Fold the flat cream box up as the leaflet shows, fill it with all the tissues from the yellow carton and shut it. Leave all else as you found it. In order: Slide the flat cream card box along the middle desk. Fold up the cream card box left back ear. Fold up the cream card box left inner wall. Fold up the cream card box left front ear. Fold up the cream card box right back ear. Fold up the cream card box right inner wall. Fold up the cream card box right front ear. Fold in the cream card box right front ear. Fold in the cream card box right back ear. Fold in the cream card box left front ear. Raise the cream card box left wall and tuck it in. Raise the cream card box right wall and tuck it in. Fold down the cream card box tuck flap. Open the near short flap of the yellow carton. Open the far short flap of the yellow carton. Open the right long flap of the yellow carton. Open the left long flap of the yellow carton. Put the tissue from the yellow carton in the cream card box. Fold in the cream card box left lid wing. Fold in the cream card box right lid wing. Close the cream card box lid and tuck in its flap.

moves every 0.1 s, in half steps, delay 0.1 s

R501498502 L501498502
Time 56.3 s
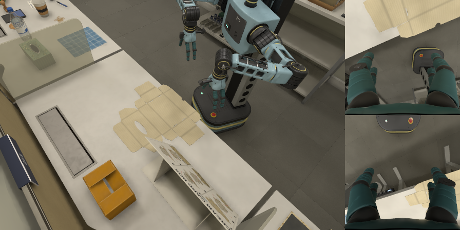C555 R531696500500600500532500405112t519434631i519566631m481566631r481434631e524650576 L558694416500600500469500595112t519566631i519434631m481434631r481566631e633652413

R501494502 L501494502
R501484502e499486498 L501484502e498484501
R501470504e500470500 L501468504e498468501
R501452504e500454500 L501450504e498454501
R503438503e501446497 L503436503e498444501
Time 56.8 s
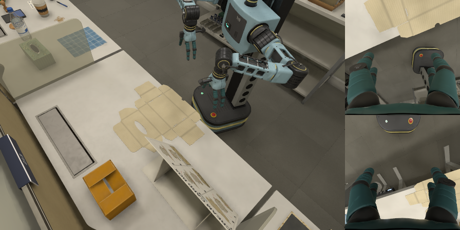C555 R530694500500600500532500405112t519434631i519566631m481566631r481434631e524648576 L558692416500600500469500595112t519566631i519434631m481434631r481566631e633650413

R503432503e501442497 L503432501e496440501
R503438501e501444497 L503438501e498442501
R501444502e499446498 L501442502e497446499
R501446502e499446498 L501444502e497444499
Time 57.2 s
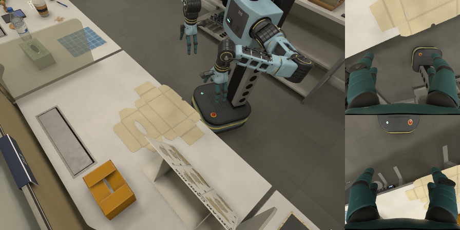C555 R531684500500600500532500405112t519434631i519566631m481566631r481434631e524639576 L558682416500600500469500595112t519566631i519434631m481434631r481566631e633642413

R501442502e499442498 L501442502e498440501
R501440504e500442500 L501440504e498438501
R501442504e500444500 L501442504e498442501
R501446504e500446500 L501444504e498444501
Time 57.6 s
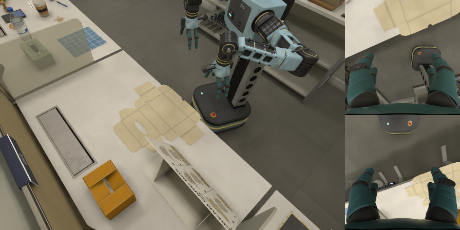C555 R531675500500600500532500405112t519434631i519566631m481566631r481434631e524630576 L558673416500600500469500595112t519566631i519434631m481434631r481566631e633633413

R501446502e499448498 L501444502e498446501
R501448502e499448498 L501446502e498446501
R501456502e499452498 L503456501e500448500
R501470504e500464500 L503470503e500462500
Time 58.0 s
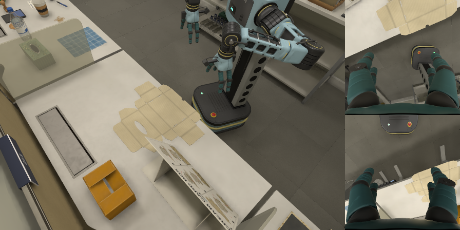C555 R530666500500600500532500405112t519434631i519566631m481566631r481434631e524622576 L558665416500600500469500595112t519566631i519434631m481434631r481566631e633624413

hold
hold
hold
R503498501
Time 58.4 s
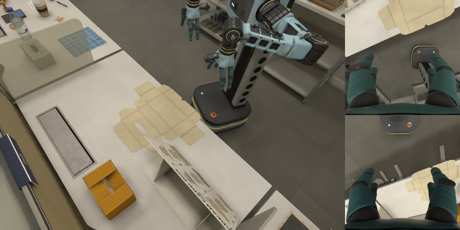C555 R530663500500600501532501405112t519434631i519566631m481566631r481434631e524617576 L558661416500600500469500595112t519566631i519434631m481434631r481566631e633620413

hold
hold
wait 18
Rt500508500i500492500m500492500r500508500 Lt500492500i500508500m500508500r500492500
R501498504t500512500i500488500m500488500r500512500 Lt500488500i500512500m500512500r500488500
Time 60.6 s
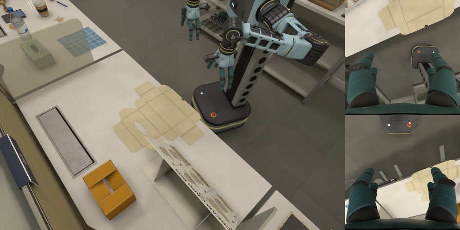C555 R531663500500600500532500405112t519434631i519566631m481566631r481434631e524617576 L558661416500600500469500595112t519566631i519434631m481434631r481566631e633619413

R501496504t500511500 Lt500488500i500512500m500512500r500488500
Rt500511499i500489499m500489499r500511499 L501496502t500489500i500511500m500511500r500489500
Rt500504501i500494501m500494501r500506501 Lt500489500i500511500m500511500r500489500
Rt500501500i500499500m500499500r500501500 Lt500489495i500511497m500511497r500489497
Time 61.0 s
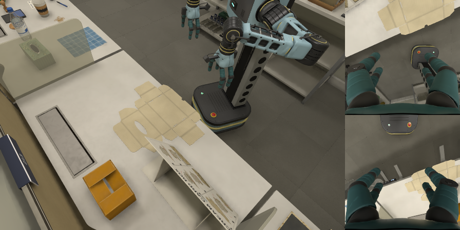C555 R531663500500600500532500405087t519449631i519552631m481552631r481448631e524617576 L558661416500600500469500595087t519551631i519448631m481448631r481552631e633619413

Rt500505501i500493501m500493501r500507501 Lt500489489i500511492m500511492r500489492
Rt500518499i500474499m500474499r500526499 Lt500484482i500513485m500513485r500487485
Rt500502499i500498499m500498499r500502499 Lt500486484i500515483m500515483r500485483
Rt500497499 Lt500489489i500513486m500513486r500487486
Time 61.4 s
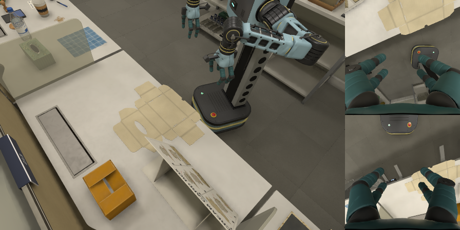C555 R531663500500600500532500405064t519459632i519539632m481539632r481461632e524617576 L558661416500600500469500595055t519533618i519463622m481463622r481537622e633619413

Ri500511499m500511499r500489499 Lt500492494i500510490m500510490r500490490
Lt500497497i500507494m500507494r500493494
Lt500497498i500502497m500502497r500498497
Li500503498m500503498r500497498
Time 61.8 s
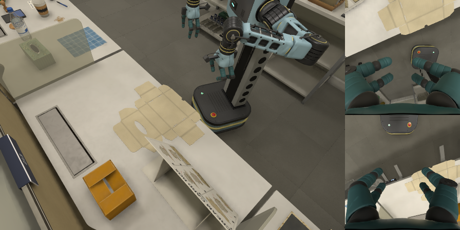C555 R531663500500600500532500405079t519452631i519547631m481547631r481453631e524617576 L558661416500600500469500595033t519524609i519475610m481475610r481525610e633619413

Lt500497498i500504498m500504498r500496498
Lt500499500i500501500m500501500r500499500
Li500501500m500501500r500499500
Lt500501501
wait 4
L502498506
R502498506
L504498505
hold
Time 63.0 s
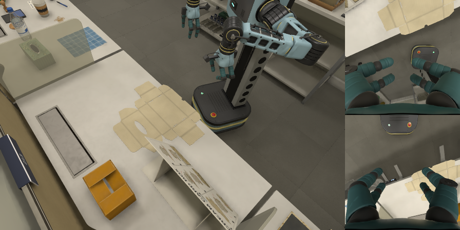C555 R531663501500600500532500405079t519452631i519547631m481547631r481453631e524617576 L558661416500600500469500595030t519523609i519477609m481477609r481523609e633619413

hold
hold
R503502501 L501498504
R505518507501500502500
R510554516503500503500e491544505
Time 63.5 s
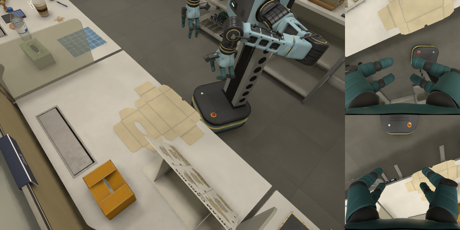C555 R531663501500600500532500405079t519452631i519547631m481547631r481453631e524617576 L558661416500600500469500595030t519523609i519477609m481477609r481523609e633620413

R521600529504500505500e487586511
R536636540504498505500e486624522 Le497500499
R553654549500498506500e496646531
R568646548496500506500e508648535
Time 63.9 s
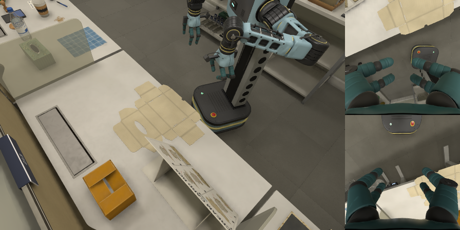C555 R534678505497600503532503405079t519452631i519547631m481547631r481453631e522627578 L558661416500600500469500595030t519523609i519477609m481477609r481523609e633619413

R574622542493502505500e516632534
R564584530492502503500e518598528
R541548520e514558516
R520520510
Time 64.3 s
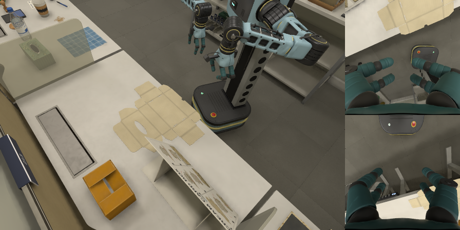C555 R544697511495600499532501405079t519452631i519547631m481547631r481453631e524648583 L558661416500600500469500595030t519523609i519477609m481477609r481523609e633620412

hold
hold
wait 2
L501498504500502500500
L500504506497512499500
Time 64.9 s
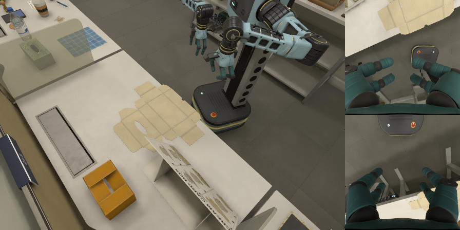C555 R545699511495600499532501405079t519452631i519547631m481547631r481453631e525652584 L558661416500600500469500595030t519523609i519477609m481477609r481523609e633619412

L498512511495530498500
L497524520492552494500
L494534530491574493500e476508498
L491544541490596491500e473514497
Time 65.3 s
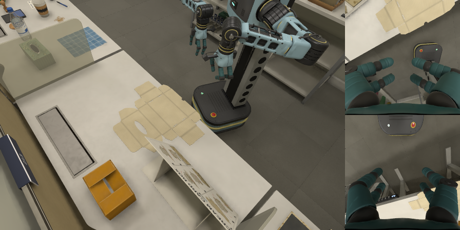C555 R545698511495600499532501405079t519452631i519547631m481547631r481453631e525651584 L558662417502600498481502598030t519523609i519477609m481477609r481523609e632619412

L491554552493618486500e464520496
L492564560495636485500e463526496
L493572570496652482500e463530496
L497576582500662483500e463542496
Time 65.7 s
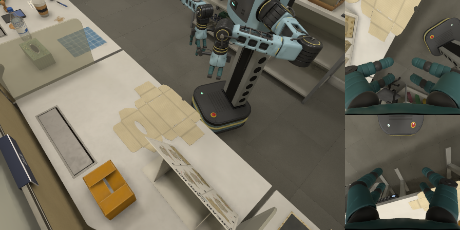C555 R545698511495600499532501405079t519452631i519547631m481547631r481453631e525651584 L556670424506599491539506592030t519523609i519477609m481477609r481523609e628621412

L500578589502670482500e463546498
Re500502500 L504576596507672483500e468556501
L510574600510672486500e475560502
L516568600512666487500e479566505
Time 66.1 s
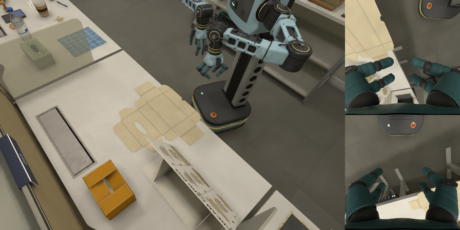C555 R545699511495600499532501405079t519452631i519547631m481547631r481453631e525652584 L556683437505599486597499526030t519523609i519477609m481477609r481523609e622628412

L519560597514656491500e487568507
L522550592513642495500e493566509
L522542581513626500500e503556508
L523532570511606500500e505548507
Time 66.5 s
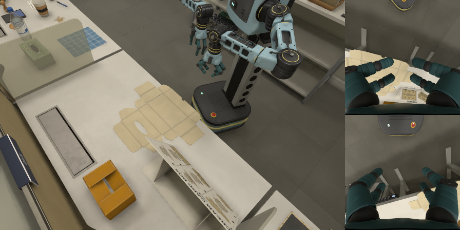C555 R545698511495600499532501405079t519452631i519547631m481547631r481453631e525652584 L558693452500600490581494442030t519523609i519477609m481477609r481523609e619638412

L520524557510586503500e507540508
L515516543507564502500e506534506
L511510530505544502500e506522504
hold
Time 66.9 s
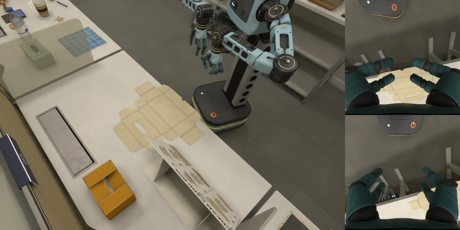C555 R545698511495600499532501405079t519452631i519547631m481547631r481453631e525652584 L561698462496600497541499409030t519523609i519477609m481477609r481523609e620645413

hold
hold
hold
hold
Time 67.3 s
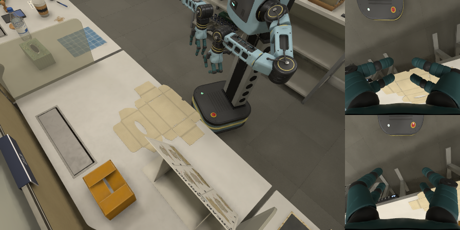C555 R545698511495600499532501405079t519452631i519547631m481547631r481453631e525652584 L561698464495600498532500405030t519523609i519477609m481477609r481523609e621647414

B504500503
B511500508
B520499514
B529499519
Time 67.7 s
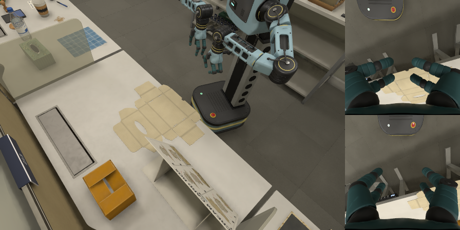C555 R544698510495600499533501406079t519452631i519547631m481547631r481453631e523652583 L560698462495600498533500406030t519523609i519477609m481477609r481523609e620647413

B538499525
B545500530
B550500534
B554500537
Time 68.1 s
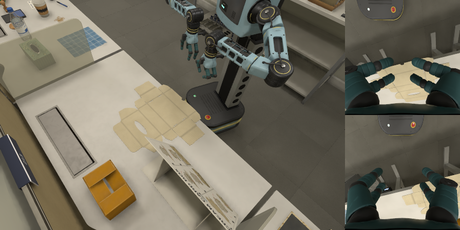C555 R530698498495600498540500408079t519452631i519547631m481547631r481453631e506652571 L550698453495600498540500408030t519523609i519477609m481477609r481523609e615647409

B558500540
B561500542
B562500542
B561500541
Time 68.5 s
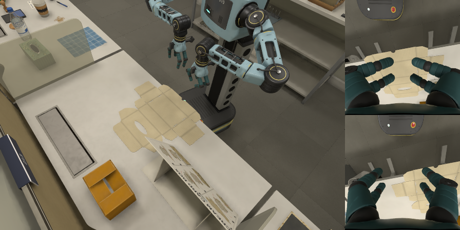C555 R513698480495600498550500414079t519452631i519547631m481547631r481453631e482652550 L539698437495600497551500414030t519523609i519477609m481477609r481523609e608647401

B558500540
B555500538
B550499535
B544499530
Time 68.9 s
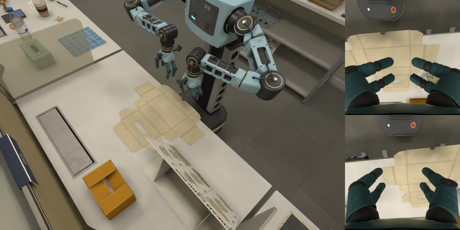C555 R499698460496600497560501420079t519452631i519547631m481547631r481453631e459652525 L529698419496600497560500420030t519523609i519477609m481477609r481523609e601647392

B537499525
B530500520
B521500515
B512500508
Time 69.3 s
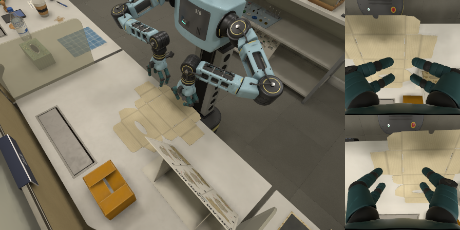C555 R491699446496600497565501424079t519452631i519547631m481547631r481453631e445652508 L523698409496600497565500424030t519523609i519477609m481477609r481523609e598647385

hold
hold
hold
hold
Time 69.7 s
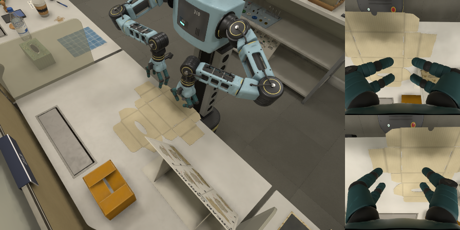C555 R490698445496600497566501425079t519452631i519547631m481547631r481453631e443652504 L523698407496600497566500425030t519523609i519477609m481477609r481523609e597647384

hold
R504524492 L496528501
R510548486501500497500 L494556502501500497500
R514568480 L494580502
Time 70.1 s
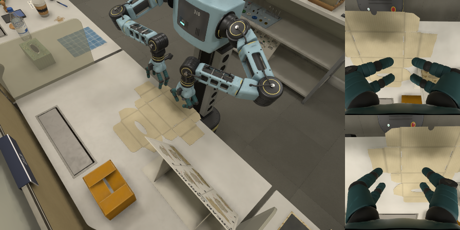C555 R490700444496600497566501425079t519452631i519547631m481547631r481453631e443652504 L523700407496600497566500425030t519523609i519477609m481477609r481523609e597647384

R515576476501500497500 L492590501503500497500
R515578476501500497500 L492592501
R517578475501500497500 L491592499501500497500
R517578475 L492592501
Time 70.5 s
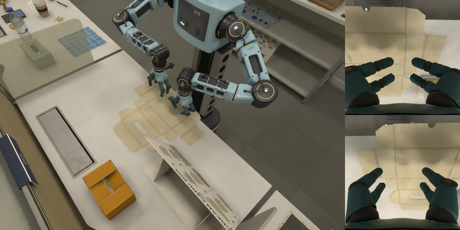C555 R492712440498600499566501424079t519452631i519547631m481547631r481452631e447657502 L521714407498600498566500425030t519523609i519477609m481477609r481523609e595652385

R517578475501500496500 L492592501501500497500
R515578476 L492592501
R514576478 L492588501502500499500
R511564483499500498500 L496568499
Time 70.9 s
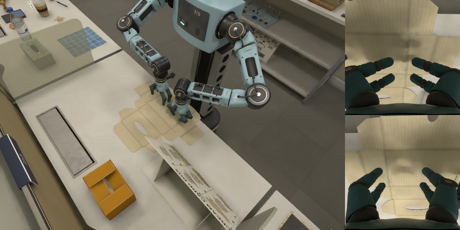C555 R495725436499600500565501424079t519452631i519547631m481547631r481452631e451662499 L520729406500600500566500425030t519523609i519477609m481477609r481523609e592658387

R506550494 L498544501
R504534499 L501524502
R501524502 L499516504
R501518502 L499514503
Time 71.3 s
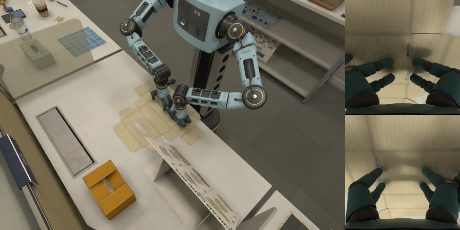C555 R496733434500600501565500424079t519452631i519547631m481547631r481452631e455665498 L519737406500600500566500425030t519523609i519477609m481477609r481523609e591662388

R501516502 L499514503
Rm500501500 L501516502
Ri500501500 L500516500
R499514503
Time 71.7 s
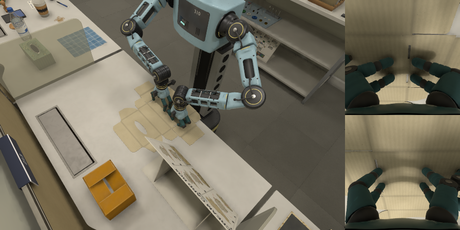C555 R496733434500600500565500424079t519452631i519547631m481547631r481452631e456666498 L519739407500600500566500425029t519523609i519477609m481477609r481523609e590663388

L500512500
Rm500502500
Ri500502500 Li500499501m500499501r500501501
hold
Rr500499501 Lt500500502i500499502
R497512503t500500501 L499510503
R494508506 L493508505m500499502r500501502
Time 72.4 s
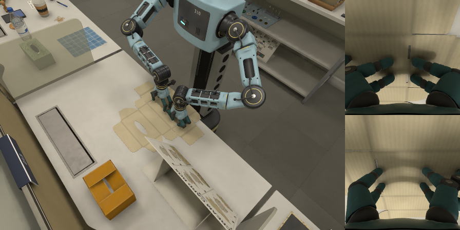C555 R496733434500600500565500424079t519452631i519548631m481547631r481452631e456666498 L519739407500600500566500425030t519523608i519477608m481477608r481523608e590663389

R483508512m500502501 L485508512
R471508521t500499500 L471508521i500499502
R456508531i500501501 L458508530t500500502
R444508539i500500501e460490544 L446508540i500498502m500498502
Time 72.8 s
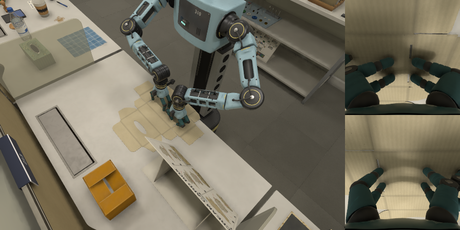C555 R494733436499600500566501424080t519453631i519549631m481550631r481453632e454666499 L517739408500600500566500425029t519523609i519478609m481478609r481523609e589664389

R439508543t500498500i500499500r500498500 L441508542t500501502
R436506546t501500500r500500499 L438506545
R431508550t500505500i500491500m500491500r500507500 L434508549i500498502
R431508550t500510500i500484500m500484500r500513500 L433508549e428524519
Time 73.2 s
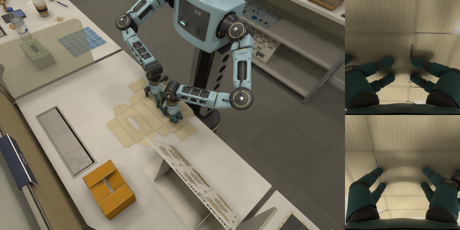C555 R485733442499600500566500425080t519453631i519549631m481551632r481455631e448664506 L508739414500600500566500425029t519523609i519478609m481478609r481523609e580668390

R434508547m500483500 L434508549m500497502
R443508542t500504500i500492500m500490500r500506500 L443508543i500497502
R454510533t500499500i500500501m500498500r500501500 L453510536t500501500i500501500m500501500r500499499
R466510525t500497500i500504500m500502500r500497500 L463510528t500495497i500508496m500508496r500492495
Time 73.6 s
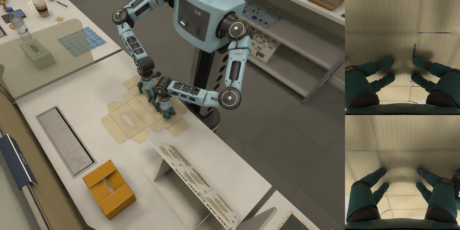C555 R475733449500600500566500424061t519460631i519537631m481539631r481461631e443662515 L499739420500600499566499425031t519525610i519478609m481478609r481525610e570671393

R476510517t500496500i500506500m500504500r500496500 L476510521t500490495i500514492m500514492r500485492
Rt500495500i500507500m500505500r500495500 Lt500488493i500515490m500515490r500482489
Ri500508500m500506500r500496500 Lt500493498i500507496m500507496r500488495
Rt500498500m500507500r500497500 Li500502501m500502501r500492497
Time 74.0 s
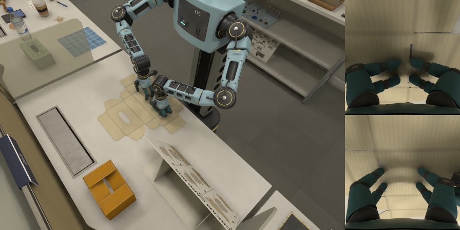C555 R471733451500600500565500424068t519455631i519539631m481538631r481456631e441661519 L495739422500600499566499425012t519519607i519491602m481491602r481519607e565673395

Ri500506500m500508500 Lt500499500i500497505m500497505r500496500
Lt500501501i500495505m500496505r500498501
Rr500499500 L496502508500502500500t500502501i500495504m500495504r500500501
R501510504 L496492506t500502501i500495503m500495503
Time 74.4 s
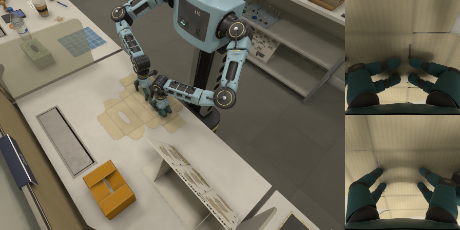C555 R471733451500600500565500424072t519453631i519542631m481543631r481455631e441661519 L495739423500600500566500425014t519519607i519488606m481489606r481519607e565673395

R501512504i500505500 L498480505t500502501r500500501
R501514504t500499500m500503500 L499468504m500497501
L497462497t500503501i500492501m500492501r500503501
L484462467505500502500i500492501m500492501
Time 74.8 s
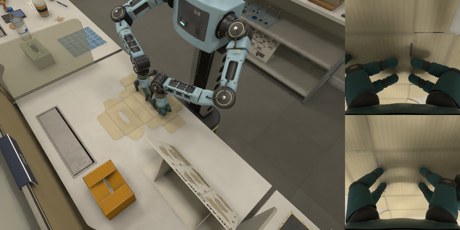C555 R471733451500600500565500424073t519454631i519543631m481544631r481455631e441661519 L495736423500600500566500425020t519521608i519485608m481484608r481519608e565672395

Rr500498500 L467464437508500506500
L454466412512500509500
L448464402513500512500
L447464398513500512500
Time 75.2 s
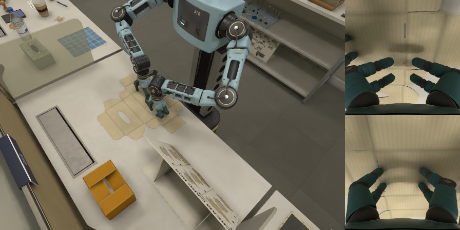C555 R471733451500600500565500424073t519454631i519543631m481544631r481455631e441661519 L490731414497600504565505425030t519523609i519477609m481477609r481522609e565669392

L450466401513500512500
L462476429
L479486459
hold
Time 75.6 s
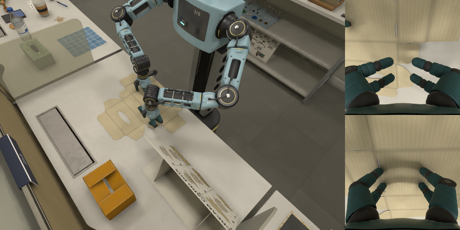C555 R471733451500600500565500424073t519454631i519542631m481544631r481455631e441661519 L482726400492599511565514425030t519523609i519477609m481477609r481523609e563666390

hold
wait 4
L500502500
hold
hold
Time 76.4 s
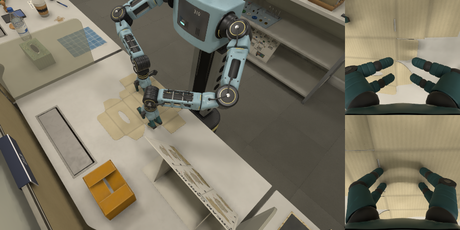C555 R471733451500600500565500424073t519453631i519542631m481544631r481455631e441661519 L482726399491599511565514425030t519523609i519477609m481477609r481523609e563665390

L500500500
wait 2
L511542490500498500500
L521576480
L521582482
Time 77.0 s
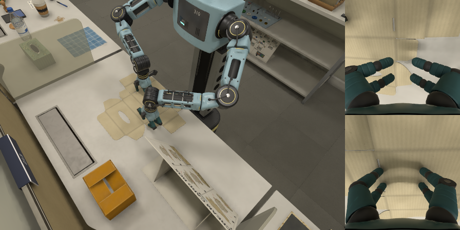C555 R471733451500600500565500424073t519454631i519542631m481544631r481455631e441661519 L482728398491599511565514425030t519523609i519477609m481477609r481523609e563665390

L513558489
L506534498
L501520502
L498512505
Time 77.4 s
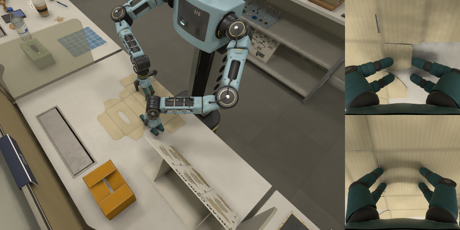C555 R471733451500600500565500424073t519453631i519542631m481544631r481455631e441661519 L485738396491599511566514426030t519523609i519477609m481477609r481523609e564669392

L494506508
L491504512
L491504512
L493504509r500501501
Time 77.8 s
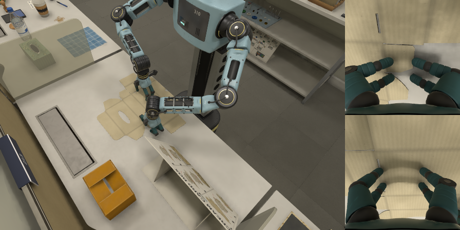C555 R471733451500600500565500424073t519453631i519542631m481544631r481455631e441661519 L484739397491599510566514426030t519523609i519477609m481477609r481522609e564669392

hold
Lt500499501
Lr500502501
Lt500498501
hold
L498502505t500497501
L496500506
L496496506
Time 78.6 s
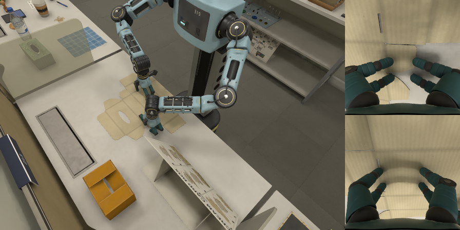C555 R471733451500600500565500424073t519453631i519542631m481544631r481455631e441661519 L483738397491599510565513426031t519524609i519477609m481477609r481523609e563669393

L496490506r500500499
L494484508t500496500r500499500
L494476508
L491470512t500495498r500499500
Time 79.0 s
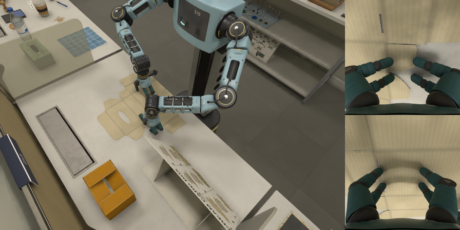C555 R471733451500600500565500424073t519453631i519542631m481544631r481454631e441661519 L483737398491599510565514426032t519525611i519477609m481477609r481524609e563669392

L486466515t500494497
L482464521t500493496
L476462530
L471466538t500493496
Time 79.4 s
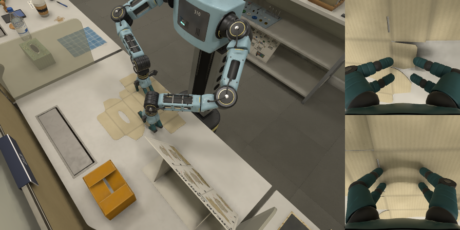C555 R471733451500600500565500424074t519453631i519542631m481544631r481454631e441661519 L482732399491599510565514426032t519526611i519477609m481477609r481523609e563668392

L464472547t500493497
L457484551t500493498e458498513
L455502554e457502517
L459520551
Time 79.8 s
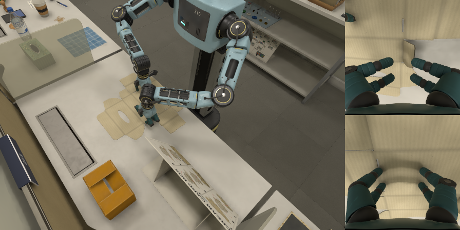C555 R472733451500600500565500424074t519452631i519542631m481544631r481453631e441661519 L478726404491599510565513425028t519521607i519477609m481477609r481523609e558667392

L463534545t500501501
L467540539t500505502
L472544535t500507503
L480540526t500509503
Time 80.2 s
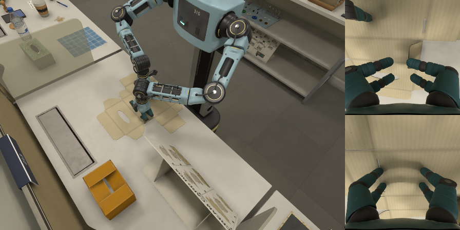C555 R471733451500600500565500424074t519453631i519544631m481546631r481455631e441661519 L471728412492599511565513426021t519514606i519477609m481477609r481523609e551668396

L485524518t500507502
Lt500505501
hold
Lt500502500
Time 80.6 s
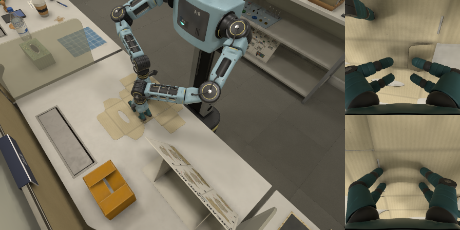C555 R471733451500600500565500424074t519453631i519543631m481545631r481454631e441661519 L468734415491599511566514426031t519524609i519477609m481477609r481523609e548669399

Lt500501500
L508484493
L523456475t500499500
L535438460
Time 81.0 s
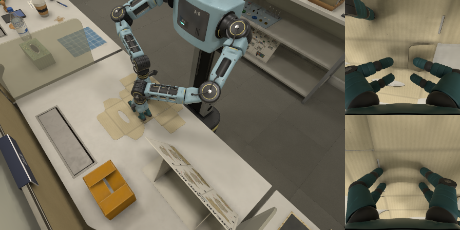C555 R471733451500600500565500424074t519453631i519543631m481545631r481454631e441661519 L468733415491599511566514426032t519525609i519477609m481477609r481523609e548669399

L542440451t500498500
L546452450
L546460450
L559472456
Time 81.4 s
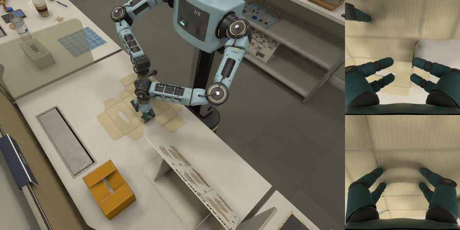C555 R471733451500600500565500424074t519453631i519543631m481545631r481454631e441661519 L474724408490599510566514426030t519523609i519477609m481477609r481523609e555666393

L580488469498500501500
L602504483
L614512492497498503500
L619514496
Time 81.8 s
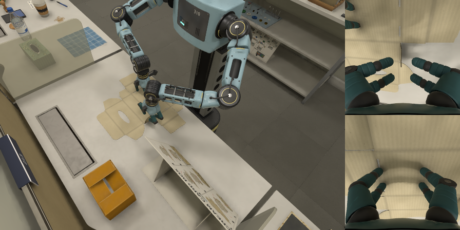C555 R471733451500600500565500424074t519453631i519543631m481545631r481454631e441661519 L485721402490599510565514426030t519523609i519477609m481477609r481523609e567665389

L621514495499498503500
L622516497498500501500
L622516497498500501500
L607536492498500501500
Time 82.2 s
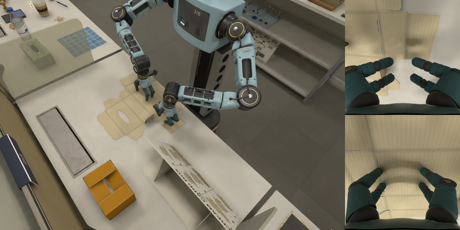C555 R471733451500600500565500424074t519453631i519543631m481545631r481454631e441661519 L504723402487599508566514426030t519523609i519477609m481477609r481523609e586661387

L581572482
L550586480
L523572486
L509546495
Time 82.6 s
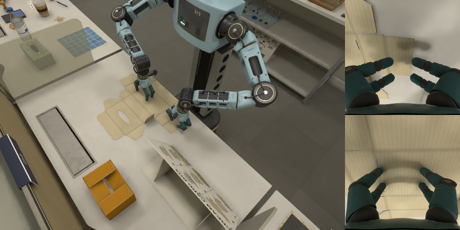C555 R471733451500600500565500424074t519453631i519543631m481545631r481454631e441661519 L518732399487599507566514426030t519523609i519477609m481477609r481523609e598657388

L500528500
L496518506
L493510509
L491506512
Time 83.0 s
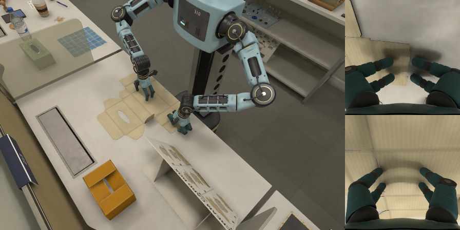C555 R471733451500600500565500424074t519453631i519543631m481545631r481454631e441661519 L519738399487599507566514426029t519523609i519477609m481477609r481523609e598659389

L490504514
L491504512
Lt500502502
hold
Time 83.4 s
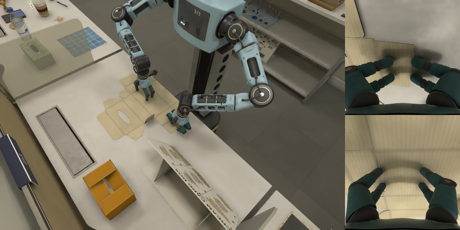C555 R471733451500600500565500424074t519453631i519543631m481545631r481454631e441661519 L518738400488599507566513426029t519522608i519477609m481477609r481523609e597660389

hold
hold
L496500506
L496496506t500501502
L494490506t500500502
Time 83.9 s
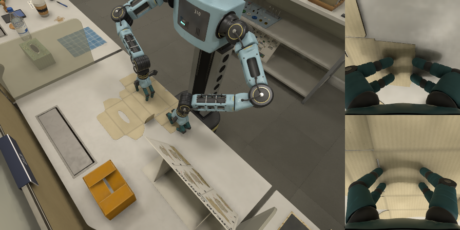C555 R471733451500600500565500424074t519453631i519543631m481545631r481454631e441661519 L518738400488599507566513426031t519524609i519477609m481477609r481523609e597661389

L496486506
L496480506
L494474508t500497500
L491468512t500497499
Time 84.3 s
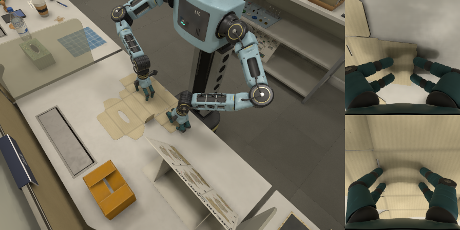C555 R471733451500600500565500424074t519453631i519543631m481545631r481454631e441661519 L517736401487599507566514426033t519526611i519477609m481477609r481523609e597660389

L488464515t500496498e494488494
L483462519t500494497
L479462524
L473464531t500493497
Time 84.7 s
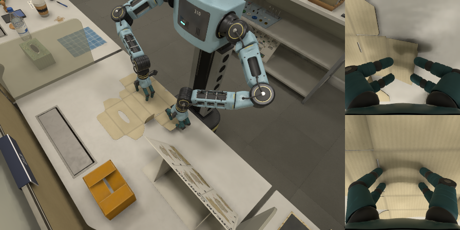C555 R472733451500600500565500424074t519452631i519542631m481544631r481453631e441661519 L516731402487599507566513426034t519527611i519477609m481477609r481523609e596658388

L467466539t500492496
L459472546t500491496
L456480550
L455494552
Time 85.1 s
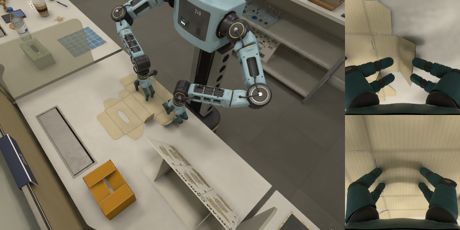C555 R472733451500600500565500424076t519451631i519543631m481544631r481452631e441661519 L512724407488599507566513426029t519523607i519477609m481477609r481523609e593659387

L455510552
L458522549
L462532543t500502501
L468536535t500505502
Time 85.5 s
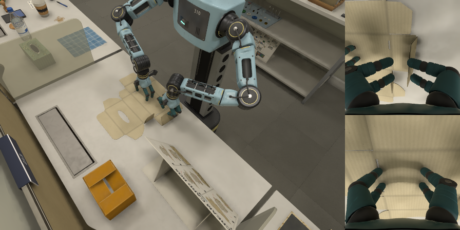C555 R471733451500600500565500424076t519452631i519544631m481546631r481453631e441661519 L505724415488599507566513426022t519515606i519477609m481477609r481523609e585664388

L473538531t500508503
L477538525t500510503
L479532524t500509502
L485520518
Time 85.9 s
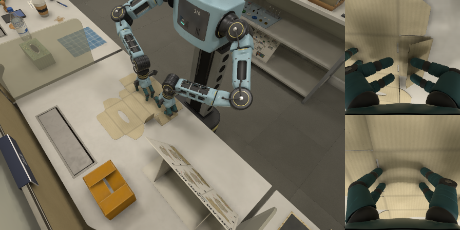C555 R471733451500600500565500424076t519452631i519544631m481545631r481453631e441661519 L500730420488599507566513426029t519522609i519477609m481477609r481523609e579668391

Lt500503501
hold
L501500502
L502490499
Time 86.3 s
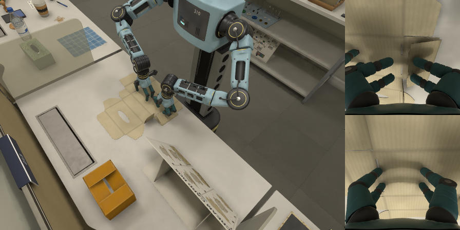C555 R471733451500600500565500424076t519452631i519544631m481545631r481453631e441661519 L499731421487599507566514426032t519525610i519477609m481477609r481523609e577670392

L504482499t500499500
hold
L502490499
L500496500t500499500
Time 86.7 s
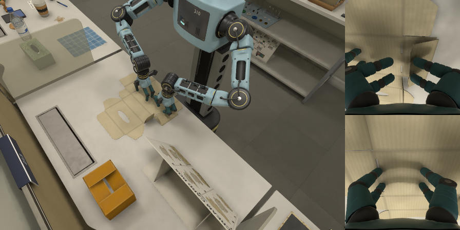C555 R471733451500600500565500424076t519452631i519544631m481545631r481453631e441661519 L499729421487599507566514426032t519525610i519477609m481477609r481523609e578669391

Lt500498500
Lt500498499
hold
hold
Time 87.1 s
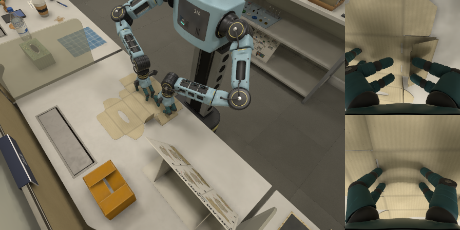C555 R471733451500600500565500424076t519452631i519544631m481545631r481453631e441661519 L499729421487599507566514426030t519523609i519477609m481477609r481523609e578669391

L500492500
L501482497
L504474494
L507472491
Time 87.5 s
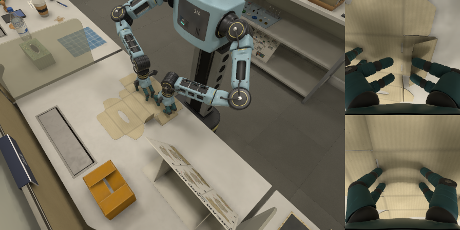C555 R471733451500600500565500424076t519452631i519544631m481545631r481453631e441661519 L499727421487599507566514426030t519523609i519477609m481477609r481523609e578669391

L509472490
L511472490
L515464482
L522458479
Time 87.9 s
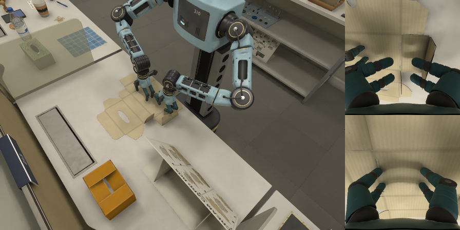C555 R471733451500600500565500424076t519452631i519544631m481545631r481453631e441661519 L501723419487599507566514426030t519523609i519477609m481477609r481523609e579667390

L541468496
L560486521503502497500
L575502544
L581508554504502494500
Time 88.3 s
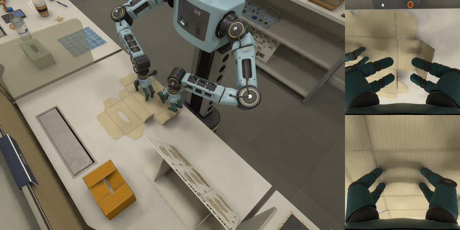C555 R471733451500600500565500424076t519452631i519544631m481545631r481453631e441661519 L508718419487599507566514426030t519523609i519477609m481477609r481523609e585663388

L582512558504500494500
L579516557504500494500
L560538543504500494500
L535562526
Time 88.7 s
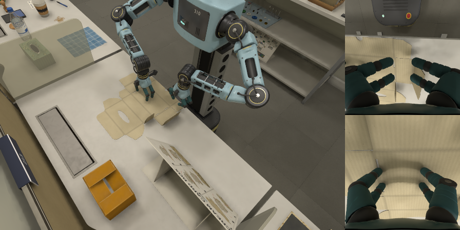C555 R471733451500600500565500424076t519452631i519544631m481545631r481453631e441661519 L520720428489599509566514426030t519523609i519477609m481477609r481523609e593662389

L514584510
L503592503
L501576502
L501550502
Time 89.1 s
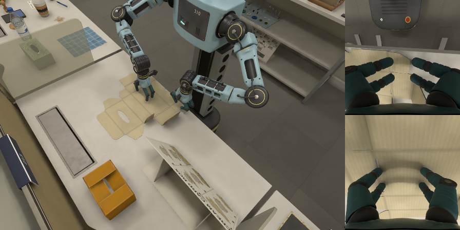C555 R471733451500600500565500424076t519452631i519544631m481545631r481453631e441661519 L523733430491599511566514426030t519523609i519477609m481477609r481523609e595665391

L501530502
L500520500
L497512503
L494506508
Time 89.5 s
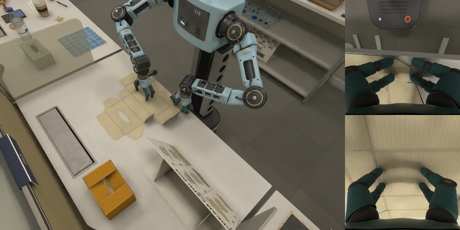C555 R471733451500600500565500424076t519452631i519544631m481545631r481453631e441661519 L523738430491599510566514426030t519523609i519477609m481477609r481523609e595667393

L491504512e487506498
L489504512t500501501r500501501
hold
hold
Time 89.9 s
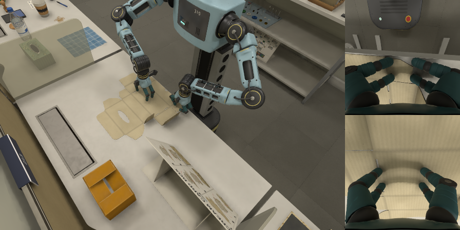C555 R471733451500600500565500424076t519452631i519544631m481545631r481453631e441661519 L522739432491599510566513426029t519523608i519477609m481477609r481523608e594668393

hold
L497504503
Lt500501501
Lr500499502
L497502503
L497500503
L498496505t500500501r500498502
L496490506t500500501
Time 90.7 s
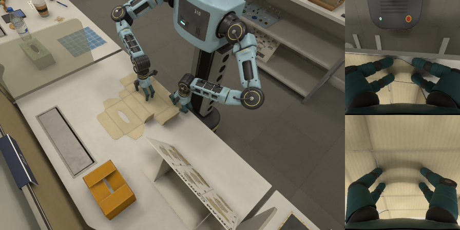C555 R471733451500600500565500424076t519452631i519544631m481545631r481453631e441661519 L522738432491599510566513426030t519523609i519477609m481477609r481525609e593668393

L496484506r500497501
L494478506t500500499
L493472509r500495498
L489468512
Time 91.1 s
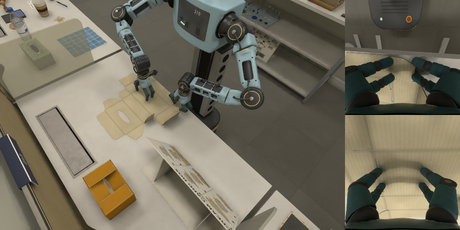C555 R471733451500600500566500424076t519452631i519544631m481545631r481453631e441661519 L521736433491599510566514426030t519523610i519477609m481477609r481526612e593668392

L485464518r500493497
L477462525r500492496
L472464533r500490495
L464470542
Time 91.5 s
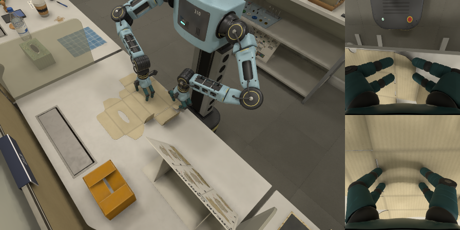C555 R471733451500600500566500424076t519451631i519543631m481545631r481452631e441661519 L520731434491599510566513426030t519523609i519477609m481477609r481528612e591668392

L456482550r500489494
L453498553r500490495
L456514550r500494500
L460526544r500500503
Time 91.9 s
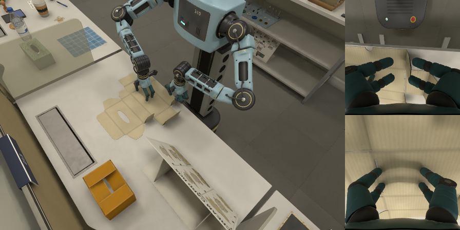C555 R471733451500600500566500425076t519451631i519543631m481545631r481452631e441661519 L514726440491599509566513426030t519523609i519477609m481477609r481517603e583672393

L467534537r500504505
L470538534r500508506
L475534530r500510507
L484520521r500508504
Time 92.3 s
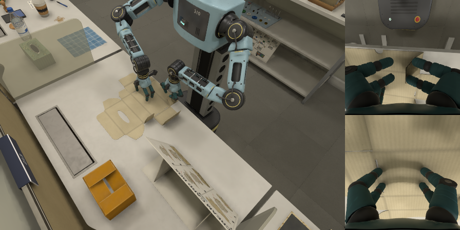C555 R471733451500600500566500425076t519452631i519544631m481546631r481453631e441661519 L508731447491599510566513426030t519523609i519477609m481477609r481516606e576677398

Lr500507503
Lr500505502
hold
Lr500502501
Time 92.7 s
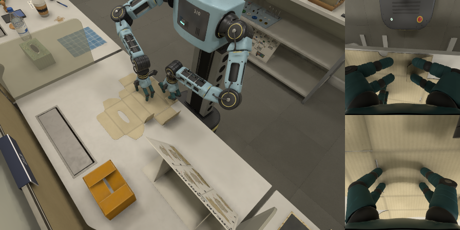C555 R471733451500600500566500425076t519452631i519544631m481546631r481453631e441661519 L506733449491599510566514426030t519523609i519477609m481477609r481524610e573679399

L506488494
L520460478r500501500
L533442463r500500499
L542440451r500499499
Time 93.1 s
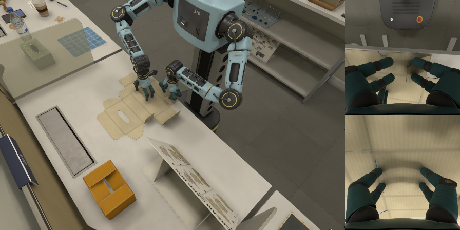C555 R471733451500600500566500425076t519452631i519544631m481546631r481453631e441661519 L507732448491599510566514426030t519523609i519477609m481477609r481526611e574678398

L546452450r500498499
L545460448r500498499
L540470456r500498499
L525480470
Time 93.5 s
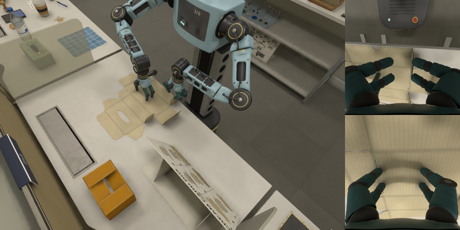C555 R471733451500600500566500425076t519452631i519544631m481546631r481453631e441661519 L514723441490599511566514426030t519523609i519477609m481477609r481524610e583672393

hold
hold
L502500499
hold
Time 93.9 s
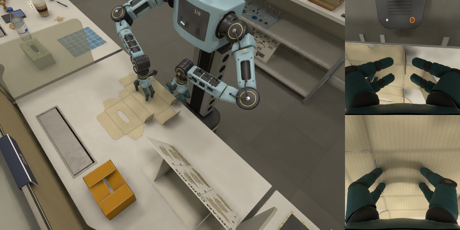C555 R471733451500600500566500425076t519452631i519544631m481546631r481453631e441661519 L517720437491599511566514426030t519523609i519477609m481477609r481523609e587668391

R503512501t500508499i500497500m500496500r500508500 L500500500t500503502i500496502m500497502r500503502
R501504502t500517498i500482499m500481499r500522499 L483494495497500499500t500515512i500483514m500483514r500516514
R501496502t500528495i500465494m500464494r500539493 L464488487494500496500t500522521i500478521m500478521r500521521
R499486503t500532491i500452486m500451486r500550484 L447482483491500493500t500521519i500482518
R499478503t500522491r500537484 L440478479491500493500m500490510
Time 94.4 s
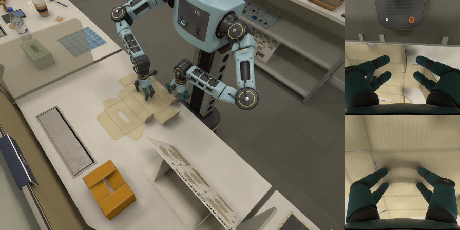C555 R472733451500600500566500424049t519467629i519532630m481533631r481467630e441661519 L515720436492599510566513426055t519536621i519465621m481465621r481535620e585669391

R498470501t500510493i500482490m500480491r500517488 L438476482491500493500t500504503i500494504m500494504r500507504
R498468501t500481498i500530499m500528499r500475497 L440476481491500493500
R482474504497500499500t500490489i500523489m500518487r500482489 L440478481488500491500
R473482507t500492489i500518489 L447482481
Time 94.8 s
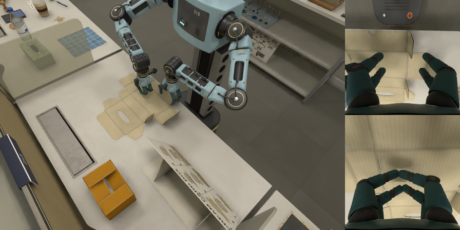C555 R471730451500600500565500424004t519484621i519504620m481508623r481492619e440660519 L506717433496600505566506426079t519548631i519453631m481453631r481547630e573670392

Rt500501490i500505489m500504487r500495491 L464488487492500496500
R487496507t500501496 L482492496
hold
Rm500500499
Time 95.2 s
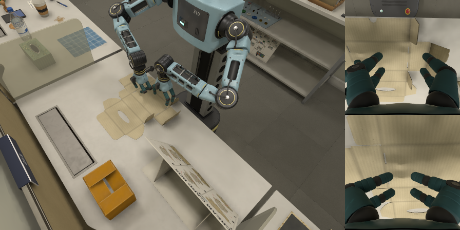C555 R468727452501600499566499424029t519477610i519522610m481523610r481477610e439658522 L499714430500600501567501425080t519548631i519452631m481452631r481548631e565670393

hold
hold
R499498503 L498496501
R493496505 L494498502499500498500
R477494508497498499500 L488508502
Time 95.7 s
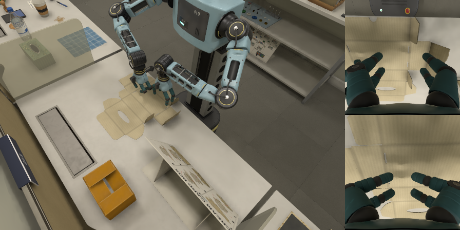C555 R467727452501600499565499424029t519477609i519523609m481523609r481477609e438658522 L499714430499600500567501425080t519548631i519452631m481452631r481548631e565670393

R462492511497498497500 L482522504
R450490515494498496500 L480534505
R445488517 L479538507
R445488517494500496500 L479540507
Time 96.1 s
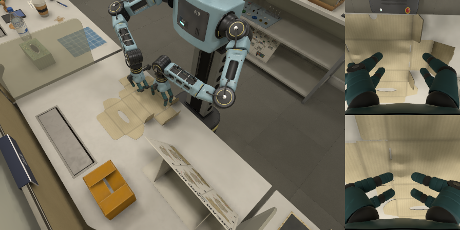C555 R463726453502600498566497425029t519477609i519523609m481523609r481477609e437657526 L496717430501600500567500425080t519548631i519452631m481452631r481548631e563670394

R441490512494500496500 L479540507
R427504503494500494500 L479540505
R413520488494500494500 L479540505
R403530477491500493500 L479540505
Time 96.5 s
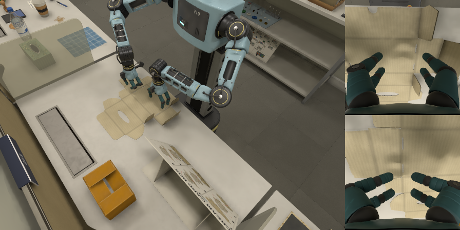C555 R453725455505600494566493425029t519477609i519523609m481523609r481477609e436655532 L493723431501600500567500425080t519548631i519452631m481452631r481548631e560672396

R404534475492500494500 L480538505
R430532482492500496500 L486536503
R462528490 L495532504
R489524498 L501526502
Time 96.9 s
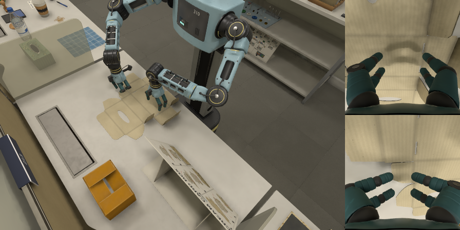C555 R438730451509599491566487426029t519477609i519523609m481523609r481477609e436656530 L489729432501600500567500425080t519548631i519452631m481452631r481548631e558674398

R500524500 L503522501
R503524501 L502518499
R503524501 L501516502
R502520499
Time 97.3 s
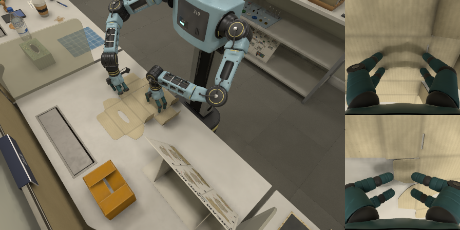C555 R437734451509599490566486426029t519477609i519523609m481523609r481477609e437658530 L489733432501600500567500425080t519548631i519452631m481452631r481548631e558675399

R502518499 L502510499
R501516497 L502510499
R501516497
R505510496 Lm500499501r500499501
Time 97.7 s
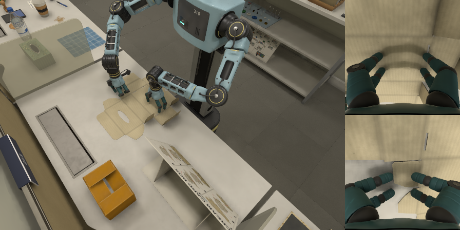C555 R437737451509599490566486426029t519477609i519523609m481523609r481477609e438659529 L489734432500600500567500425080t519549631i519452631m481453631r481549631e558675399

R508506493
R509502490 Lt500499501i500499501
R509502490 Lm500498501r500498501
R507502491
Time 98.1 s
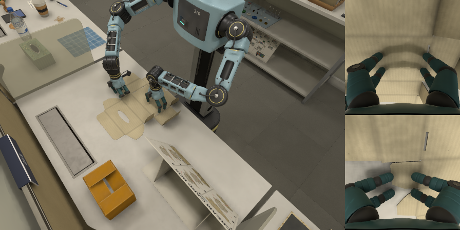C555 R438738450509599490566486426029t519477609i519523609m481523609r481477609e438660528 L489733432500600500567500425080t519549631i519452631m481453631r481549631e558675399

Lm500498500
Li500501500m500501500
Lt500494500i500509500m500508500r500491500
Lt500489500i500517500m500516500r500483500
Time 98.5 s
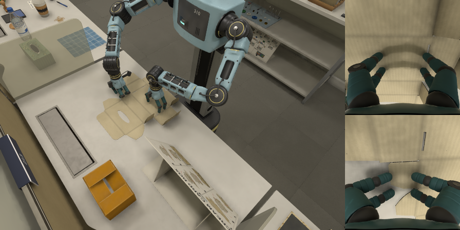C555 R438738449509599490566487426031t519475609i519523609m481523609r481477609e438660527 L489733432500600500567500425080t519549631i519452632m481453631r481549631e558675399

Rt500503500 Lt500487499i500520499m500519499r500479499
R505502496 Lt500491500i500514500m500514500r500485500
R505498496 Lt500498500i500505500m500505500r500494500
R505494496t500503500 Lt500504501i500498501m500497501r500501501
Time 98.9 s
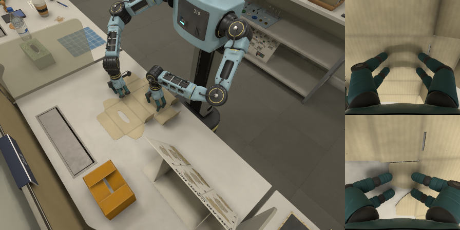C555 R438738449509599490566487426031t519475609i519523609m481523609r481477609e438660527 L488733432500600500567500425058t519538631i519464631m481465631r481538631e558675399

R505488496t500504500 Lt500505500i500495500m500494500r500503500
R507482495e494488500 Lt500507500i500494500m500493500r500505500
R508474493t500505499 Li500493500m500492500r500506500
R511470490 Lt500505500i500492500m500491500r500507500
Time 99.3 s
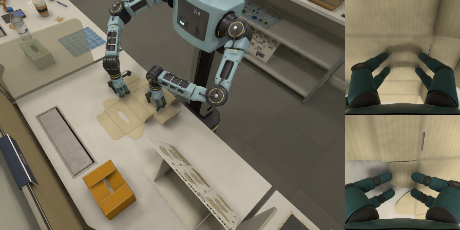C555 R438737449509599490566486426031t519475611i519523609m481523609r481477609e438659527 L489733432500600500567500425062t519541631i519463631m481464631r481537631e558675399

R514466485 Lr500508500
R521464480t500506497 Li500493500m500493500
R525462474 Lt500502500i500494500
R533466467 Li500494500r500505500
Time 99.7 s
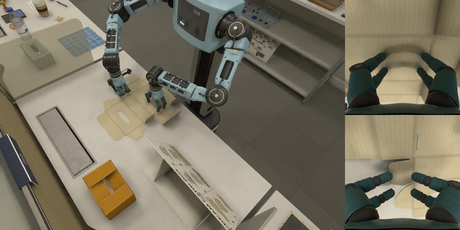C555 R439732448509599490566486426031t519476611i519523609m481523609r481477609e437657527 L489733432500600500567500425070t519546631i519460631m481459631r481542631e558675399

R538472459t500505497
R545484452 Lm500495500
R546500450t500503500
R545518452
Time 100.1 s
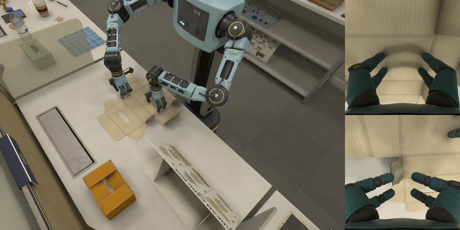C555 R444726443509599490566487426027t519479607i519523609m481523609r481477609e437656523 L489733432500600500567500425074t519547631i519457631m481458631r481545631e558675399

R540534456t500500501
R535544462t500496502
R529548468t500493503
R520542478t500490503
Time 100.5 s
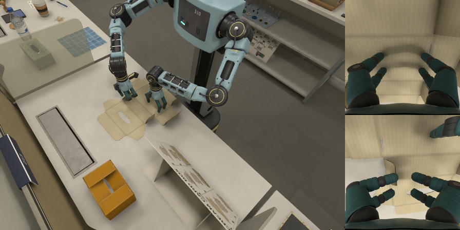C555 R451728435509599490566487426021t519486606i519523609m481523609r481477609e440658515 L489733432500600500567500426074t519545631i519455631m481456631r481545631e558675400

R514522485t500492502
R508508493
Rt500497501
hold
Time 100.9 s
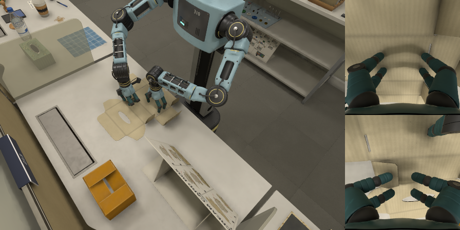C555 R453733432509599490566486426031t519475609i519523609m481523609r481477609e443660512 L489733432500600500567500425074t519546631i519455631m481456631r481546631e558675399

hold
R491482512t499500500
R478454527t500501500
R465438540e468466547
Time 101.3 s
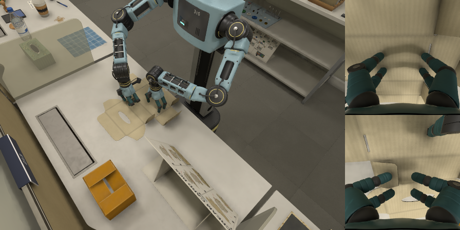C555 R453733432509599490566486426032t518475610i519523609m481523609r481477609e443660512 L489733432500600500567500425074t519546631i519455631m481456631r481546631e558675399

R458442549t500502499
R457452551
R455460552
R465472563t500501500
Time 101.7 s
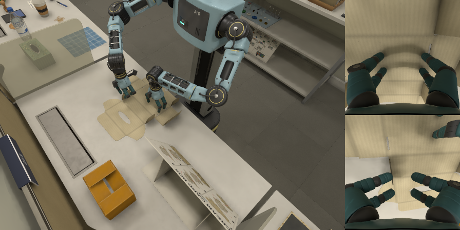C555 R447724439509599489566486426030t518476609i519523609m481523609r481477609e438655520 L489733432500600500567500425074t519546631i519455631m481456631r481546631e558675399

R481488585500500500500
R499504604499500503500
R507510616
R513514621499500503500
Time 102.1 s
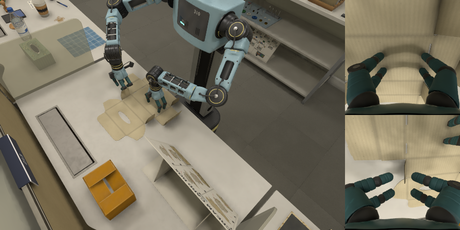C555 R443721451508599488566486426029t518477609i519523609m481523609r481477609e435653532 L489733432500600500567500425074t519546631i519455631m481456631r481546631e558675399

R513514621499500503500
R513516621499500503500
R513516621499500503500
R505540604499500503500
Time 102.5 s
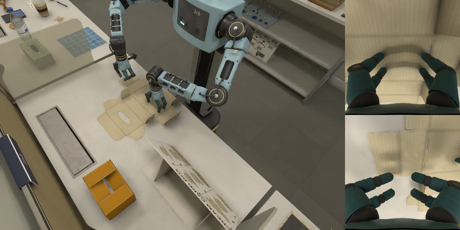C555 R445723470506599487566486426029t518477609i519523609m481523609r481477609e436651551 L489733432500600500567500425075t519546631i519455631m481456631r481546631e558675399

R494576579e517492553
R487586547e511510519
R489570523e504512501
R496542508
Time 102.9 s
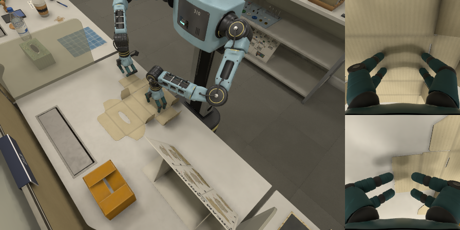C555 R444732484505599486566486426029t518477609i519523609m481523609r481477609e439649562 L489733432500600500567500425075t519546631i519455631m481456631r481547631e558675399

R503526501
R507516495
R508510493
R509504490
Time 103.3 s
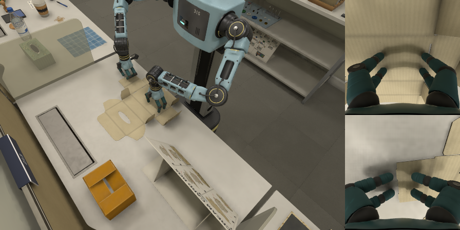C555 R444738485505599486566486426029t518477609i519523609m481523609r481477609e439651561 L489733432500600500567500425075t519546631i519455631m481456631r481547631e558675399

R511502488
R511502490
Rt500499501
R505502496
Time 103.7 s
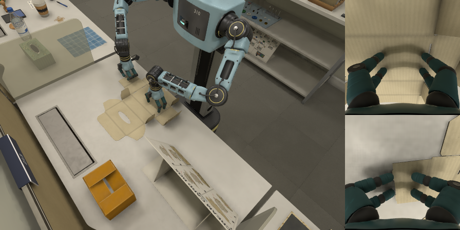C555 R445738483505599487566487426029t518478608i519523609m481523609r481477609e439652560 L489733432500600500567500425075t519546631i519455631m481456631r481547631e558675400

Rt501499502
hold
Rt500499502
Rt500498502
R505504496
R506504494t500498502
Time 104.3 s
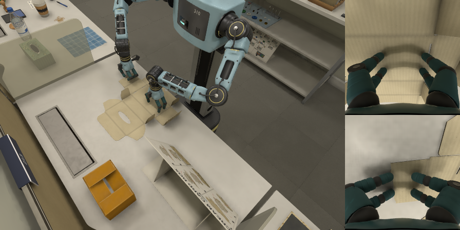C555 R445738483505599487566487426029t519477609i519523609m481523609r481477609e439652559 L489733432500600500567500425075t519546631i519455631m481456631r481547631e558675400

hold
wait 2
R503504497
R505500496t500500502
R505496496t500501502
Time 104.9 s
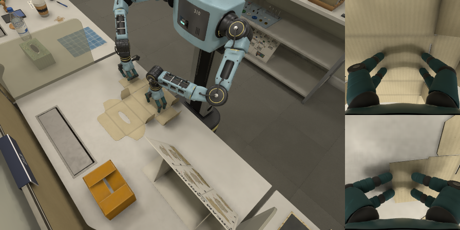C555 R446738482505599487566487426031t519476609i519523609m481523609r481477609e438652559 L489733432500600500567500425075t519546631i519455631m481457631r481547631e558675400

R505490496
R504486494
R506480494t499503500
R508474493
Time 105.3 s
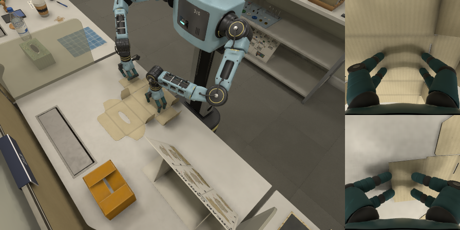C555 R446737482505599487566487426032t519474612i519523609m481523609r481477609e438652559 L489733432500600500567500425075t519546631i519455631m481457631r481547631e558675399

R509468490t500505498
R514464485t500506497
R518462479
R523462475t500507496
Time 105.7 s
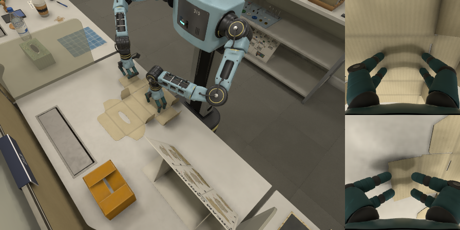C555 R446733482505599487566487426033t518474612i519523609m481523609r481477609e438650560 L489733432500600500567500425075t519547631i519455631m481457631r481547631e558675399

R527462469
R532466463t500508496
R538472457
R542480451t500507497
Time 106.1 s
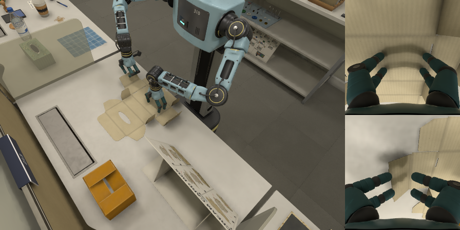C555 R449726478505599487566487426031t518475609i519523609m481523609r481477609e437650558 L489733432500600500567500425077t519549631i519455631m481457631r481548631e558675399

R545492448497502499500t500505499
R545506448t500504500
R542520451
R538530457t500498501
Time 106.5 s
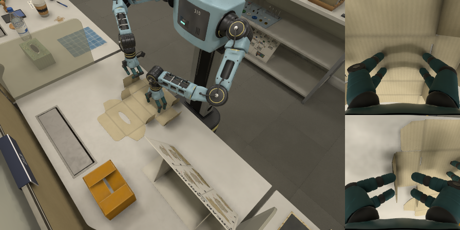C555 R456723471505599487566487426024t518483607i519523609m481523609r481477609e436652551 L489733432500600500567500425077t519548631i519455631m481456631r481547631e558675400

R532534463t500495502
R525536470t500493502e503520461
R520536474t500491503
R521532476t500492502
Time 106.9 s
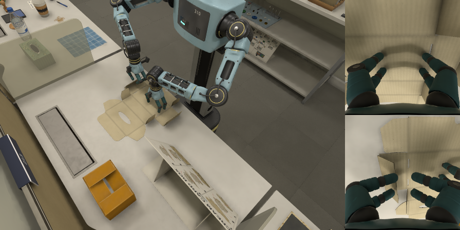C555 R462727465505599487566487426023t518483607i519523609m481523609r481477609e436656543 L489734432500600500567500425077t519547631i519454631m481455631r481546631e558675400

Rt500495502
R511510490t500497501
hold
R502500499
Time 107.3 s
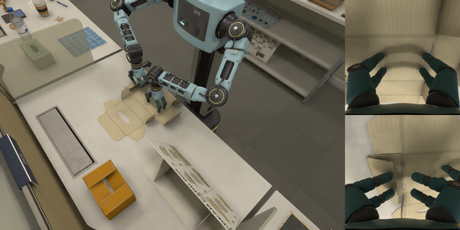C555 R464731462505599486566486426031t518475610i519523609m481523609r481477609e437658539 L489734432500600500567500425077t519548631i519455631m481456631r481547631e558675399

R499492503
R498484505t500501500
R499484503
hold
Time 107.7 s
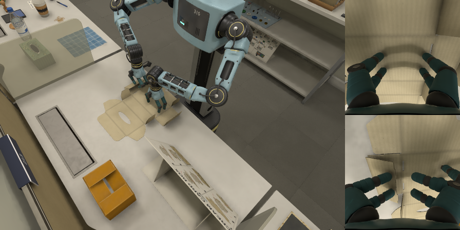C555 R464730462505599486566486426032t518475610i519523609m481523609r481477609e437658540 L489734432500600500567500425077t519548631i519455631m481456631r481547631e558675399

Rt501502500
R500498500
hold
hold
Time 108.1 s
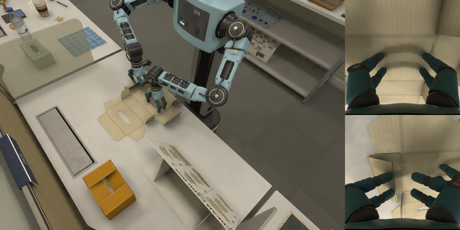C555 R464729462505599486566486426030t519476610i519523609m481523609r481477609e437658540 L489734432500600500567500425077t519548631i519455631m481456631r481547631e558675399

Rt500501499
hold
R499500498
hold
Rt499500500
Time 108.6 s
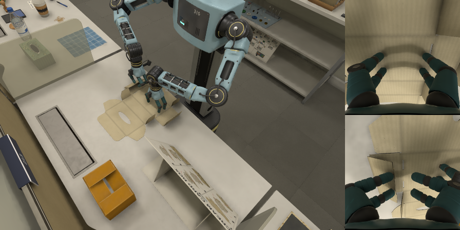C555 R464729462505599486566486426029t519477609i519523609m481523609r481477609e437658540 L489734432500600500567500425077t519548631i519455631m481456631r481547631e558675399

hold
hold
R501492502
R499482503
R496474506
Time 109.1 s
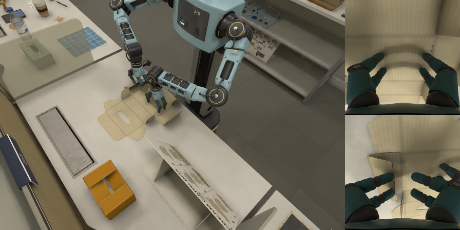C555 R464728462505599486566486426029t518477609i519523609m481523609r481477609e437658540 L489734432500600500567500425077t519548631i519455631m481456631r481547631e558675399

R493472509
R491472512t500499501
R490470514
R483464519
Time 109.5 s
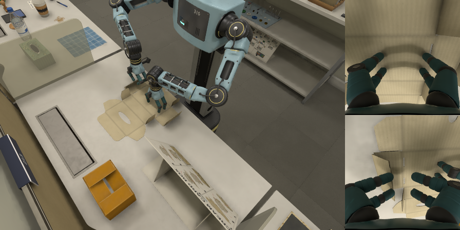C555 R463724463505599486566486426029t518477609i519523609m481523609r481477609e436656542 L489734432500600500567500425077t519548631i519455631m481456631r481547631e558675399

R484458527
R504468541502500499500
R533486556503500497500t500500499
R554502568505500496500
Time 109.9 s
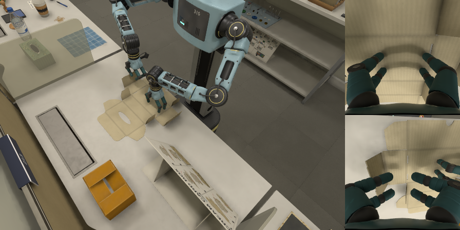C555 R461718467505599486566486426030t518477610i519523609m481523609r481477609e435652546 L489734432500600500567500425077t519548631i519455631m481456631r481547631e558675399

R564510573504498494500
R568512573504498494500
R567518570504498494500
R550540552
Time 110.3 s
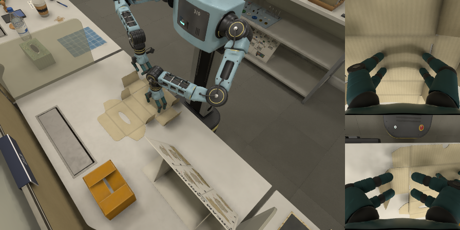C555 R470719478507599488566486426030t518477609i519523609m481523609r481477609e437652554 L489734432500600500567500425077t519548631i519455631m481456631r481547631e558675399

R530566530
R511586513e508526493
R504590505502500499500
R503572501
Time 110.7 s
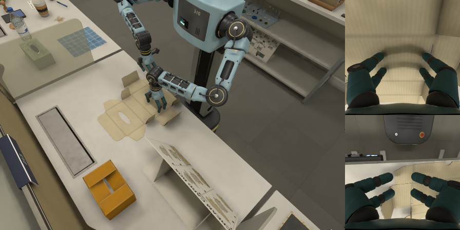C555 R476728484509599489566486426030t518477609i519523609m481523609r481477609e439655557 L489734432500600500567500425077t519548631i519455631m481456631r481547631e558675399

R503548501
R502528499
R501518497
R502512495
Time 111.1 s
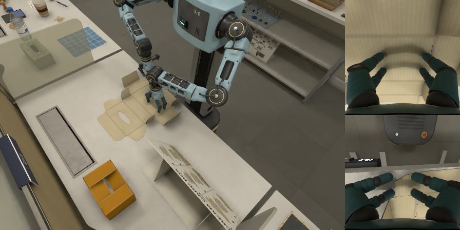C555 R476737484509599490566486426030t518477609i519523609m481523609r481477609e439658555 L489734432500600500567500425077t519548631i519455631m481456631r481547631e558675399

R506506494
R509502490
R511502490t500500501
hold
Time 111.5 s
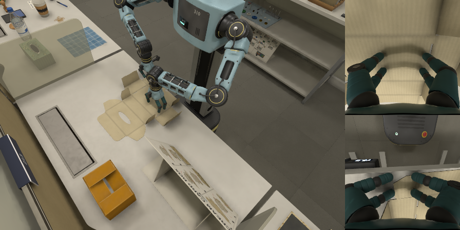C555 R476738483509599490566486426030t518477608i519523609m481523609r481477608e440659554 L489734432500600500567500425077t519548631i519455631m481456631r481547631e558675399

Rr500500501
hold
R503502497
hold
Rr500502501
hold
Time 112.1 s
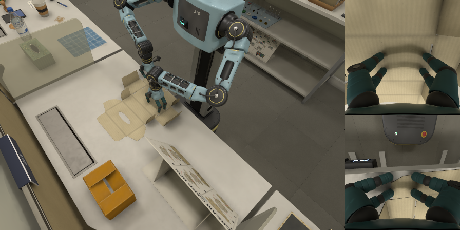C555 R477738483509599490566487426029t518477609i519523609m481523609r481475609e440660553 L489733432500600500567500425077t519548631i519455631m481456631r481547631e558675399

R507502495t501500501r500503501
R506502494
hold
Rr500504500
Rr500505500
Rr500506500
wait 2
R505502496t499499499r500507499
R505498496
R507492495r500508499
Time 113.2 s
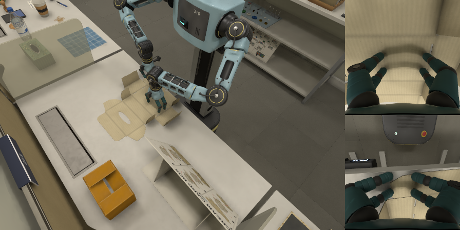C555 R477738482508599490565487426030t519477609i519523609m481523609r481475610e440660552 L489734432500600500567500425077t519548631i519455631m481456631r481547631e558675399

R506486494
R508480493t500501500r500509497
R509474490r500510496
R512468487r500511495
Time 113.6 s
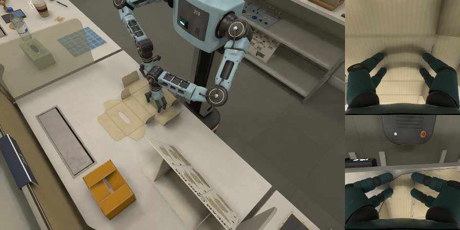C555 R478736482509599490565486426030t518477609i519523609m481523609r481474612e439660552 L489734432500600500567500425077t519548631i519455631m481456631r481547631e558675399

R515466482
R521464476r500512494
R527464469r500512493
R530468466r500500499
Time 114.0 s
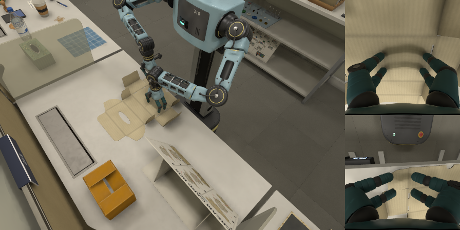C555 R480731479509599490566486426029t518477609i519523609m481523609r481482608e439659551 L489734432500600500566500425077t519549631i519456631m481456631r481547631e558675399

R535472462r500494502
R538486457r500493503
R540498456r500495502
R538514457
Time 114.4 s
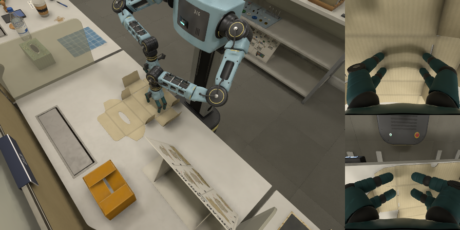C555 R485727473509599490566486426029t518477609i519523609m481523609r481479609e439661543 L489734432500600500566500425077t519548631i519455631m481455631r481547631e558675399

R537524461
R534532465
R529534468
R522524477
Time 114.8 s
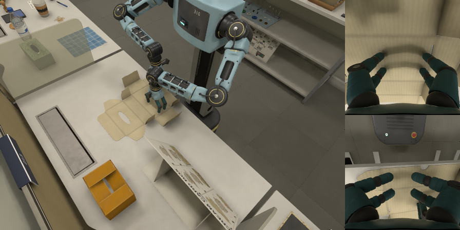C555 R491731467509599490566487426029t518477609i519523609m481523609r481477609e441666534 L489734432500600500566500425077t519548631i519455631m481455631r481547631e558675399

hold
R505504496
hold
hold
R497496503
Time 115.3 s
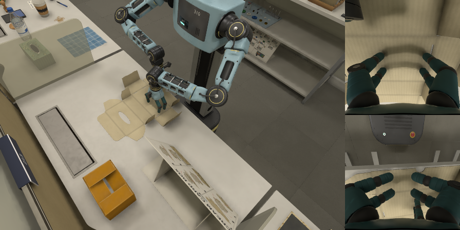C555 R493733465509599490566486426029t518477609i519523609m481523609r481477609e443668531 L489734432500600500566500425077t519548631i519455631m481455631r481547631e558675399

R485472518
R470446534
R459438546
R457446551
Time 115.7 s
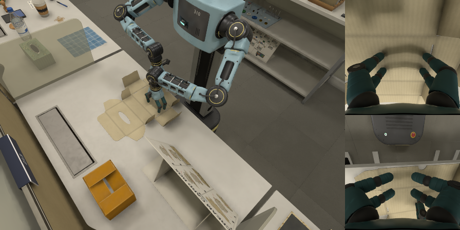C555 R490728468509599489566486426029t518477609i519523609m481523609r481477609e441666534 L489734432500600500566500425077t519548631i519455631m481455631r481547631e558675399

R457458551e481454566
R458464549e484452563
R468474537
hold
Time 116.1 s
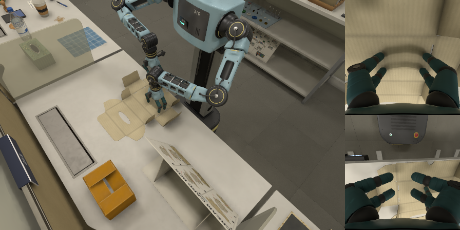C555 R483721476509599489566486426029t518477609i519523609m481523609r481477609e438659544 L489734432500600500566500425077t519548631i519455631m481455631r481547631e558675399

hold
hold
hold
R480526522
R461554539500498500500
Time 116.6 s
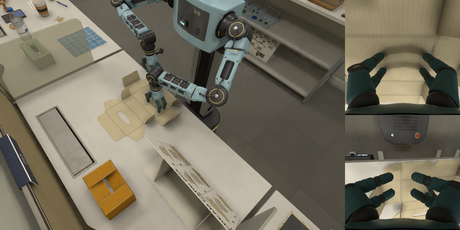C555 R482720477509599490566486426029t518477609i519523609m481523609r481477609e437657548 L489734432500600500566500425077t519548631i519455631m481455631r481547631e558675399

R458582544
R472592533
R487578517
R496552506
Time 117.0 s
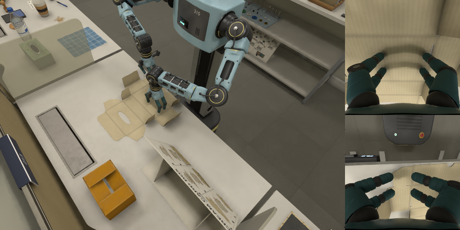C555 R476730483510599490566486427029t518477609i519523609m481523609r481477609e439657555 L489734432500600500567500425077t519548631i519455631m481455631r481547631e558675399

R499530503
R502518499
R503512497
R508506493
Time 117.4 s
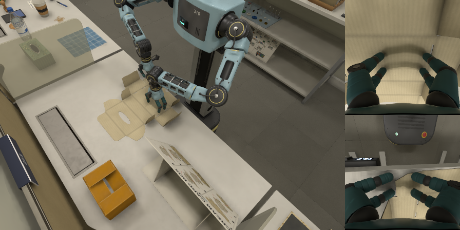C555 R476738484510599490566486427029t518477609i519523609m481523609r481477609e440659555 L489734432500600500567500425077t519548631i519455631m481455631r481547631e558675399

R509502490
R511500490
hold
hold
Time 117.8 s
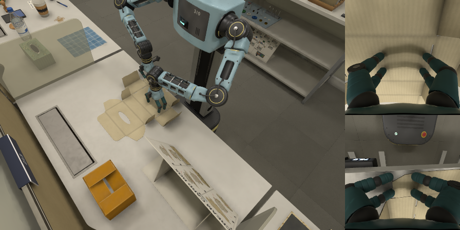C555 R477738482509599490566486427029t518477609i519523609m481523609r481477609e440660553 L489734432500600500567500425077t519548631i519455631m481455631r481547631e558675399

hold
hold
R505502496
R506502494
Rr500502500
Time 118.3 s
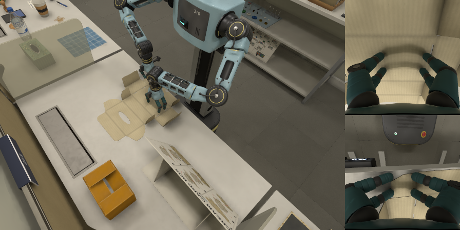C555 R477738482509599490566486426029t518477609i519523609m481523609r481475609e440660553 L489734432500600500566500425077t519548631i519455631m481456631r481547631e558675399

hold
R505502496r500503500
Rr500504500
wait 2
R505500496r500505499
R505496496r500506499
R506490494
R506484494r500507499
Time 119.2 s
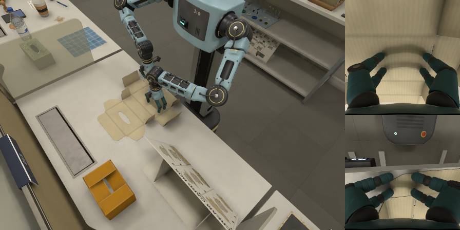C555 R477738482509599490566487426029t518477609i519523609m481523609r481474610e440661552 L489734432500600500566500425077t519549631i519456631m481456631r481547631e558675399

R506478494r500508498
R508476493r500509497
R508480493r500510496
Rr500511495
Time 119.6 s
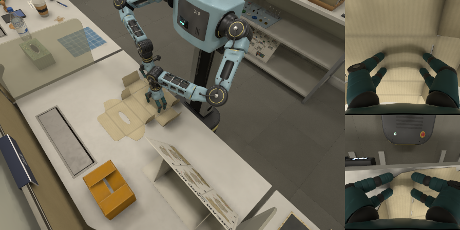C555 R478735481509599490566486426029t518477609i519523609m481523609r481473612e440660552 L489734432500600500566500425077t519549631i519456631m481456631r481547631e558675399

hold
Rr500512494
Rr500512494
Rr500512493
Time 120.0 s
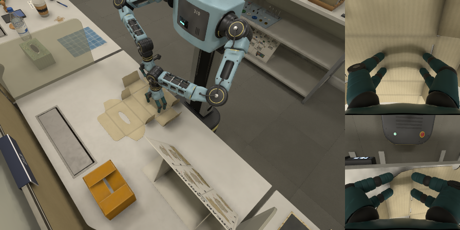C555 R478734481509599490566486426029t518477609i519523609m481523609r481474611e439660552 L489734432500600500566500425077t519549631i519456631m481456631r481548631e558675399

Rr500512494
Rr500512494
R507492491r500511495
R512482485r500511495
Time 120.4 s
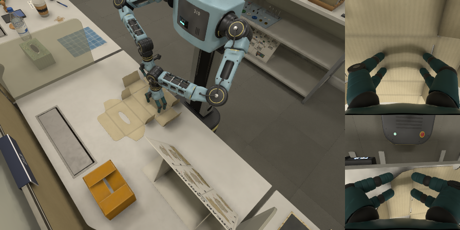C555 R478734481509599490566486426029t518477609i519523609m481523609r481476609e439659552 L489734432500600500566500425077t519549631i519456631m481456631r481548631e558675399

R520472478
R526466472r500511496
R529466468r500497502
R533470463r500492504
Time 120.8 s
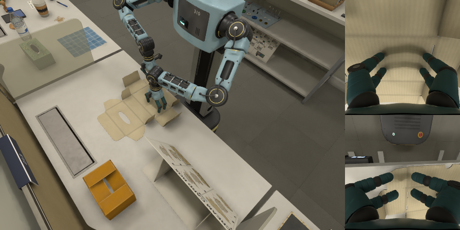C555 R480730478509599490566486426029t518477609i519523609m481523609r481486604e439660549 L489734432500600500566500425077t519548631i519455631m481455631r481547630e558675399

R538482459r500491504
R540496456
R538510459
R537520461e512524445
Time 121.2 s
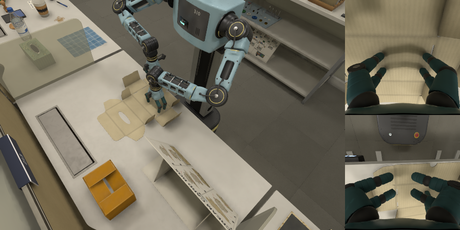C555 R486727472509599490566486427029t518477609i519523609m481523609r481478608e439663541 L489734432500600500566500425077t519548631i519455631m481455631r481547630e558675399

R534530465e514522450
R532534465
R525528474
R516518486
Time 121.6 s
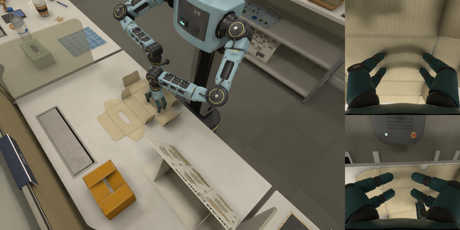C555 R491731466509599490566486427029t518477609i519523609m481523609r481477609e441667533 L489734432500600500566500425077t519548631i519455631m481455631r481547630e558675399

hold
hold
R500500500
hold
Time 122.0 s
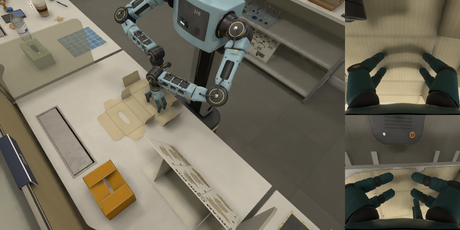C555 R493733464509599490567486427029t518477609i519523609m481523609r481477609e443668530 L489734432500600500566500425077t519548631i519455631m481455631r481547630e558675399

R489478512
R475450530
R460438544
R454442550
R455454552
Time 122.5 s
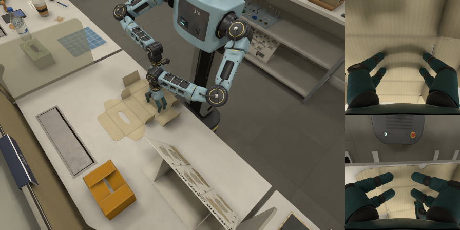C555 R490728468509599489566486427029t518477609i519523609m481523609r481477609e440665535 L489734432500600500566500425077t519548631i519455631m481455631r481547630e558675399

R455462552
R465472540
R479484524
hold
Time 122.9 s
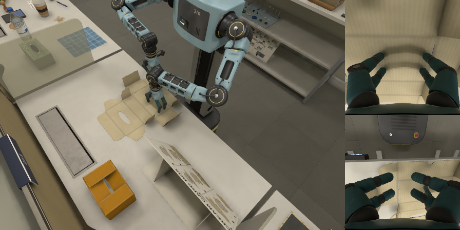C555 R483721475509599489566486427029t518477609i519523609m481523609r481477609e438658546 L489734432500600500566500425077t519548631i519455631m481455631r481547630e558675399

hold
hold
R478528529
R460556550
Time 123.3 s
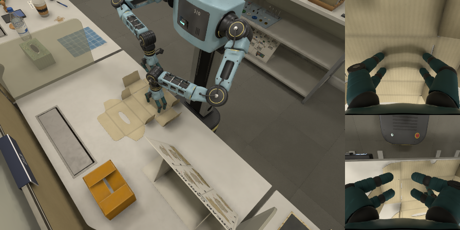C555 R482720477509599490567486427029t518477609i519523609m481523609r481477609e437657547 L489734432500600500566500425077t519548631i519455631m481455631r481547630e558675399

R458586555
R472594540
R488578519
R498552505
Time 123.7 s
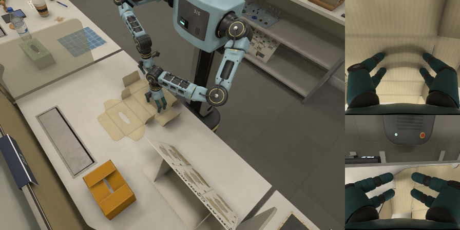C555 R476733484510599490566486427029t518477609i519523609m481523609r481477609e439657556 L489734432500600500566500425077t519549631i519455631m481455631r481547631e558675399

R502528499
R504518499
R505510496
R506506494
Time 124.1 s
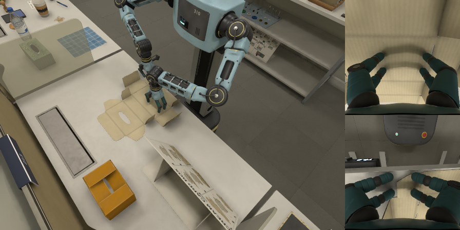C555 R476738484509599490566486427029t518477609i519523609m481523609r481477609e440659555 L489734432500600500566500425077t519549631i519455631m481455631r481547631e558675399

R507502491
R507500491
R506500494
hold
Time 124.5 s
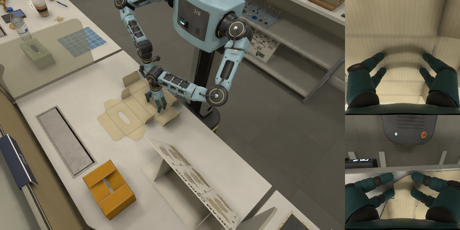C555 R477738483509599490566486427029t518477609i519523609m481523609r481477609e440660554 L489734432500600500566500425077t519549631i519455631m481455631r481547631e558675399

hold
hold
R505500496r500501501
R508500493
hold
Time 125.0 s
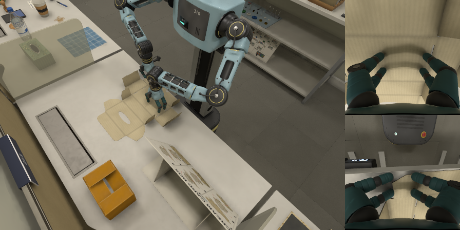C555 R477738482509599490566486426029t518477609i519523609m481523609r481476609e440661553 L489734432500600500566500425077t519549631i519455631m481455631r481547631e558675399

hold
Rr500502500
R503502497
Rr500503500
hold
Rr500504500
R503500497
R503496497
R503494497r500505499
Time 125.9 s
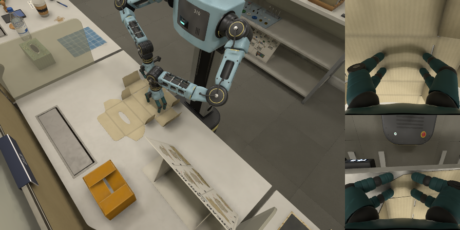C555 R478738482509599490566486426029t518477609i519523609m481523609r481475610e440661552 L489734432500600500566500425077t519549631i519455631m481455631r481547631e558675399

R505490496
R505488496500500500500r500506498
R505482496r500507497
R506480494
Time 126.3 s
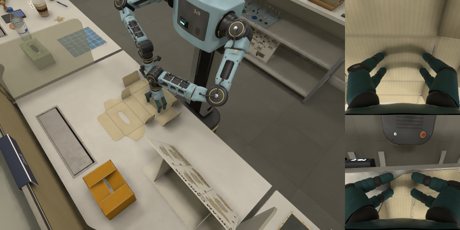C555 R478737482509599490566486426029t518477609i519523609m481523609r481474611e440661552 L489734432500600500566500425077t519549631i519455631m481455631r481547631e558675399

R509474490r500508497
R512470487
R519466481r500509496e492496477
R525466474e491498467
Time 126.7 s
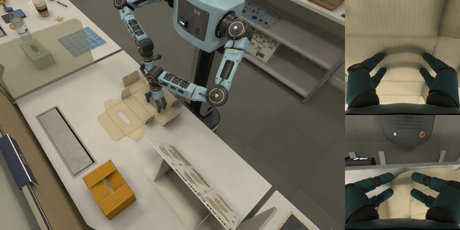C555 R479733481509599490566486426029t518477609i519523609m481523609r481474611e440660552 L489734432500600500566500425077t519549631i519456631m481455631r481548631e558675399

R530468466r500510495
R538472459
R543484453r500510496
R544498450r500507499
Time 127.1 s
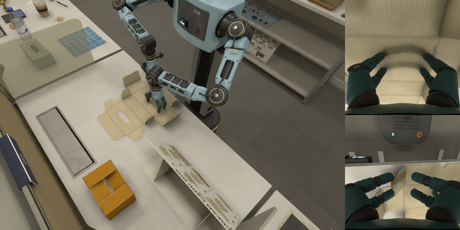C555 R482727477508599490566487426029t518477609i519523609m481523609r481478606e439660547 L489734432500600500566500425077t519549631i519456631m481456631r481548631e558675399

R541512454r500502503
R538522459r500497505
R535530462r500494506
R534536465r500491507
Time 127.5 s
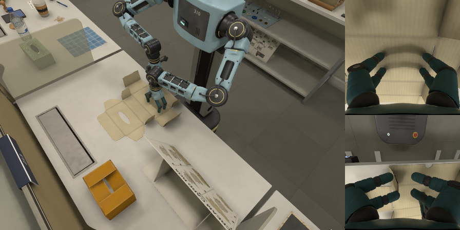C555 R489728470509599490566487426029t518477609i519523609m481523609r481487603e440664537 L489734432500600500567500425077t519548631i519455631m481455631r481547631e558675399

R527534474r500489508
R517520483r500491505
Rr500493503
hold
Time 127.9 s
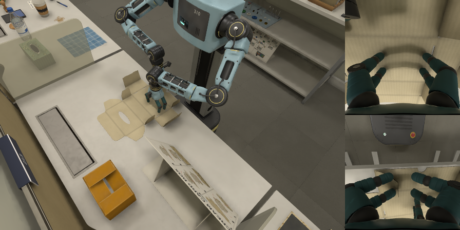C555 R493733465509599490566487426029t518477609i519523609m481523609r481478610e443669531 L489734432500600500567500425077t519548631i519455631m481455631r481547631e558675399

hold
Rr500498500
R493486509r500499499
R477458525r500500499
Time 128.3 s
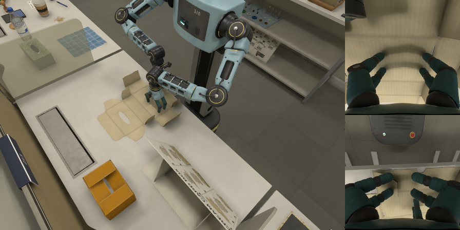C555 R493733465509599490566486426029t518477609i519523609m481523609r481474611e443669531 L489734432500600500567500425077t519548631i519455631m481455631r481547631e558675399

R463440541r500501498
R456440550r500502498
R455452552r500503499
R455460552
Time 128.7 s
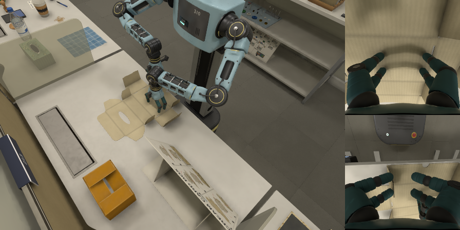C555 R488725470509599489566486426029t518477609i519523609m481523609r481475609e440664537 L489734432500600500567500425077t519548631i519455631m481455631r481547631e558675399

R462470543
R476480528
hold
hold
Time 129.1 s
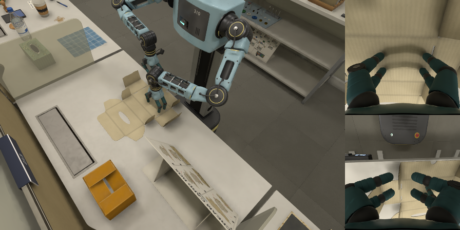C555 R482720477509599489566486426029t518477609i519523609m481523609r481477609e438658547 L489734432500600500567500425077t519548631i519455631m481455631r481547631e558675399

R501500502
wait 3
R492494494501500504500t500490507i500511507m500510507r500490507 L504502499t500501501i500496501m500497501r500502501
R483486489501502510500t500481518i500517519m500517519r500483519 L508492497t500508502i500489502m500490502r500509502
R477480483503502514500t500483518 L509484495500502500500t500512501i500481501m500482501r500516501
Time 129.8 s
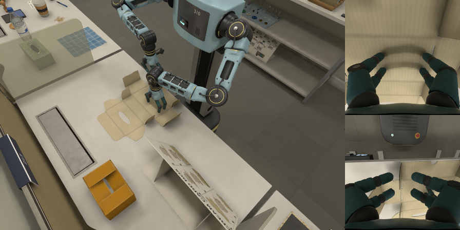C555 R482720477509599490566487426032t519476610i519524610m481524610r481476611e438658547 L489733432500600500567500425077t519548631i519455631m481455631r481547631e558675399

R474476481503502516500t500490512m500510513 L508478493t500515500i500482500m500481500r500517500
R476474481503502516500t500496505i500507506m500506506r500493505 L502480499t500511499i500488499m500487499
R476476481503502516500 L496488506
R474476481503502516500 L489496512
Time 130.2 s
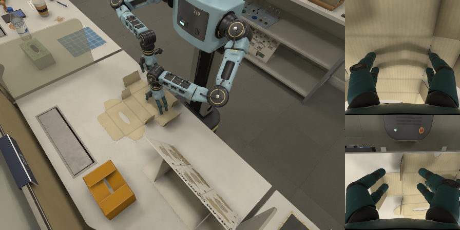C555 R478717474501600492566493426066t518458628i519540628m481541628r481460628e437657543 L490731431500600500566500425111t518564632i519436632m481436632r481564632e559674398

R474480481503502516500r500499501 L488498513
R483492487500500513500 L488500513
R493508492499500509500 L488500513
R501522497498500507500 L488500515
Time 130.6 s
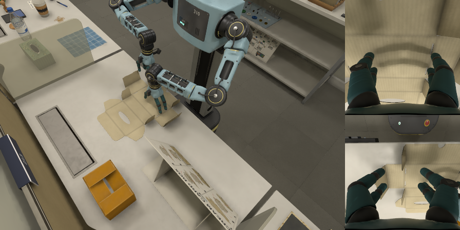C555 R474714471493600493566499425070t518457629i519543629m481543629r481457629e436656539 L488730433500600500566500425112t518566631i519434631m481434631r481566631e557675399

R504528499498500505500 L488500513
R504530501495500504500 L491504510
R503530501495500504500 L496510506
R503530501495500504500 L499514503
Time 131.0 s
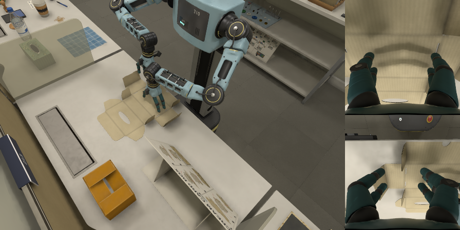C555 R474717470490599492566500425070t518457629i519543629m481543629r481457629e437658538 L486731434500600500566500425112t518566631i519434631m481434631r481566631e554675401

R504530501e504506499 L501516502
R504530499498500505500 L503516501
R502528499498500505500 L503516501
R503522501497500503500 L503512501
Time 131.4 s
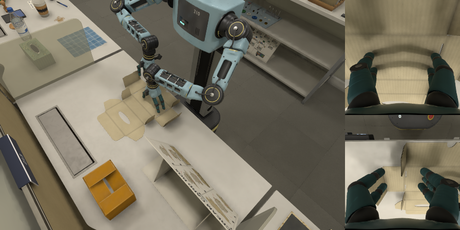C555 R474722470488599490566500425070t518457629i519543629m481543629r481457629e437659539 L485733435500600500566500425112t518566631i519434631m481434631r481566631e554676402

R503512501
hold
Lm500501500r500499500
Lt500499500
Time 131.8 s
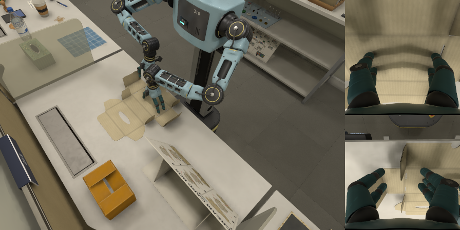C555 R474725470487598488566500425070t518457629i519543629m481543629r481457629e438660539 L485734435500600500566500425112t518567631i519434631m481433631r481567631e554676402

hold
Rt500518502i500489502 Lm500501500
Rt500515504i500493503 Lr500498500
Rt500515503i500483499
Rt500517500i500483498
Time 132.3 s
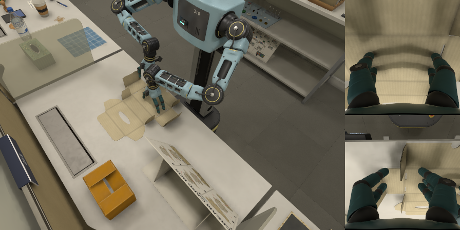C555 R474725470487598488566500425052t518469631i519538631m481543629r481457629e438660539 L485734435500600500566500425112t518567631i519434631m481434631r481567631e554676402

Rt500519498i500483497 Lr500498501
Rt500519497i500484496
Ri500484495 Lt500498501
Ri500485494
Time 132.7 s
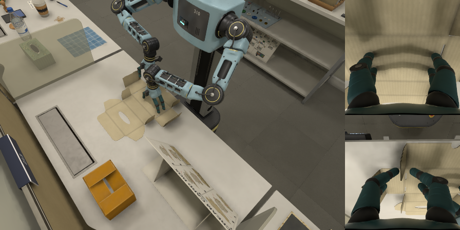C555 R474725470487598488566500425015t518489631i519520629m481543629r481457629e438660539 L485734435500600500566500425112t518567631i519434631m481433631r481567630e554676402

Ri500485493 Lr500497502
Ri500486493 Lm500502501
Rt500502500i500486492 Li500500499
Rt500504499i500487492
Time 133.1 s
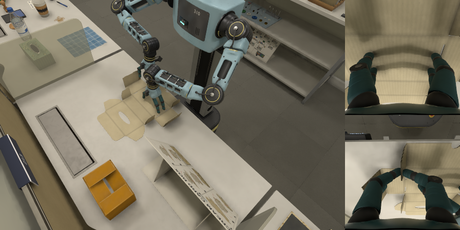C555 R474725470487598488566500425000t518493630i519506623m481543629r481457629e438660539 L485734435500600500566500425112t518566631i519434631m481433631r481567631e554676402

Rt501507498i500487491
Rt501511496i500487491
Rt501514494i500487491 Lm500502501
R501498497t500517491 Li500500501
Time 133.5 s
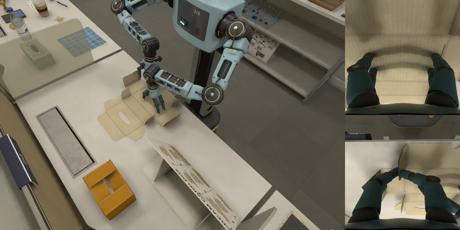C555 R474725470487598488566500425000t519491632i519502621m481543629r481457629e438660539 L485734435500600500566500425112t518566631i519434630m481434631r481567631e554676402

R502498495
R503498490502500499500
R500496487503500497500t499505498 Lt501498501r500496501
R494496483506500494500t499507496
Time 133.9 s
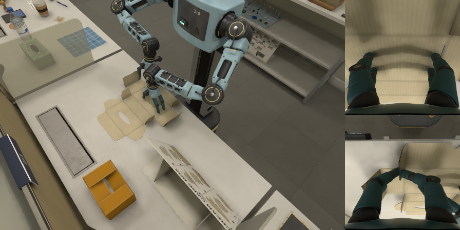C555 R474725470487599489566500425000t519492631i519502622m481543629r481457629e438660538 L485734435500600500566500425112t518566631i519434631m481434631r481567631e554676402

R489496481507500491500t498509495
R482498479507500491500t498514493 Lt500498500m500503501
R479500478507500489500t498518491
R474502475507500489500t499522489 L503506501500500500500
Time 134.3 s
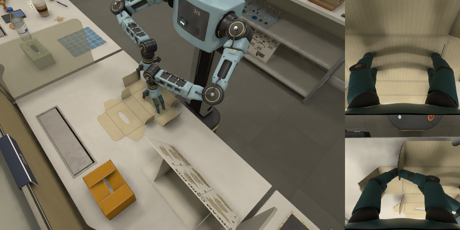C555 R473725468491599493566501425000t518490631i519501621m481543629r481457629e438660536 L485734435500600500566500425112t519566631i519433631m481434631r481566631e554676402

R474506473507500489500 Li500501501
R474512473506500492500 Lm500502501
R474518473506500492500t501504499 Li500502501
R474524475506502492500t502507498
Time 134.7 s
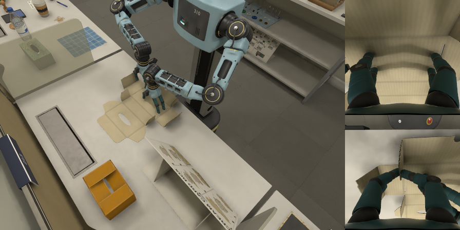C555 R469725465497600498566501425000t518492631i519502621m481543629r481457629e438659533 L485734435500600500566500425112t519566631i519433631m481435631r481566631e554676402

R477528476t502510497 Lt500499501m500501501
R483528481502500495500t501517494 Li500502500
R488528483t499523490
R490530484t497526486 Li500502500
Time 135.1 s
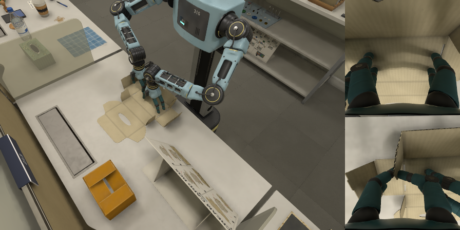C555 R465728461501600501566501425000t521488633i519497617m481543629r481457629e438660530 L485734435500600500566500425112t519566631i519433631m481435632r481566631e554676402

R493532487
R496530489 Li500502501
Lm500500499
hold
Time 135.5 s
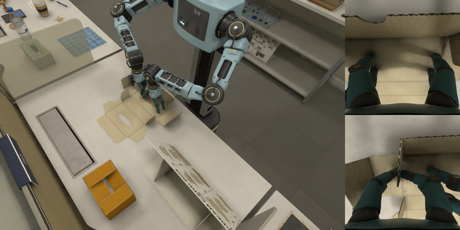C555 R464732459502600502566501425000t519491631i519502620m481543629r481457629e439661528 L485734435500600500566500425112t519566631i519434631m481435632r481566631e554676402

hold
hold
Li500503501
R503504501t500501499i500491495
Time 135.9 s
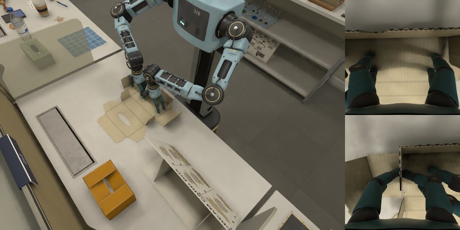C555 R464732458502600502566500425000t518493631i519504621m481543629r481457629e439662528 L485734435500600500566500425112t519566631i519433631m481435631r481566631e554676402

R501502504t500501500i500498499 Lt499498501
R501500504t500499501i500502500m500502502r500498502 Lm500499500
R502496506499500503500t500498501i500505500m500504502r500496502
R500494506t500490503i500511498m500506502r500494502
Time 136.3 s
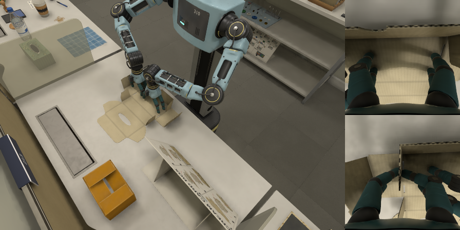C555 R464732459502600501566500425000t518490632i519505621m481544630r481456630e439662529 L485734435500600500566500425112t518566631i519434631m481434631r481566631e554676402

R500490506497500503500t500476502i500520493m500502500r500499500
R498488505t500475500i500526497m500497498r500504498
R494482502500500500500t500481496i500528510
R492478501503500497500t500489496i500519512 Lm500500501
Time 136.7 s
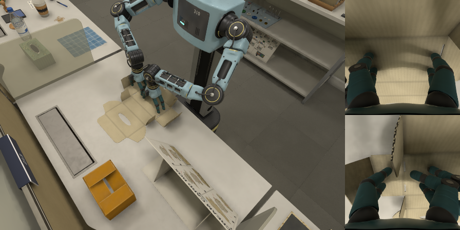C555 R463731459500600500566500425042t518467634i519525617m481545630r481455630e439661530 L485734435500600500566500425112t518566631i519434631m481434631r481566631e554676402

R491474499t500493497i500514510 Lt500499501
R485474495506500494500 Lt500499500
R476480485507500491500t500497499 Li500503502
R465486474511500488500
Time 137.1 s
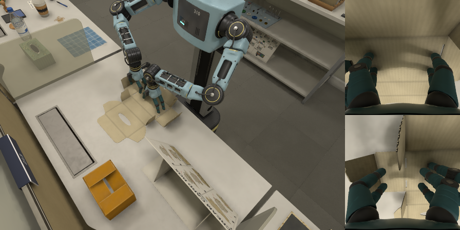C555 R462727459503600502566500425068t518459630i519543629m481543629r481457629e438660530 L485734435500600500566500425112t518566631i519434631m481434632r481566631e554676402

R461492467514500485500 Lt501499500m500500499r500498501
R458492464514500485500t500499500
R457492462514500485500 Li500503501
R461492467512500487500
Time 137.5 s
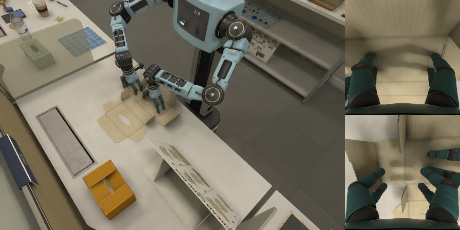C555 R455726454511599510566500425070t518457629i519544629m481543629r481457629e438659524 L485734435500600500566500425112t519566631i519434632m481434631r481566631e554676402

R475494477
Lt500499501
hold
hold
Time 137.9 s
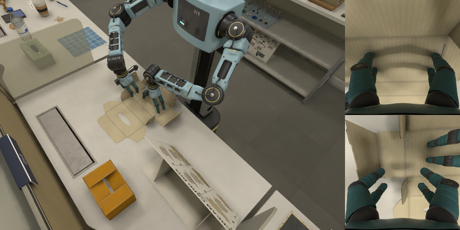C555 R451725451516598514566500425070t518457629i519544629m481543629r481457629e440658518 L485734435500600500566500425112t519566631i519434631m481434631r481566631e554676402

Li500503500
Rm500496502r500504502
Rm500490502r500510502 Lt499498500
Rm500490502r500511502
Rm500483498r500517498
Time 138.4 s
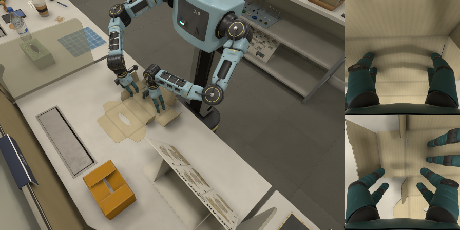C555 R451725450515598514566500425070t518457629i519544629m481538631r481462631e440658518 L485734435500600500566500425112t519566631i519434631m481434631r481566631e554676402

Rm500483498r500517498 Lr500497502
Rm500484497r500516497 Lt500499501
Rm500484496r500516496 Li500503502
Rm500485495r500515495 Lm500500501r500497501
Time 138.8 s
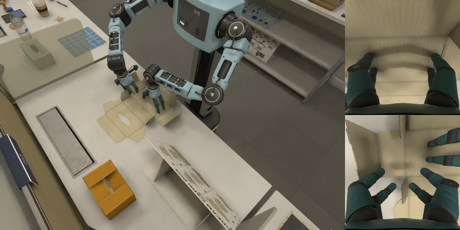C555 R451725451515598514566500425070t518457629i519544629m481520629r481480629e440658518 L485734435500600500566500425112t518566631i519434630m481434631r481566632e554676402

Rm500485494r500515494
Rm500485493r500515493
Rm500486492r500514492
Rm500486492r500514492
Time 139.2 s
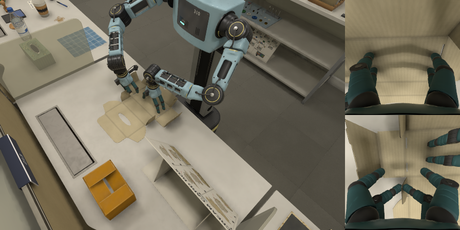C555 R451725450515598514566500425070t518457629i519544629m481507624r481493625e440658518 L485734435500600500566500425112t518566631i519434631m481434632r481566632e554676402

hold
Lr500498500
Lm500500499
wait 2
R501498502
Lt501499500
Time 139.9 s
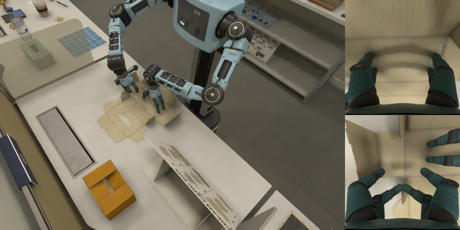C555 R451725451515598514566500425070t518457629i519544629m481507624r481494624e440658518 L485734435500600500566500425112t518566631i519434631m481434631r481566631e554676402

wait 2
R504498501498500501500
R506496500497500503500
R511496502494500506500 Lt500499501m500501501
R515496505491502512500e492492513 Li500502501
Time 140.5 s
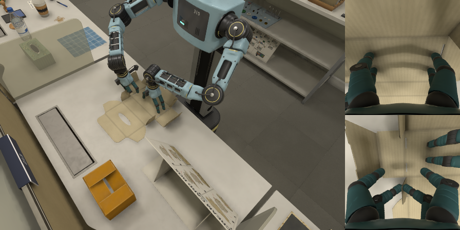C555 R452725450515598513566500425070t518457629i519544629m481507624r481494624e439658519 L485734435500600500566500425112t519566631i519434631m481434631r481566631e554676402

R520496508488502515500
R521496512485500518500 Lr500498501
R522498515483500519500
R526498519483500519500 Lt500499500
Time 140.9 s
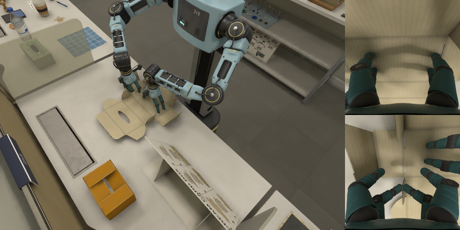C555 R454725452507600507566501425070t518457629i519544629m481507624r481494624e438657522 L485734435500600500566500424112t519566631i519434631m481433631r481566631e554676402

R526502519484500516500 Li500503500r500498501
R528504520486500514500 Lr500499501
R528506518491500510500
R526508519 Lm500502501
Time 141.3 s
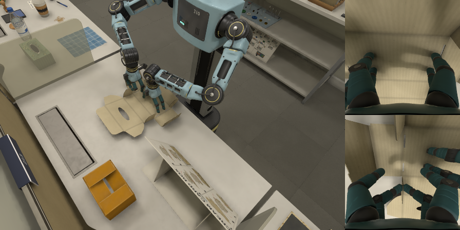C555 R458725454498600498566500425070t518457629i519544629m481507624r481494624e437658527 L485734435500600500566500425112t519566631i519435631m481433631r481564632e554676402

R523510517 Li500501501
R521514518503500497500 Lt499498500m500503501r500501500
R519518517 Li500500501
R516522516506500494500
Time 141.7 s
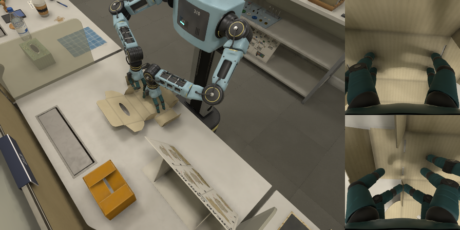C555 R461726457496600497566500425070t518457629i519544629m481507624r481495624e437658529 L485734435500600500566500425112t518566631i519435631m481433631r481565632e554676402

R513524512506500494500
R510524509506500494500
R506522506 Lt500500501i500499500r500502499
R503522503
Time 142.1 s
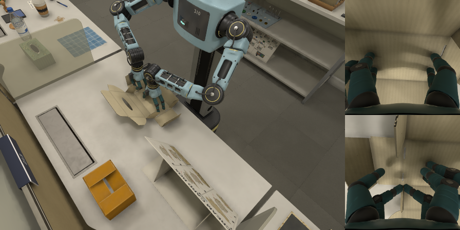C555 R463728458499600499566500425070t518457629i519544629m481507624r481495623e438659530 L485734435500600500566500425112t518565631i519435632m481434631r481565632e554676402

R501520502r500510495
R498518501 Lt501500500i500499499
R496516499 Lt501500500r500502498
hold
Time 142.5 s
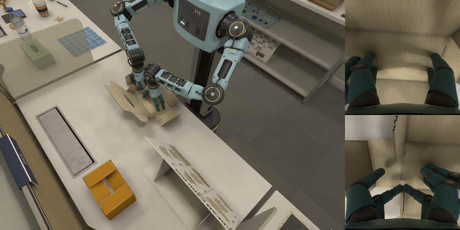C555 R464730459499600499566500425070t518457629i519544629m481507624r481495623e438660530 L485734435500600500566500425112t518565631i519435632m481434631r481565632e554676402

R496510499 Li500498499
Lr500502499
hold
Lt500501500
R496502499m500493497r500505498 L502508499r500500501
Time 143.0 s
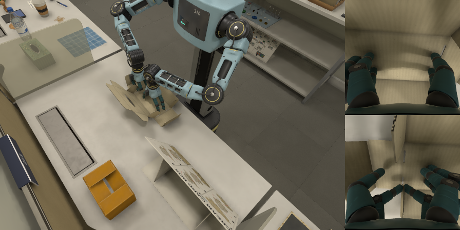C555 R464731459499600499566500425070t518457629i519544629m481507624r481495623e438661529 L485734435500600500566500425112t519565631i519434631m481434631r481567630e554676402

R493492498502504499500m500500499r500501500 Lr500499501
R490482497502508499500t500498502i500502502m500501504r500498500 L502510499m500503501
R490474495502510499500t500495502i500505502m500502505r500495500 L502512499r500498501
R490472495502510499500t500495501i500505501m500514508r500487495
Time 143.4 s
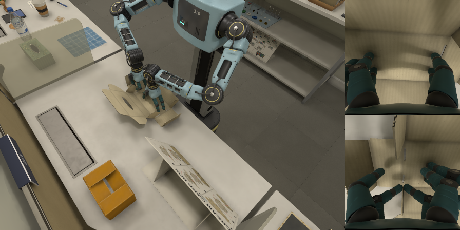C555 R463729459500600499564500423073t518456630i519545630m481509626r481493623e438660530 L485734435500600500566500425112t519566631i519434631m481434631r481568630e554676402

R487476494t500499500i500501500m500525506r500479491
R484482491t500504498i500496498m500526503r500471498 Li500499500r500497501
R481486490m500520498r500472510 Lt500500499
R481488490m500513498r500481512
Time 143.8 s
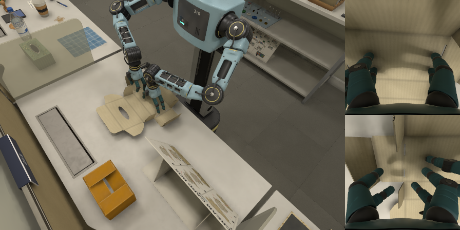C555 R460725457500600500561500421074t518455630i519546630m481531632r481471619e437659529 L485734435500600500566500425112t519566631i519434631m481434631r481568630e554676402

R482492491m500508497r500490508 Lr500497502
R485496495m500506499 L502512499r500496502
hold
hold
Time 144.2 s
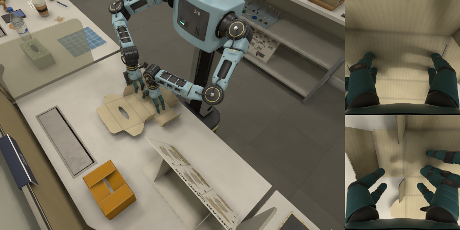C555 R458724456500600500561500421070t518457629i519543629m481541630r481456629e437658529 L485734435500600500566500425112t519566630i519434631m481434631r481568631e554676402

Lt500500501r500495502
Rr500501500
hold
Lt499500500m500503501r500494502
hold
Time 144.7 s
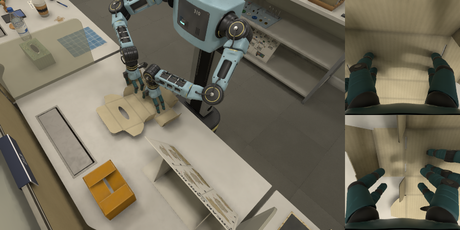C555 R457724456500600500561500421070t518457629i519543629m481542630r481457629e437658529 L485734435500600500566500425112t518566631i519434631m481434631r481567631e554676402

R501500497
Lr500494502
hold
Lt500499500
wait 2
R494502496504500494500 Lm500504502r500493503
R488504491509500488500 Lt500500501i500500501
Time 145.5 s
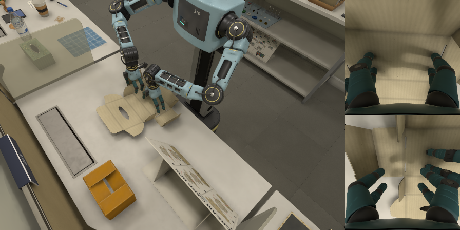C555 R458724456500600500561500421070t518457629i519543629m481542630r481457629e437658528 L485734435500600500566500425112t519566631i519433631m481434631r481567631e554676402

R485506488512500485500
R485506488511500483500
R488504491509500488500
Lr500493502
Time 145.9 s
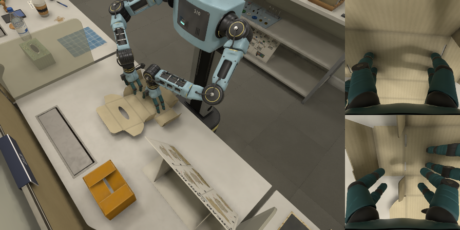C555 R456725455506600506561500421070t518457629i519543629m481542630r481457629e438658525 L485734435500600500566500425112t519566632i519434632m481434631r481567631e554676402

Li500501499
hold
Lr500493502
hold
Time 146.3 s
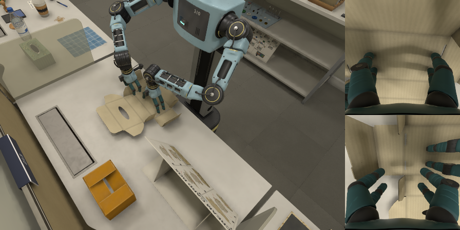C555 R455725454509599508561500421070t518457629i519543629m481542630r481457629e438658524 L485734435500600500566500425112t519566632i519434631m481434631r481566631e554676402

Rm500489501r500511502 Lt500499499
Rm500493503r500506503
Rm500483499r500517499
Rm500483498r500517498 Li500501501
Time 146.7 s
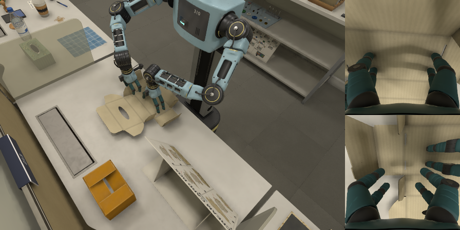C555 R455725454509599508561500421070t518457629i519543629m481536631r481463631e438658524 L485734435500600500566500425112t519566630i519434630m481434631r481566631e554676402

Rm500483497r500517497
Rm500484496r500516496
Rm500484495r500516495 Lt499499501
Rm500485494r500515494 Lr500494503
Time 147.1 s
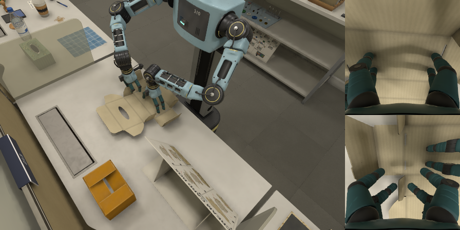C555 R455725454509599508561500421070t518457629i519543629m481517628r481482628e438658524 L485734435499600500566500425112t519566630i519433631m481434631r481566631e554676402

Rm500485493r500515493
Rm500486492r500514492
Rm500486492r500514492 Lt500499501r500494502
Lm500504501
Rm500487492r500513492 Lr500495502
hold
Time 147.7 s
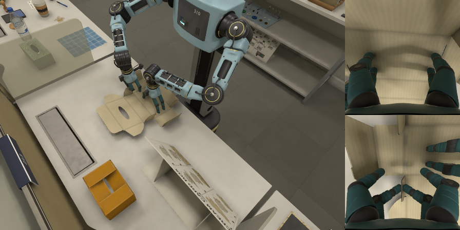C555 R455725454509599508561500421070t518457629i519543629m481506624r481493624e438658524 L485734435500600500566500425112t519566631i519434631m481434631r481566631e554676402

Li500502501
R504498501497500503500 Lm500504501
R511498502496500506500
R517500505493500509500
R522500509489500512500 Lm500504502
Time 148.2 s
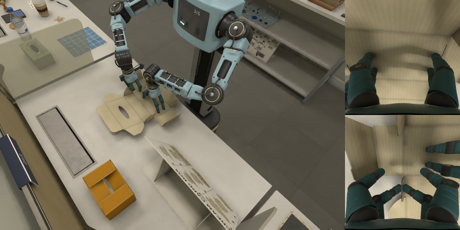C555 R456725454508600506561500421070t518457629i519543629m481506624r481493623e438658525 L485734435500600500566500425112t519566631i519434631m481434631r481566631e554676402

R526502512488500515500
R529504515488500515500e496498518 Lr500495502
R527508516490500514500 Lr500495501
R527510516491500512500
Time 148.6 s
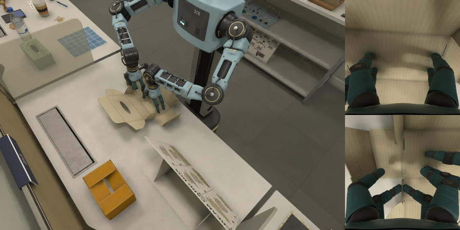C555 R459726456500600500561500421070t518457629i519543629m481506624r481493623e438659528 L485734435500600500566500425112t519566631i519434631m481434631r481566631e554676402

R527512516
R528514518
R523516517501500497500
R520518514503500497500
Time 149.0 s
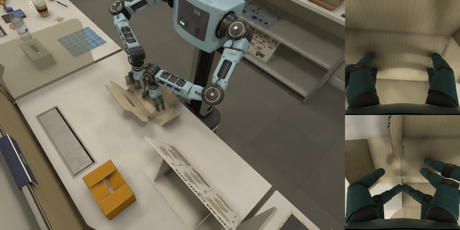C555 R463727458495600496561500421070t518457629i519543629m481506623r481493623e437659530 L485734435500600500566500425112t519566631i519434631m481434631r481566631e554676402

R517520513506500494500
R516518509507500491500 Lt500498501
R511514507
hold
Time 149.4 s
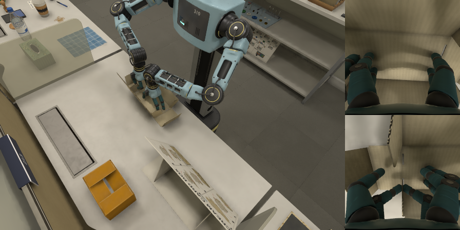C555 R465730460498600499561500421070t518457629i519543629m481506623r481493623e438660530 L485734435500600500566500425112t519566631i519434631m481434631r481566631e554676402

Lt500498500m500504502
hold
Lr500496502
hold
L504506499t500487500i500513500m500513500r500486500
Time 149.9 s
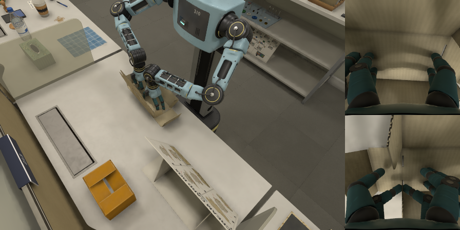C555 R466730460500600500561500421070t518457629i519543629m481506623r481493623e438661530 L485734435500600500566500425112t519566631i519434631m481434631r481566631e554676402

L506494500500504500500i500512500r500487500
L506480500500506500500t500487500i500512500m500512500
L506468500500508500500t500487500i500512500m500512500r500487500
R501502502 L506458500t500487495i500512500m500511500r500488499
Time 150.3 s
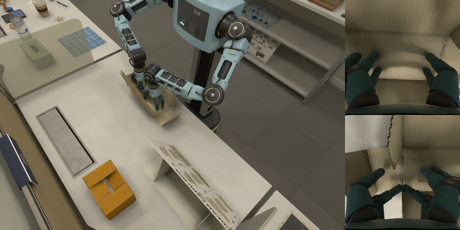C555 R466730460500600500561500421070t518457629i519543629m481506623r481493623e438661530 L486733435500600500564500424092t519553631i519445631m481445631r481554631e554676401

L507454502500508500500t500487490i500511496m500511497r500488494
L509454501497506499500t500493492i500511489m500512491r500489489
L513452500496504499500t500496494i500506494m500506494r500493491
L515448499491502499500t500499498i500504494m500505493r500497495
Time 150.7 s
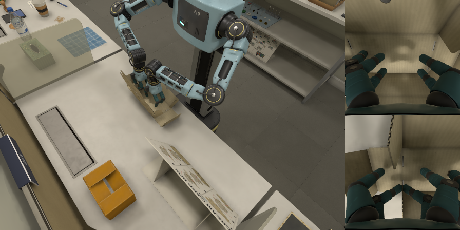C555 R466730460500600500561500421070t518457629i519543629m481506623r481493623e438661530 L487726435500600499562500421064t519539622i519459626m481458627r481540625e554674400

L516446498491500499500t500490496i500514499m500515499r500486499
L516446498489500500500t500500499i500502496m500502495r500500498
L518446498489500500500r500501498e490476484
L523456492489500498500i500495497e494466477
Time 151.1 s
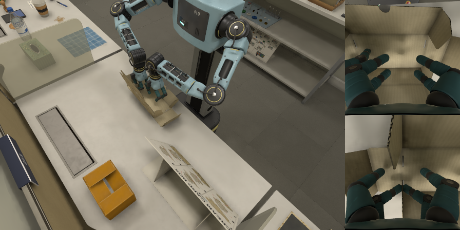C555 R466731460500600500561500421070t518457629i519543629m481506623r481493623e438661530 L489717434499600495561496421052t519534620i519466622m481466623r481534621e554672398

L529474481e505464473
L537490472494500494500
L543500466494500494500
L547504466494500494500
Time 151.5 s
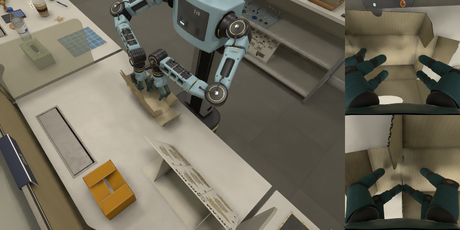C555 R466731460500600500561500421070t518457629i519543629m481506623r481493623e438661530 L493713431501599490561491421060t519538620i519462620m481462620r481538620e555667394

L547506464494500494500
L545506465494500494500
L545506465494500494500
L539512471494500496500
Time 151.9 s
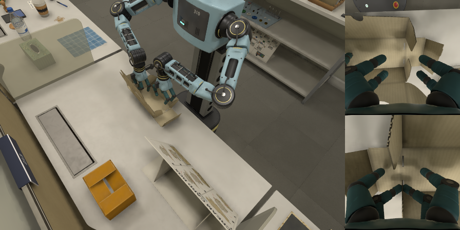C555 R466731460500600500561500421070t518457629i519543629m481506623r481493623e438661530 L501714426504599486561487422060t519538620i519462620m481462620r481538620e561665391

L526522482
L512534492
L503540497
L502544499
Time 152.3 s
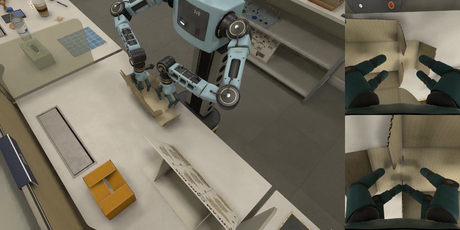C555 R466731460500600500561500421070t518457629i519543629m481506623r481493623e438661530 L505717422505599484561484422060t519538620i519462620m481462620r481538620e566665390

L503544501
L503536501
L501522502
hold
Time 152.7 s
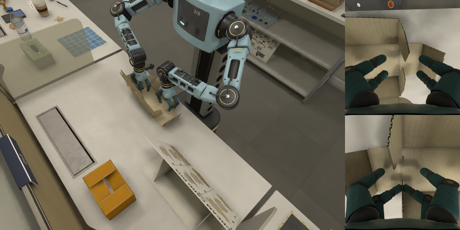C555 R466731460500600500561500421070t518457629i519543629m481506623r481493623e438661530 L505724422506599484561484422060t519538620i519462620m481462620r481538620e566667391

hold
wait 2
Lt500493507i500505504
hold
Lt500493507i500509502
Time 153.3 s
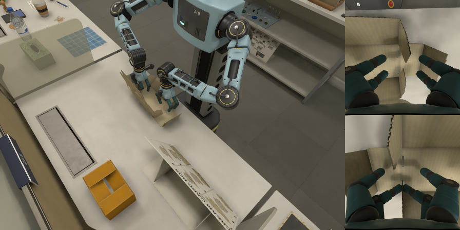C555 R466731460500600500561500421070t518457629i519543629m481506623r481493623e438661530 L505725422505599484561484422058t519537621i519463621m481462620r481538620e566667391

Lt500492506i500511500
Lt500492505i500512499
Lt500489504i500512499
Lt500485501i500511499
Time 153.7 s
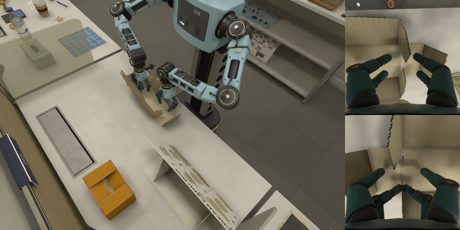C555 R466731460500600500561500421070t518457629i519543629m481506623r481493623e438661530 L505725422505599484561484422038t519527631i519473623m481462620r481538620e567667391

Lt500483498i500511498
Lt500485498i500511498
Li500511497
Li500510497
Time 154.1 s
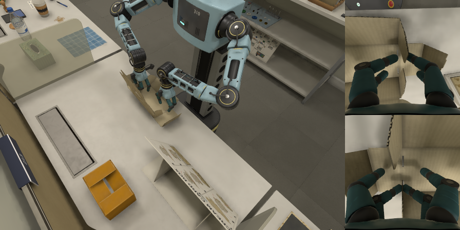C555 R466731460500600500561500421070t518457629i519543629m481506623r481493623e438661530 L505725422505599484561484422008t519510631i519486621m481462620r481538620e567667391

Li500510497
Lt500499499i500510497
Lt500498498i500510496
Lt500496497i500510495
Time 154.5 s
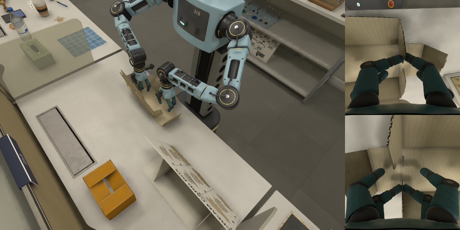C555 R466731460500600500561500421070t518457629i519543629m481506623r481493623e438661530 L505725422505599484561484422000t519507631i519494620m481462620r481538620e567667391

L498500501502500499500t500493496
L494504502503500497500t500491496i500508496
L489508498504500494500t500488495
L482512491506498492500
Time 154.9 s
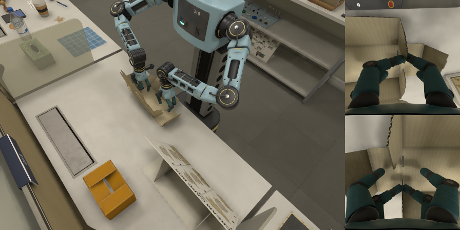C555 R466731460500600500561500421070t518457629i519543629m481506623r481493623e438661530 L504725422506599485561485422000t519508630i519497619m481462620r481538620e566667391

L479516488
L477522489504498494500
L480524490t499496500
L482526491t499494499
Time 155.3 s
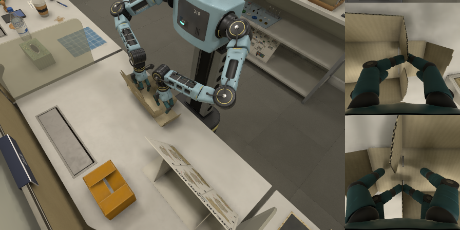C555 R466731460500600500561500421070t518457629i519543629m481506623r481493623e438661530 L501727421510599488560484422000t519508630i519497620m481462620r481538620e563668392

L487524494t499491498
L492520494t499487495
L495514498t499483493
Lt499481490
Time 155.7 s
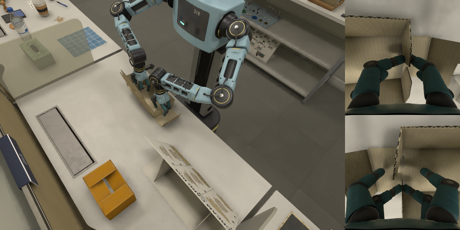C555 R466731460500600500561500421070t518457629i519543629m481506623r481493623e438661530 L499730419512599488560484422000t518509632i519498619m481462620r481538620e561669393

hold
hold
hold
Rt500507502i500495502 Lt501498498
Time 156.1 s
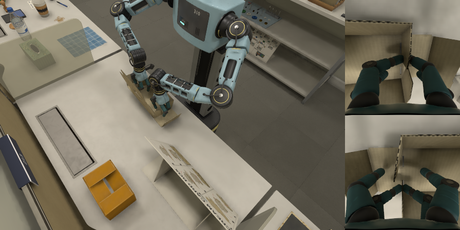C555 R466731460500600500561500421070t518457629i519543629m481506623r481493623e438661530 L498731419512599488560484422000t518507631i519496619m481462620r481538620e561669393

Rt500518502i500490502 Lt501497497
Rt500515503i500490502 Lt501495495
Rt500517501i500483498 Lt501491494
Rt500517500i500483498 Lt500486493
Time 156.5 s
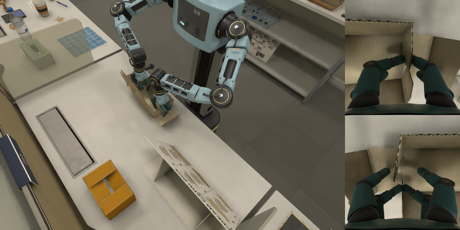C555 R466731460500600500561500421049t518471632i519536631m481506623r481493623e438661530 L498731419511599488560484422000t519510631i519499619m481462620r481538620e561669393

Rt500518498i500484497 Lt500483492
Rt500516498i500484496
Ri500485494
Rt500505499i500485494
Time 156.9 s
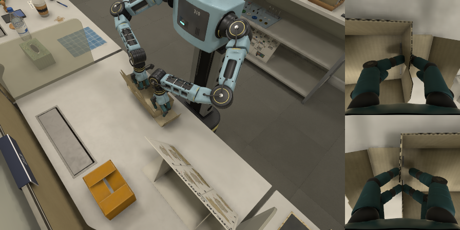C555 R466731460500600500561500421012t518490631i519518628m481506623r481493623e438661530 L498731419511599488560484422000t519508630i519498619m481462620r481538620e561669393

Ri500486493
Ri500486492
Rt500502499i500486492
Rt500505498i500487492
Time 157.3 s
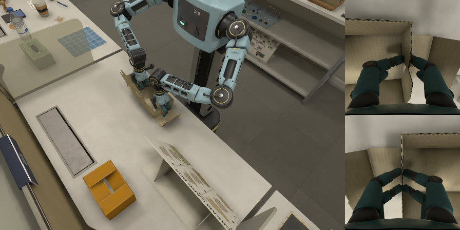C555 R466731460500600500561500421000t518492631i519507624m481506623r481493623e438661530 L498731419511599488560484422000t519508630i519497619m481462620r481538620e561669393

Rt500508497i500487492
Rt500511495i500487491 Lt500494497i500504492m500506496r500495496
Rt500513494 Lt499523502i500506488m500506499r500494499
Rt501515492 Lt499526501i500511484m500512498r500488498
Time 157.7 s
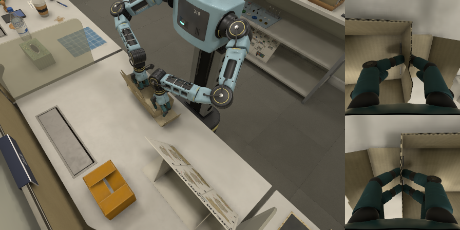C555 R466731460500600500561500421000t518492631i519505623m481506623r481493623e438661530 L498731419511599488560484422000t519508630i519497618m481463619r481537619e561669393

Lt499517500i500512486m500514497r500485497
L502498499t500506498i500484501r500489497
Lt500512497i500464509m500496498r500504498
Lt500504488m500493498r500507498
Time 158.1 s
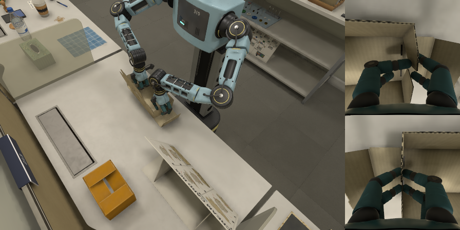C555 R466731460500600500561500421000t519493630i519506623m481506623r481493623e438661530 L498731419511599488560484422008t518529630i519505604m481477616r481523616e561669393

L501496502t500501486
L501496502
L501486502t500497493
L501474502
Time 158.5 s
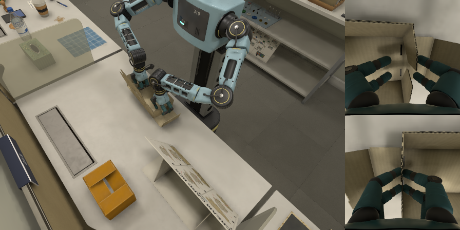C555 R466731460500600500561500421000t519493630i519506623m481506623r481493623e438661530 L498731419511599488561484422044t519532617i519472614m481470614r481530615e561669393

R504502499 L502462499
R505502496 L500454500
R506502494 L500448500
R508502493t499502500 L501444502
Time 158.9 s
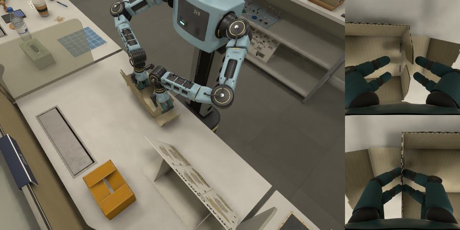C555 R466731460499600500561500421000t519493630i519506623m481506623r481493623e438661530 L498726419511599488561484422044t519530614i519470614m481470614r481530614e561668392

R507504491t498503500 L503440501
R507504491t498505499 L504440499
R507504491t498509498i500488492 L523452475504500505500
R508502493t499513495 L546470445509500514500
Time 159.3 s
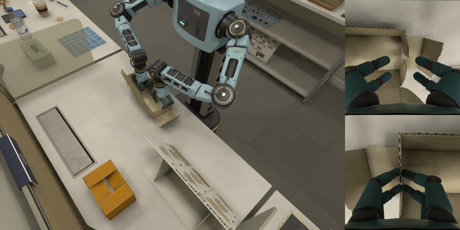C555 R467731459500600500561500421000t518491632i519504622m481506623r481493623e439661528 L498717419510599488561484422044t519530614i519470614m481470614r481530614e561665391

Rt500516493 L567484419514500521500
R505502496 L577490407515502524500
L563494425511502519500
L539496454
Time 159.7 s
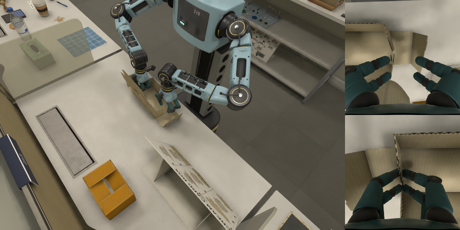C555 R468731458500600500561500421000t517493631i519505623m481506623r481493623e439661527 L506713409501600494561495421044t519530614i519470614m481470614r481530614e577660386

L515498482502500506500
L503498497
hold
hold
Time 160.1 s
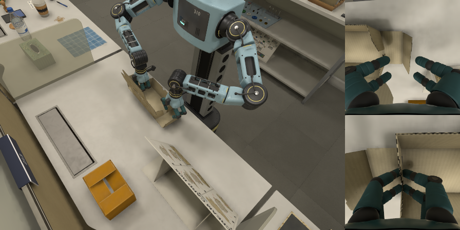C555 R468731458500600500561500421000t517493631i519506623m481506623r481493623e439661527 L511713403496600497561500421044t519530614i519470614m481470614r481530614e587656385

R500504500506500504500 L507520489
R500504500512500509500 L510538481
R502506499517500511500 L510546481
R502506499519500512500 L507542491
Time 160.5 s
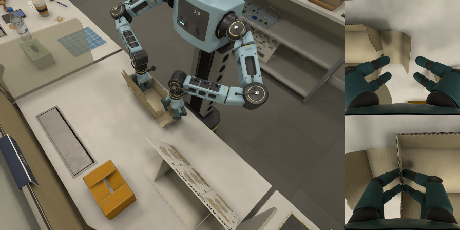C555 R468731458498600502561503421000t517494631i519506623m481506623r481493623e440662526 L512715402496600497561500421044t519530614i519470614m481470614r481530614e588656385

R502506499519500512500 L501536497
R502506499520500514500 L499532503
R500508500520500514500 L499532503
R500508500518500515500 L499530503
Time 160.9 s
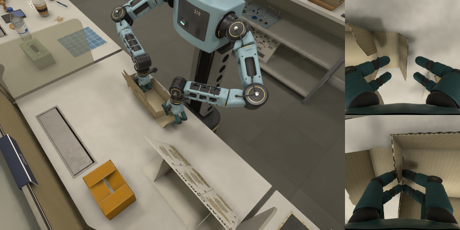C555 R468731458491599512560515422000t517494631i519505622m481505623r481493623e441662519 L512722401496600497561500421044t519530614i519470614m481470614r481530614e589658386

hold
R501506502508500506500
R499506503 L499504503
hold
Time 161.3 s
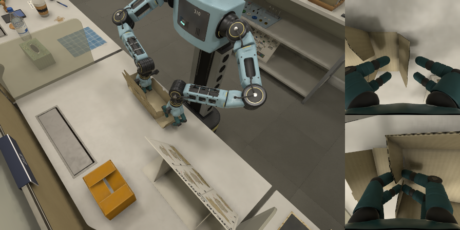C555 R468731457484597520559525423000t517494631i519505622m481505622r481492623e443662514 L512726401496600497561500421044t519530614i519470614m481470614r481530614e588659386

L501500502
hold
Lt500493508i500505504m500505504r500495504
hold
Lt500493507i500505504m500506503r500494503
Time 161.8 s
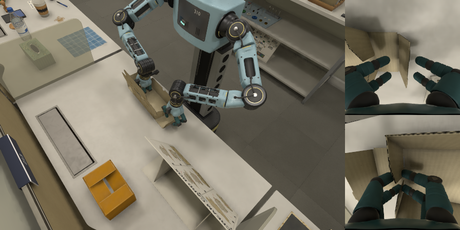C555 R468731458484596521559526424000t517494631i519505622m481505622r481492623e444662513 L512726401496600497561500421043t518529616i519471615m481470615r481530615e588659386

Lt500492506i500505503m500508501r500492501
Lt500492506i500506504m500509500r500491500
Lt500491505i500506503m500509499r500490499
Lt500491504i500506502m500510498r500490498
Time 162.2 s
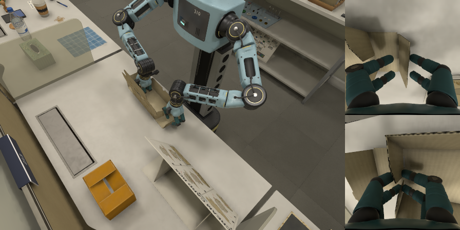C555 R468731458484596521559526424000t517494631i519505622m481505622r481492623e444662513 L512726401496600497561500421027t518520626i519477619m481479618r481521618e588659386

Lt500490503i500508500m500510498r500490498
Lt500491502i500509500m500509498r500490498
Li500509499m500509498r500491498
Li500510498m500509497r500491497
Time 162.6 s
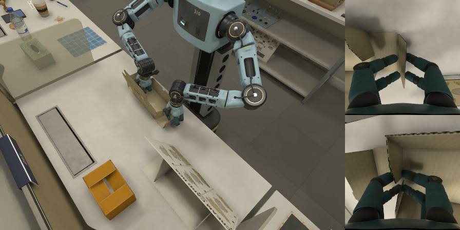C555 R468731458484596521559526424000t517494631i519505622m481505622r481492623e444662513 L512726401496600497561500421007t518509630i519485621m481489616r481510616e588659386

Li500510497m500509497r500490496
Li500510497m500509496r500490495
Lt500499499i500510496
Lt501498498i500510496m500508496
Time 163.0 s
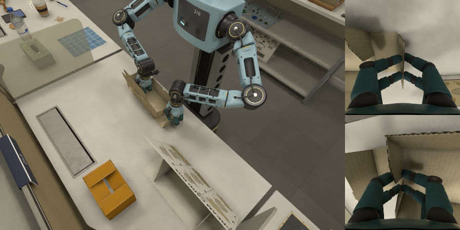C555 R468731458484596521559526424000t517494631i519505622m481505622r481492623e444662513 L512726401496600497561500421000t518506630i519492620m481494616r481507617e588659386

Lt501497498
L498492505499502498500t501496498
L493480511497502497500r500489493
L488470515e478494493
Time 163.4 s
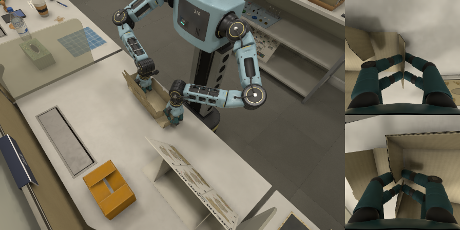C555 R468731458484596521559526424000t517494631i519505622m481505622r481492623e444662513 L512725401496600497561500421000t519506630i519493621m481494616r481507617e588659386

L487464517494502496500
L483458523491502493500t499499500
L479452531482502485500t498497500
L472450540474500480500t498495499
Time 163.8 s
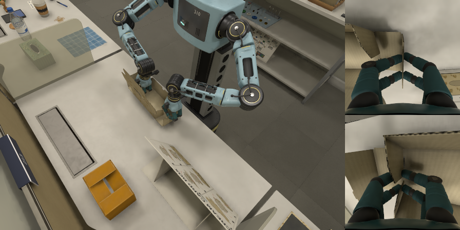C555 R468731458484596521559526424000t517494631i519505621m481505622r481492623e444662513 L510720404499600493561495421000t519508631i519494621m481494617r481507617e585659385

L463450551471500478500t498492498
L466458548475500483500t499490496e395506514
L474472535483500489500t500487494m500509494e429498508
hold
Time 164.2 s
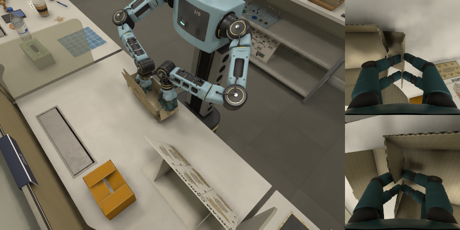C555 R468731458484596521559526424000t517494631i519505621m481505622r481492623e444662513 L506712410509597480559478422000t517508631i519494622m481493617r481506617e570661386

hold
hold
hold
hold
hold
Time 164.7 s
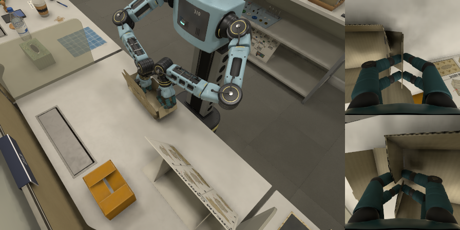C555 R468731458484596521559527424000t517494631i519505621m481505622r481492623e444662513 L505711411511597477559475423000t518507631i519493622m481493617r481506617e565660387

Lt500515500i500491501m500490502r500511503
Lt500511498i500489502m500489503r500511504
Lt500509496i500485505m500486506r500514506
Lt500515499i500485505m500486505r500514505
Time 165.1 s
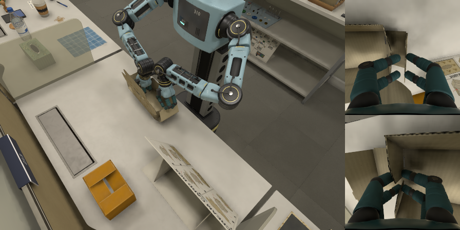C555 R468731458484596521559527424000t517494631i519505621m481505622r481492623e444662513 L504711411511597477559475423014t518516630i519487623m481486619r481514619e565660387

Lt500512502i500484504m500485504r500515504
Lt500508503i500484503m500485503r500515503
Lt500502502i500484502m500484502r500516502
Li500483501m500484502r500516502
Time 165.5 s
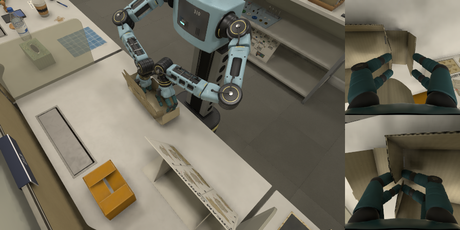C555 R468731458484596521559527424000t517494631i519505621m481505622r481492623e444662513 L504711411511597477559476423043t518528631i519469628m481470624r481530624e565660387

Lt501501500i500483499m500487501r500516500
Li500485499m500491501r500514500
Li500489500m500494502r500511500
Li500493500m500496502r500508501
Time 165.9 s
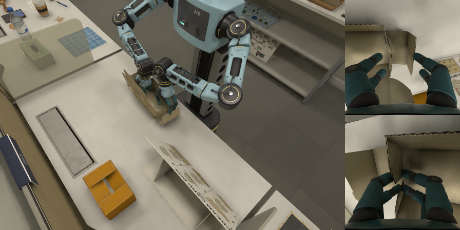C555 R468731458484596521559527424000t517494631i519505621m481505622r481492623e444662513 L504711411511597477559476423061t519528631i519451628m481456626r481547625e565660387

Li500494501m500496502r500506501
Li500494500m500495501r500506501
L504500494506500504500i500494500m500495501r500506501
L509502482512500511500i500494500m500494501r500506500
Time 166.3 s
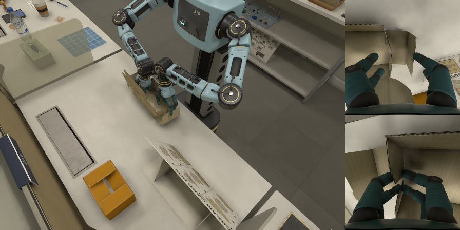C555 R468731458484596521559527424000t517494631i519505621m481505622r481492623e444662513 L504711411510597477559476423069t519529631i519443629m481450628r481555626e565660387

L513504472521500518500i500495500m500495501r500506500
L517504464524500521500i500495500m500495500r500506500
L518502460527500522500i500495499m500494500r500505500
L520502459528500524500i500494499m500494500r500505500
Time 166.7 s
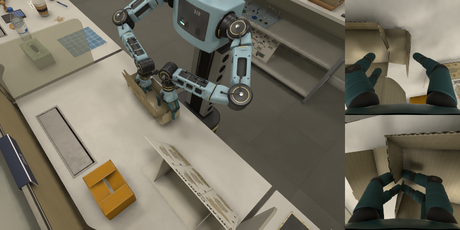C555 R468731458484596521559527424000t517494631i519505621m481505622r481492623e444662513 L506712407502599488560489421075t519529631i519437629m481444629r481562626e574659385

L516512467528500524500i500494499m500495500r500506499
L512528479526500527500i500495499m500495500r500506499
L507544489526500527500i500495499m500495499r500506499
L503552497525500529500i500495499m500495499r500505499
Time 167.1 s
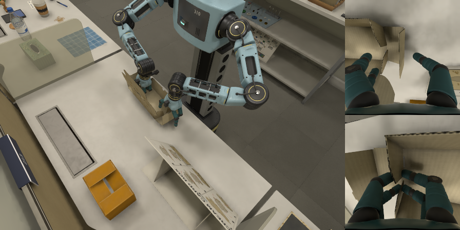C555 R468731458484596521559527424000t517494631i519505621m481505622r481492623e444662513 L508715402489599503560509421082t519529631i519431627m481438629r481568626e588655384

L501558502525498529500i500495499m500495499r500505499
L496566512527496533500i500495498m500495499r500505498
L488558521525496529500i500494498m500496500r500505499
L481534530519498523500i500494497m500496499r500505498
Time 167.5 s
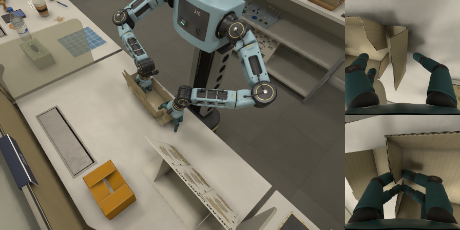C555 R468731458484596521559527424000t517494631i519505621m481505622r481492623e444662513 L508724403473595517558530424087t519529631i519425626m481432627r481574624e596655386

L478504533516498520500i500495498m500495499r500504499
L481478530514496523500i500495497m500495498r500505498
L487466524514494527500i500495497m500495498r500505498
L493464515514492529500m500495499r500505498
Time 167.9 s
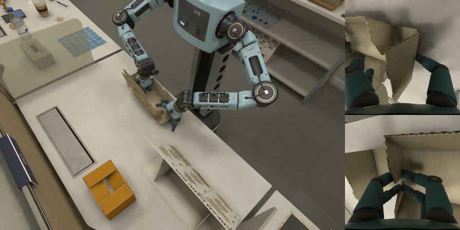C555 R468731458484596521559527424000t517494631i519504621m481505622r481492623e444662513 L504725408461589525555544429094t519529631i519419623m481427626r481580622e598656388

L496468512514490529500i500498499m500496499r500505498
L496470512514490529500m500496499r500505498
L495476510513492525500t499499500m500495497r500505496
Lt499498501m500494497r500507495
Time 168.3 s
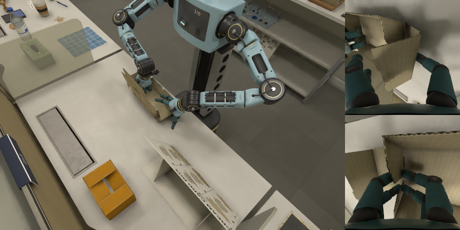C555 R468731458484596521559527424000t517494631i519504621m481505622r481492623e444662513 L503720410447579529550557435097t519529631i519416621m481422625r481586620e604652389

Lt499497501m500495497
Lm500496498
Lt501497500
L501498502t501499499
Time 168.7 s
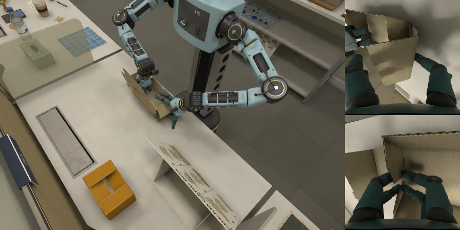C555 R468731458484596521559526424000t517494631i519504621m481505622r481492623e444662513 L503719410442576530548562437095t518527632i519416621m481416622r481592615e606651389

L501500502t502500498
L498504507503496508500t502502498
L496508512503492514500t501503498
L495508515505490520500t500503499
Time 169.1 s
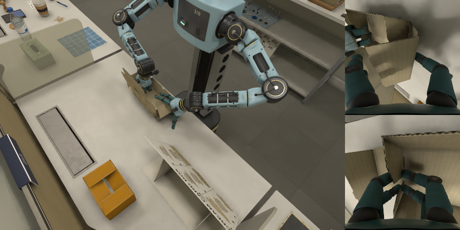C555 R468731458484596521559526424000t517494631i519504621m481505622r481492623e444662513 L503719410441575530547563438096t520528630i519416621m481416621r481592615e607651389

L493504517505488521500t498502500
L493498517508488523500t497500502
L493496517507488521500t496497503
L495496515505490515500t496493503
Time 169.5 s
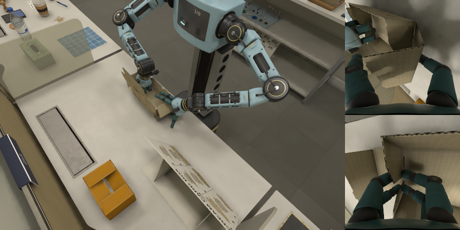C555 R468731458484596521559526424000t517494631i519504621m481505622r481492623e444662513 L502719412431566528544570443099t518532631i519416621m481416621r481592615e609651390

L497496510t498491502
Lt502490500
Lt505492498
L499498503501500502500t507496495
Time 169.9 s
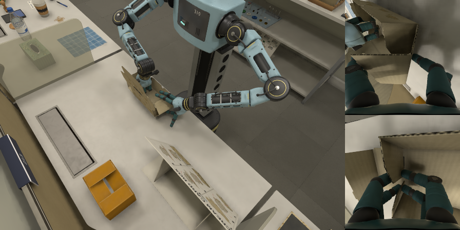C555 R468731458484596521559526424000t517494631i519504621m481505622r481492624e444662513 L501719413427562527542573446093t516525633i519416621m481416621r481592615e610651391

Lt506503494
L499500503t503508494
Lt500511496
Lt496511500
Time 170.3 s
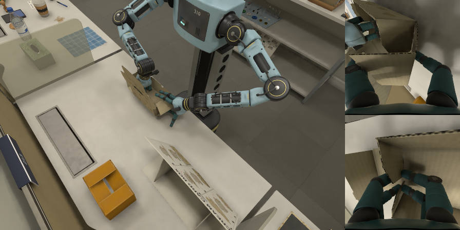C555 R468731458484596521559526424000t517494631i519504621m481505622r481492624e444662513 L501719414426562527541573446096t523528627i519416621m481416621r481592615e610651391

Lt494508504
hold
Lt496503502
Lt497503501
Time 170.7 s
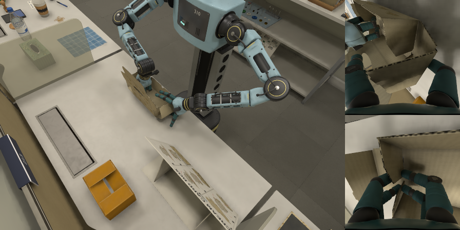C555 R468731458484596521559526424000t517494631i519504621m481505622r481492624e444662513 L501719414426562527541573446107t517539630i519416621m481416621r481592615e610651391

Lt496504500
Lt496504500
Lt496504500
hold
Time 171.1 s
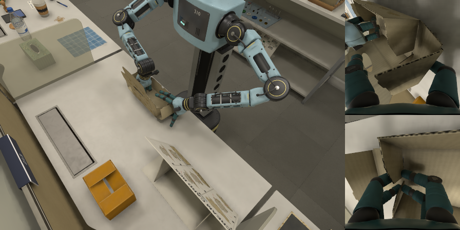C555 R468731458484596521559527424000t517494631i519504621m481505622r481492624e444662513 L501719414426562527541573446111t513543630i519416621m481416621r481592615e610651391

hold
hold
R499502503 L505506490496506489500
R499500503 L510512480492514477500
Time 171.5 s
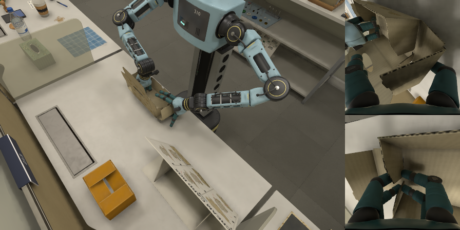C555 R468731458484596521559527424000t517494631i519504621m481505622r481492624e444662513 L501719414426562527541573446112t511546630i519416621m481416621r481592615e610651391

R499498503 L513516476489516470500
R501496502 L512518479487516469500
R501496502 L511520483485514469500
R501494502 L508520487486512471500
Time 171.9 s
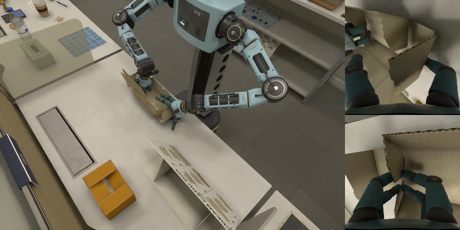C555 R468731458484596521559527424000t517494631i519505621m481505622r481492624e443662513 L503722410439573529547564439112t511546630i519416621m481416621r481592615e608651390

L506514492490508478500
hold
hold
hold
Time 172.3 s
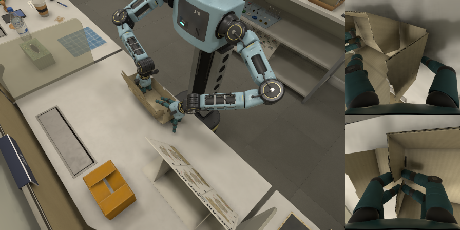C555 R468730458484596521559526424000t518494631i519505621m481505622r481492624e443662513 L504724408449581528551555434112t511546630i519416621m481416621r481592615e604653389

hold
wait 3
R499498503 L501498504
hold
hold
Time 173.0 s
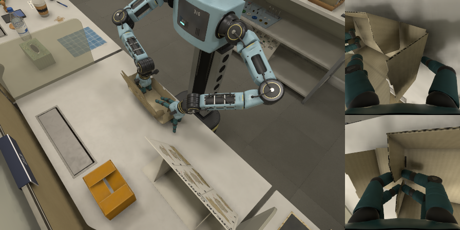C555 R468730458484596521559526424000t518494631i519505621m481505622r481492624e443662513 L504724408449581528551555433112t511546630i519416621m481416621r481592615e604654389

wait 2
Lt506486500r500493505
Lt507484501r500489509
Lt506485500r500488508
Lt503493500r500489507
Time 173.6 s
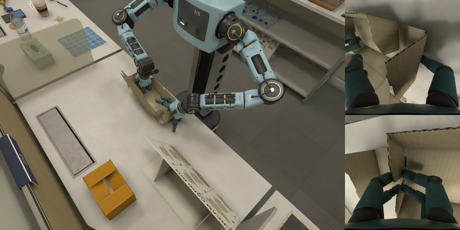C555 R468730458484596521559526424000t518494631i519505621m481505622r481492624e443662513 L504724408449581528551555433103t515536631i519416621m481416621r481588619e604653389

hold
Lr500495503
hold
hold
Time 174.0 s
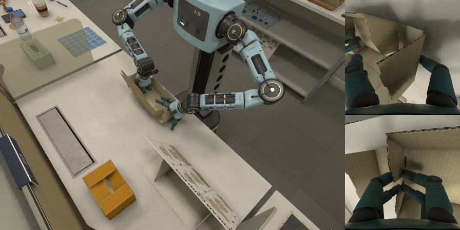C555 R468730458484596521559526424000t518494631i519505621m481505622r481492624e443662513 L504724408449581528551555433097t518529631i519416621m481416621r481577626e604653389

hold
R501500502506500504500 L499502503497500499500
R503502501512500511500 L501504502497500497500
R503502501518500515500 L500504500494500494500
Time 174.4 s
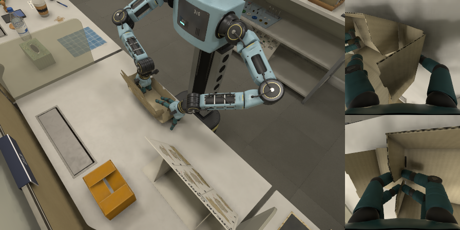C555 R468730458483596522559528424000t518494631i519504621m481505622r481492624e443662513 L504724408449582527551554433097t518529631i519416621m481416621r481576627e604653389

R504504501521500516500 L502504499494500494500
R503502501521500516500 L500504500494502494500
R502502499521500516500 L501504502494502494500
L501504502
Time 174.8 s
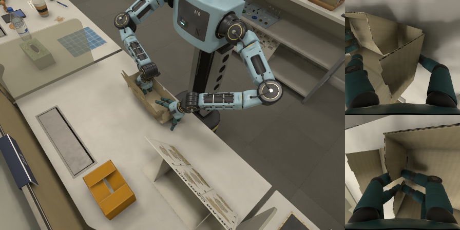C555 R468731458475591533556541428000t518495631i519504621m481505622r481492624e447663507 L504726408452584525552550431097t518529631i519416621m481416621r481576627e603654389

hold
R501500502503500503500 L501500502
hold
hold
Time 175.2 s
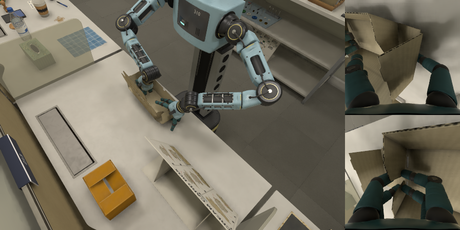C555 R468731458472588537554547430000t518495631i519504621m481505622r481491624e449663503 L504726408453585524553549430097t518529631i519416621m481416621r481576627e602655389

hold
L500494506501498502500
L501488508501496504500
L502484512504496505500
L500482513504496505500t501499500
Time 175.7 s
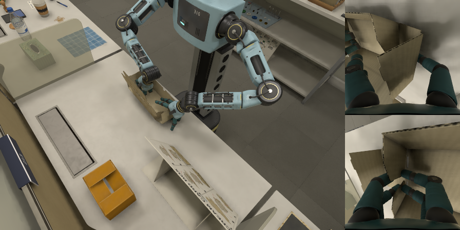C555 R468731458471588537554547430000t518495631i519504621m481505622r481491624e449663503 L504725408452585524553549431097t518529631i519416621m481416621r481576627e603655389

L497480516506496511500t501498501
L493476517507494514500
L493476517509492518500t501497501
L491476518509492520500t500498500
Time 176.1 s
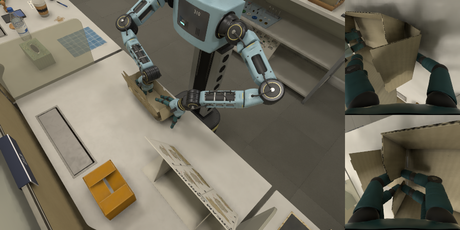C555 R468731458471588537554547430000t518495631i519504621m481505622r481491624e449663503 L504722410448582525552554434096t519528632i519416621m481416621r481576627e605653389

L494484513508494516500t499498499
Lt498499498
Lt498500497
Lt499502497
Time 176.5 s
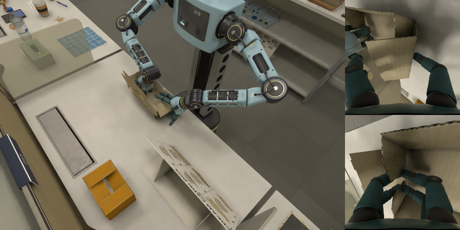C555 R468731458471588537554547430000t518495631i519504621m481505622r481491624e449663503 L503720412440576526550561438095t518527631i519416621m481416621r481576627e607651390

Lt500502498
Lt501502500
Lt502501503
Lt502500503
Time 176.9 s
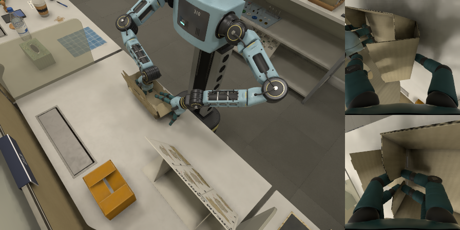C555 R468731458472588537554547430000t518495631i519504621m481505622r481491624e449663503 L503720412439575527549561438098t518530629i519416621m481416621r481576627e607651390

L499494504502498506500
L497490510508494516500t501498501
L496488514512492523500
L495488517516488528500
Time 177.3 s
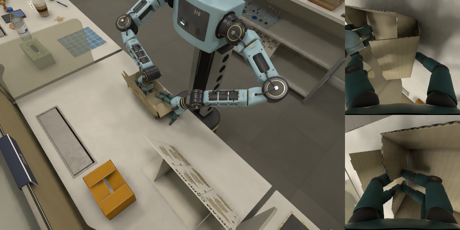C555 R468731458471588537554547430000t518495631i519504621m481505622r481491624e449663503 L502719412437573527548563439099t520531632i519416621m481416621r481576627e608651390

L496490512513490525500
hold
hold
L499498504
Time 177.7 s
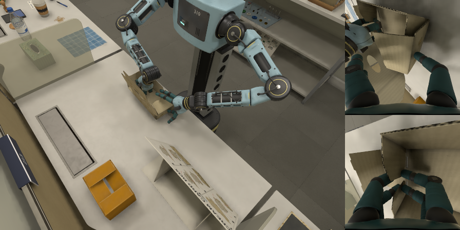C555 R468731458471588537554547430000t518495631i519504621m481505622r481491624e449663503 L502717414427562528542574447098t520531632i519416621m481416621r481576627e610650391

hold
hold
hold
Lt499498499i500509505m500509505r500510493
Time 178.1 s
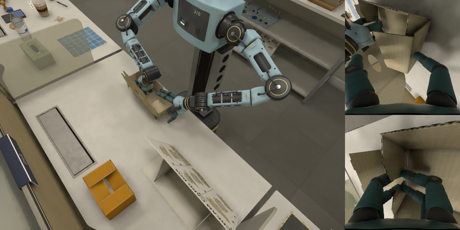C555 R468731458471588537554547430000t518495631i519504621m481505622r481491624e449663503 L502717414426561528541574447098t520531632i519416621m481416621r481576627e610650391

Li500514508m500513508r500515489
Li500514507m500513507r500515489
Li500517508m500517508
Li500517507m500517507
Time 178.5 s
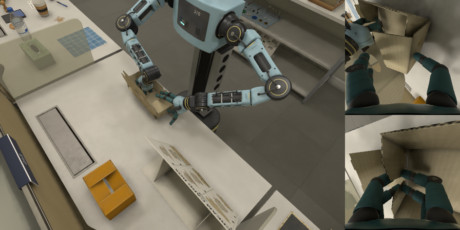C555 R468731458471588537554547430000t518495631i519504621m481505622r481491624e449663503 L502717414426561528541574447085t519529631i519428628m481427628r481589618e610650391

Li500517506m500517506
Li500518505m500518505
Lt500495500i500516503m500518504
Lt499482499i500513502m500518503
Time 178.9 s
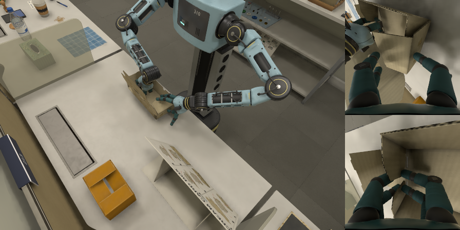C555 R468731458471588537554547430000t518495631i519504621m481505622r481491624e449663503 L502717414426561528541574447065t519529631i519448635m481447635r481591615e610650391

Li500510501m500518502
Li500508500m500518501
Lt500494499i500506499m500518499
Li500505499m500518499
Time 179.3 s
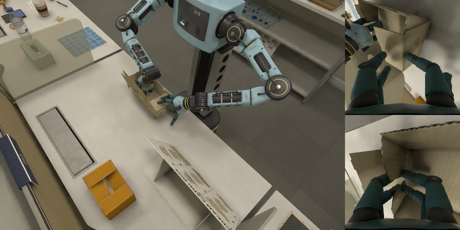C555 R468731458471588537554547430000t518495631i519504621m481505622r481491624e449663503 L502717414426561528541574447037t518513631i519460637m481467638r481591615e610650391

Li500505499m500518497
Li500505499m500517496
Li500505499m500517496
Li500505498m500517494
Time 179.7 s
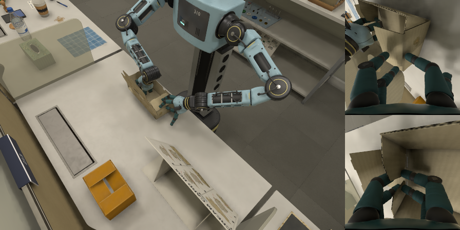C555 R468731458471588537554547430000t518495631i519504621m481505622r481491624e449663503 L502717414426561528541574447031t518512631i519465635m481487635r481591615e610650391

Li500505498m500516493
Li500505498m500513494
Li500505498m500510494
Li500505498m500507495
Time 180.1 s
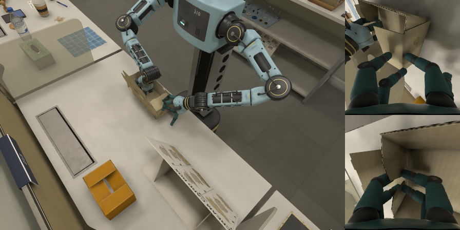C555 R468731458471588537554547430000t518495631i519504621m481505622r481491624e449663503 L502717414426561528541574447025t518512631i519471633m481504628r481591615e610650391

Li500504498m500505495
Lm500504496
Lm500495500
Lm500501497
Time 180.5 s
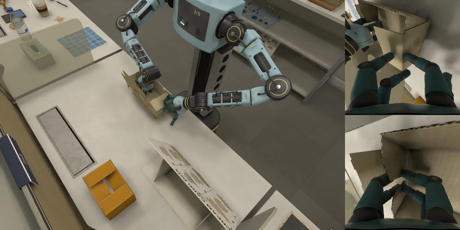C555 R468731458471588537554547430000t518495631i519504621m481505622r481491624e449663503 L502717414426561528541574447020t518512631i519476631m481510623r481591615e610650391

Lm500504495
Lm500507493
Lm500506493
Lm500505494
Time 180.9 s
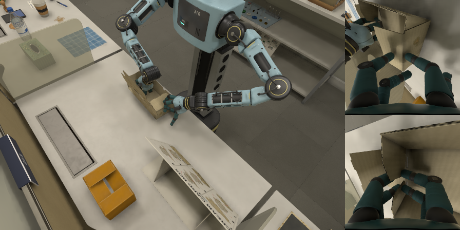C555 R468731458471588537554547430000t518495631i519504621m481505622r481491624e449663503 L502717414426561528541574447020t518512631i519476631m481513618r481591615e610650391

Lm500504494
Lm500503494
Lm500502495
Lm500502495
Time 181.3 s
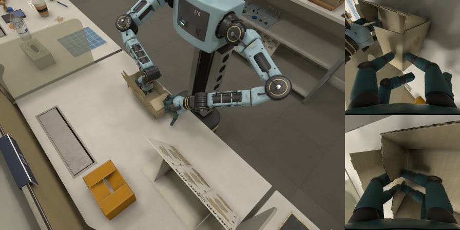C555 R468731458471588537554547430000t518495631i519504621m481505622r481491624e449663503 L502717414426561528541574447020t518512631i519476631m481518611r481591615e610650391

Lm500502495
Lm500502495
Lm500502494
Lm500501495
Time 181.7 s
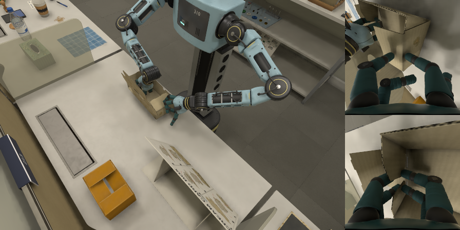C555 R468731458471588537554547430000t518495631i519504621m481505622r481491624e449663503 L502717414426561528541574447020t518512631i519476631m481520606r481591615e610650391

Lm500501495
R499500503497500497500 L499498503499500498500m500501495
R499502503488500491500 L501500502494500494500m500501494
R499502504483500487500 L501500502490502491500m500501494
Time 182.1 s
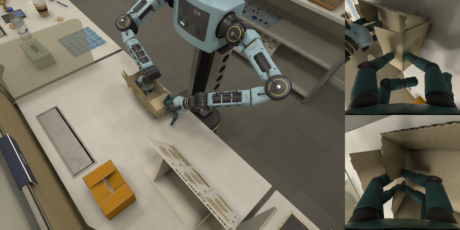C555 R468731458472589537554546430000t518495631i519504621m481505622r481491624e449663503 L502717414426561528542574447020t518512631i519476631m481521600r481591615e610650391

R499504504477500483500 L500502500487502488500m500500494
R498504505474500481500 L498502501485504482500m500500494
R498506505474500480500e472494552 L497504503481506475500m500500494
R498506505474500480500 L493506505477506466500m500500494
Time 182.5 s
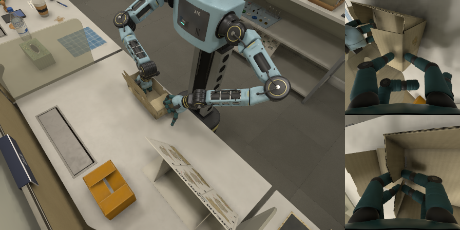C555 R468731458480595526558533425000t517494631i519504621m481504622r481492624e446663509 L502718414432568525546567442019t518511630i519476631m481522593r481592615e610650391

R498508505474500480500 L491506505473508461500m500500494
R498508505477500483500t501500499 L489506506473508459500m500500494
Rt502501498 L489506506473510459500e430538489
Rt503502496 L490506508473508459500i500501500
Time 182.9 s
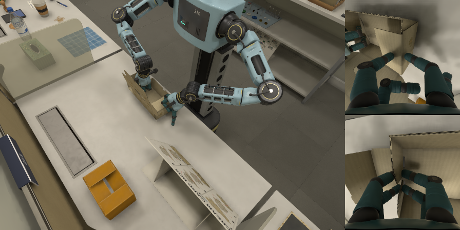C555 R468731458489599513560517422000t518492631i519503621m481504622r481492623e442662517 L501719415448584518555548432019t518511630i519476631m481521586r481592615e604655389

Rt503508494i500492495 L490506508475508460500
Rt502513493i500494496 L492508507477506459500i500501501
Rt501519492i500495497m500488493 L490510508480506461500i500501501
L492510507480504462500
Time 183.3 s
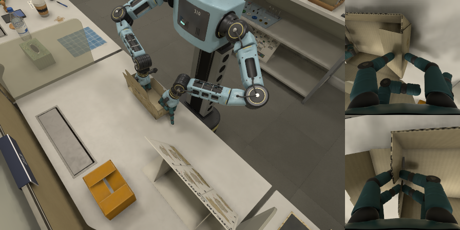C555 R468732458491599511560514422000t520490630i519501619m481504622r481492623e441662520 L500720415468594508560527425019t518511630i519476631m481521585r481592615e592661388

L493510509482502466500
L494512506483502470500
L496514506484502474500i500502500
Ri500491496 L498514505486502477500i500504500
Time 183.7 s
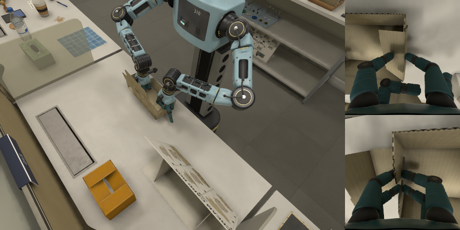C555 R468732458491599511560514422000t520492630i519503620m481504622r481492623e441662520 L499721416485599500562509422022t518513631i519475631m481521585r481592615e579665388

Li500505500
L501514502i500506500
Li500507501
hold
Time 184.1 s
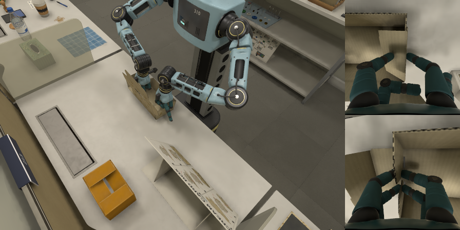C555 R468732458491599511560514422000t520492630i519503620m481504622r481492623e441662519 L498721417492600496562502422022t518514631i519475630m481521585r481592615e573666389

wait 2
R500504500 L504512501
R500502500 L504510501
R500500500 L503508501
L503506501
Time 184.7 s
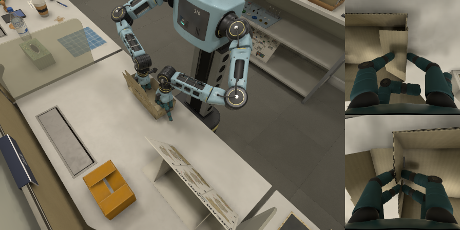C555 R468731458491599511560514422000t520492630i519503620m481504622r481492623e441662519 L498721417492600496562502422022t518515631i519476631m481521585r481592615e573666389

L503506501
hold
L503506501497500499500
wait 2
Rt500500498i500509504m500508503r500496500
Rt499487499i500513505m500512503r500491500 Li500500499
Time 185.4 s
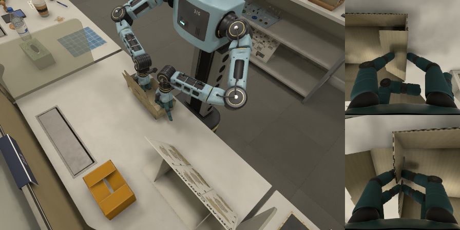C555 R468731458491599511560514422000t520493630i519504620m481504622r481492623e441662520 L498720417493600495562501422022t518515632i519476632m481521585r481592615e573666389

Rt499489497i500515506m500513504 Li500499498
Rt499486499i500515505m500514504r500489502
Rt499491501i500512504m500511504r500490504 L503506501i500500498
Rt499495503i500505503m500505503r500497503 Li500502499
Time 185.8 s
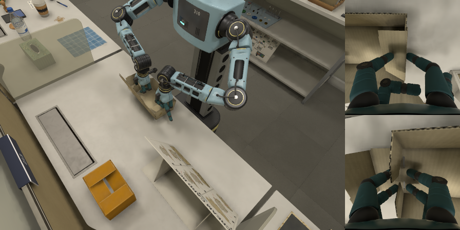C555 R468732458491599511560514422020t519481628i519517626m481517626r481484624e441662520 L498721416493600495562501422023t518514631i519475630m481521585r481592615e573666389

Rt499499503i500501503m500502503r500501503 Li500504500
Rm500500503r500502503
Rr500500503
Ri500500501r500498503
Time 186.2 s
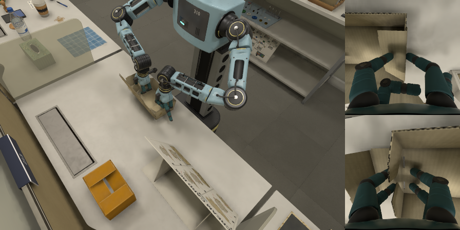C555 R468732458491599511560514421030t518477631i519523630m481522630r481480628e441662520 L498721416493600495562500422023t518514631i519474630m481521585r481592615e573666389

Rr500497502
hold
Rr500499501
hold
R501498502499500498500
R501494502497500499500
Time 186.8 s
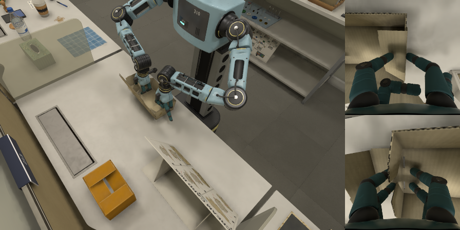C555 R468732458491599511560514421029t518477631i519523631m481522631r481477631e441662520 L498721416493600495562500422023t518514631i519475630m481521585r481592615e573666389

R501490502497500497500
R499488504495500498500
R499490503
R499492503497500497500
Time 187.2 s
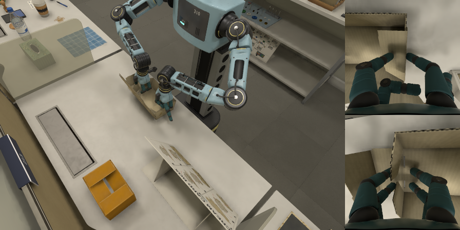C555 R468730458493599509561512421029t518477631i519523631m481522631r481477631e440661521 L498721416493600495562500422023t518514631i519475630m481521585r481592615e573666389

R501496502
hold
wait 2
Rt500508500i500492500m500492500r500507500
Rt500516499i500485496m500484495r500516495
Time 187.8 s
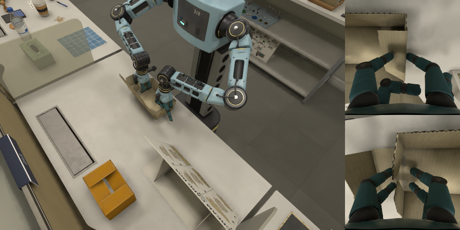C555 R468730458494599508561510421029t518477631i519523631m481522631r481477631e440661522 L498721416493600495562500422023t518514631i519475630m481521585r481592615e573666389

Rt500516499i500484495m500484495r500516495
Ri500485494m500485494r500516494
Ri500485493m500485493r500515493
Rt500503499i500486492m500486492r500514492
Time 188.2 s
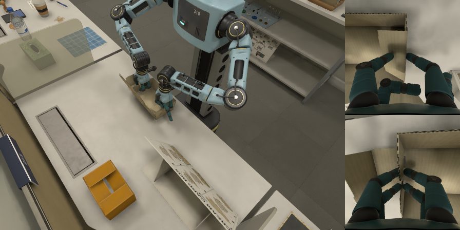C555 R468730458494599508561510421000t518493631i519508627m481508627r481492627e440661522 L498721416493600495562500422023t518514631i519475630m481521585r481592615e573666389

Rt501505498i500486492m500486492r500514492
Rt501508496i500486491r500514492
Rt501510494
Rt500513493
Rt500515492
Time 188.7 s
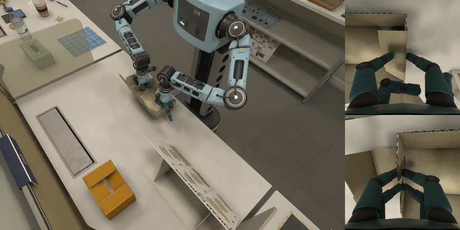C555 R468730458494599508561510421000t519492631i519505625m481506626r481493627e440661522 L498721416493600495562500422023t518514631i519475630m481521585r481592615e573666389

hold
hold
hold
L506502500507500513500
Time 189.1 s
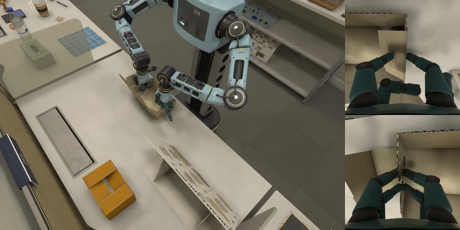C555 R468730458494599508561510421000t519493630i519505626m481506626r481493627e440661522 L498721416493600495562500422023t518514631i519475630m481521585r481592615e573666389

L508498497513498525500
L511494494519498536500
L513492493523498541500
L513492493523496541500i500502502
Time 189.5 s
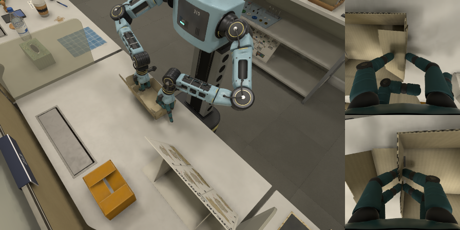C555 R468730458494599508561510421000t519493630i519505625m481506626r481493627e440661522 L499720416481598501562513423021t518513631i519476630m481521585r481592615e579665388

L511492494523494541500
L511494494523494541500
L511494496522492539500i500500502
R501504502 L511494496522492539500i500501500
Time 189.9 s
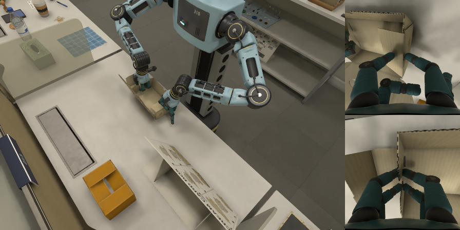C555 R468730458494599508561510421000t519493630i519505625m481506626r481493627e440661522 L500719415460591512559536428020t518512631i519476632m481521585r481592615e594660388

R501508502 L511496496522492539500i500500499
R501512502 L509496495524492538500i500499498
R501514502 L509496495522492537500i500496498
R501516502 L507496495516494528500i500498498
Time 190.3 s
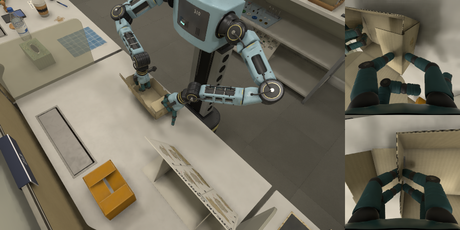C555 R468730458494599508561510421000t519494630i519505625m481506626r481493627e440661522 L501718415441578521552556436020t518512631i519475632m481521585r481592615e605655390

R501518504 Li500500499
R501522504t500502500 Li500502500
R499522504t500503501i500488493
R499522504t500504501i500488494
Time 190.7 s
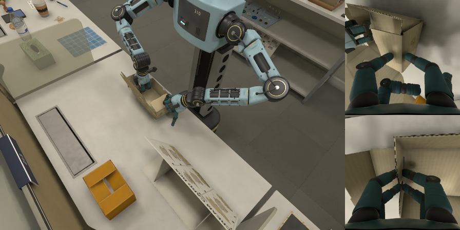C555 R468731458494599508561510421000t518492631i519504624m481505625r481493627e440661522 L502718414433571523547564440021t518512630i519475630m481521585r481592615e609651390

Rt500509499i500492496r500515492 Li500502501
Rt500515495 Li500503501
Rt500519490i500494497
Li500503501
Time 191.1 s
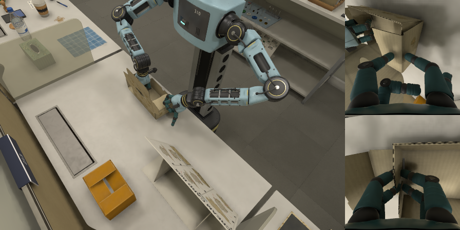C555 R468733458494599508561511421000t518491633i519503623m481505625r481493627e441662522 L502718414433571524547564440019t518512630i519476632m481521585r481592615e609651390

Li500502500
Rt501503496 Li500501499
Rt501504495i500490495 Li500500498
Rt501505493 Li500498498
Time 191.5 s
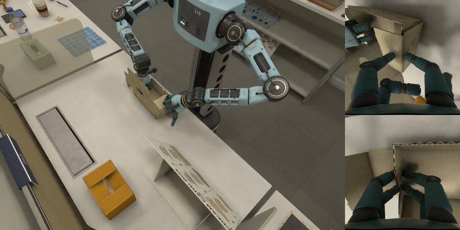C555 R468733458493599508561511421000t518492631i519504624m481505625r481493627e441662522 L502718414433571524547564440018t518512630i519477632m481521585r481592615e609651390

R499508503t501510493
R499512503t501514493i500492496 L499500503499500498500i500499500
Rt500517494i500492496 L497502503494502489500
L494504506486506477500i500500501
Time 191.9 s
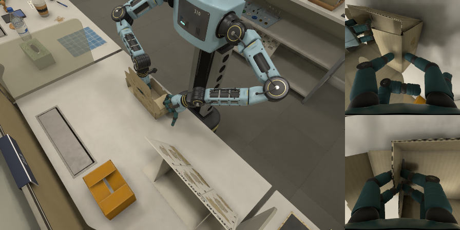C555 R468733458493599508561511421000t519490629i519502622m481505625r481493627e441662522 L502718414434571523548564440019t518512630i519476630m481521585r481592615e609651390

L492504507480508469500
L492506507477508464500
L491506505474508463500
L491506505474508463500
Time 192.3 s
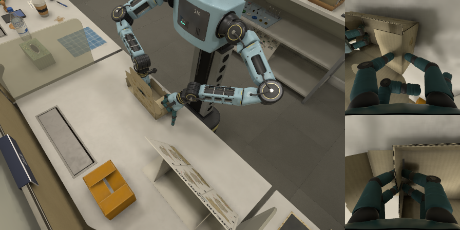C555 R468733458493599508561511421000t518492630i519504623m481505625r481493627e441662522 L501719415447583518554550432019t518511630i519476631m481521585r481592615e604655390

L490506508476506462500i500501500
L490508508478506461500
L490508508480504461500i500501501
L490508508480504461500
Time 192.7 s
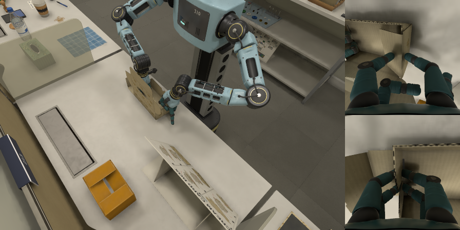C555 R468733458493599508561511421000t518492630i519504623m481505625r481493627e441662522 L500720415466593509560529425019t518511630i519476631m481521585r481592615e593661389

L492508507481504464500
L494508508483502470500
L494508508484502474500i500500499
L494508506485502476500
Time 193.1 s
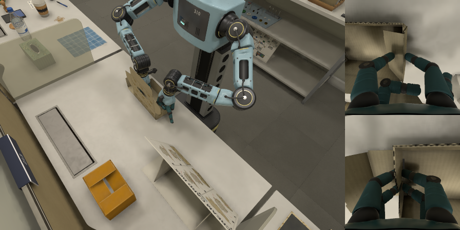C555 R468733458493599508561511421000t518492630i519504623m481505625r481493627e441662522 L499722416484599500562510422019t518512630i519476632m481521585r481592615e581666389

L496506506490500482500i500499498
hold
Li500498499
L499500503
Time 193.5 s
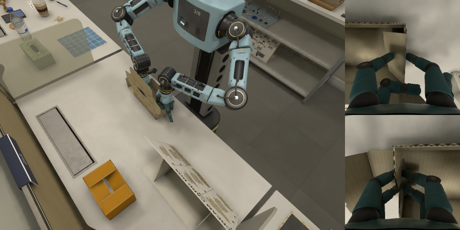C555 R468733458493599508561511421000t518492630i519504623m481505625r481493627e441662522 L499723416493600495562500422021t518513631i519476630m481521585r481592615e574668390

hold
hold
hold
hold
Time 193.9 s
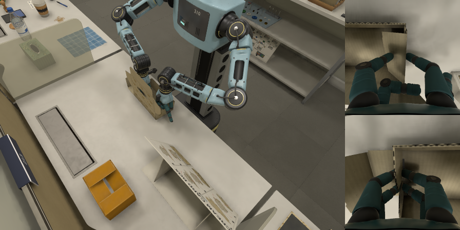C555 R468733458493599508561511421000t518492630i519504623m481505625r481493627e441662522 L499723416493600495562500422022t518513631i519474630m481521585r481592615e573668390

Lt501497501i500507502
Lt501495501
Lt501493501i500506502
Lt501492499
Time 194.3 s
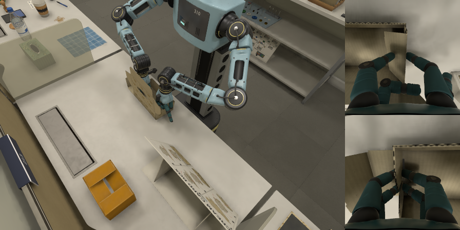C555 R468733458493599508561511421000t518492630i519504623m481505625r481493627e441662522 L499723416493600495562500422019t519513633i519478632m481521585r481592615e573668390

Lt500491497
Lt499491494
Lt499493494
hold
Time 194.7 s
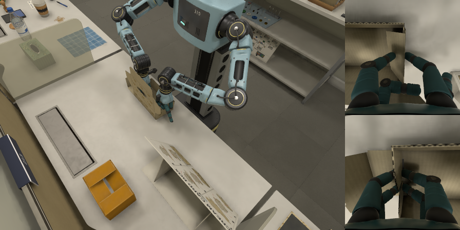C555 R468733458493599508561511421000t518492630i519504623m481505625r481493627e441662522 L499723416493600495562500422015t519509631i519478633m481521585r481592615e573668390

hold
hold
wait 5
L499506503
L497512503
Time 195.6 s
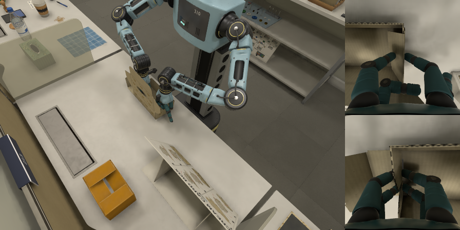C555 R468733458493599508561511421000t518493630i519504623m481505625r481493627e441662522 L499723416493600495562500422014t518510630i519479632m481521585r481592615e573668390

L497518503
L496520506
L496524506t500502503
L496524506t500503504
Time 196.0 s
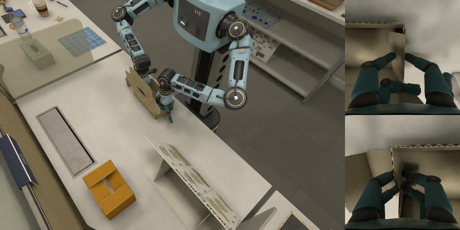C555 R468733458493599508561511421000t518493630i519504623m481505625r481493627e441662522 L499725416493600495562500422015t518510629i519479632m481521585r481592615e573668391

L498522505t501503504
L501516502t501499502
L502514499t501495499
L501512497t500491495
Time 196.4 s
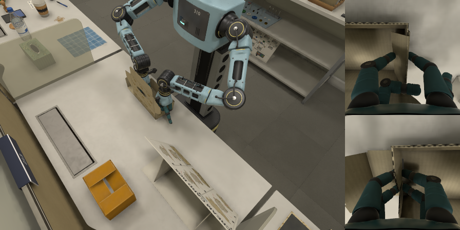C555 R468733458494599508561510421000t518493630i519504623m481505625r481493627e441662522 L498728417493600495562500422020t519515634i519479632m481521584r481592615e573669391

L501514497
L501516497t499496496m500500502
L503516497t499494495m500500505
L503518497t499492494m500500507
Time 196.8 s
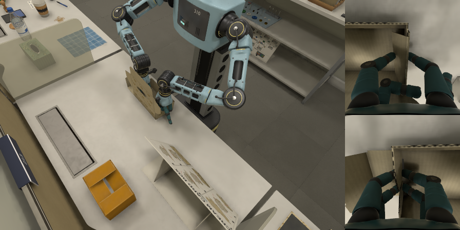C555 R468733458493599508561510421000t518493630i519504623m481505625r481493627e441662522 L498728417493600494562500421019t519514632i519479632m481521580r481592615e573669392

L505520496t499489494m500499508
L505522496t499486495
L505522496t499484496m500498509
L505520496
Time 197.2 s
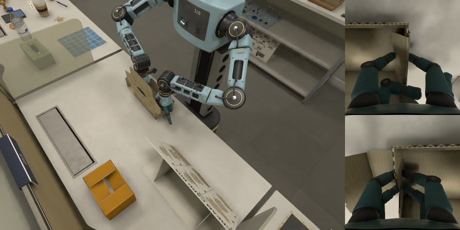C555 R468733458493599508561510421000t518493630i519504623m481505625r481493627e441662522 L498729417492600493562499421018t518513630i519479632m481521579r481592615e573670392

L504514499
L502508499t501498500m500501506
L501502502t501498500
L499496503t502497499m500502504
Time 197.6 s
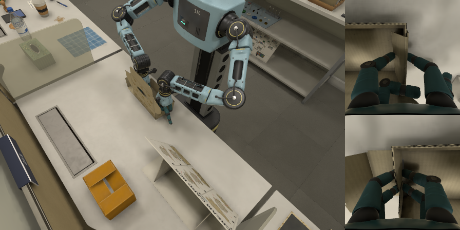C555 R468733458494599508561510421000t518493630i519504623m481505625r481493627e441662522 L498728417493600493561499421018t519512632i519478633m481520580r481592615e573670392

L501494502t501495498
L501496502t500493497m500502505
L501500502t499490496m500501506
L501506502
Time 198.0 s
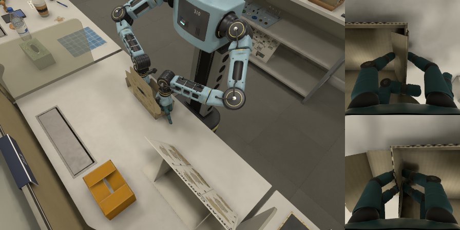C555 R468733458494599508561511421000t518493630i519504623m481505625r481493627e441663522 L498728417493600494562500422019t519513632i519478633m481522584r481592615e573670391

L500510500t499497499m500499501
L500514500t499495498m500498501
L500516500t499494497m500497502
L500518500t499491496m500497506
L500520500t499490495m500498509
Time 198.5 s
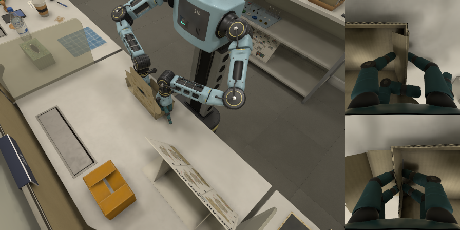C555 R468733458493599508561510421000t518493630i519504623m481505625r481493627e441662522 L498728417493600494562500422018t518513632i519479632m481521581r481592615e573670392

L500522500t500489496m500498509
L500524500e497502499
hold
Lt500498501m500501506
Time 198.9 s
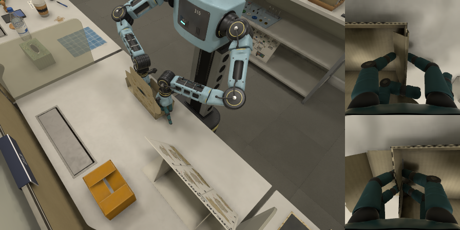C555 R468733458493599508561510421000t518493630i519504623m481505625r481493627e441662522 L498729417493600494562500421016t518512631i519479632m481520580r481592615e573670392

Lt500497501
Lt500496500m500501506
L504520499t501491498m500499508
Lt501488495m500497511
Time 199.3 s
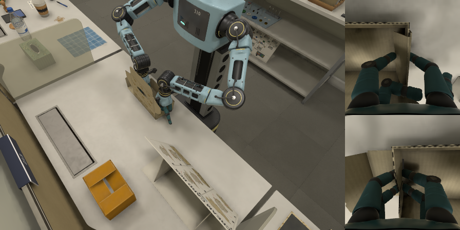C555 R468733458493599508561510421000t518493630i519505623m481505625r481493627e441663522 L498729417492599493562499421019t518515633i519480632m481522577r481592615e572669391

Lt500485493m500496512
L504516499
L502508499
L503502501
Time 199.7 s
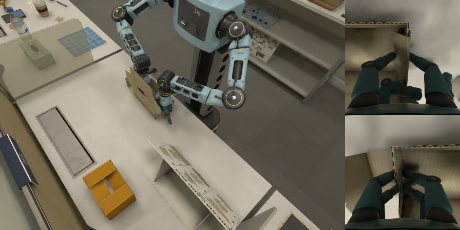C555 R468733458493599508561510421000t518493630i519505623m481505625r481493627e441663522 L498729417492599493562499421017t519513632i519480632m481521578r481592615e572669391

L501494502
L501492502
Lt500499500m500502505
L499498504m500504502
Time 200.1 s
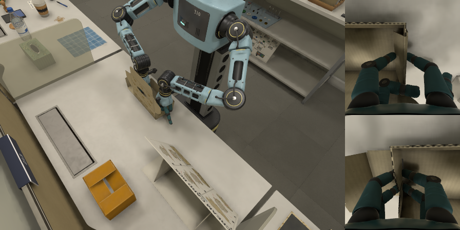C555 R468733458494599508561511421000t518493630i519505623m481505625r481493627e441663522 L498728416493600494562499421015t519511631i519480632m481519583r481592615e573669391

L498504505m500505500
L499508503t500497499m500505500
L500512500t500495497
L502516499t500492496m500501502
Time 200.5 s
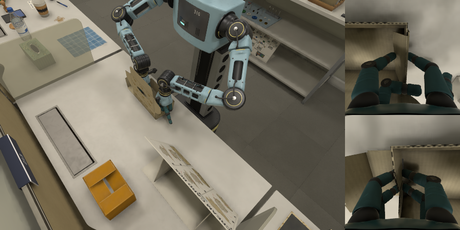C555 R468733458494599508561510421000t518493630i519505623m481505625r481493627e441663522 L498728417493600494562500422018t519514632i519480632m481523583r481592615e572669391

L502518499
L502520499t500496500m500495504
L502524499t500494500
Lt500492499m500495507
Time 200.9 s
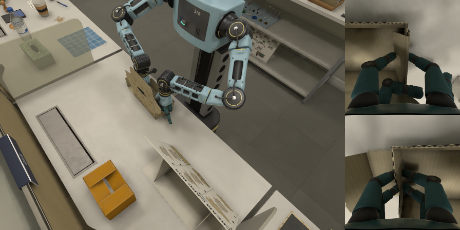C555 R468733458493599508561510421000t518493630i519505623m481505625r481493627e441663522 L498728417493600494562500421017t519513631i519480632m481523580r481592615e572669391

L503520501t500490498i500502500m500496512
Lt500488496i500503500
Lt499487494i500504501m500496512
hold
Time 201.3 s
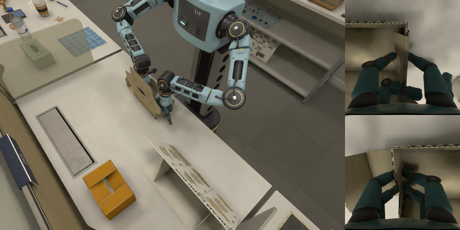C555 R468733458493599508561510421000t518493630i519505623m481505625r481493627e441663522 L498729416492599493562500421016t519512633i519480632m481521578r481592615e573669391

hold
L501514502
L501506502
L501498502
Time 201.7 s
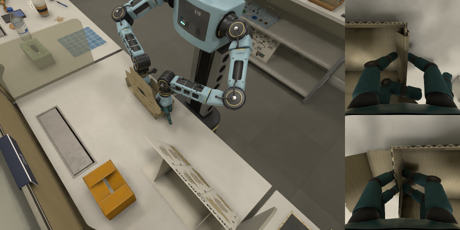C555 R468733458493599508561510421000t518493630i519505623m481505625r481493627e441663522 L498729416492599493562499421013t518512632i519483634m481521578r481592615e572669391

L499494504
L499494504
L498496505502500499500t501501500m500502504
L498502505t502502500m500504502
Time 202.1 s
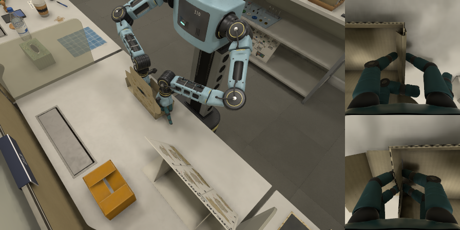C555 R468733458493599508561511421000t518493630i519505623m481505625r481493627e441663522 L498728416493600494562500422011t518510631i519483634m481519583r481592615e573669391

L499506504t503504500m500506500
L501510502m500505500
L502514499t501499499
L504516499t499495499m500500504
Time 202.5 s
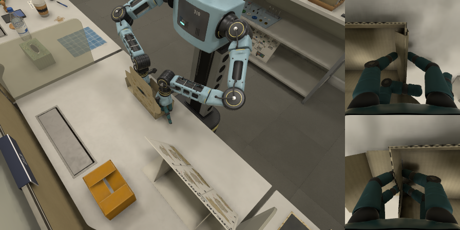C555 R468733458494599508561510421000t518493630i519505623m481505625r481493627e441663522 L498728417493600494562500421015t520514631i519483634m481524583r481592615e572669391

L505518496
L505522496t497493499m500495504
L505524496t496491499m500495505
Lt495489498m500495507
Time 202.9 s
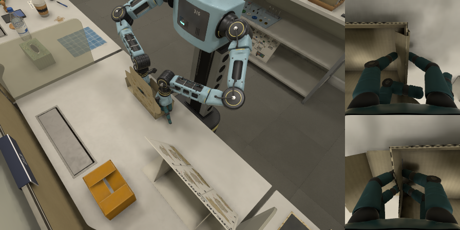C555 R468733458494599508561510421000t518493630i519505623m481505625r481493627e441663522 L498729417493600494561500421015t519514632i519483634m481523579r481592615e572669391

L504520499t497488496m500496512
Lt499487495m500496512
Lt502487493m500496512
hold
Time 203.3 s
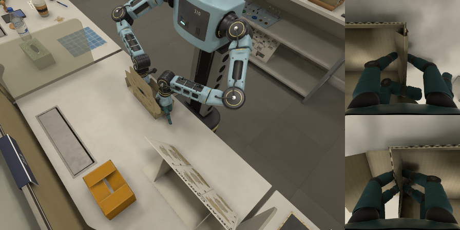C555 R468733458493599508561510421000t518493630i519505623m481505625r481493627e441663522 L498729417493599493561499421013t516511632i519483634m481521578r481592615e572669391

hold
Lt502500499i500502500m500501506
Lt503500499i500503500m500501506
L503514501t504499499
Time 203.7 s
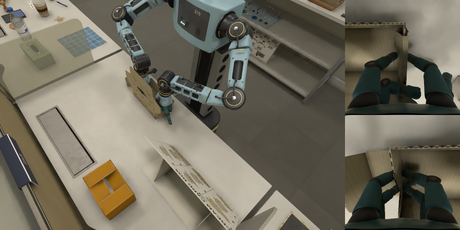C555 R468733458493599508561510421000t518493630i519505623m481505625r481493627e441663522 L498729417492599493561499421012t518512631i519483634m481520580r481592615e572669391

L504506499t503496498m500499508
L506496498t502493498m500497511
L506488498t499490497m500496512
L504486499
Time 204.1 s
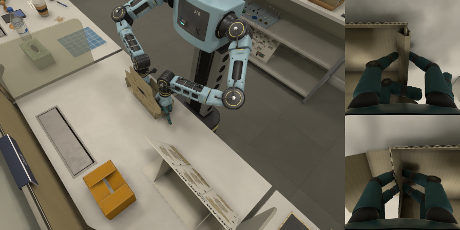C555 R468734458494599508561510421000t518493630i519505623m481505625r481493627e441663522 L498729417492600493562499421013t521513631i519484634m481521579r481592615e572669391

hold
Lt496501501m500504500
Lt495503501m500506497
Lt495504501
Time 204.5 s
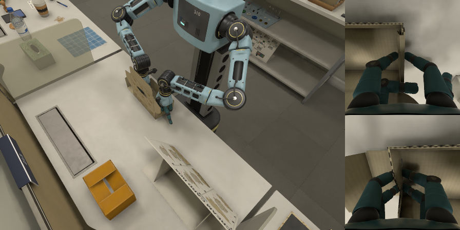C555 R468733458493599508561511421000t518493630i519505623m481505625r481493627e441663522 L499727416493600494562500421009t519510631i519484634m481519587r481592615e573669391

Lt497503500m500502497
Lt500501499m500499499
Lt503498499m500498500
hold
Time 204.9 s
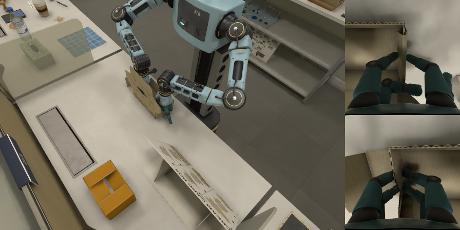C555 R468733458494599508561510421000t518493630i519505623m481505625r481493627e441663522 L498727417493600495562500421013t516513631i519484634m481523584r481592615e573669391

L502500499t503498500
Lt502498500m500499500
L500500500t503497500
Lt502497500
Lt502497500
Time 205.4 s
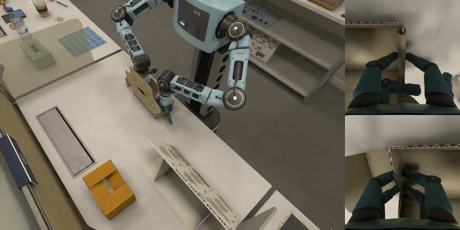C555 R468733458494599508561511421000t518493630i519505623m481505625r481493627e441663522 L498727416493600495562500421011t519511631i519484634m481521584r481592615e573669391

Lt500497499
Lt500499499i500506497
Lt500501499i500513495
Lt500503499
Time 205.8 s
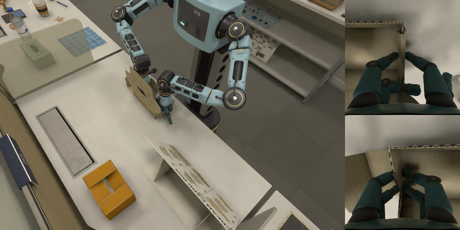C555 R468733458494599508561511421000t518493630i519505623m481505625r481493627e441663522 L498727416493600495562500421008t520510631i519486633m481521584r481592615e573669391

Lt500504500
hold
Lt500501501
Lt500499501
Lt500498500
Lt500498500
hold
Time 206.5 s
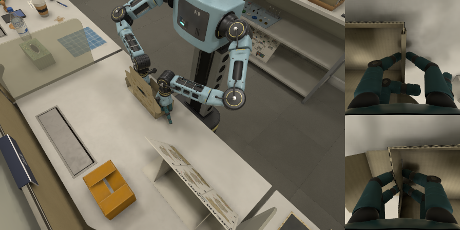C555 R468734458494599508561510421000t518493630i519505623m481505625r481493627e441663522 L498727416493600495562500422004t520513632i519492631m481521584r481592615e573669391

hold
L502504499
L502508499
L502510499
L502512499
L502516499m500500502
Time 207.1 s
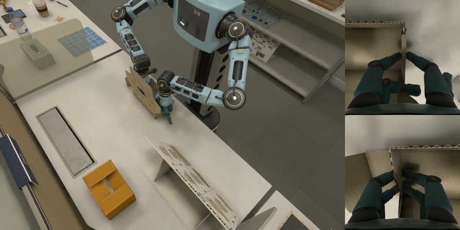C555 R468733458494599508561510421000t518493630i519505624m481505625r481493627e441663522 L498728416493600495562500422004t520512632i519492631m481521583r481592615e573669391

L504518499m500500504
L504520499m500499508
L506522498t499498500
L506522498t499498499m500497510
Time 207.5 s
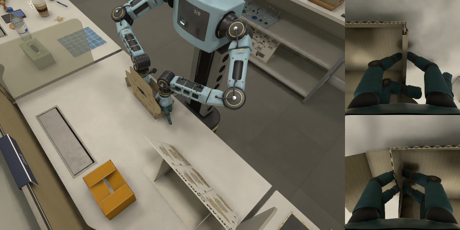C555 R468733458494599508561510421000t518493630i519505624m481505625r481493627e441663522 L498729417492600494562500421003t520513632i519493630m481521580r481592615e573669391

Lt499497499m500496512
hold
hold
hold
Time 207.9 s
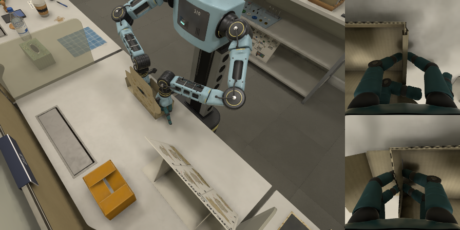C555 R468734458494599508561510421000t518493630i519505624m481505625r481493627e441663522 L498729417492599494562500421003t520513632i519493630m481521579r481592615e573669391

R499506503
R499504503
R497502503
R496500501
hold
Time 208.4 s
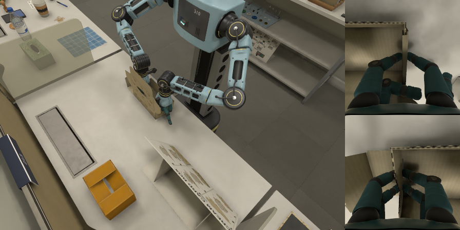C555 R468733459494599508561510421000t518493630i519505624m481505625r481493627e441663522 L498729416492599494562500421003t519512632i519493630m481521579r481592615e573669391

hold
R500500500
L506520498
hold
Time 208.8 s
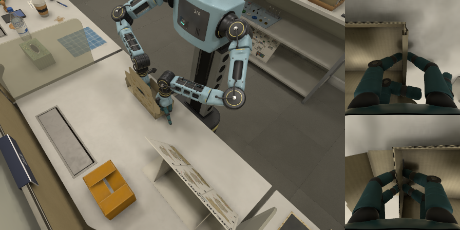C555 R467733459493599508561510421000t518493630i519506624m481505625r481493627e441663522 L498729416492599494562500421003t519512632i519493630m481521579r481592615e573669391

hold
Rt500483501i500509501m500509501r500492500
Rt500485500i500508500m500508500r500493499
Rt500487499i500507499m500507499
Rt500486500i500510501m500510501r500492500
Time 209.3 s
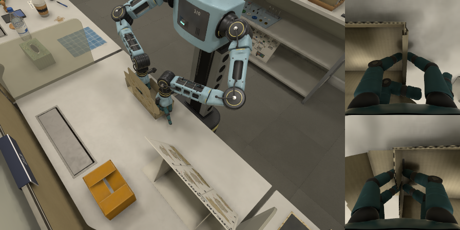C555 R467733459494599508561510421009t518484630i519509624m481509626r481489626e441663522 L498729416492599494562500421003t519512632i519493630m481521579r481592615e573669391

Rt500493501i500512502m500512502r500489501
Rt500497502i500510503m500510503r500491502
Ri500506502
Rm500507503
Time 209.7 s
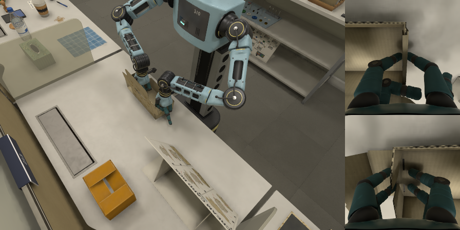C555 R467733459494599508561510421031t518473631i519521626m481520627r481479627e441663522 L498729416492599494562500421003t519512632i519493630m481521579r481592615e573669391

Rt500501500i500500501m500507503
Rm500507503
hold
hold
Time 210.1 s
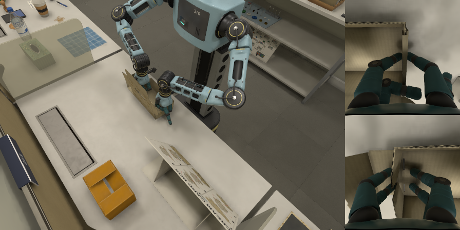C555 R467733459494599508561510421031t518475631i519522627m481523629r481477628e440662522 L498729416492599494562500421003t519512632i519493630m481521579r481592615e573669391

Rm500505501
hold
R501498497m500503500
R499492498497498499500m500502499
R499482498494498496500
R498476501494498494500m500499499
R498478501494498496500t500501500i500500502m500498501r500500502
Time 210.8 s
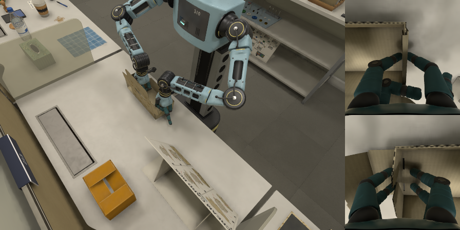C555 R467732459494600507561509421031t518475631i519522627m481525628r481477628e440662523 L498729416492599494562500421003t519512632i519493631m481521579r481592615e573669391

Rt500502500i500500503m500498502
Rr500501503
Ri500500502m500499502
hold
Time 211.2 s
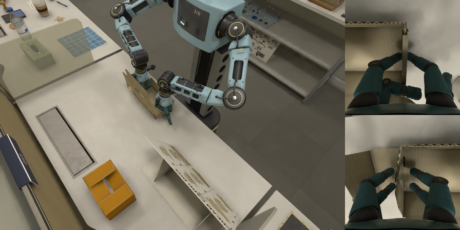C555 R467729459496600504562505422030t518477631i519523630m481523630r481477630e439661525 L498729416492599494562500421003t519512632i519493631m481521579r481592615e573669391

hold
hold
hold
R501500497
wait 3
Rt500509500i500491500m500492500r500508500
R502502499t500516499i500484495m500485496r500516495
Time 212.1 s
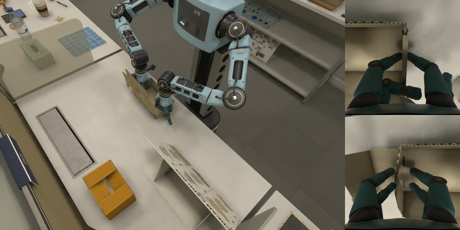C555 R467729459496600504562506422029t518477631i519522631m481523631r481478631e439661525 L498729416492599494562500421003t519512632i519493631m481521579r481592615e573669391

Rt500516499i500484495m500484495r500516495
Ri500485494m500484494r500516494
Ri500485493m500485493r500515493
Rt500504499i500486492m500486492r500514492
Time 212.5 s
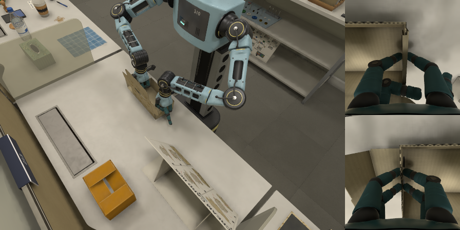C555 R467729459496600504562506422000t518492631i519507627m481507627r481493627e439661525 L498729416492599494562500421003t519512632i519493631m481521579r481592615e573669391

Rt500506498i500486492m500486492r500514492
Rt500509496i500486492
Rt500512494i500486491
Rt500514492
Rt501515491
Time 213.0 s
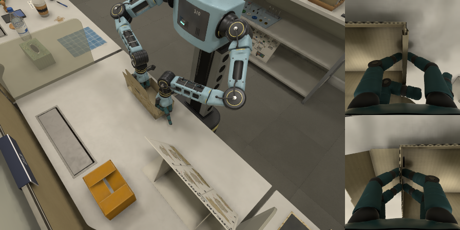C555 R467729459496600504562506422000t518492631i519505626m481507627r481494627e439661525 L498729416492599494562500421003t519512632i519493631m481521579r481592615e573669391

hold
hold
L504512501
L503504501
L503496501
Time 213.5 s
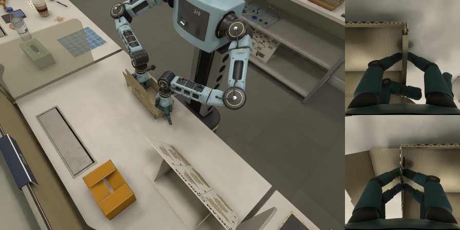C555 R467729459496600504562506422000t519494630i519506626m481507626r481494627e439661525 L498729416492599494562500422003t519512632i519493631m481521579r481592615e573669391

L501490502
R502502499 Lt501500500m500501506
R502506499 L501494504t502500500m500502505
R503510501 Lt503500500m500503503
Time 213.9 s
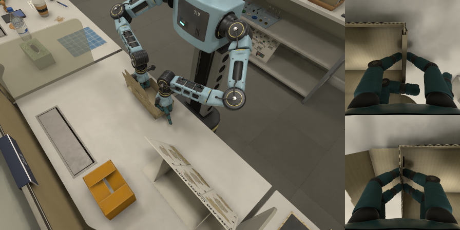C555 R467730458496600504562506422000t519494630i519506626m481507626r481494627e439661525 L498728416493600494562500422003t519512632i519492631m481520585r481592615e573669391

R501512502 Lt502498499m500503501
R501514502 Lt501497499m500502499
R501516502 Lt499495498m500500496
hold
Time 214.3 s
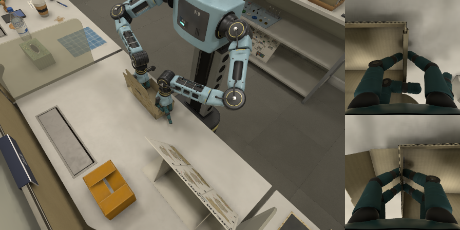C555 R467731458496600504562506422000t519494629i519506625m481506626r481494627e439662525 L498727416493600494562500421003t522513632i519494630m481523587r481592615e573669391

Lt497498499m500497498
Lt496497499m500498500
hold
Rt499501501 Lt498495499
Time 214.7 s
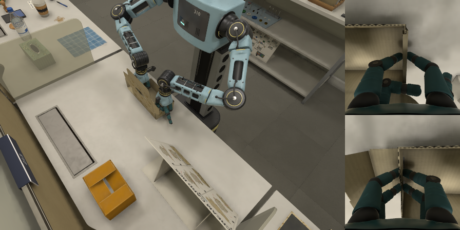C555 R467731458496600504562506422000t519494629i519506625m481506626r481494626e440662525 L498727417493600495562500421003t519513632i519494630m481521584r481592615e573669391

Rt499502502 Lt500494499
Rt499503502i500487493 Lt503494499
R498510501t500509499i500491495
Rt500515495i500493497r500514492
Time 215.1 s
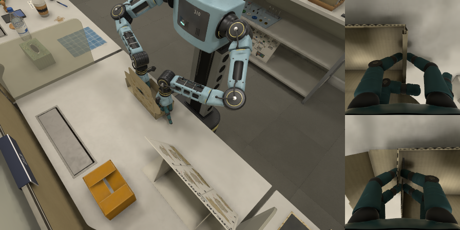C555 R467732458496600504562506422000t518489633i519502623m481506626r481494627e440662525 L498727416493600495562500421002t518512632i519494631m481521584r481592615e573669391

R498508501499500498500t501519490
Lt500500499i500496500
Lt500500498i500494500
Rt500503497 Li500492500
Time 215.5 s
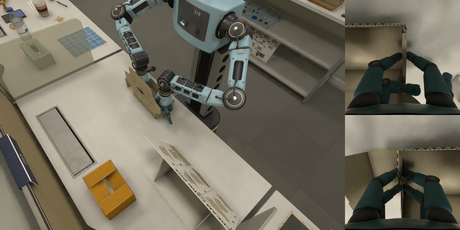C555 R467732458496600504562506422000t518493632i519504625m481506626r481494626e440662525 L498727416493600495562500421003t520512632i519493631m481521584r481592615e573669391

Rt500504495 Lt500499498i500493500
Rt501506494i500489495 Lt500497498i500496500
Rt501511492 Lt499496499i500502500
Rt501515492 Lt499495500i500508499
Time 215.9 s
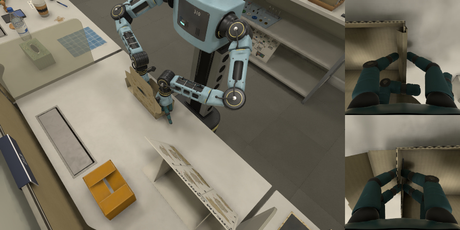C555 R467732458497600504562505422000t518490630i519502624m481506626r481494626e440662525 L498727416493600495562500421012t520513630i519485631m481521584r481592615e573669391

Rt501518492i500491495 Lt499495502i500508500
Lt500495502i500508500m500500501
Lt501495501i500508500
Lt502496499i500508499
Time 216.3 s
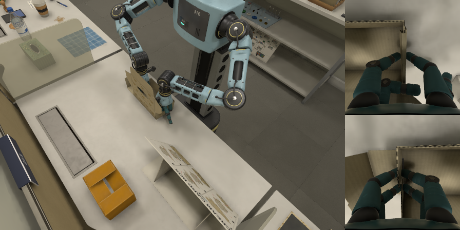C555 R467732458497600504562505422000t519492630i519503624m481506626r481494626e440662525 L498727416493600495562500421006t519512633i519490631m481521584r481592615e573669391

R498506501 Lt502496497i500507498
hold
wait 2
L501504502
L500508500
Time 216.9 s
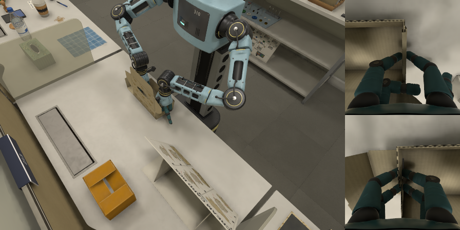C555 R467732458497600504562505422000t519492630i519504624m481506626r481494626e440662525 L498727416493600495562500421002t521512632i519493632m481521585r481592615e573669391

L500512500
L500514500t499500499i500496499
L500516500t497501499i500493499m500500499
L502518499t496500498m500500502
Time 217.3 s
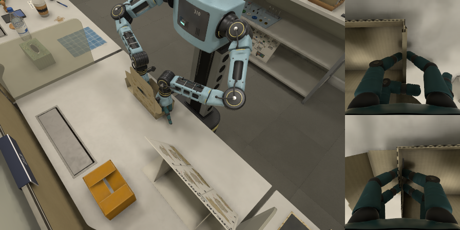C555 R467732458497600504562505422000t519492630i519504624m481506626r481494626e440662525 L498728416493600494562500421003t521512632i519493631m481521583r481592615e573669391

L502520499i500493499m500500506
L504520499t498496498i500497499m500499508
Lt501494499i500502499m500498510
L504518499
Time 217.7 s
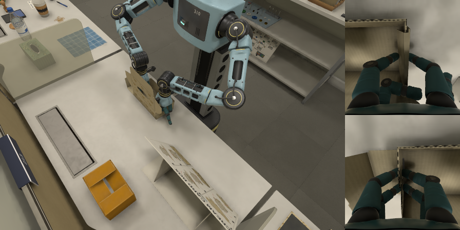C555 R467732458497600504562505422000t519492630i519504624m481506626r481494626e440662525 L498729417493600494562500421013t518514631i519485630m481522578r481592615e573669391

hold
Lt502498501i500505501m500500508
Lt503497500i500507501m500498509
Lt504495500m500497511
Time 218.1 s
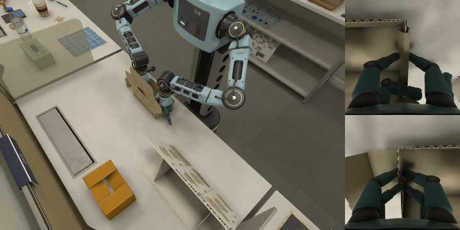C555 R467732458496600504562505422000t519492630i519504624m481506626r481494626e440662525 L498729417492599493561500421010t519514632i519487630m481521578r481592615e572670391

Lt504493498i500507500m500496512
Lt502491497i500507499
L504512499t499489495i500507498m500496512
L504506499
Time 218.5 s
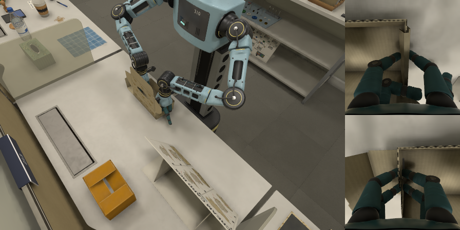C555 R467732458496600504562505422000t519492630i519504624m481506626r481494626e440662525 L498729417492599493562500421007t523513633i519490632m481521578r481592615e573670391

L503496501
L501490502
L501486502
Lt497500500i500499498m500502504
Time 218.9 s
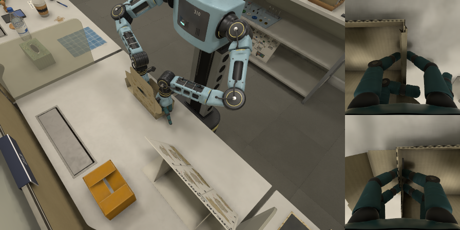C555 R467732458497600504562505422000t519492630i519504624m481506626r481494626e440662525 L498728416493600494562500421005t522511631i519490633m481519583r481592615e573669391

Lt496502500i500494499m500504501
Lt495503500i500493499m500506499
Lt497502500i500494499m500506498
L501500502t499500500i500499498m500501499
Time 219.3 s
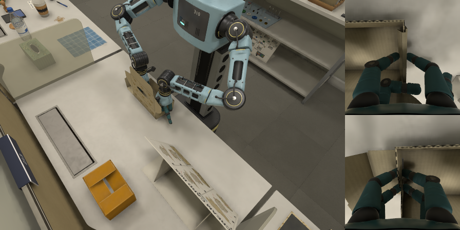C555 R467732458497600504562505422000t519492630i519504624m481506626r481494626e440662525 L498727417493600495562500421012t517514632i519486631m481523586r481592615e573669391

Lt503498500i500505497m500498499
Lt502497499i500515494
Lt503494499i500515494m500497500
Lt502492498i500515493
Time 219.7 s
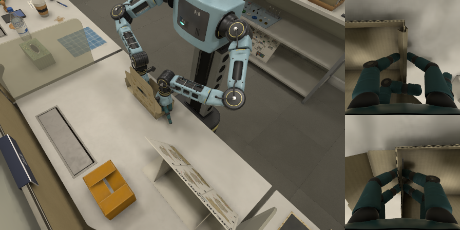C555 R467732458497600504562505422000t519492630i519504624m481506626r481494626e440662525 L498727417493600495562500421006t519513632i519491628m481522584r481592615e572669391

Lt501491497i500514492
Lt500491497i500514492
Lt498491496
Lt497490495
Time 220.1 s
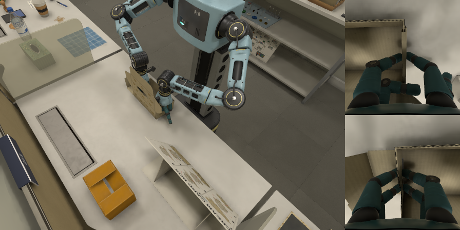C555 R467732458497600504562505422000t519492630i519504624m481506626r481494626e440662525 L498727417493600495562500421001t520512632i519494627m481521585r481592615e573669391

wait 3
L500502500
L500506500
L500510500
L501512502
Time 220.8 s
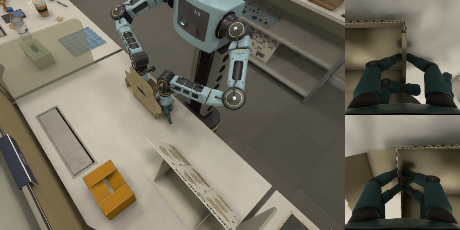C555 R467732458497600504562505422000t519492630i519504624m481506626r481494626e440662525 L498728417493600495562500422001t517511631i519494627m481521584r481592615e573669391

L501516502t502499501
L501518502m500500502
L500522500t503498501m500500504
L504522499t503494499m500499508
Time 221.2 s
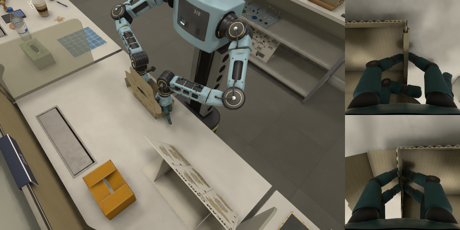C555 R467732458497600504562505422000t519492630i519504624m481506626r481494626e440662525 L498729417493600495562500422002t519514633i519497625m481522581r481592615e572669391

L506524498t502490496m500497510
L505528496t500486493m500495512
hold
hold
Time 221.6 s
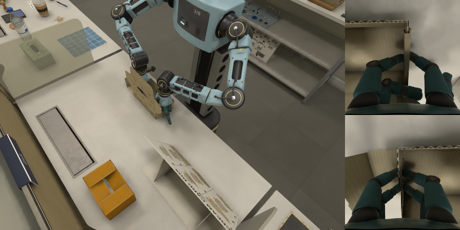C555 R467732458496600504562505422000t519492630i519504624m481506626r481494626e440662525 L497729417492600494562500421001t521514632i519497624m481522578r481592615e572670391

Lt496494498m500498509
Lt495492498m500497511
Lt494489497m500496512
Lt495485495
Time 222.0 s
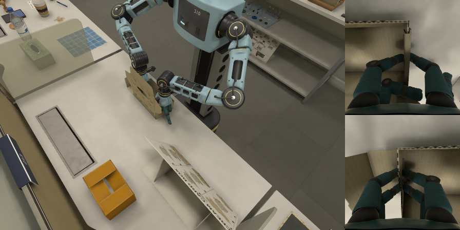C555 R467732458497600504562505422000t519492630i519504624m481506626r481494626e440662525 L497730417492599493562500421001t517515632i519498624m481522577r481592615e572670392

Lt498482493
Lt502479491
L506520498
L506510498
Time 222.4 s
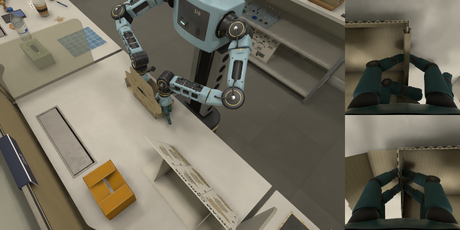C555 R467732458496600504562505422000t519492630i519504624m481506626r481494626e440662525 L498729417493599493562499421000t516514632i519497625m481521578r481592615e572670392

L506500498
L504492499
L504488501
Lt503499498m500502505
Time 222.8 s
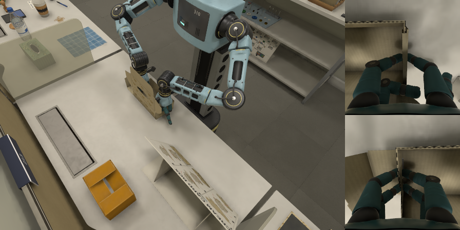C555 R467732458497600504562505422000t519492630i519504624m481506626r481494626e440662525 L498729416493600494562499421001t517511632i519494626m481520582r481592615e572670391

L501492502t504499497m500503503
L501496502t505499496m500504501
Lt504496496m500504502
Lt501493497m500502503
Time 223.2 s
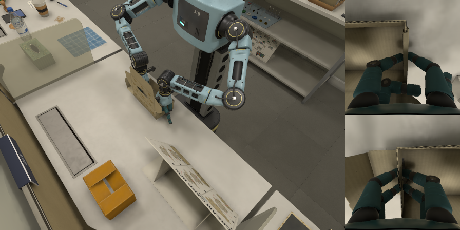C555 R467732458497600504562505422000t519492630i519504624m481506626r481494626e440662525 L498728417493600494562500421002t521514630i519496626m481522584r481592615e573669391

Lt498489498m500500504
Lt494486499i500489503m500497504
Lt492487500i500490502m500495504
Lt491485498i500490501m500494502
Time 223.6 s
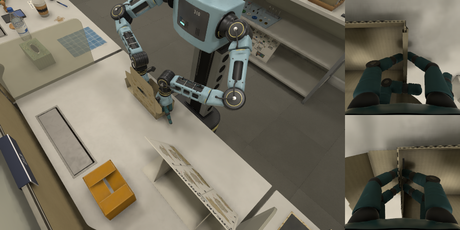C555 R467732458497600504562505422000t519492630i519504624m481506626r481493626e440662525 L498728416493600494562500421003t519511632i519492627m481523586r481592615e573669391

Lt493488496i500491500m500494501
Lt499492495i500492499m500496498
Lt505500496i500491500m500500497
Lt508510498i500489500m500504496
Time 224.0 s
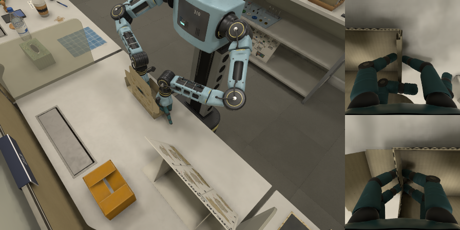C555 R467732458497600504562505422000t519492630i519505624m481506626r481493626e440662525 L498728416493600494562500421008t512505631i519481628m481517585r481592615e573669391

Lt506507501i500492502m500505500
Lt506509502i500492502
Lt502502502i500498501
Lt500499500m500500501
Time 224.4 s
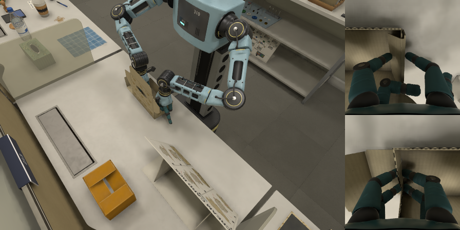C555 R467732458497600504562505422000t519492630i519505624m481506626r481493626e440662525 L498728417493600495562500421027t521514631i519471630m481521584r481592615e573669391

Lt498497500i500502500
Li500503499
Lt499498500i500505499
Lt499499500i500506499
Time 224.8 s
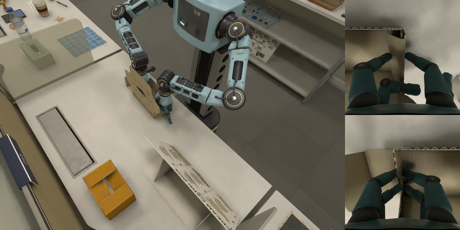C555 R467732458497600504562505422000t519492630i519505624m481506626r481493626e440662525 L498728417493600495562500421024t519512631i519472629m481521585r481592615e573669391

Li500506499
Li500505499
Li500502500
Li500499500
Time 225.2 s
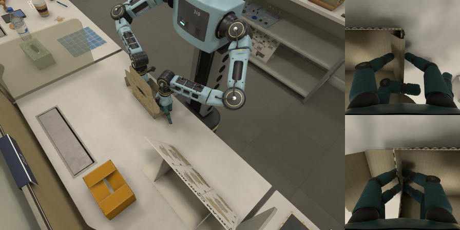C555 R467732458497600504562505422000t519492630i519505624m481506626r481493626e440662525 L498728417493600495562500422019t519511631i519476629m481521585r481592615e573669391

Rt500505499i500496502 Li500496501
Rt499504500 Li500493501
Rt498507500i500495501 Li500492501
Rt498509499i500493498 Li500497500
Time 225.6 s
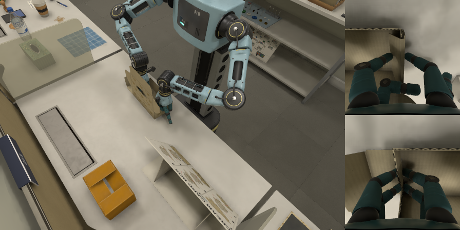C555 R467732458497600504562505422000t518492631i519506628m481506626r481493626e440662525 L498728417493600495562500422023t519511631i519472629m481521585r481592615e573669391

Rt499511497i500493498 Li500501500
Rt501512495 Li500504500
Rt502512493i500491498m500488494 Li500506499
Li500508499
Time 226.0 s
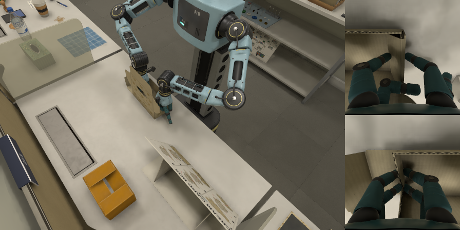C555 R467732458497600504562505422000t517495632i519508629m481506626r481493626e440662525 L498728417493600495562500422024t519511631i519471630m481521585r481592615e573669391

Li500509498
Li500508498
Li500505499
Li500500499
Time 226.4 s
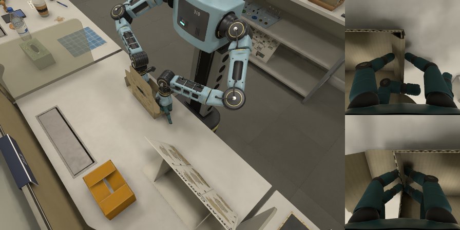C555 R467732458497600504562505422000t518496630i519509631m481506626r481493626e440662525 L498728417493600495562500422017t519511631i519478628m481521585r481592615e573669391

Li500495501
Li500490501
Li500487502
Li500493501
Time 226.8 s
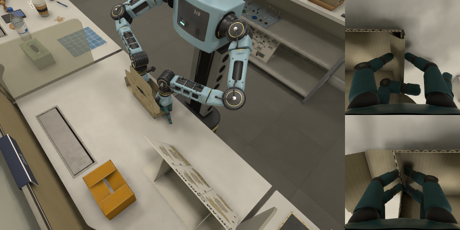C555 R467732458497600504562505422000t518496630i519509631m481506626r481493626e440662525 L498728417493600495562500422023t519511631i519472629m481521585r481592615e573669391

R501506502498500505500 Li500501500
R501506502493500511500 Li500505500
R501508502490500514500 Li500507499
R501510502487500517500 Li500510499
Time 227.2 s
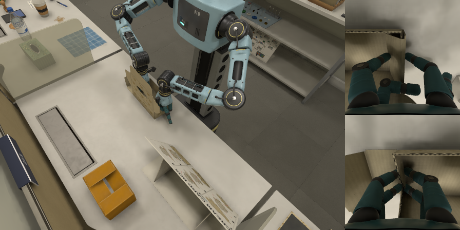C555 R467732458494600502562505422000t518496630i519509631m481506626r481493626e440662525 L498728417493600495562500422026t519511631i519469630m481521585r481592615e573669391

R501510502487500517500 Li500511498
R501510502485500518500t500498500 Li500511498
R501512502488500515500t500497500i500493498 Li500508498
Rt500497499 Li500502499
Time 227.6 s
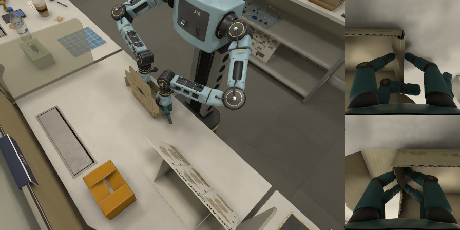C555 R467732458485599494562505421000t518494631i519508630m481506626r481493627e440663527 L498728417493600495562500422016t519511631i519479628m481521585r481592615e573669391

Ri500497500 Li500495500
Rt501502498i500498500 Li500488501
Rt501505499i500500501 Li500486502
R498510505t501509499i500502502 Li500485501m500500499
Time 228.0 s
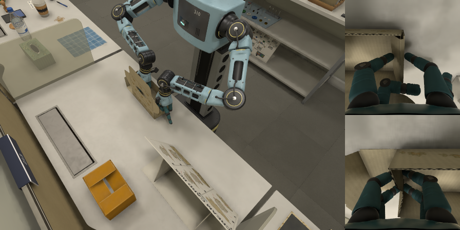C555 R467732458483598492561504421000t519491629i519506629m481506626r481493627e440663527 L498728416493600495562500422022t519511631i519473629m481521585r481592615e573669391

Li500498501
Rt499503500 Li500505500m500500499
Rt499503499 Li500508500m500500501
Rt499503498 Li500511499m500500501
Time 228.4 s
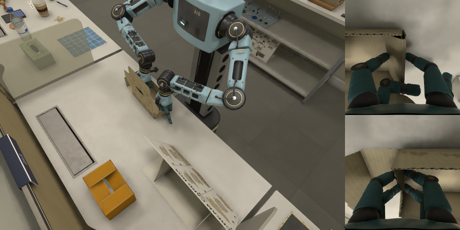C555 R467732458483598493561505421000t519494631i519508630m481506626r481493627e440663527 L498728417493600495562500421027t519511631i519468630m481521584r481592615e573669391

Rt499504498 Li500514498
Rt500505497 L496498501i500514497
Rt500506497 L491496503i500511497
L490496501i500504498
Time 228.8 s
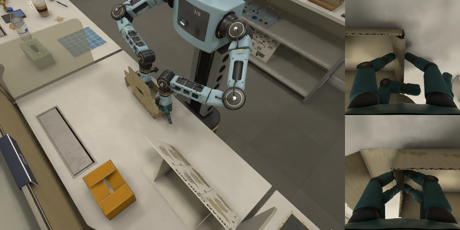C555 R467732458483598492561505421000t518494630i519508630m481506626r481493627e440663527 L498728417493600495562500422015t519511631i519480628m481521585r481592615e573669391

Li500495500
Lt500499499i500488501
Lt500498499i500485503
L499498503t500497498i500490502
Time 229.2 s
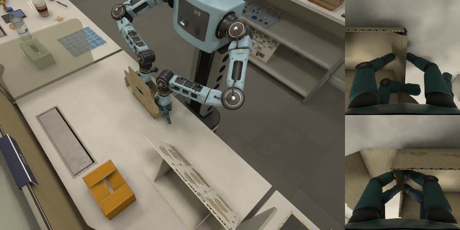C555 R467732458483598492561505421000t518494630i519508630m481506626r481493627e440663527 L497727417493600495562500421020t519512631i519476628m481521585r481592615e571669391

Lt500496498i500498501
Lt500496498i500501501
Lt500500499i500506503
Lt500501500i500516497
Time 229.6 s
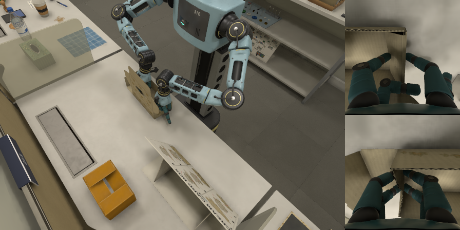C555 R467732458483598492561505421000t518494630i519508630m481506626r481493627e440663527 L497727417493600495562500421025t519511631i519470630m481521585r481592615e571669391

Lt500499501
Li500516496
Lt500496501i500515495
Lt500494500i500515494
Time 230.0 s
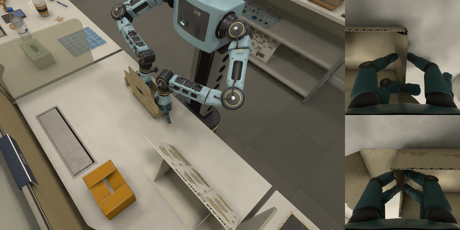C555 R467732458483598492561505421000t518494630i519508630m481506626r481493627e440663527 L497727417493600495562500421012t519512632i519485628m481521585r481592615e571669391

Lt500493499i500515493
Lt500493497i500514492
Lt500494495i500514492
Lt500495494
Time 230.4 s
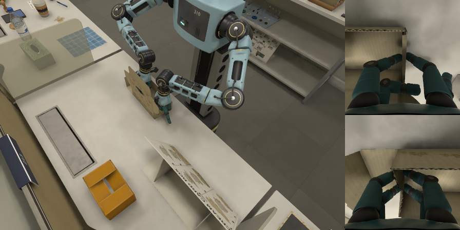C555 R467732458483598492561505421000t518494630i519508630m481506626r481493627e440663527 L497727417493600495562500421001t519511632i519493625m481521585r481592615e571669391

hold
hold
hold
L502502499
L502508499
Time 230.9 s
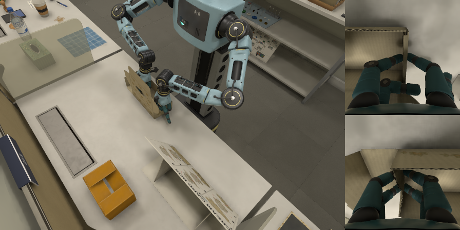C555 R467732458483598492561504421000t518494630i519508630m481506626r481493627e440663527 L497727417493600495562500422001t519513630i519495624m481521585r481592615e571669391

L502510499
L502512499t500498502
L502516499t500497503
L501518497t500495504
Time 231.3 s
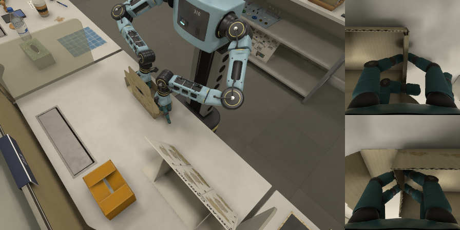C555 R467732458483598492561504421000t518494630i519508630m481506626r481493627e440663527 L497728417493600495562500422001t519514631i519496623m481521585r481592615e571670392

L503520497t500491501
L503522497t500488498
L503526497t500485493m500499505
L503528497t500490493m500499508
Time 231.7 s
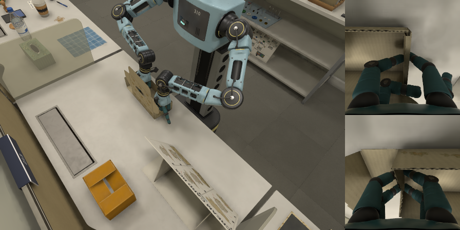C555 R467732458483598492561504421000t518494630i519508630m481506626r481493627e440663527 L496729417493600494562500421001t519514635i519497622m481521581r481592615e571670392

hold
Lt500496495m500500506
L505522496t500493495
Lt500489494m500499509
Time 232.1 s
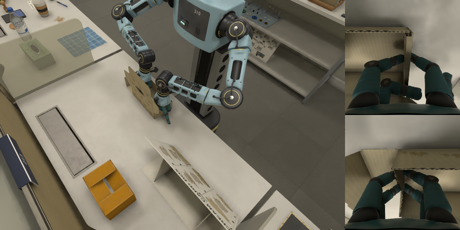C555 R467732458483598492561504421000t518494630i519508630m481506626r481493627e440663527 L496730417493600493562499421001t519515632i519498621m481521578r481592615e571670392

Lt500485494m500497511
Lt500481493m500496512
Lt500480494
hold
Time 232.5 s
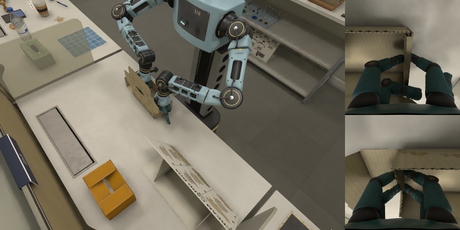C555 R467732458483598492561504421000t518494630i519508630m481506626r481493627e440663527 L496730417493599493562499421000t519514631i519498622m481521579r481592615e571670392

Lt500508500i500488504m500500508
Lt500512497m500500507
Lt500509496i500485506
Lt500507497i500484505m500498509
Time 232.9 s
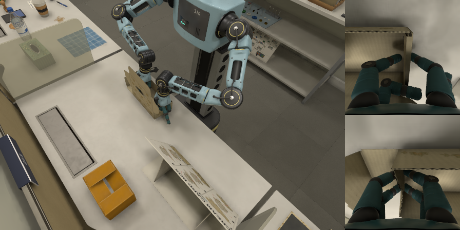C555 R467732458483598492561504421000t518494630i519508630m481506626r481493627e440663527 L496730417492599493561499421016t519521630i519489625m481521578r481592615e571670392

Lt500499501i500484504m500497511
Lt500497502i500484503m500496512
Lt500495502i500483502
Li500483501m500496512
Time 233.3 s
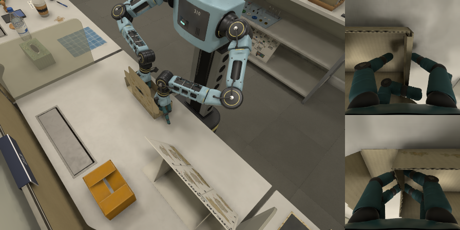C555 R467732458483598492561504421000t518494630i519508630m481506626r481493627e440663527 L496730417492599493562499421034t519522630i519471630m481521578r481592615e571670392

Li500483500m500496512
Li500483499
Li500486499m500496512
Li500489499
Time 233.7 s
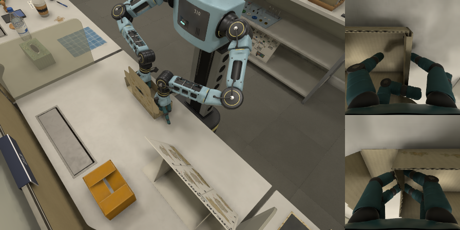C555 R467732458483598492561504421000t518494630i519508630m481506626r481493627e440663527 L496730417492599493562500421051t519519630i519452630m481521579r481592615e571670392

Li500492500
Li500493500m500496512
Li500494500
L505514496i500494499
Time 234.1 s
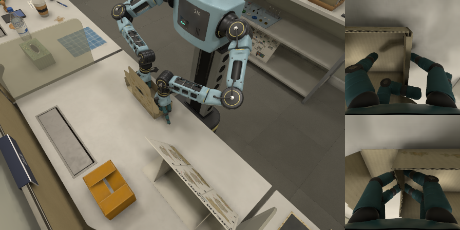C555 R467732458483598492561504421000t518494630i519508630m481506626r481493627e440663527 L496730417492599493562500421061t519519630i519442630m481521579r481592615e571670392

L505508496i500495499
L506502498m500495512
L504496499m500496511
L502492499m500497509
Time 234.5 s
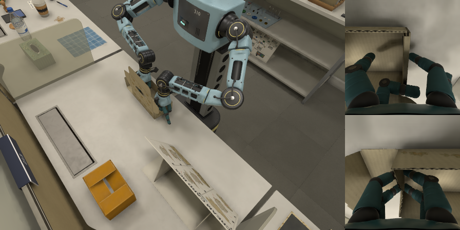C555 R467732458483598492561504421000t518494630i519508630m481506626r481493627e440663527 L497729417492599494562500421066t519519630i519437629m481519582r481592615e571670392

L501488502i500499500m500500506
L501490502m500503503
Lm500506499
Li500499501m500504497
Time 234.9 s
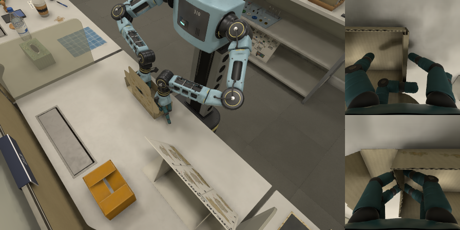C555 R467732458483598492561504421000t518494630i519508630m481506626r481493627e440663527 L497728417493600494562500421067t519519630i519436629m481519589r481592615e571670391

Li500501502m500501497
Lt500501501
Li500501502
L499500503494500496500i500499501m500500499
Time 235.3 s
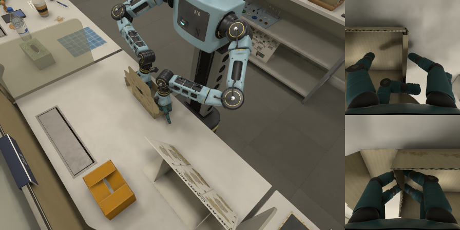C555 R467732458483598492561504421000t518494630i519508630m481506626r481493627e440663527 L497727417493600495562500421067t519519631i519436630m481521585r481592615e571670391

L499502503485500488500i500498500m500500499
L497502503476500481500
L497504503470500476500i500499500
L497504503471500478500
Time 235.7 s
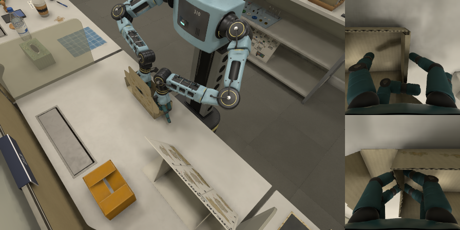C555 R467732458483598492561505421000t518494630i519508630m481506626r481493627e440663527 L497728417499599487562490422069t519520631i519434631m481521585r481592615e568670392

R499508503 L499506503
R499506503 L501508502
R501502502 L501510502495500498500
L501512502
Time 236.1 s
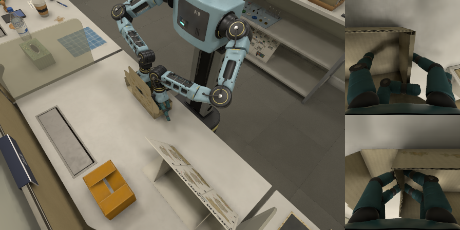C555 R467732458483598492561504421000t518494630i519508630m481506626r481493627e440663527 L497729417507597477560477424070t519520631i519434631m481521585r481592615e560671395

L501512502497500499500
L501510502
hold
L502510499
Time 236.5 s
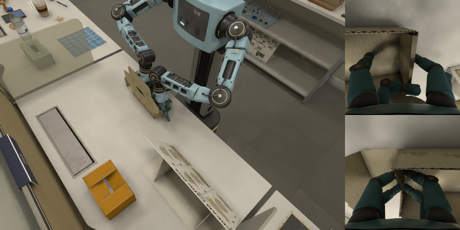C555 R467732458483598492561505421000t518494630i519508630m481506626r481493627e440663527 L496729417507597477560477424069t519520631i519434631m481521585r481592615e560671395

Li500499500
Li500498500
Lm500500501
Rt500490502i500510502m500501500r500501499 Li500498499
R500502500t500478501i500510499m500514503r500487503 Lm500500502
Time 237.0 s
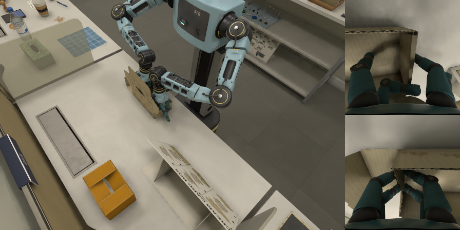C555 R467732458483598492561505421000t518494630i519508630m481506626r481493627e440663527 L496730417507597477560478423070t519520631i519434632m481521584r481592615e560671395

Rt500491497i500494493m500498497r500503497 Li500497498
R501500497t500502494i500486489m500489493r500511493e500496494 Lm500500503
Ri500485490m500485491r500515491e500494494
Rt500505496i500493494m500491493r500509493
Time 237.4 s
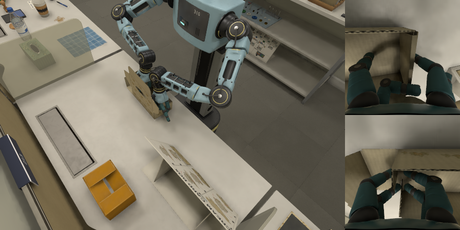C555 R467732458482598492561505421007t518483628i519506625m481508625r481492626e440663527 L496730417507597477560478423070t519520631i519434631m481521584r481592615e560671395

R502494499t500502491i500501488m500494483r500507483
R502482499t500502483i500503484m500496479r500505478
R502468499t501505478i500499475m500492471r500508470
R502456499t500517483i500487484m500482480r500518479 Lm500499500
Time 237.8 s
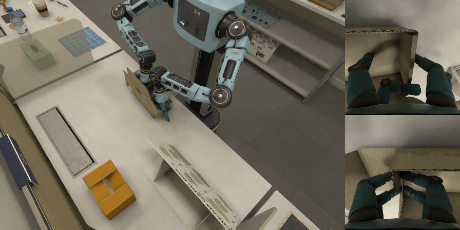C555 R467732458482598492561505421000t518487618i519503614m481507617r481493617e440662527 L496729417507597477560478423070t519520631i519434630m481522585r481592615e561671395

R500450500t500518493i500489494m500484491r500516491 Lm500499499
R502444499t500514499i500492502m500488497r500512498
R502440499t500510498i500492499m500489495r500511497 Lm500500499
R501434497i500491496m500490493r500509495 Li500504502
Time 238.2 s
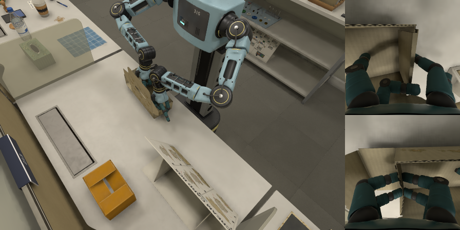C555 R467726458482598492561505421000t519494612i519505610m481506613r481494612e438660527 L496729417506598479560480423076t519520631i519428628m481521585r481592615e561671395

R497432503t500508495i500491495m500490492
R473444531502500493500t500507495i500492494m500491492r500509493 Li500502501
R447460565505500485500m500491493r500508494
R426474592509500478500m500494496
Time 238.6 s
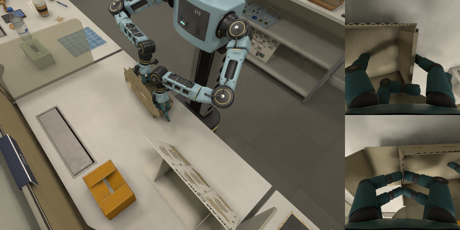C555 R467717459482598492562505421000t518495613i519507615m481504612r481496613e437657528 L496729417505598481560482422077t519520631i519427627m481521584r481592615e562671394

R423486601508500476500t500492497i500506496m500507497r500493496 Lm500500505
R443490578506500481500t500484498i500518496m500518497r500482496 L504504501495500498500m500499508
Rt500476503i500523502m500523502r500477502 Lm500498509
Rt500480505i500520504m500521504r500480504 Li500502501m500497510
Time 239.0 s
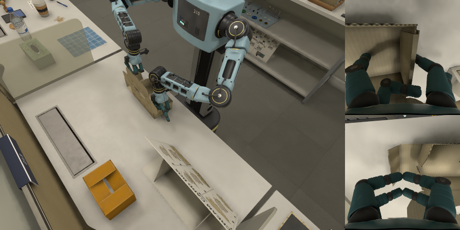C555 R455713473494600496562500422004t519490610i519510610m481510610r481490610e435650547 L496730417507597477560477423075t519520631i519429628m481522582r481592615e560671395

Lm500496510
Rt500495501 Lm500496511
hold
R499512503m500501500
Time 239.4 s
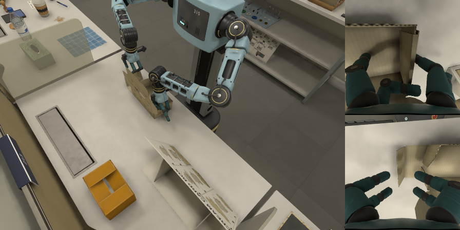C555 R454713475496600496562500422043t519470614i519529614m481530614r481471614e435649550 L496730417507597476560476424075t519520631i519429628m481521584r481592615e560671395

R496536506
R494552508
R498554505
R501548502e502512495
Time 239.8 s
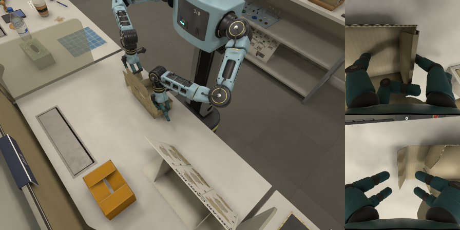C555 R453717476496600497562500421044t519470614i519530614m481530614r481470614e435651550 L496730417507597475560476424075t519520631i519429628m481521584r481592615e560671395

R502544499e501510491
R504536499
hold
hold
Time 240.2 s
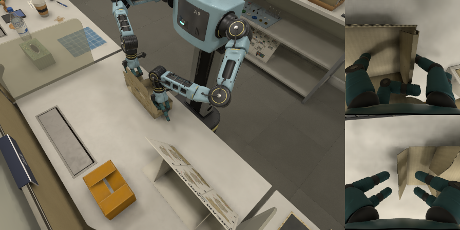C555 R453725476496600497562500422044t519470614i519530614m481530614r481470614e436653549 L496730417507597475560476424075t519520631i519429628m481521584r481592615e560671395

hold
hold
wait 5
Rt500507508i500495504m500495504r500505504
hold
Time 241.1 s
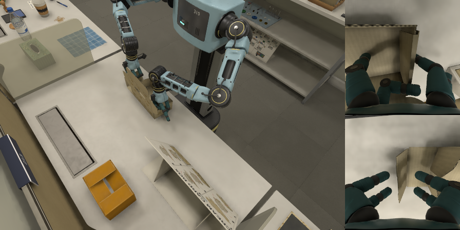C555 R453726476496600497562500422044t519470614i519530614m481530614r481470614e436653549 L496730417507597475560476424075t519520631i519429628m481521584r481592615e560671395

Rt500507507i500495504m500494503r500506503
Rt500508506i500495503m500492501r500508501
Rt500508505i500494503m500491499r500509499
Rt500509505i500494503m500490499r500510499
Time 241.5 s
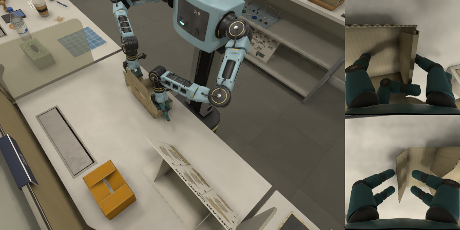C555 R453726476496600497562500422029t519479625i519524619m481523618r481478618e436653549 L496730417507597475560476424075t519520631i519429628m481521584r481592615e560671395

Rt500509504i500493502m500490498r500510498
Rt500509504i500492501m500491499r500509499
Rt500509501i500491499m500491498r500509498
Ri500490499m500491498r500509498
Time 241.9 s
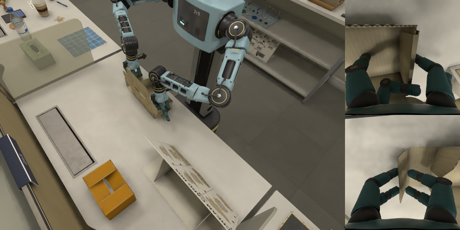C555 R453726476496600497562500422010t519489630i519516621m481512616r481488616e436653549 L496730417507597475560476424075t519520631i519429628m481521584r481592615e560671395

Rt500504500i500490498m500491497r500509497
Ri500490497m500491497r500509497
Ri500490496m500490496r500510495
Ri500489496m500491496
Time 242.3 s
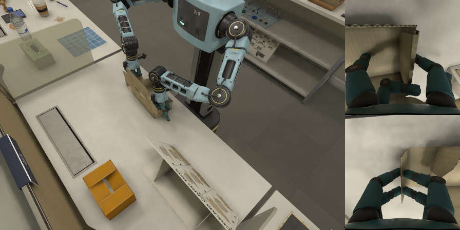C555 R453726476496600496562500421000t519494630i519508621m481506616r481493616e436653549 L496730417507597475560476424075t519520631i519429628m481521584r481592615e560671395

R505492496t500501499i500490496
R509480490i500491496r500511494
R514468485t499502498
R515462482r500511493
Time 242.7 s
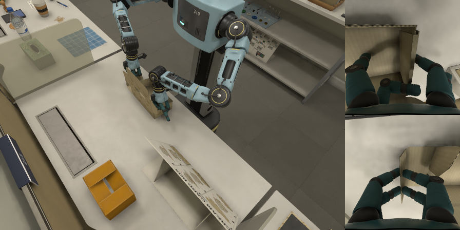C555 R454724475496600496562500421000t519493630i519507621m481505616r481492617e436653549 L496730417507597475560476424075t519520631i519429628m481521584r481592615e560671395

R517462481506500504500
R518466479512500509500
R521468476520500514500
R520470474523500517500
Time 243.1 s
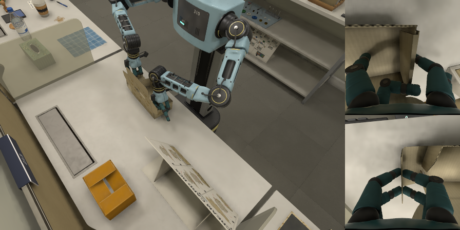C555 R456719472493600500561504421000t518492630i519506621m481506617r481493617e435652545 L496730417507597475560476424075t519520631i519429628m481521584r481592615e560671395

R525468470524498519500t501504500
R534464458523498517500t502507499
R536468458518500515500t502509499
R527478467512500509500t502511496
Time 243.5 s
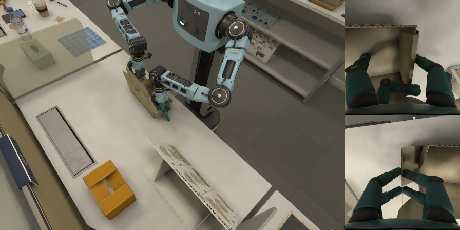C555 R460714467484598512561520423000t519492631i519506622m481506617r481493617e435653531 L496730417507597475560476424075t519520631i519429628m481521584r481592615e560671395

Rt500513494
Rt499514492r500509494
hold
hold
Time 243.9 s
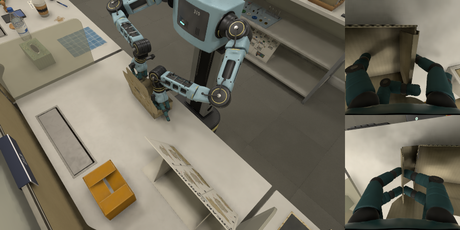C555 R462712465481597516560524424000t519494631i519507622m481507617r481494616e436653522 L496730417507597475560476424075t519520631i519429628m481521584r481592615e560671395

hold
Rt500485500i500509501m500510502r500489503
Rt500488499i500510502m500510503r500489504
Rt500490497i500515505m500514506r500486506
Rt500484499i500515505m500514505r500486505
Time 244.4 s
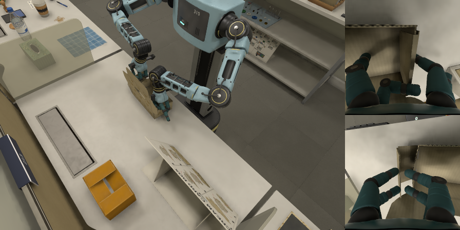C555 R462712464481597516560524424010t519485630i519512623m481512618r481488618e436653522 L496730417507597475560476424075t519520631i519429628m481521584r481592615e560671395

Rt500489501i500516504m500515504r500485504
Rt500492502i500516502m500515503r500485503
Ri500516502m500516503r500484503
Rt500500501i500517501m500516501r500484501
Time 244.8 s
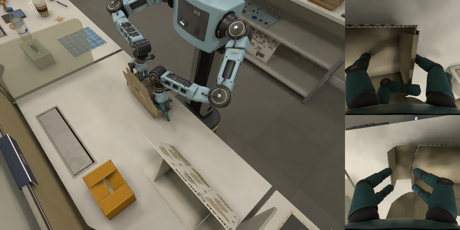C555 R462712464481597516560524424043t519472630i519531628m481530624r481470624e436653523 L496730417507597475560476424075t519520631i519429628m481521584r481592615e560671395

Ri500517500m500515501r500484501
Ri500515499m500510501r500485500
Ri500511499
Ri500508500m500504502r500492501
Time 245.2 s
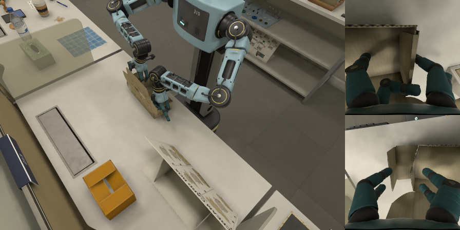C555 R462712464481597516560524424061t519472631i519549628m481545626r481453625e436653523 L496730417507597475560476424075t519520631i519429628m481521584r481592615e560671395

Ri500506501m500504502r500494501
Ri500505501m500504502r500495501
R496500506495500498500i500505500m500505501r500494501
R484502514487500492500i500506500m500506501r500494501
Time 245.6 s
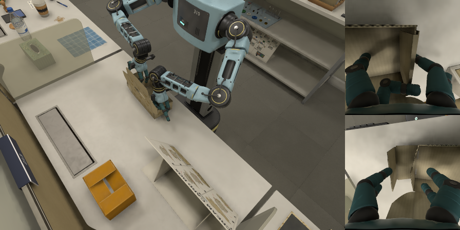C555 R462712464481597516560524424068t519472631i519557629m481550628r481445626e436653523 L496730417507597475560476424075t519520631i519429628m481521584r481592615e560671395

R474502524478500486500i500506500m500506501r500494501
R468502528474500481500i500506500m500506500r500494500
R465502532472500480500i500506499m500506500r500493499
R464502530471500478500i500506499m500506500r500493499
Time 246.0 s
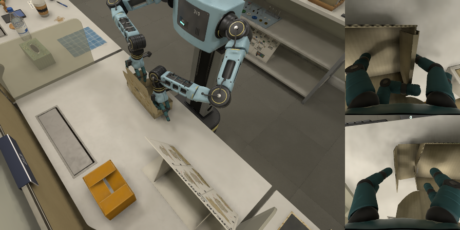C555 R459712468489599505561511422075t519472631i519564629m481557629r481438627e435653532 L496730417507597475560476424075t519520631i519429628m481521584r481592615e560671395

R471512525469500479500i500506499m500506500r500494499
R481528517468500482500i500506499m500506500r500494499
R491544510466502482500i500506498m500506499r500494499
R498552505466502482500i500506498m500506499r500494499
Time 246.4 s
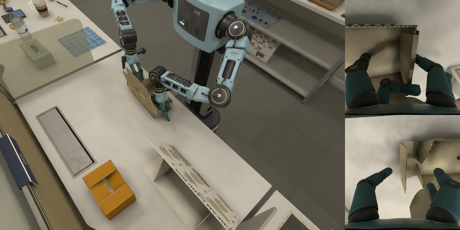C555 R454715471500599488562491422082t519472631i519571627m481564629r481431626e435651549 L496730417507597475560476424075t519520631i519429628m481521584r481592615e560671395

R503560501464502483500i500506498m500507499r500494499
R510566492462502482500i500505498m500506498r500494498
R517558483465502485500i500505498m500506498r500494498
R525534474472502487500i500506497m500507497r500494497
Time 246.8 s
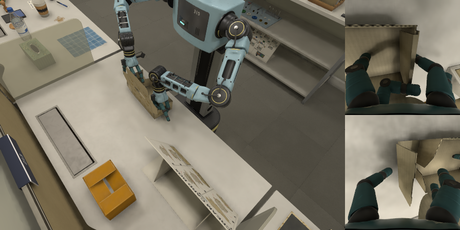C555 R455724470510595469559470425088t519472631i519577625m481571627r481424624e438652559 L496730417507597475560476424075t519520631i519429628m481521584r481592615e560671395

R526504472476502492500r500494497
R523478475474504492500i500505497m500505498r500494497
R517466483470506494500m500505498
R515464488468508492500i500502499m500505498r500495498
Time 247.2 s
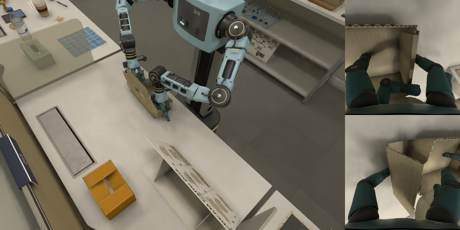C555 R458725466514589456556456429095t519472631i519583622m481578625r481417621e440654561 L496730417507597475560476424075t519520631i519429628m481521584r481592615e560671395

R512468492468508492500m500505498r500495497
R510470492469510492500t499500499m500504498r500495496
R511474494470510494500r500495495
R511480494470510494500r500496497
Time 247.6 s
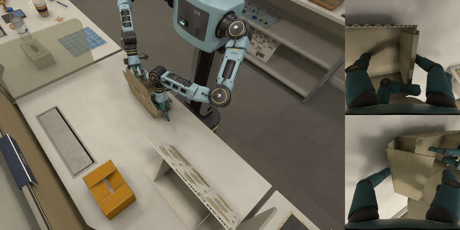C555 R460720464515579441550442436097t518471631i519584621m481583622r481411618e442651567 L496730417507597475560476424075t519520631i519429628m481521584r481592615e560671395

R511484494472510493500t500501500
R511488494472510493500t501502500
R510490492470512494500t501503501
R513494489466514493500t502504501
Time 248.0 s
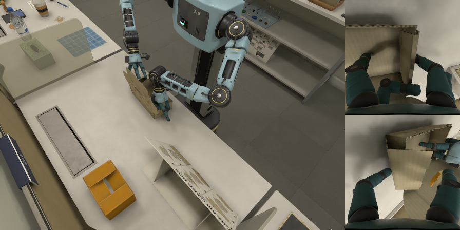C555 R461717463514568428544431443097t518471631i519584622m481584622r481408615e444650572 L496730417507597475560476424075t519520631i519429628m481521584r481592615e560671395

R514498491470514494500
R513500493479510495500
Rt499500500
Rt498497499
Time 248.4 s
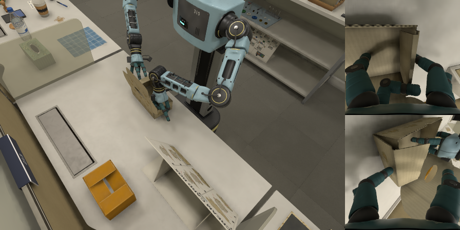C555 R463716461511557418538422451094t520474632i519584622m481584622r481408615e447653575 L496730417507597475560476424075t519520631i519429628m481521584r481592615e560671395

Rt497495499
Rt497494498
Rt498495498
Rt500498499
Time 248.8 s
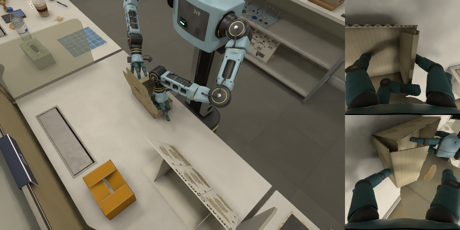C555 R463717461511556418538421451099t517469630i519584622m481584622r481408615e448654575 L496730417507597475560476424075t519520631i519429628m481521584r481592615e560671395

Rt503503501
Rt503505501
Rt502496501i500490506m500491505
Ri500488507m500489506
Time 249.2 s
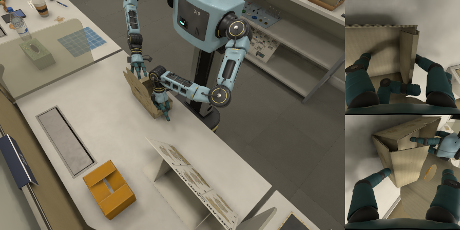C555 R463717461511556418538421451099t518469630i519584622m481584622r481408615e448654575 L496730417507597475560476424075t519520631i519429628m481521584r481592615e560671395

Ri500487507m500488507
Ri500483508m500483508
Ri500483507m500483507
Ri500483506m500483506
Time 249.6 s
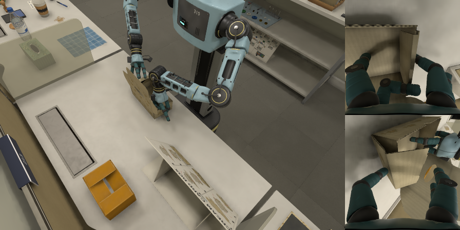C555 R463717461511556418538421451088t519463631i519568631m481569630r481408615e448654575 L496730417507597475560476424075t519520631i519429628m481521584r481592615e560671395

Ri500482505m500482505
Rt500505500i500485503m500482504
Rt500519501i500488502m500482503
Ri500491501m500482502
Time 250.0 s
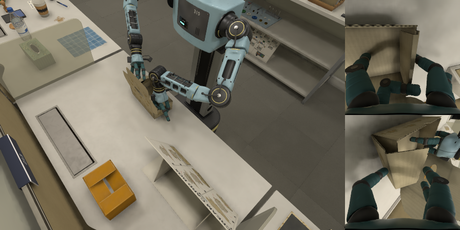C555 R463717461511556418538421451067t519465631i519549636m481548636r481408615e448654575 L496730417507597475560476424075t519520631i519429628m481521584r481592615e560671395

R502498499t500514500i500493500m500482501
Ri500494499m500482499
Ri500495499m500482498
Ri500495499m500482497
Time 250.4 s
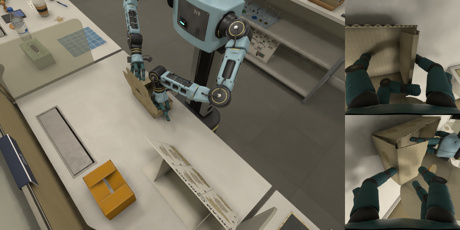C555 R463716461511556418538421451043t519481632i519540636m481528637r481408615e448654575 L496730417507597475560476424075t519520631i519429628m481521584r481592615e560671395

Ri500494499m500503499
Ri500494499m500489497
Ri500494499m500484495
Ri500495498m500483495
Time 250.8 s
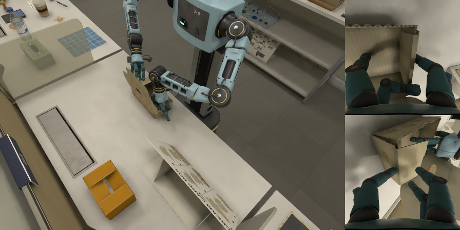C555 R463716461511556418538421451037t519481632i519534635m481518635r481408615e448653575 L496730417507597475560476424075t519520631i519429628m481521584r481592615e560671395

Ri500495498m500484494
Ri500495498m500484493
Ri500495498m500485492
Ri500495498m500489493
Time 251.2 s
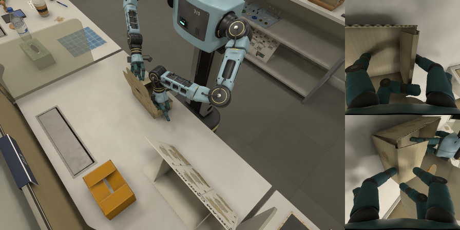C555 R463716461511556418538421451031t519481632i519528633m481498628r481408615e448653575 L496730417507597475560476424075t519520631i519429628m481521584r481592615e560671395

Rm500493494
Rm500495495
Rm500496495
Rm500496495
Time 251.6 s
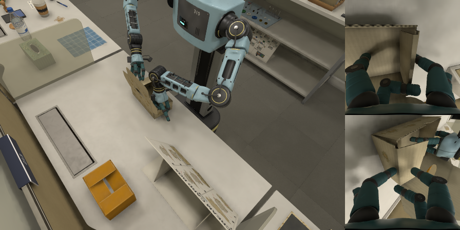C555 R463716461511556418538421451027t519481632i519524631m481488621r481408615e448653575 L496730417507597475560476424075t519520631i519429628m481521584r481592615e560671395

Rm500497495
Rm500497495
Rm500497495
R503500497506498504500m500497495
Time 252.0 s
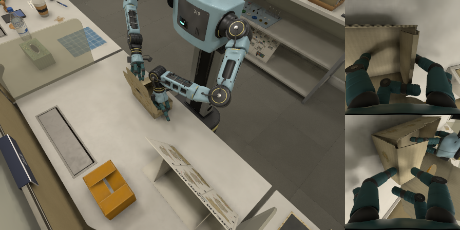C555 R463716461511556418538421451027t519481632i519524631m481484615r481408615e448653575 L496730417507597475560476424075t519520631i519429628m481521584r481592615e560671395

R504502494519496510500m500498495
R506504492529494515500m500498495
R505506490536494519500m500498495e478508461
R505506490539494520500m500498495e475510454
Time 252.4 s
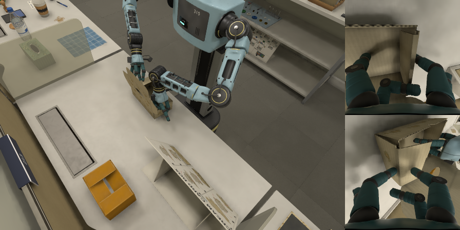C555 R463717461509564424543428445026t519482631i519524631m481482610r481408615e447654573 L496730417507597475560476424075t519520631i519429628m481521584r481592615e560671395

R506506492540492518500m500498495
R506506492540492516500m500499495
R507506491541492513500m500499495
R507506489540492511500m500499495
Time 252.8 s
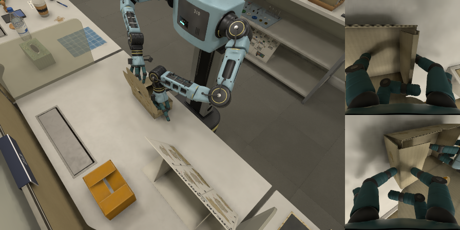C555 R463719460505579439551446434026t519482631i519524631m481480604r481408615e443655566 L496730417507597475560476424075t519520631i519429628m481521584r481592615e560671395

R505506490540492511500m500499495
R505506490540492511500m500499495
R507508489540492511500i500500499m500499494
R507510489542494511500m500500494
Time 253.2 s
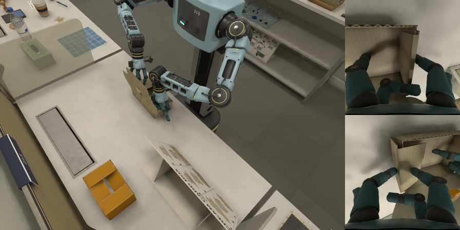C555 R464720459502591458557464426026t519482631i519524631m481479598r481408615e440659555 L496730417507597475560476424075t519520631i519429628m481521584r481592615e560671395

R507510489541496509500m500500494
R507508489539496509500m500500495
R505506490535498509500i500500501m500500494
R506506492531498508500m500500494
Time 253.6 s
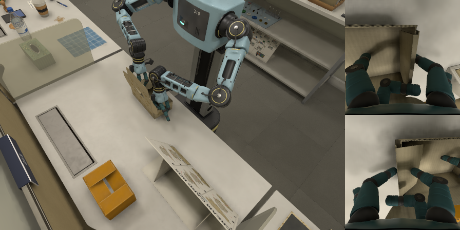C555 R465722458498598478561484422026t519482631i519524630m481478592r481408615e439661542 L496730417507597475560476424075t519520631i519429628m481521584r481592615e560671395

R504506494529498509500i500500502m500500494
R504506494522500507500i500500502
R503504497515500505500
hold
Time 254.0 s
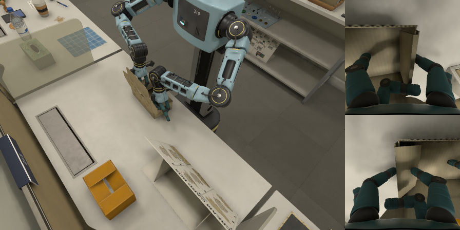C555 R465723457494600493562498421026t519482631i519524632m481479586r481408615e439662532 L496730417507597475560476424075t519520631i519429628m481521584r481592615e560671395

Ri500499499
Ri500499498
Ri500501498m500500499
Ri500502498
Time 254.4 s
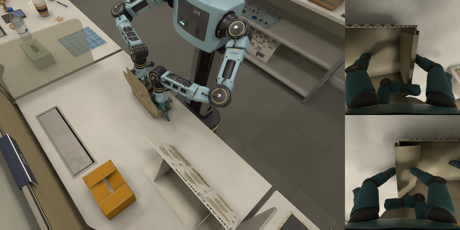C555 R465723457493600495562500421026t519482631i519524632m481479585r481408615e439663530 L496730417507597475560476424075t519520631i519429628m481521584r481592615e560671395

Ri500501498
Ri500499498
Ri500497499
Ri500496501
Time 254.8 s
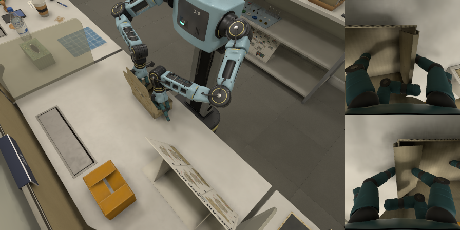C555 R465723457493600495562500421028t519482631i519526629m481479585r481408615e439663530 L496730417507597475560476424075t519520631i519429628m481521584r481592615e560671395

Rt500507500i500493502
Rt499513499i500489500
Ri500484495
Ri500487495
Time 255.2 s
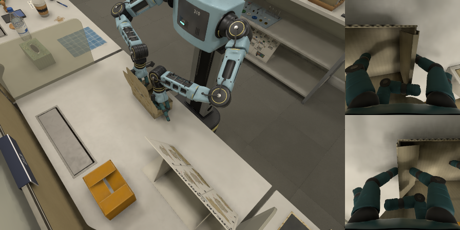C555 R465723457493600495562500421017t519487632i519520631m481479585r481408615e439663530 L496730417507597475560476424075t519520631i519429628m481521584r481592615e560671395

Ri500493497
Rt500507498i500499500 L504508499
Ri500502501
Rt500508497i500502501
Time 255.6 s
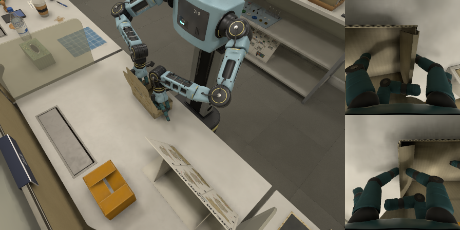C555 R465723457493600495562500421010t518488632i519514629m481479585r481408615e439663530 L496730417507597475560476424074t519520631i519429628m481521584r481592615e560671395

R503500497
hold
hold
R503506497 Lm500501499
R503512497 Lm500501498
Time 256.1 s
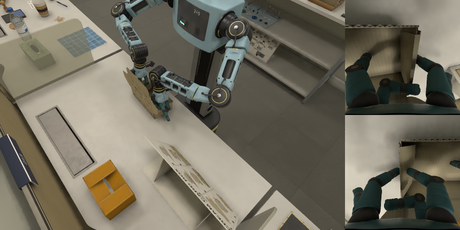C555 R465723457493600495562500421010t518489632i519516629m481479585r481408615e439663530 L496730417507597476560476424074t519520631i519430629m481521585r481592615e560671395

R503516497 Li500502501
R504520499 Lm500501498
R502520499
R502520499 Lm500500501
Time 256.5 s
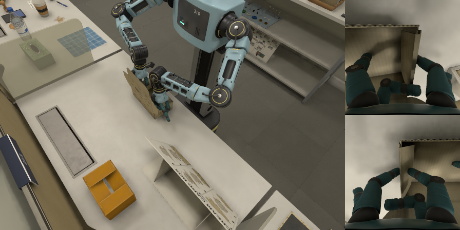C555 R465725457493600495562500421011t518490632i519518630m481479585r481408615e440663530 L496730417507597477560477423073t519520631i519431629m481522583r481592615e560671395

R502516499
Ri500496499 Li500502501
Lm500498503
Lm500497504
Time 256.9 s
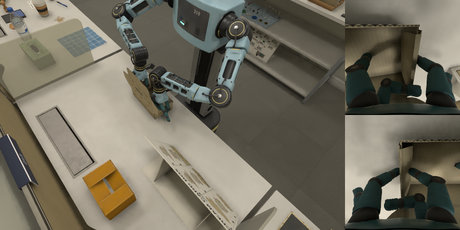C555 R465727457493600495562500421013t518490632i519519630m481479585r481408615e440664530 L496730417507597477560477423073t519520631i519431629m481522583r481592615e560671395

Lm500497505
Lm500497506
Rt500495500i500489499 Lm500498506
Rt500492500i500488498 Lm500499507
Rt500490500
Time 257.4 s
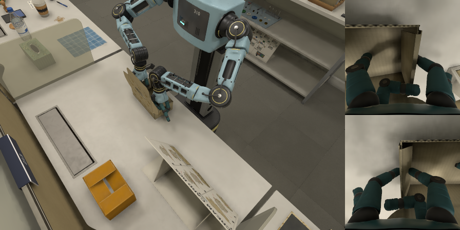C555 R465727457493600495562500421012t518490631i519518630m481479585r481408615e440664530 L496730417507597476560477423073t519520631i519431629m481520584r481592615e560671395

Rt500494500
Rt500502500 Lm500501500
Rt500505500 Lm500502499
Rt500506500
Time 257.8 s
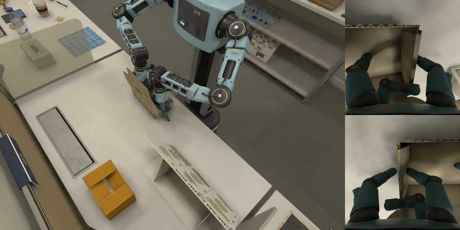C555 R465727457493600494562500421016t518481632i519514630m481479585r481408615e440664530 L496730417507597476560477423073t519520631i519431629m481520585r481592615e560671395

Lm500502499
Lm500501501
Rt500502500 Lm500500502
Rt500503500
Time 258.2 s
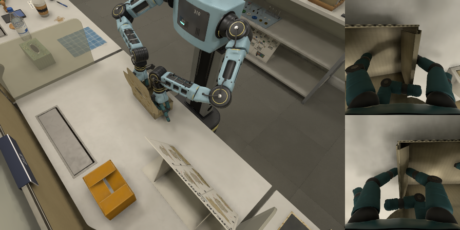C555 R465727457493600495561500421011t518486632i519514630m481479585r481408615e440664530 L496730417507597477560477423073t519520631i519431629m481522583r481592615e560671395

Rt500504499
hold
Rt500504498
Rt500504498
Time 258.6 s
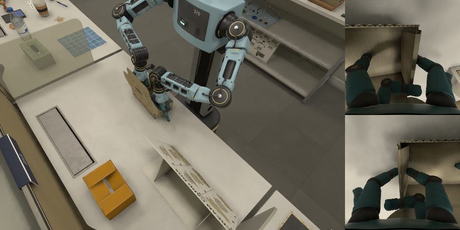C555 R465727457493600495561500421010t518488632i519514630m481479585r481408615e440664530 L496730417507597477560477423073t519520631i519431629m481522583r481592615e560671395

hold
hold
hold
R499504503
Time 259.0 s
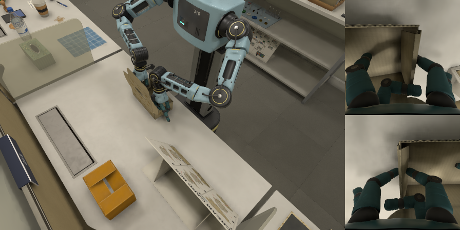C555 R465727457493600495562500421009t518488631i519514630m481479585r481408615e440664530 L496730417507597477560477423073t519520631i519431629m481522583r481592615e560671395

R499510503
R499514503
R498520505t500498501
R498524505t500497501m500500502
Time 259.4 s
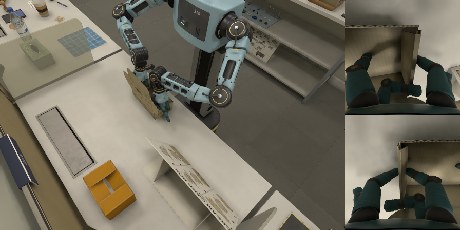C555 R465728457493600494562500421008t518489631i519513630m481479583r481408615e440664530 L496730417507597477560477423073t519520631i519431629m481522583r481592615e560671395

R496526508t500496502m500500506
R496524508t500498501i500495499m500501508 Lm500498502
R494520508t500501500i500494499m500502510 Lm500497503
R494514508i500494498m500503511 Lm500496504
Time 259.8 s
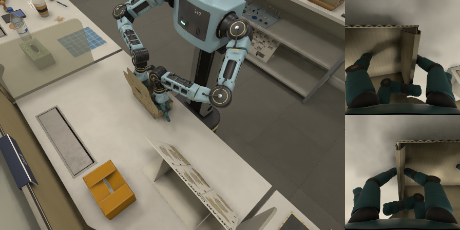C555 R465729457492599494562500422009t518485633i519510629m481479578r481408615e441665530 L497730417507597477560477424074t519520631i519430629m481522583r481592615e560671395

R496506508 Lm500496506
R496498508 Lm500497507
R498492507 Lm500498508
R498492505t500501499i500496498m500498504
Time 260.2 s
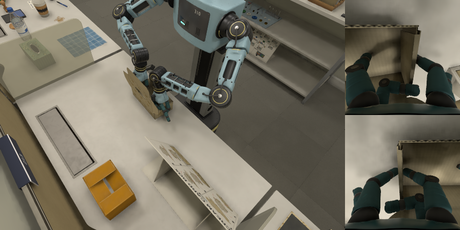C555 R465728457492600494562501421005t518486632i519507629m481480581r481408615e440665530 L497730417507597477560477424074t519520631i519430629m481519584r481592615e560671395

Ri500494498m500497502
Ri500492498m500495501
Rm500495500
Ri500491497
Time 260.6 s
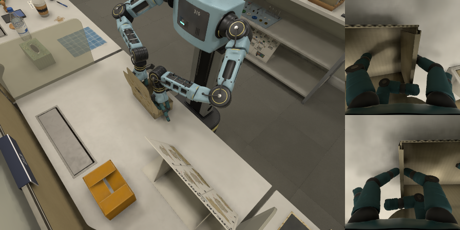C555 R465727457493600495562500421005t518487631i519508630m481478585r481408615e440664531 L496730417507597476560477423073t519520631i519430629m481520585r481592615e560671395

Rm500499499
Rt500502500i500488494m500503498
Ri500487493m500506501
Rm500504500
hold
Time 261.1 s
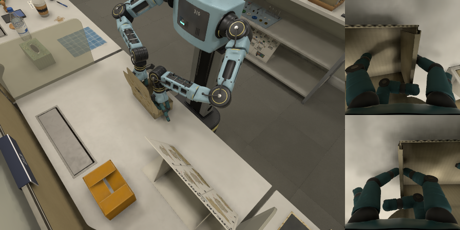C555 R465727457493600494562500421003t518488631i519507630m481478584r481408615e440664531 L496730417507597476560477423074t519520631i519430629m481520585r481592615e560671395

Rt501502499
Rt501503499m500499500
Rt502503498
Rt501504498
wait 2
R501504502
R501508502
R501512502
R499516503t498500501
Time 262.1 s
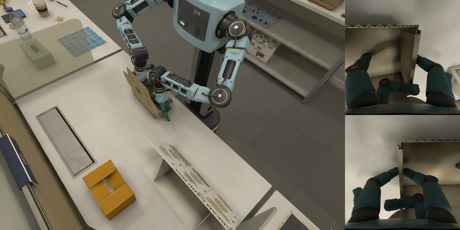C555 R465728457493600494561500421001t520489631i519507629m481479584r481408615e440664531 L496730417507597476560477424074t519520631i519430629m481520585r481592615e560671395

R499520503t497500501m500501502
R499524504t496501501m500501505
R498526505t497504500m500502510
R498528505t499506498m500503511
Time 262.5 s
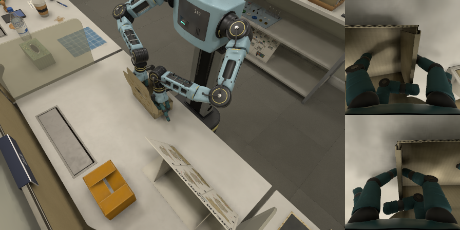C555 R465729457493600494562500421002t516487632i519505628m481478579r481408615e441665530 L496730417507597476560477424074t519520631i519430629m481519585r481592615e560671395

R498526505t502508497m500504512
Lm500502499
Rt503503498m500500507 Lm500504499
Rt504504497m500501508 Lm500505498
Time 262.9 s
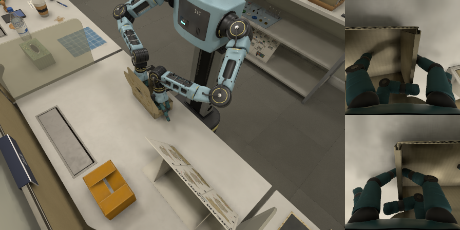C555 R465729457492600494562500421001t517487632i519505628m481479579r481408615e441665530 L496730417507597476560477424074t519520631i519430629m481520585r481592615e560671395

Rt504506496m500502510 Lm500505499
Rt504509495m500504512 Lm500503501
Rt502511495 Lm500500503
Rt499514495
Rt500487499i500510501
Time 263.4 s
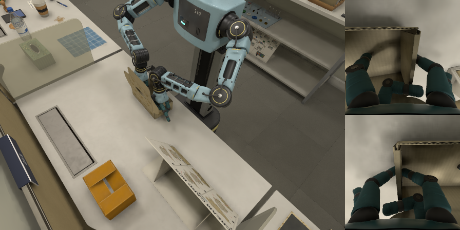C555 R465730457492599494562500421001t522487631i519504627m481479578r481408615e441665530 L496730417507597477560477424074t519520631i519430629m481525583r481592615e560671395

R498522507t499486499i500508500m500504512
Rt499487498i500507499
Rt500485500i500510501
Rt500493501i500512502
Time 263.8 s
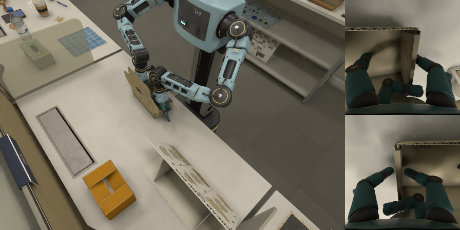C555 R465730457491599494562500421021t520474629i519512627m481479578r481408615e441665530 L496730417507597477560477424074t519520631i519430629m481525583r481592615e560671395

Rt500497502i500513502
Rt500502501i500512501
Rm500504512
hold
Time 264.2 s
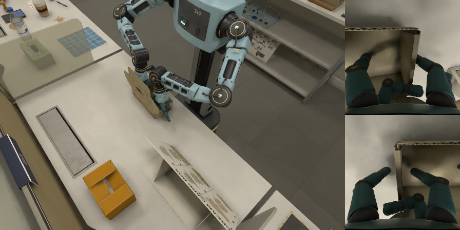C555 R465730457491599494562500421040t521469631i519525629m481479578r481408615e441665530 L496730417507597476560477424074t519520631i519430629m481524583r481592615e560671395

hold
R499512504
R501502504
R503492501m500504512
R506480498m500505512
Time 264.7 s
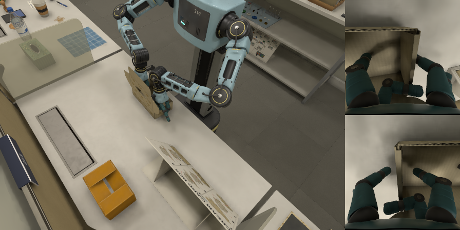C555 R465729457492599494562500421042t521470631i519528629m481479579r481408615e441665530 L496730417507597477560477424074t519520631i519430629m481524583r481592615e560671395

R505456496m500504511
R503432497m500501507e487472492
R501414497t499500500i500501501m500497499
R502412499m500496494
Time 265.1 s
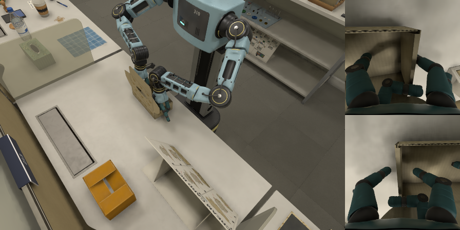C555 R465724457493600494562500421042t521470631i519528629m481483591r481408615e440663530 L496730417507597477560477423073t519520631i519430629m481524583r481592615e560671395

R502436499t498500500
R500464500i500501501m500498495
R500486500
hold
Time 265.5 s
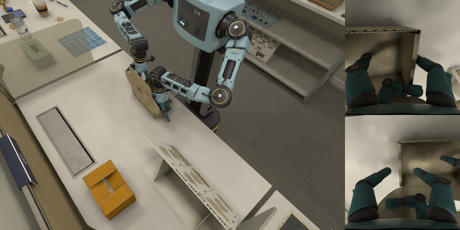C555 R465713457493600494562500421043t519470631i519529630m481480586r481408615e438659529 L496730417507597477560477423074t519520631i519430629m481524583r481592615e560671395

hold
hold
R507482502502486499500t500496491i500502486m500521521r500538516
R511464502502472499500t500500484i500500484m500550530
R514450504504460501500t500499486i500505489m500549526
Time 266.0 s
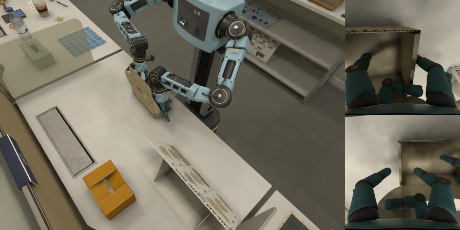C555 R465712457493600495563500422044t519469629i519530629m481481588r481413619e438659529 L496730417507597477560477423073t519520631i519430629m481524583r481592615e560671395

R517444505504456501500t500498493i500502494r500519503
R517444505504456501500t500500496i500500496m500518503r500514500
R517442505504456499500t500501498r500512499
R516442503504456499500r500512492
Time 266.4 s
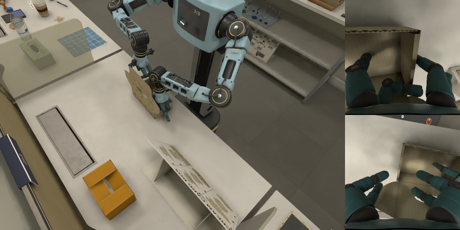C555 R468703457494600495578502438048t519468616i519532617m481527614r481448631e436655527 L496730417507597477560477423073t519520631i519430629m481524583r481592615e560671395

R516442503504456501500i500499499r500514486
R518442502504456501500t500501500i500498500m500499500r500512492
R518442502504456501500t500505499i500493498m500493498r500507504
R513446495504456499500t499500500i500501500m500501500r500504494
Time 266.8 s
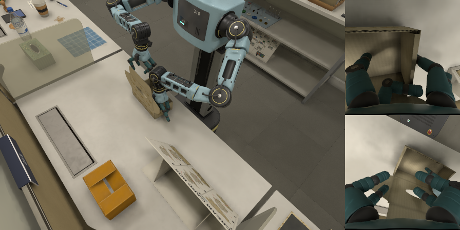C555 R470694458495600496591503458044t519470614i519530614m481530614r481464621e435651525 L496730417507597477560477423073t519520631i519430629m481524583r481592615e560671395

R511448488504454499500t500499500i500502500m500502500e493458475
R508450480504454499500r500500493e494448470
R507450478504456499500r500502494e496450470
R507450476503456497500e500460470
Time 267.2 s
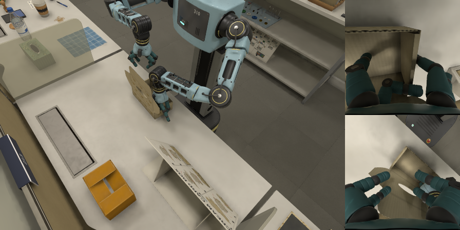C555 R472686456497600497598503482043t518470614i519530614m481530614r481468617e434645521 L496730417507597477560477423073t519520631i519430629m481524583r481592615e560671395

R507450478503456497500e501458472
R507450476503456497500r500501499e503454471
R507450476504456499500e501452474
R507450476504456499500e503446473
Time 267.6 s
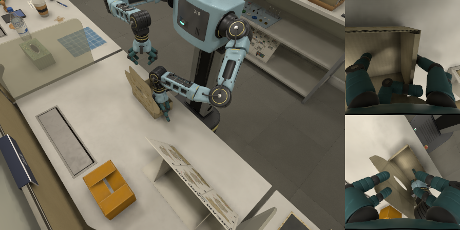C555 R473678453499600498600501507044t519470614i519530614m481530614r481470614e434638517 L496730417507597477560477423073t519520631i519430629m481524583r481592615e560671395

R506454475504456499500e506448475 Le494500500
R494466464501456497500e509462471
R483482451499458498500e512480468
R472496440500458500500e515492465
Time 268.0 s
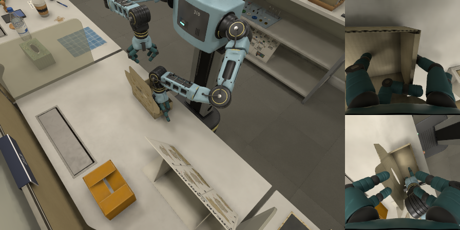C555 R474670448500600500595500530044t519470614i519530614m481530614r481470614e435630512 L496730417507597477560477423074t519520631i519430629m481524583r481592615e560671395

R467502435498458501500e516494462
R463502432498458501500
R467506435498460501500
R475522454498470501500
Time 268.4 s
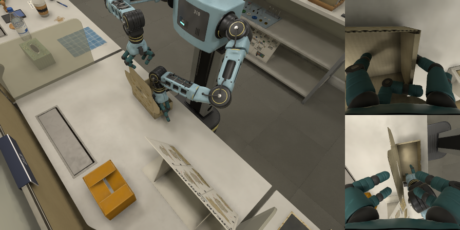C555 R469670439501600501586499552044t519470614i519530614m481530614r481470614e438629507 L496730417507597477560477423074t519520631i519430629m481524583r481592615e560671395

R487542475
R495558493
R502562499
R503548503
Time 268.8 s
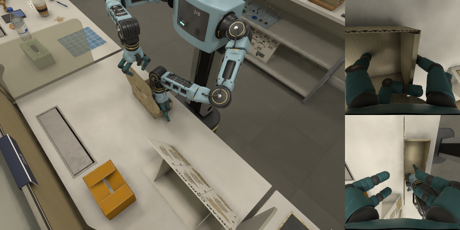C555 R466675433501600500578499562044t519470614i519530614m481530614r481470614e439631503 L496730417507597477560477423074t519520631i519430629m481524583r481592615e560671395

hold
R501510502
hold
hold
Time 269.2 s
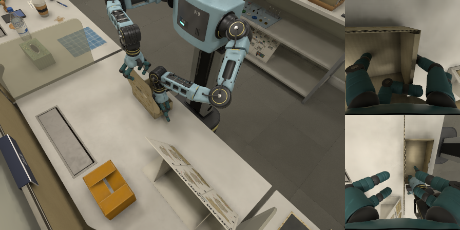C555 R466681433500600500578500563044t519470614i519530614m481530614r481470614e439634504 L496730417507597477560477423074t519520631i519430629m481524583r481592615e560671395

hold
hold
hold
hold
R499500503
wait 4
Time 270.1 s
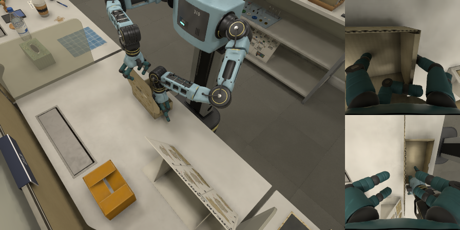C555 R466681433500600500578500562044t519470614i519530614m481530614r481470614e439634504 L496730417507597477560477423074t519520631i519430629m481524583r481592615e560671395

Rt500507508i500495504m500495504r500505504
hold
Rt500507507i500495504m500494503r500506503
Rt500508506i500495503m500492501r500508501
Rt500508506i500494504m500491500r500509500
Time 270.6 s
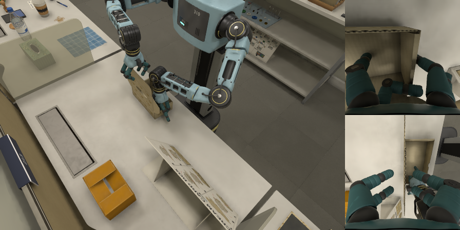C555 R466681433500600500578500562033t519477622i519526618m481525617r481475618e439634504 L496730417507597477560477423074t519520631i519430629m481524583r481592615e560671395

Rt500509505i500494503m500491499r500509499
Rt500509505i500494503m500491499r500510499
Rt500510503i500492500m500491498r500510498
Rt500509501i500491499m500491498r500510498
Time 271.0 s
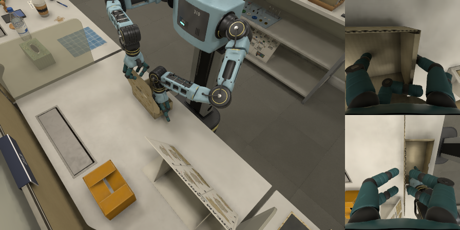C555 R466681433500600500578500562016t519487629i519519622m481515617r481485617e439634504 L496730417507597477560477423074t519520631i519430629m481524583r481592615e560671395

Rt500506500i500490498m500491498r500510497
Ri500490498m500491498r500509497
Rt500502500i500490498m500491497r500509497
Ri500490498m500490496r500510496
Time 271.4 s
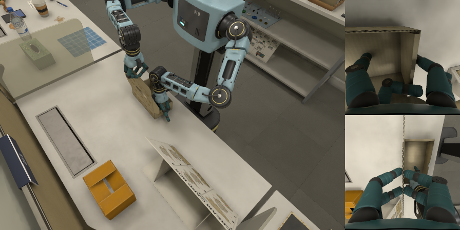C555 R466681433500600500578500562000t519494630i519509620m481508616r481494615e439634504 L496730417507597477560477423074t519520631i519430629m481524583r481592615e560671395

Rt499504499i500490497r500510495
R506500504496500508500t499505498i500490496
R512498511486500520500t499506497
R517498513478500529500t500507496m500492495r500511493
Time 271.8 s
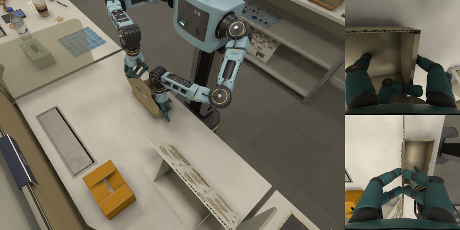C555 R466681433499600499578502562000t518494631i519507621m481506617r481494617e439634504 L496730417507597477560477423074t519520631i519430629m481524583r481592615e560671395

R514500510475500532500t500508495
R511502507475500530500
R505504502476498530500
R505508502476498530500
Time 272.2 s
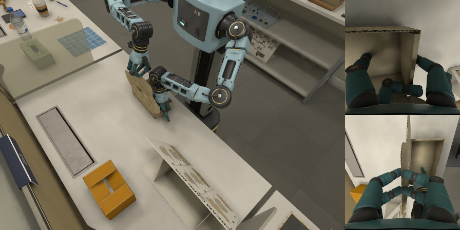C555 R468681434482597486577523560000t518495629i519507621m481506617r481493617e438632507 L496730417507597477560477423074t519520631i519430629m481524583r481592615e560671395

R503510501476498530500
R503514501476500530500t501499502
R503518501476500530500t501498502
R502520499477498531500t502498502e504494492
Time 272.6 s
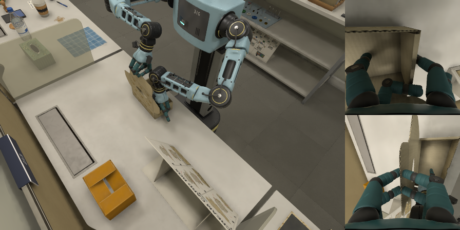C555 R468681434467590473571543556000t518494630i519506620m481505616r481492617e437632508 L496730417507597477560477423074t519520631i519430629m481524583r481592615e560671395

R502520499479498531500t501500501i500494498m500495498e505498490
R500522500479498531500t500502499i500496499m500497499r500513492
R499524498479498531500t499505497i500497500
R497526499478498529500
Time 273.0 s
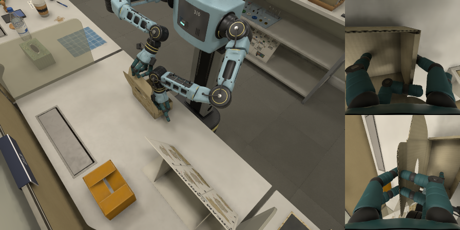C555 R467683434453580462563561549000t519492632i519503619m481503614r481490618e438631506 L496730417507597477560477423074t519520631i519430629m481524583r481592615e560671395

R497526497478498529500t499504498
R497524497480500528500t499506496
R497524497480500528500t499509495
R497526497479500531500t499512493i500495498m500496498
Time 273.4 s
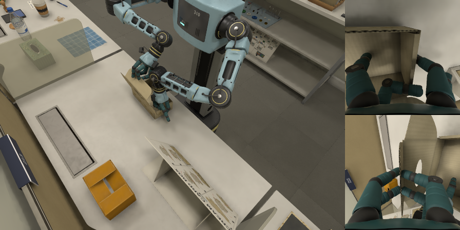C555 R467686433442566453552575541000t519491631i519504620m481504615r481491618e439633504 L496730417507597477560477423074t519520631i519430629m481524583r481592615e560672395

R494530496474500535500t499514493r500512493
R494534496472500540500t499516492
R494536494470500540500
R494538494472500540500
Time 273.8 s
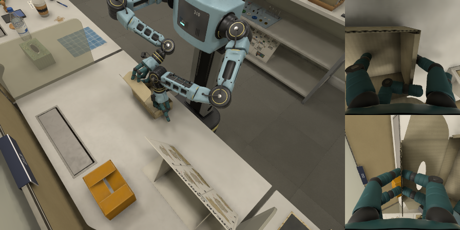C555 R465690433431547445537588529000t518492630i519505621m481505615r481492617e442636500 L496730417507597477560477423074t519520631i519430629m481524583r481592615e560672395

R494538494471500538500
R494538496472500535500
R494538496472500535500
R496532495478500529500
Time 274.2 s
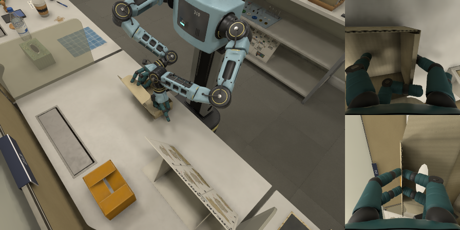C555 R464695431424522439517598514000t518492630i519506621m481506616r481493617e447641493 L496730417507597477560477423074t519520631i519430629m481524583r481592615e560672395

R497522497485500518500
hold
hold
R503504501
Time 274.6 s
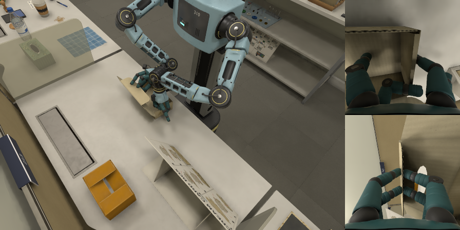C555 R463697431422508438507600505000t518492630i519506621m481507616r481493617e451646490 L496730417507597477560477423074t519520631i519430629m481524583r481592615e560672395

hold
hold
hold
R505492502509502488500t501502499i500495497m500495497r500508495
R508480506516502479500t500501500i500498499m500498499r500503498
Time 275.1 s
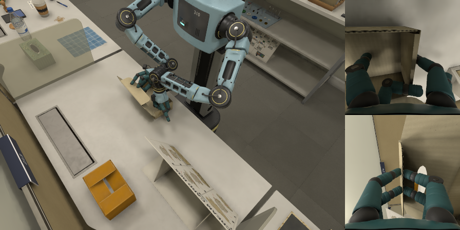C555 R463697431422508438506600505000t518492630i519506621m481507616r481493617e451647490 L496730417507597477560477423074t519520631i519430629m481524583r481592615e560672395

R512470509524500470500t500499500i500501500m500501500r500499500
R512466509525500468500t499498501i500504500m500504500r500497499
R512466509527500467500t500497502i500506500m500506500r500495499
R512466509527500467500t500472504i500522493m500521495r500479494e471464532
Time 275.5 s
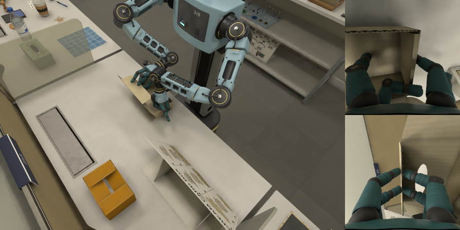C555 R465694432424524440519597515001t518490631i519507622m481508616r481491618e447642493 L496730417507597477560477423074t519520631i519430629m481524583r481592615e560672395

R512468511528500467500t501459501i500525495m500524499r500474497e475464530
R512468511527500467500t501466498i500519495m500518499r500481498
R518466515522500471500t501485496i500509497m500508500r500492500
R526466519515500478500t500500497i500502498r500499500
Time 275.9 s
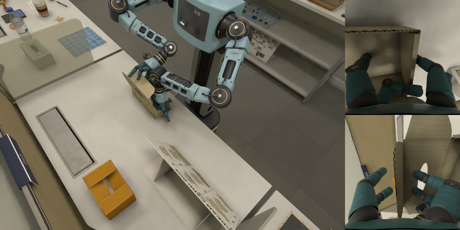C555 R467690434430546445536589529058t518454634i519529617m481529615r481470615e443637498 L496730417507597477560477423074t519520631i519430629m481524583r481592615e560671395

R530464524511500483500t500505499
R533466527510500486500t500507494i500499499
R532466529513500483500t500508489r500501500
R528470530517502477500t500508487e491478512
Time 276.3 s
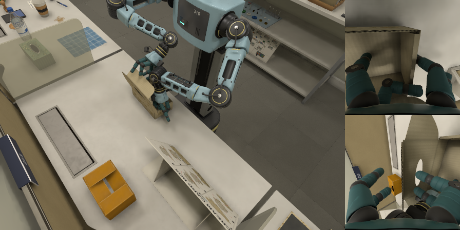C555 R471685437437558449546581536058t519456631i519531615m481531615r481469615e441634500 L496730417507597477560477423074t519520631i519430629m481524583r481592615e560671395

R527470533520502472500t500508490e490466514
R527472533521504469500t500508492e491454516 Le497504503
R527470535521504469500e490450519
R525472534521504469500e490466520
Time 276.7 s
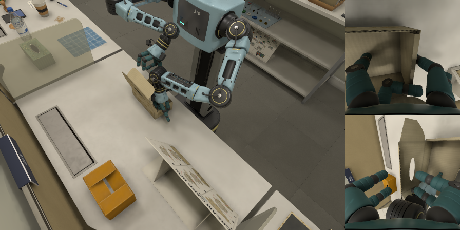C555 R476680442445571456556571543047t519467617i519530615m481531615r481470615e440630502 L496730417507597477560477423074t519520631i519430629m481524583r481592615e560671395

R519480525515502478500e495476515
Re493494511
hold
hold
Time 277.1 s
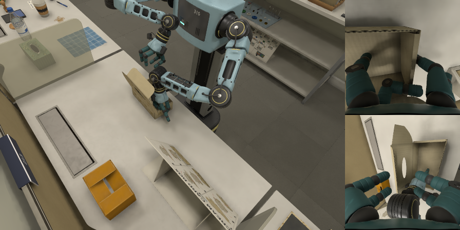C555 R479677447454581463566558548044t519470614i519530615m481531615r481470615e439625505 L496730417507597477560477423074t519520631i519430629m481524583r481592615e560671395

hold
hold
R490496514499512492500 L504492501
R479490531500522483500 L508476504
R470486542498532475500 L508462506m500496502
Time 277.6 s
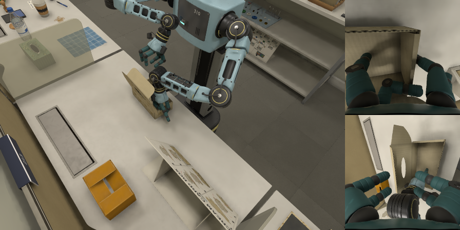C555 R479677447455582464567557547044t519470614i519530615m481531615r481470615e438626505 L496730417507597477560477423073t519520631i519430629m481524583r481592615e560671395

R467484550497536473500 L507452508
R467484550496536472500 L510442509m500497500
R467484550498536471500 L510432509m500499500e490472482
R466486548498536471500 L512426509e484456474
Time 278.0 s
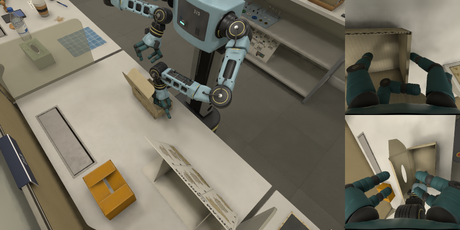C555 R474675454461587471582547533044t519470614i519530615m481531615r481470615e434627515 L498723418507597476560476424071t519520631i519432630m481521585r481592615e560669394

R464486549497538473500 L513422506e482438466
R462488549497542480500 L526422495e498426458
R462490549498544484500 L541420483e516416454
R460492548498548488500 L554420472e535410454
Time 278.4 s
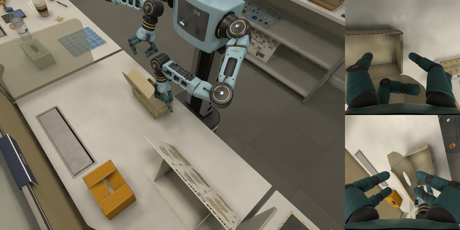C555 R468673462470592476593534515044t519470614i519530615m481531615r481470615e431629528 L499711419507597475560476424071t519520631i519432630m481521585r481592615e558661389

R459494546498548488500 L560418466502500499500e548402455
R459494546499550490500 L559404462506500506500e572394458
R457494547499550490500 L554390460511500513500e592406467
R458494549497550491500 L550378457516498520500e613420479
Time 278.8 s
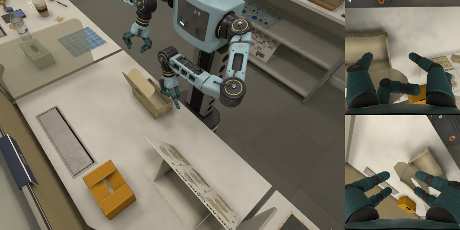C555 R462671469471594482596527490044t519470614i519530615m481531615r481470615e431629538 L508698414506597476560477423071t519520631i519432630m481521585r481592615e566647382

R457494547497550491500 L550374457517500524500e628432491
R460494548496550489500e509500561 L550372457518500526500
R457494547498550488500 L547378460517500524500
R457494547498550488500 L534408471512500517500
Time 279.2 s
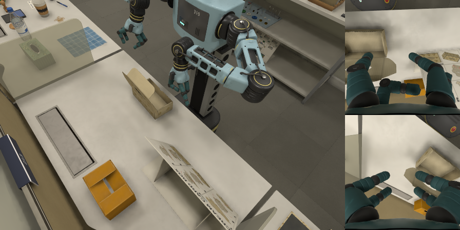C555 R455671476473596488591521463044t519470614i519530615m481531615r481470615e432630548 L515679407494598484562491422071t519520631i519432630m481521585r481592615e585634379

R456496550499550490500
R456496550497548491500
R455494548497548491500
R457494547497550491500
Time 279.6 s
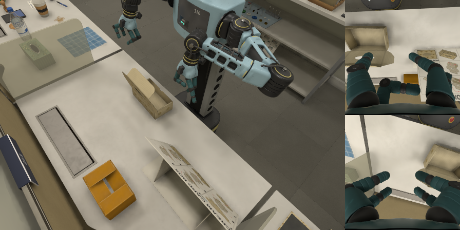C555 R449670483476597493580516443044t519470614i519530615m481531615r481470615e434629558 L519668404487598489562500422071t519520631i519432630m481521585r481592615e596629381

R458494549499550490500
R458494549499550490500
R458494549497548491500
R457494547496548489500
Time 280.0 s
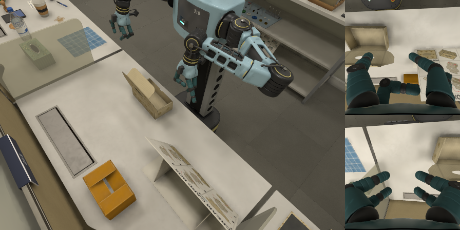C555 R441669491481598498560510421044t519470614i519530615m481531615r481470615e438629567 L519668404487599489562500422071t519520631i519432630m481521585r481592615e596629381

R457494547496550489500
R456494550498550488500
R456494550499550490500
R458494549499550490500
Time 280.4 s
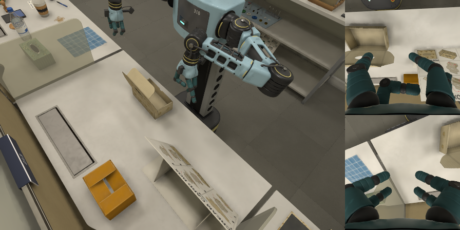C555 R434668499488599500537504407044t519470614i519530615m481531615r481470615e442629574 L519668404487599489562500422071t519520631i519432630m481521585r481592615e596629381

R458494549497550491500
R458494549497548491500
R458494549497548491500
R458494549499548490500
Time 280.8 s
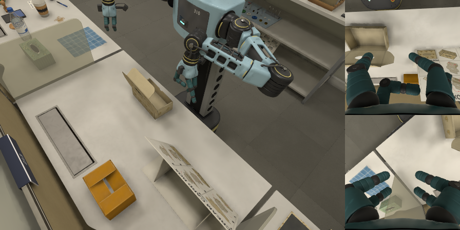C555 R427668506494600501511501401044t519470614i519530615m481531615r481470615e446628579 L519668404487599489562500422071t519520631i519432630m481521585r481592615e596629381

R461494546499546490500
R472496533497534492500
R483498519499520496500
R494498508
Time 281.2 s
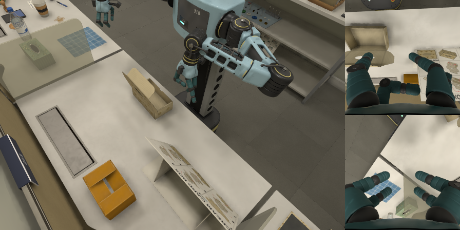C555 R421667513500600500486500401044t519470614i519530615m481531615r481470615e449628583 L519668404487599489562500422071t519520631i519432630m481521585r481592615e596629381

hold
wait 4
R504498501
hold
hold
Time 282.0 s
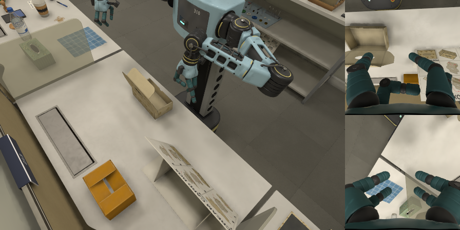C555 R420667514500600500483500401044t519470614i519530615m481531615r481470615e449628583 L519668404487599489562500422071t519520631i519432630m481521585r481592615e596629381

hold
Rt500499500r500499500
Rt500495505i500505505m500504505r500495505
Rt500484513i500516513m500516513r500484513
Rt500472516i500528516m500528516r500472516
Rt500473512i500529512m500529512r500470512
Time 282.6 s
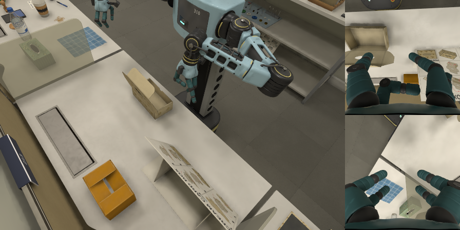C555 R420667514500600500483500401063t519460623i519539623m481539623r481461623e449628583 L519668404487599489562500422071t519520631i519432630m481521585r481592615e596629381

Ri500519506m500519506r500481506
Rt500490501i500512501m500512501r500488501
hold
hold
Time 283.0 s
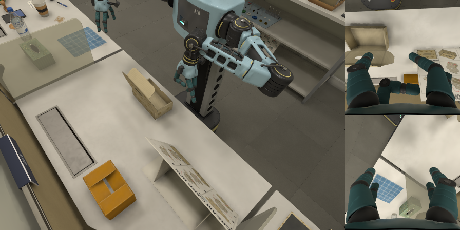C555 R420667514500600500483500401112t518435632i519564631m481564631r481436631e449628583 L519668404487599489562500422071t519520631i519432630m481521585r481592615e596629381

hold
B502501505
B507502515
B512504527
B517506537
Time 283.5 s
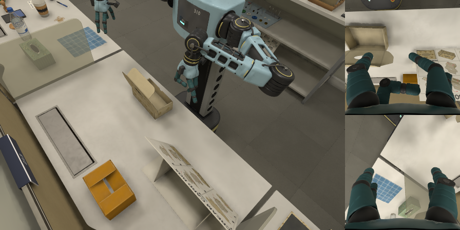C555 R420667511500600500485500401112t518434631i519566631m481566631r481434631e447628580 L521668403487598489564499423071t519520631i519432630m481521585r481592615e597629381

R501500496 B521508547
L503500497 B525510556
B529511564
B532512571
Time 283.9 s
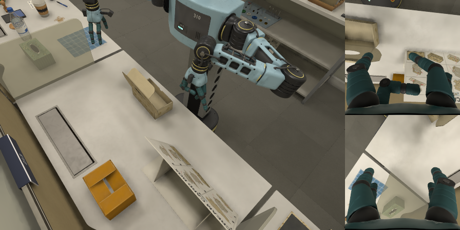C555 R415667486500600500497500400112t518434631i519566631m481566631r481434631e434628558 L529668391489599487573500432071t519520631i519432630m481521585r481592615e608629380

B534514577
B536515581
B537515583
B537515584
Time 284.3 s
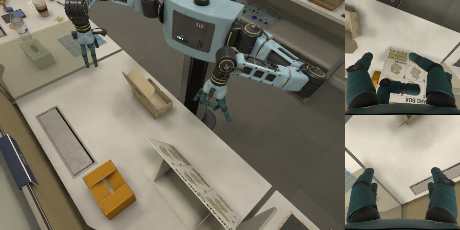C555 R416667444501600500519500402112t518434631i519566631m481566631r481434631e419628518 L547668376492599485586500449071t519520631i519432630m481521585r481592615e627629382

B537515583
B536515581
B534514577
B532513572
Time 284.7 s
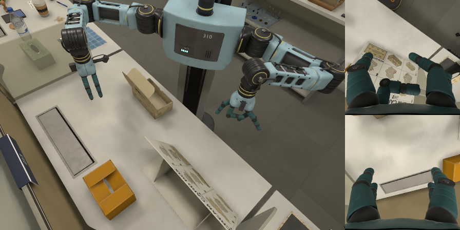C555 R427667398500600500542500409112t518434631i519566631m481566631r481434631e412628472 L571668363495599484596500471071t519520631i519432630m481521585r481592615e647629388

B529511565
B526510558
B522508549
B517506539
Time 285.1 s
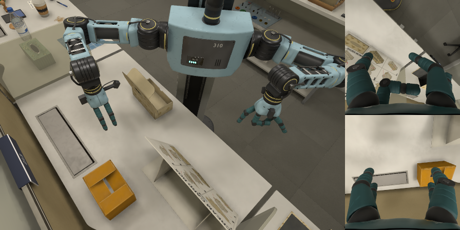C555 R444667365500600500558500419112t518434631i519566631m481566631r481434631e415628434 L592668358498599483599500490071t519520631i519432630m481521585r481592615e662629397

B512504528
B508503517
hold
hold
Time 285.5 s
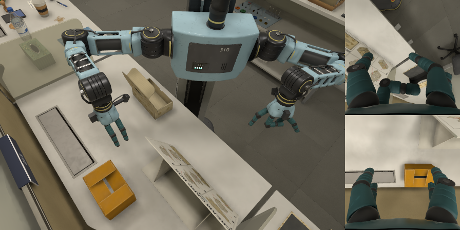C555 R454667350500600500565500424112t518434631i519566631m481566631r481434631e419628417 L602668357500599483600500498071t519520631i519432630m481521585r481592615e668629402

hold
hold
hold
R504502463497500497500t500502500i500497500m500497500r500503500
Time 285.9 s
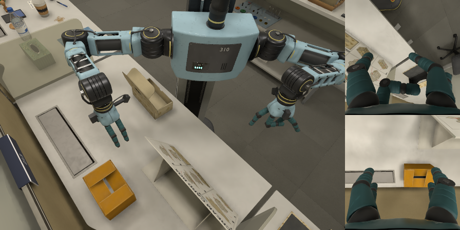C555 R454667350500600500565500424112t518434631i519566631m481566631r481434631e419628416 L602668357500598483600500498071t519520631i519432630m481521585r481592615e668629402

R504506427492500494500t500512500i500488500m500488500r500512500
R506510396488500491500m500488500
R505512384486500490500t500510500i500489500m500489500r500511500
R506512379485500488500t500510499i500490499m500489499r500510499
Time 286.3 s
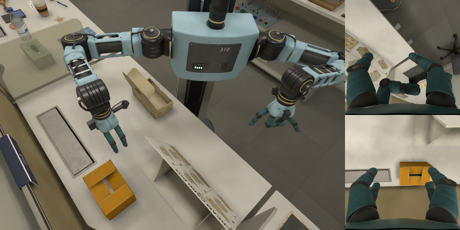C555 R454667342503600498565496424098t518443632i519558632m481558632r481442632e420629410 L602668357500599483600500498071t519520631i519432630m481521585r481592615e668629402

R506510379483500489500t500510500i500489500m500489500r500511500
R506510379483500489500t500510500i500489500m500489500r500511500
R506510379484500491500t500511500i500488500m500488500r500512500
R508510378484500491500t500511500i500489500m500488500r500511500e542504421
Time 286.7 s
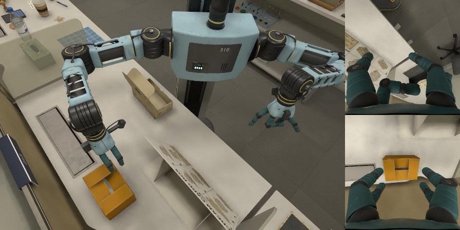C555 R455669322509599491565487425075t519455632i519546631m481546631r481454631e424631398 L602668357500599483600500498071t519520631i519432630m481521585r481592615e668629402

R506510385484500491500t500511500i500489500m500489500r500511500
R505508418t500507499i500488499m500489499r500511499
R503502454i500496500m500496500r500504500
Rt500510498i500486497m500486497r500514497
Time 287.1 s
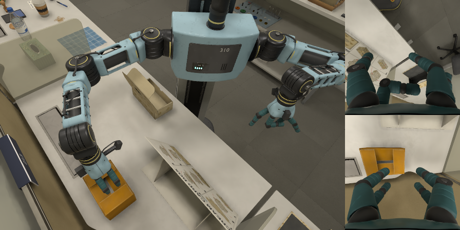C555 R457671304515598485564479426050t519467631i519534631m481533631r481466631e431632386 L602668357500599483600500498071t519520631i519432630m481521585r481592615e668629402

Rt500501500i500501500m500501500r500500501
Rr500499500
R500500500t500496501i500505501
Rr500497500
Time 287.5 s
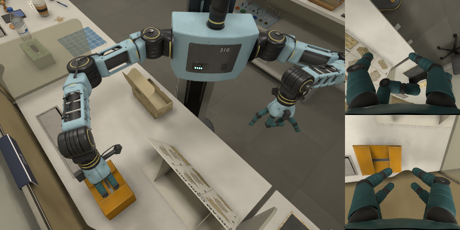C555 R457671302515597483564477427041t519471631i519529631m481528630r481472631e432632385 L602668357500598483600500498071t519520631i519432630m481521585r481592615e668629402

Rt500499500
R499516504t500499500
R494548508498502501500
R491580512500504500500
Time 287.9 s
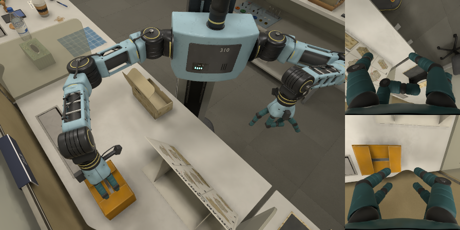C555 R457672301515597483564477427046t519469631i519531631m481532631r481469631e432632385 L602668357500599483600500498071t519520631i519432630m481521585r481592615e668629402

R488600513500506500500
R489590512
R493558509
hold
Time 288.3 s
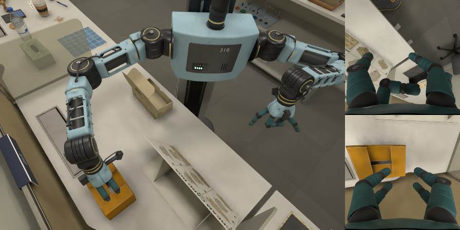C555 R455685303515597483562477425046t519468631i519531631m481532631r481469631e430636387 L602668357500599483600500498071t519520631i519432630m481521585r481592615e668629402

hold
hold
hold
R499526504491500493500
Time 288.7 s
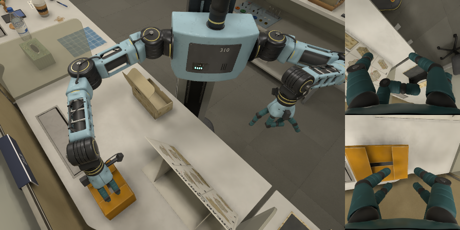C555 R455689303515597482562477425046t519468631i519531631m481532631r481469631e430637388 L602668357500599483600500498071t519520631i519432630m481521585r481592615e668629402

R496552508483500487500
R495576510476500481500
R493580511474500480500
R494568508479500484500
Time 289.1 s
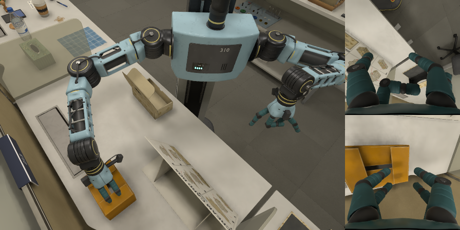C555 R454697304521594475560467427046t519468631i519531631m481532631r481469631e428639392 L602668357500599483600500498071t519520631i519432630m481521585r481592615e668629402

R496554508485500488500
R499542504491500493500
R499538504494500496500
R499534503494500496500
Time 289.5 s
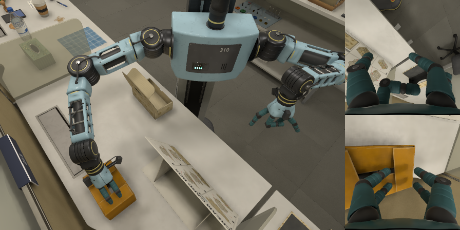C555 R454706304527590467557457430046t519468631i519531631m481532631r481469631e426642397 L602668357500599483600500498071t519520631i519432630m481521585r481592615e668629402

R503532501
R514520486
R526508472
R527488469
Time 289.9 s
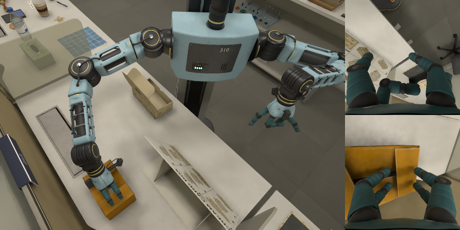C555 R455710303529589465557455431046t519468631i519531631m481532631r481469631e426643397 L602668357500599483600500498071t519520631i519432630m481521585r481592615e668629402

R521472476e512496479
R519458481e507488485
R519450481e509488482
R520452478e510492481
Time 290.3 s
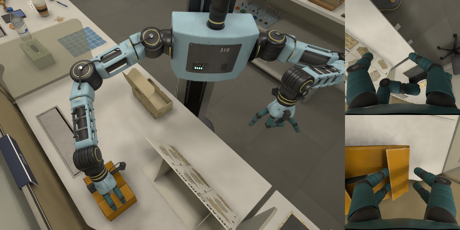C555 R458707299529589466557455431046t519468631i519531631m481532631r481469631e429644393 L602668357500599483600500498071t519520631i519432630m481521585r481592615e668629402

R522460477e513492476
R521468476
R522474477
R525478474
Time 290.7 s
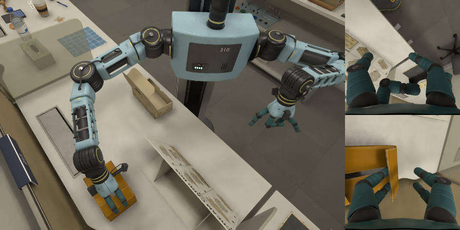C555 R461700295529589466557455431046t519468631i519531631m481532631r481469631e430642389 L602668357500599483600500498071t519520631i519432630m481521585r481592615e668629402

R526482472
R527488469
R525494470
R526502472
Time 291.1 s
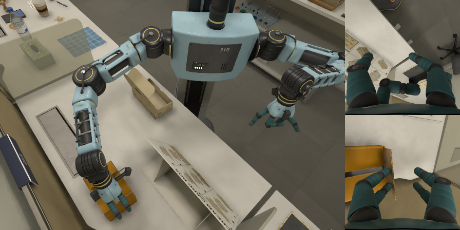C555 R466698290529589466557455431046t519468631i519531631m481532631r481469631e433642385 L602668357500599483600500498071t519520631i519432630m481521585r481592615e668629402

R524504477
R516504484
R508502493
hold
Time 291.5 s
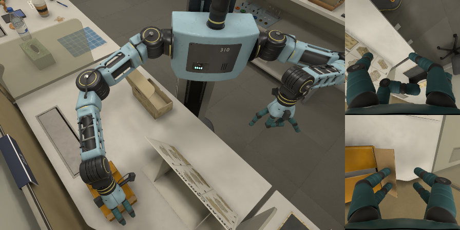C555 R469699286529589466557455431046t519468631i519531631m481532631r481469631e437643381 L602668357500599483600500498071t519520631i519432630m481521585r481592615e668629402

hold
hold
R493492511503500501500
R486484520506500504500
R478476529506500506500
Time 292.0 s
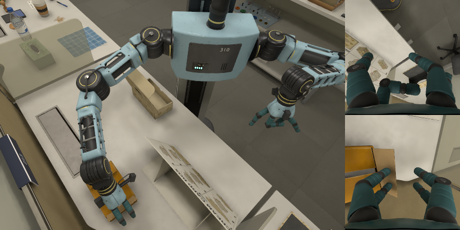C555 R469699286529589466557455431046t519468631i519531631m481532631r481469631e437643380 L602668357500599483600500498071t519520631i519432630m481521585r481592615e668629402

R477474531510500509500
R476470530515500512500
R481464526518500515500
R483460523521500518500
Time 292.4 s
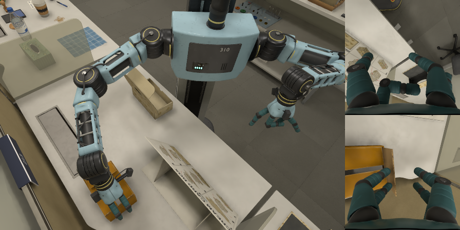C555 R465695291525592470559461429046t519468631i519531631m481532631r481469631e435641382 L602668357500599483600500498071t519520631i519432630m481521585r481592615e668629402

R483460525524500519500
R470470540526500520500
R455482558530500524500
R441492574532500525500
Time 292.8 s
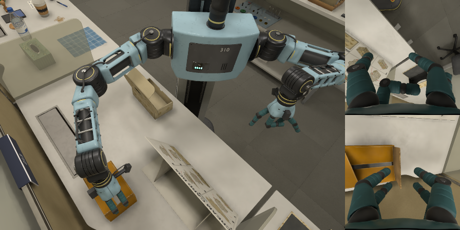C555 R462690295515597481562476425046t519468631i519531631m481532631r481469631e436638380 L602668357500599483600500498071t519520631i519432630m481521585r481592615e668629402

R437498580533500527500
R434500583533500527500
R436500582533500527500
R434498583533500527500
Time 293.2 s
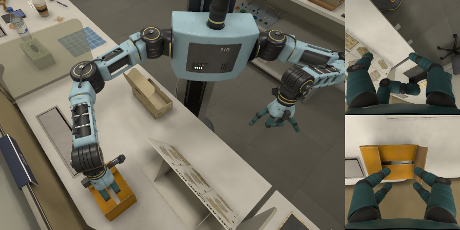C555 R452689307502600497564497423046t519468631i519531631m481532631r481469631e434636383 L602668357500599483600500498071t519520631i519432630m481521585r481592615e668629402

R438500577532500525500e487486517
R455500558524500519500e491490512
R474500535
hold
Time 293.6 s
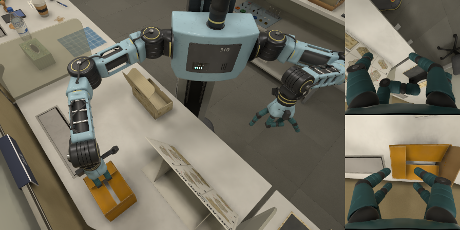C555 R442689319489599513563517424046t519468631i519531631m481532631r481469631e431634386 L602668357500599483600500498071t519520631i519432630m481521585r481592615e668629402

hold
R499498503502500499500
R501498502
hold
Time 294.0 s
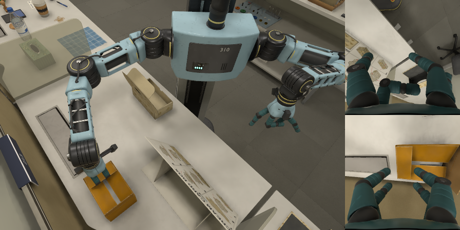C555 R440689320487598516562521425046t519468631i519531631m481532631r481469631e431634387 L602668357500599483600500498071t519520631i519432630m481521585r481592615e668629402

hold
R504526499506500506500
R505554496515500512500
R508576493521500518500
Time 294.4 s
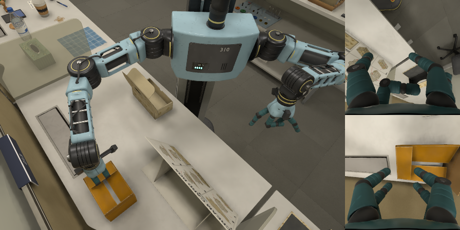C555 R441691320486597518562523425046t519468631i519531631m481532631r481469631e431634386 L602668357500599483600500498071t519520631i519432630m481521585r481592615e668629402

R508582493521500518500
R507570495516500516500
R504554501510498511500
R503542503
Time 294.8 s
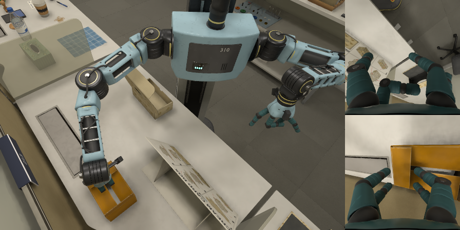C555 R441703319477593528559536428046t519468631i519531631m481532631r481469631e438639379 L602668357500599483600500498071t519520631i519432630m481521585r481592615e668629402

R501536502504498505500
R501536502503500503500
R499534504503500503500
R487522517
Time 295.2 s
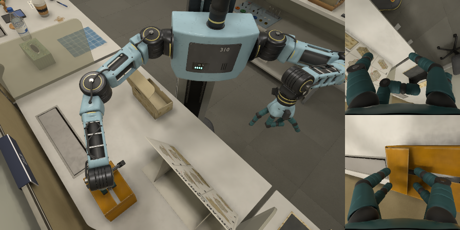C555 R442709319475592531559540430046t519468631i519531631m481532631r481469631e441642376 L602668357500599483600500498071t519520631i519432630m481521585r481592615e668629402

R477506531
R474486535
R478472529
R483458523
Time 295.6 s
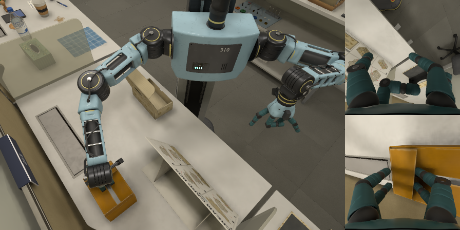C555 R438710323474591531559540430047t519468631i519531631m481532631r481469631e439642379 L602668357500599483600500498071t519520631i519432630m481521585r481592615e668629402

R483452523
R481454526
R480460526e477478525
R480466526
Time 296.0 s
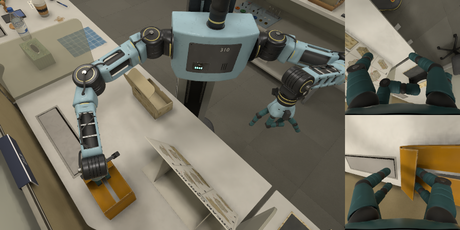C555 R436703326474592531559540430047t519468631i519531631m481532631r481469631e434640383 L602668357500599483600500498071t519520631i519432630m481521585r481592615e668629402

R478472529
R476478530
R475484532
R474490535
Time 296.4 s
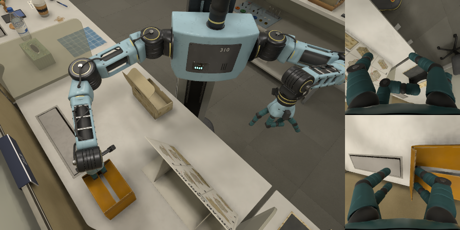C555 R432699331474592531559540430047t519468631i519531631m481532631r481469631e431637387 L602668357500599483600500498071t519520631i519432630m481521585r481592615e668629402

R476494534
R477500531
R480504528
R486506520
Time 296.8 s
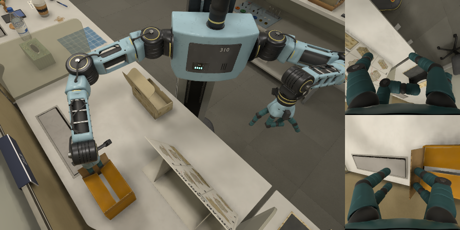C555 R428698336474592531559540430047t519468631i519531631m481532631r481469631e427636392 L602668357500599483600500498071t519520631i519432630m481521585r481592615e668629402

hold
hold
hold
hold
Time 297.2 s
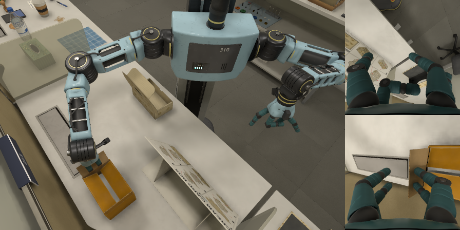C555 R427699337474591531559540430047t519468631i519531631m481532631r481469631e426636394 L602668357500599483600500498071t519520631i519432630m481521585r481592615e668629402

R508490493497500499500t500488500i500512500m500512500r500488500
R516484484494500496500t500484500i500517500m500516500r500483500
R523478475492500494500
R524476472491500493500
R523470475488500489500t500497500
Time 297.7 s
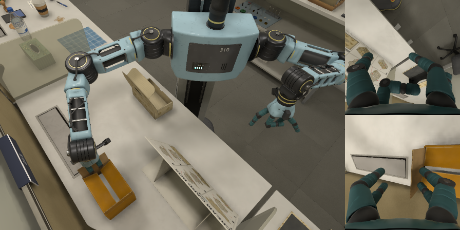C555 R428698335476592529559538429073t519455631i519544631m481544631r481456631e427635393 L602668357500599483600500498071t519520631i519432630m481521585r481592615e668629402

R522464477485500486500
R519458481480500486500
R517458481479498484500
R514468480485484488500
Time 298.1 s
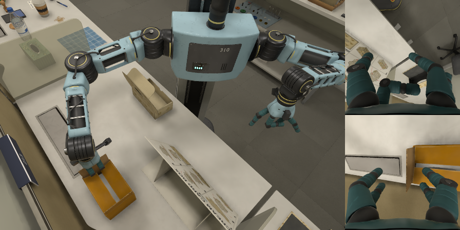C555 R432693331482596522561529426080t519452631i519548631m481547631r481452631e426634394 L602668357500599483600500498071t519520631i519432630m481521585r481592615e668629402

R511482477494470494500
R510492475498456501500
R508496474499450504500
R508496474499448504500
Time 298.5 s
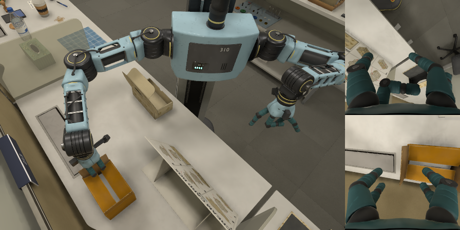C555 R434689327484598515571522433080t519452631i519548631m481547631r481452631e426633394 L602668357500599483600500498071t519520631i519432630m481521585r481592615e668629402

R508496476499448504500
R508496476499448504500
R508496476499448504500e506492487
R506496475499448504500
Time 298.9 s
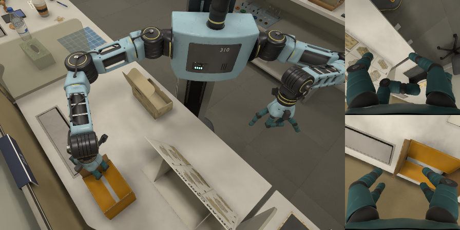C555 R435689322478597509587523456080t519452631i519548631m481547631r481452631e427634392 L602668357500599483600500498071t519520631i519432630m481521585r481592615e668629402

R506496475501448504500
R507496476501448504500
R507496476499450504500
R507496476499450503500
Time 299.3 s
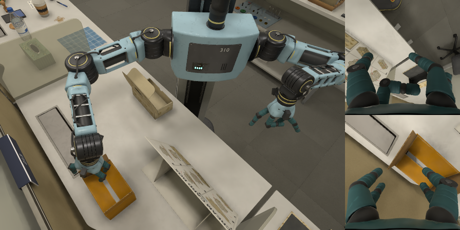C555 R436688318475597503595525483080t519452631i519548631m481547631r481452631e428633390 L602668357500599483600500498071t519520631i519432630m481521585r481592615e668629402

R507496476499448503500
R506496475499448504500
R506496475499448504500
R506496475499448504500
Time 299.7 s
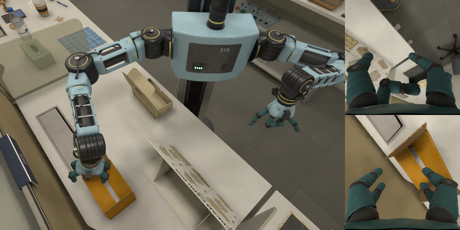C555 R437688314473596495596527510080t519452631i519548631m481547631r481452631e429633390 L602668357500599483600500498071t519520631i519432630m481521585r481592615e668629402

R507496476499448504500
R507496476499448504500
R507496476499448504500
R507496476499448503500
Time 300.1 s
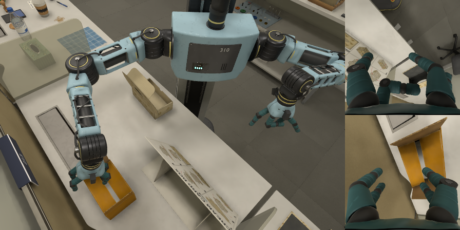C555 R438687309473596488588529536080t519452631i519548631m481547631r481452631e429633389 L602668357500599483600500498071t519520631i519432630m481521585r481592615e668629402

R507496476499452503500
R505496483499464503500
hold
hold
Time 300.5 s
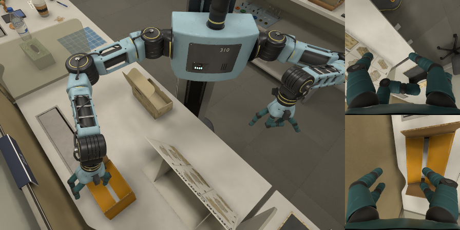C555 R439687305476595481575531558080t519452631i519548631m481547631r481452631e429633389 L602668357500599483600500498071t519520631i519432630m481521585r481592615e668629402

hold
hold
R504536505491500510500
R509574507482498521500
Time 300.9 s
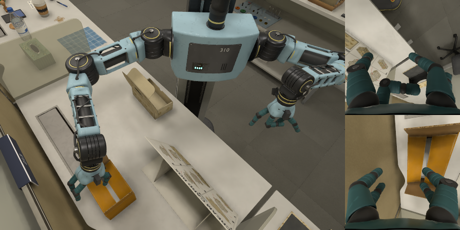C555 R439687305476595480573531561080t519452631i519548631m481547631r481452631e429633389 L602668357500599483600500498071t519520631i519432630m481521585r481592615e668629402

R512606511475498530500e497528510
R515610512473496531500e501530504
R512592511477498525500e504522499
R509568507484498516500e505518496
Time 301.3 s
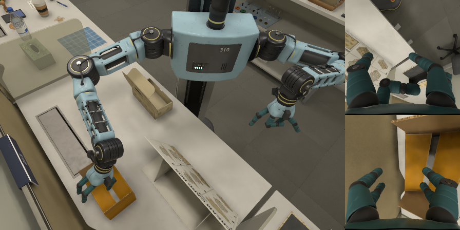C555 R440702305462587469566549557080t519452631i519548631m481548631r481452631e429636390 L602668357500599483600500498071t519520631i519432630m481521585r481592615e668629402

R506546504491500510500e506516494
R504538505494500506500
R504534505494500506500
R501532502494500506500
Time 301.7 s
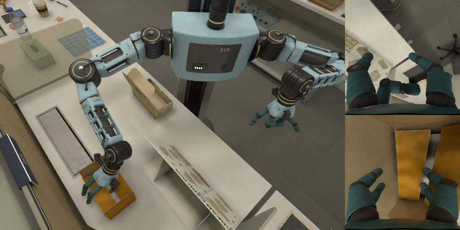C555 R441710306457583464563556554080t519452631i519548631m481548631r481452631e429639390 L602668357500599483600500498071t519520631i519432630m481521585r481592615e668629402

R490522495
R480510486
R483488487
R492472494
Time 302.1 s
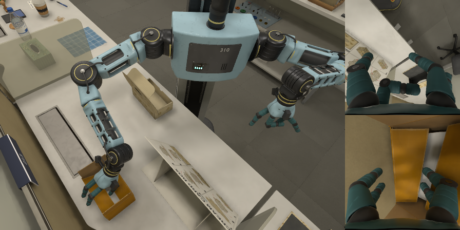C555 R439714305455581462562559553080t519452631i519548631m481548631r481452631e430641389 L602668357500599483600500498071t519520631i519432630m481521585r481592615e668629402

R497458499
R498452501
R497450499
R495450498
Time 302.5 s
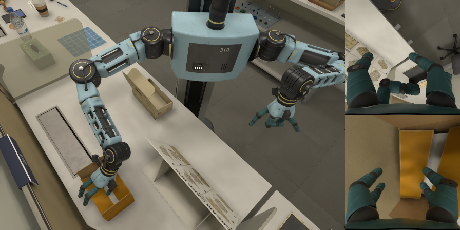C555 R438708304455581462562559553080t519452631i519548631m481548631r481452631e429640390 L602668357500599483600500498071t519520631i519432630m481521585r481592615e668629402

R491452493
R486456490
R483458487
R482462485
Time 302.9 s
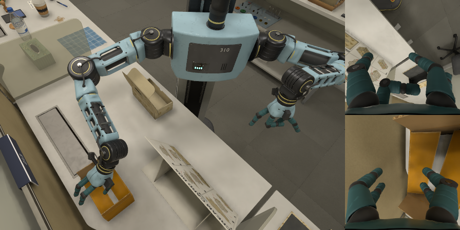C555 R437701303455581462562559553080t519452631i519548631m481548631r481452631e429638391 L602668357500599483600500498071t519520631i519432630m481521585r481592615e668629402

R486474490
hold
R497492499
hold
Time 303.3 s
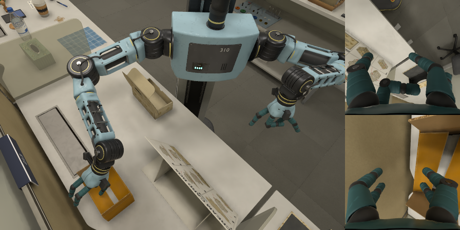C555 R435697301455581462562559553080t519452631i519548631m481548631r481452631e428636391 L602668357500599483600500498071t519520631i519432630m481521585r481592615e668629402

hold
hold
Rt500512500i500488500m500487500r500512500
hold
R499500503t500511500i500488500m500488500r500512500
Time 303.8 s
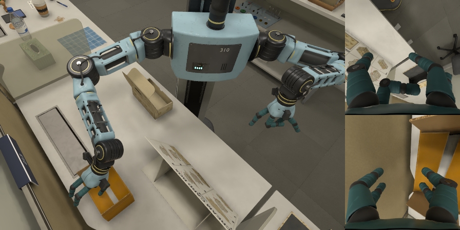C555 R434697301455581462562559553070t519457631i519544631m481543631r481456631e428636390 L602668357500599483600500498071t519520631i519432630m481521585r481592615e668629402

Rt500512500i500488500m500488500r500512500
Rt500512500i500488500m500488500r500512500
Rt500512500i500488500m500488500r500512500
Rt500504499i500493499m500493499r500507499
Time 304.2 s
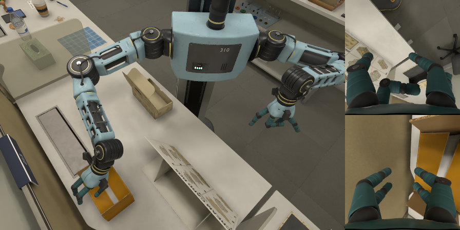C555 R434697301455581462562559553042t519472631i519530631m481529631r481470631e428636391 L602668357500599483600500498071t519520631i519432630m481521585r481592615e668629402

Rt500514496i500479494m500479494r500521494
Rt500505499i500494499m500494499r500506499
Rt500513496i500482494m500483494r500517494
R500498500t500495502i500507503m500508503r500493503
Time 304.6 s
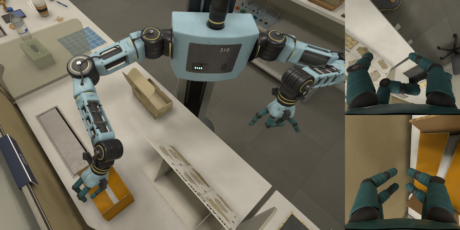C555 R434697301455581462562559553018t519482629i519516629m481515629r481484629e428636391 L602668357500599483600500498071t519520631i519432630m481521585r481592615e668629402

Rt500494502
hold
R498498501i500506501
R498500501r500498500
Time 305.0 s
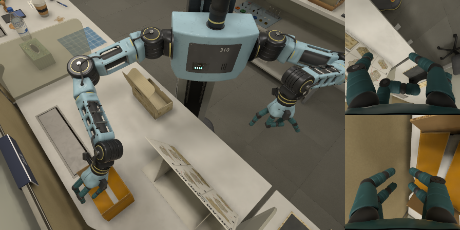C555 R434697301455581462562559553027t519478631i519522631m481522631r481478631e429636390 L602668357500599483600500498071t519520631i519432630m481521585r481592615e668629402

R498500501i500501500m500501500
R498500501
hold
R497500499
hold
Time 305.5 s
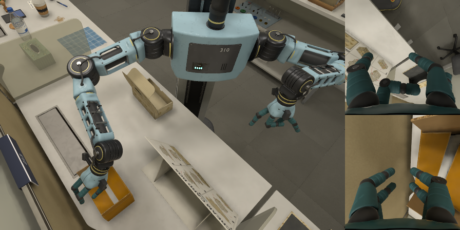C555 R434697300455581462562559553030t519477631i519523631m481523631r481477631e429636390 L602668357500599483600500498071t519520631i519432630m481521585r481592615e668629402

hold
R500500500
hold
R498500501
R495500498
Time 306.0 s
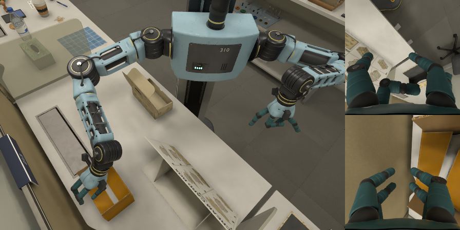C555 R433697300455581462562559553030t519477631i519523631m481523631r481477631e429637390 L602668357500599483600500498071t519520631i519432630m481521585r481592615e668629402

R490500495
R486500490
R483500489
R482502485
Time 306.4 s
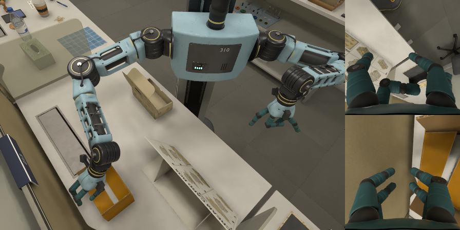C555 R432698299455581462562559553030t519477631i519523631m481523631r481477631e429637390 L602668357500599483600500498071t519520631i519432630m481521585r481592615e668629402

R479506484
R482506485
hold
hold
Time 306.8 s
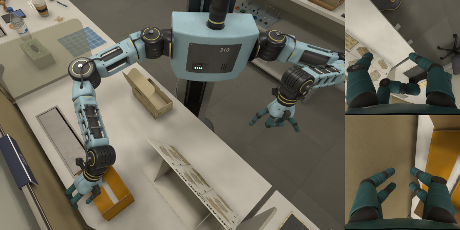C555 R429699296455581462562559553030t519477631i519523631m481523631r481477631e430637388 L602668357500599483600500498071t519520631i519432630m481521585r481592615e668629402

R498500501
hold
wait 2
R512492511503500497500
R522484520507500491500
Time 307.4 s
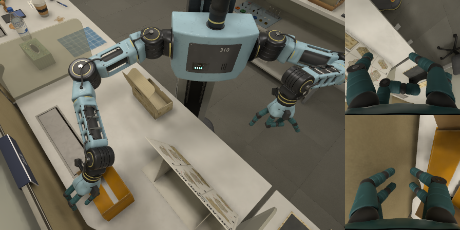C555 R428699296455581462562559553030t519477631i519523631m481523631r481477631e430637388 L602668357500599483600500498071t519520631i519432630m481521585r481592615e668629402

R531478527509500488500
R532474529512500487500
R530470525515500482500
R524464521521500476500
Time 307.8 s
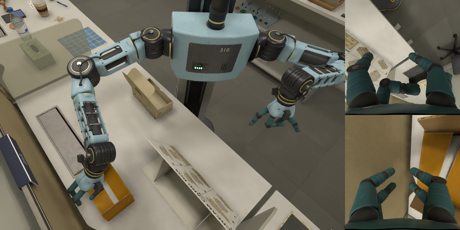C555 R433696299460585466565552555030t519477631i519523631m481523631r481477631e429636389 L602668357500599483600500498071t519520631i519432630m481521585r481592615e668629402

R521460518524500472500
R521458518525500470500
R524468521527500469500
R530482525527500467500e509488484
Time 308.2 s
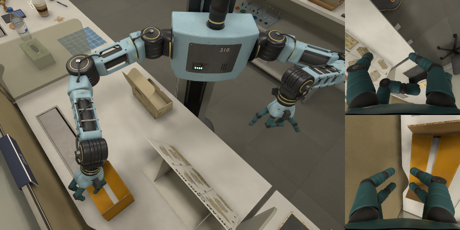C555 R436690303473594477571535561030t519477631i519523631m481523631r481477631e429634389 L602668357500599483600500498071t519520631i519432630m481521585r481592615e668629402

R533494528527500467500
R536498530527500467500
R535500532527500467500
R537500532527500467500
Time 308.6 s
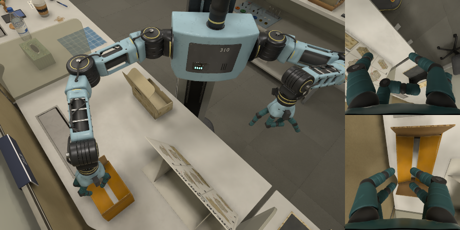C555 R442689307490599491575513564030t519477631i519523631m481523631r481477631e430633387 L602668357500599483600500498071t519520631i519432630m481521585r481592615e668629402

R535502532527500469500
R534502530525500470500
R525500523520498478500
hold
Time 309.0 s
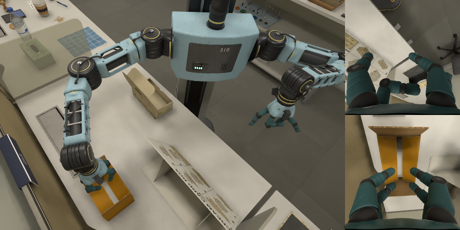C555 R447690312507600506576491565030t519477631i519523631m481523631r481477631e432634385 L602668357500599483600500498071t519520631i519432630m481521585r481592615e668629402

hold
hold
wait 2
Ri500514501m500514501
Ri500517501m500517501
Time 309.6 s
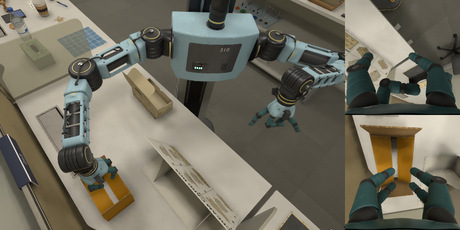C555 R449690313511599509575486565030t519477631i519523631m481523631r481477631e433634384 L602668357500599483600500498071t519520631i519432630m481521585r481592615e668629402

Ri500517501m500517501
Ri500517500m500517500
Ri500517498m500517498
Ri500517498m500517498
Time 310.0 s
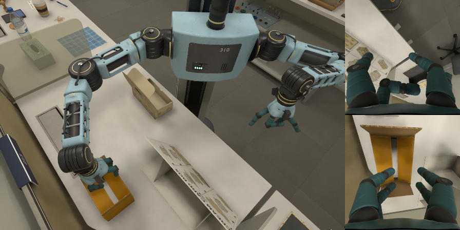C555 R449690313511599509575486565047t519477631i519541632m481540632r481477631e433634384 L602668357500599483600500498071t519520631i519432630m481521585r481592615e668629402

Ri500517496m500517496
Ri500517495m500517495
Ri500517494m500517494
Ri500513496m500513496
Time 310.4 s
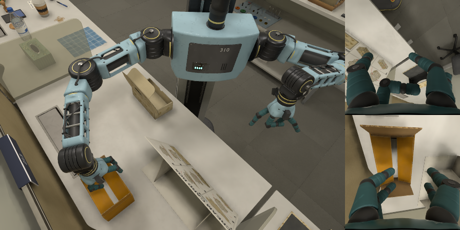C555 R449690313511599509575486565067t519477631i519560629m481560629r481477631e433634384 L602668357500599483600500498071t519520631i519432630m481521585r481592615e668629402

Ri500509497m500509497
Ri500507498m500507498
Ri500507498m500506498
Ri500506498m500506498
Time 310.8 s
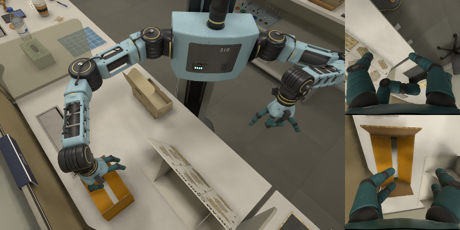C555 R449690313511599509575486565080t519477631i519573625m481573625r481477631e433634384 L602668357500599483600500498071t519520631i519432630m481521585r481592615e668629402

R501522504501502497500i500506497m500506497
R504564505506504492500i500506497m500506497
R506604506509506488500i500506497m500506497
R506628506512508485500i500505497
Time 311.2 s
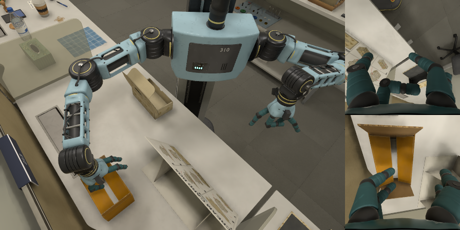C555 R449693313512599510575484564087t519477631i519580622m481580622r481477631e433635384 L602668357500599483600500498071t519520631i519432630m481521585r481592615e668629402

R505620507511506488500i500505497m500504498
R505590507i500505497m500504498
R502562506502502495500m500504498
R501542504i500504497m500504497e513514489
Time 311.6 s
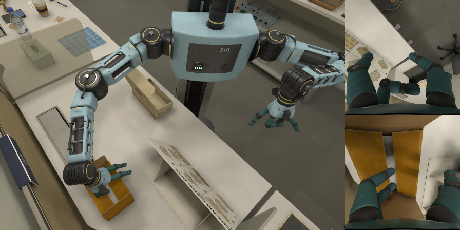C555 R450711314519597516576475560093t519477631i519587619m481585620r481477631e437643380 L602668357500599483600500498071t519520631i519432630m481521585r481592615e668629402

R501536502501500497500i500504497m500505496e517512488
R501536502501500497500e517510483
R509530507e509510495
R522520520
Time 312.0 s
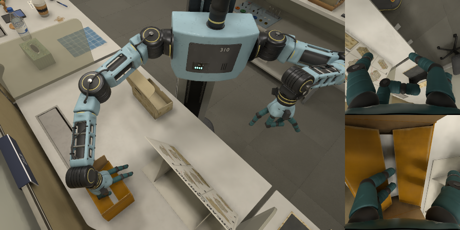C555 R450718314521596517575473560098t519477631i519591616m481590616r481477631e439645379 L602668357500599483600500498071t519520631i519432630m481521585r481592615e668629402

R528502524
R517482517
R507462508t500501500
R500446500
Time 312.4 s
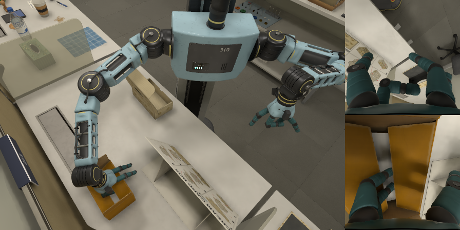C555 R453720317521596517575473560099t519477631i519592615m481591615r481477631e437645381 L602668357500599483600500498071t519520631i519432630m481521585r481592615e668629402

R500438500
R503440503
R506454506
R505472507
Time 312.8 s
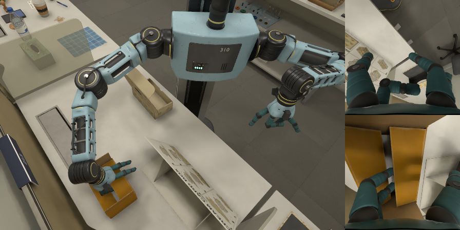C555 R453711316521596517576473560098t519478631i519592615m481591615r481477631e435642382 L602668357500599483600500498071t519520631i519432630m481521585r481592615e668629402

hold
R501494502
hold
hold
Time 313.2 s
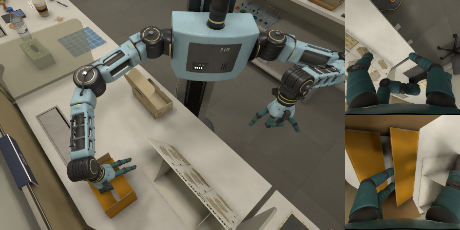C555 R454708317522596517575473560098t519478631i519592615m481591615r481477631e435641383 L602668357500599483600500498071t519520631i519432630m481521585r481592615e668629402

R506486506
R512472511
R518464515
R521462518
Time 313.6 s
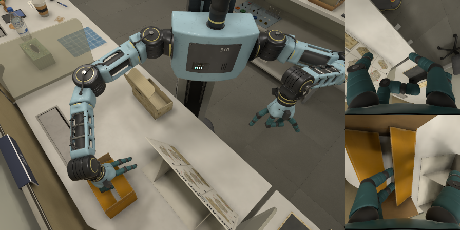C555 R455706318521596517575473560098t519478631i519592615m481591615r481477631e434640384 L602668357500599483600500498071t519520631i519432630m481521585r481592615e668629402

R524466519
R527470522
R530476525
R534482530
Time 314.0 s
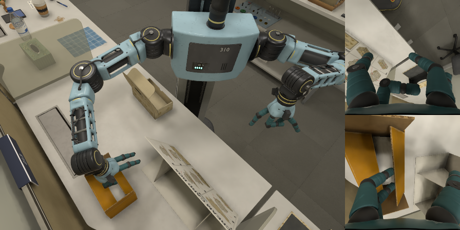C555 R458701320521596517576473560098t519478631i519592615m481591615r481477631e432639386 L602668357500599483600500498071t519520631i519432630m481521585r481592615e668629402

R537490532
R537496532
R536504530
R532508525
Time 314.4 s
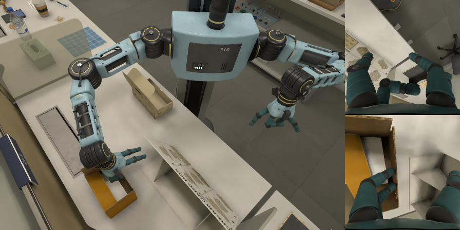C555 R464699325521596517575473560098t519478631i519592615m481591615r481477631e430638389 L602668357500599483600500498071t519520631i519432630m481521585r481592615e668629402

R521506518
R512504511
hold
hold
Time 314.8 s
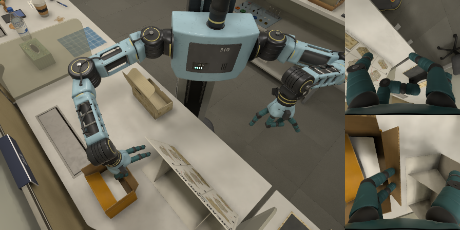C555 R467700328521596517575473560098t519478631i519592615m481591615r481477631e429638390 L602668357500599483600500498071t519520631i519432630m481521585r481592615e668629402

hold
R489492493498500501500t500483500i500479512m500480512r500480500
R478484485497500503500t500474500i500456516m500457516r500475500
R468478475496500506500m500459514e505488490
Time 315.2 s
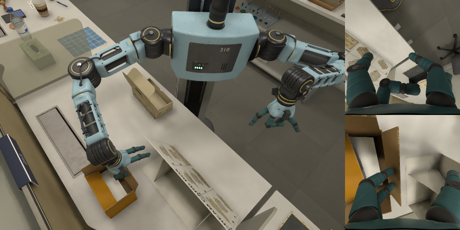C555 R467700327521596517575473560098t519470632i519584621m481584621r481470632e429638390 L602668357500599483600500498071t519520631i519432630m481521585r481592615e668629402

R465472472494500508500e505484490
R462456471490500514500
R457440469486500520500
R448444461478500527500
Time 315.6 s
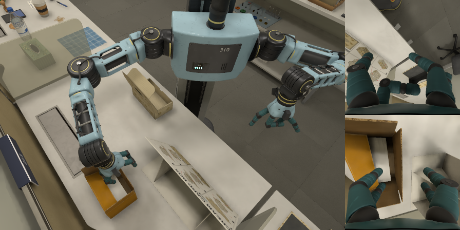C555 R461695322517598513577479561081t519452631i519549631m481549631r481453631e430636389 L602668357500599483600500498071t519520631i519432630m481521585r481592615e668629402

R440460456473500533500
R433478449471500538500
R430486446469500539500
R430488446470500540500
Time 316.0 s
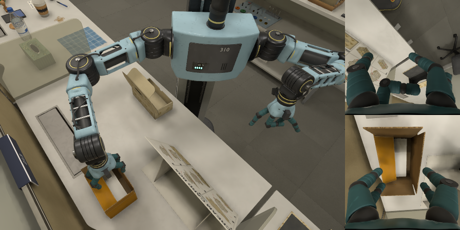C555 R451689315500600500578500562080t519452631i519548631m481548631r481452631e429633389 L602668357500599483600500498071t519520631i519432630m481521585r481592615e668629402

R433488449471500538500
R451492464478500529500
R472496480
hold
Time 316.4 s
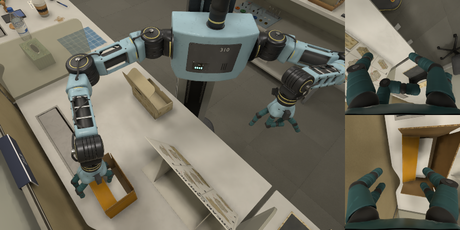C555 R441687307482597486576523560080t519452631i519548631m481548631r481452631e430633388 L602668357500599483600500498071t519520631i519432630m481521585r481592615e668629402

R497498499497500503500
hold
hold
R505540507493500509500
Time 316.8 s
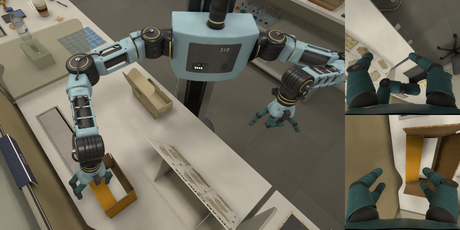C555 R440687306480597484576526560080t519452631i519548631m481548631r481452631e429633388 L602668357500599483600500498071t519520631i519432630m481521585r481592615e668629402

R508580510486500515500
R513616512482500521500
R513622512480500522500e503530501
R510600511485498518500
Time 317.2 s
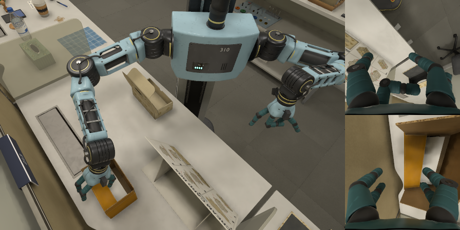C555 R441699307472593478574536558080t519452631i519548631m481548631r481452631e429636390 L602668357500599483600500498071t519520631i519432630m481521585r481592615e668629402

R508572510489498512500
R505548507494498508500
R504538505496500506500
R503534503495500504500
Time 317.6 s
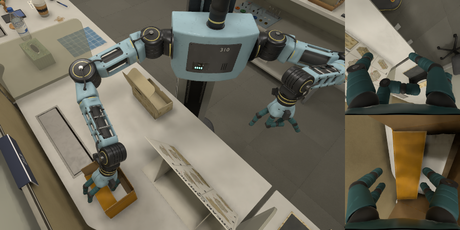C555 R442711308465590473570544556080t519452631i519548631m481548631r481452631e430639389 L602668357500599483600500498071t519520631i519432630m481521585r481592615e668629402

R498532501495500504500
R483522489
R471510478
R474492481
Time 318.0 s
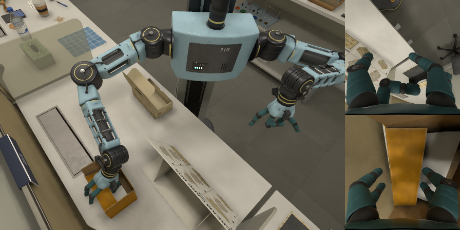C555 R440716307463588471569547555080t519452631i519548631m481548631r481452631e430641389 L602668357500599483600500498071t519520631i519432630m481521585r481592615e668629402

R486474490
R496454499
R501442504
R498438501
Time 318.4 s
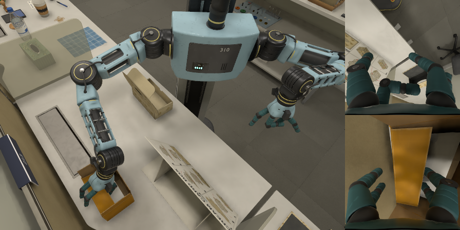C555 R438712305464588471569547555080t519452631i519548631m481548631r481452631e430640388 L602668357500599483600500498071t519520631i519432630m481521585r481592615e668629402

R495444498
R491450493
R488454489
R483458489
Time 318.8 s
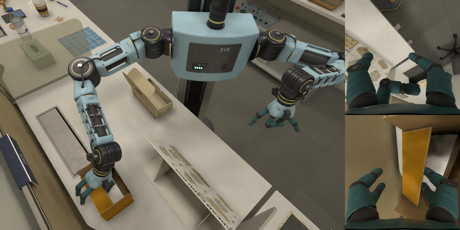C555 R437704304464588471569547555080t519452631i519548631m481548631r481452631e429638390 L602668357500599483600500498071t519520631i519432630m481521585r481592615e668629402

R483462487
R486472490
hold
hold
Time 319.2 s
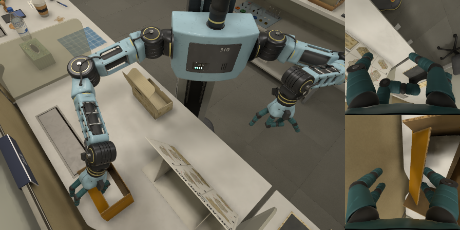C555 R435698302464588471569547555080t519452631i519548631m481548631r481452631e429636390 L602668357500599483600500498071t519520631i519432630m481521585r481592615e668629402

hold
hold
Rt500506500i500493500m500494500r500506500
Rt500512500i500487500m500488500r500512500
Rm500488500r500512500
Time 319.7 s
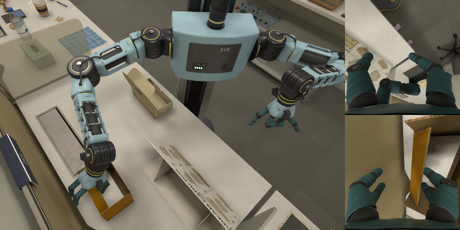C555 R434698302464588471569547555079t519453631i519548631m481548631r481453631e429636389 L602668357500599483600500498071t519520631i519432630m481521585r481592615e668629402

Rt500512500i500488500m500488500r500512500
Rt500512500i500488500m500488500r500512500
Rt500512500i500488500m500488500r500512500
Rt500501500i500498500m500498500r500502500
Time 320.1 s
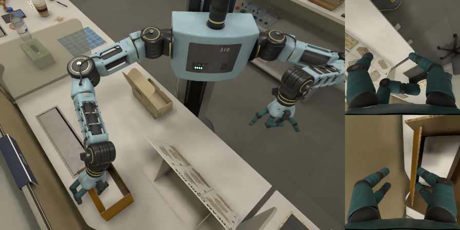C555 R434698302463588471569547555050t519468631i519534631m481534631r481467631e429636389 L602668357500599483600500498071t519520631i519432630m481521585r481592615e668629402

Rt500509498i500486497m500486497r500514497
Rt500504500i500495500m500495500r500504500
Rt500510498i500487497m500486497r500513497
Rt500519493i500474489m500473489r500526489
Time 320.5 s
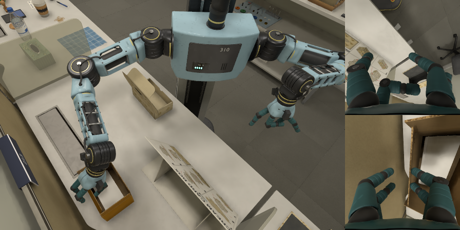C555 R434698302463588471569547555030t519477630i519523630m481523630r481478630e429636389 L602668357500599483600500498071t519520631i519432630m481521585r481592615e668629402

Rt500499501i500502501m500502501r500498501
Ri500508503
R499500503
R498500501t500495501
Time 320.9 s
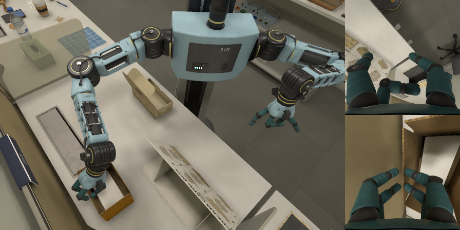C555 R434698302463588471569547555017t519482630i519515629m481515629r481485629e429636389 L602668357500599483600500498071t519520631i519432630m481521585r481592615e668629402

hold
R498498501
hold
hold
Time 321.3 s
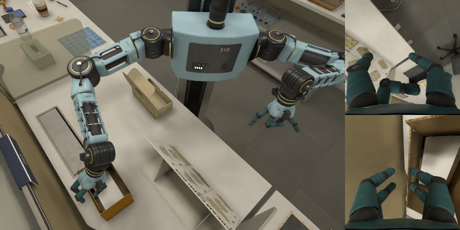C555 R434698302464588471569547555030t519477631i519523631m481523631r481477631e429636389 L602668357500599483600500498071t519520631i519432630m481521585r481592615e668629402

R498498501
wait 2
R500498500
hold
R498498501
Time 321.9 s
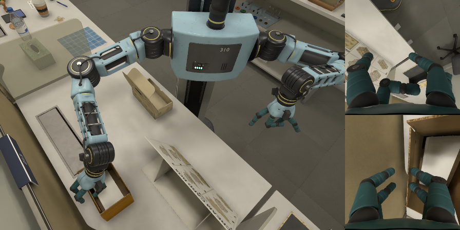C555 R434698301463588471569547555030t519477631i519523631m481523631r481477631e429636389 L602668357500599483600500498071t519520631i519432630m481521585r481592615e668629402

hold
R498498501
R494500496
R489500493
R486500490
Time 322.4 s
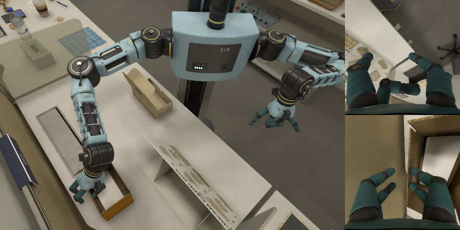C555 R433698301463588471569547555030t519477631i519523631m481523631r481477631e429636389 L602668357500599483600500498071t519520631i519432630m481521585r481592615e668629402

R481500488
R478504486
R478508485
R483506489
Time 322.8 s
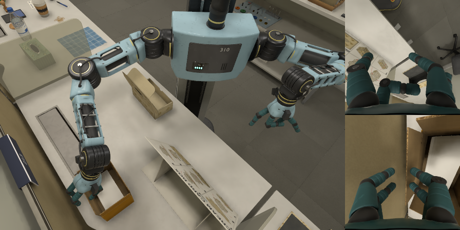C555 R430698299464589471569547555030t519477631i519523631m481523631r481477631e430637388 L602668357500599483600500498071t519520631i519432630m481521585r481592615e668629402

hold
R495500498
hold
hold
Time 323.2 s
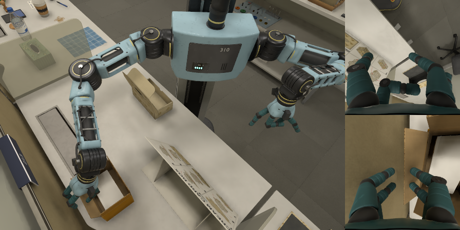C555 R428699297464588471569547555030t519477631i519523631m481523631r481477631e431637387 L602668357500599483600500498071t519520631i519432630m481521585r481592615e668629402

hold
R512492511503500497500
R524484519504500494500
R533478527507500491500
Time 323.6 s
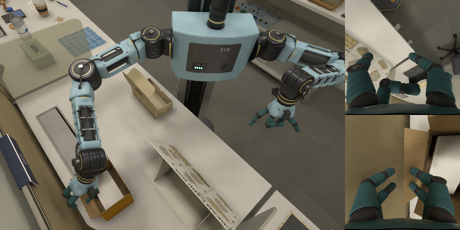C555 R428699297464589471569546555030t519477631i519523631m481523631r481477631e431637387 L602668357500599483600500498071t519520631i519432630m481521585r481592615e668629402

R536474530509500488500
R533470527512500485500
R527464522515500482500
R524458519518500479500
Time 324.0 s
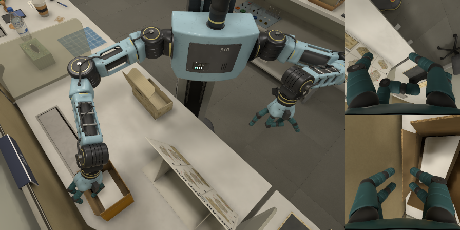C555 R434696301469592475572540557030t519477631i519523631m481523631r481477631e430636389 L602668357500599483600500498071t519520631i519432630m481521585r481592615e668629402

R524458519521500476500
R533470527522500471500
R542482534525500468500e506490487
R548496540526500465500
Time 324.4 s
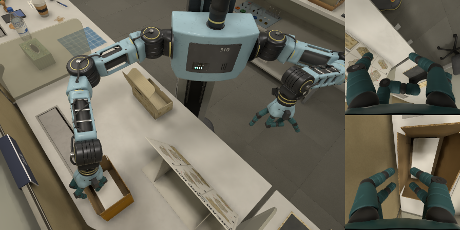C555 R438690305480597484576525560030t519477631i519523631m481523631r481477631e430634388 L602668357500599483600500498071t519520631i519432630m481521585r481592615e668629402

R550500540527500467500
R539500531521500476500
R524500519512500485500
hold
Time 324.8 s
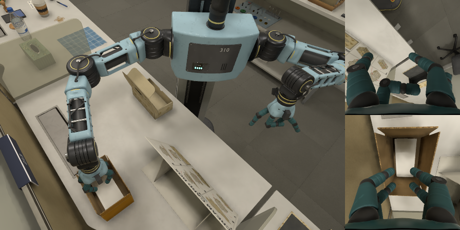C555 R445690311497600498578504562030t519477631i519523631m481523631r481477631e430633387 L602668357500599483600500498071t519520631i519432630m481521585r481592615e668629402

hold
hold
hold
R496526499
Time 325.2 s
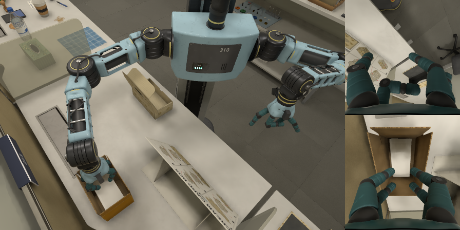C555 R447690312500600500578500562030t519477631i519523631m481523631r481477631e430634387 L602668357500599483600500498071t519520631i519432630m481521585r481592615e668629402

R493552498
R493570498
R496572499
R499568503
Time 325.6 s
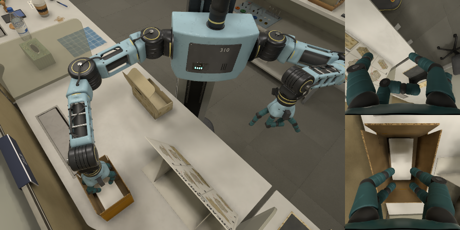C555 R446697311500600500578500562030t519477631i519523631m481523631r481477631e431635386 L602668357500599483600500498071t519520631i519432630m481521585r481592615e668629402

R501564502
R501546504
hold
hold
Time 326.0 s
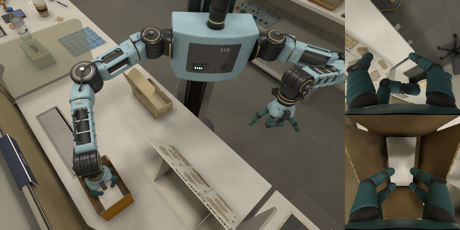C555 R446707311500600500578500562030t519477631i519523631m481523631r481477631e432639386 L602668357500599483600500498071t519520631i519432630m481521585r481592615e668629402

hold
hold
Rt500499500
Rt500489502i500511502m500511502r500489502
Rt500465501i500536501m500535501r500464501
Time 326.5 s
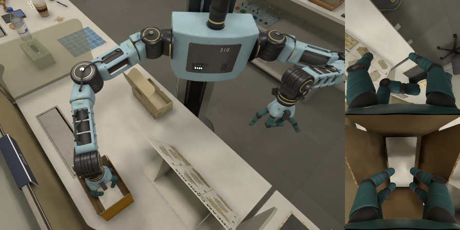C555 R446708311500600500578500562030t519476631i519523631m481523631r481477631e432639386 L602668357500599483600500498071t519520631i519432630m481521585r481592615e668629402

Rt500445492i500556492m500556492r500444492
Rt500442481i500557483m500557483r500443483
Rt500461480i500544479m500544479r500456479
Rt500479485
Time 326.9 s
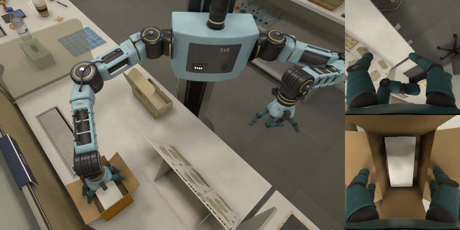C555 R446708311500600500578500562112t518418623i519577625m481577625r481423625e432639386 L602668357500599483600500498071t519520631i519432630m481521585r481592615e668629402

hold
hold
hold
Rt500504504i500498502m500498502r500502502
Rt500528520i500484513m500485512r500516513
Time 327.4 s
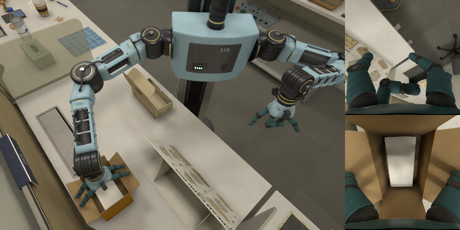C555 R446708311500600500578500562112t518406613i519594613m481593614r481406613e432639386 L602668357500599483600500498071t519520631i519432630m481521585r481592615e668629402

Rt500559527i500451526m500452526r500549526
Rt500585519i500434525m500434525r500566525
Rt500596494i500429515m500430515r500570515
Rt500579477i500451504
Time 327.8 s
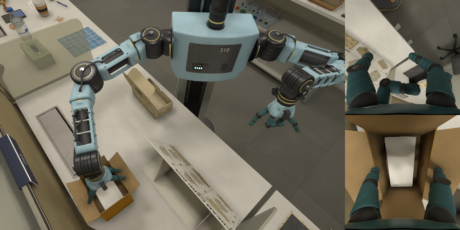C555 R446708311500600500578500562085t518458640i519559635m481560635r481441635e432639386 L602668357500599483600500498071t519520631i519432630m481521585r481592615e668629402

hold
Rt500522485r500512499
Rt500514489i500482499
Rt500510493m500498500r500498500
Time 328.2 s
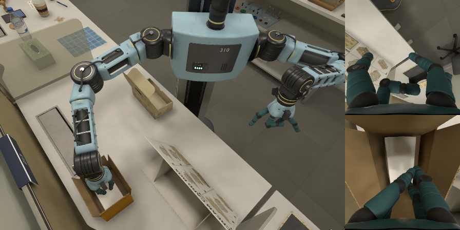C555 R446708311500600500578500562000t518520629i519530641m481512640r481487640e432639386 L602668357500599483600500498071t519520631i519432630m481521585r481592615e668629402

Rt500489504i500481499r500493500
Rt500487505i500481498
Rt500486505r500493500
Rt500480506r500486501
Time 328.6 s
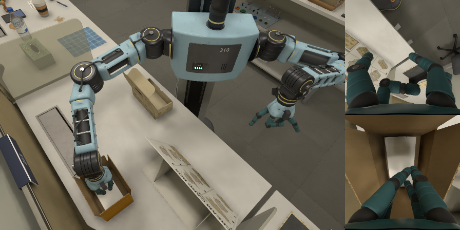C555 R446708311500600500578500562000t518509633i519521641m481511640r481484640e432639386 L602668357500599483600500498071t519520631i519432630m481521585r481592615e668629402

Rt500478505i500493499r500483501
Rt500479504r500483500
Rt500479502r500487499
Rt500478500r500489499
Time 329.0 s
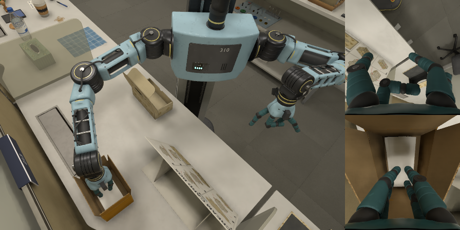C555 R446708311500600500578500562009t518486640i519511640m481511640r481469641e432639386 L602668357500599483600500498071t519520631i519432630m481521585r481592615e668629402

Rt500479499r500487498
Rt500478498r500487498
Rt500477496r500488497
Rt500478494r500489497
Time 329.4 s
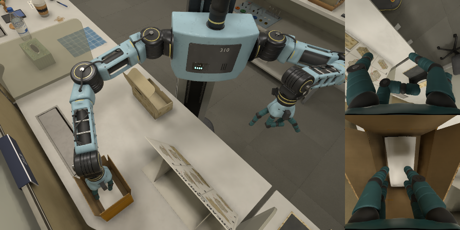C555 R446708311500600500578500562031t518463640i519511640m481511640r481457640e432639386 L602668357500599483600500498071t519520631i519432630m481521585r481592615e668629402

Rt500482494r500489497
Rt500482492r500488496
R503500503502500499500t500491496r500495498
R509500507504502494500t500491496r500497499
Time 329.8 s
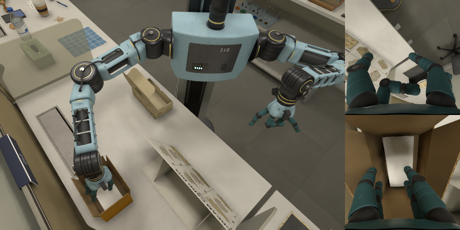C555 R446708311500600500578500562058t518436633i519511640m481511640r481442636e432639386 L602668357500599483600500498071t519520631i519432630m481521585r481592615e668629402

R515502514509502488500t500491495r500496498
R519504519512502485500t500491495r500494498
R522506520513500483500t500493496r500496498
R522506520513500483500t500493495r500495498
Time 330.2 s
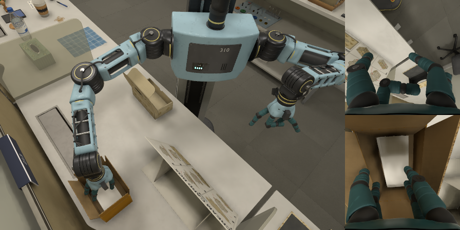C555 R448708313505600504579494561070t518424627i519511640m481511640r481437634e432640385 L602668357500599483600500498071t519520631i519432630m481521585r481592615e668629402

R521510518512500485500
R515524514r500496498
R510540509504500494500t500499499r500496498
R502552506e511514490
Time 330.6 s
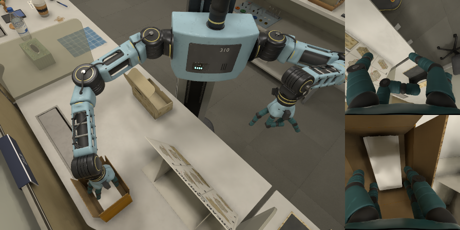C555 R451710315513599510578484561077t518418623i519511640m481511640r481433632e433641385 L602668357500599483600500498071t519520631i519432630m481521585r481592615e668629402

R501556504r500496498
R499548503r500496498
R501538502r500496498
R501532502r500496498
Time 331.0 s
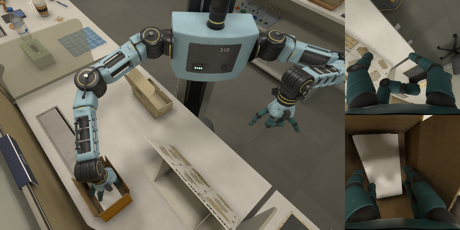C555 R451718316514598511577482561076t518418622i519510640m481511640r481429630e435643383 L602668357500599483600500498071t519520631i519432630m481521585r481592615e668629402

R501528502r500497498
R501530502r500497498
R501530502r500497498
R501532504r500497498
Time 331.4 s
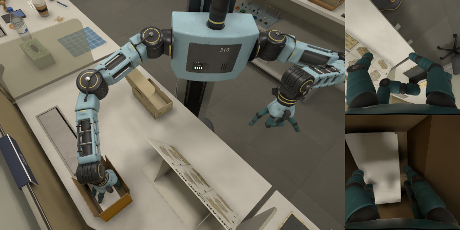C555 R451723316514598511578483561076t518417622i519510640m481511640r481424627e436645383 L602668357500599483600500498071t519520631i519432630m481521585r481592615e668629402

R501530504t500501501r500497497
Rr500497498
R501516504r500496497
hold
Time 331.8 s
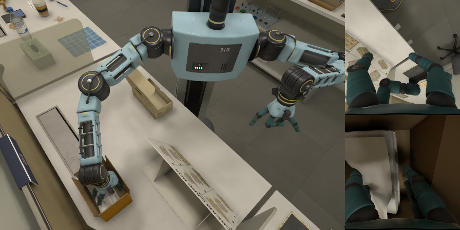C555 R451727316513599510578484561078t518415621i519510640m481511640r481417622e437647382 L602668357500599483600500498071t519520631i519432630m481521585r481592615e668629402

hold
hold
Rr500502501
hold
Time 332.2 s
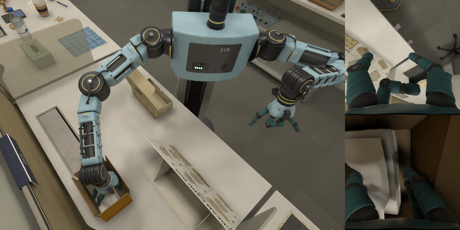C555 R451728316513599510578484561078t518415621i519510640m481511640r481414620e437647382 L602668357500599483600500498071t519520631i519432630m481521585r481592615e668629402

hold
Rr500503502
Rr500504503
Rr500503503
Rr500502502
Rr500501501
hold
Rr500500499
Rr500499499
hold
Rr500501501
Rr500502502
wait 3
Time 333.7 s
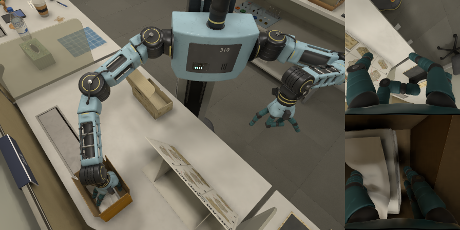C555 R451728316513599510578484561078t518415621i519510640m481511640r481414620e437647382 L602668357500599483600500498071t519520631i519432630m481521585r481592615e668629402

Rr500500499
Rr500499499
Rr500498498
Rr500501500
Rr500501501
Rr500503502
hold
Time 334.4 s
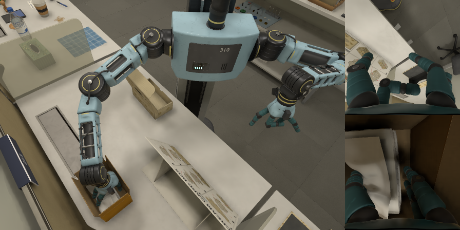C555 R451728316513599510578484561078t518415621i519510640m481511640r481414620e437647382 L602668357500599483600500498071t519520631i519432630m481521585r481592615e668629402

hold
Rr500501501
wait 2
Rr500502502
hold
Rr500503502
Rr500504503
hold
Rr500502501
Rr500501500
hold
Rr500501501
hold
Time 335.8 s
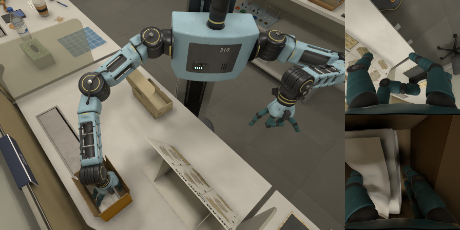C555 R451728316513599510578484561078t518415621i519510640m481511640r481414620e437647382 L602668357500599483600500498071t519520631i519432630m481521585r481592615e668629402

Rr500502502
hold
Rr500503503
Rr500504503
Rr500505503
Rr500499499
Rr500500499
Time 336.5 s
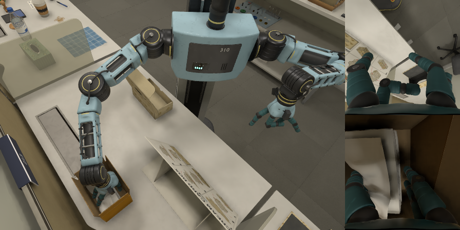C555 R451728316513599510578484561078t518415621i519510640m481511640r481415621e437647382 L602668357500599483600500498071t519520631i519432630m481521585r481592615e668629402

R503500503r500501500
R504490505r500502501
R504480505r500503502
R504472505r500502502
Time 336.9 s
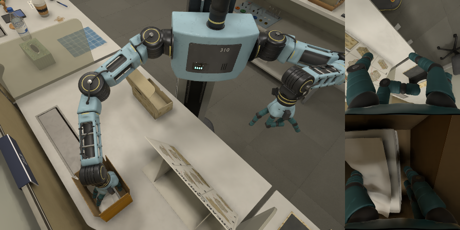C555 R451727316513599510578484561078t518416621i519510640m481511640r481414620e437647382 L602668357500599483600500498071t519520631i519432630m481521585r481592615e668629402

R504466505r500501501
R504456505
R503446503
R501438502
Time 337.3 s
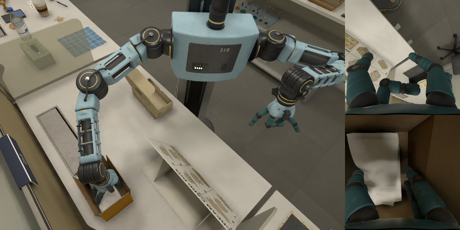C555 R452722316514599510578483561076t518417623i519510640m481511640r481415621e435645383 L602668357500599483600500498071t519520631i519432630m481521585r481592615e668629402

R499436503
R501436502
R501440502
R501458502
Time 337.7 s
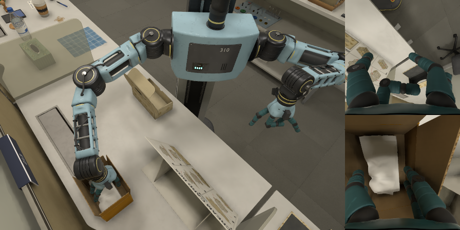C555 R452712316514599510578483561076t518418623i519510640m481511640r481415621e433642385 L602668357500599483600500498071t519520631i519432630m481521585r481592615e668629402

hold
R501490502
hold
hold
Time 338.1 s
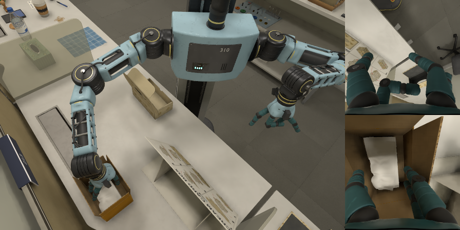C555 R452708316514598511578482560076t518418623i519510640m481511640r481415621e433641385 L602668357500599483600500498071t519520631i519432630m481521585r481592615e668629402

R501492502
R501456502e496480501
R498416501e493468505
R486400490e499464496
R469410477
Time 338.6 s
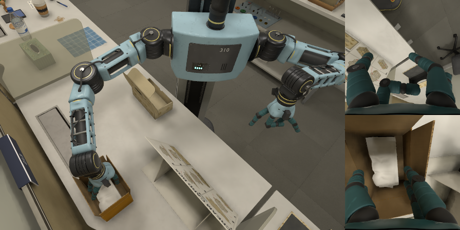C555 R452703316514598511578483561076t518418623i519510640m481511640r481415621e432638386 L602668357500599483600500498071t519520631i519432630m481521585r481592615e668629402

R447442459
R435468447
R445488458
hold
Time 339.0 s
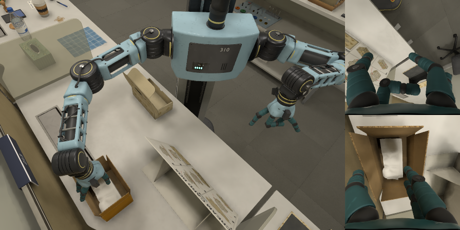C555 R445691311514598511578482560076t518418623i519510640m481511640r481415621e435635381 L602668357500599483600500498071t519520631i519432630m481521585r481592615e668629402

hold
hold
hold
hold
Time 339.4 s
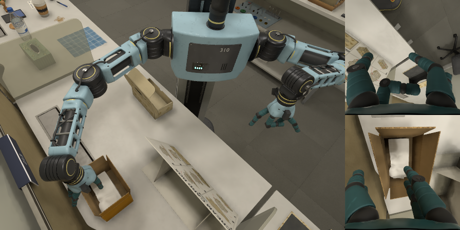C555 R441691308514598511578482561076t518418623i519510640m481511640r481415621e438635378 L602668357500599483600500498071t519520631i519432630m481521585r481592615e668629402

Rt500497498
hold
Rt500497498
hold
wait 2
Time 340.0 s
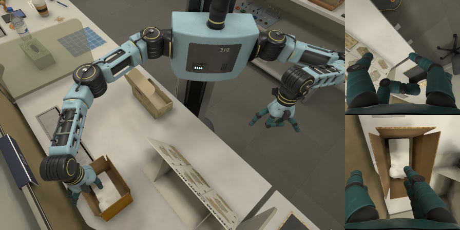C555 R441691307514598511578482561079t518414621i519510640m481511640r481415621e438635378 L602668357500599483600500498071t519520631i519432630m481521585r481592615e668629402

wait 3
R531498527
R555504548
R564534556
R553570547
R532600529
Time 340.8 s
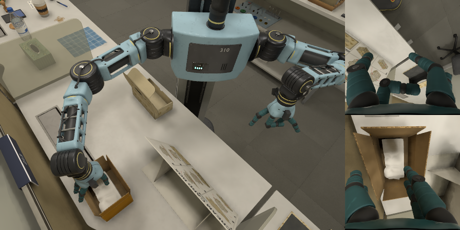C555 R447692312513599510578483561079t518414621i519510640m481511640r481415621e433635383 L602668357500599483600500498071t519520631i519432630m481521585r481592615e668629402

R516614516e508534497
R507610508e514532491
R501582504e513524489
R501562504
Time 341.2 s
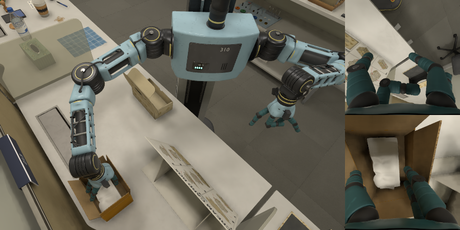C555 R451709316513598511578483561080t518414620i519510640m481511640r481414620e433640385 L602668357500599483600500498071t519520631i519432630m481521585r481592615e668629402

R500556506
R498560505r500505504
R494562502
R492566501
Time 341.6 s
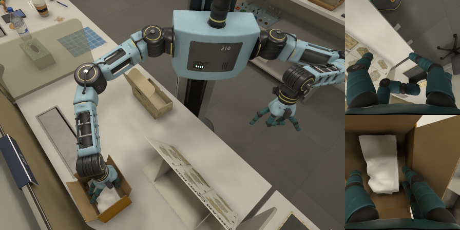C555 R452714316510599506578488561075t518414620i519506639m481506639r481406613e434642385 L603668358500598482600500498071t519520631i519432630m481521585r481592615e668629402

R490568501r500508507
R492510490502500499500i500506502m500506501 L490502489
R492506490r500506505
R492504490506500494500
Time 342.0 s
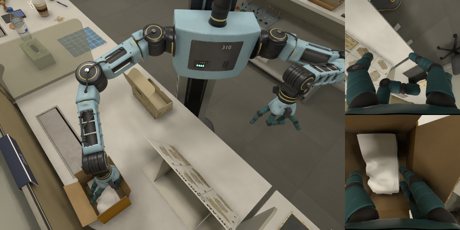C555 R452716316506600500579495562070t518414620i519501637m481500637r481404611e433643386 L604668359500598482600500498071t519520631i519432630m481521585r481592615e668629401

hold
hold
R502506506
Rr500502502
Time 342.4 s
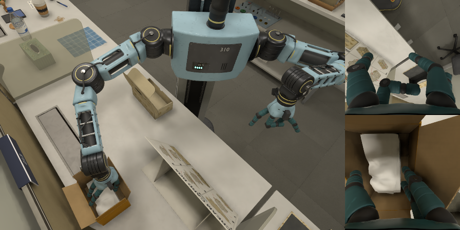C555 R451716314505600499579496562076t518414620i519506639m481503637r481407614e432642387 L602668357500599483600500498071t519520631i519432630m481521585r481592615e668629402

R499504504
hold
R499500504
R499500504
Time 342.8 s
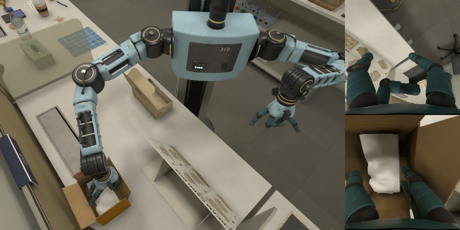C555 R451716314506600500579495562075t518414620i519506639m481503637r481406613e432642387 L602668357500599483600500498071t519520631i519432630m481521585r481592615e668629402

R499498504
R499498504
R499498504
hold
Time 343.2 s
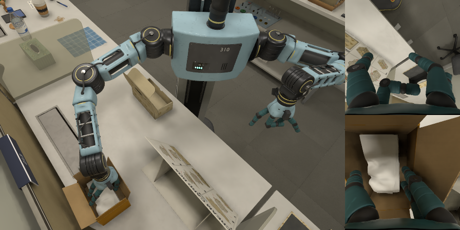C555 R451715314507600501578494562076t518414620i519506639m481503637r481406613e432642386 L602668357500599483600500498071t519520631i519432630m481521585r481592615e668629402

hold
Rr500501501
R499500504
R494494502509502495500
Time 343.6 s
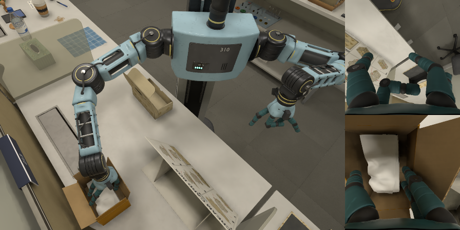C555 R451715314508600502578493562076t518414620i519507639m481504637r481406613e432642386 L602668357500599483600500498071t519520631i519432630m481521585r481592615e668629402

R492486501514502491500r500502502 L499498503
R487478500519502487500
R487474498519502487500m500502501r500501501 L499498503
R489472500m500502501
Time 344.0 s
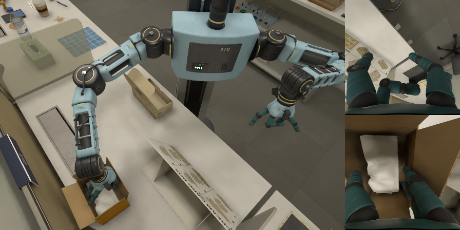C555 R450713314511599507578487561078t518414620i519508639m481507638r481406613e433642385 L602668357500599483600500499071t519520631i519432630m481521585r481592615e668629402

R496470501508502493500m500501500
R499466503
R501468502
R501476502
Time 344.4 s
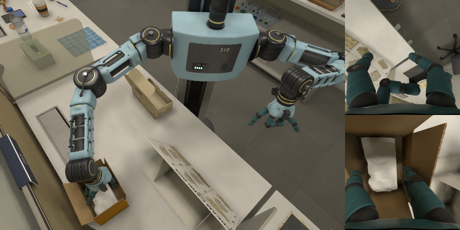C555 R449709314516598512578480559078t518414620i519508639m481508639r481407614e435641383 L602668357500599483600500498071t519520631i519432630m481521585r481592615e668629402

R501486502
hold
hold
hold
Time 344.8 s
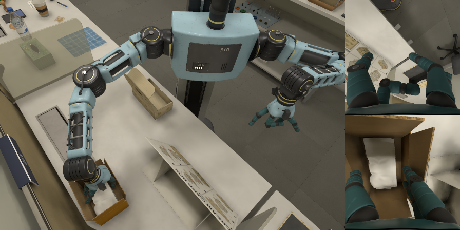C555 R449706314516598513578480559078t518414620i519508639m481508639r481407614e435640383 L602668357500599483600500498071t519520631i519432630m481521585r481592615e668629402

hold
hold
L501498504
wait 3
Rr500506505
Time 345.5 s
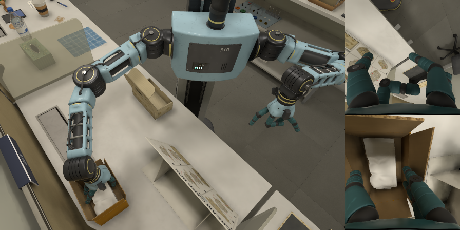C555 R449706314516598513578480559078t518414620i519508639m481508639r481407614e435640383 L602668357500599483600500498071t519520631i519432630m481521585r481592615e668629402

Rr500507506
hold
Rr500505504
hold
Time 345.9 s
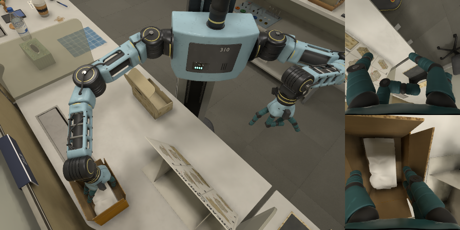C555 R449706314516598513578480559078t518414620i519508639m481508639r481413619e435640383 L602668357500599483600500498071t519520631i519432630m481521585r481592615e668629402

hold
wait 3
R492500501
R485500501
R485500501
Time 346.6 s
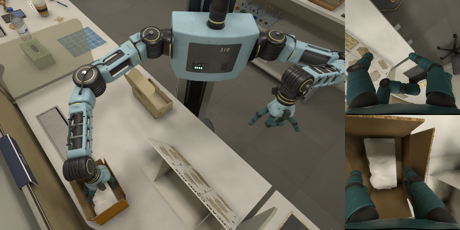C555 R448706314516598513578480559078t518414620i519508639m481508639r481415621e435640383 L602668357500599483600500498071t519520631i519432630m481521585r481592615e668629402

R492502501
R496516501
R501532502
R501546502
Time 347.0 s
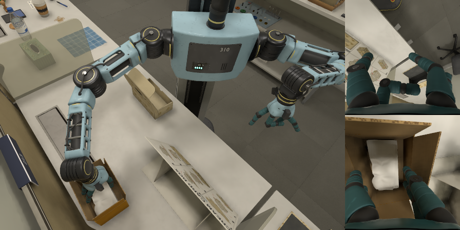C555 R447707314516598513578480559078t518414620i519508639m481508639r481415621e435640383 L602668357500599483600500498071t519520631i519432630m481521585r481592615e668629402

R501554502
R501558502
R501556502e515516488
R501542502
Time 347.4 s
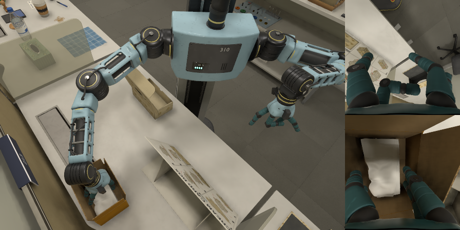C555 R447716314516598513578479559078t518414620i519508639m481508639r481415621e437644382 L602668357500599483600500498071t519520631i519432630m481521585r481592615e668629402

R501522502
hold
hold
hold
R501512502
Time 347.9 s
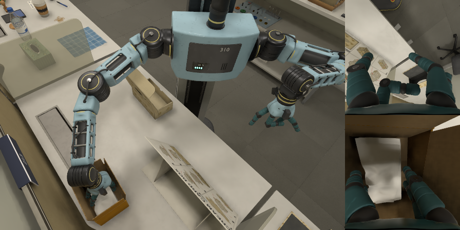C555 R447720314516598513578480559078t518414620i519508639m481508639r481415621e438645381 L602668357500599483600500498071t519520631i519432630m481521585r481592615e668629402

R501526502
R501534502
R501534502
R501532502
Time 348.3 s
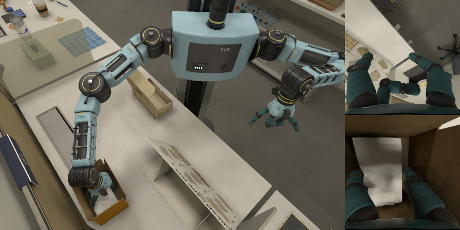C555 R447723314516598513578480559078t518414620i519508639m481508639r481415621e439646380 L602668357500599483600500498071t519520631i519432630m481521585r481592615e668629402

R501528504
R501522504
L501500502
hold
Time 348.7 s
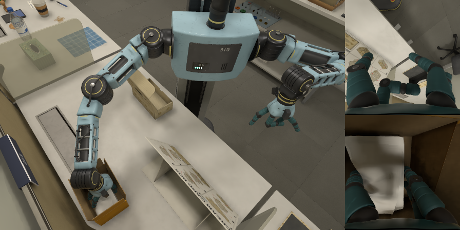C555 R447728314516598513578480559078t518414620i519508639m481508639r481414620e440648379 L602668357500599483600500498071t519520631i519432630m481521585r481592615e668629402

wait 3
Rt500504502r500506504
Rt500508505r500507505
Rr500507505
Rr500507505
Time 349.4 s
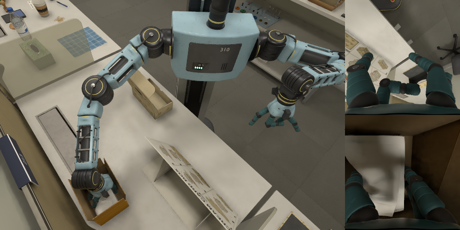C555 R447729314515598512578480559076t518417622i519509640m481509639r481416622e440649379 L602668357500599483600500498071t519520631i519432630m481521585r481592615e668629402

Rr500507505
Rr500508505
hold
Rr500505503
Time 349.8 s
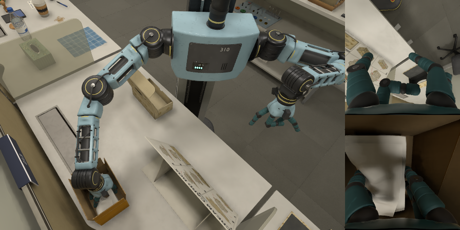C555 R447728314515598512578480559073t518420624i519509640m481509639r481420625e440649379 L602668357500599483600500498071t519520631i519432630m481521585r481592615e668629402

Rr500505503
R501500504
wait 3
R501490504
R501482504
R501474502
R501470502
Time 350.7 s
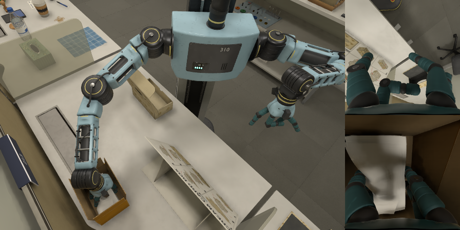C555 R447728314515598512578480559073t518421624i519510640m481510639r481422626e440648380 L602668357500599483600500498071t519520631i519432630m481521585r481592615e668629402

R501468502
R501464502
R501448502
R501428502
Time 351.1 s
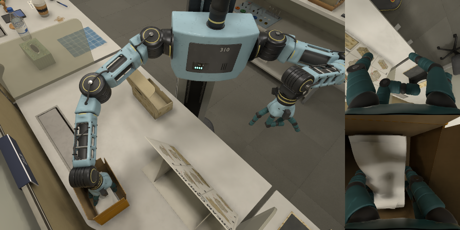C555 R447723314516598513578480559072t518421625i519510640m481510639r481424627e438646380 L602668357500599483600500498071t519520631i519432630m481521585r481592615e668629402

R501412502
R501404502
R501390502e486458503
R501376502
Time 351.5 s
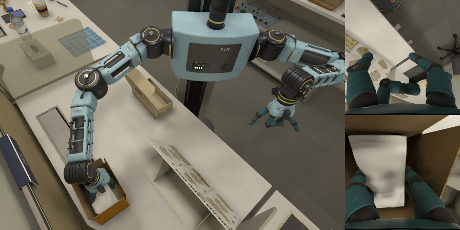C555 R447711314516598512578480559072t518421625i519510640m481510639r481424627e435642382 L602668357500599483600500498071t519520631i519432630m481521585r481592615e668629402

R501364502
R501366502
R501400504
R501442502
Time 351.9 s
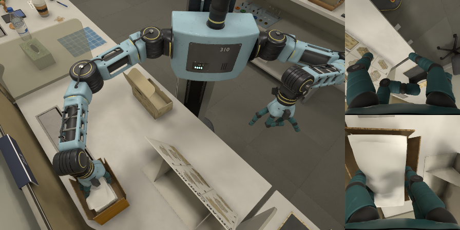C555 R447691314516598512578480559072t518421625i519510640m481510639r481424627e433635384 L602668357500599483600500498071t519520631i519432630m481521585r481592615e668629402

R501476502
hold
hold
hold
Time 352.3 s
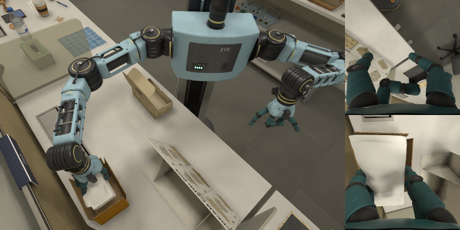C555 R447684314516598513578480559072t518421625i519510640m481510639r481424627e433633383 L602668357500599483600500498071t519520631i519432630m481521585r481592615e668629402

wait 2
R501494504 L501494502
R501482504e501480497 L501482502e499484498
R501462502e501460497 L501464502e499464498
R501444502e503446497 L501444502e499450498
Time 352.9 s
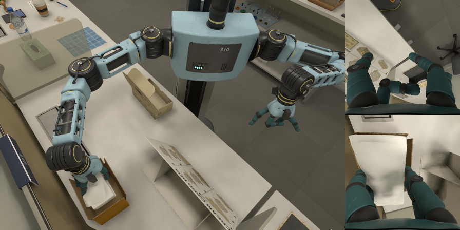C555 R447683314516598513578480559072t518421625i519510640m481510639r481424627e433632383 L602667357500599483600500498071t519520631i519432630m481521585r481592615e668629402

R501434504e503442497 L501434504e499442496
R501430504e503440497 L501432504e499440496
R501434502e503438497 L501436502e499438498
R501446502e503440497 L501446502e500440500
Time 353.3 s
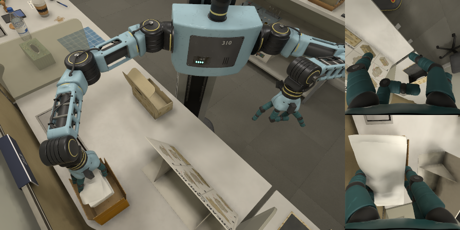C555 R447674314516598513578480559072t518421625i519510640m481510639r481424627e433624383 L602658357500599483600500498071t519520631i519432630m481521585r481592615e668620402

R501464502e502456499 L501464502e501456497
hold
hold
hold
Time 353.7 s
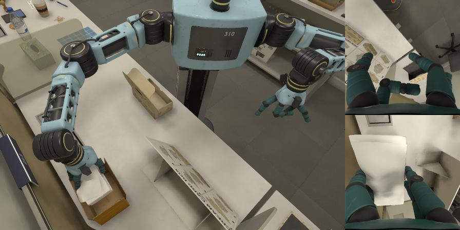C555 R447667314516598513578480559072t518421625i519510640m481510639r481424627e433616383 L602651357500599483600500498071t519520631i519432630m481521585r481592615e668612402

hold
R501496502499500503500
R501492502491500512500
R501490502484500521500
R501486502478500527500
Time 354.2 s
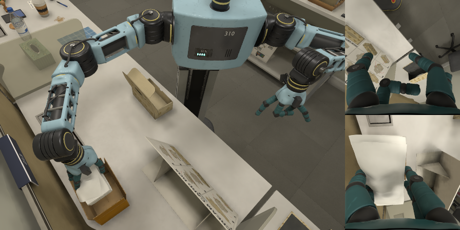C555 R447667314515598512578480559072t518421625i519510640m481510639r481424627e433615384 L602651357500599483600500498071t519520631i519432630m481521585r481592615e668612402

R501486502476500530500
R500486500476500530500
R500488500476500530500
R500490500482500521500
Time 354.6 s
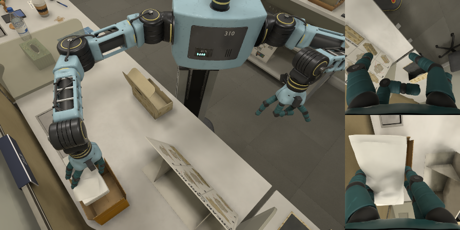C555 R446665313499600500580501560072t518421625i519510640m481510639r481424627e430614388 L602651357500599483600500498071t519520631i519432630m481521585r481592615e668612402

hold
hold
hold
hold
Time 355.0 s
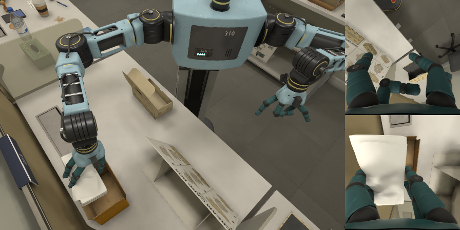C555 R446664313490599492579513560072t518421625i519510640m481510639r481424627e428614390 L602651357500599483600500498071t519520631i519432630m481521585r481592615e668612402

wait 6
R522478509508494493500
R544458516516488484500
R562440520521484476500
R570434524524482472500
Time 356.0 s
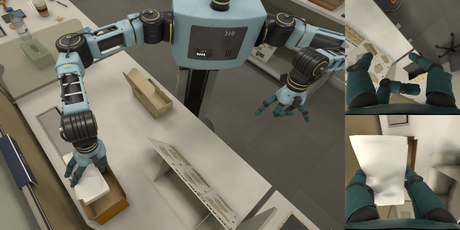C555 R448662314493600495578509562072t518421625i519510640m481510639r481424627e429614389 L602651357500599483600500498071t519520631i519432630m481521585r481592615e668612402

R572432523526482472500
R575436526524480472500
R591452529517476481500e522484473
R612472535507472489500
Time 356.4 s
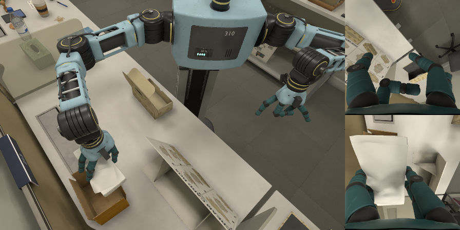C555 R460652317508599508571489569072t518421625i519510640m481510639r481424627e432612385 L602651357500599483600500498071t519520631i519432630m481521585r481592615e668612402

R627486540501468497500
R636494543497466499500
R636496543496464501500
R638498542496464501500
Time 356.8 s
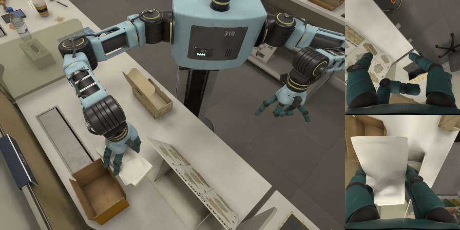C555 R478649323509599512559485579072t518421625i519510640m481510639r481424627e435610381 L602651357500599483600500498071t519520631i519432630m481521585r481592615e668612402

R638500542496464501500
R639500544496464499500e553498452
R637498545496464499500e562492448
R637498545496464499500
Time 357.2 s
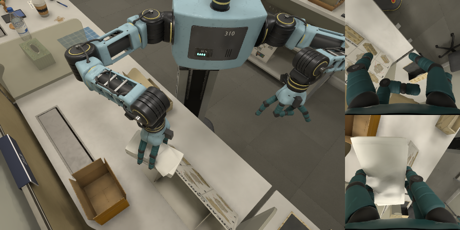C555 R499649329506599511542487590072t518421625i519510640m481510639r481424627e442611374 L602651357500599483600500498071t519520631i519432630m481521585r481592615e668612402

R637498545496464499500
R636498543496464499500
R636498543494464502500
R636498543494464502500
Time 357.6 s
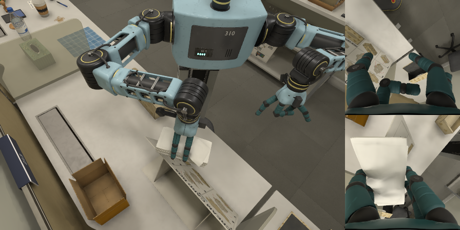C555 R521649336503599510524490597072t518421625i519510640m481510639r481424627e453610366 L602651357500599483600500498071t519520631i519432630m481521585r481592615e668612402

R636498543494464500500e611486461
R627498542496466499500
R592498531496476499500
R552498520497486499500
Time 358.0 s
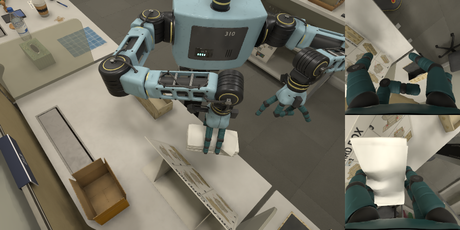C555 R542648342500600508505492600072t518421625i519510640m481510639r481424627e470608359 L603651357500599483600500499071t519520631i519432630m481521585r481592615e668612402

hold
hold
hold
hold
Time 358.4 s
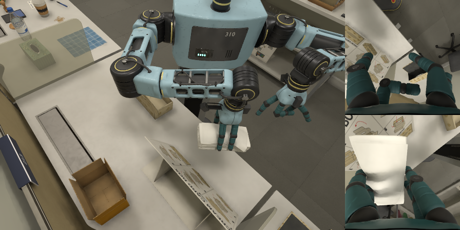C555 R549648344499600507498493600072t518421625i519510640m481510639r481424627e476607358 L602651357500599483600500498071t519520631i519432630m481521585r481592615e668613402

hold
hold
B497500495
B492500486
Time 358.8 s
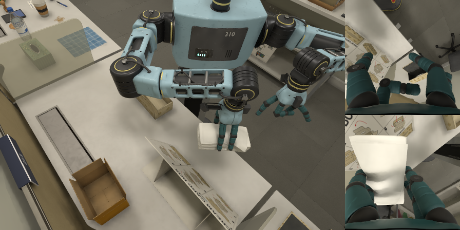C555 R549648344500600507498493600072t518421625i519510640m481510639r481424627e476608358 L603651357500599483600500498071t519520631i519432630m481521585r481592615e668613402

B486500474
B480500464
B474500454
B470500445
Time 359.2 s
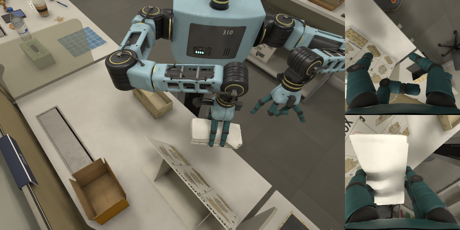C555 R542648349500600507505493600072t518421625i519510640m481510639r481424627e470607368 L597651358499599483600500492071t519520631i519432630m481521585r481592615e665613399

B466500437
B462500430
B458501425
B456501420
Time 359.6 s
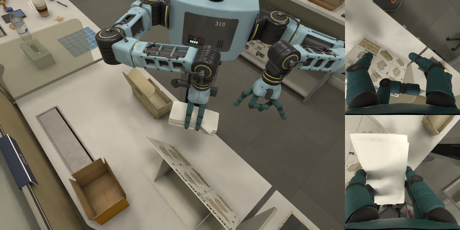C555 R526648365501600507522493597072t518421625i519510640m481510639r481424627e458608396 L581651365496599483597500475071t519520631i519432630m481521585r481592615e655613393

B454502417
B454502416
B454502416
B455501417
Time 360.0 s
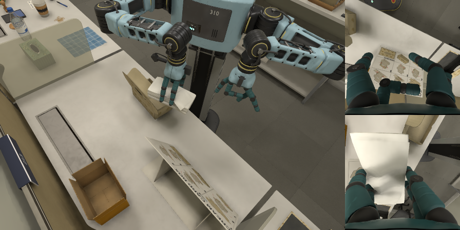C555 R509648391503600506544493589072t518421625i519510640m481510639r481424627e450608436 L562651378492599485588500453071t519520631i519432630m481521585r481592615e641613387

B456501420
B458501424
B461501430
B465500437
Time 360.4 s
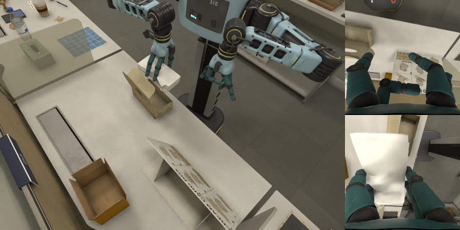C555 R498648419504600505564493577072t518421625i519510640m481510639r481424627e451608477 L547651394489599487575500434071t519520631i519432630m481521585r481592615e626613385

B470500445
R500500500 B475500453
B480500463
B486500474
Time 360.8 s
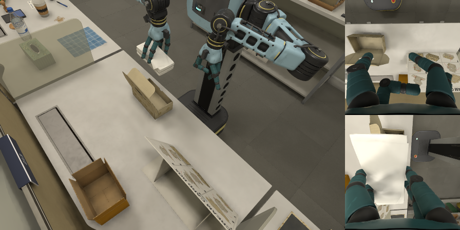C555 R494648440505600504575493565072t518421625i519510640m481510639r481424627e458608505 L539651407487599489563500422071t519520631i519432630m481521585r481592615e615613386

B492500485
hold
hold
hold
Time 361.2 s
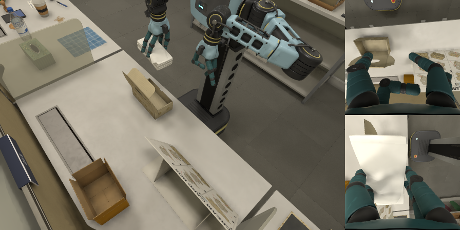C555 R494648447505600504579493561072t518421625i519510640m481510639r481424627e461608513 L536651412486599490559500419071t519520631i519432630m481521585r481592615e611613386

hold
hold
hold
hold
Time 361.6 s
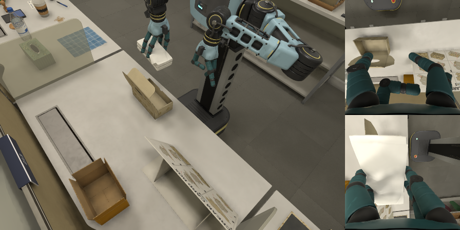C555 R494648446505600504579493561072t518421625i519510640m481510639r481424627e461608513 L536651411486599490559500419071t519520631i519432630m481521585r481592615e612613386

hold
R500538506
R503576509500502500500
R503608514
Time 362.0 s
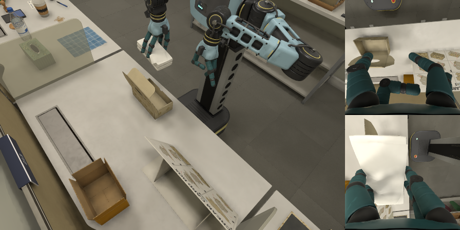C555 R494649446505600504579493561072t518421625i519510640m481510639r481424627e461608513 L536651411486599490559500419071t519520631i519432630m481521585r481592615e612613386

R503620514
R505624513
R506626511e500554511
R505622507e503550508
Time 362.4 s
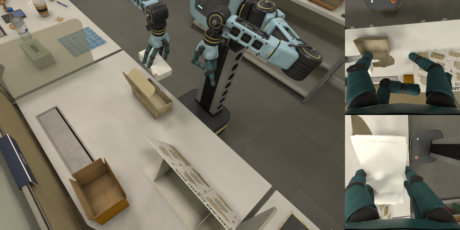C555 R494667448505600505579493561072t518421625i519510640m481510639r481424627e460617515 L536651411486599490559500419071t519520631i519432630m481521585r481592615e612613386

R501616504e506548504
R498612501e509550501
R496604499e510546499
R496576501e508534499
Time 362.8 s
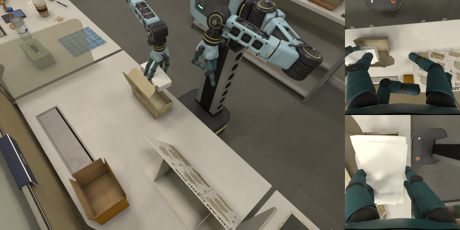C555 R495686448505600505579493561072t518421625i519510640m481510639r481424627e461625515 L536651411486599490559500419071t519520631i519432630m481521585r481592615e612612386

Re504518501
hold
hold
R501500502
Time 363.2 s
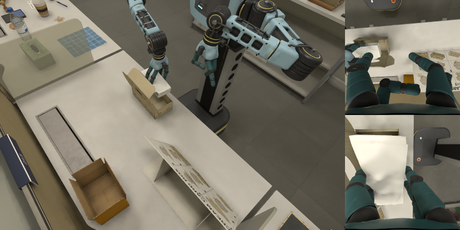C555 R494696448505600505579493561072t518421625i519510640m481510639r481424627e462629515 L536651411486599490559500419071t519520631i519432630m481521585r481592615e612612386

hold
R496508499
R486524496501500497500
R476538493501500496500
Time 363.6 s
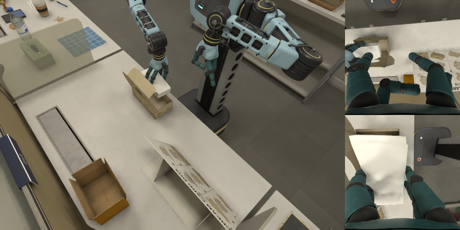C555 R494697448505600504579493561072t518421625i519510640m481510639r481424627e462629515 L536651411486599490559500419071t519520631i519432630m481521585r481592615e612612386

R471548491502500495500
R471548491502500495500
R478544493504502494500
R483540495504502494500
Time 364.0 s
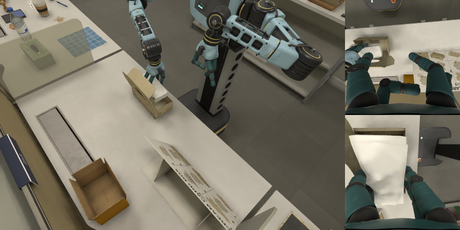C555 R490704446508599506579489561072t518421625i519510640m481510639r481424627e463632514 L536651411486599490559500419071t519520631i519432630m481521585r481592615e612612386

R487536494504500494500
R490534495502500495500
R495534498
R497534499
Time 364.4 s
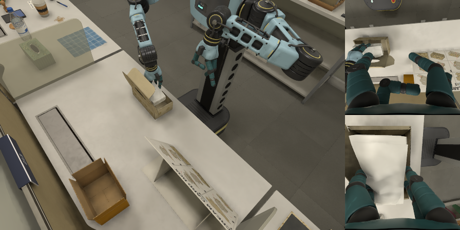C555 R488710445512599509579485560072t518421625i519510640m481510639r481424627e465636513 L536651411486599490559500419071t519520631i519432630m481521585r481592615e612612386

R501534502500500500500
R499534503
R501536502
R501538502
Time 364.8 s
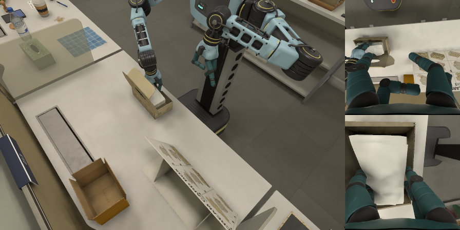C555 R487716445512599510579484560072t518421625i519510640m481510639r481424627e467638512 L536651411486599490559500419071t519520631i519432630m481521585r481592615e612612386

R501540502
R499538503
R501534502
R501528502
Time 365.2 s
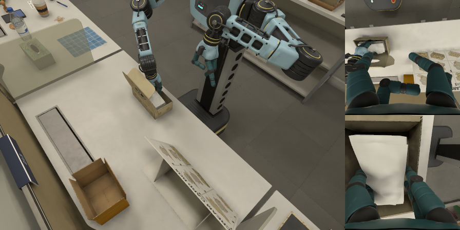C555 R487722444512599510579484560072t518421625i519510640m481510639r481424627e469641511 L536651411486599490559500419071t519520631i519432630m481521585r481592615e612612386

R501526504
R501524504
R499524503e508506493
R499520503
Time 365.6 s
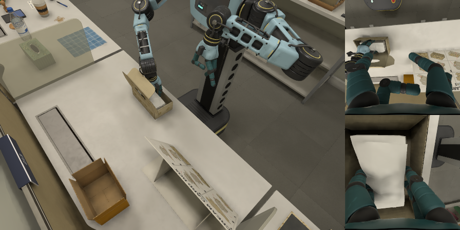C555 R487727444512599509579484560072t518421625i519510640m481510639r481424627e471643510 L536651411486599490559500419071t519520631i519432630m481521585r481592615e612612386

hold
R501508502
R501504502
hold
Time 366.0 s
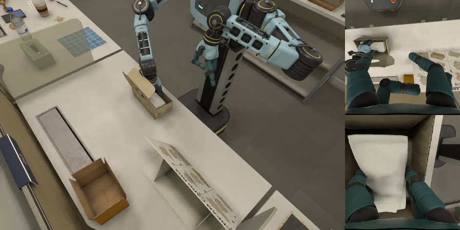C555 R487729444512599509579485560073t518421625i519510640m481510639r481424627e472644509 L536651411486599490559500419071t519520631i519432630m481521585r481592615e612613386

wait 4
Rt500497498r500497498
Rt500494496
Rr500496497
Rt500496497r500496497
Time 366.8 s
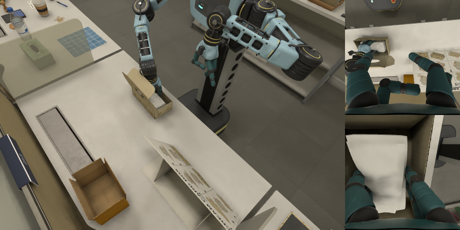C555 R487729444512599509579485560076t518418623i519510640m481510639r481420625e472644509 L536651411486599490559500419071t519520631i519432630m481521585r481592615e612613386

Rt500494496r500496497
Rt501494496r500496497
Rr500495496
Rt501495496r500495496
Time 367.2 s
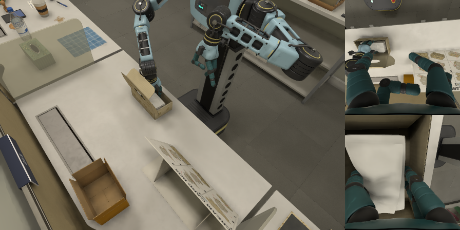C555 R487729444512599509579485560078t518415621i519509640m481508639r481416622e472644509 L536651411486599490559500419071t519520631i519432630m481521585r481592615e612613386

Rt501496497r500495496
hold
hold
R501494504
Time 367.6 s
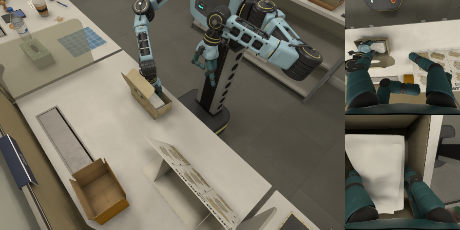C555 R487729444513599509579484560080t519413619i519509640m481507638r481414620e472644509 L536651411486599490559500419071t519520631i519432630m481521585r481592615e612613386

R504490505
R504482505
R501476504t500499499r500503502
R501472504t500501500r500503503
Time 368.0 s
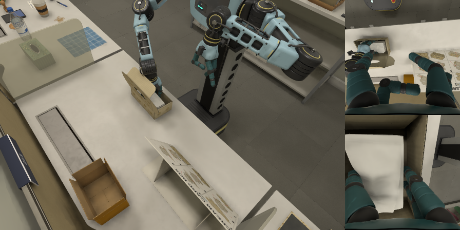C555 R488727445512599509579485560081t520412619i519509640m481507638r481413619e471644510 L536651411486599490559500419071t519520631i519432630m481521585r481592615e612613386

R501470504t500501501
R501470504
R501470502r500501500
R503466501498500501500r500498498
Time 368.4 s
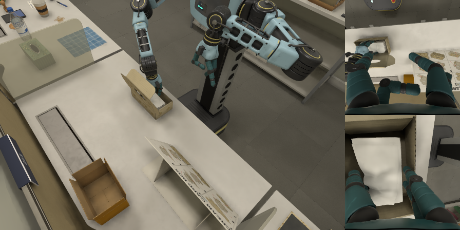C555 R488723445512599509579485560080t520412619i519509640m481508638r481416622e469642511 L536651411486599490559500419071t519520631i519432630m481521585r481592615e612613386

R503462503499500503500r500498498
R504458505497500503500r500499499
R504458505498500505500
R504456505496500506500
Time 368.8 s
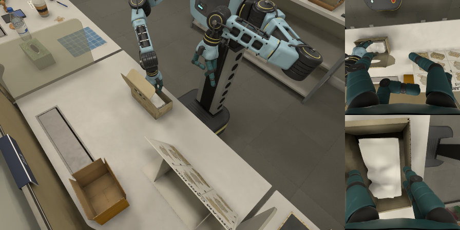C555 R488717445511599508579487560080t520413620i519509640m481508638r481415620e467639512 L536651411486599490559500419071t519520631i519432630m481521585r481592615e612613386

R502460506
R502470506
R501482504
hold
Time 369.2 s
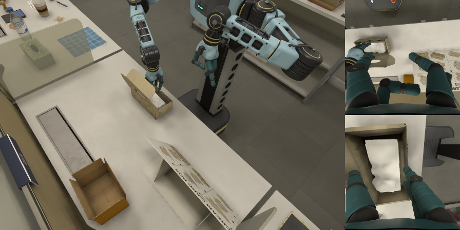C555 R489711445508599506579490560080t520413620i519509640m481508638r481415621e465636514 L536651411486599490559500419071t519520631i519432630m481521585r481592615e612613386

hold
hold
hold
hold
R499500504
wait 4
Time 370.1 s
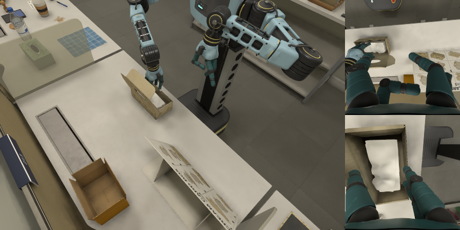C555 R489711446509599507579489560080t520413620i519509640m481508638r481415621e465636514 L536651411486599490559500419071t519520631i519432630m481521585r481592615e612613386

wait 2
R502494506498500501500
R517466513496500506500e486476509
R536432523493500509500
R551406531490500514500
R558394537490500514500
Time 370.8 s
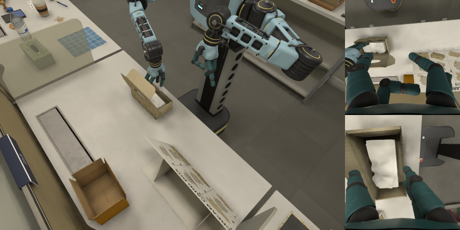C555 R491705447505600504579493560080t520413620i519509640m481508638r481415621e463634515 L536651411486599490559500419071t519520631i519432630m481521585r481592615e612613386

R552392534490500514500
R540392530491500512500
R533394527491500512500
R528400524491500512500
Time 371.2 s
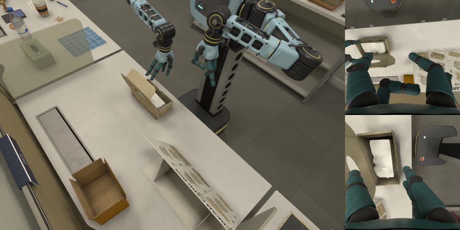C555 R499688452497600498580504560080t520413620i519509640m481508638r481415621e460626518 L536651411486599490559500419071t519520631i519432630m481521585r481592615e612613386

R519426519
R512458511
hold
hold
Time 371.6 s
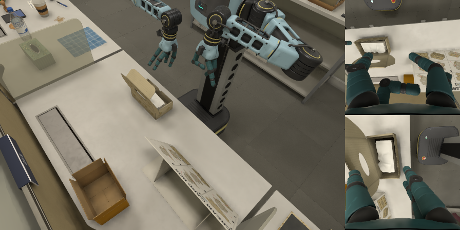C555 R502677454493600494579509560080t520413620i519509640m481508638r481415621e459621518 L536651411486599490559500419071t519520631i519432630m481521585r481592615e612613386

hold
hold
Lt500502500m500500505r500499501
Lt500513503m500488527r500493506
Lt500528503i500501501m500461547r500484511
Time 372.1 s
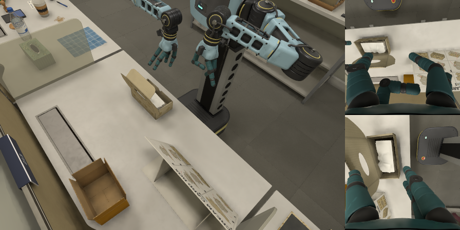C555 R502677454493600494579509560080t520413620i519509640m481508638r481415621e459620518 L536651411486599490559500419072t519521632i519432630m481521587r481591616e612613386

Lt500539500m500430544r500478514
Lt500531497m500426525r500480511
Lt500521496i500501501m500444505
Lm500467496
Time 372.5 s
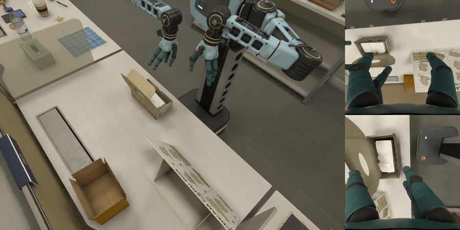C555 R502677454493600494579509560080t520413620i519509640m481508638r481415621e459620518 L536651411486599490559500419107t519557633i519433631m481467635r481573628e612613386

Lm500484496
hold
Rt500501501i500503501m500503501r500501501
Rt499506504i500518502m500518502r500505504
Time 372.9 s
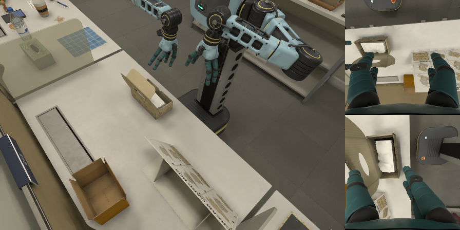C555 R502677454493600494579509560080t520413620i519509640m481508639r481415621e459620518 L536651411486599490559500419112t519566631i519434631m481435631r481567631e612613386

Rt499513508i500538499m500538499r500512507
Rt499518510i500549494m500549494r500516509
Rt500515508i500543490m500544491r500515508
Rt500510504r500510504
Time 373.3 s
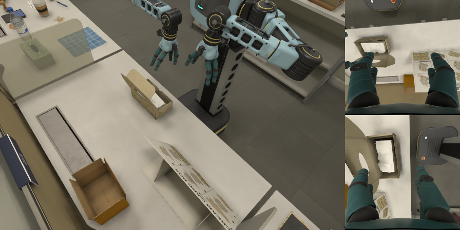C555 R502677454493600494579509560102t519427629i519546639m481546638r481427628e459620518 L536651411486599490559500419112t519566631i519434631m481434631r481567631e612613386

Rr500505502
hold
hold
R473494520497512497500t500511500i500489499m500489499r500512500 L487512494501514502500t500488500i500512500m500512500r500487500
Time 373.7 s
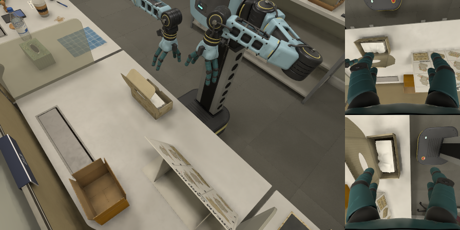C555 R502677454493600494579509560112t519434631i519565632m481566632r481434631e459620518 L536651411486599490559500419112t519566631i519434631m481434631r481567631e612613386

R445488536496526495500t500512500 L475526483503530501500
R422484551493538492500t500511500r500511500 L464536477503542503500t500489500m500511500r500488500
R414484556492542490500t500511499i500490499m500490499r500511499e473488605 L458540472503546503500t500489499i500510499m500510499r500489499
R412484559492544490500t500511500i500489500m500489500r500511500e480490607 L458542472503546503500t500488500i500510500m500511500r500488500
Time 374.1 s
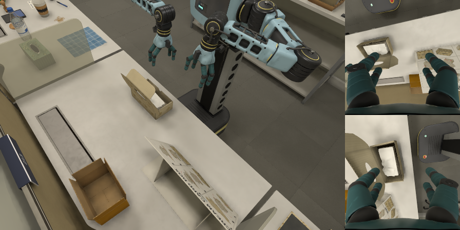C555 R494675459495600493587508549091t519447631i519554631m481555631r481445631e456620526 L533655409484599494546502411092t519554631i519445632m481446631r481554631e611614386

R412484559492544490500t500512500i500488500m500488500r500511500 L460542470503548503500t500488500i500511500m500511500r500488500
R412482559492546490500t500512500i500488500m500488500r500512500 L460542472504548505500t500488500i500511500m500512500r500487500
R412484557492544490500t500512500i500488500m500488500r500512500 L460542470504548505500t500488500i500511500m500511500r500488500
R412482557492544490500t500512500i500488500m500488500r500512500 L458542470504548505500t500488500i500511500m500511500r500488500
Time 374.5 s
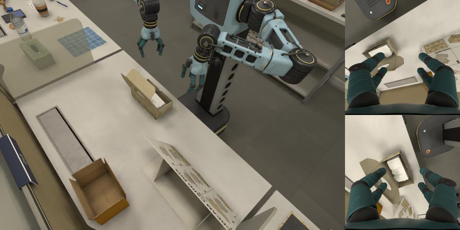C555 R480673468499599488596504526064t519461631i519541631m481542631r481458631e453619544 L526662404482598501522505403065t519539631i519457631m481459631r481540631e610617386

R412484557492544490500t500512500i500488500m500488500r500512500 L460540472502544506500t500488500i500511500m500512500r500488500
R412484557493544492500t500510500i500488500m500488500r500512500 L472530480501532504500t500493500i500512500m500512500r500488500
R412484559493546492500t500505500i500494500m500490500r500510500 Lt500495500i500512500m500511500r500495500
R412482559493544492500t500503500i500495500m500495500r500506500 Lt500496500i500506500m500506500r500495500
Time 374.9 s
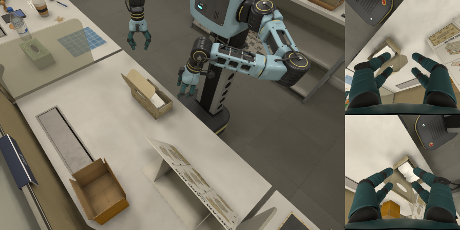C555 R466670476501599484600499502037t519475631i519528631m481528631r481472631e455618559 L520668400481598507499507400040t519526631i519470632m481471632r481527631e606619385

R418484557495542491500t500503499i500496499m500496499r500504499 Lt500499500m500501500r500499500
R440488540495530493500t500510497i500485496m500487496r500513496 Lt500493498i500509497m500510497r500489497
R466494523t500503499i500495499m500495499r500506499 Lt500499500i500502500m500502500r500499500
Rt500498501i500500501m500501501r500499501 Lm500501500r500499500
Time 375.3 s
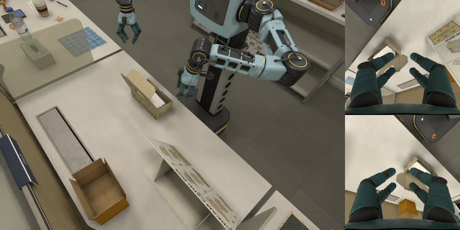C555 R454668484502598480598494481022t519481630i519520630m481520630r481481630e458617571 L520668400481598507498507400028t519522630i519477631m481478631r481521630e606620385

Ri500505502m500505502 Li500498501
Rr500495501
hold
hold
hold
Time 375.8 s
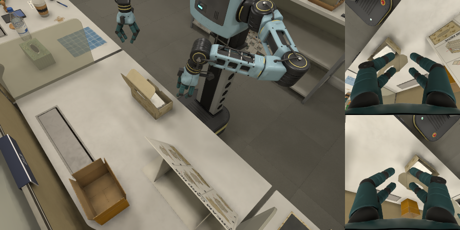C555 R453668484502598480598494480029t519477631i519523631m481523631r481477631e458617572 L520668400481598507498507400030t519523631i519477631m481478631r481522631e606620385

L501498502
R504498499
hold
L501498502
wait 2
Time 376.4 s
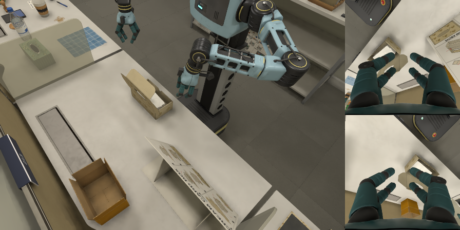C555 R453668484502598480598494480029t519477631i519523631m481523631r481477631e458617571 L519668400481598507498507400030t519523631i519477631m481478631r481522631e606620385

R493514487492488496500 L489512498504512505500
R484528474487474494500 L476526493508524512500
R478540461482462491500e493512479 L466538489512534517500
R473544454480456490500 L462544488513538519500
R475544454478454491500 L460546489514538521500
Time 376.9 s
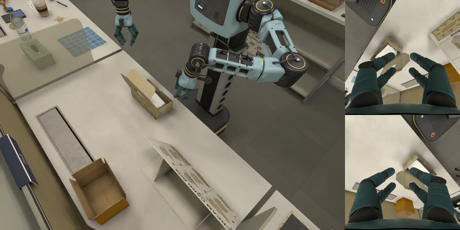C555 R451671481507597476599490491029t519477631i519523631m481523631r481477631e458618570 L516671399478597512488510401030t519523631i519477631m481478631r481522631e605621385

R475544454477454489500 L460546489514538521500
R475544454477454489500 L460544489514538521500
R475544454477454489500 L460544489514538521500
R475546454476456492500 L460544489514538521500
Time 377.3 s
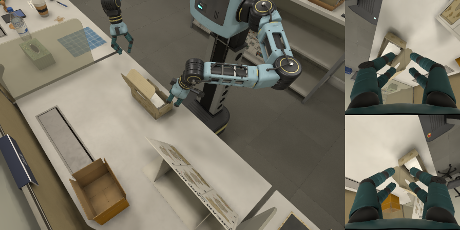C555 R447678473521593469597484517029t519477631i519523631m481523631r481477631e456622564 L510678397472593525466515407030t519523631i519477631m481478631r481522631e602625386

R474546452476456492500 L460546489512538521500e457526505
R474546452476456492500 L460546489512538521500
R474546452478454491500 L460544489512538521500
R474546452478454491500 L460544489514538521500
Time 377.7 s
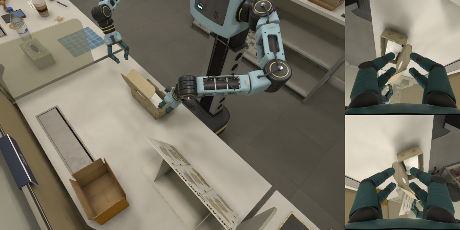C555 R443685465535587464589482542029t519477631i519523631m481523631r481477631e455628554 L503685396469587539446517418030t519523631i519477631m481478631r481522631e595630386

R476544456478458491500 L462542490513536519500
R484532467483470493500 L472532493509526514500
hold
hold
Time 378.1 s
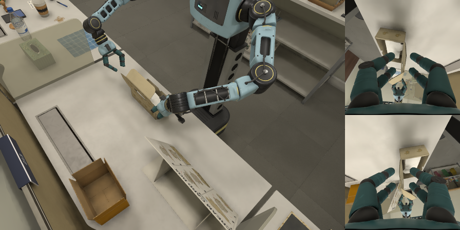C555 R439692458548580465575483564029t519477631i519523631m481523631r481477631e456633540 L497692394470580551429517432030t519523631i519477631m481478631r481522631e586635388

hold
R503498501
hold
hold
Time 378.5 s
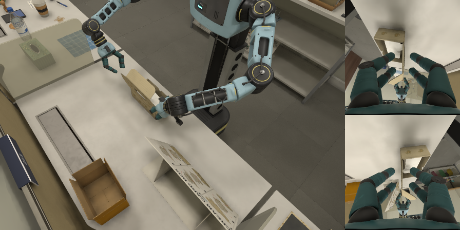C555 R439693457549580464573484566029t519477631i519523631m481523631r481477631e457634538 L496693394470580552427516434030t519523631i519477631m481478631r481522631e585636389

hold
R509510497 L498514511
R518520490500498500500 L493528522
R523532486 L487542530
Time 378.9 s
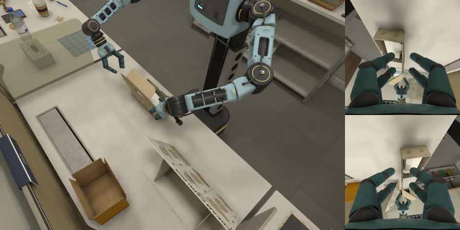C555 R439693457549580464574484566029t519477631i519523631m481523631r481477631e457634537 L496693394470580552427516433030t519523631i519477631m481478631r481522631e585636389

R524536483 L486548533500498500500
R524538483 L484550533
R525536481 L486546533
R526536482 L492532524
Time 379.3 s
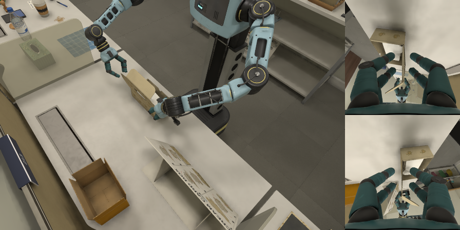C555 R442699454549580465573484567029t519477631i519523631m481523631r481477631e458637535 L493700398470580552427516433030t519523631i519477631m481478631r481522631e582639391

R524534483501498502500 L496518514
R517524488
hold
hold
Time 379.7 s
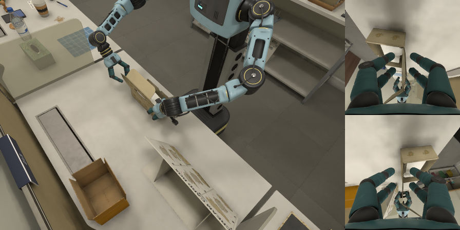C555 R446704451549580466572484567029t519477631i519523631m481523631r481477631e460639532 L492705401470580552428516433030t519523631i519477631m481478631r481522631e581641392

L501498502
R503500503
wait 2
Rt500505500i500495500m500495500r500505500 Lt500495500i500506500m500505500r500496500
hold
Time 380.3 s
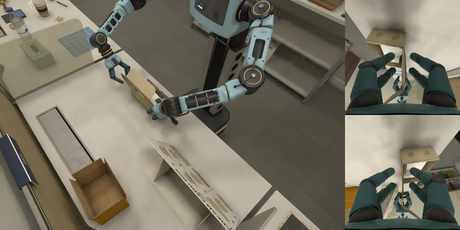C555 R446705451549580466572484567029t519477631i519523631m481523631r481477631e460640532 L492705401470580552428516433030t519523631i519477631m481478631r481522631e581641392

Rt500505500i500495500m500495500 Lt500495500m500505500r500496500
Rt500505500i500495500m500495500r500505500 Lt500495500i500506500m500505500r500496500
Rt500505500i500495500m500495500r500505500 Lt500495500i500506500m500505500r500496500
Rt500505500i500495500m500495500r500505500 Lt500495500m500505500r500496500
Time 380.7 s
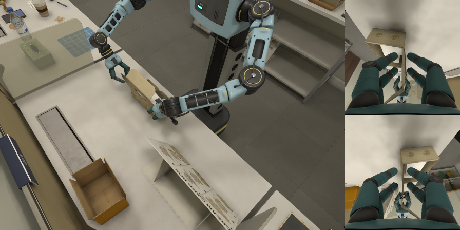C555 R446705451549580466572484567017t519484631i519517631m481517631r481483631e460640532 L492705401470580552428516433016t519516631i519484631m481483631r481518631e581641392

Rt500505500i500495500m500495500r500505500 Lt500495500i500506500m500505500r500496500
Rt500505500i500495500m500495500r500505500 Lt500495500i500506500m500505500r500496500
Rt500505500i500495500m500495500r500505500 Lt500495500i500506500m500505500r500496501
Rt500505500i500495500m500495500r500505500 Lt500495500i500506500m500505500r500496501
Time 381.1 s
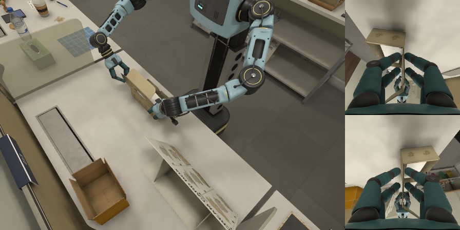C555 R446705451549580466572484567005t519490631i519511631m481511631r481488631e460640532 L492705401470580552428516433004t519510631i519490631m481489631r481513631e581641392

Rt500505500i500495500m500495500r500505500 Lt500495500i500505500m500505500r500496500
Rt500504500i500495500m500495500r500505500 Lt500500499i500501500m500505500r500494500
Rt500505498i500492497m500492497r500506498 Lt500500499r500494500
R503498501t500515491i500476486m500477486r500522487 Lt500497499i500504498m500502499r500498499
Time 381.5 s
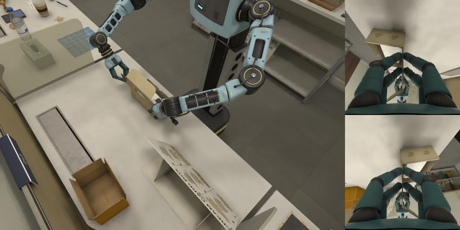C555 R446705451549580466572484567000t519493632i519508632m481508632r481492632e460640532 L492705401470580552428516433000t519508632i519492632m481493632r481509632e581641392

Rt500524483i500464472m500465473r500534474 Lt500486494i500519490m500516491r500484491
Rt500527481i500461468m500463469r500537470 Lt500477488i500533478m500531479r500470480
Rt500526483i500462469 Lt500472481i500541467m500539468r500462470
Rt500525483m500464470
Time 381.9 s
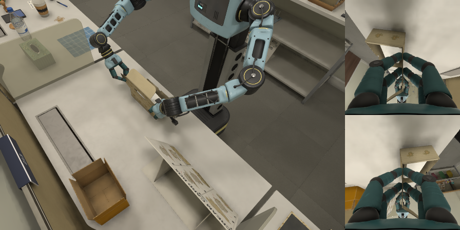C555 R446705450549580466572484567000t519495630i519506631m481505630r481494630e460640532 L492705401470580552428516433000t519506631i519494631m481495631r481507631e581641392

Lt500473482m500537469
Lr500464471
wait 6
R506498506501516502500e492494526 L506498506498484501500
R510496509501532504500e488492555 L510496511494468500500
R515496514503544508500e487490577 L514496516492456501500e556486484
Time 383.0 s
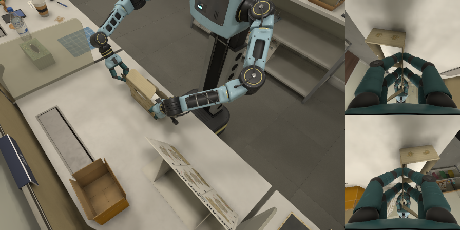C555 R446705451548580464575485565000t519495630i519506631m481505630r481494630e460639532 L492705401468580551430516430000t519505630i519494631m481495631r481507630e581641392

R520494514501548508500e489490578 L515496518491452499500
R520494514501550508500e492484573 L515496518494450500500
R519494512500550506500e495484563 L512496517493450498500
R519496510500552506500 L512496517494448500500
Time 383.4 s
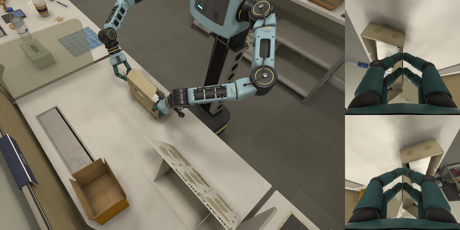C555 R449705452533583455589488543000t519495630i519506631m481505630r481494630e457638545 L494704404457583536451512414000t519505630i519494631m481495631r481507630e590639389

R520498510500552506500 L510498518494448500500
R522498507498552507500 L509498520492450503500
R522496507498550507500 L510498522492450503500
R522496507498550507500 L510498522492450503500
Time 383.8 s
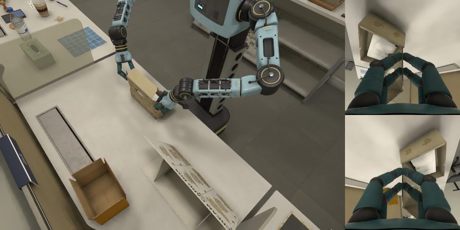C555 R451705453516584448598492517000t519495630i519506631m481506631r481494630e457635553 L495704406449584520476508403000t519505630i519494631m481495631r481506630e596637389

R521496505498550507500 L507498521492448503500
R523498505496552508500 L505500521493448505500
R523500505494552508500 L505500521492448507500
R524502502493552509500 L504502524493448509500t500474483m500537468
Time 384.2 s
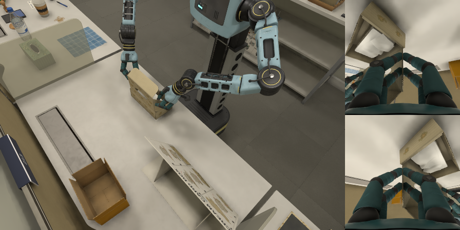C555 R454705454498584445599496490000t519495630i519506631m481506631r481495630e457634557 L496704409445584502503504400000t519505630i519494631m481495631r481506630e598639389

R523500500491552510500 L504502522491448510500
R523500500491552510500 L502502523491448510500
R523502500491552510500 L502502523491448510500
R521502499489550510500 L502504523491450512500
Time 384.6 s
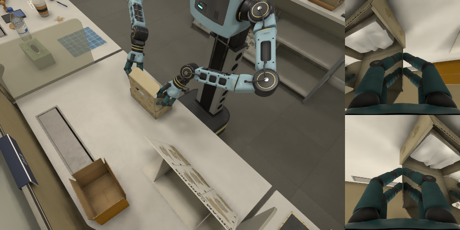C555 R457705454478581446593500463000t519495630i519506631m481506631r481495630e459639557 L496704412444581482530500405000t519506630i519495631m481495631r481506630e597645392

R521504499487548511500 L501506521492452513500
R520504497484548510500 L501506521493452515500
R520504497484546510500 L500506519491454518500
R520504497484546510500 L500506519491454518500
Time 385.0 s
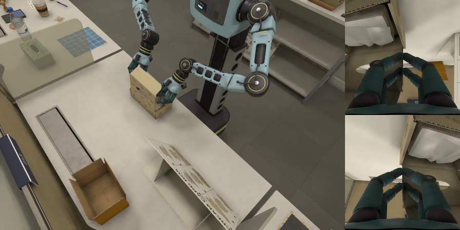C555 R460706454460576448580501440000t519495630i519506631m481506631r481495630e462646555 L496705415446576464554499416000t519506630i519495631m481495631r481506630e592652397

R518504498484542510500t500524484i500462468 L500506519491458516500
R515502499487532507500 L501504515493468511500
hold
L501500504499492503500
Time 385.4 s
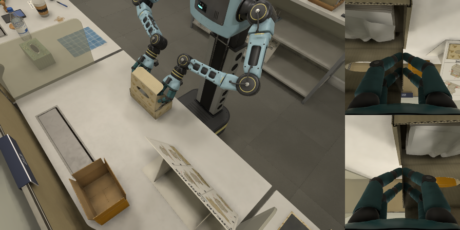C555 R462706453446570453566499425000t519495630i519506631m481506631r481495630e467654551 L496706417449570450570500429000t519506630i519494631m481495631r481506630e588659403

hold
L503500501
R501500502
hold
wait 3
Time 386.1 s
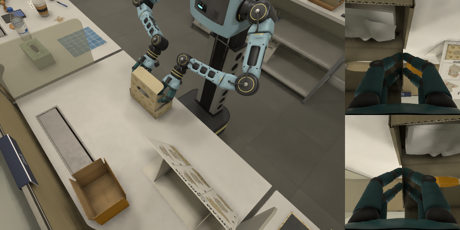C555 R462707453445569453565499424000t519495630i519506631m481506631r481495630e467654550 L496706417450570449572501430000t519506630i519494631m481495631r481506630e587660404

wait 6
R506504504493502509500 L506506504493500509500e503502501
R510510509485502518500 L511512507485498518500
R514516514477502525500 L515516512477500525500t500475484m500538467
R516518516474500528500 L517520511474500528500
R514520516473498531500e521522516 L515522512472502529500
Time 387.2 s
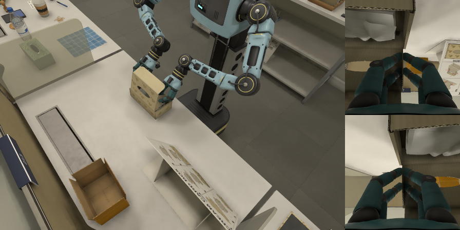C555 R463708454440562449564499423000t519495630i519506631m481506631r481495630e469656551 L497707418445563445572501430000t519506630i519495631m481495631r481506630e588661404

R514522514473496531500 L517524511471502532500
R512524515472496533500 L517526511469504532500
R514524514473496533500 L516526509470504530500
R510518511479496524500 L513520508478504523500
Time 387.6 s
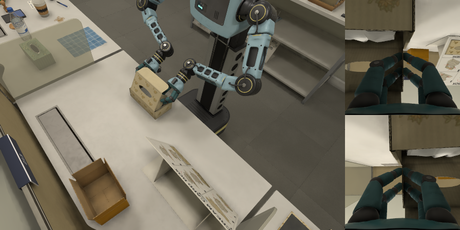C555 R465711456432544441566499425000t519495630i519506631m481506631r481495630e472660554 L499710420436544437571501429000t519506630i519495631m481495631r481506630e590665408

L508512506488502513500
hold
hold
hold
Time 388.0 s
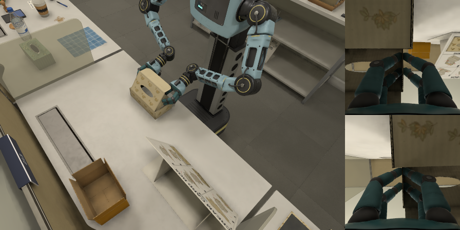C555 R466713457430531436567499426000t519495630i519506631m481506631r481495630e475662554 L500712421431531435569501428000t519506630i519495631m481495631r481506630e591667410

hold
hold
Rt500524485m500463469r500534472
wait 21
Lt500475485m500538466
hold
Rt500514493i500476485m500476485r500521487
R503498503t500501499i500498499m500498499r500502499
R504498505t500498500i500502500m500502500r500498500
R506498504t500496500i500504500m500504500r500496500
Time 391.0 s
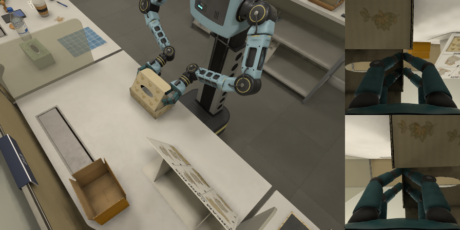C555 R466713457430531436567499426000t519494631i519506631m481507631r481494630e475663554 L500713421431531434569501428000t519506631i519495631m481495631r481506630e591667410

R506498504t500491500i500509500m500508500r500491500
R506498504t500480500i500519500m500520499r500480500
R515494514t500479500i500517500m500517500r500483501
R535484532t500489500i500512500m500511500
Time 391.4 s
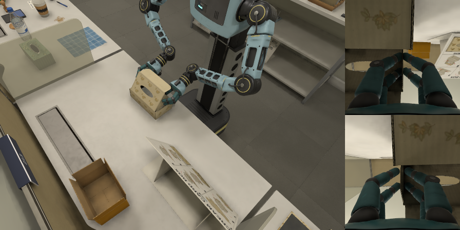C555 R467713458430531436567499426015t519484631i519515631m481515631r481486631e475663555 L500713421431531434569501428000t519506631i519495631m481495630r481506630e591667410

R555474548t500498500
R568468561e508496535
R574468565e511498536
R575466567e513498536
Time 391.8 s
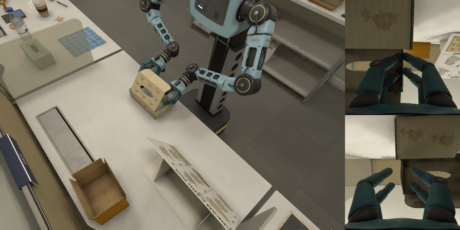C555 R473710464430531436567499426037t519473631i519526631m481526631r481474631e476662559 L500713421431531434569501428000t519506631i519495631m481495630r481506630e591667410

R565466558504500501500e509498531
R546464533515496501500
R525462510525492500500
R511460494534488499500
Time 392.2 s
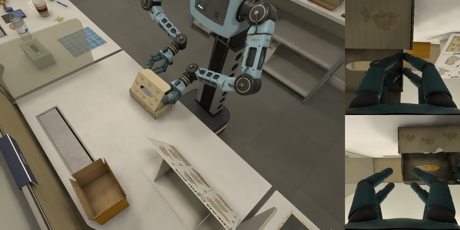C555 R484704473430533436568500426037t519473631i519527631m481526631r481474631e477661564 L500713421431531434569501428000t519506631i519495631m481495630r481506630e591667410

R506460487535486498500
R505460485538486499500
R505460485538486499500
R505460485538484499500
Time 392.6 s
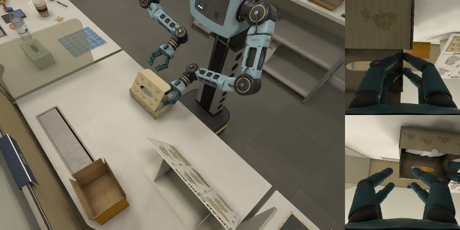C555 R485699472435545439572513432037t519473631i519527631m481526631r481474631e474659564 L500713421431531434569501428000t519506631i519495631m481495630r481506630e591667410

R502462487537486496500
R495468487536488487500
R488474485533492480500
R484476484534492475500
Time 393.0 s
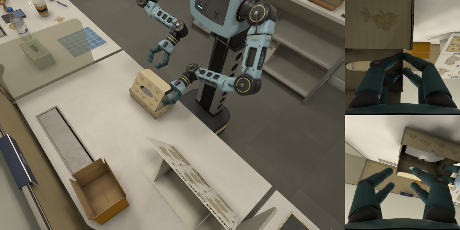C555 R485693470440558445578525442037t519473631i519527631m481526631r481474631e471657560 L500713421431531434569501428000t519506631i519495631m481495630r481506630e591667410

R482478485533494473500
R482478485533494473500
R486478484531490474500e475472464
R491482480531482480500
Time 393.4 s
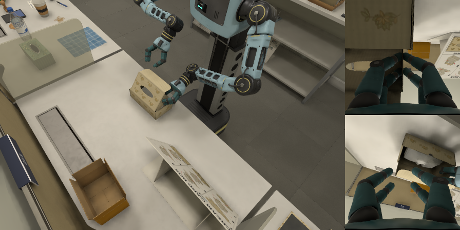C555 R482690468451575455583524450037t519473631i519527631m481526631r481474631e467654555 L500713421431531434569501428000t519506631i519495631m481495630r481506630e591667410

R495484479529476486500
R498488477528470490500
R498488477528468490500
R500490477528468490500
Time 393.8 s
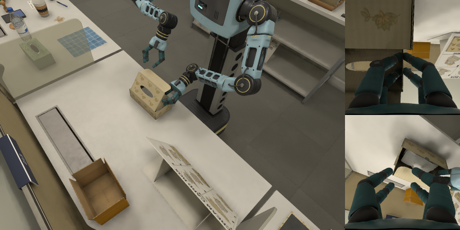C555 R481688464463586464590523463037t519473631i519527631m481526631r481474631e464650550 L500713421431531434569501428000t519506631i519495631m481495630r481506630e591667410

R498490477528468490500
R500488477527468493500
R498488477527468493500
R500490477527468493500
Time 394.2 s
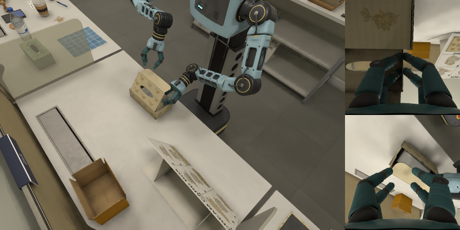C555 R481687461473592472596523483037t519473631i519527631m481526631r481474631e462647543 L500713421431531434569501428000t519506631i519495631m481495630r481506630e591667410

R500492477526466491500
R501494474523462488500
R501496474520460484500
R501496472519458483500
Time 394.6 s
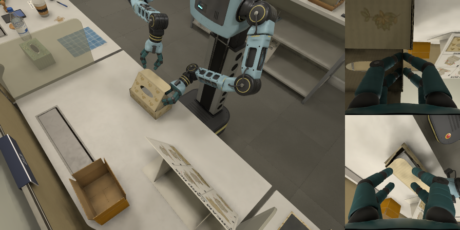C555 R481686457482597482598519505037t519473631i519527631m481526631r481474631e461644536 L500713421431531434569501428000t519506631i519495631m481495630r481506630e591667410

R501498472519458481500
R501498472519458481500
R501500472517458481500
R503498471517458481500
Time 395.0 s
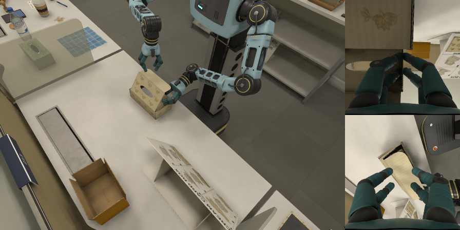C555 R481686453495599491596507529037t519473631i519527631m481526631r481474631e461642530 L500713421431531434569501428000t519506631i519495631m481495630r481506630e591667410

R503498471517458481500
R502498470517458481500
R502500470519456481500
R503500471519456483500
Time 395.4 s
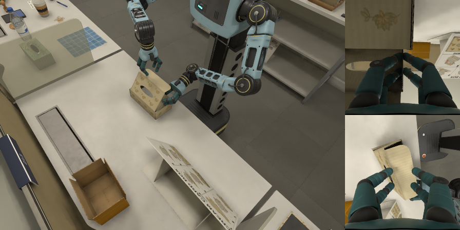C555 R482685448507600501586494550037t519473631i519527631m481526631r481474631e463640522 L500713421431531434569501428000t519506631i519495631m481495630r481506630e591667410

R502500476516464484500
R503498484509476490500
R502498493
hold
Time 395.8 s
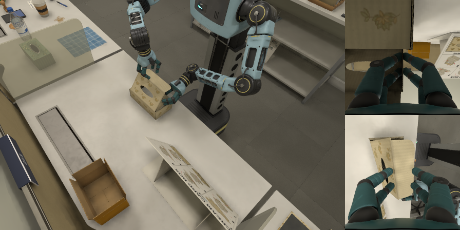C555 R482686444514598513573481565037t519473631i519527631m481526631r481474631e466638513 L500713421431531434569501428000t519506631i519495631m481495630r481506630e591667410

hold
hold
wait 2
R500514500499500503500
R500528500497500503500
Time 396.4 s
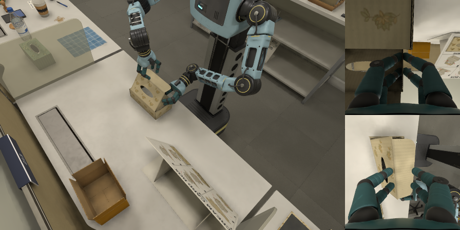C555 R482685444515598513572480567037t519473631i519527631m481526631r481474631e466638513 L500713421431531434569501428000t519506631i519495631m481495630r481506630e591667410

R499540498498498505500
R499542498496498506500
R499544498496498506500
R497542499496498506500
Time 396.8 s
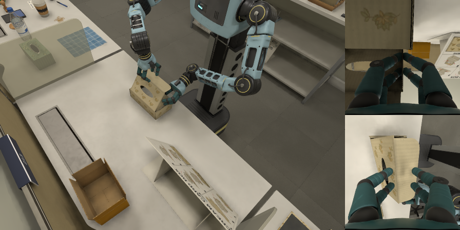C555 R482691443512598512572483567037t519473631i519527631m481526631r481474631e467639513 L500713421431531434569501428000t519506631i519495631m481495630r481506630e591667410

R498530501 Lt500475485m500538465
R500516500
R501506502498500501500
hold
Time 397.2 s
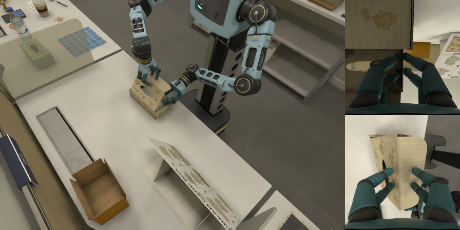C555 R481696443510599511572485568037t519473631i519527631m481526631r481474631e467641513 L500713421431531434569501428000t519506631i519495631m481495630r481506630e591667410

hold
hold
Lt500487494i500523487m500523486r500479488
L503498501t500501500i500501500m500501500r500501500
L503498501500498500500t500502500i500498500m500498500r500502500
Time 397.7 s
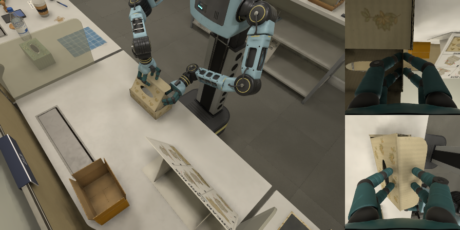C555 R481696443510599510572486568037t519473631i519527631m481526631r481474631e467642514 L500713421431531434569501428000t519506631i519494631m481495631r481507630e591667410

L503496503t500504500i500496500m500496500r500504500
Lt500509499i500488499m500490499r500510500
L505494507t500514499i500485499m500485499r500514500
L520490521t500513499i500489499m500484499r500510500e503500501
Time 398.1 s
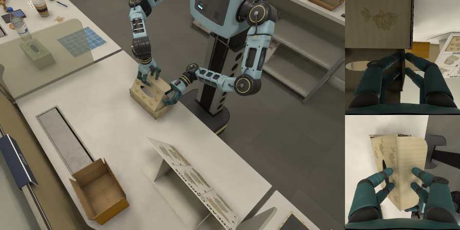C555 R481696443510599510572485568037t519473631i519527631m481526631r481474631e467642514 L500712421432531434570501428010t519514631i519488631m481489631r481513631e591667410

L536482536t500506500i500494500m500486499r500505500e510502503
Rm500501500 L550476550t500500501e517504505
Ri500499500 L555474555m500495500e520506508
L558472556e519508510
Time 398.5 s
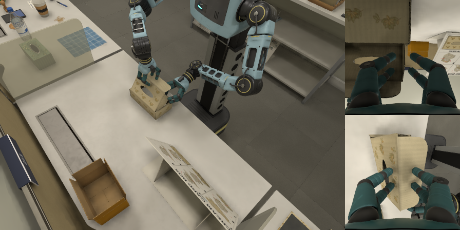C555 R481696443510599510572485568037t519473631i519527631m481527631r481474631e467641514 L506710426432531434570501428026t519522631i519479631m481474630r481521631e592667411

L558474550t500499500m500501501
L558476520504504488500m500502501
Rm500499500 L557478486508510476500m500504501
L556478459513514464500m500505501
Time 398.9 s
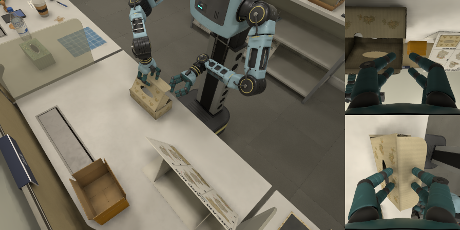C555 R481696443510599510572485568037t519473631i519526631m481527631r481474631e467642514 L514706432432534435569500428026t519521631i519479631m481474631r481521631e596668411

L555476445513516459500m500505500
L553476441513518457500
L551476442515518459500
L537472442518520460500
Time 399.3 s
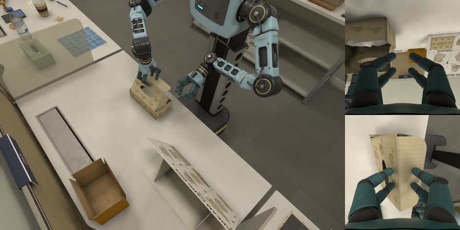C555 R481696443510599510572486568037t519473631i519526631m481526631r481474631e467642514 L523703424436553444561491421025t519521631i519479631m481478631r481521631e607657401

L522468443520520461500
Ri500501500 L510466444523520462500
L503464444525520462500
L502462444525520463500
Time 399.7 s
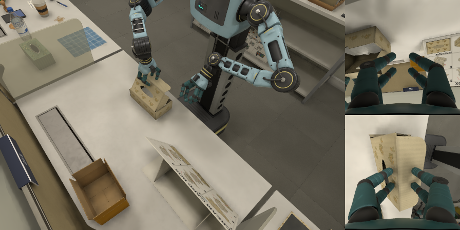C555 R481696443510599510572486568037t519473631i519526631m481526631r481474631e467642514 L527699415444572458549488414025t519521631i519479631m481479631r481521631e615642394

L500464447524520466500
L500472464519514474500
L500482481
Rm500501500
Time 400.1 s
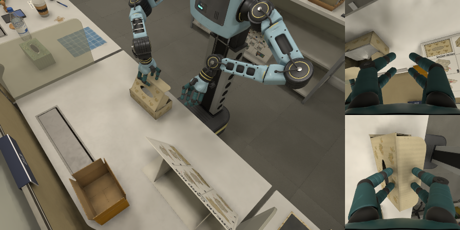C555 R481696443510599510572486568037t519473631i519527631m481526631r481474631e467642514 L528695407454585472539491408025t519521631i519479631m481479631r481521631e619630391

hold
hold
hold
R504506505491500510500
R507512508479500520500
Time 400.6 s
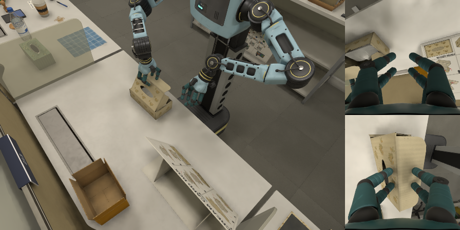C555 R481696443510599510572486568037t519473631i519527631m481527631r481474631e467642514 L528694407456586474538492408025t519521631i519479631m481479631r481521631e620629391

R511516513472500529500
R512518515469500532500
R511520513471500532500m500499500
R510524509472500529500i500499500
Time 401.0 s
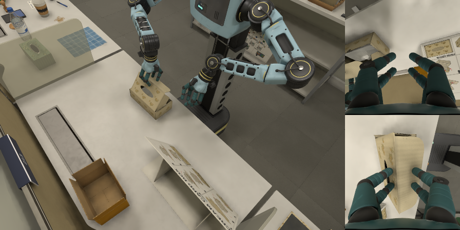C555 R482699444495600496572506569037t519473631i519527631m481527631r481474631e465643520 L528694407456586474538492408025t519521631i519479631m481479631r481521631e620629390

R506526506472500529500
R506526504473500526500
R503524503479500520500
R501524502486500514500
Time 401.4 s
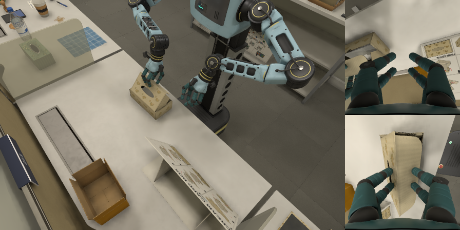C555 R483703445480596481570527566037t519473631i519526631m481526631r481473631e465646525 L528694407456586474538492408025t519521631i519479631m481479631r481521631e619629390

R497522499491500510500
R495520498492500507500
R495516498
hold
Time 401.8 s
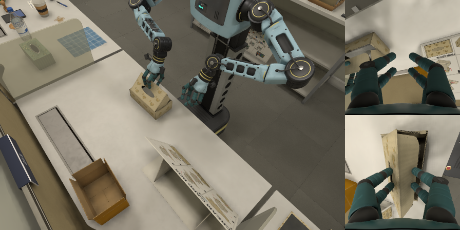C555 R483706444475594476568535565037t519473631i519526631m481526631r481473631e465647527 L528694407456586474538491408025t519521631i519479631m481479631r481521631e619629390

Ri500501500
hold
hold
R504514505491500512500
R508526510482500521500
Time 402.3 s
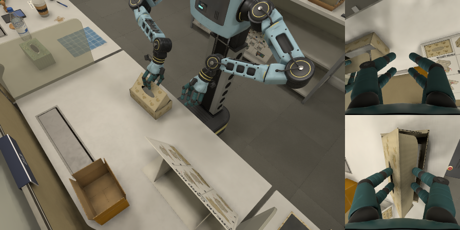C555 R482707444474593475568536564038t519473631i519527631m481526631r481473631e465648527 L528694407456586474538491408025t519521631i519479631m481479631r481521631e619629390

R514532514476500528500
R514528516473500526500t500501500i500499500r500501499
R511520513481500519500
hold
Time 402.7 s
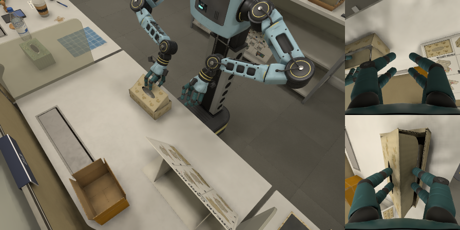C555 R484711445462585464562552559038t519473631i519527631m481527631r481472631e466651529 L528694407456586474538492408025t519521631i519479631m481479631r481521631e619629391

R503504503495500504500
Rt500502500
Rr500502500
hold
Rt500503500i500498500
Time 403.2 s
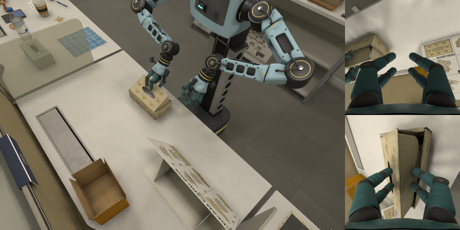C555 R484712445460583462560556557038t519473632i519527631m481527631r481473631e467652531 L528694407456586474538491408025t519521631i519479631m481479631r481521631e619629390

Rr500503500
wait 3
Rt500503499
hold
Ri500497499m500498500
hold
hold
Rt500502499
hold
hold
Rm500497500
hold
Ri500498500
hold
Rt500501500
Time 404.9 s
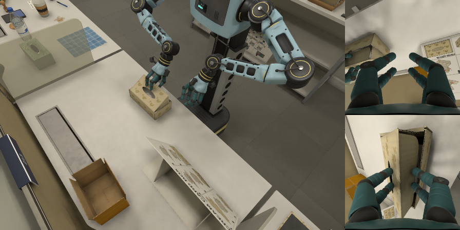C555 R484712445460583462560556557036t519474631i519526631m481527632r481473631e467652531 L528694407456586474538491408025t519521631i519479631m481479631r481521631e619629390

hold
Rm500498499
hold
hold
Rm500498499
Rt500502500
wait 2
R501502510
R503506516503500497500t499501500
R504508518511500490500i500499500
R505508513519500481500m500499500
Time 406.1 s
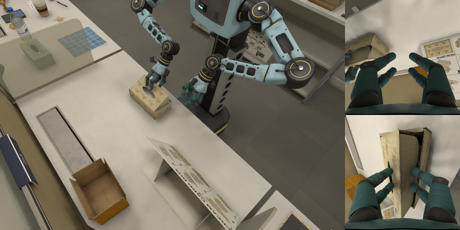C555 R484713447460584462561555558036t518473631i519526631m481526631r481473631e467652531 L528694407456586474538492408025t519521631i519479631m481479631r481521631e619629390

R505506509525500474500
R505506507528500471500t501502500
R506506506526500472500
R506508506526500472500i500501500m500501500
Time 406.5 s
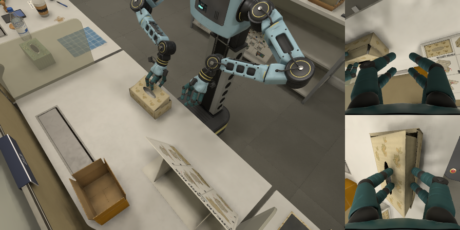C555 R485714448472592474567539564035t518474631i519526631m481525631r481474631e466651530 L528694407456586474538491408025t519521631i519479631m481479631r481521631e619629390

R506508504524500472500i500501500
R504508505522500473500t501500500r500501500
R501510504520500478500t500499500
R501512502517500481500
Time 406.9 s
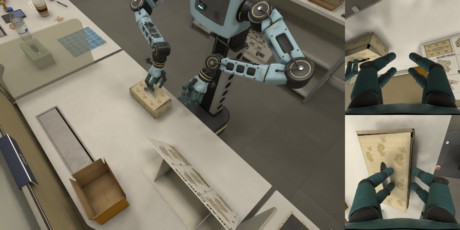C555 R486716449486598487571520567036t519474631i519526631m481526631r481475631e467650527 L528694407456586474538491408025t519521631i519479631m481479631r481521631e619629390

R501514502516500484500r500499500
R501512502514500485500
R501508502
hold
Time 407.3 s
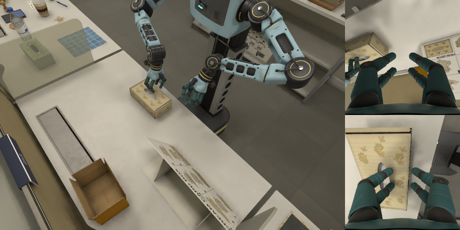C555 R487718449495600495572507569037t519473631i519526631m481526631r481474631e468650525 L528694407456586474538491408025t519521631i519479631m481479631r481521631e619629390

hold
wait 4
R499496504t500497500i500502500m500503500r500497500 Lt500502500i500498500m500498500r500502500
R499492504t500484500i500514500m500515500r500485500 Lt500514500i500486500m500486500r500514500
R499488503t500479499i500516500m500516500r500484500 Lt500522500i500478500m500478500r500522500
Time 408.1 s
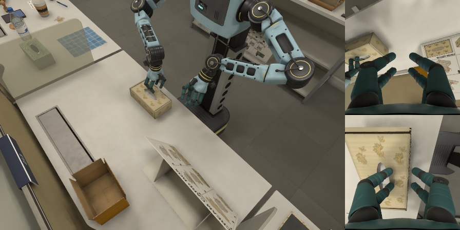C555 R486718449496600496572506569039t519472631i519527631m481528631r481473631e468650524 L528694407456586474538492408027t519522631i519478631m481478631r481522631e619629390

R501482502t500486500i500514500 L501496502500502500500
R501462502t500496500m500507500r500493500 L502480506504504494500
R501442502 L503462509509508488500
R501424502 L507448513511512483500
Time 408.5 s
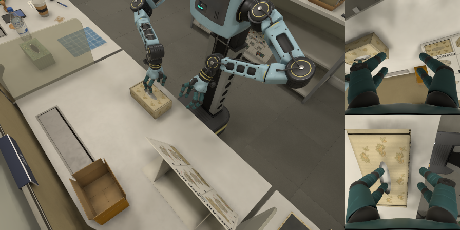C555 R486714449496600496573506569070t519456631i519542631m481542631r481458631e467649524 L528693407457587475537492407068t519542631i519458631m481458631r481541631e620629390

R498418505500502500500 L507442514512514481500
R480420528497514499500 L507442514512514481500
R462428554493530498500 L507442514512514481500
R446432576490540495500 L505458513510510486500
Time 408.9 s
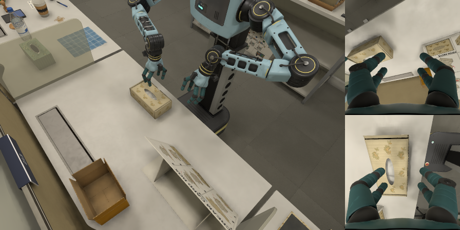C555 R485702451496600495575506566070t519457631i519543631m481543631r481458631e464645525 L529684409464592484530495405069t519543631i519457631m481457631r481543631e619625390

R440436587488546496500e468468607 L501474510
R438436590488548496500
R438436588488548496500 L501496502
R440436589490548495500
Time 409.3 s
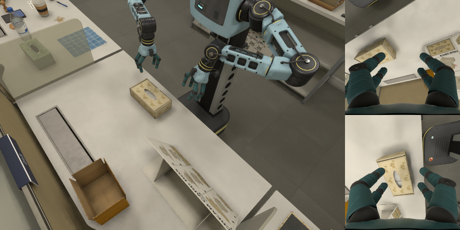C555 R476691463496599489589509546070t519457631i519543631m481543631r481457631e459641541 L529680410468594488526497403069t519543631i519457631m481457631r481543631e618624389

R443438584490546495500
R457456564492534496500
R475474537
hold
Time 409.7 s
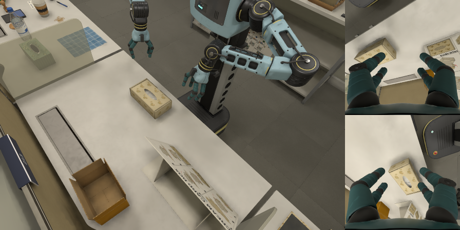C555 R467682475495599484597508524070t519457631i519543631m481543631r481457631e458635558 L530680411468594488526497403069t519543631i519457631m481457631r481543631e618624389

hold
hold
hold
hold
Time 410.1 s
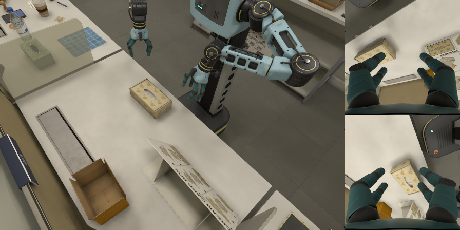C555 R467682476495599484597508522070t519457631i519543631m481543631r481457631e458634560 L529680410468594488526497403069t519543631i519457631m481457631r481543631e618624389

hold
hold
hold
hold
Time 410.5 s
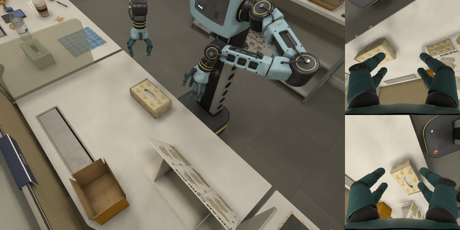C555 R467682476495599484597508522070t519457631i519543631m481543631r481457631e458634560 L529680410468594488526497404069t519543631i519457631m481457631r481543631e618624389

hold
hold
hold
hold
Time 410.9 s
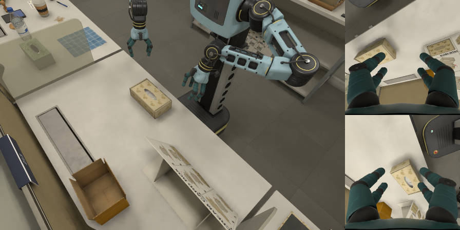C555 R467682476495599484597508522070t519457631i519543631m481543631r481457631e458634560 L529680410468594488526497404069t519543631i519457631m481457631r481543631e618624389

done
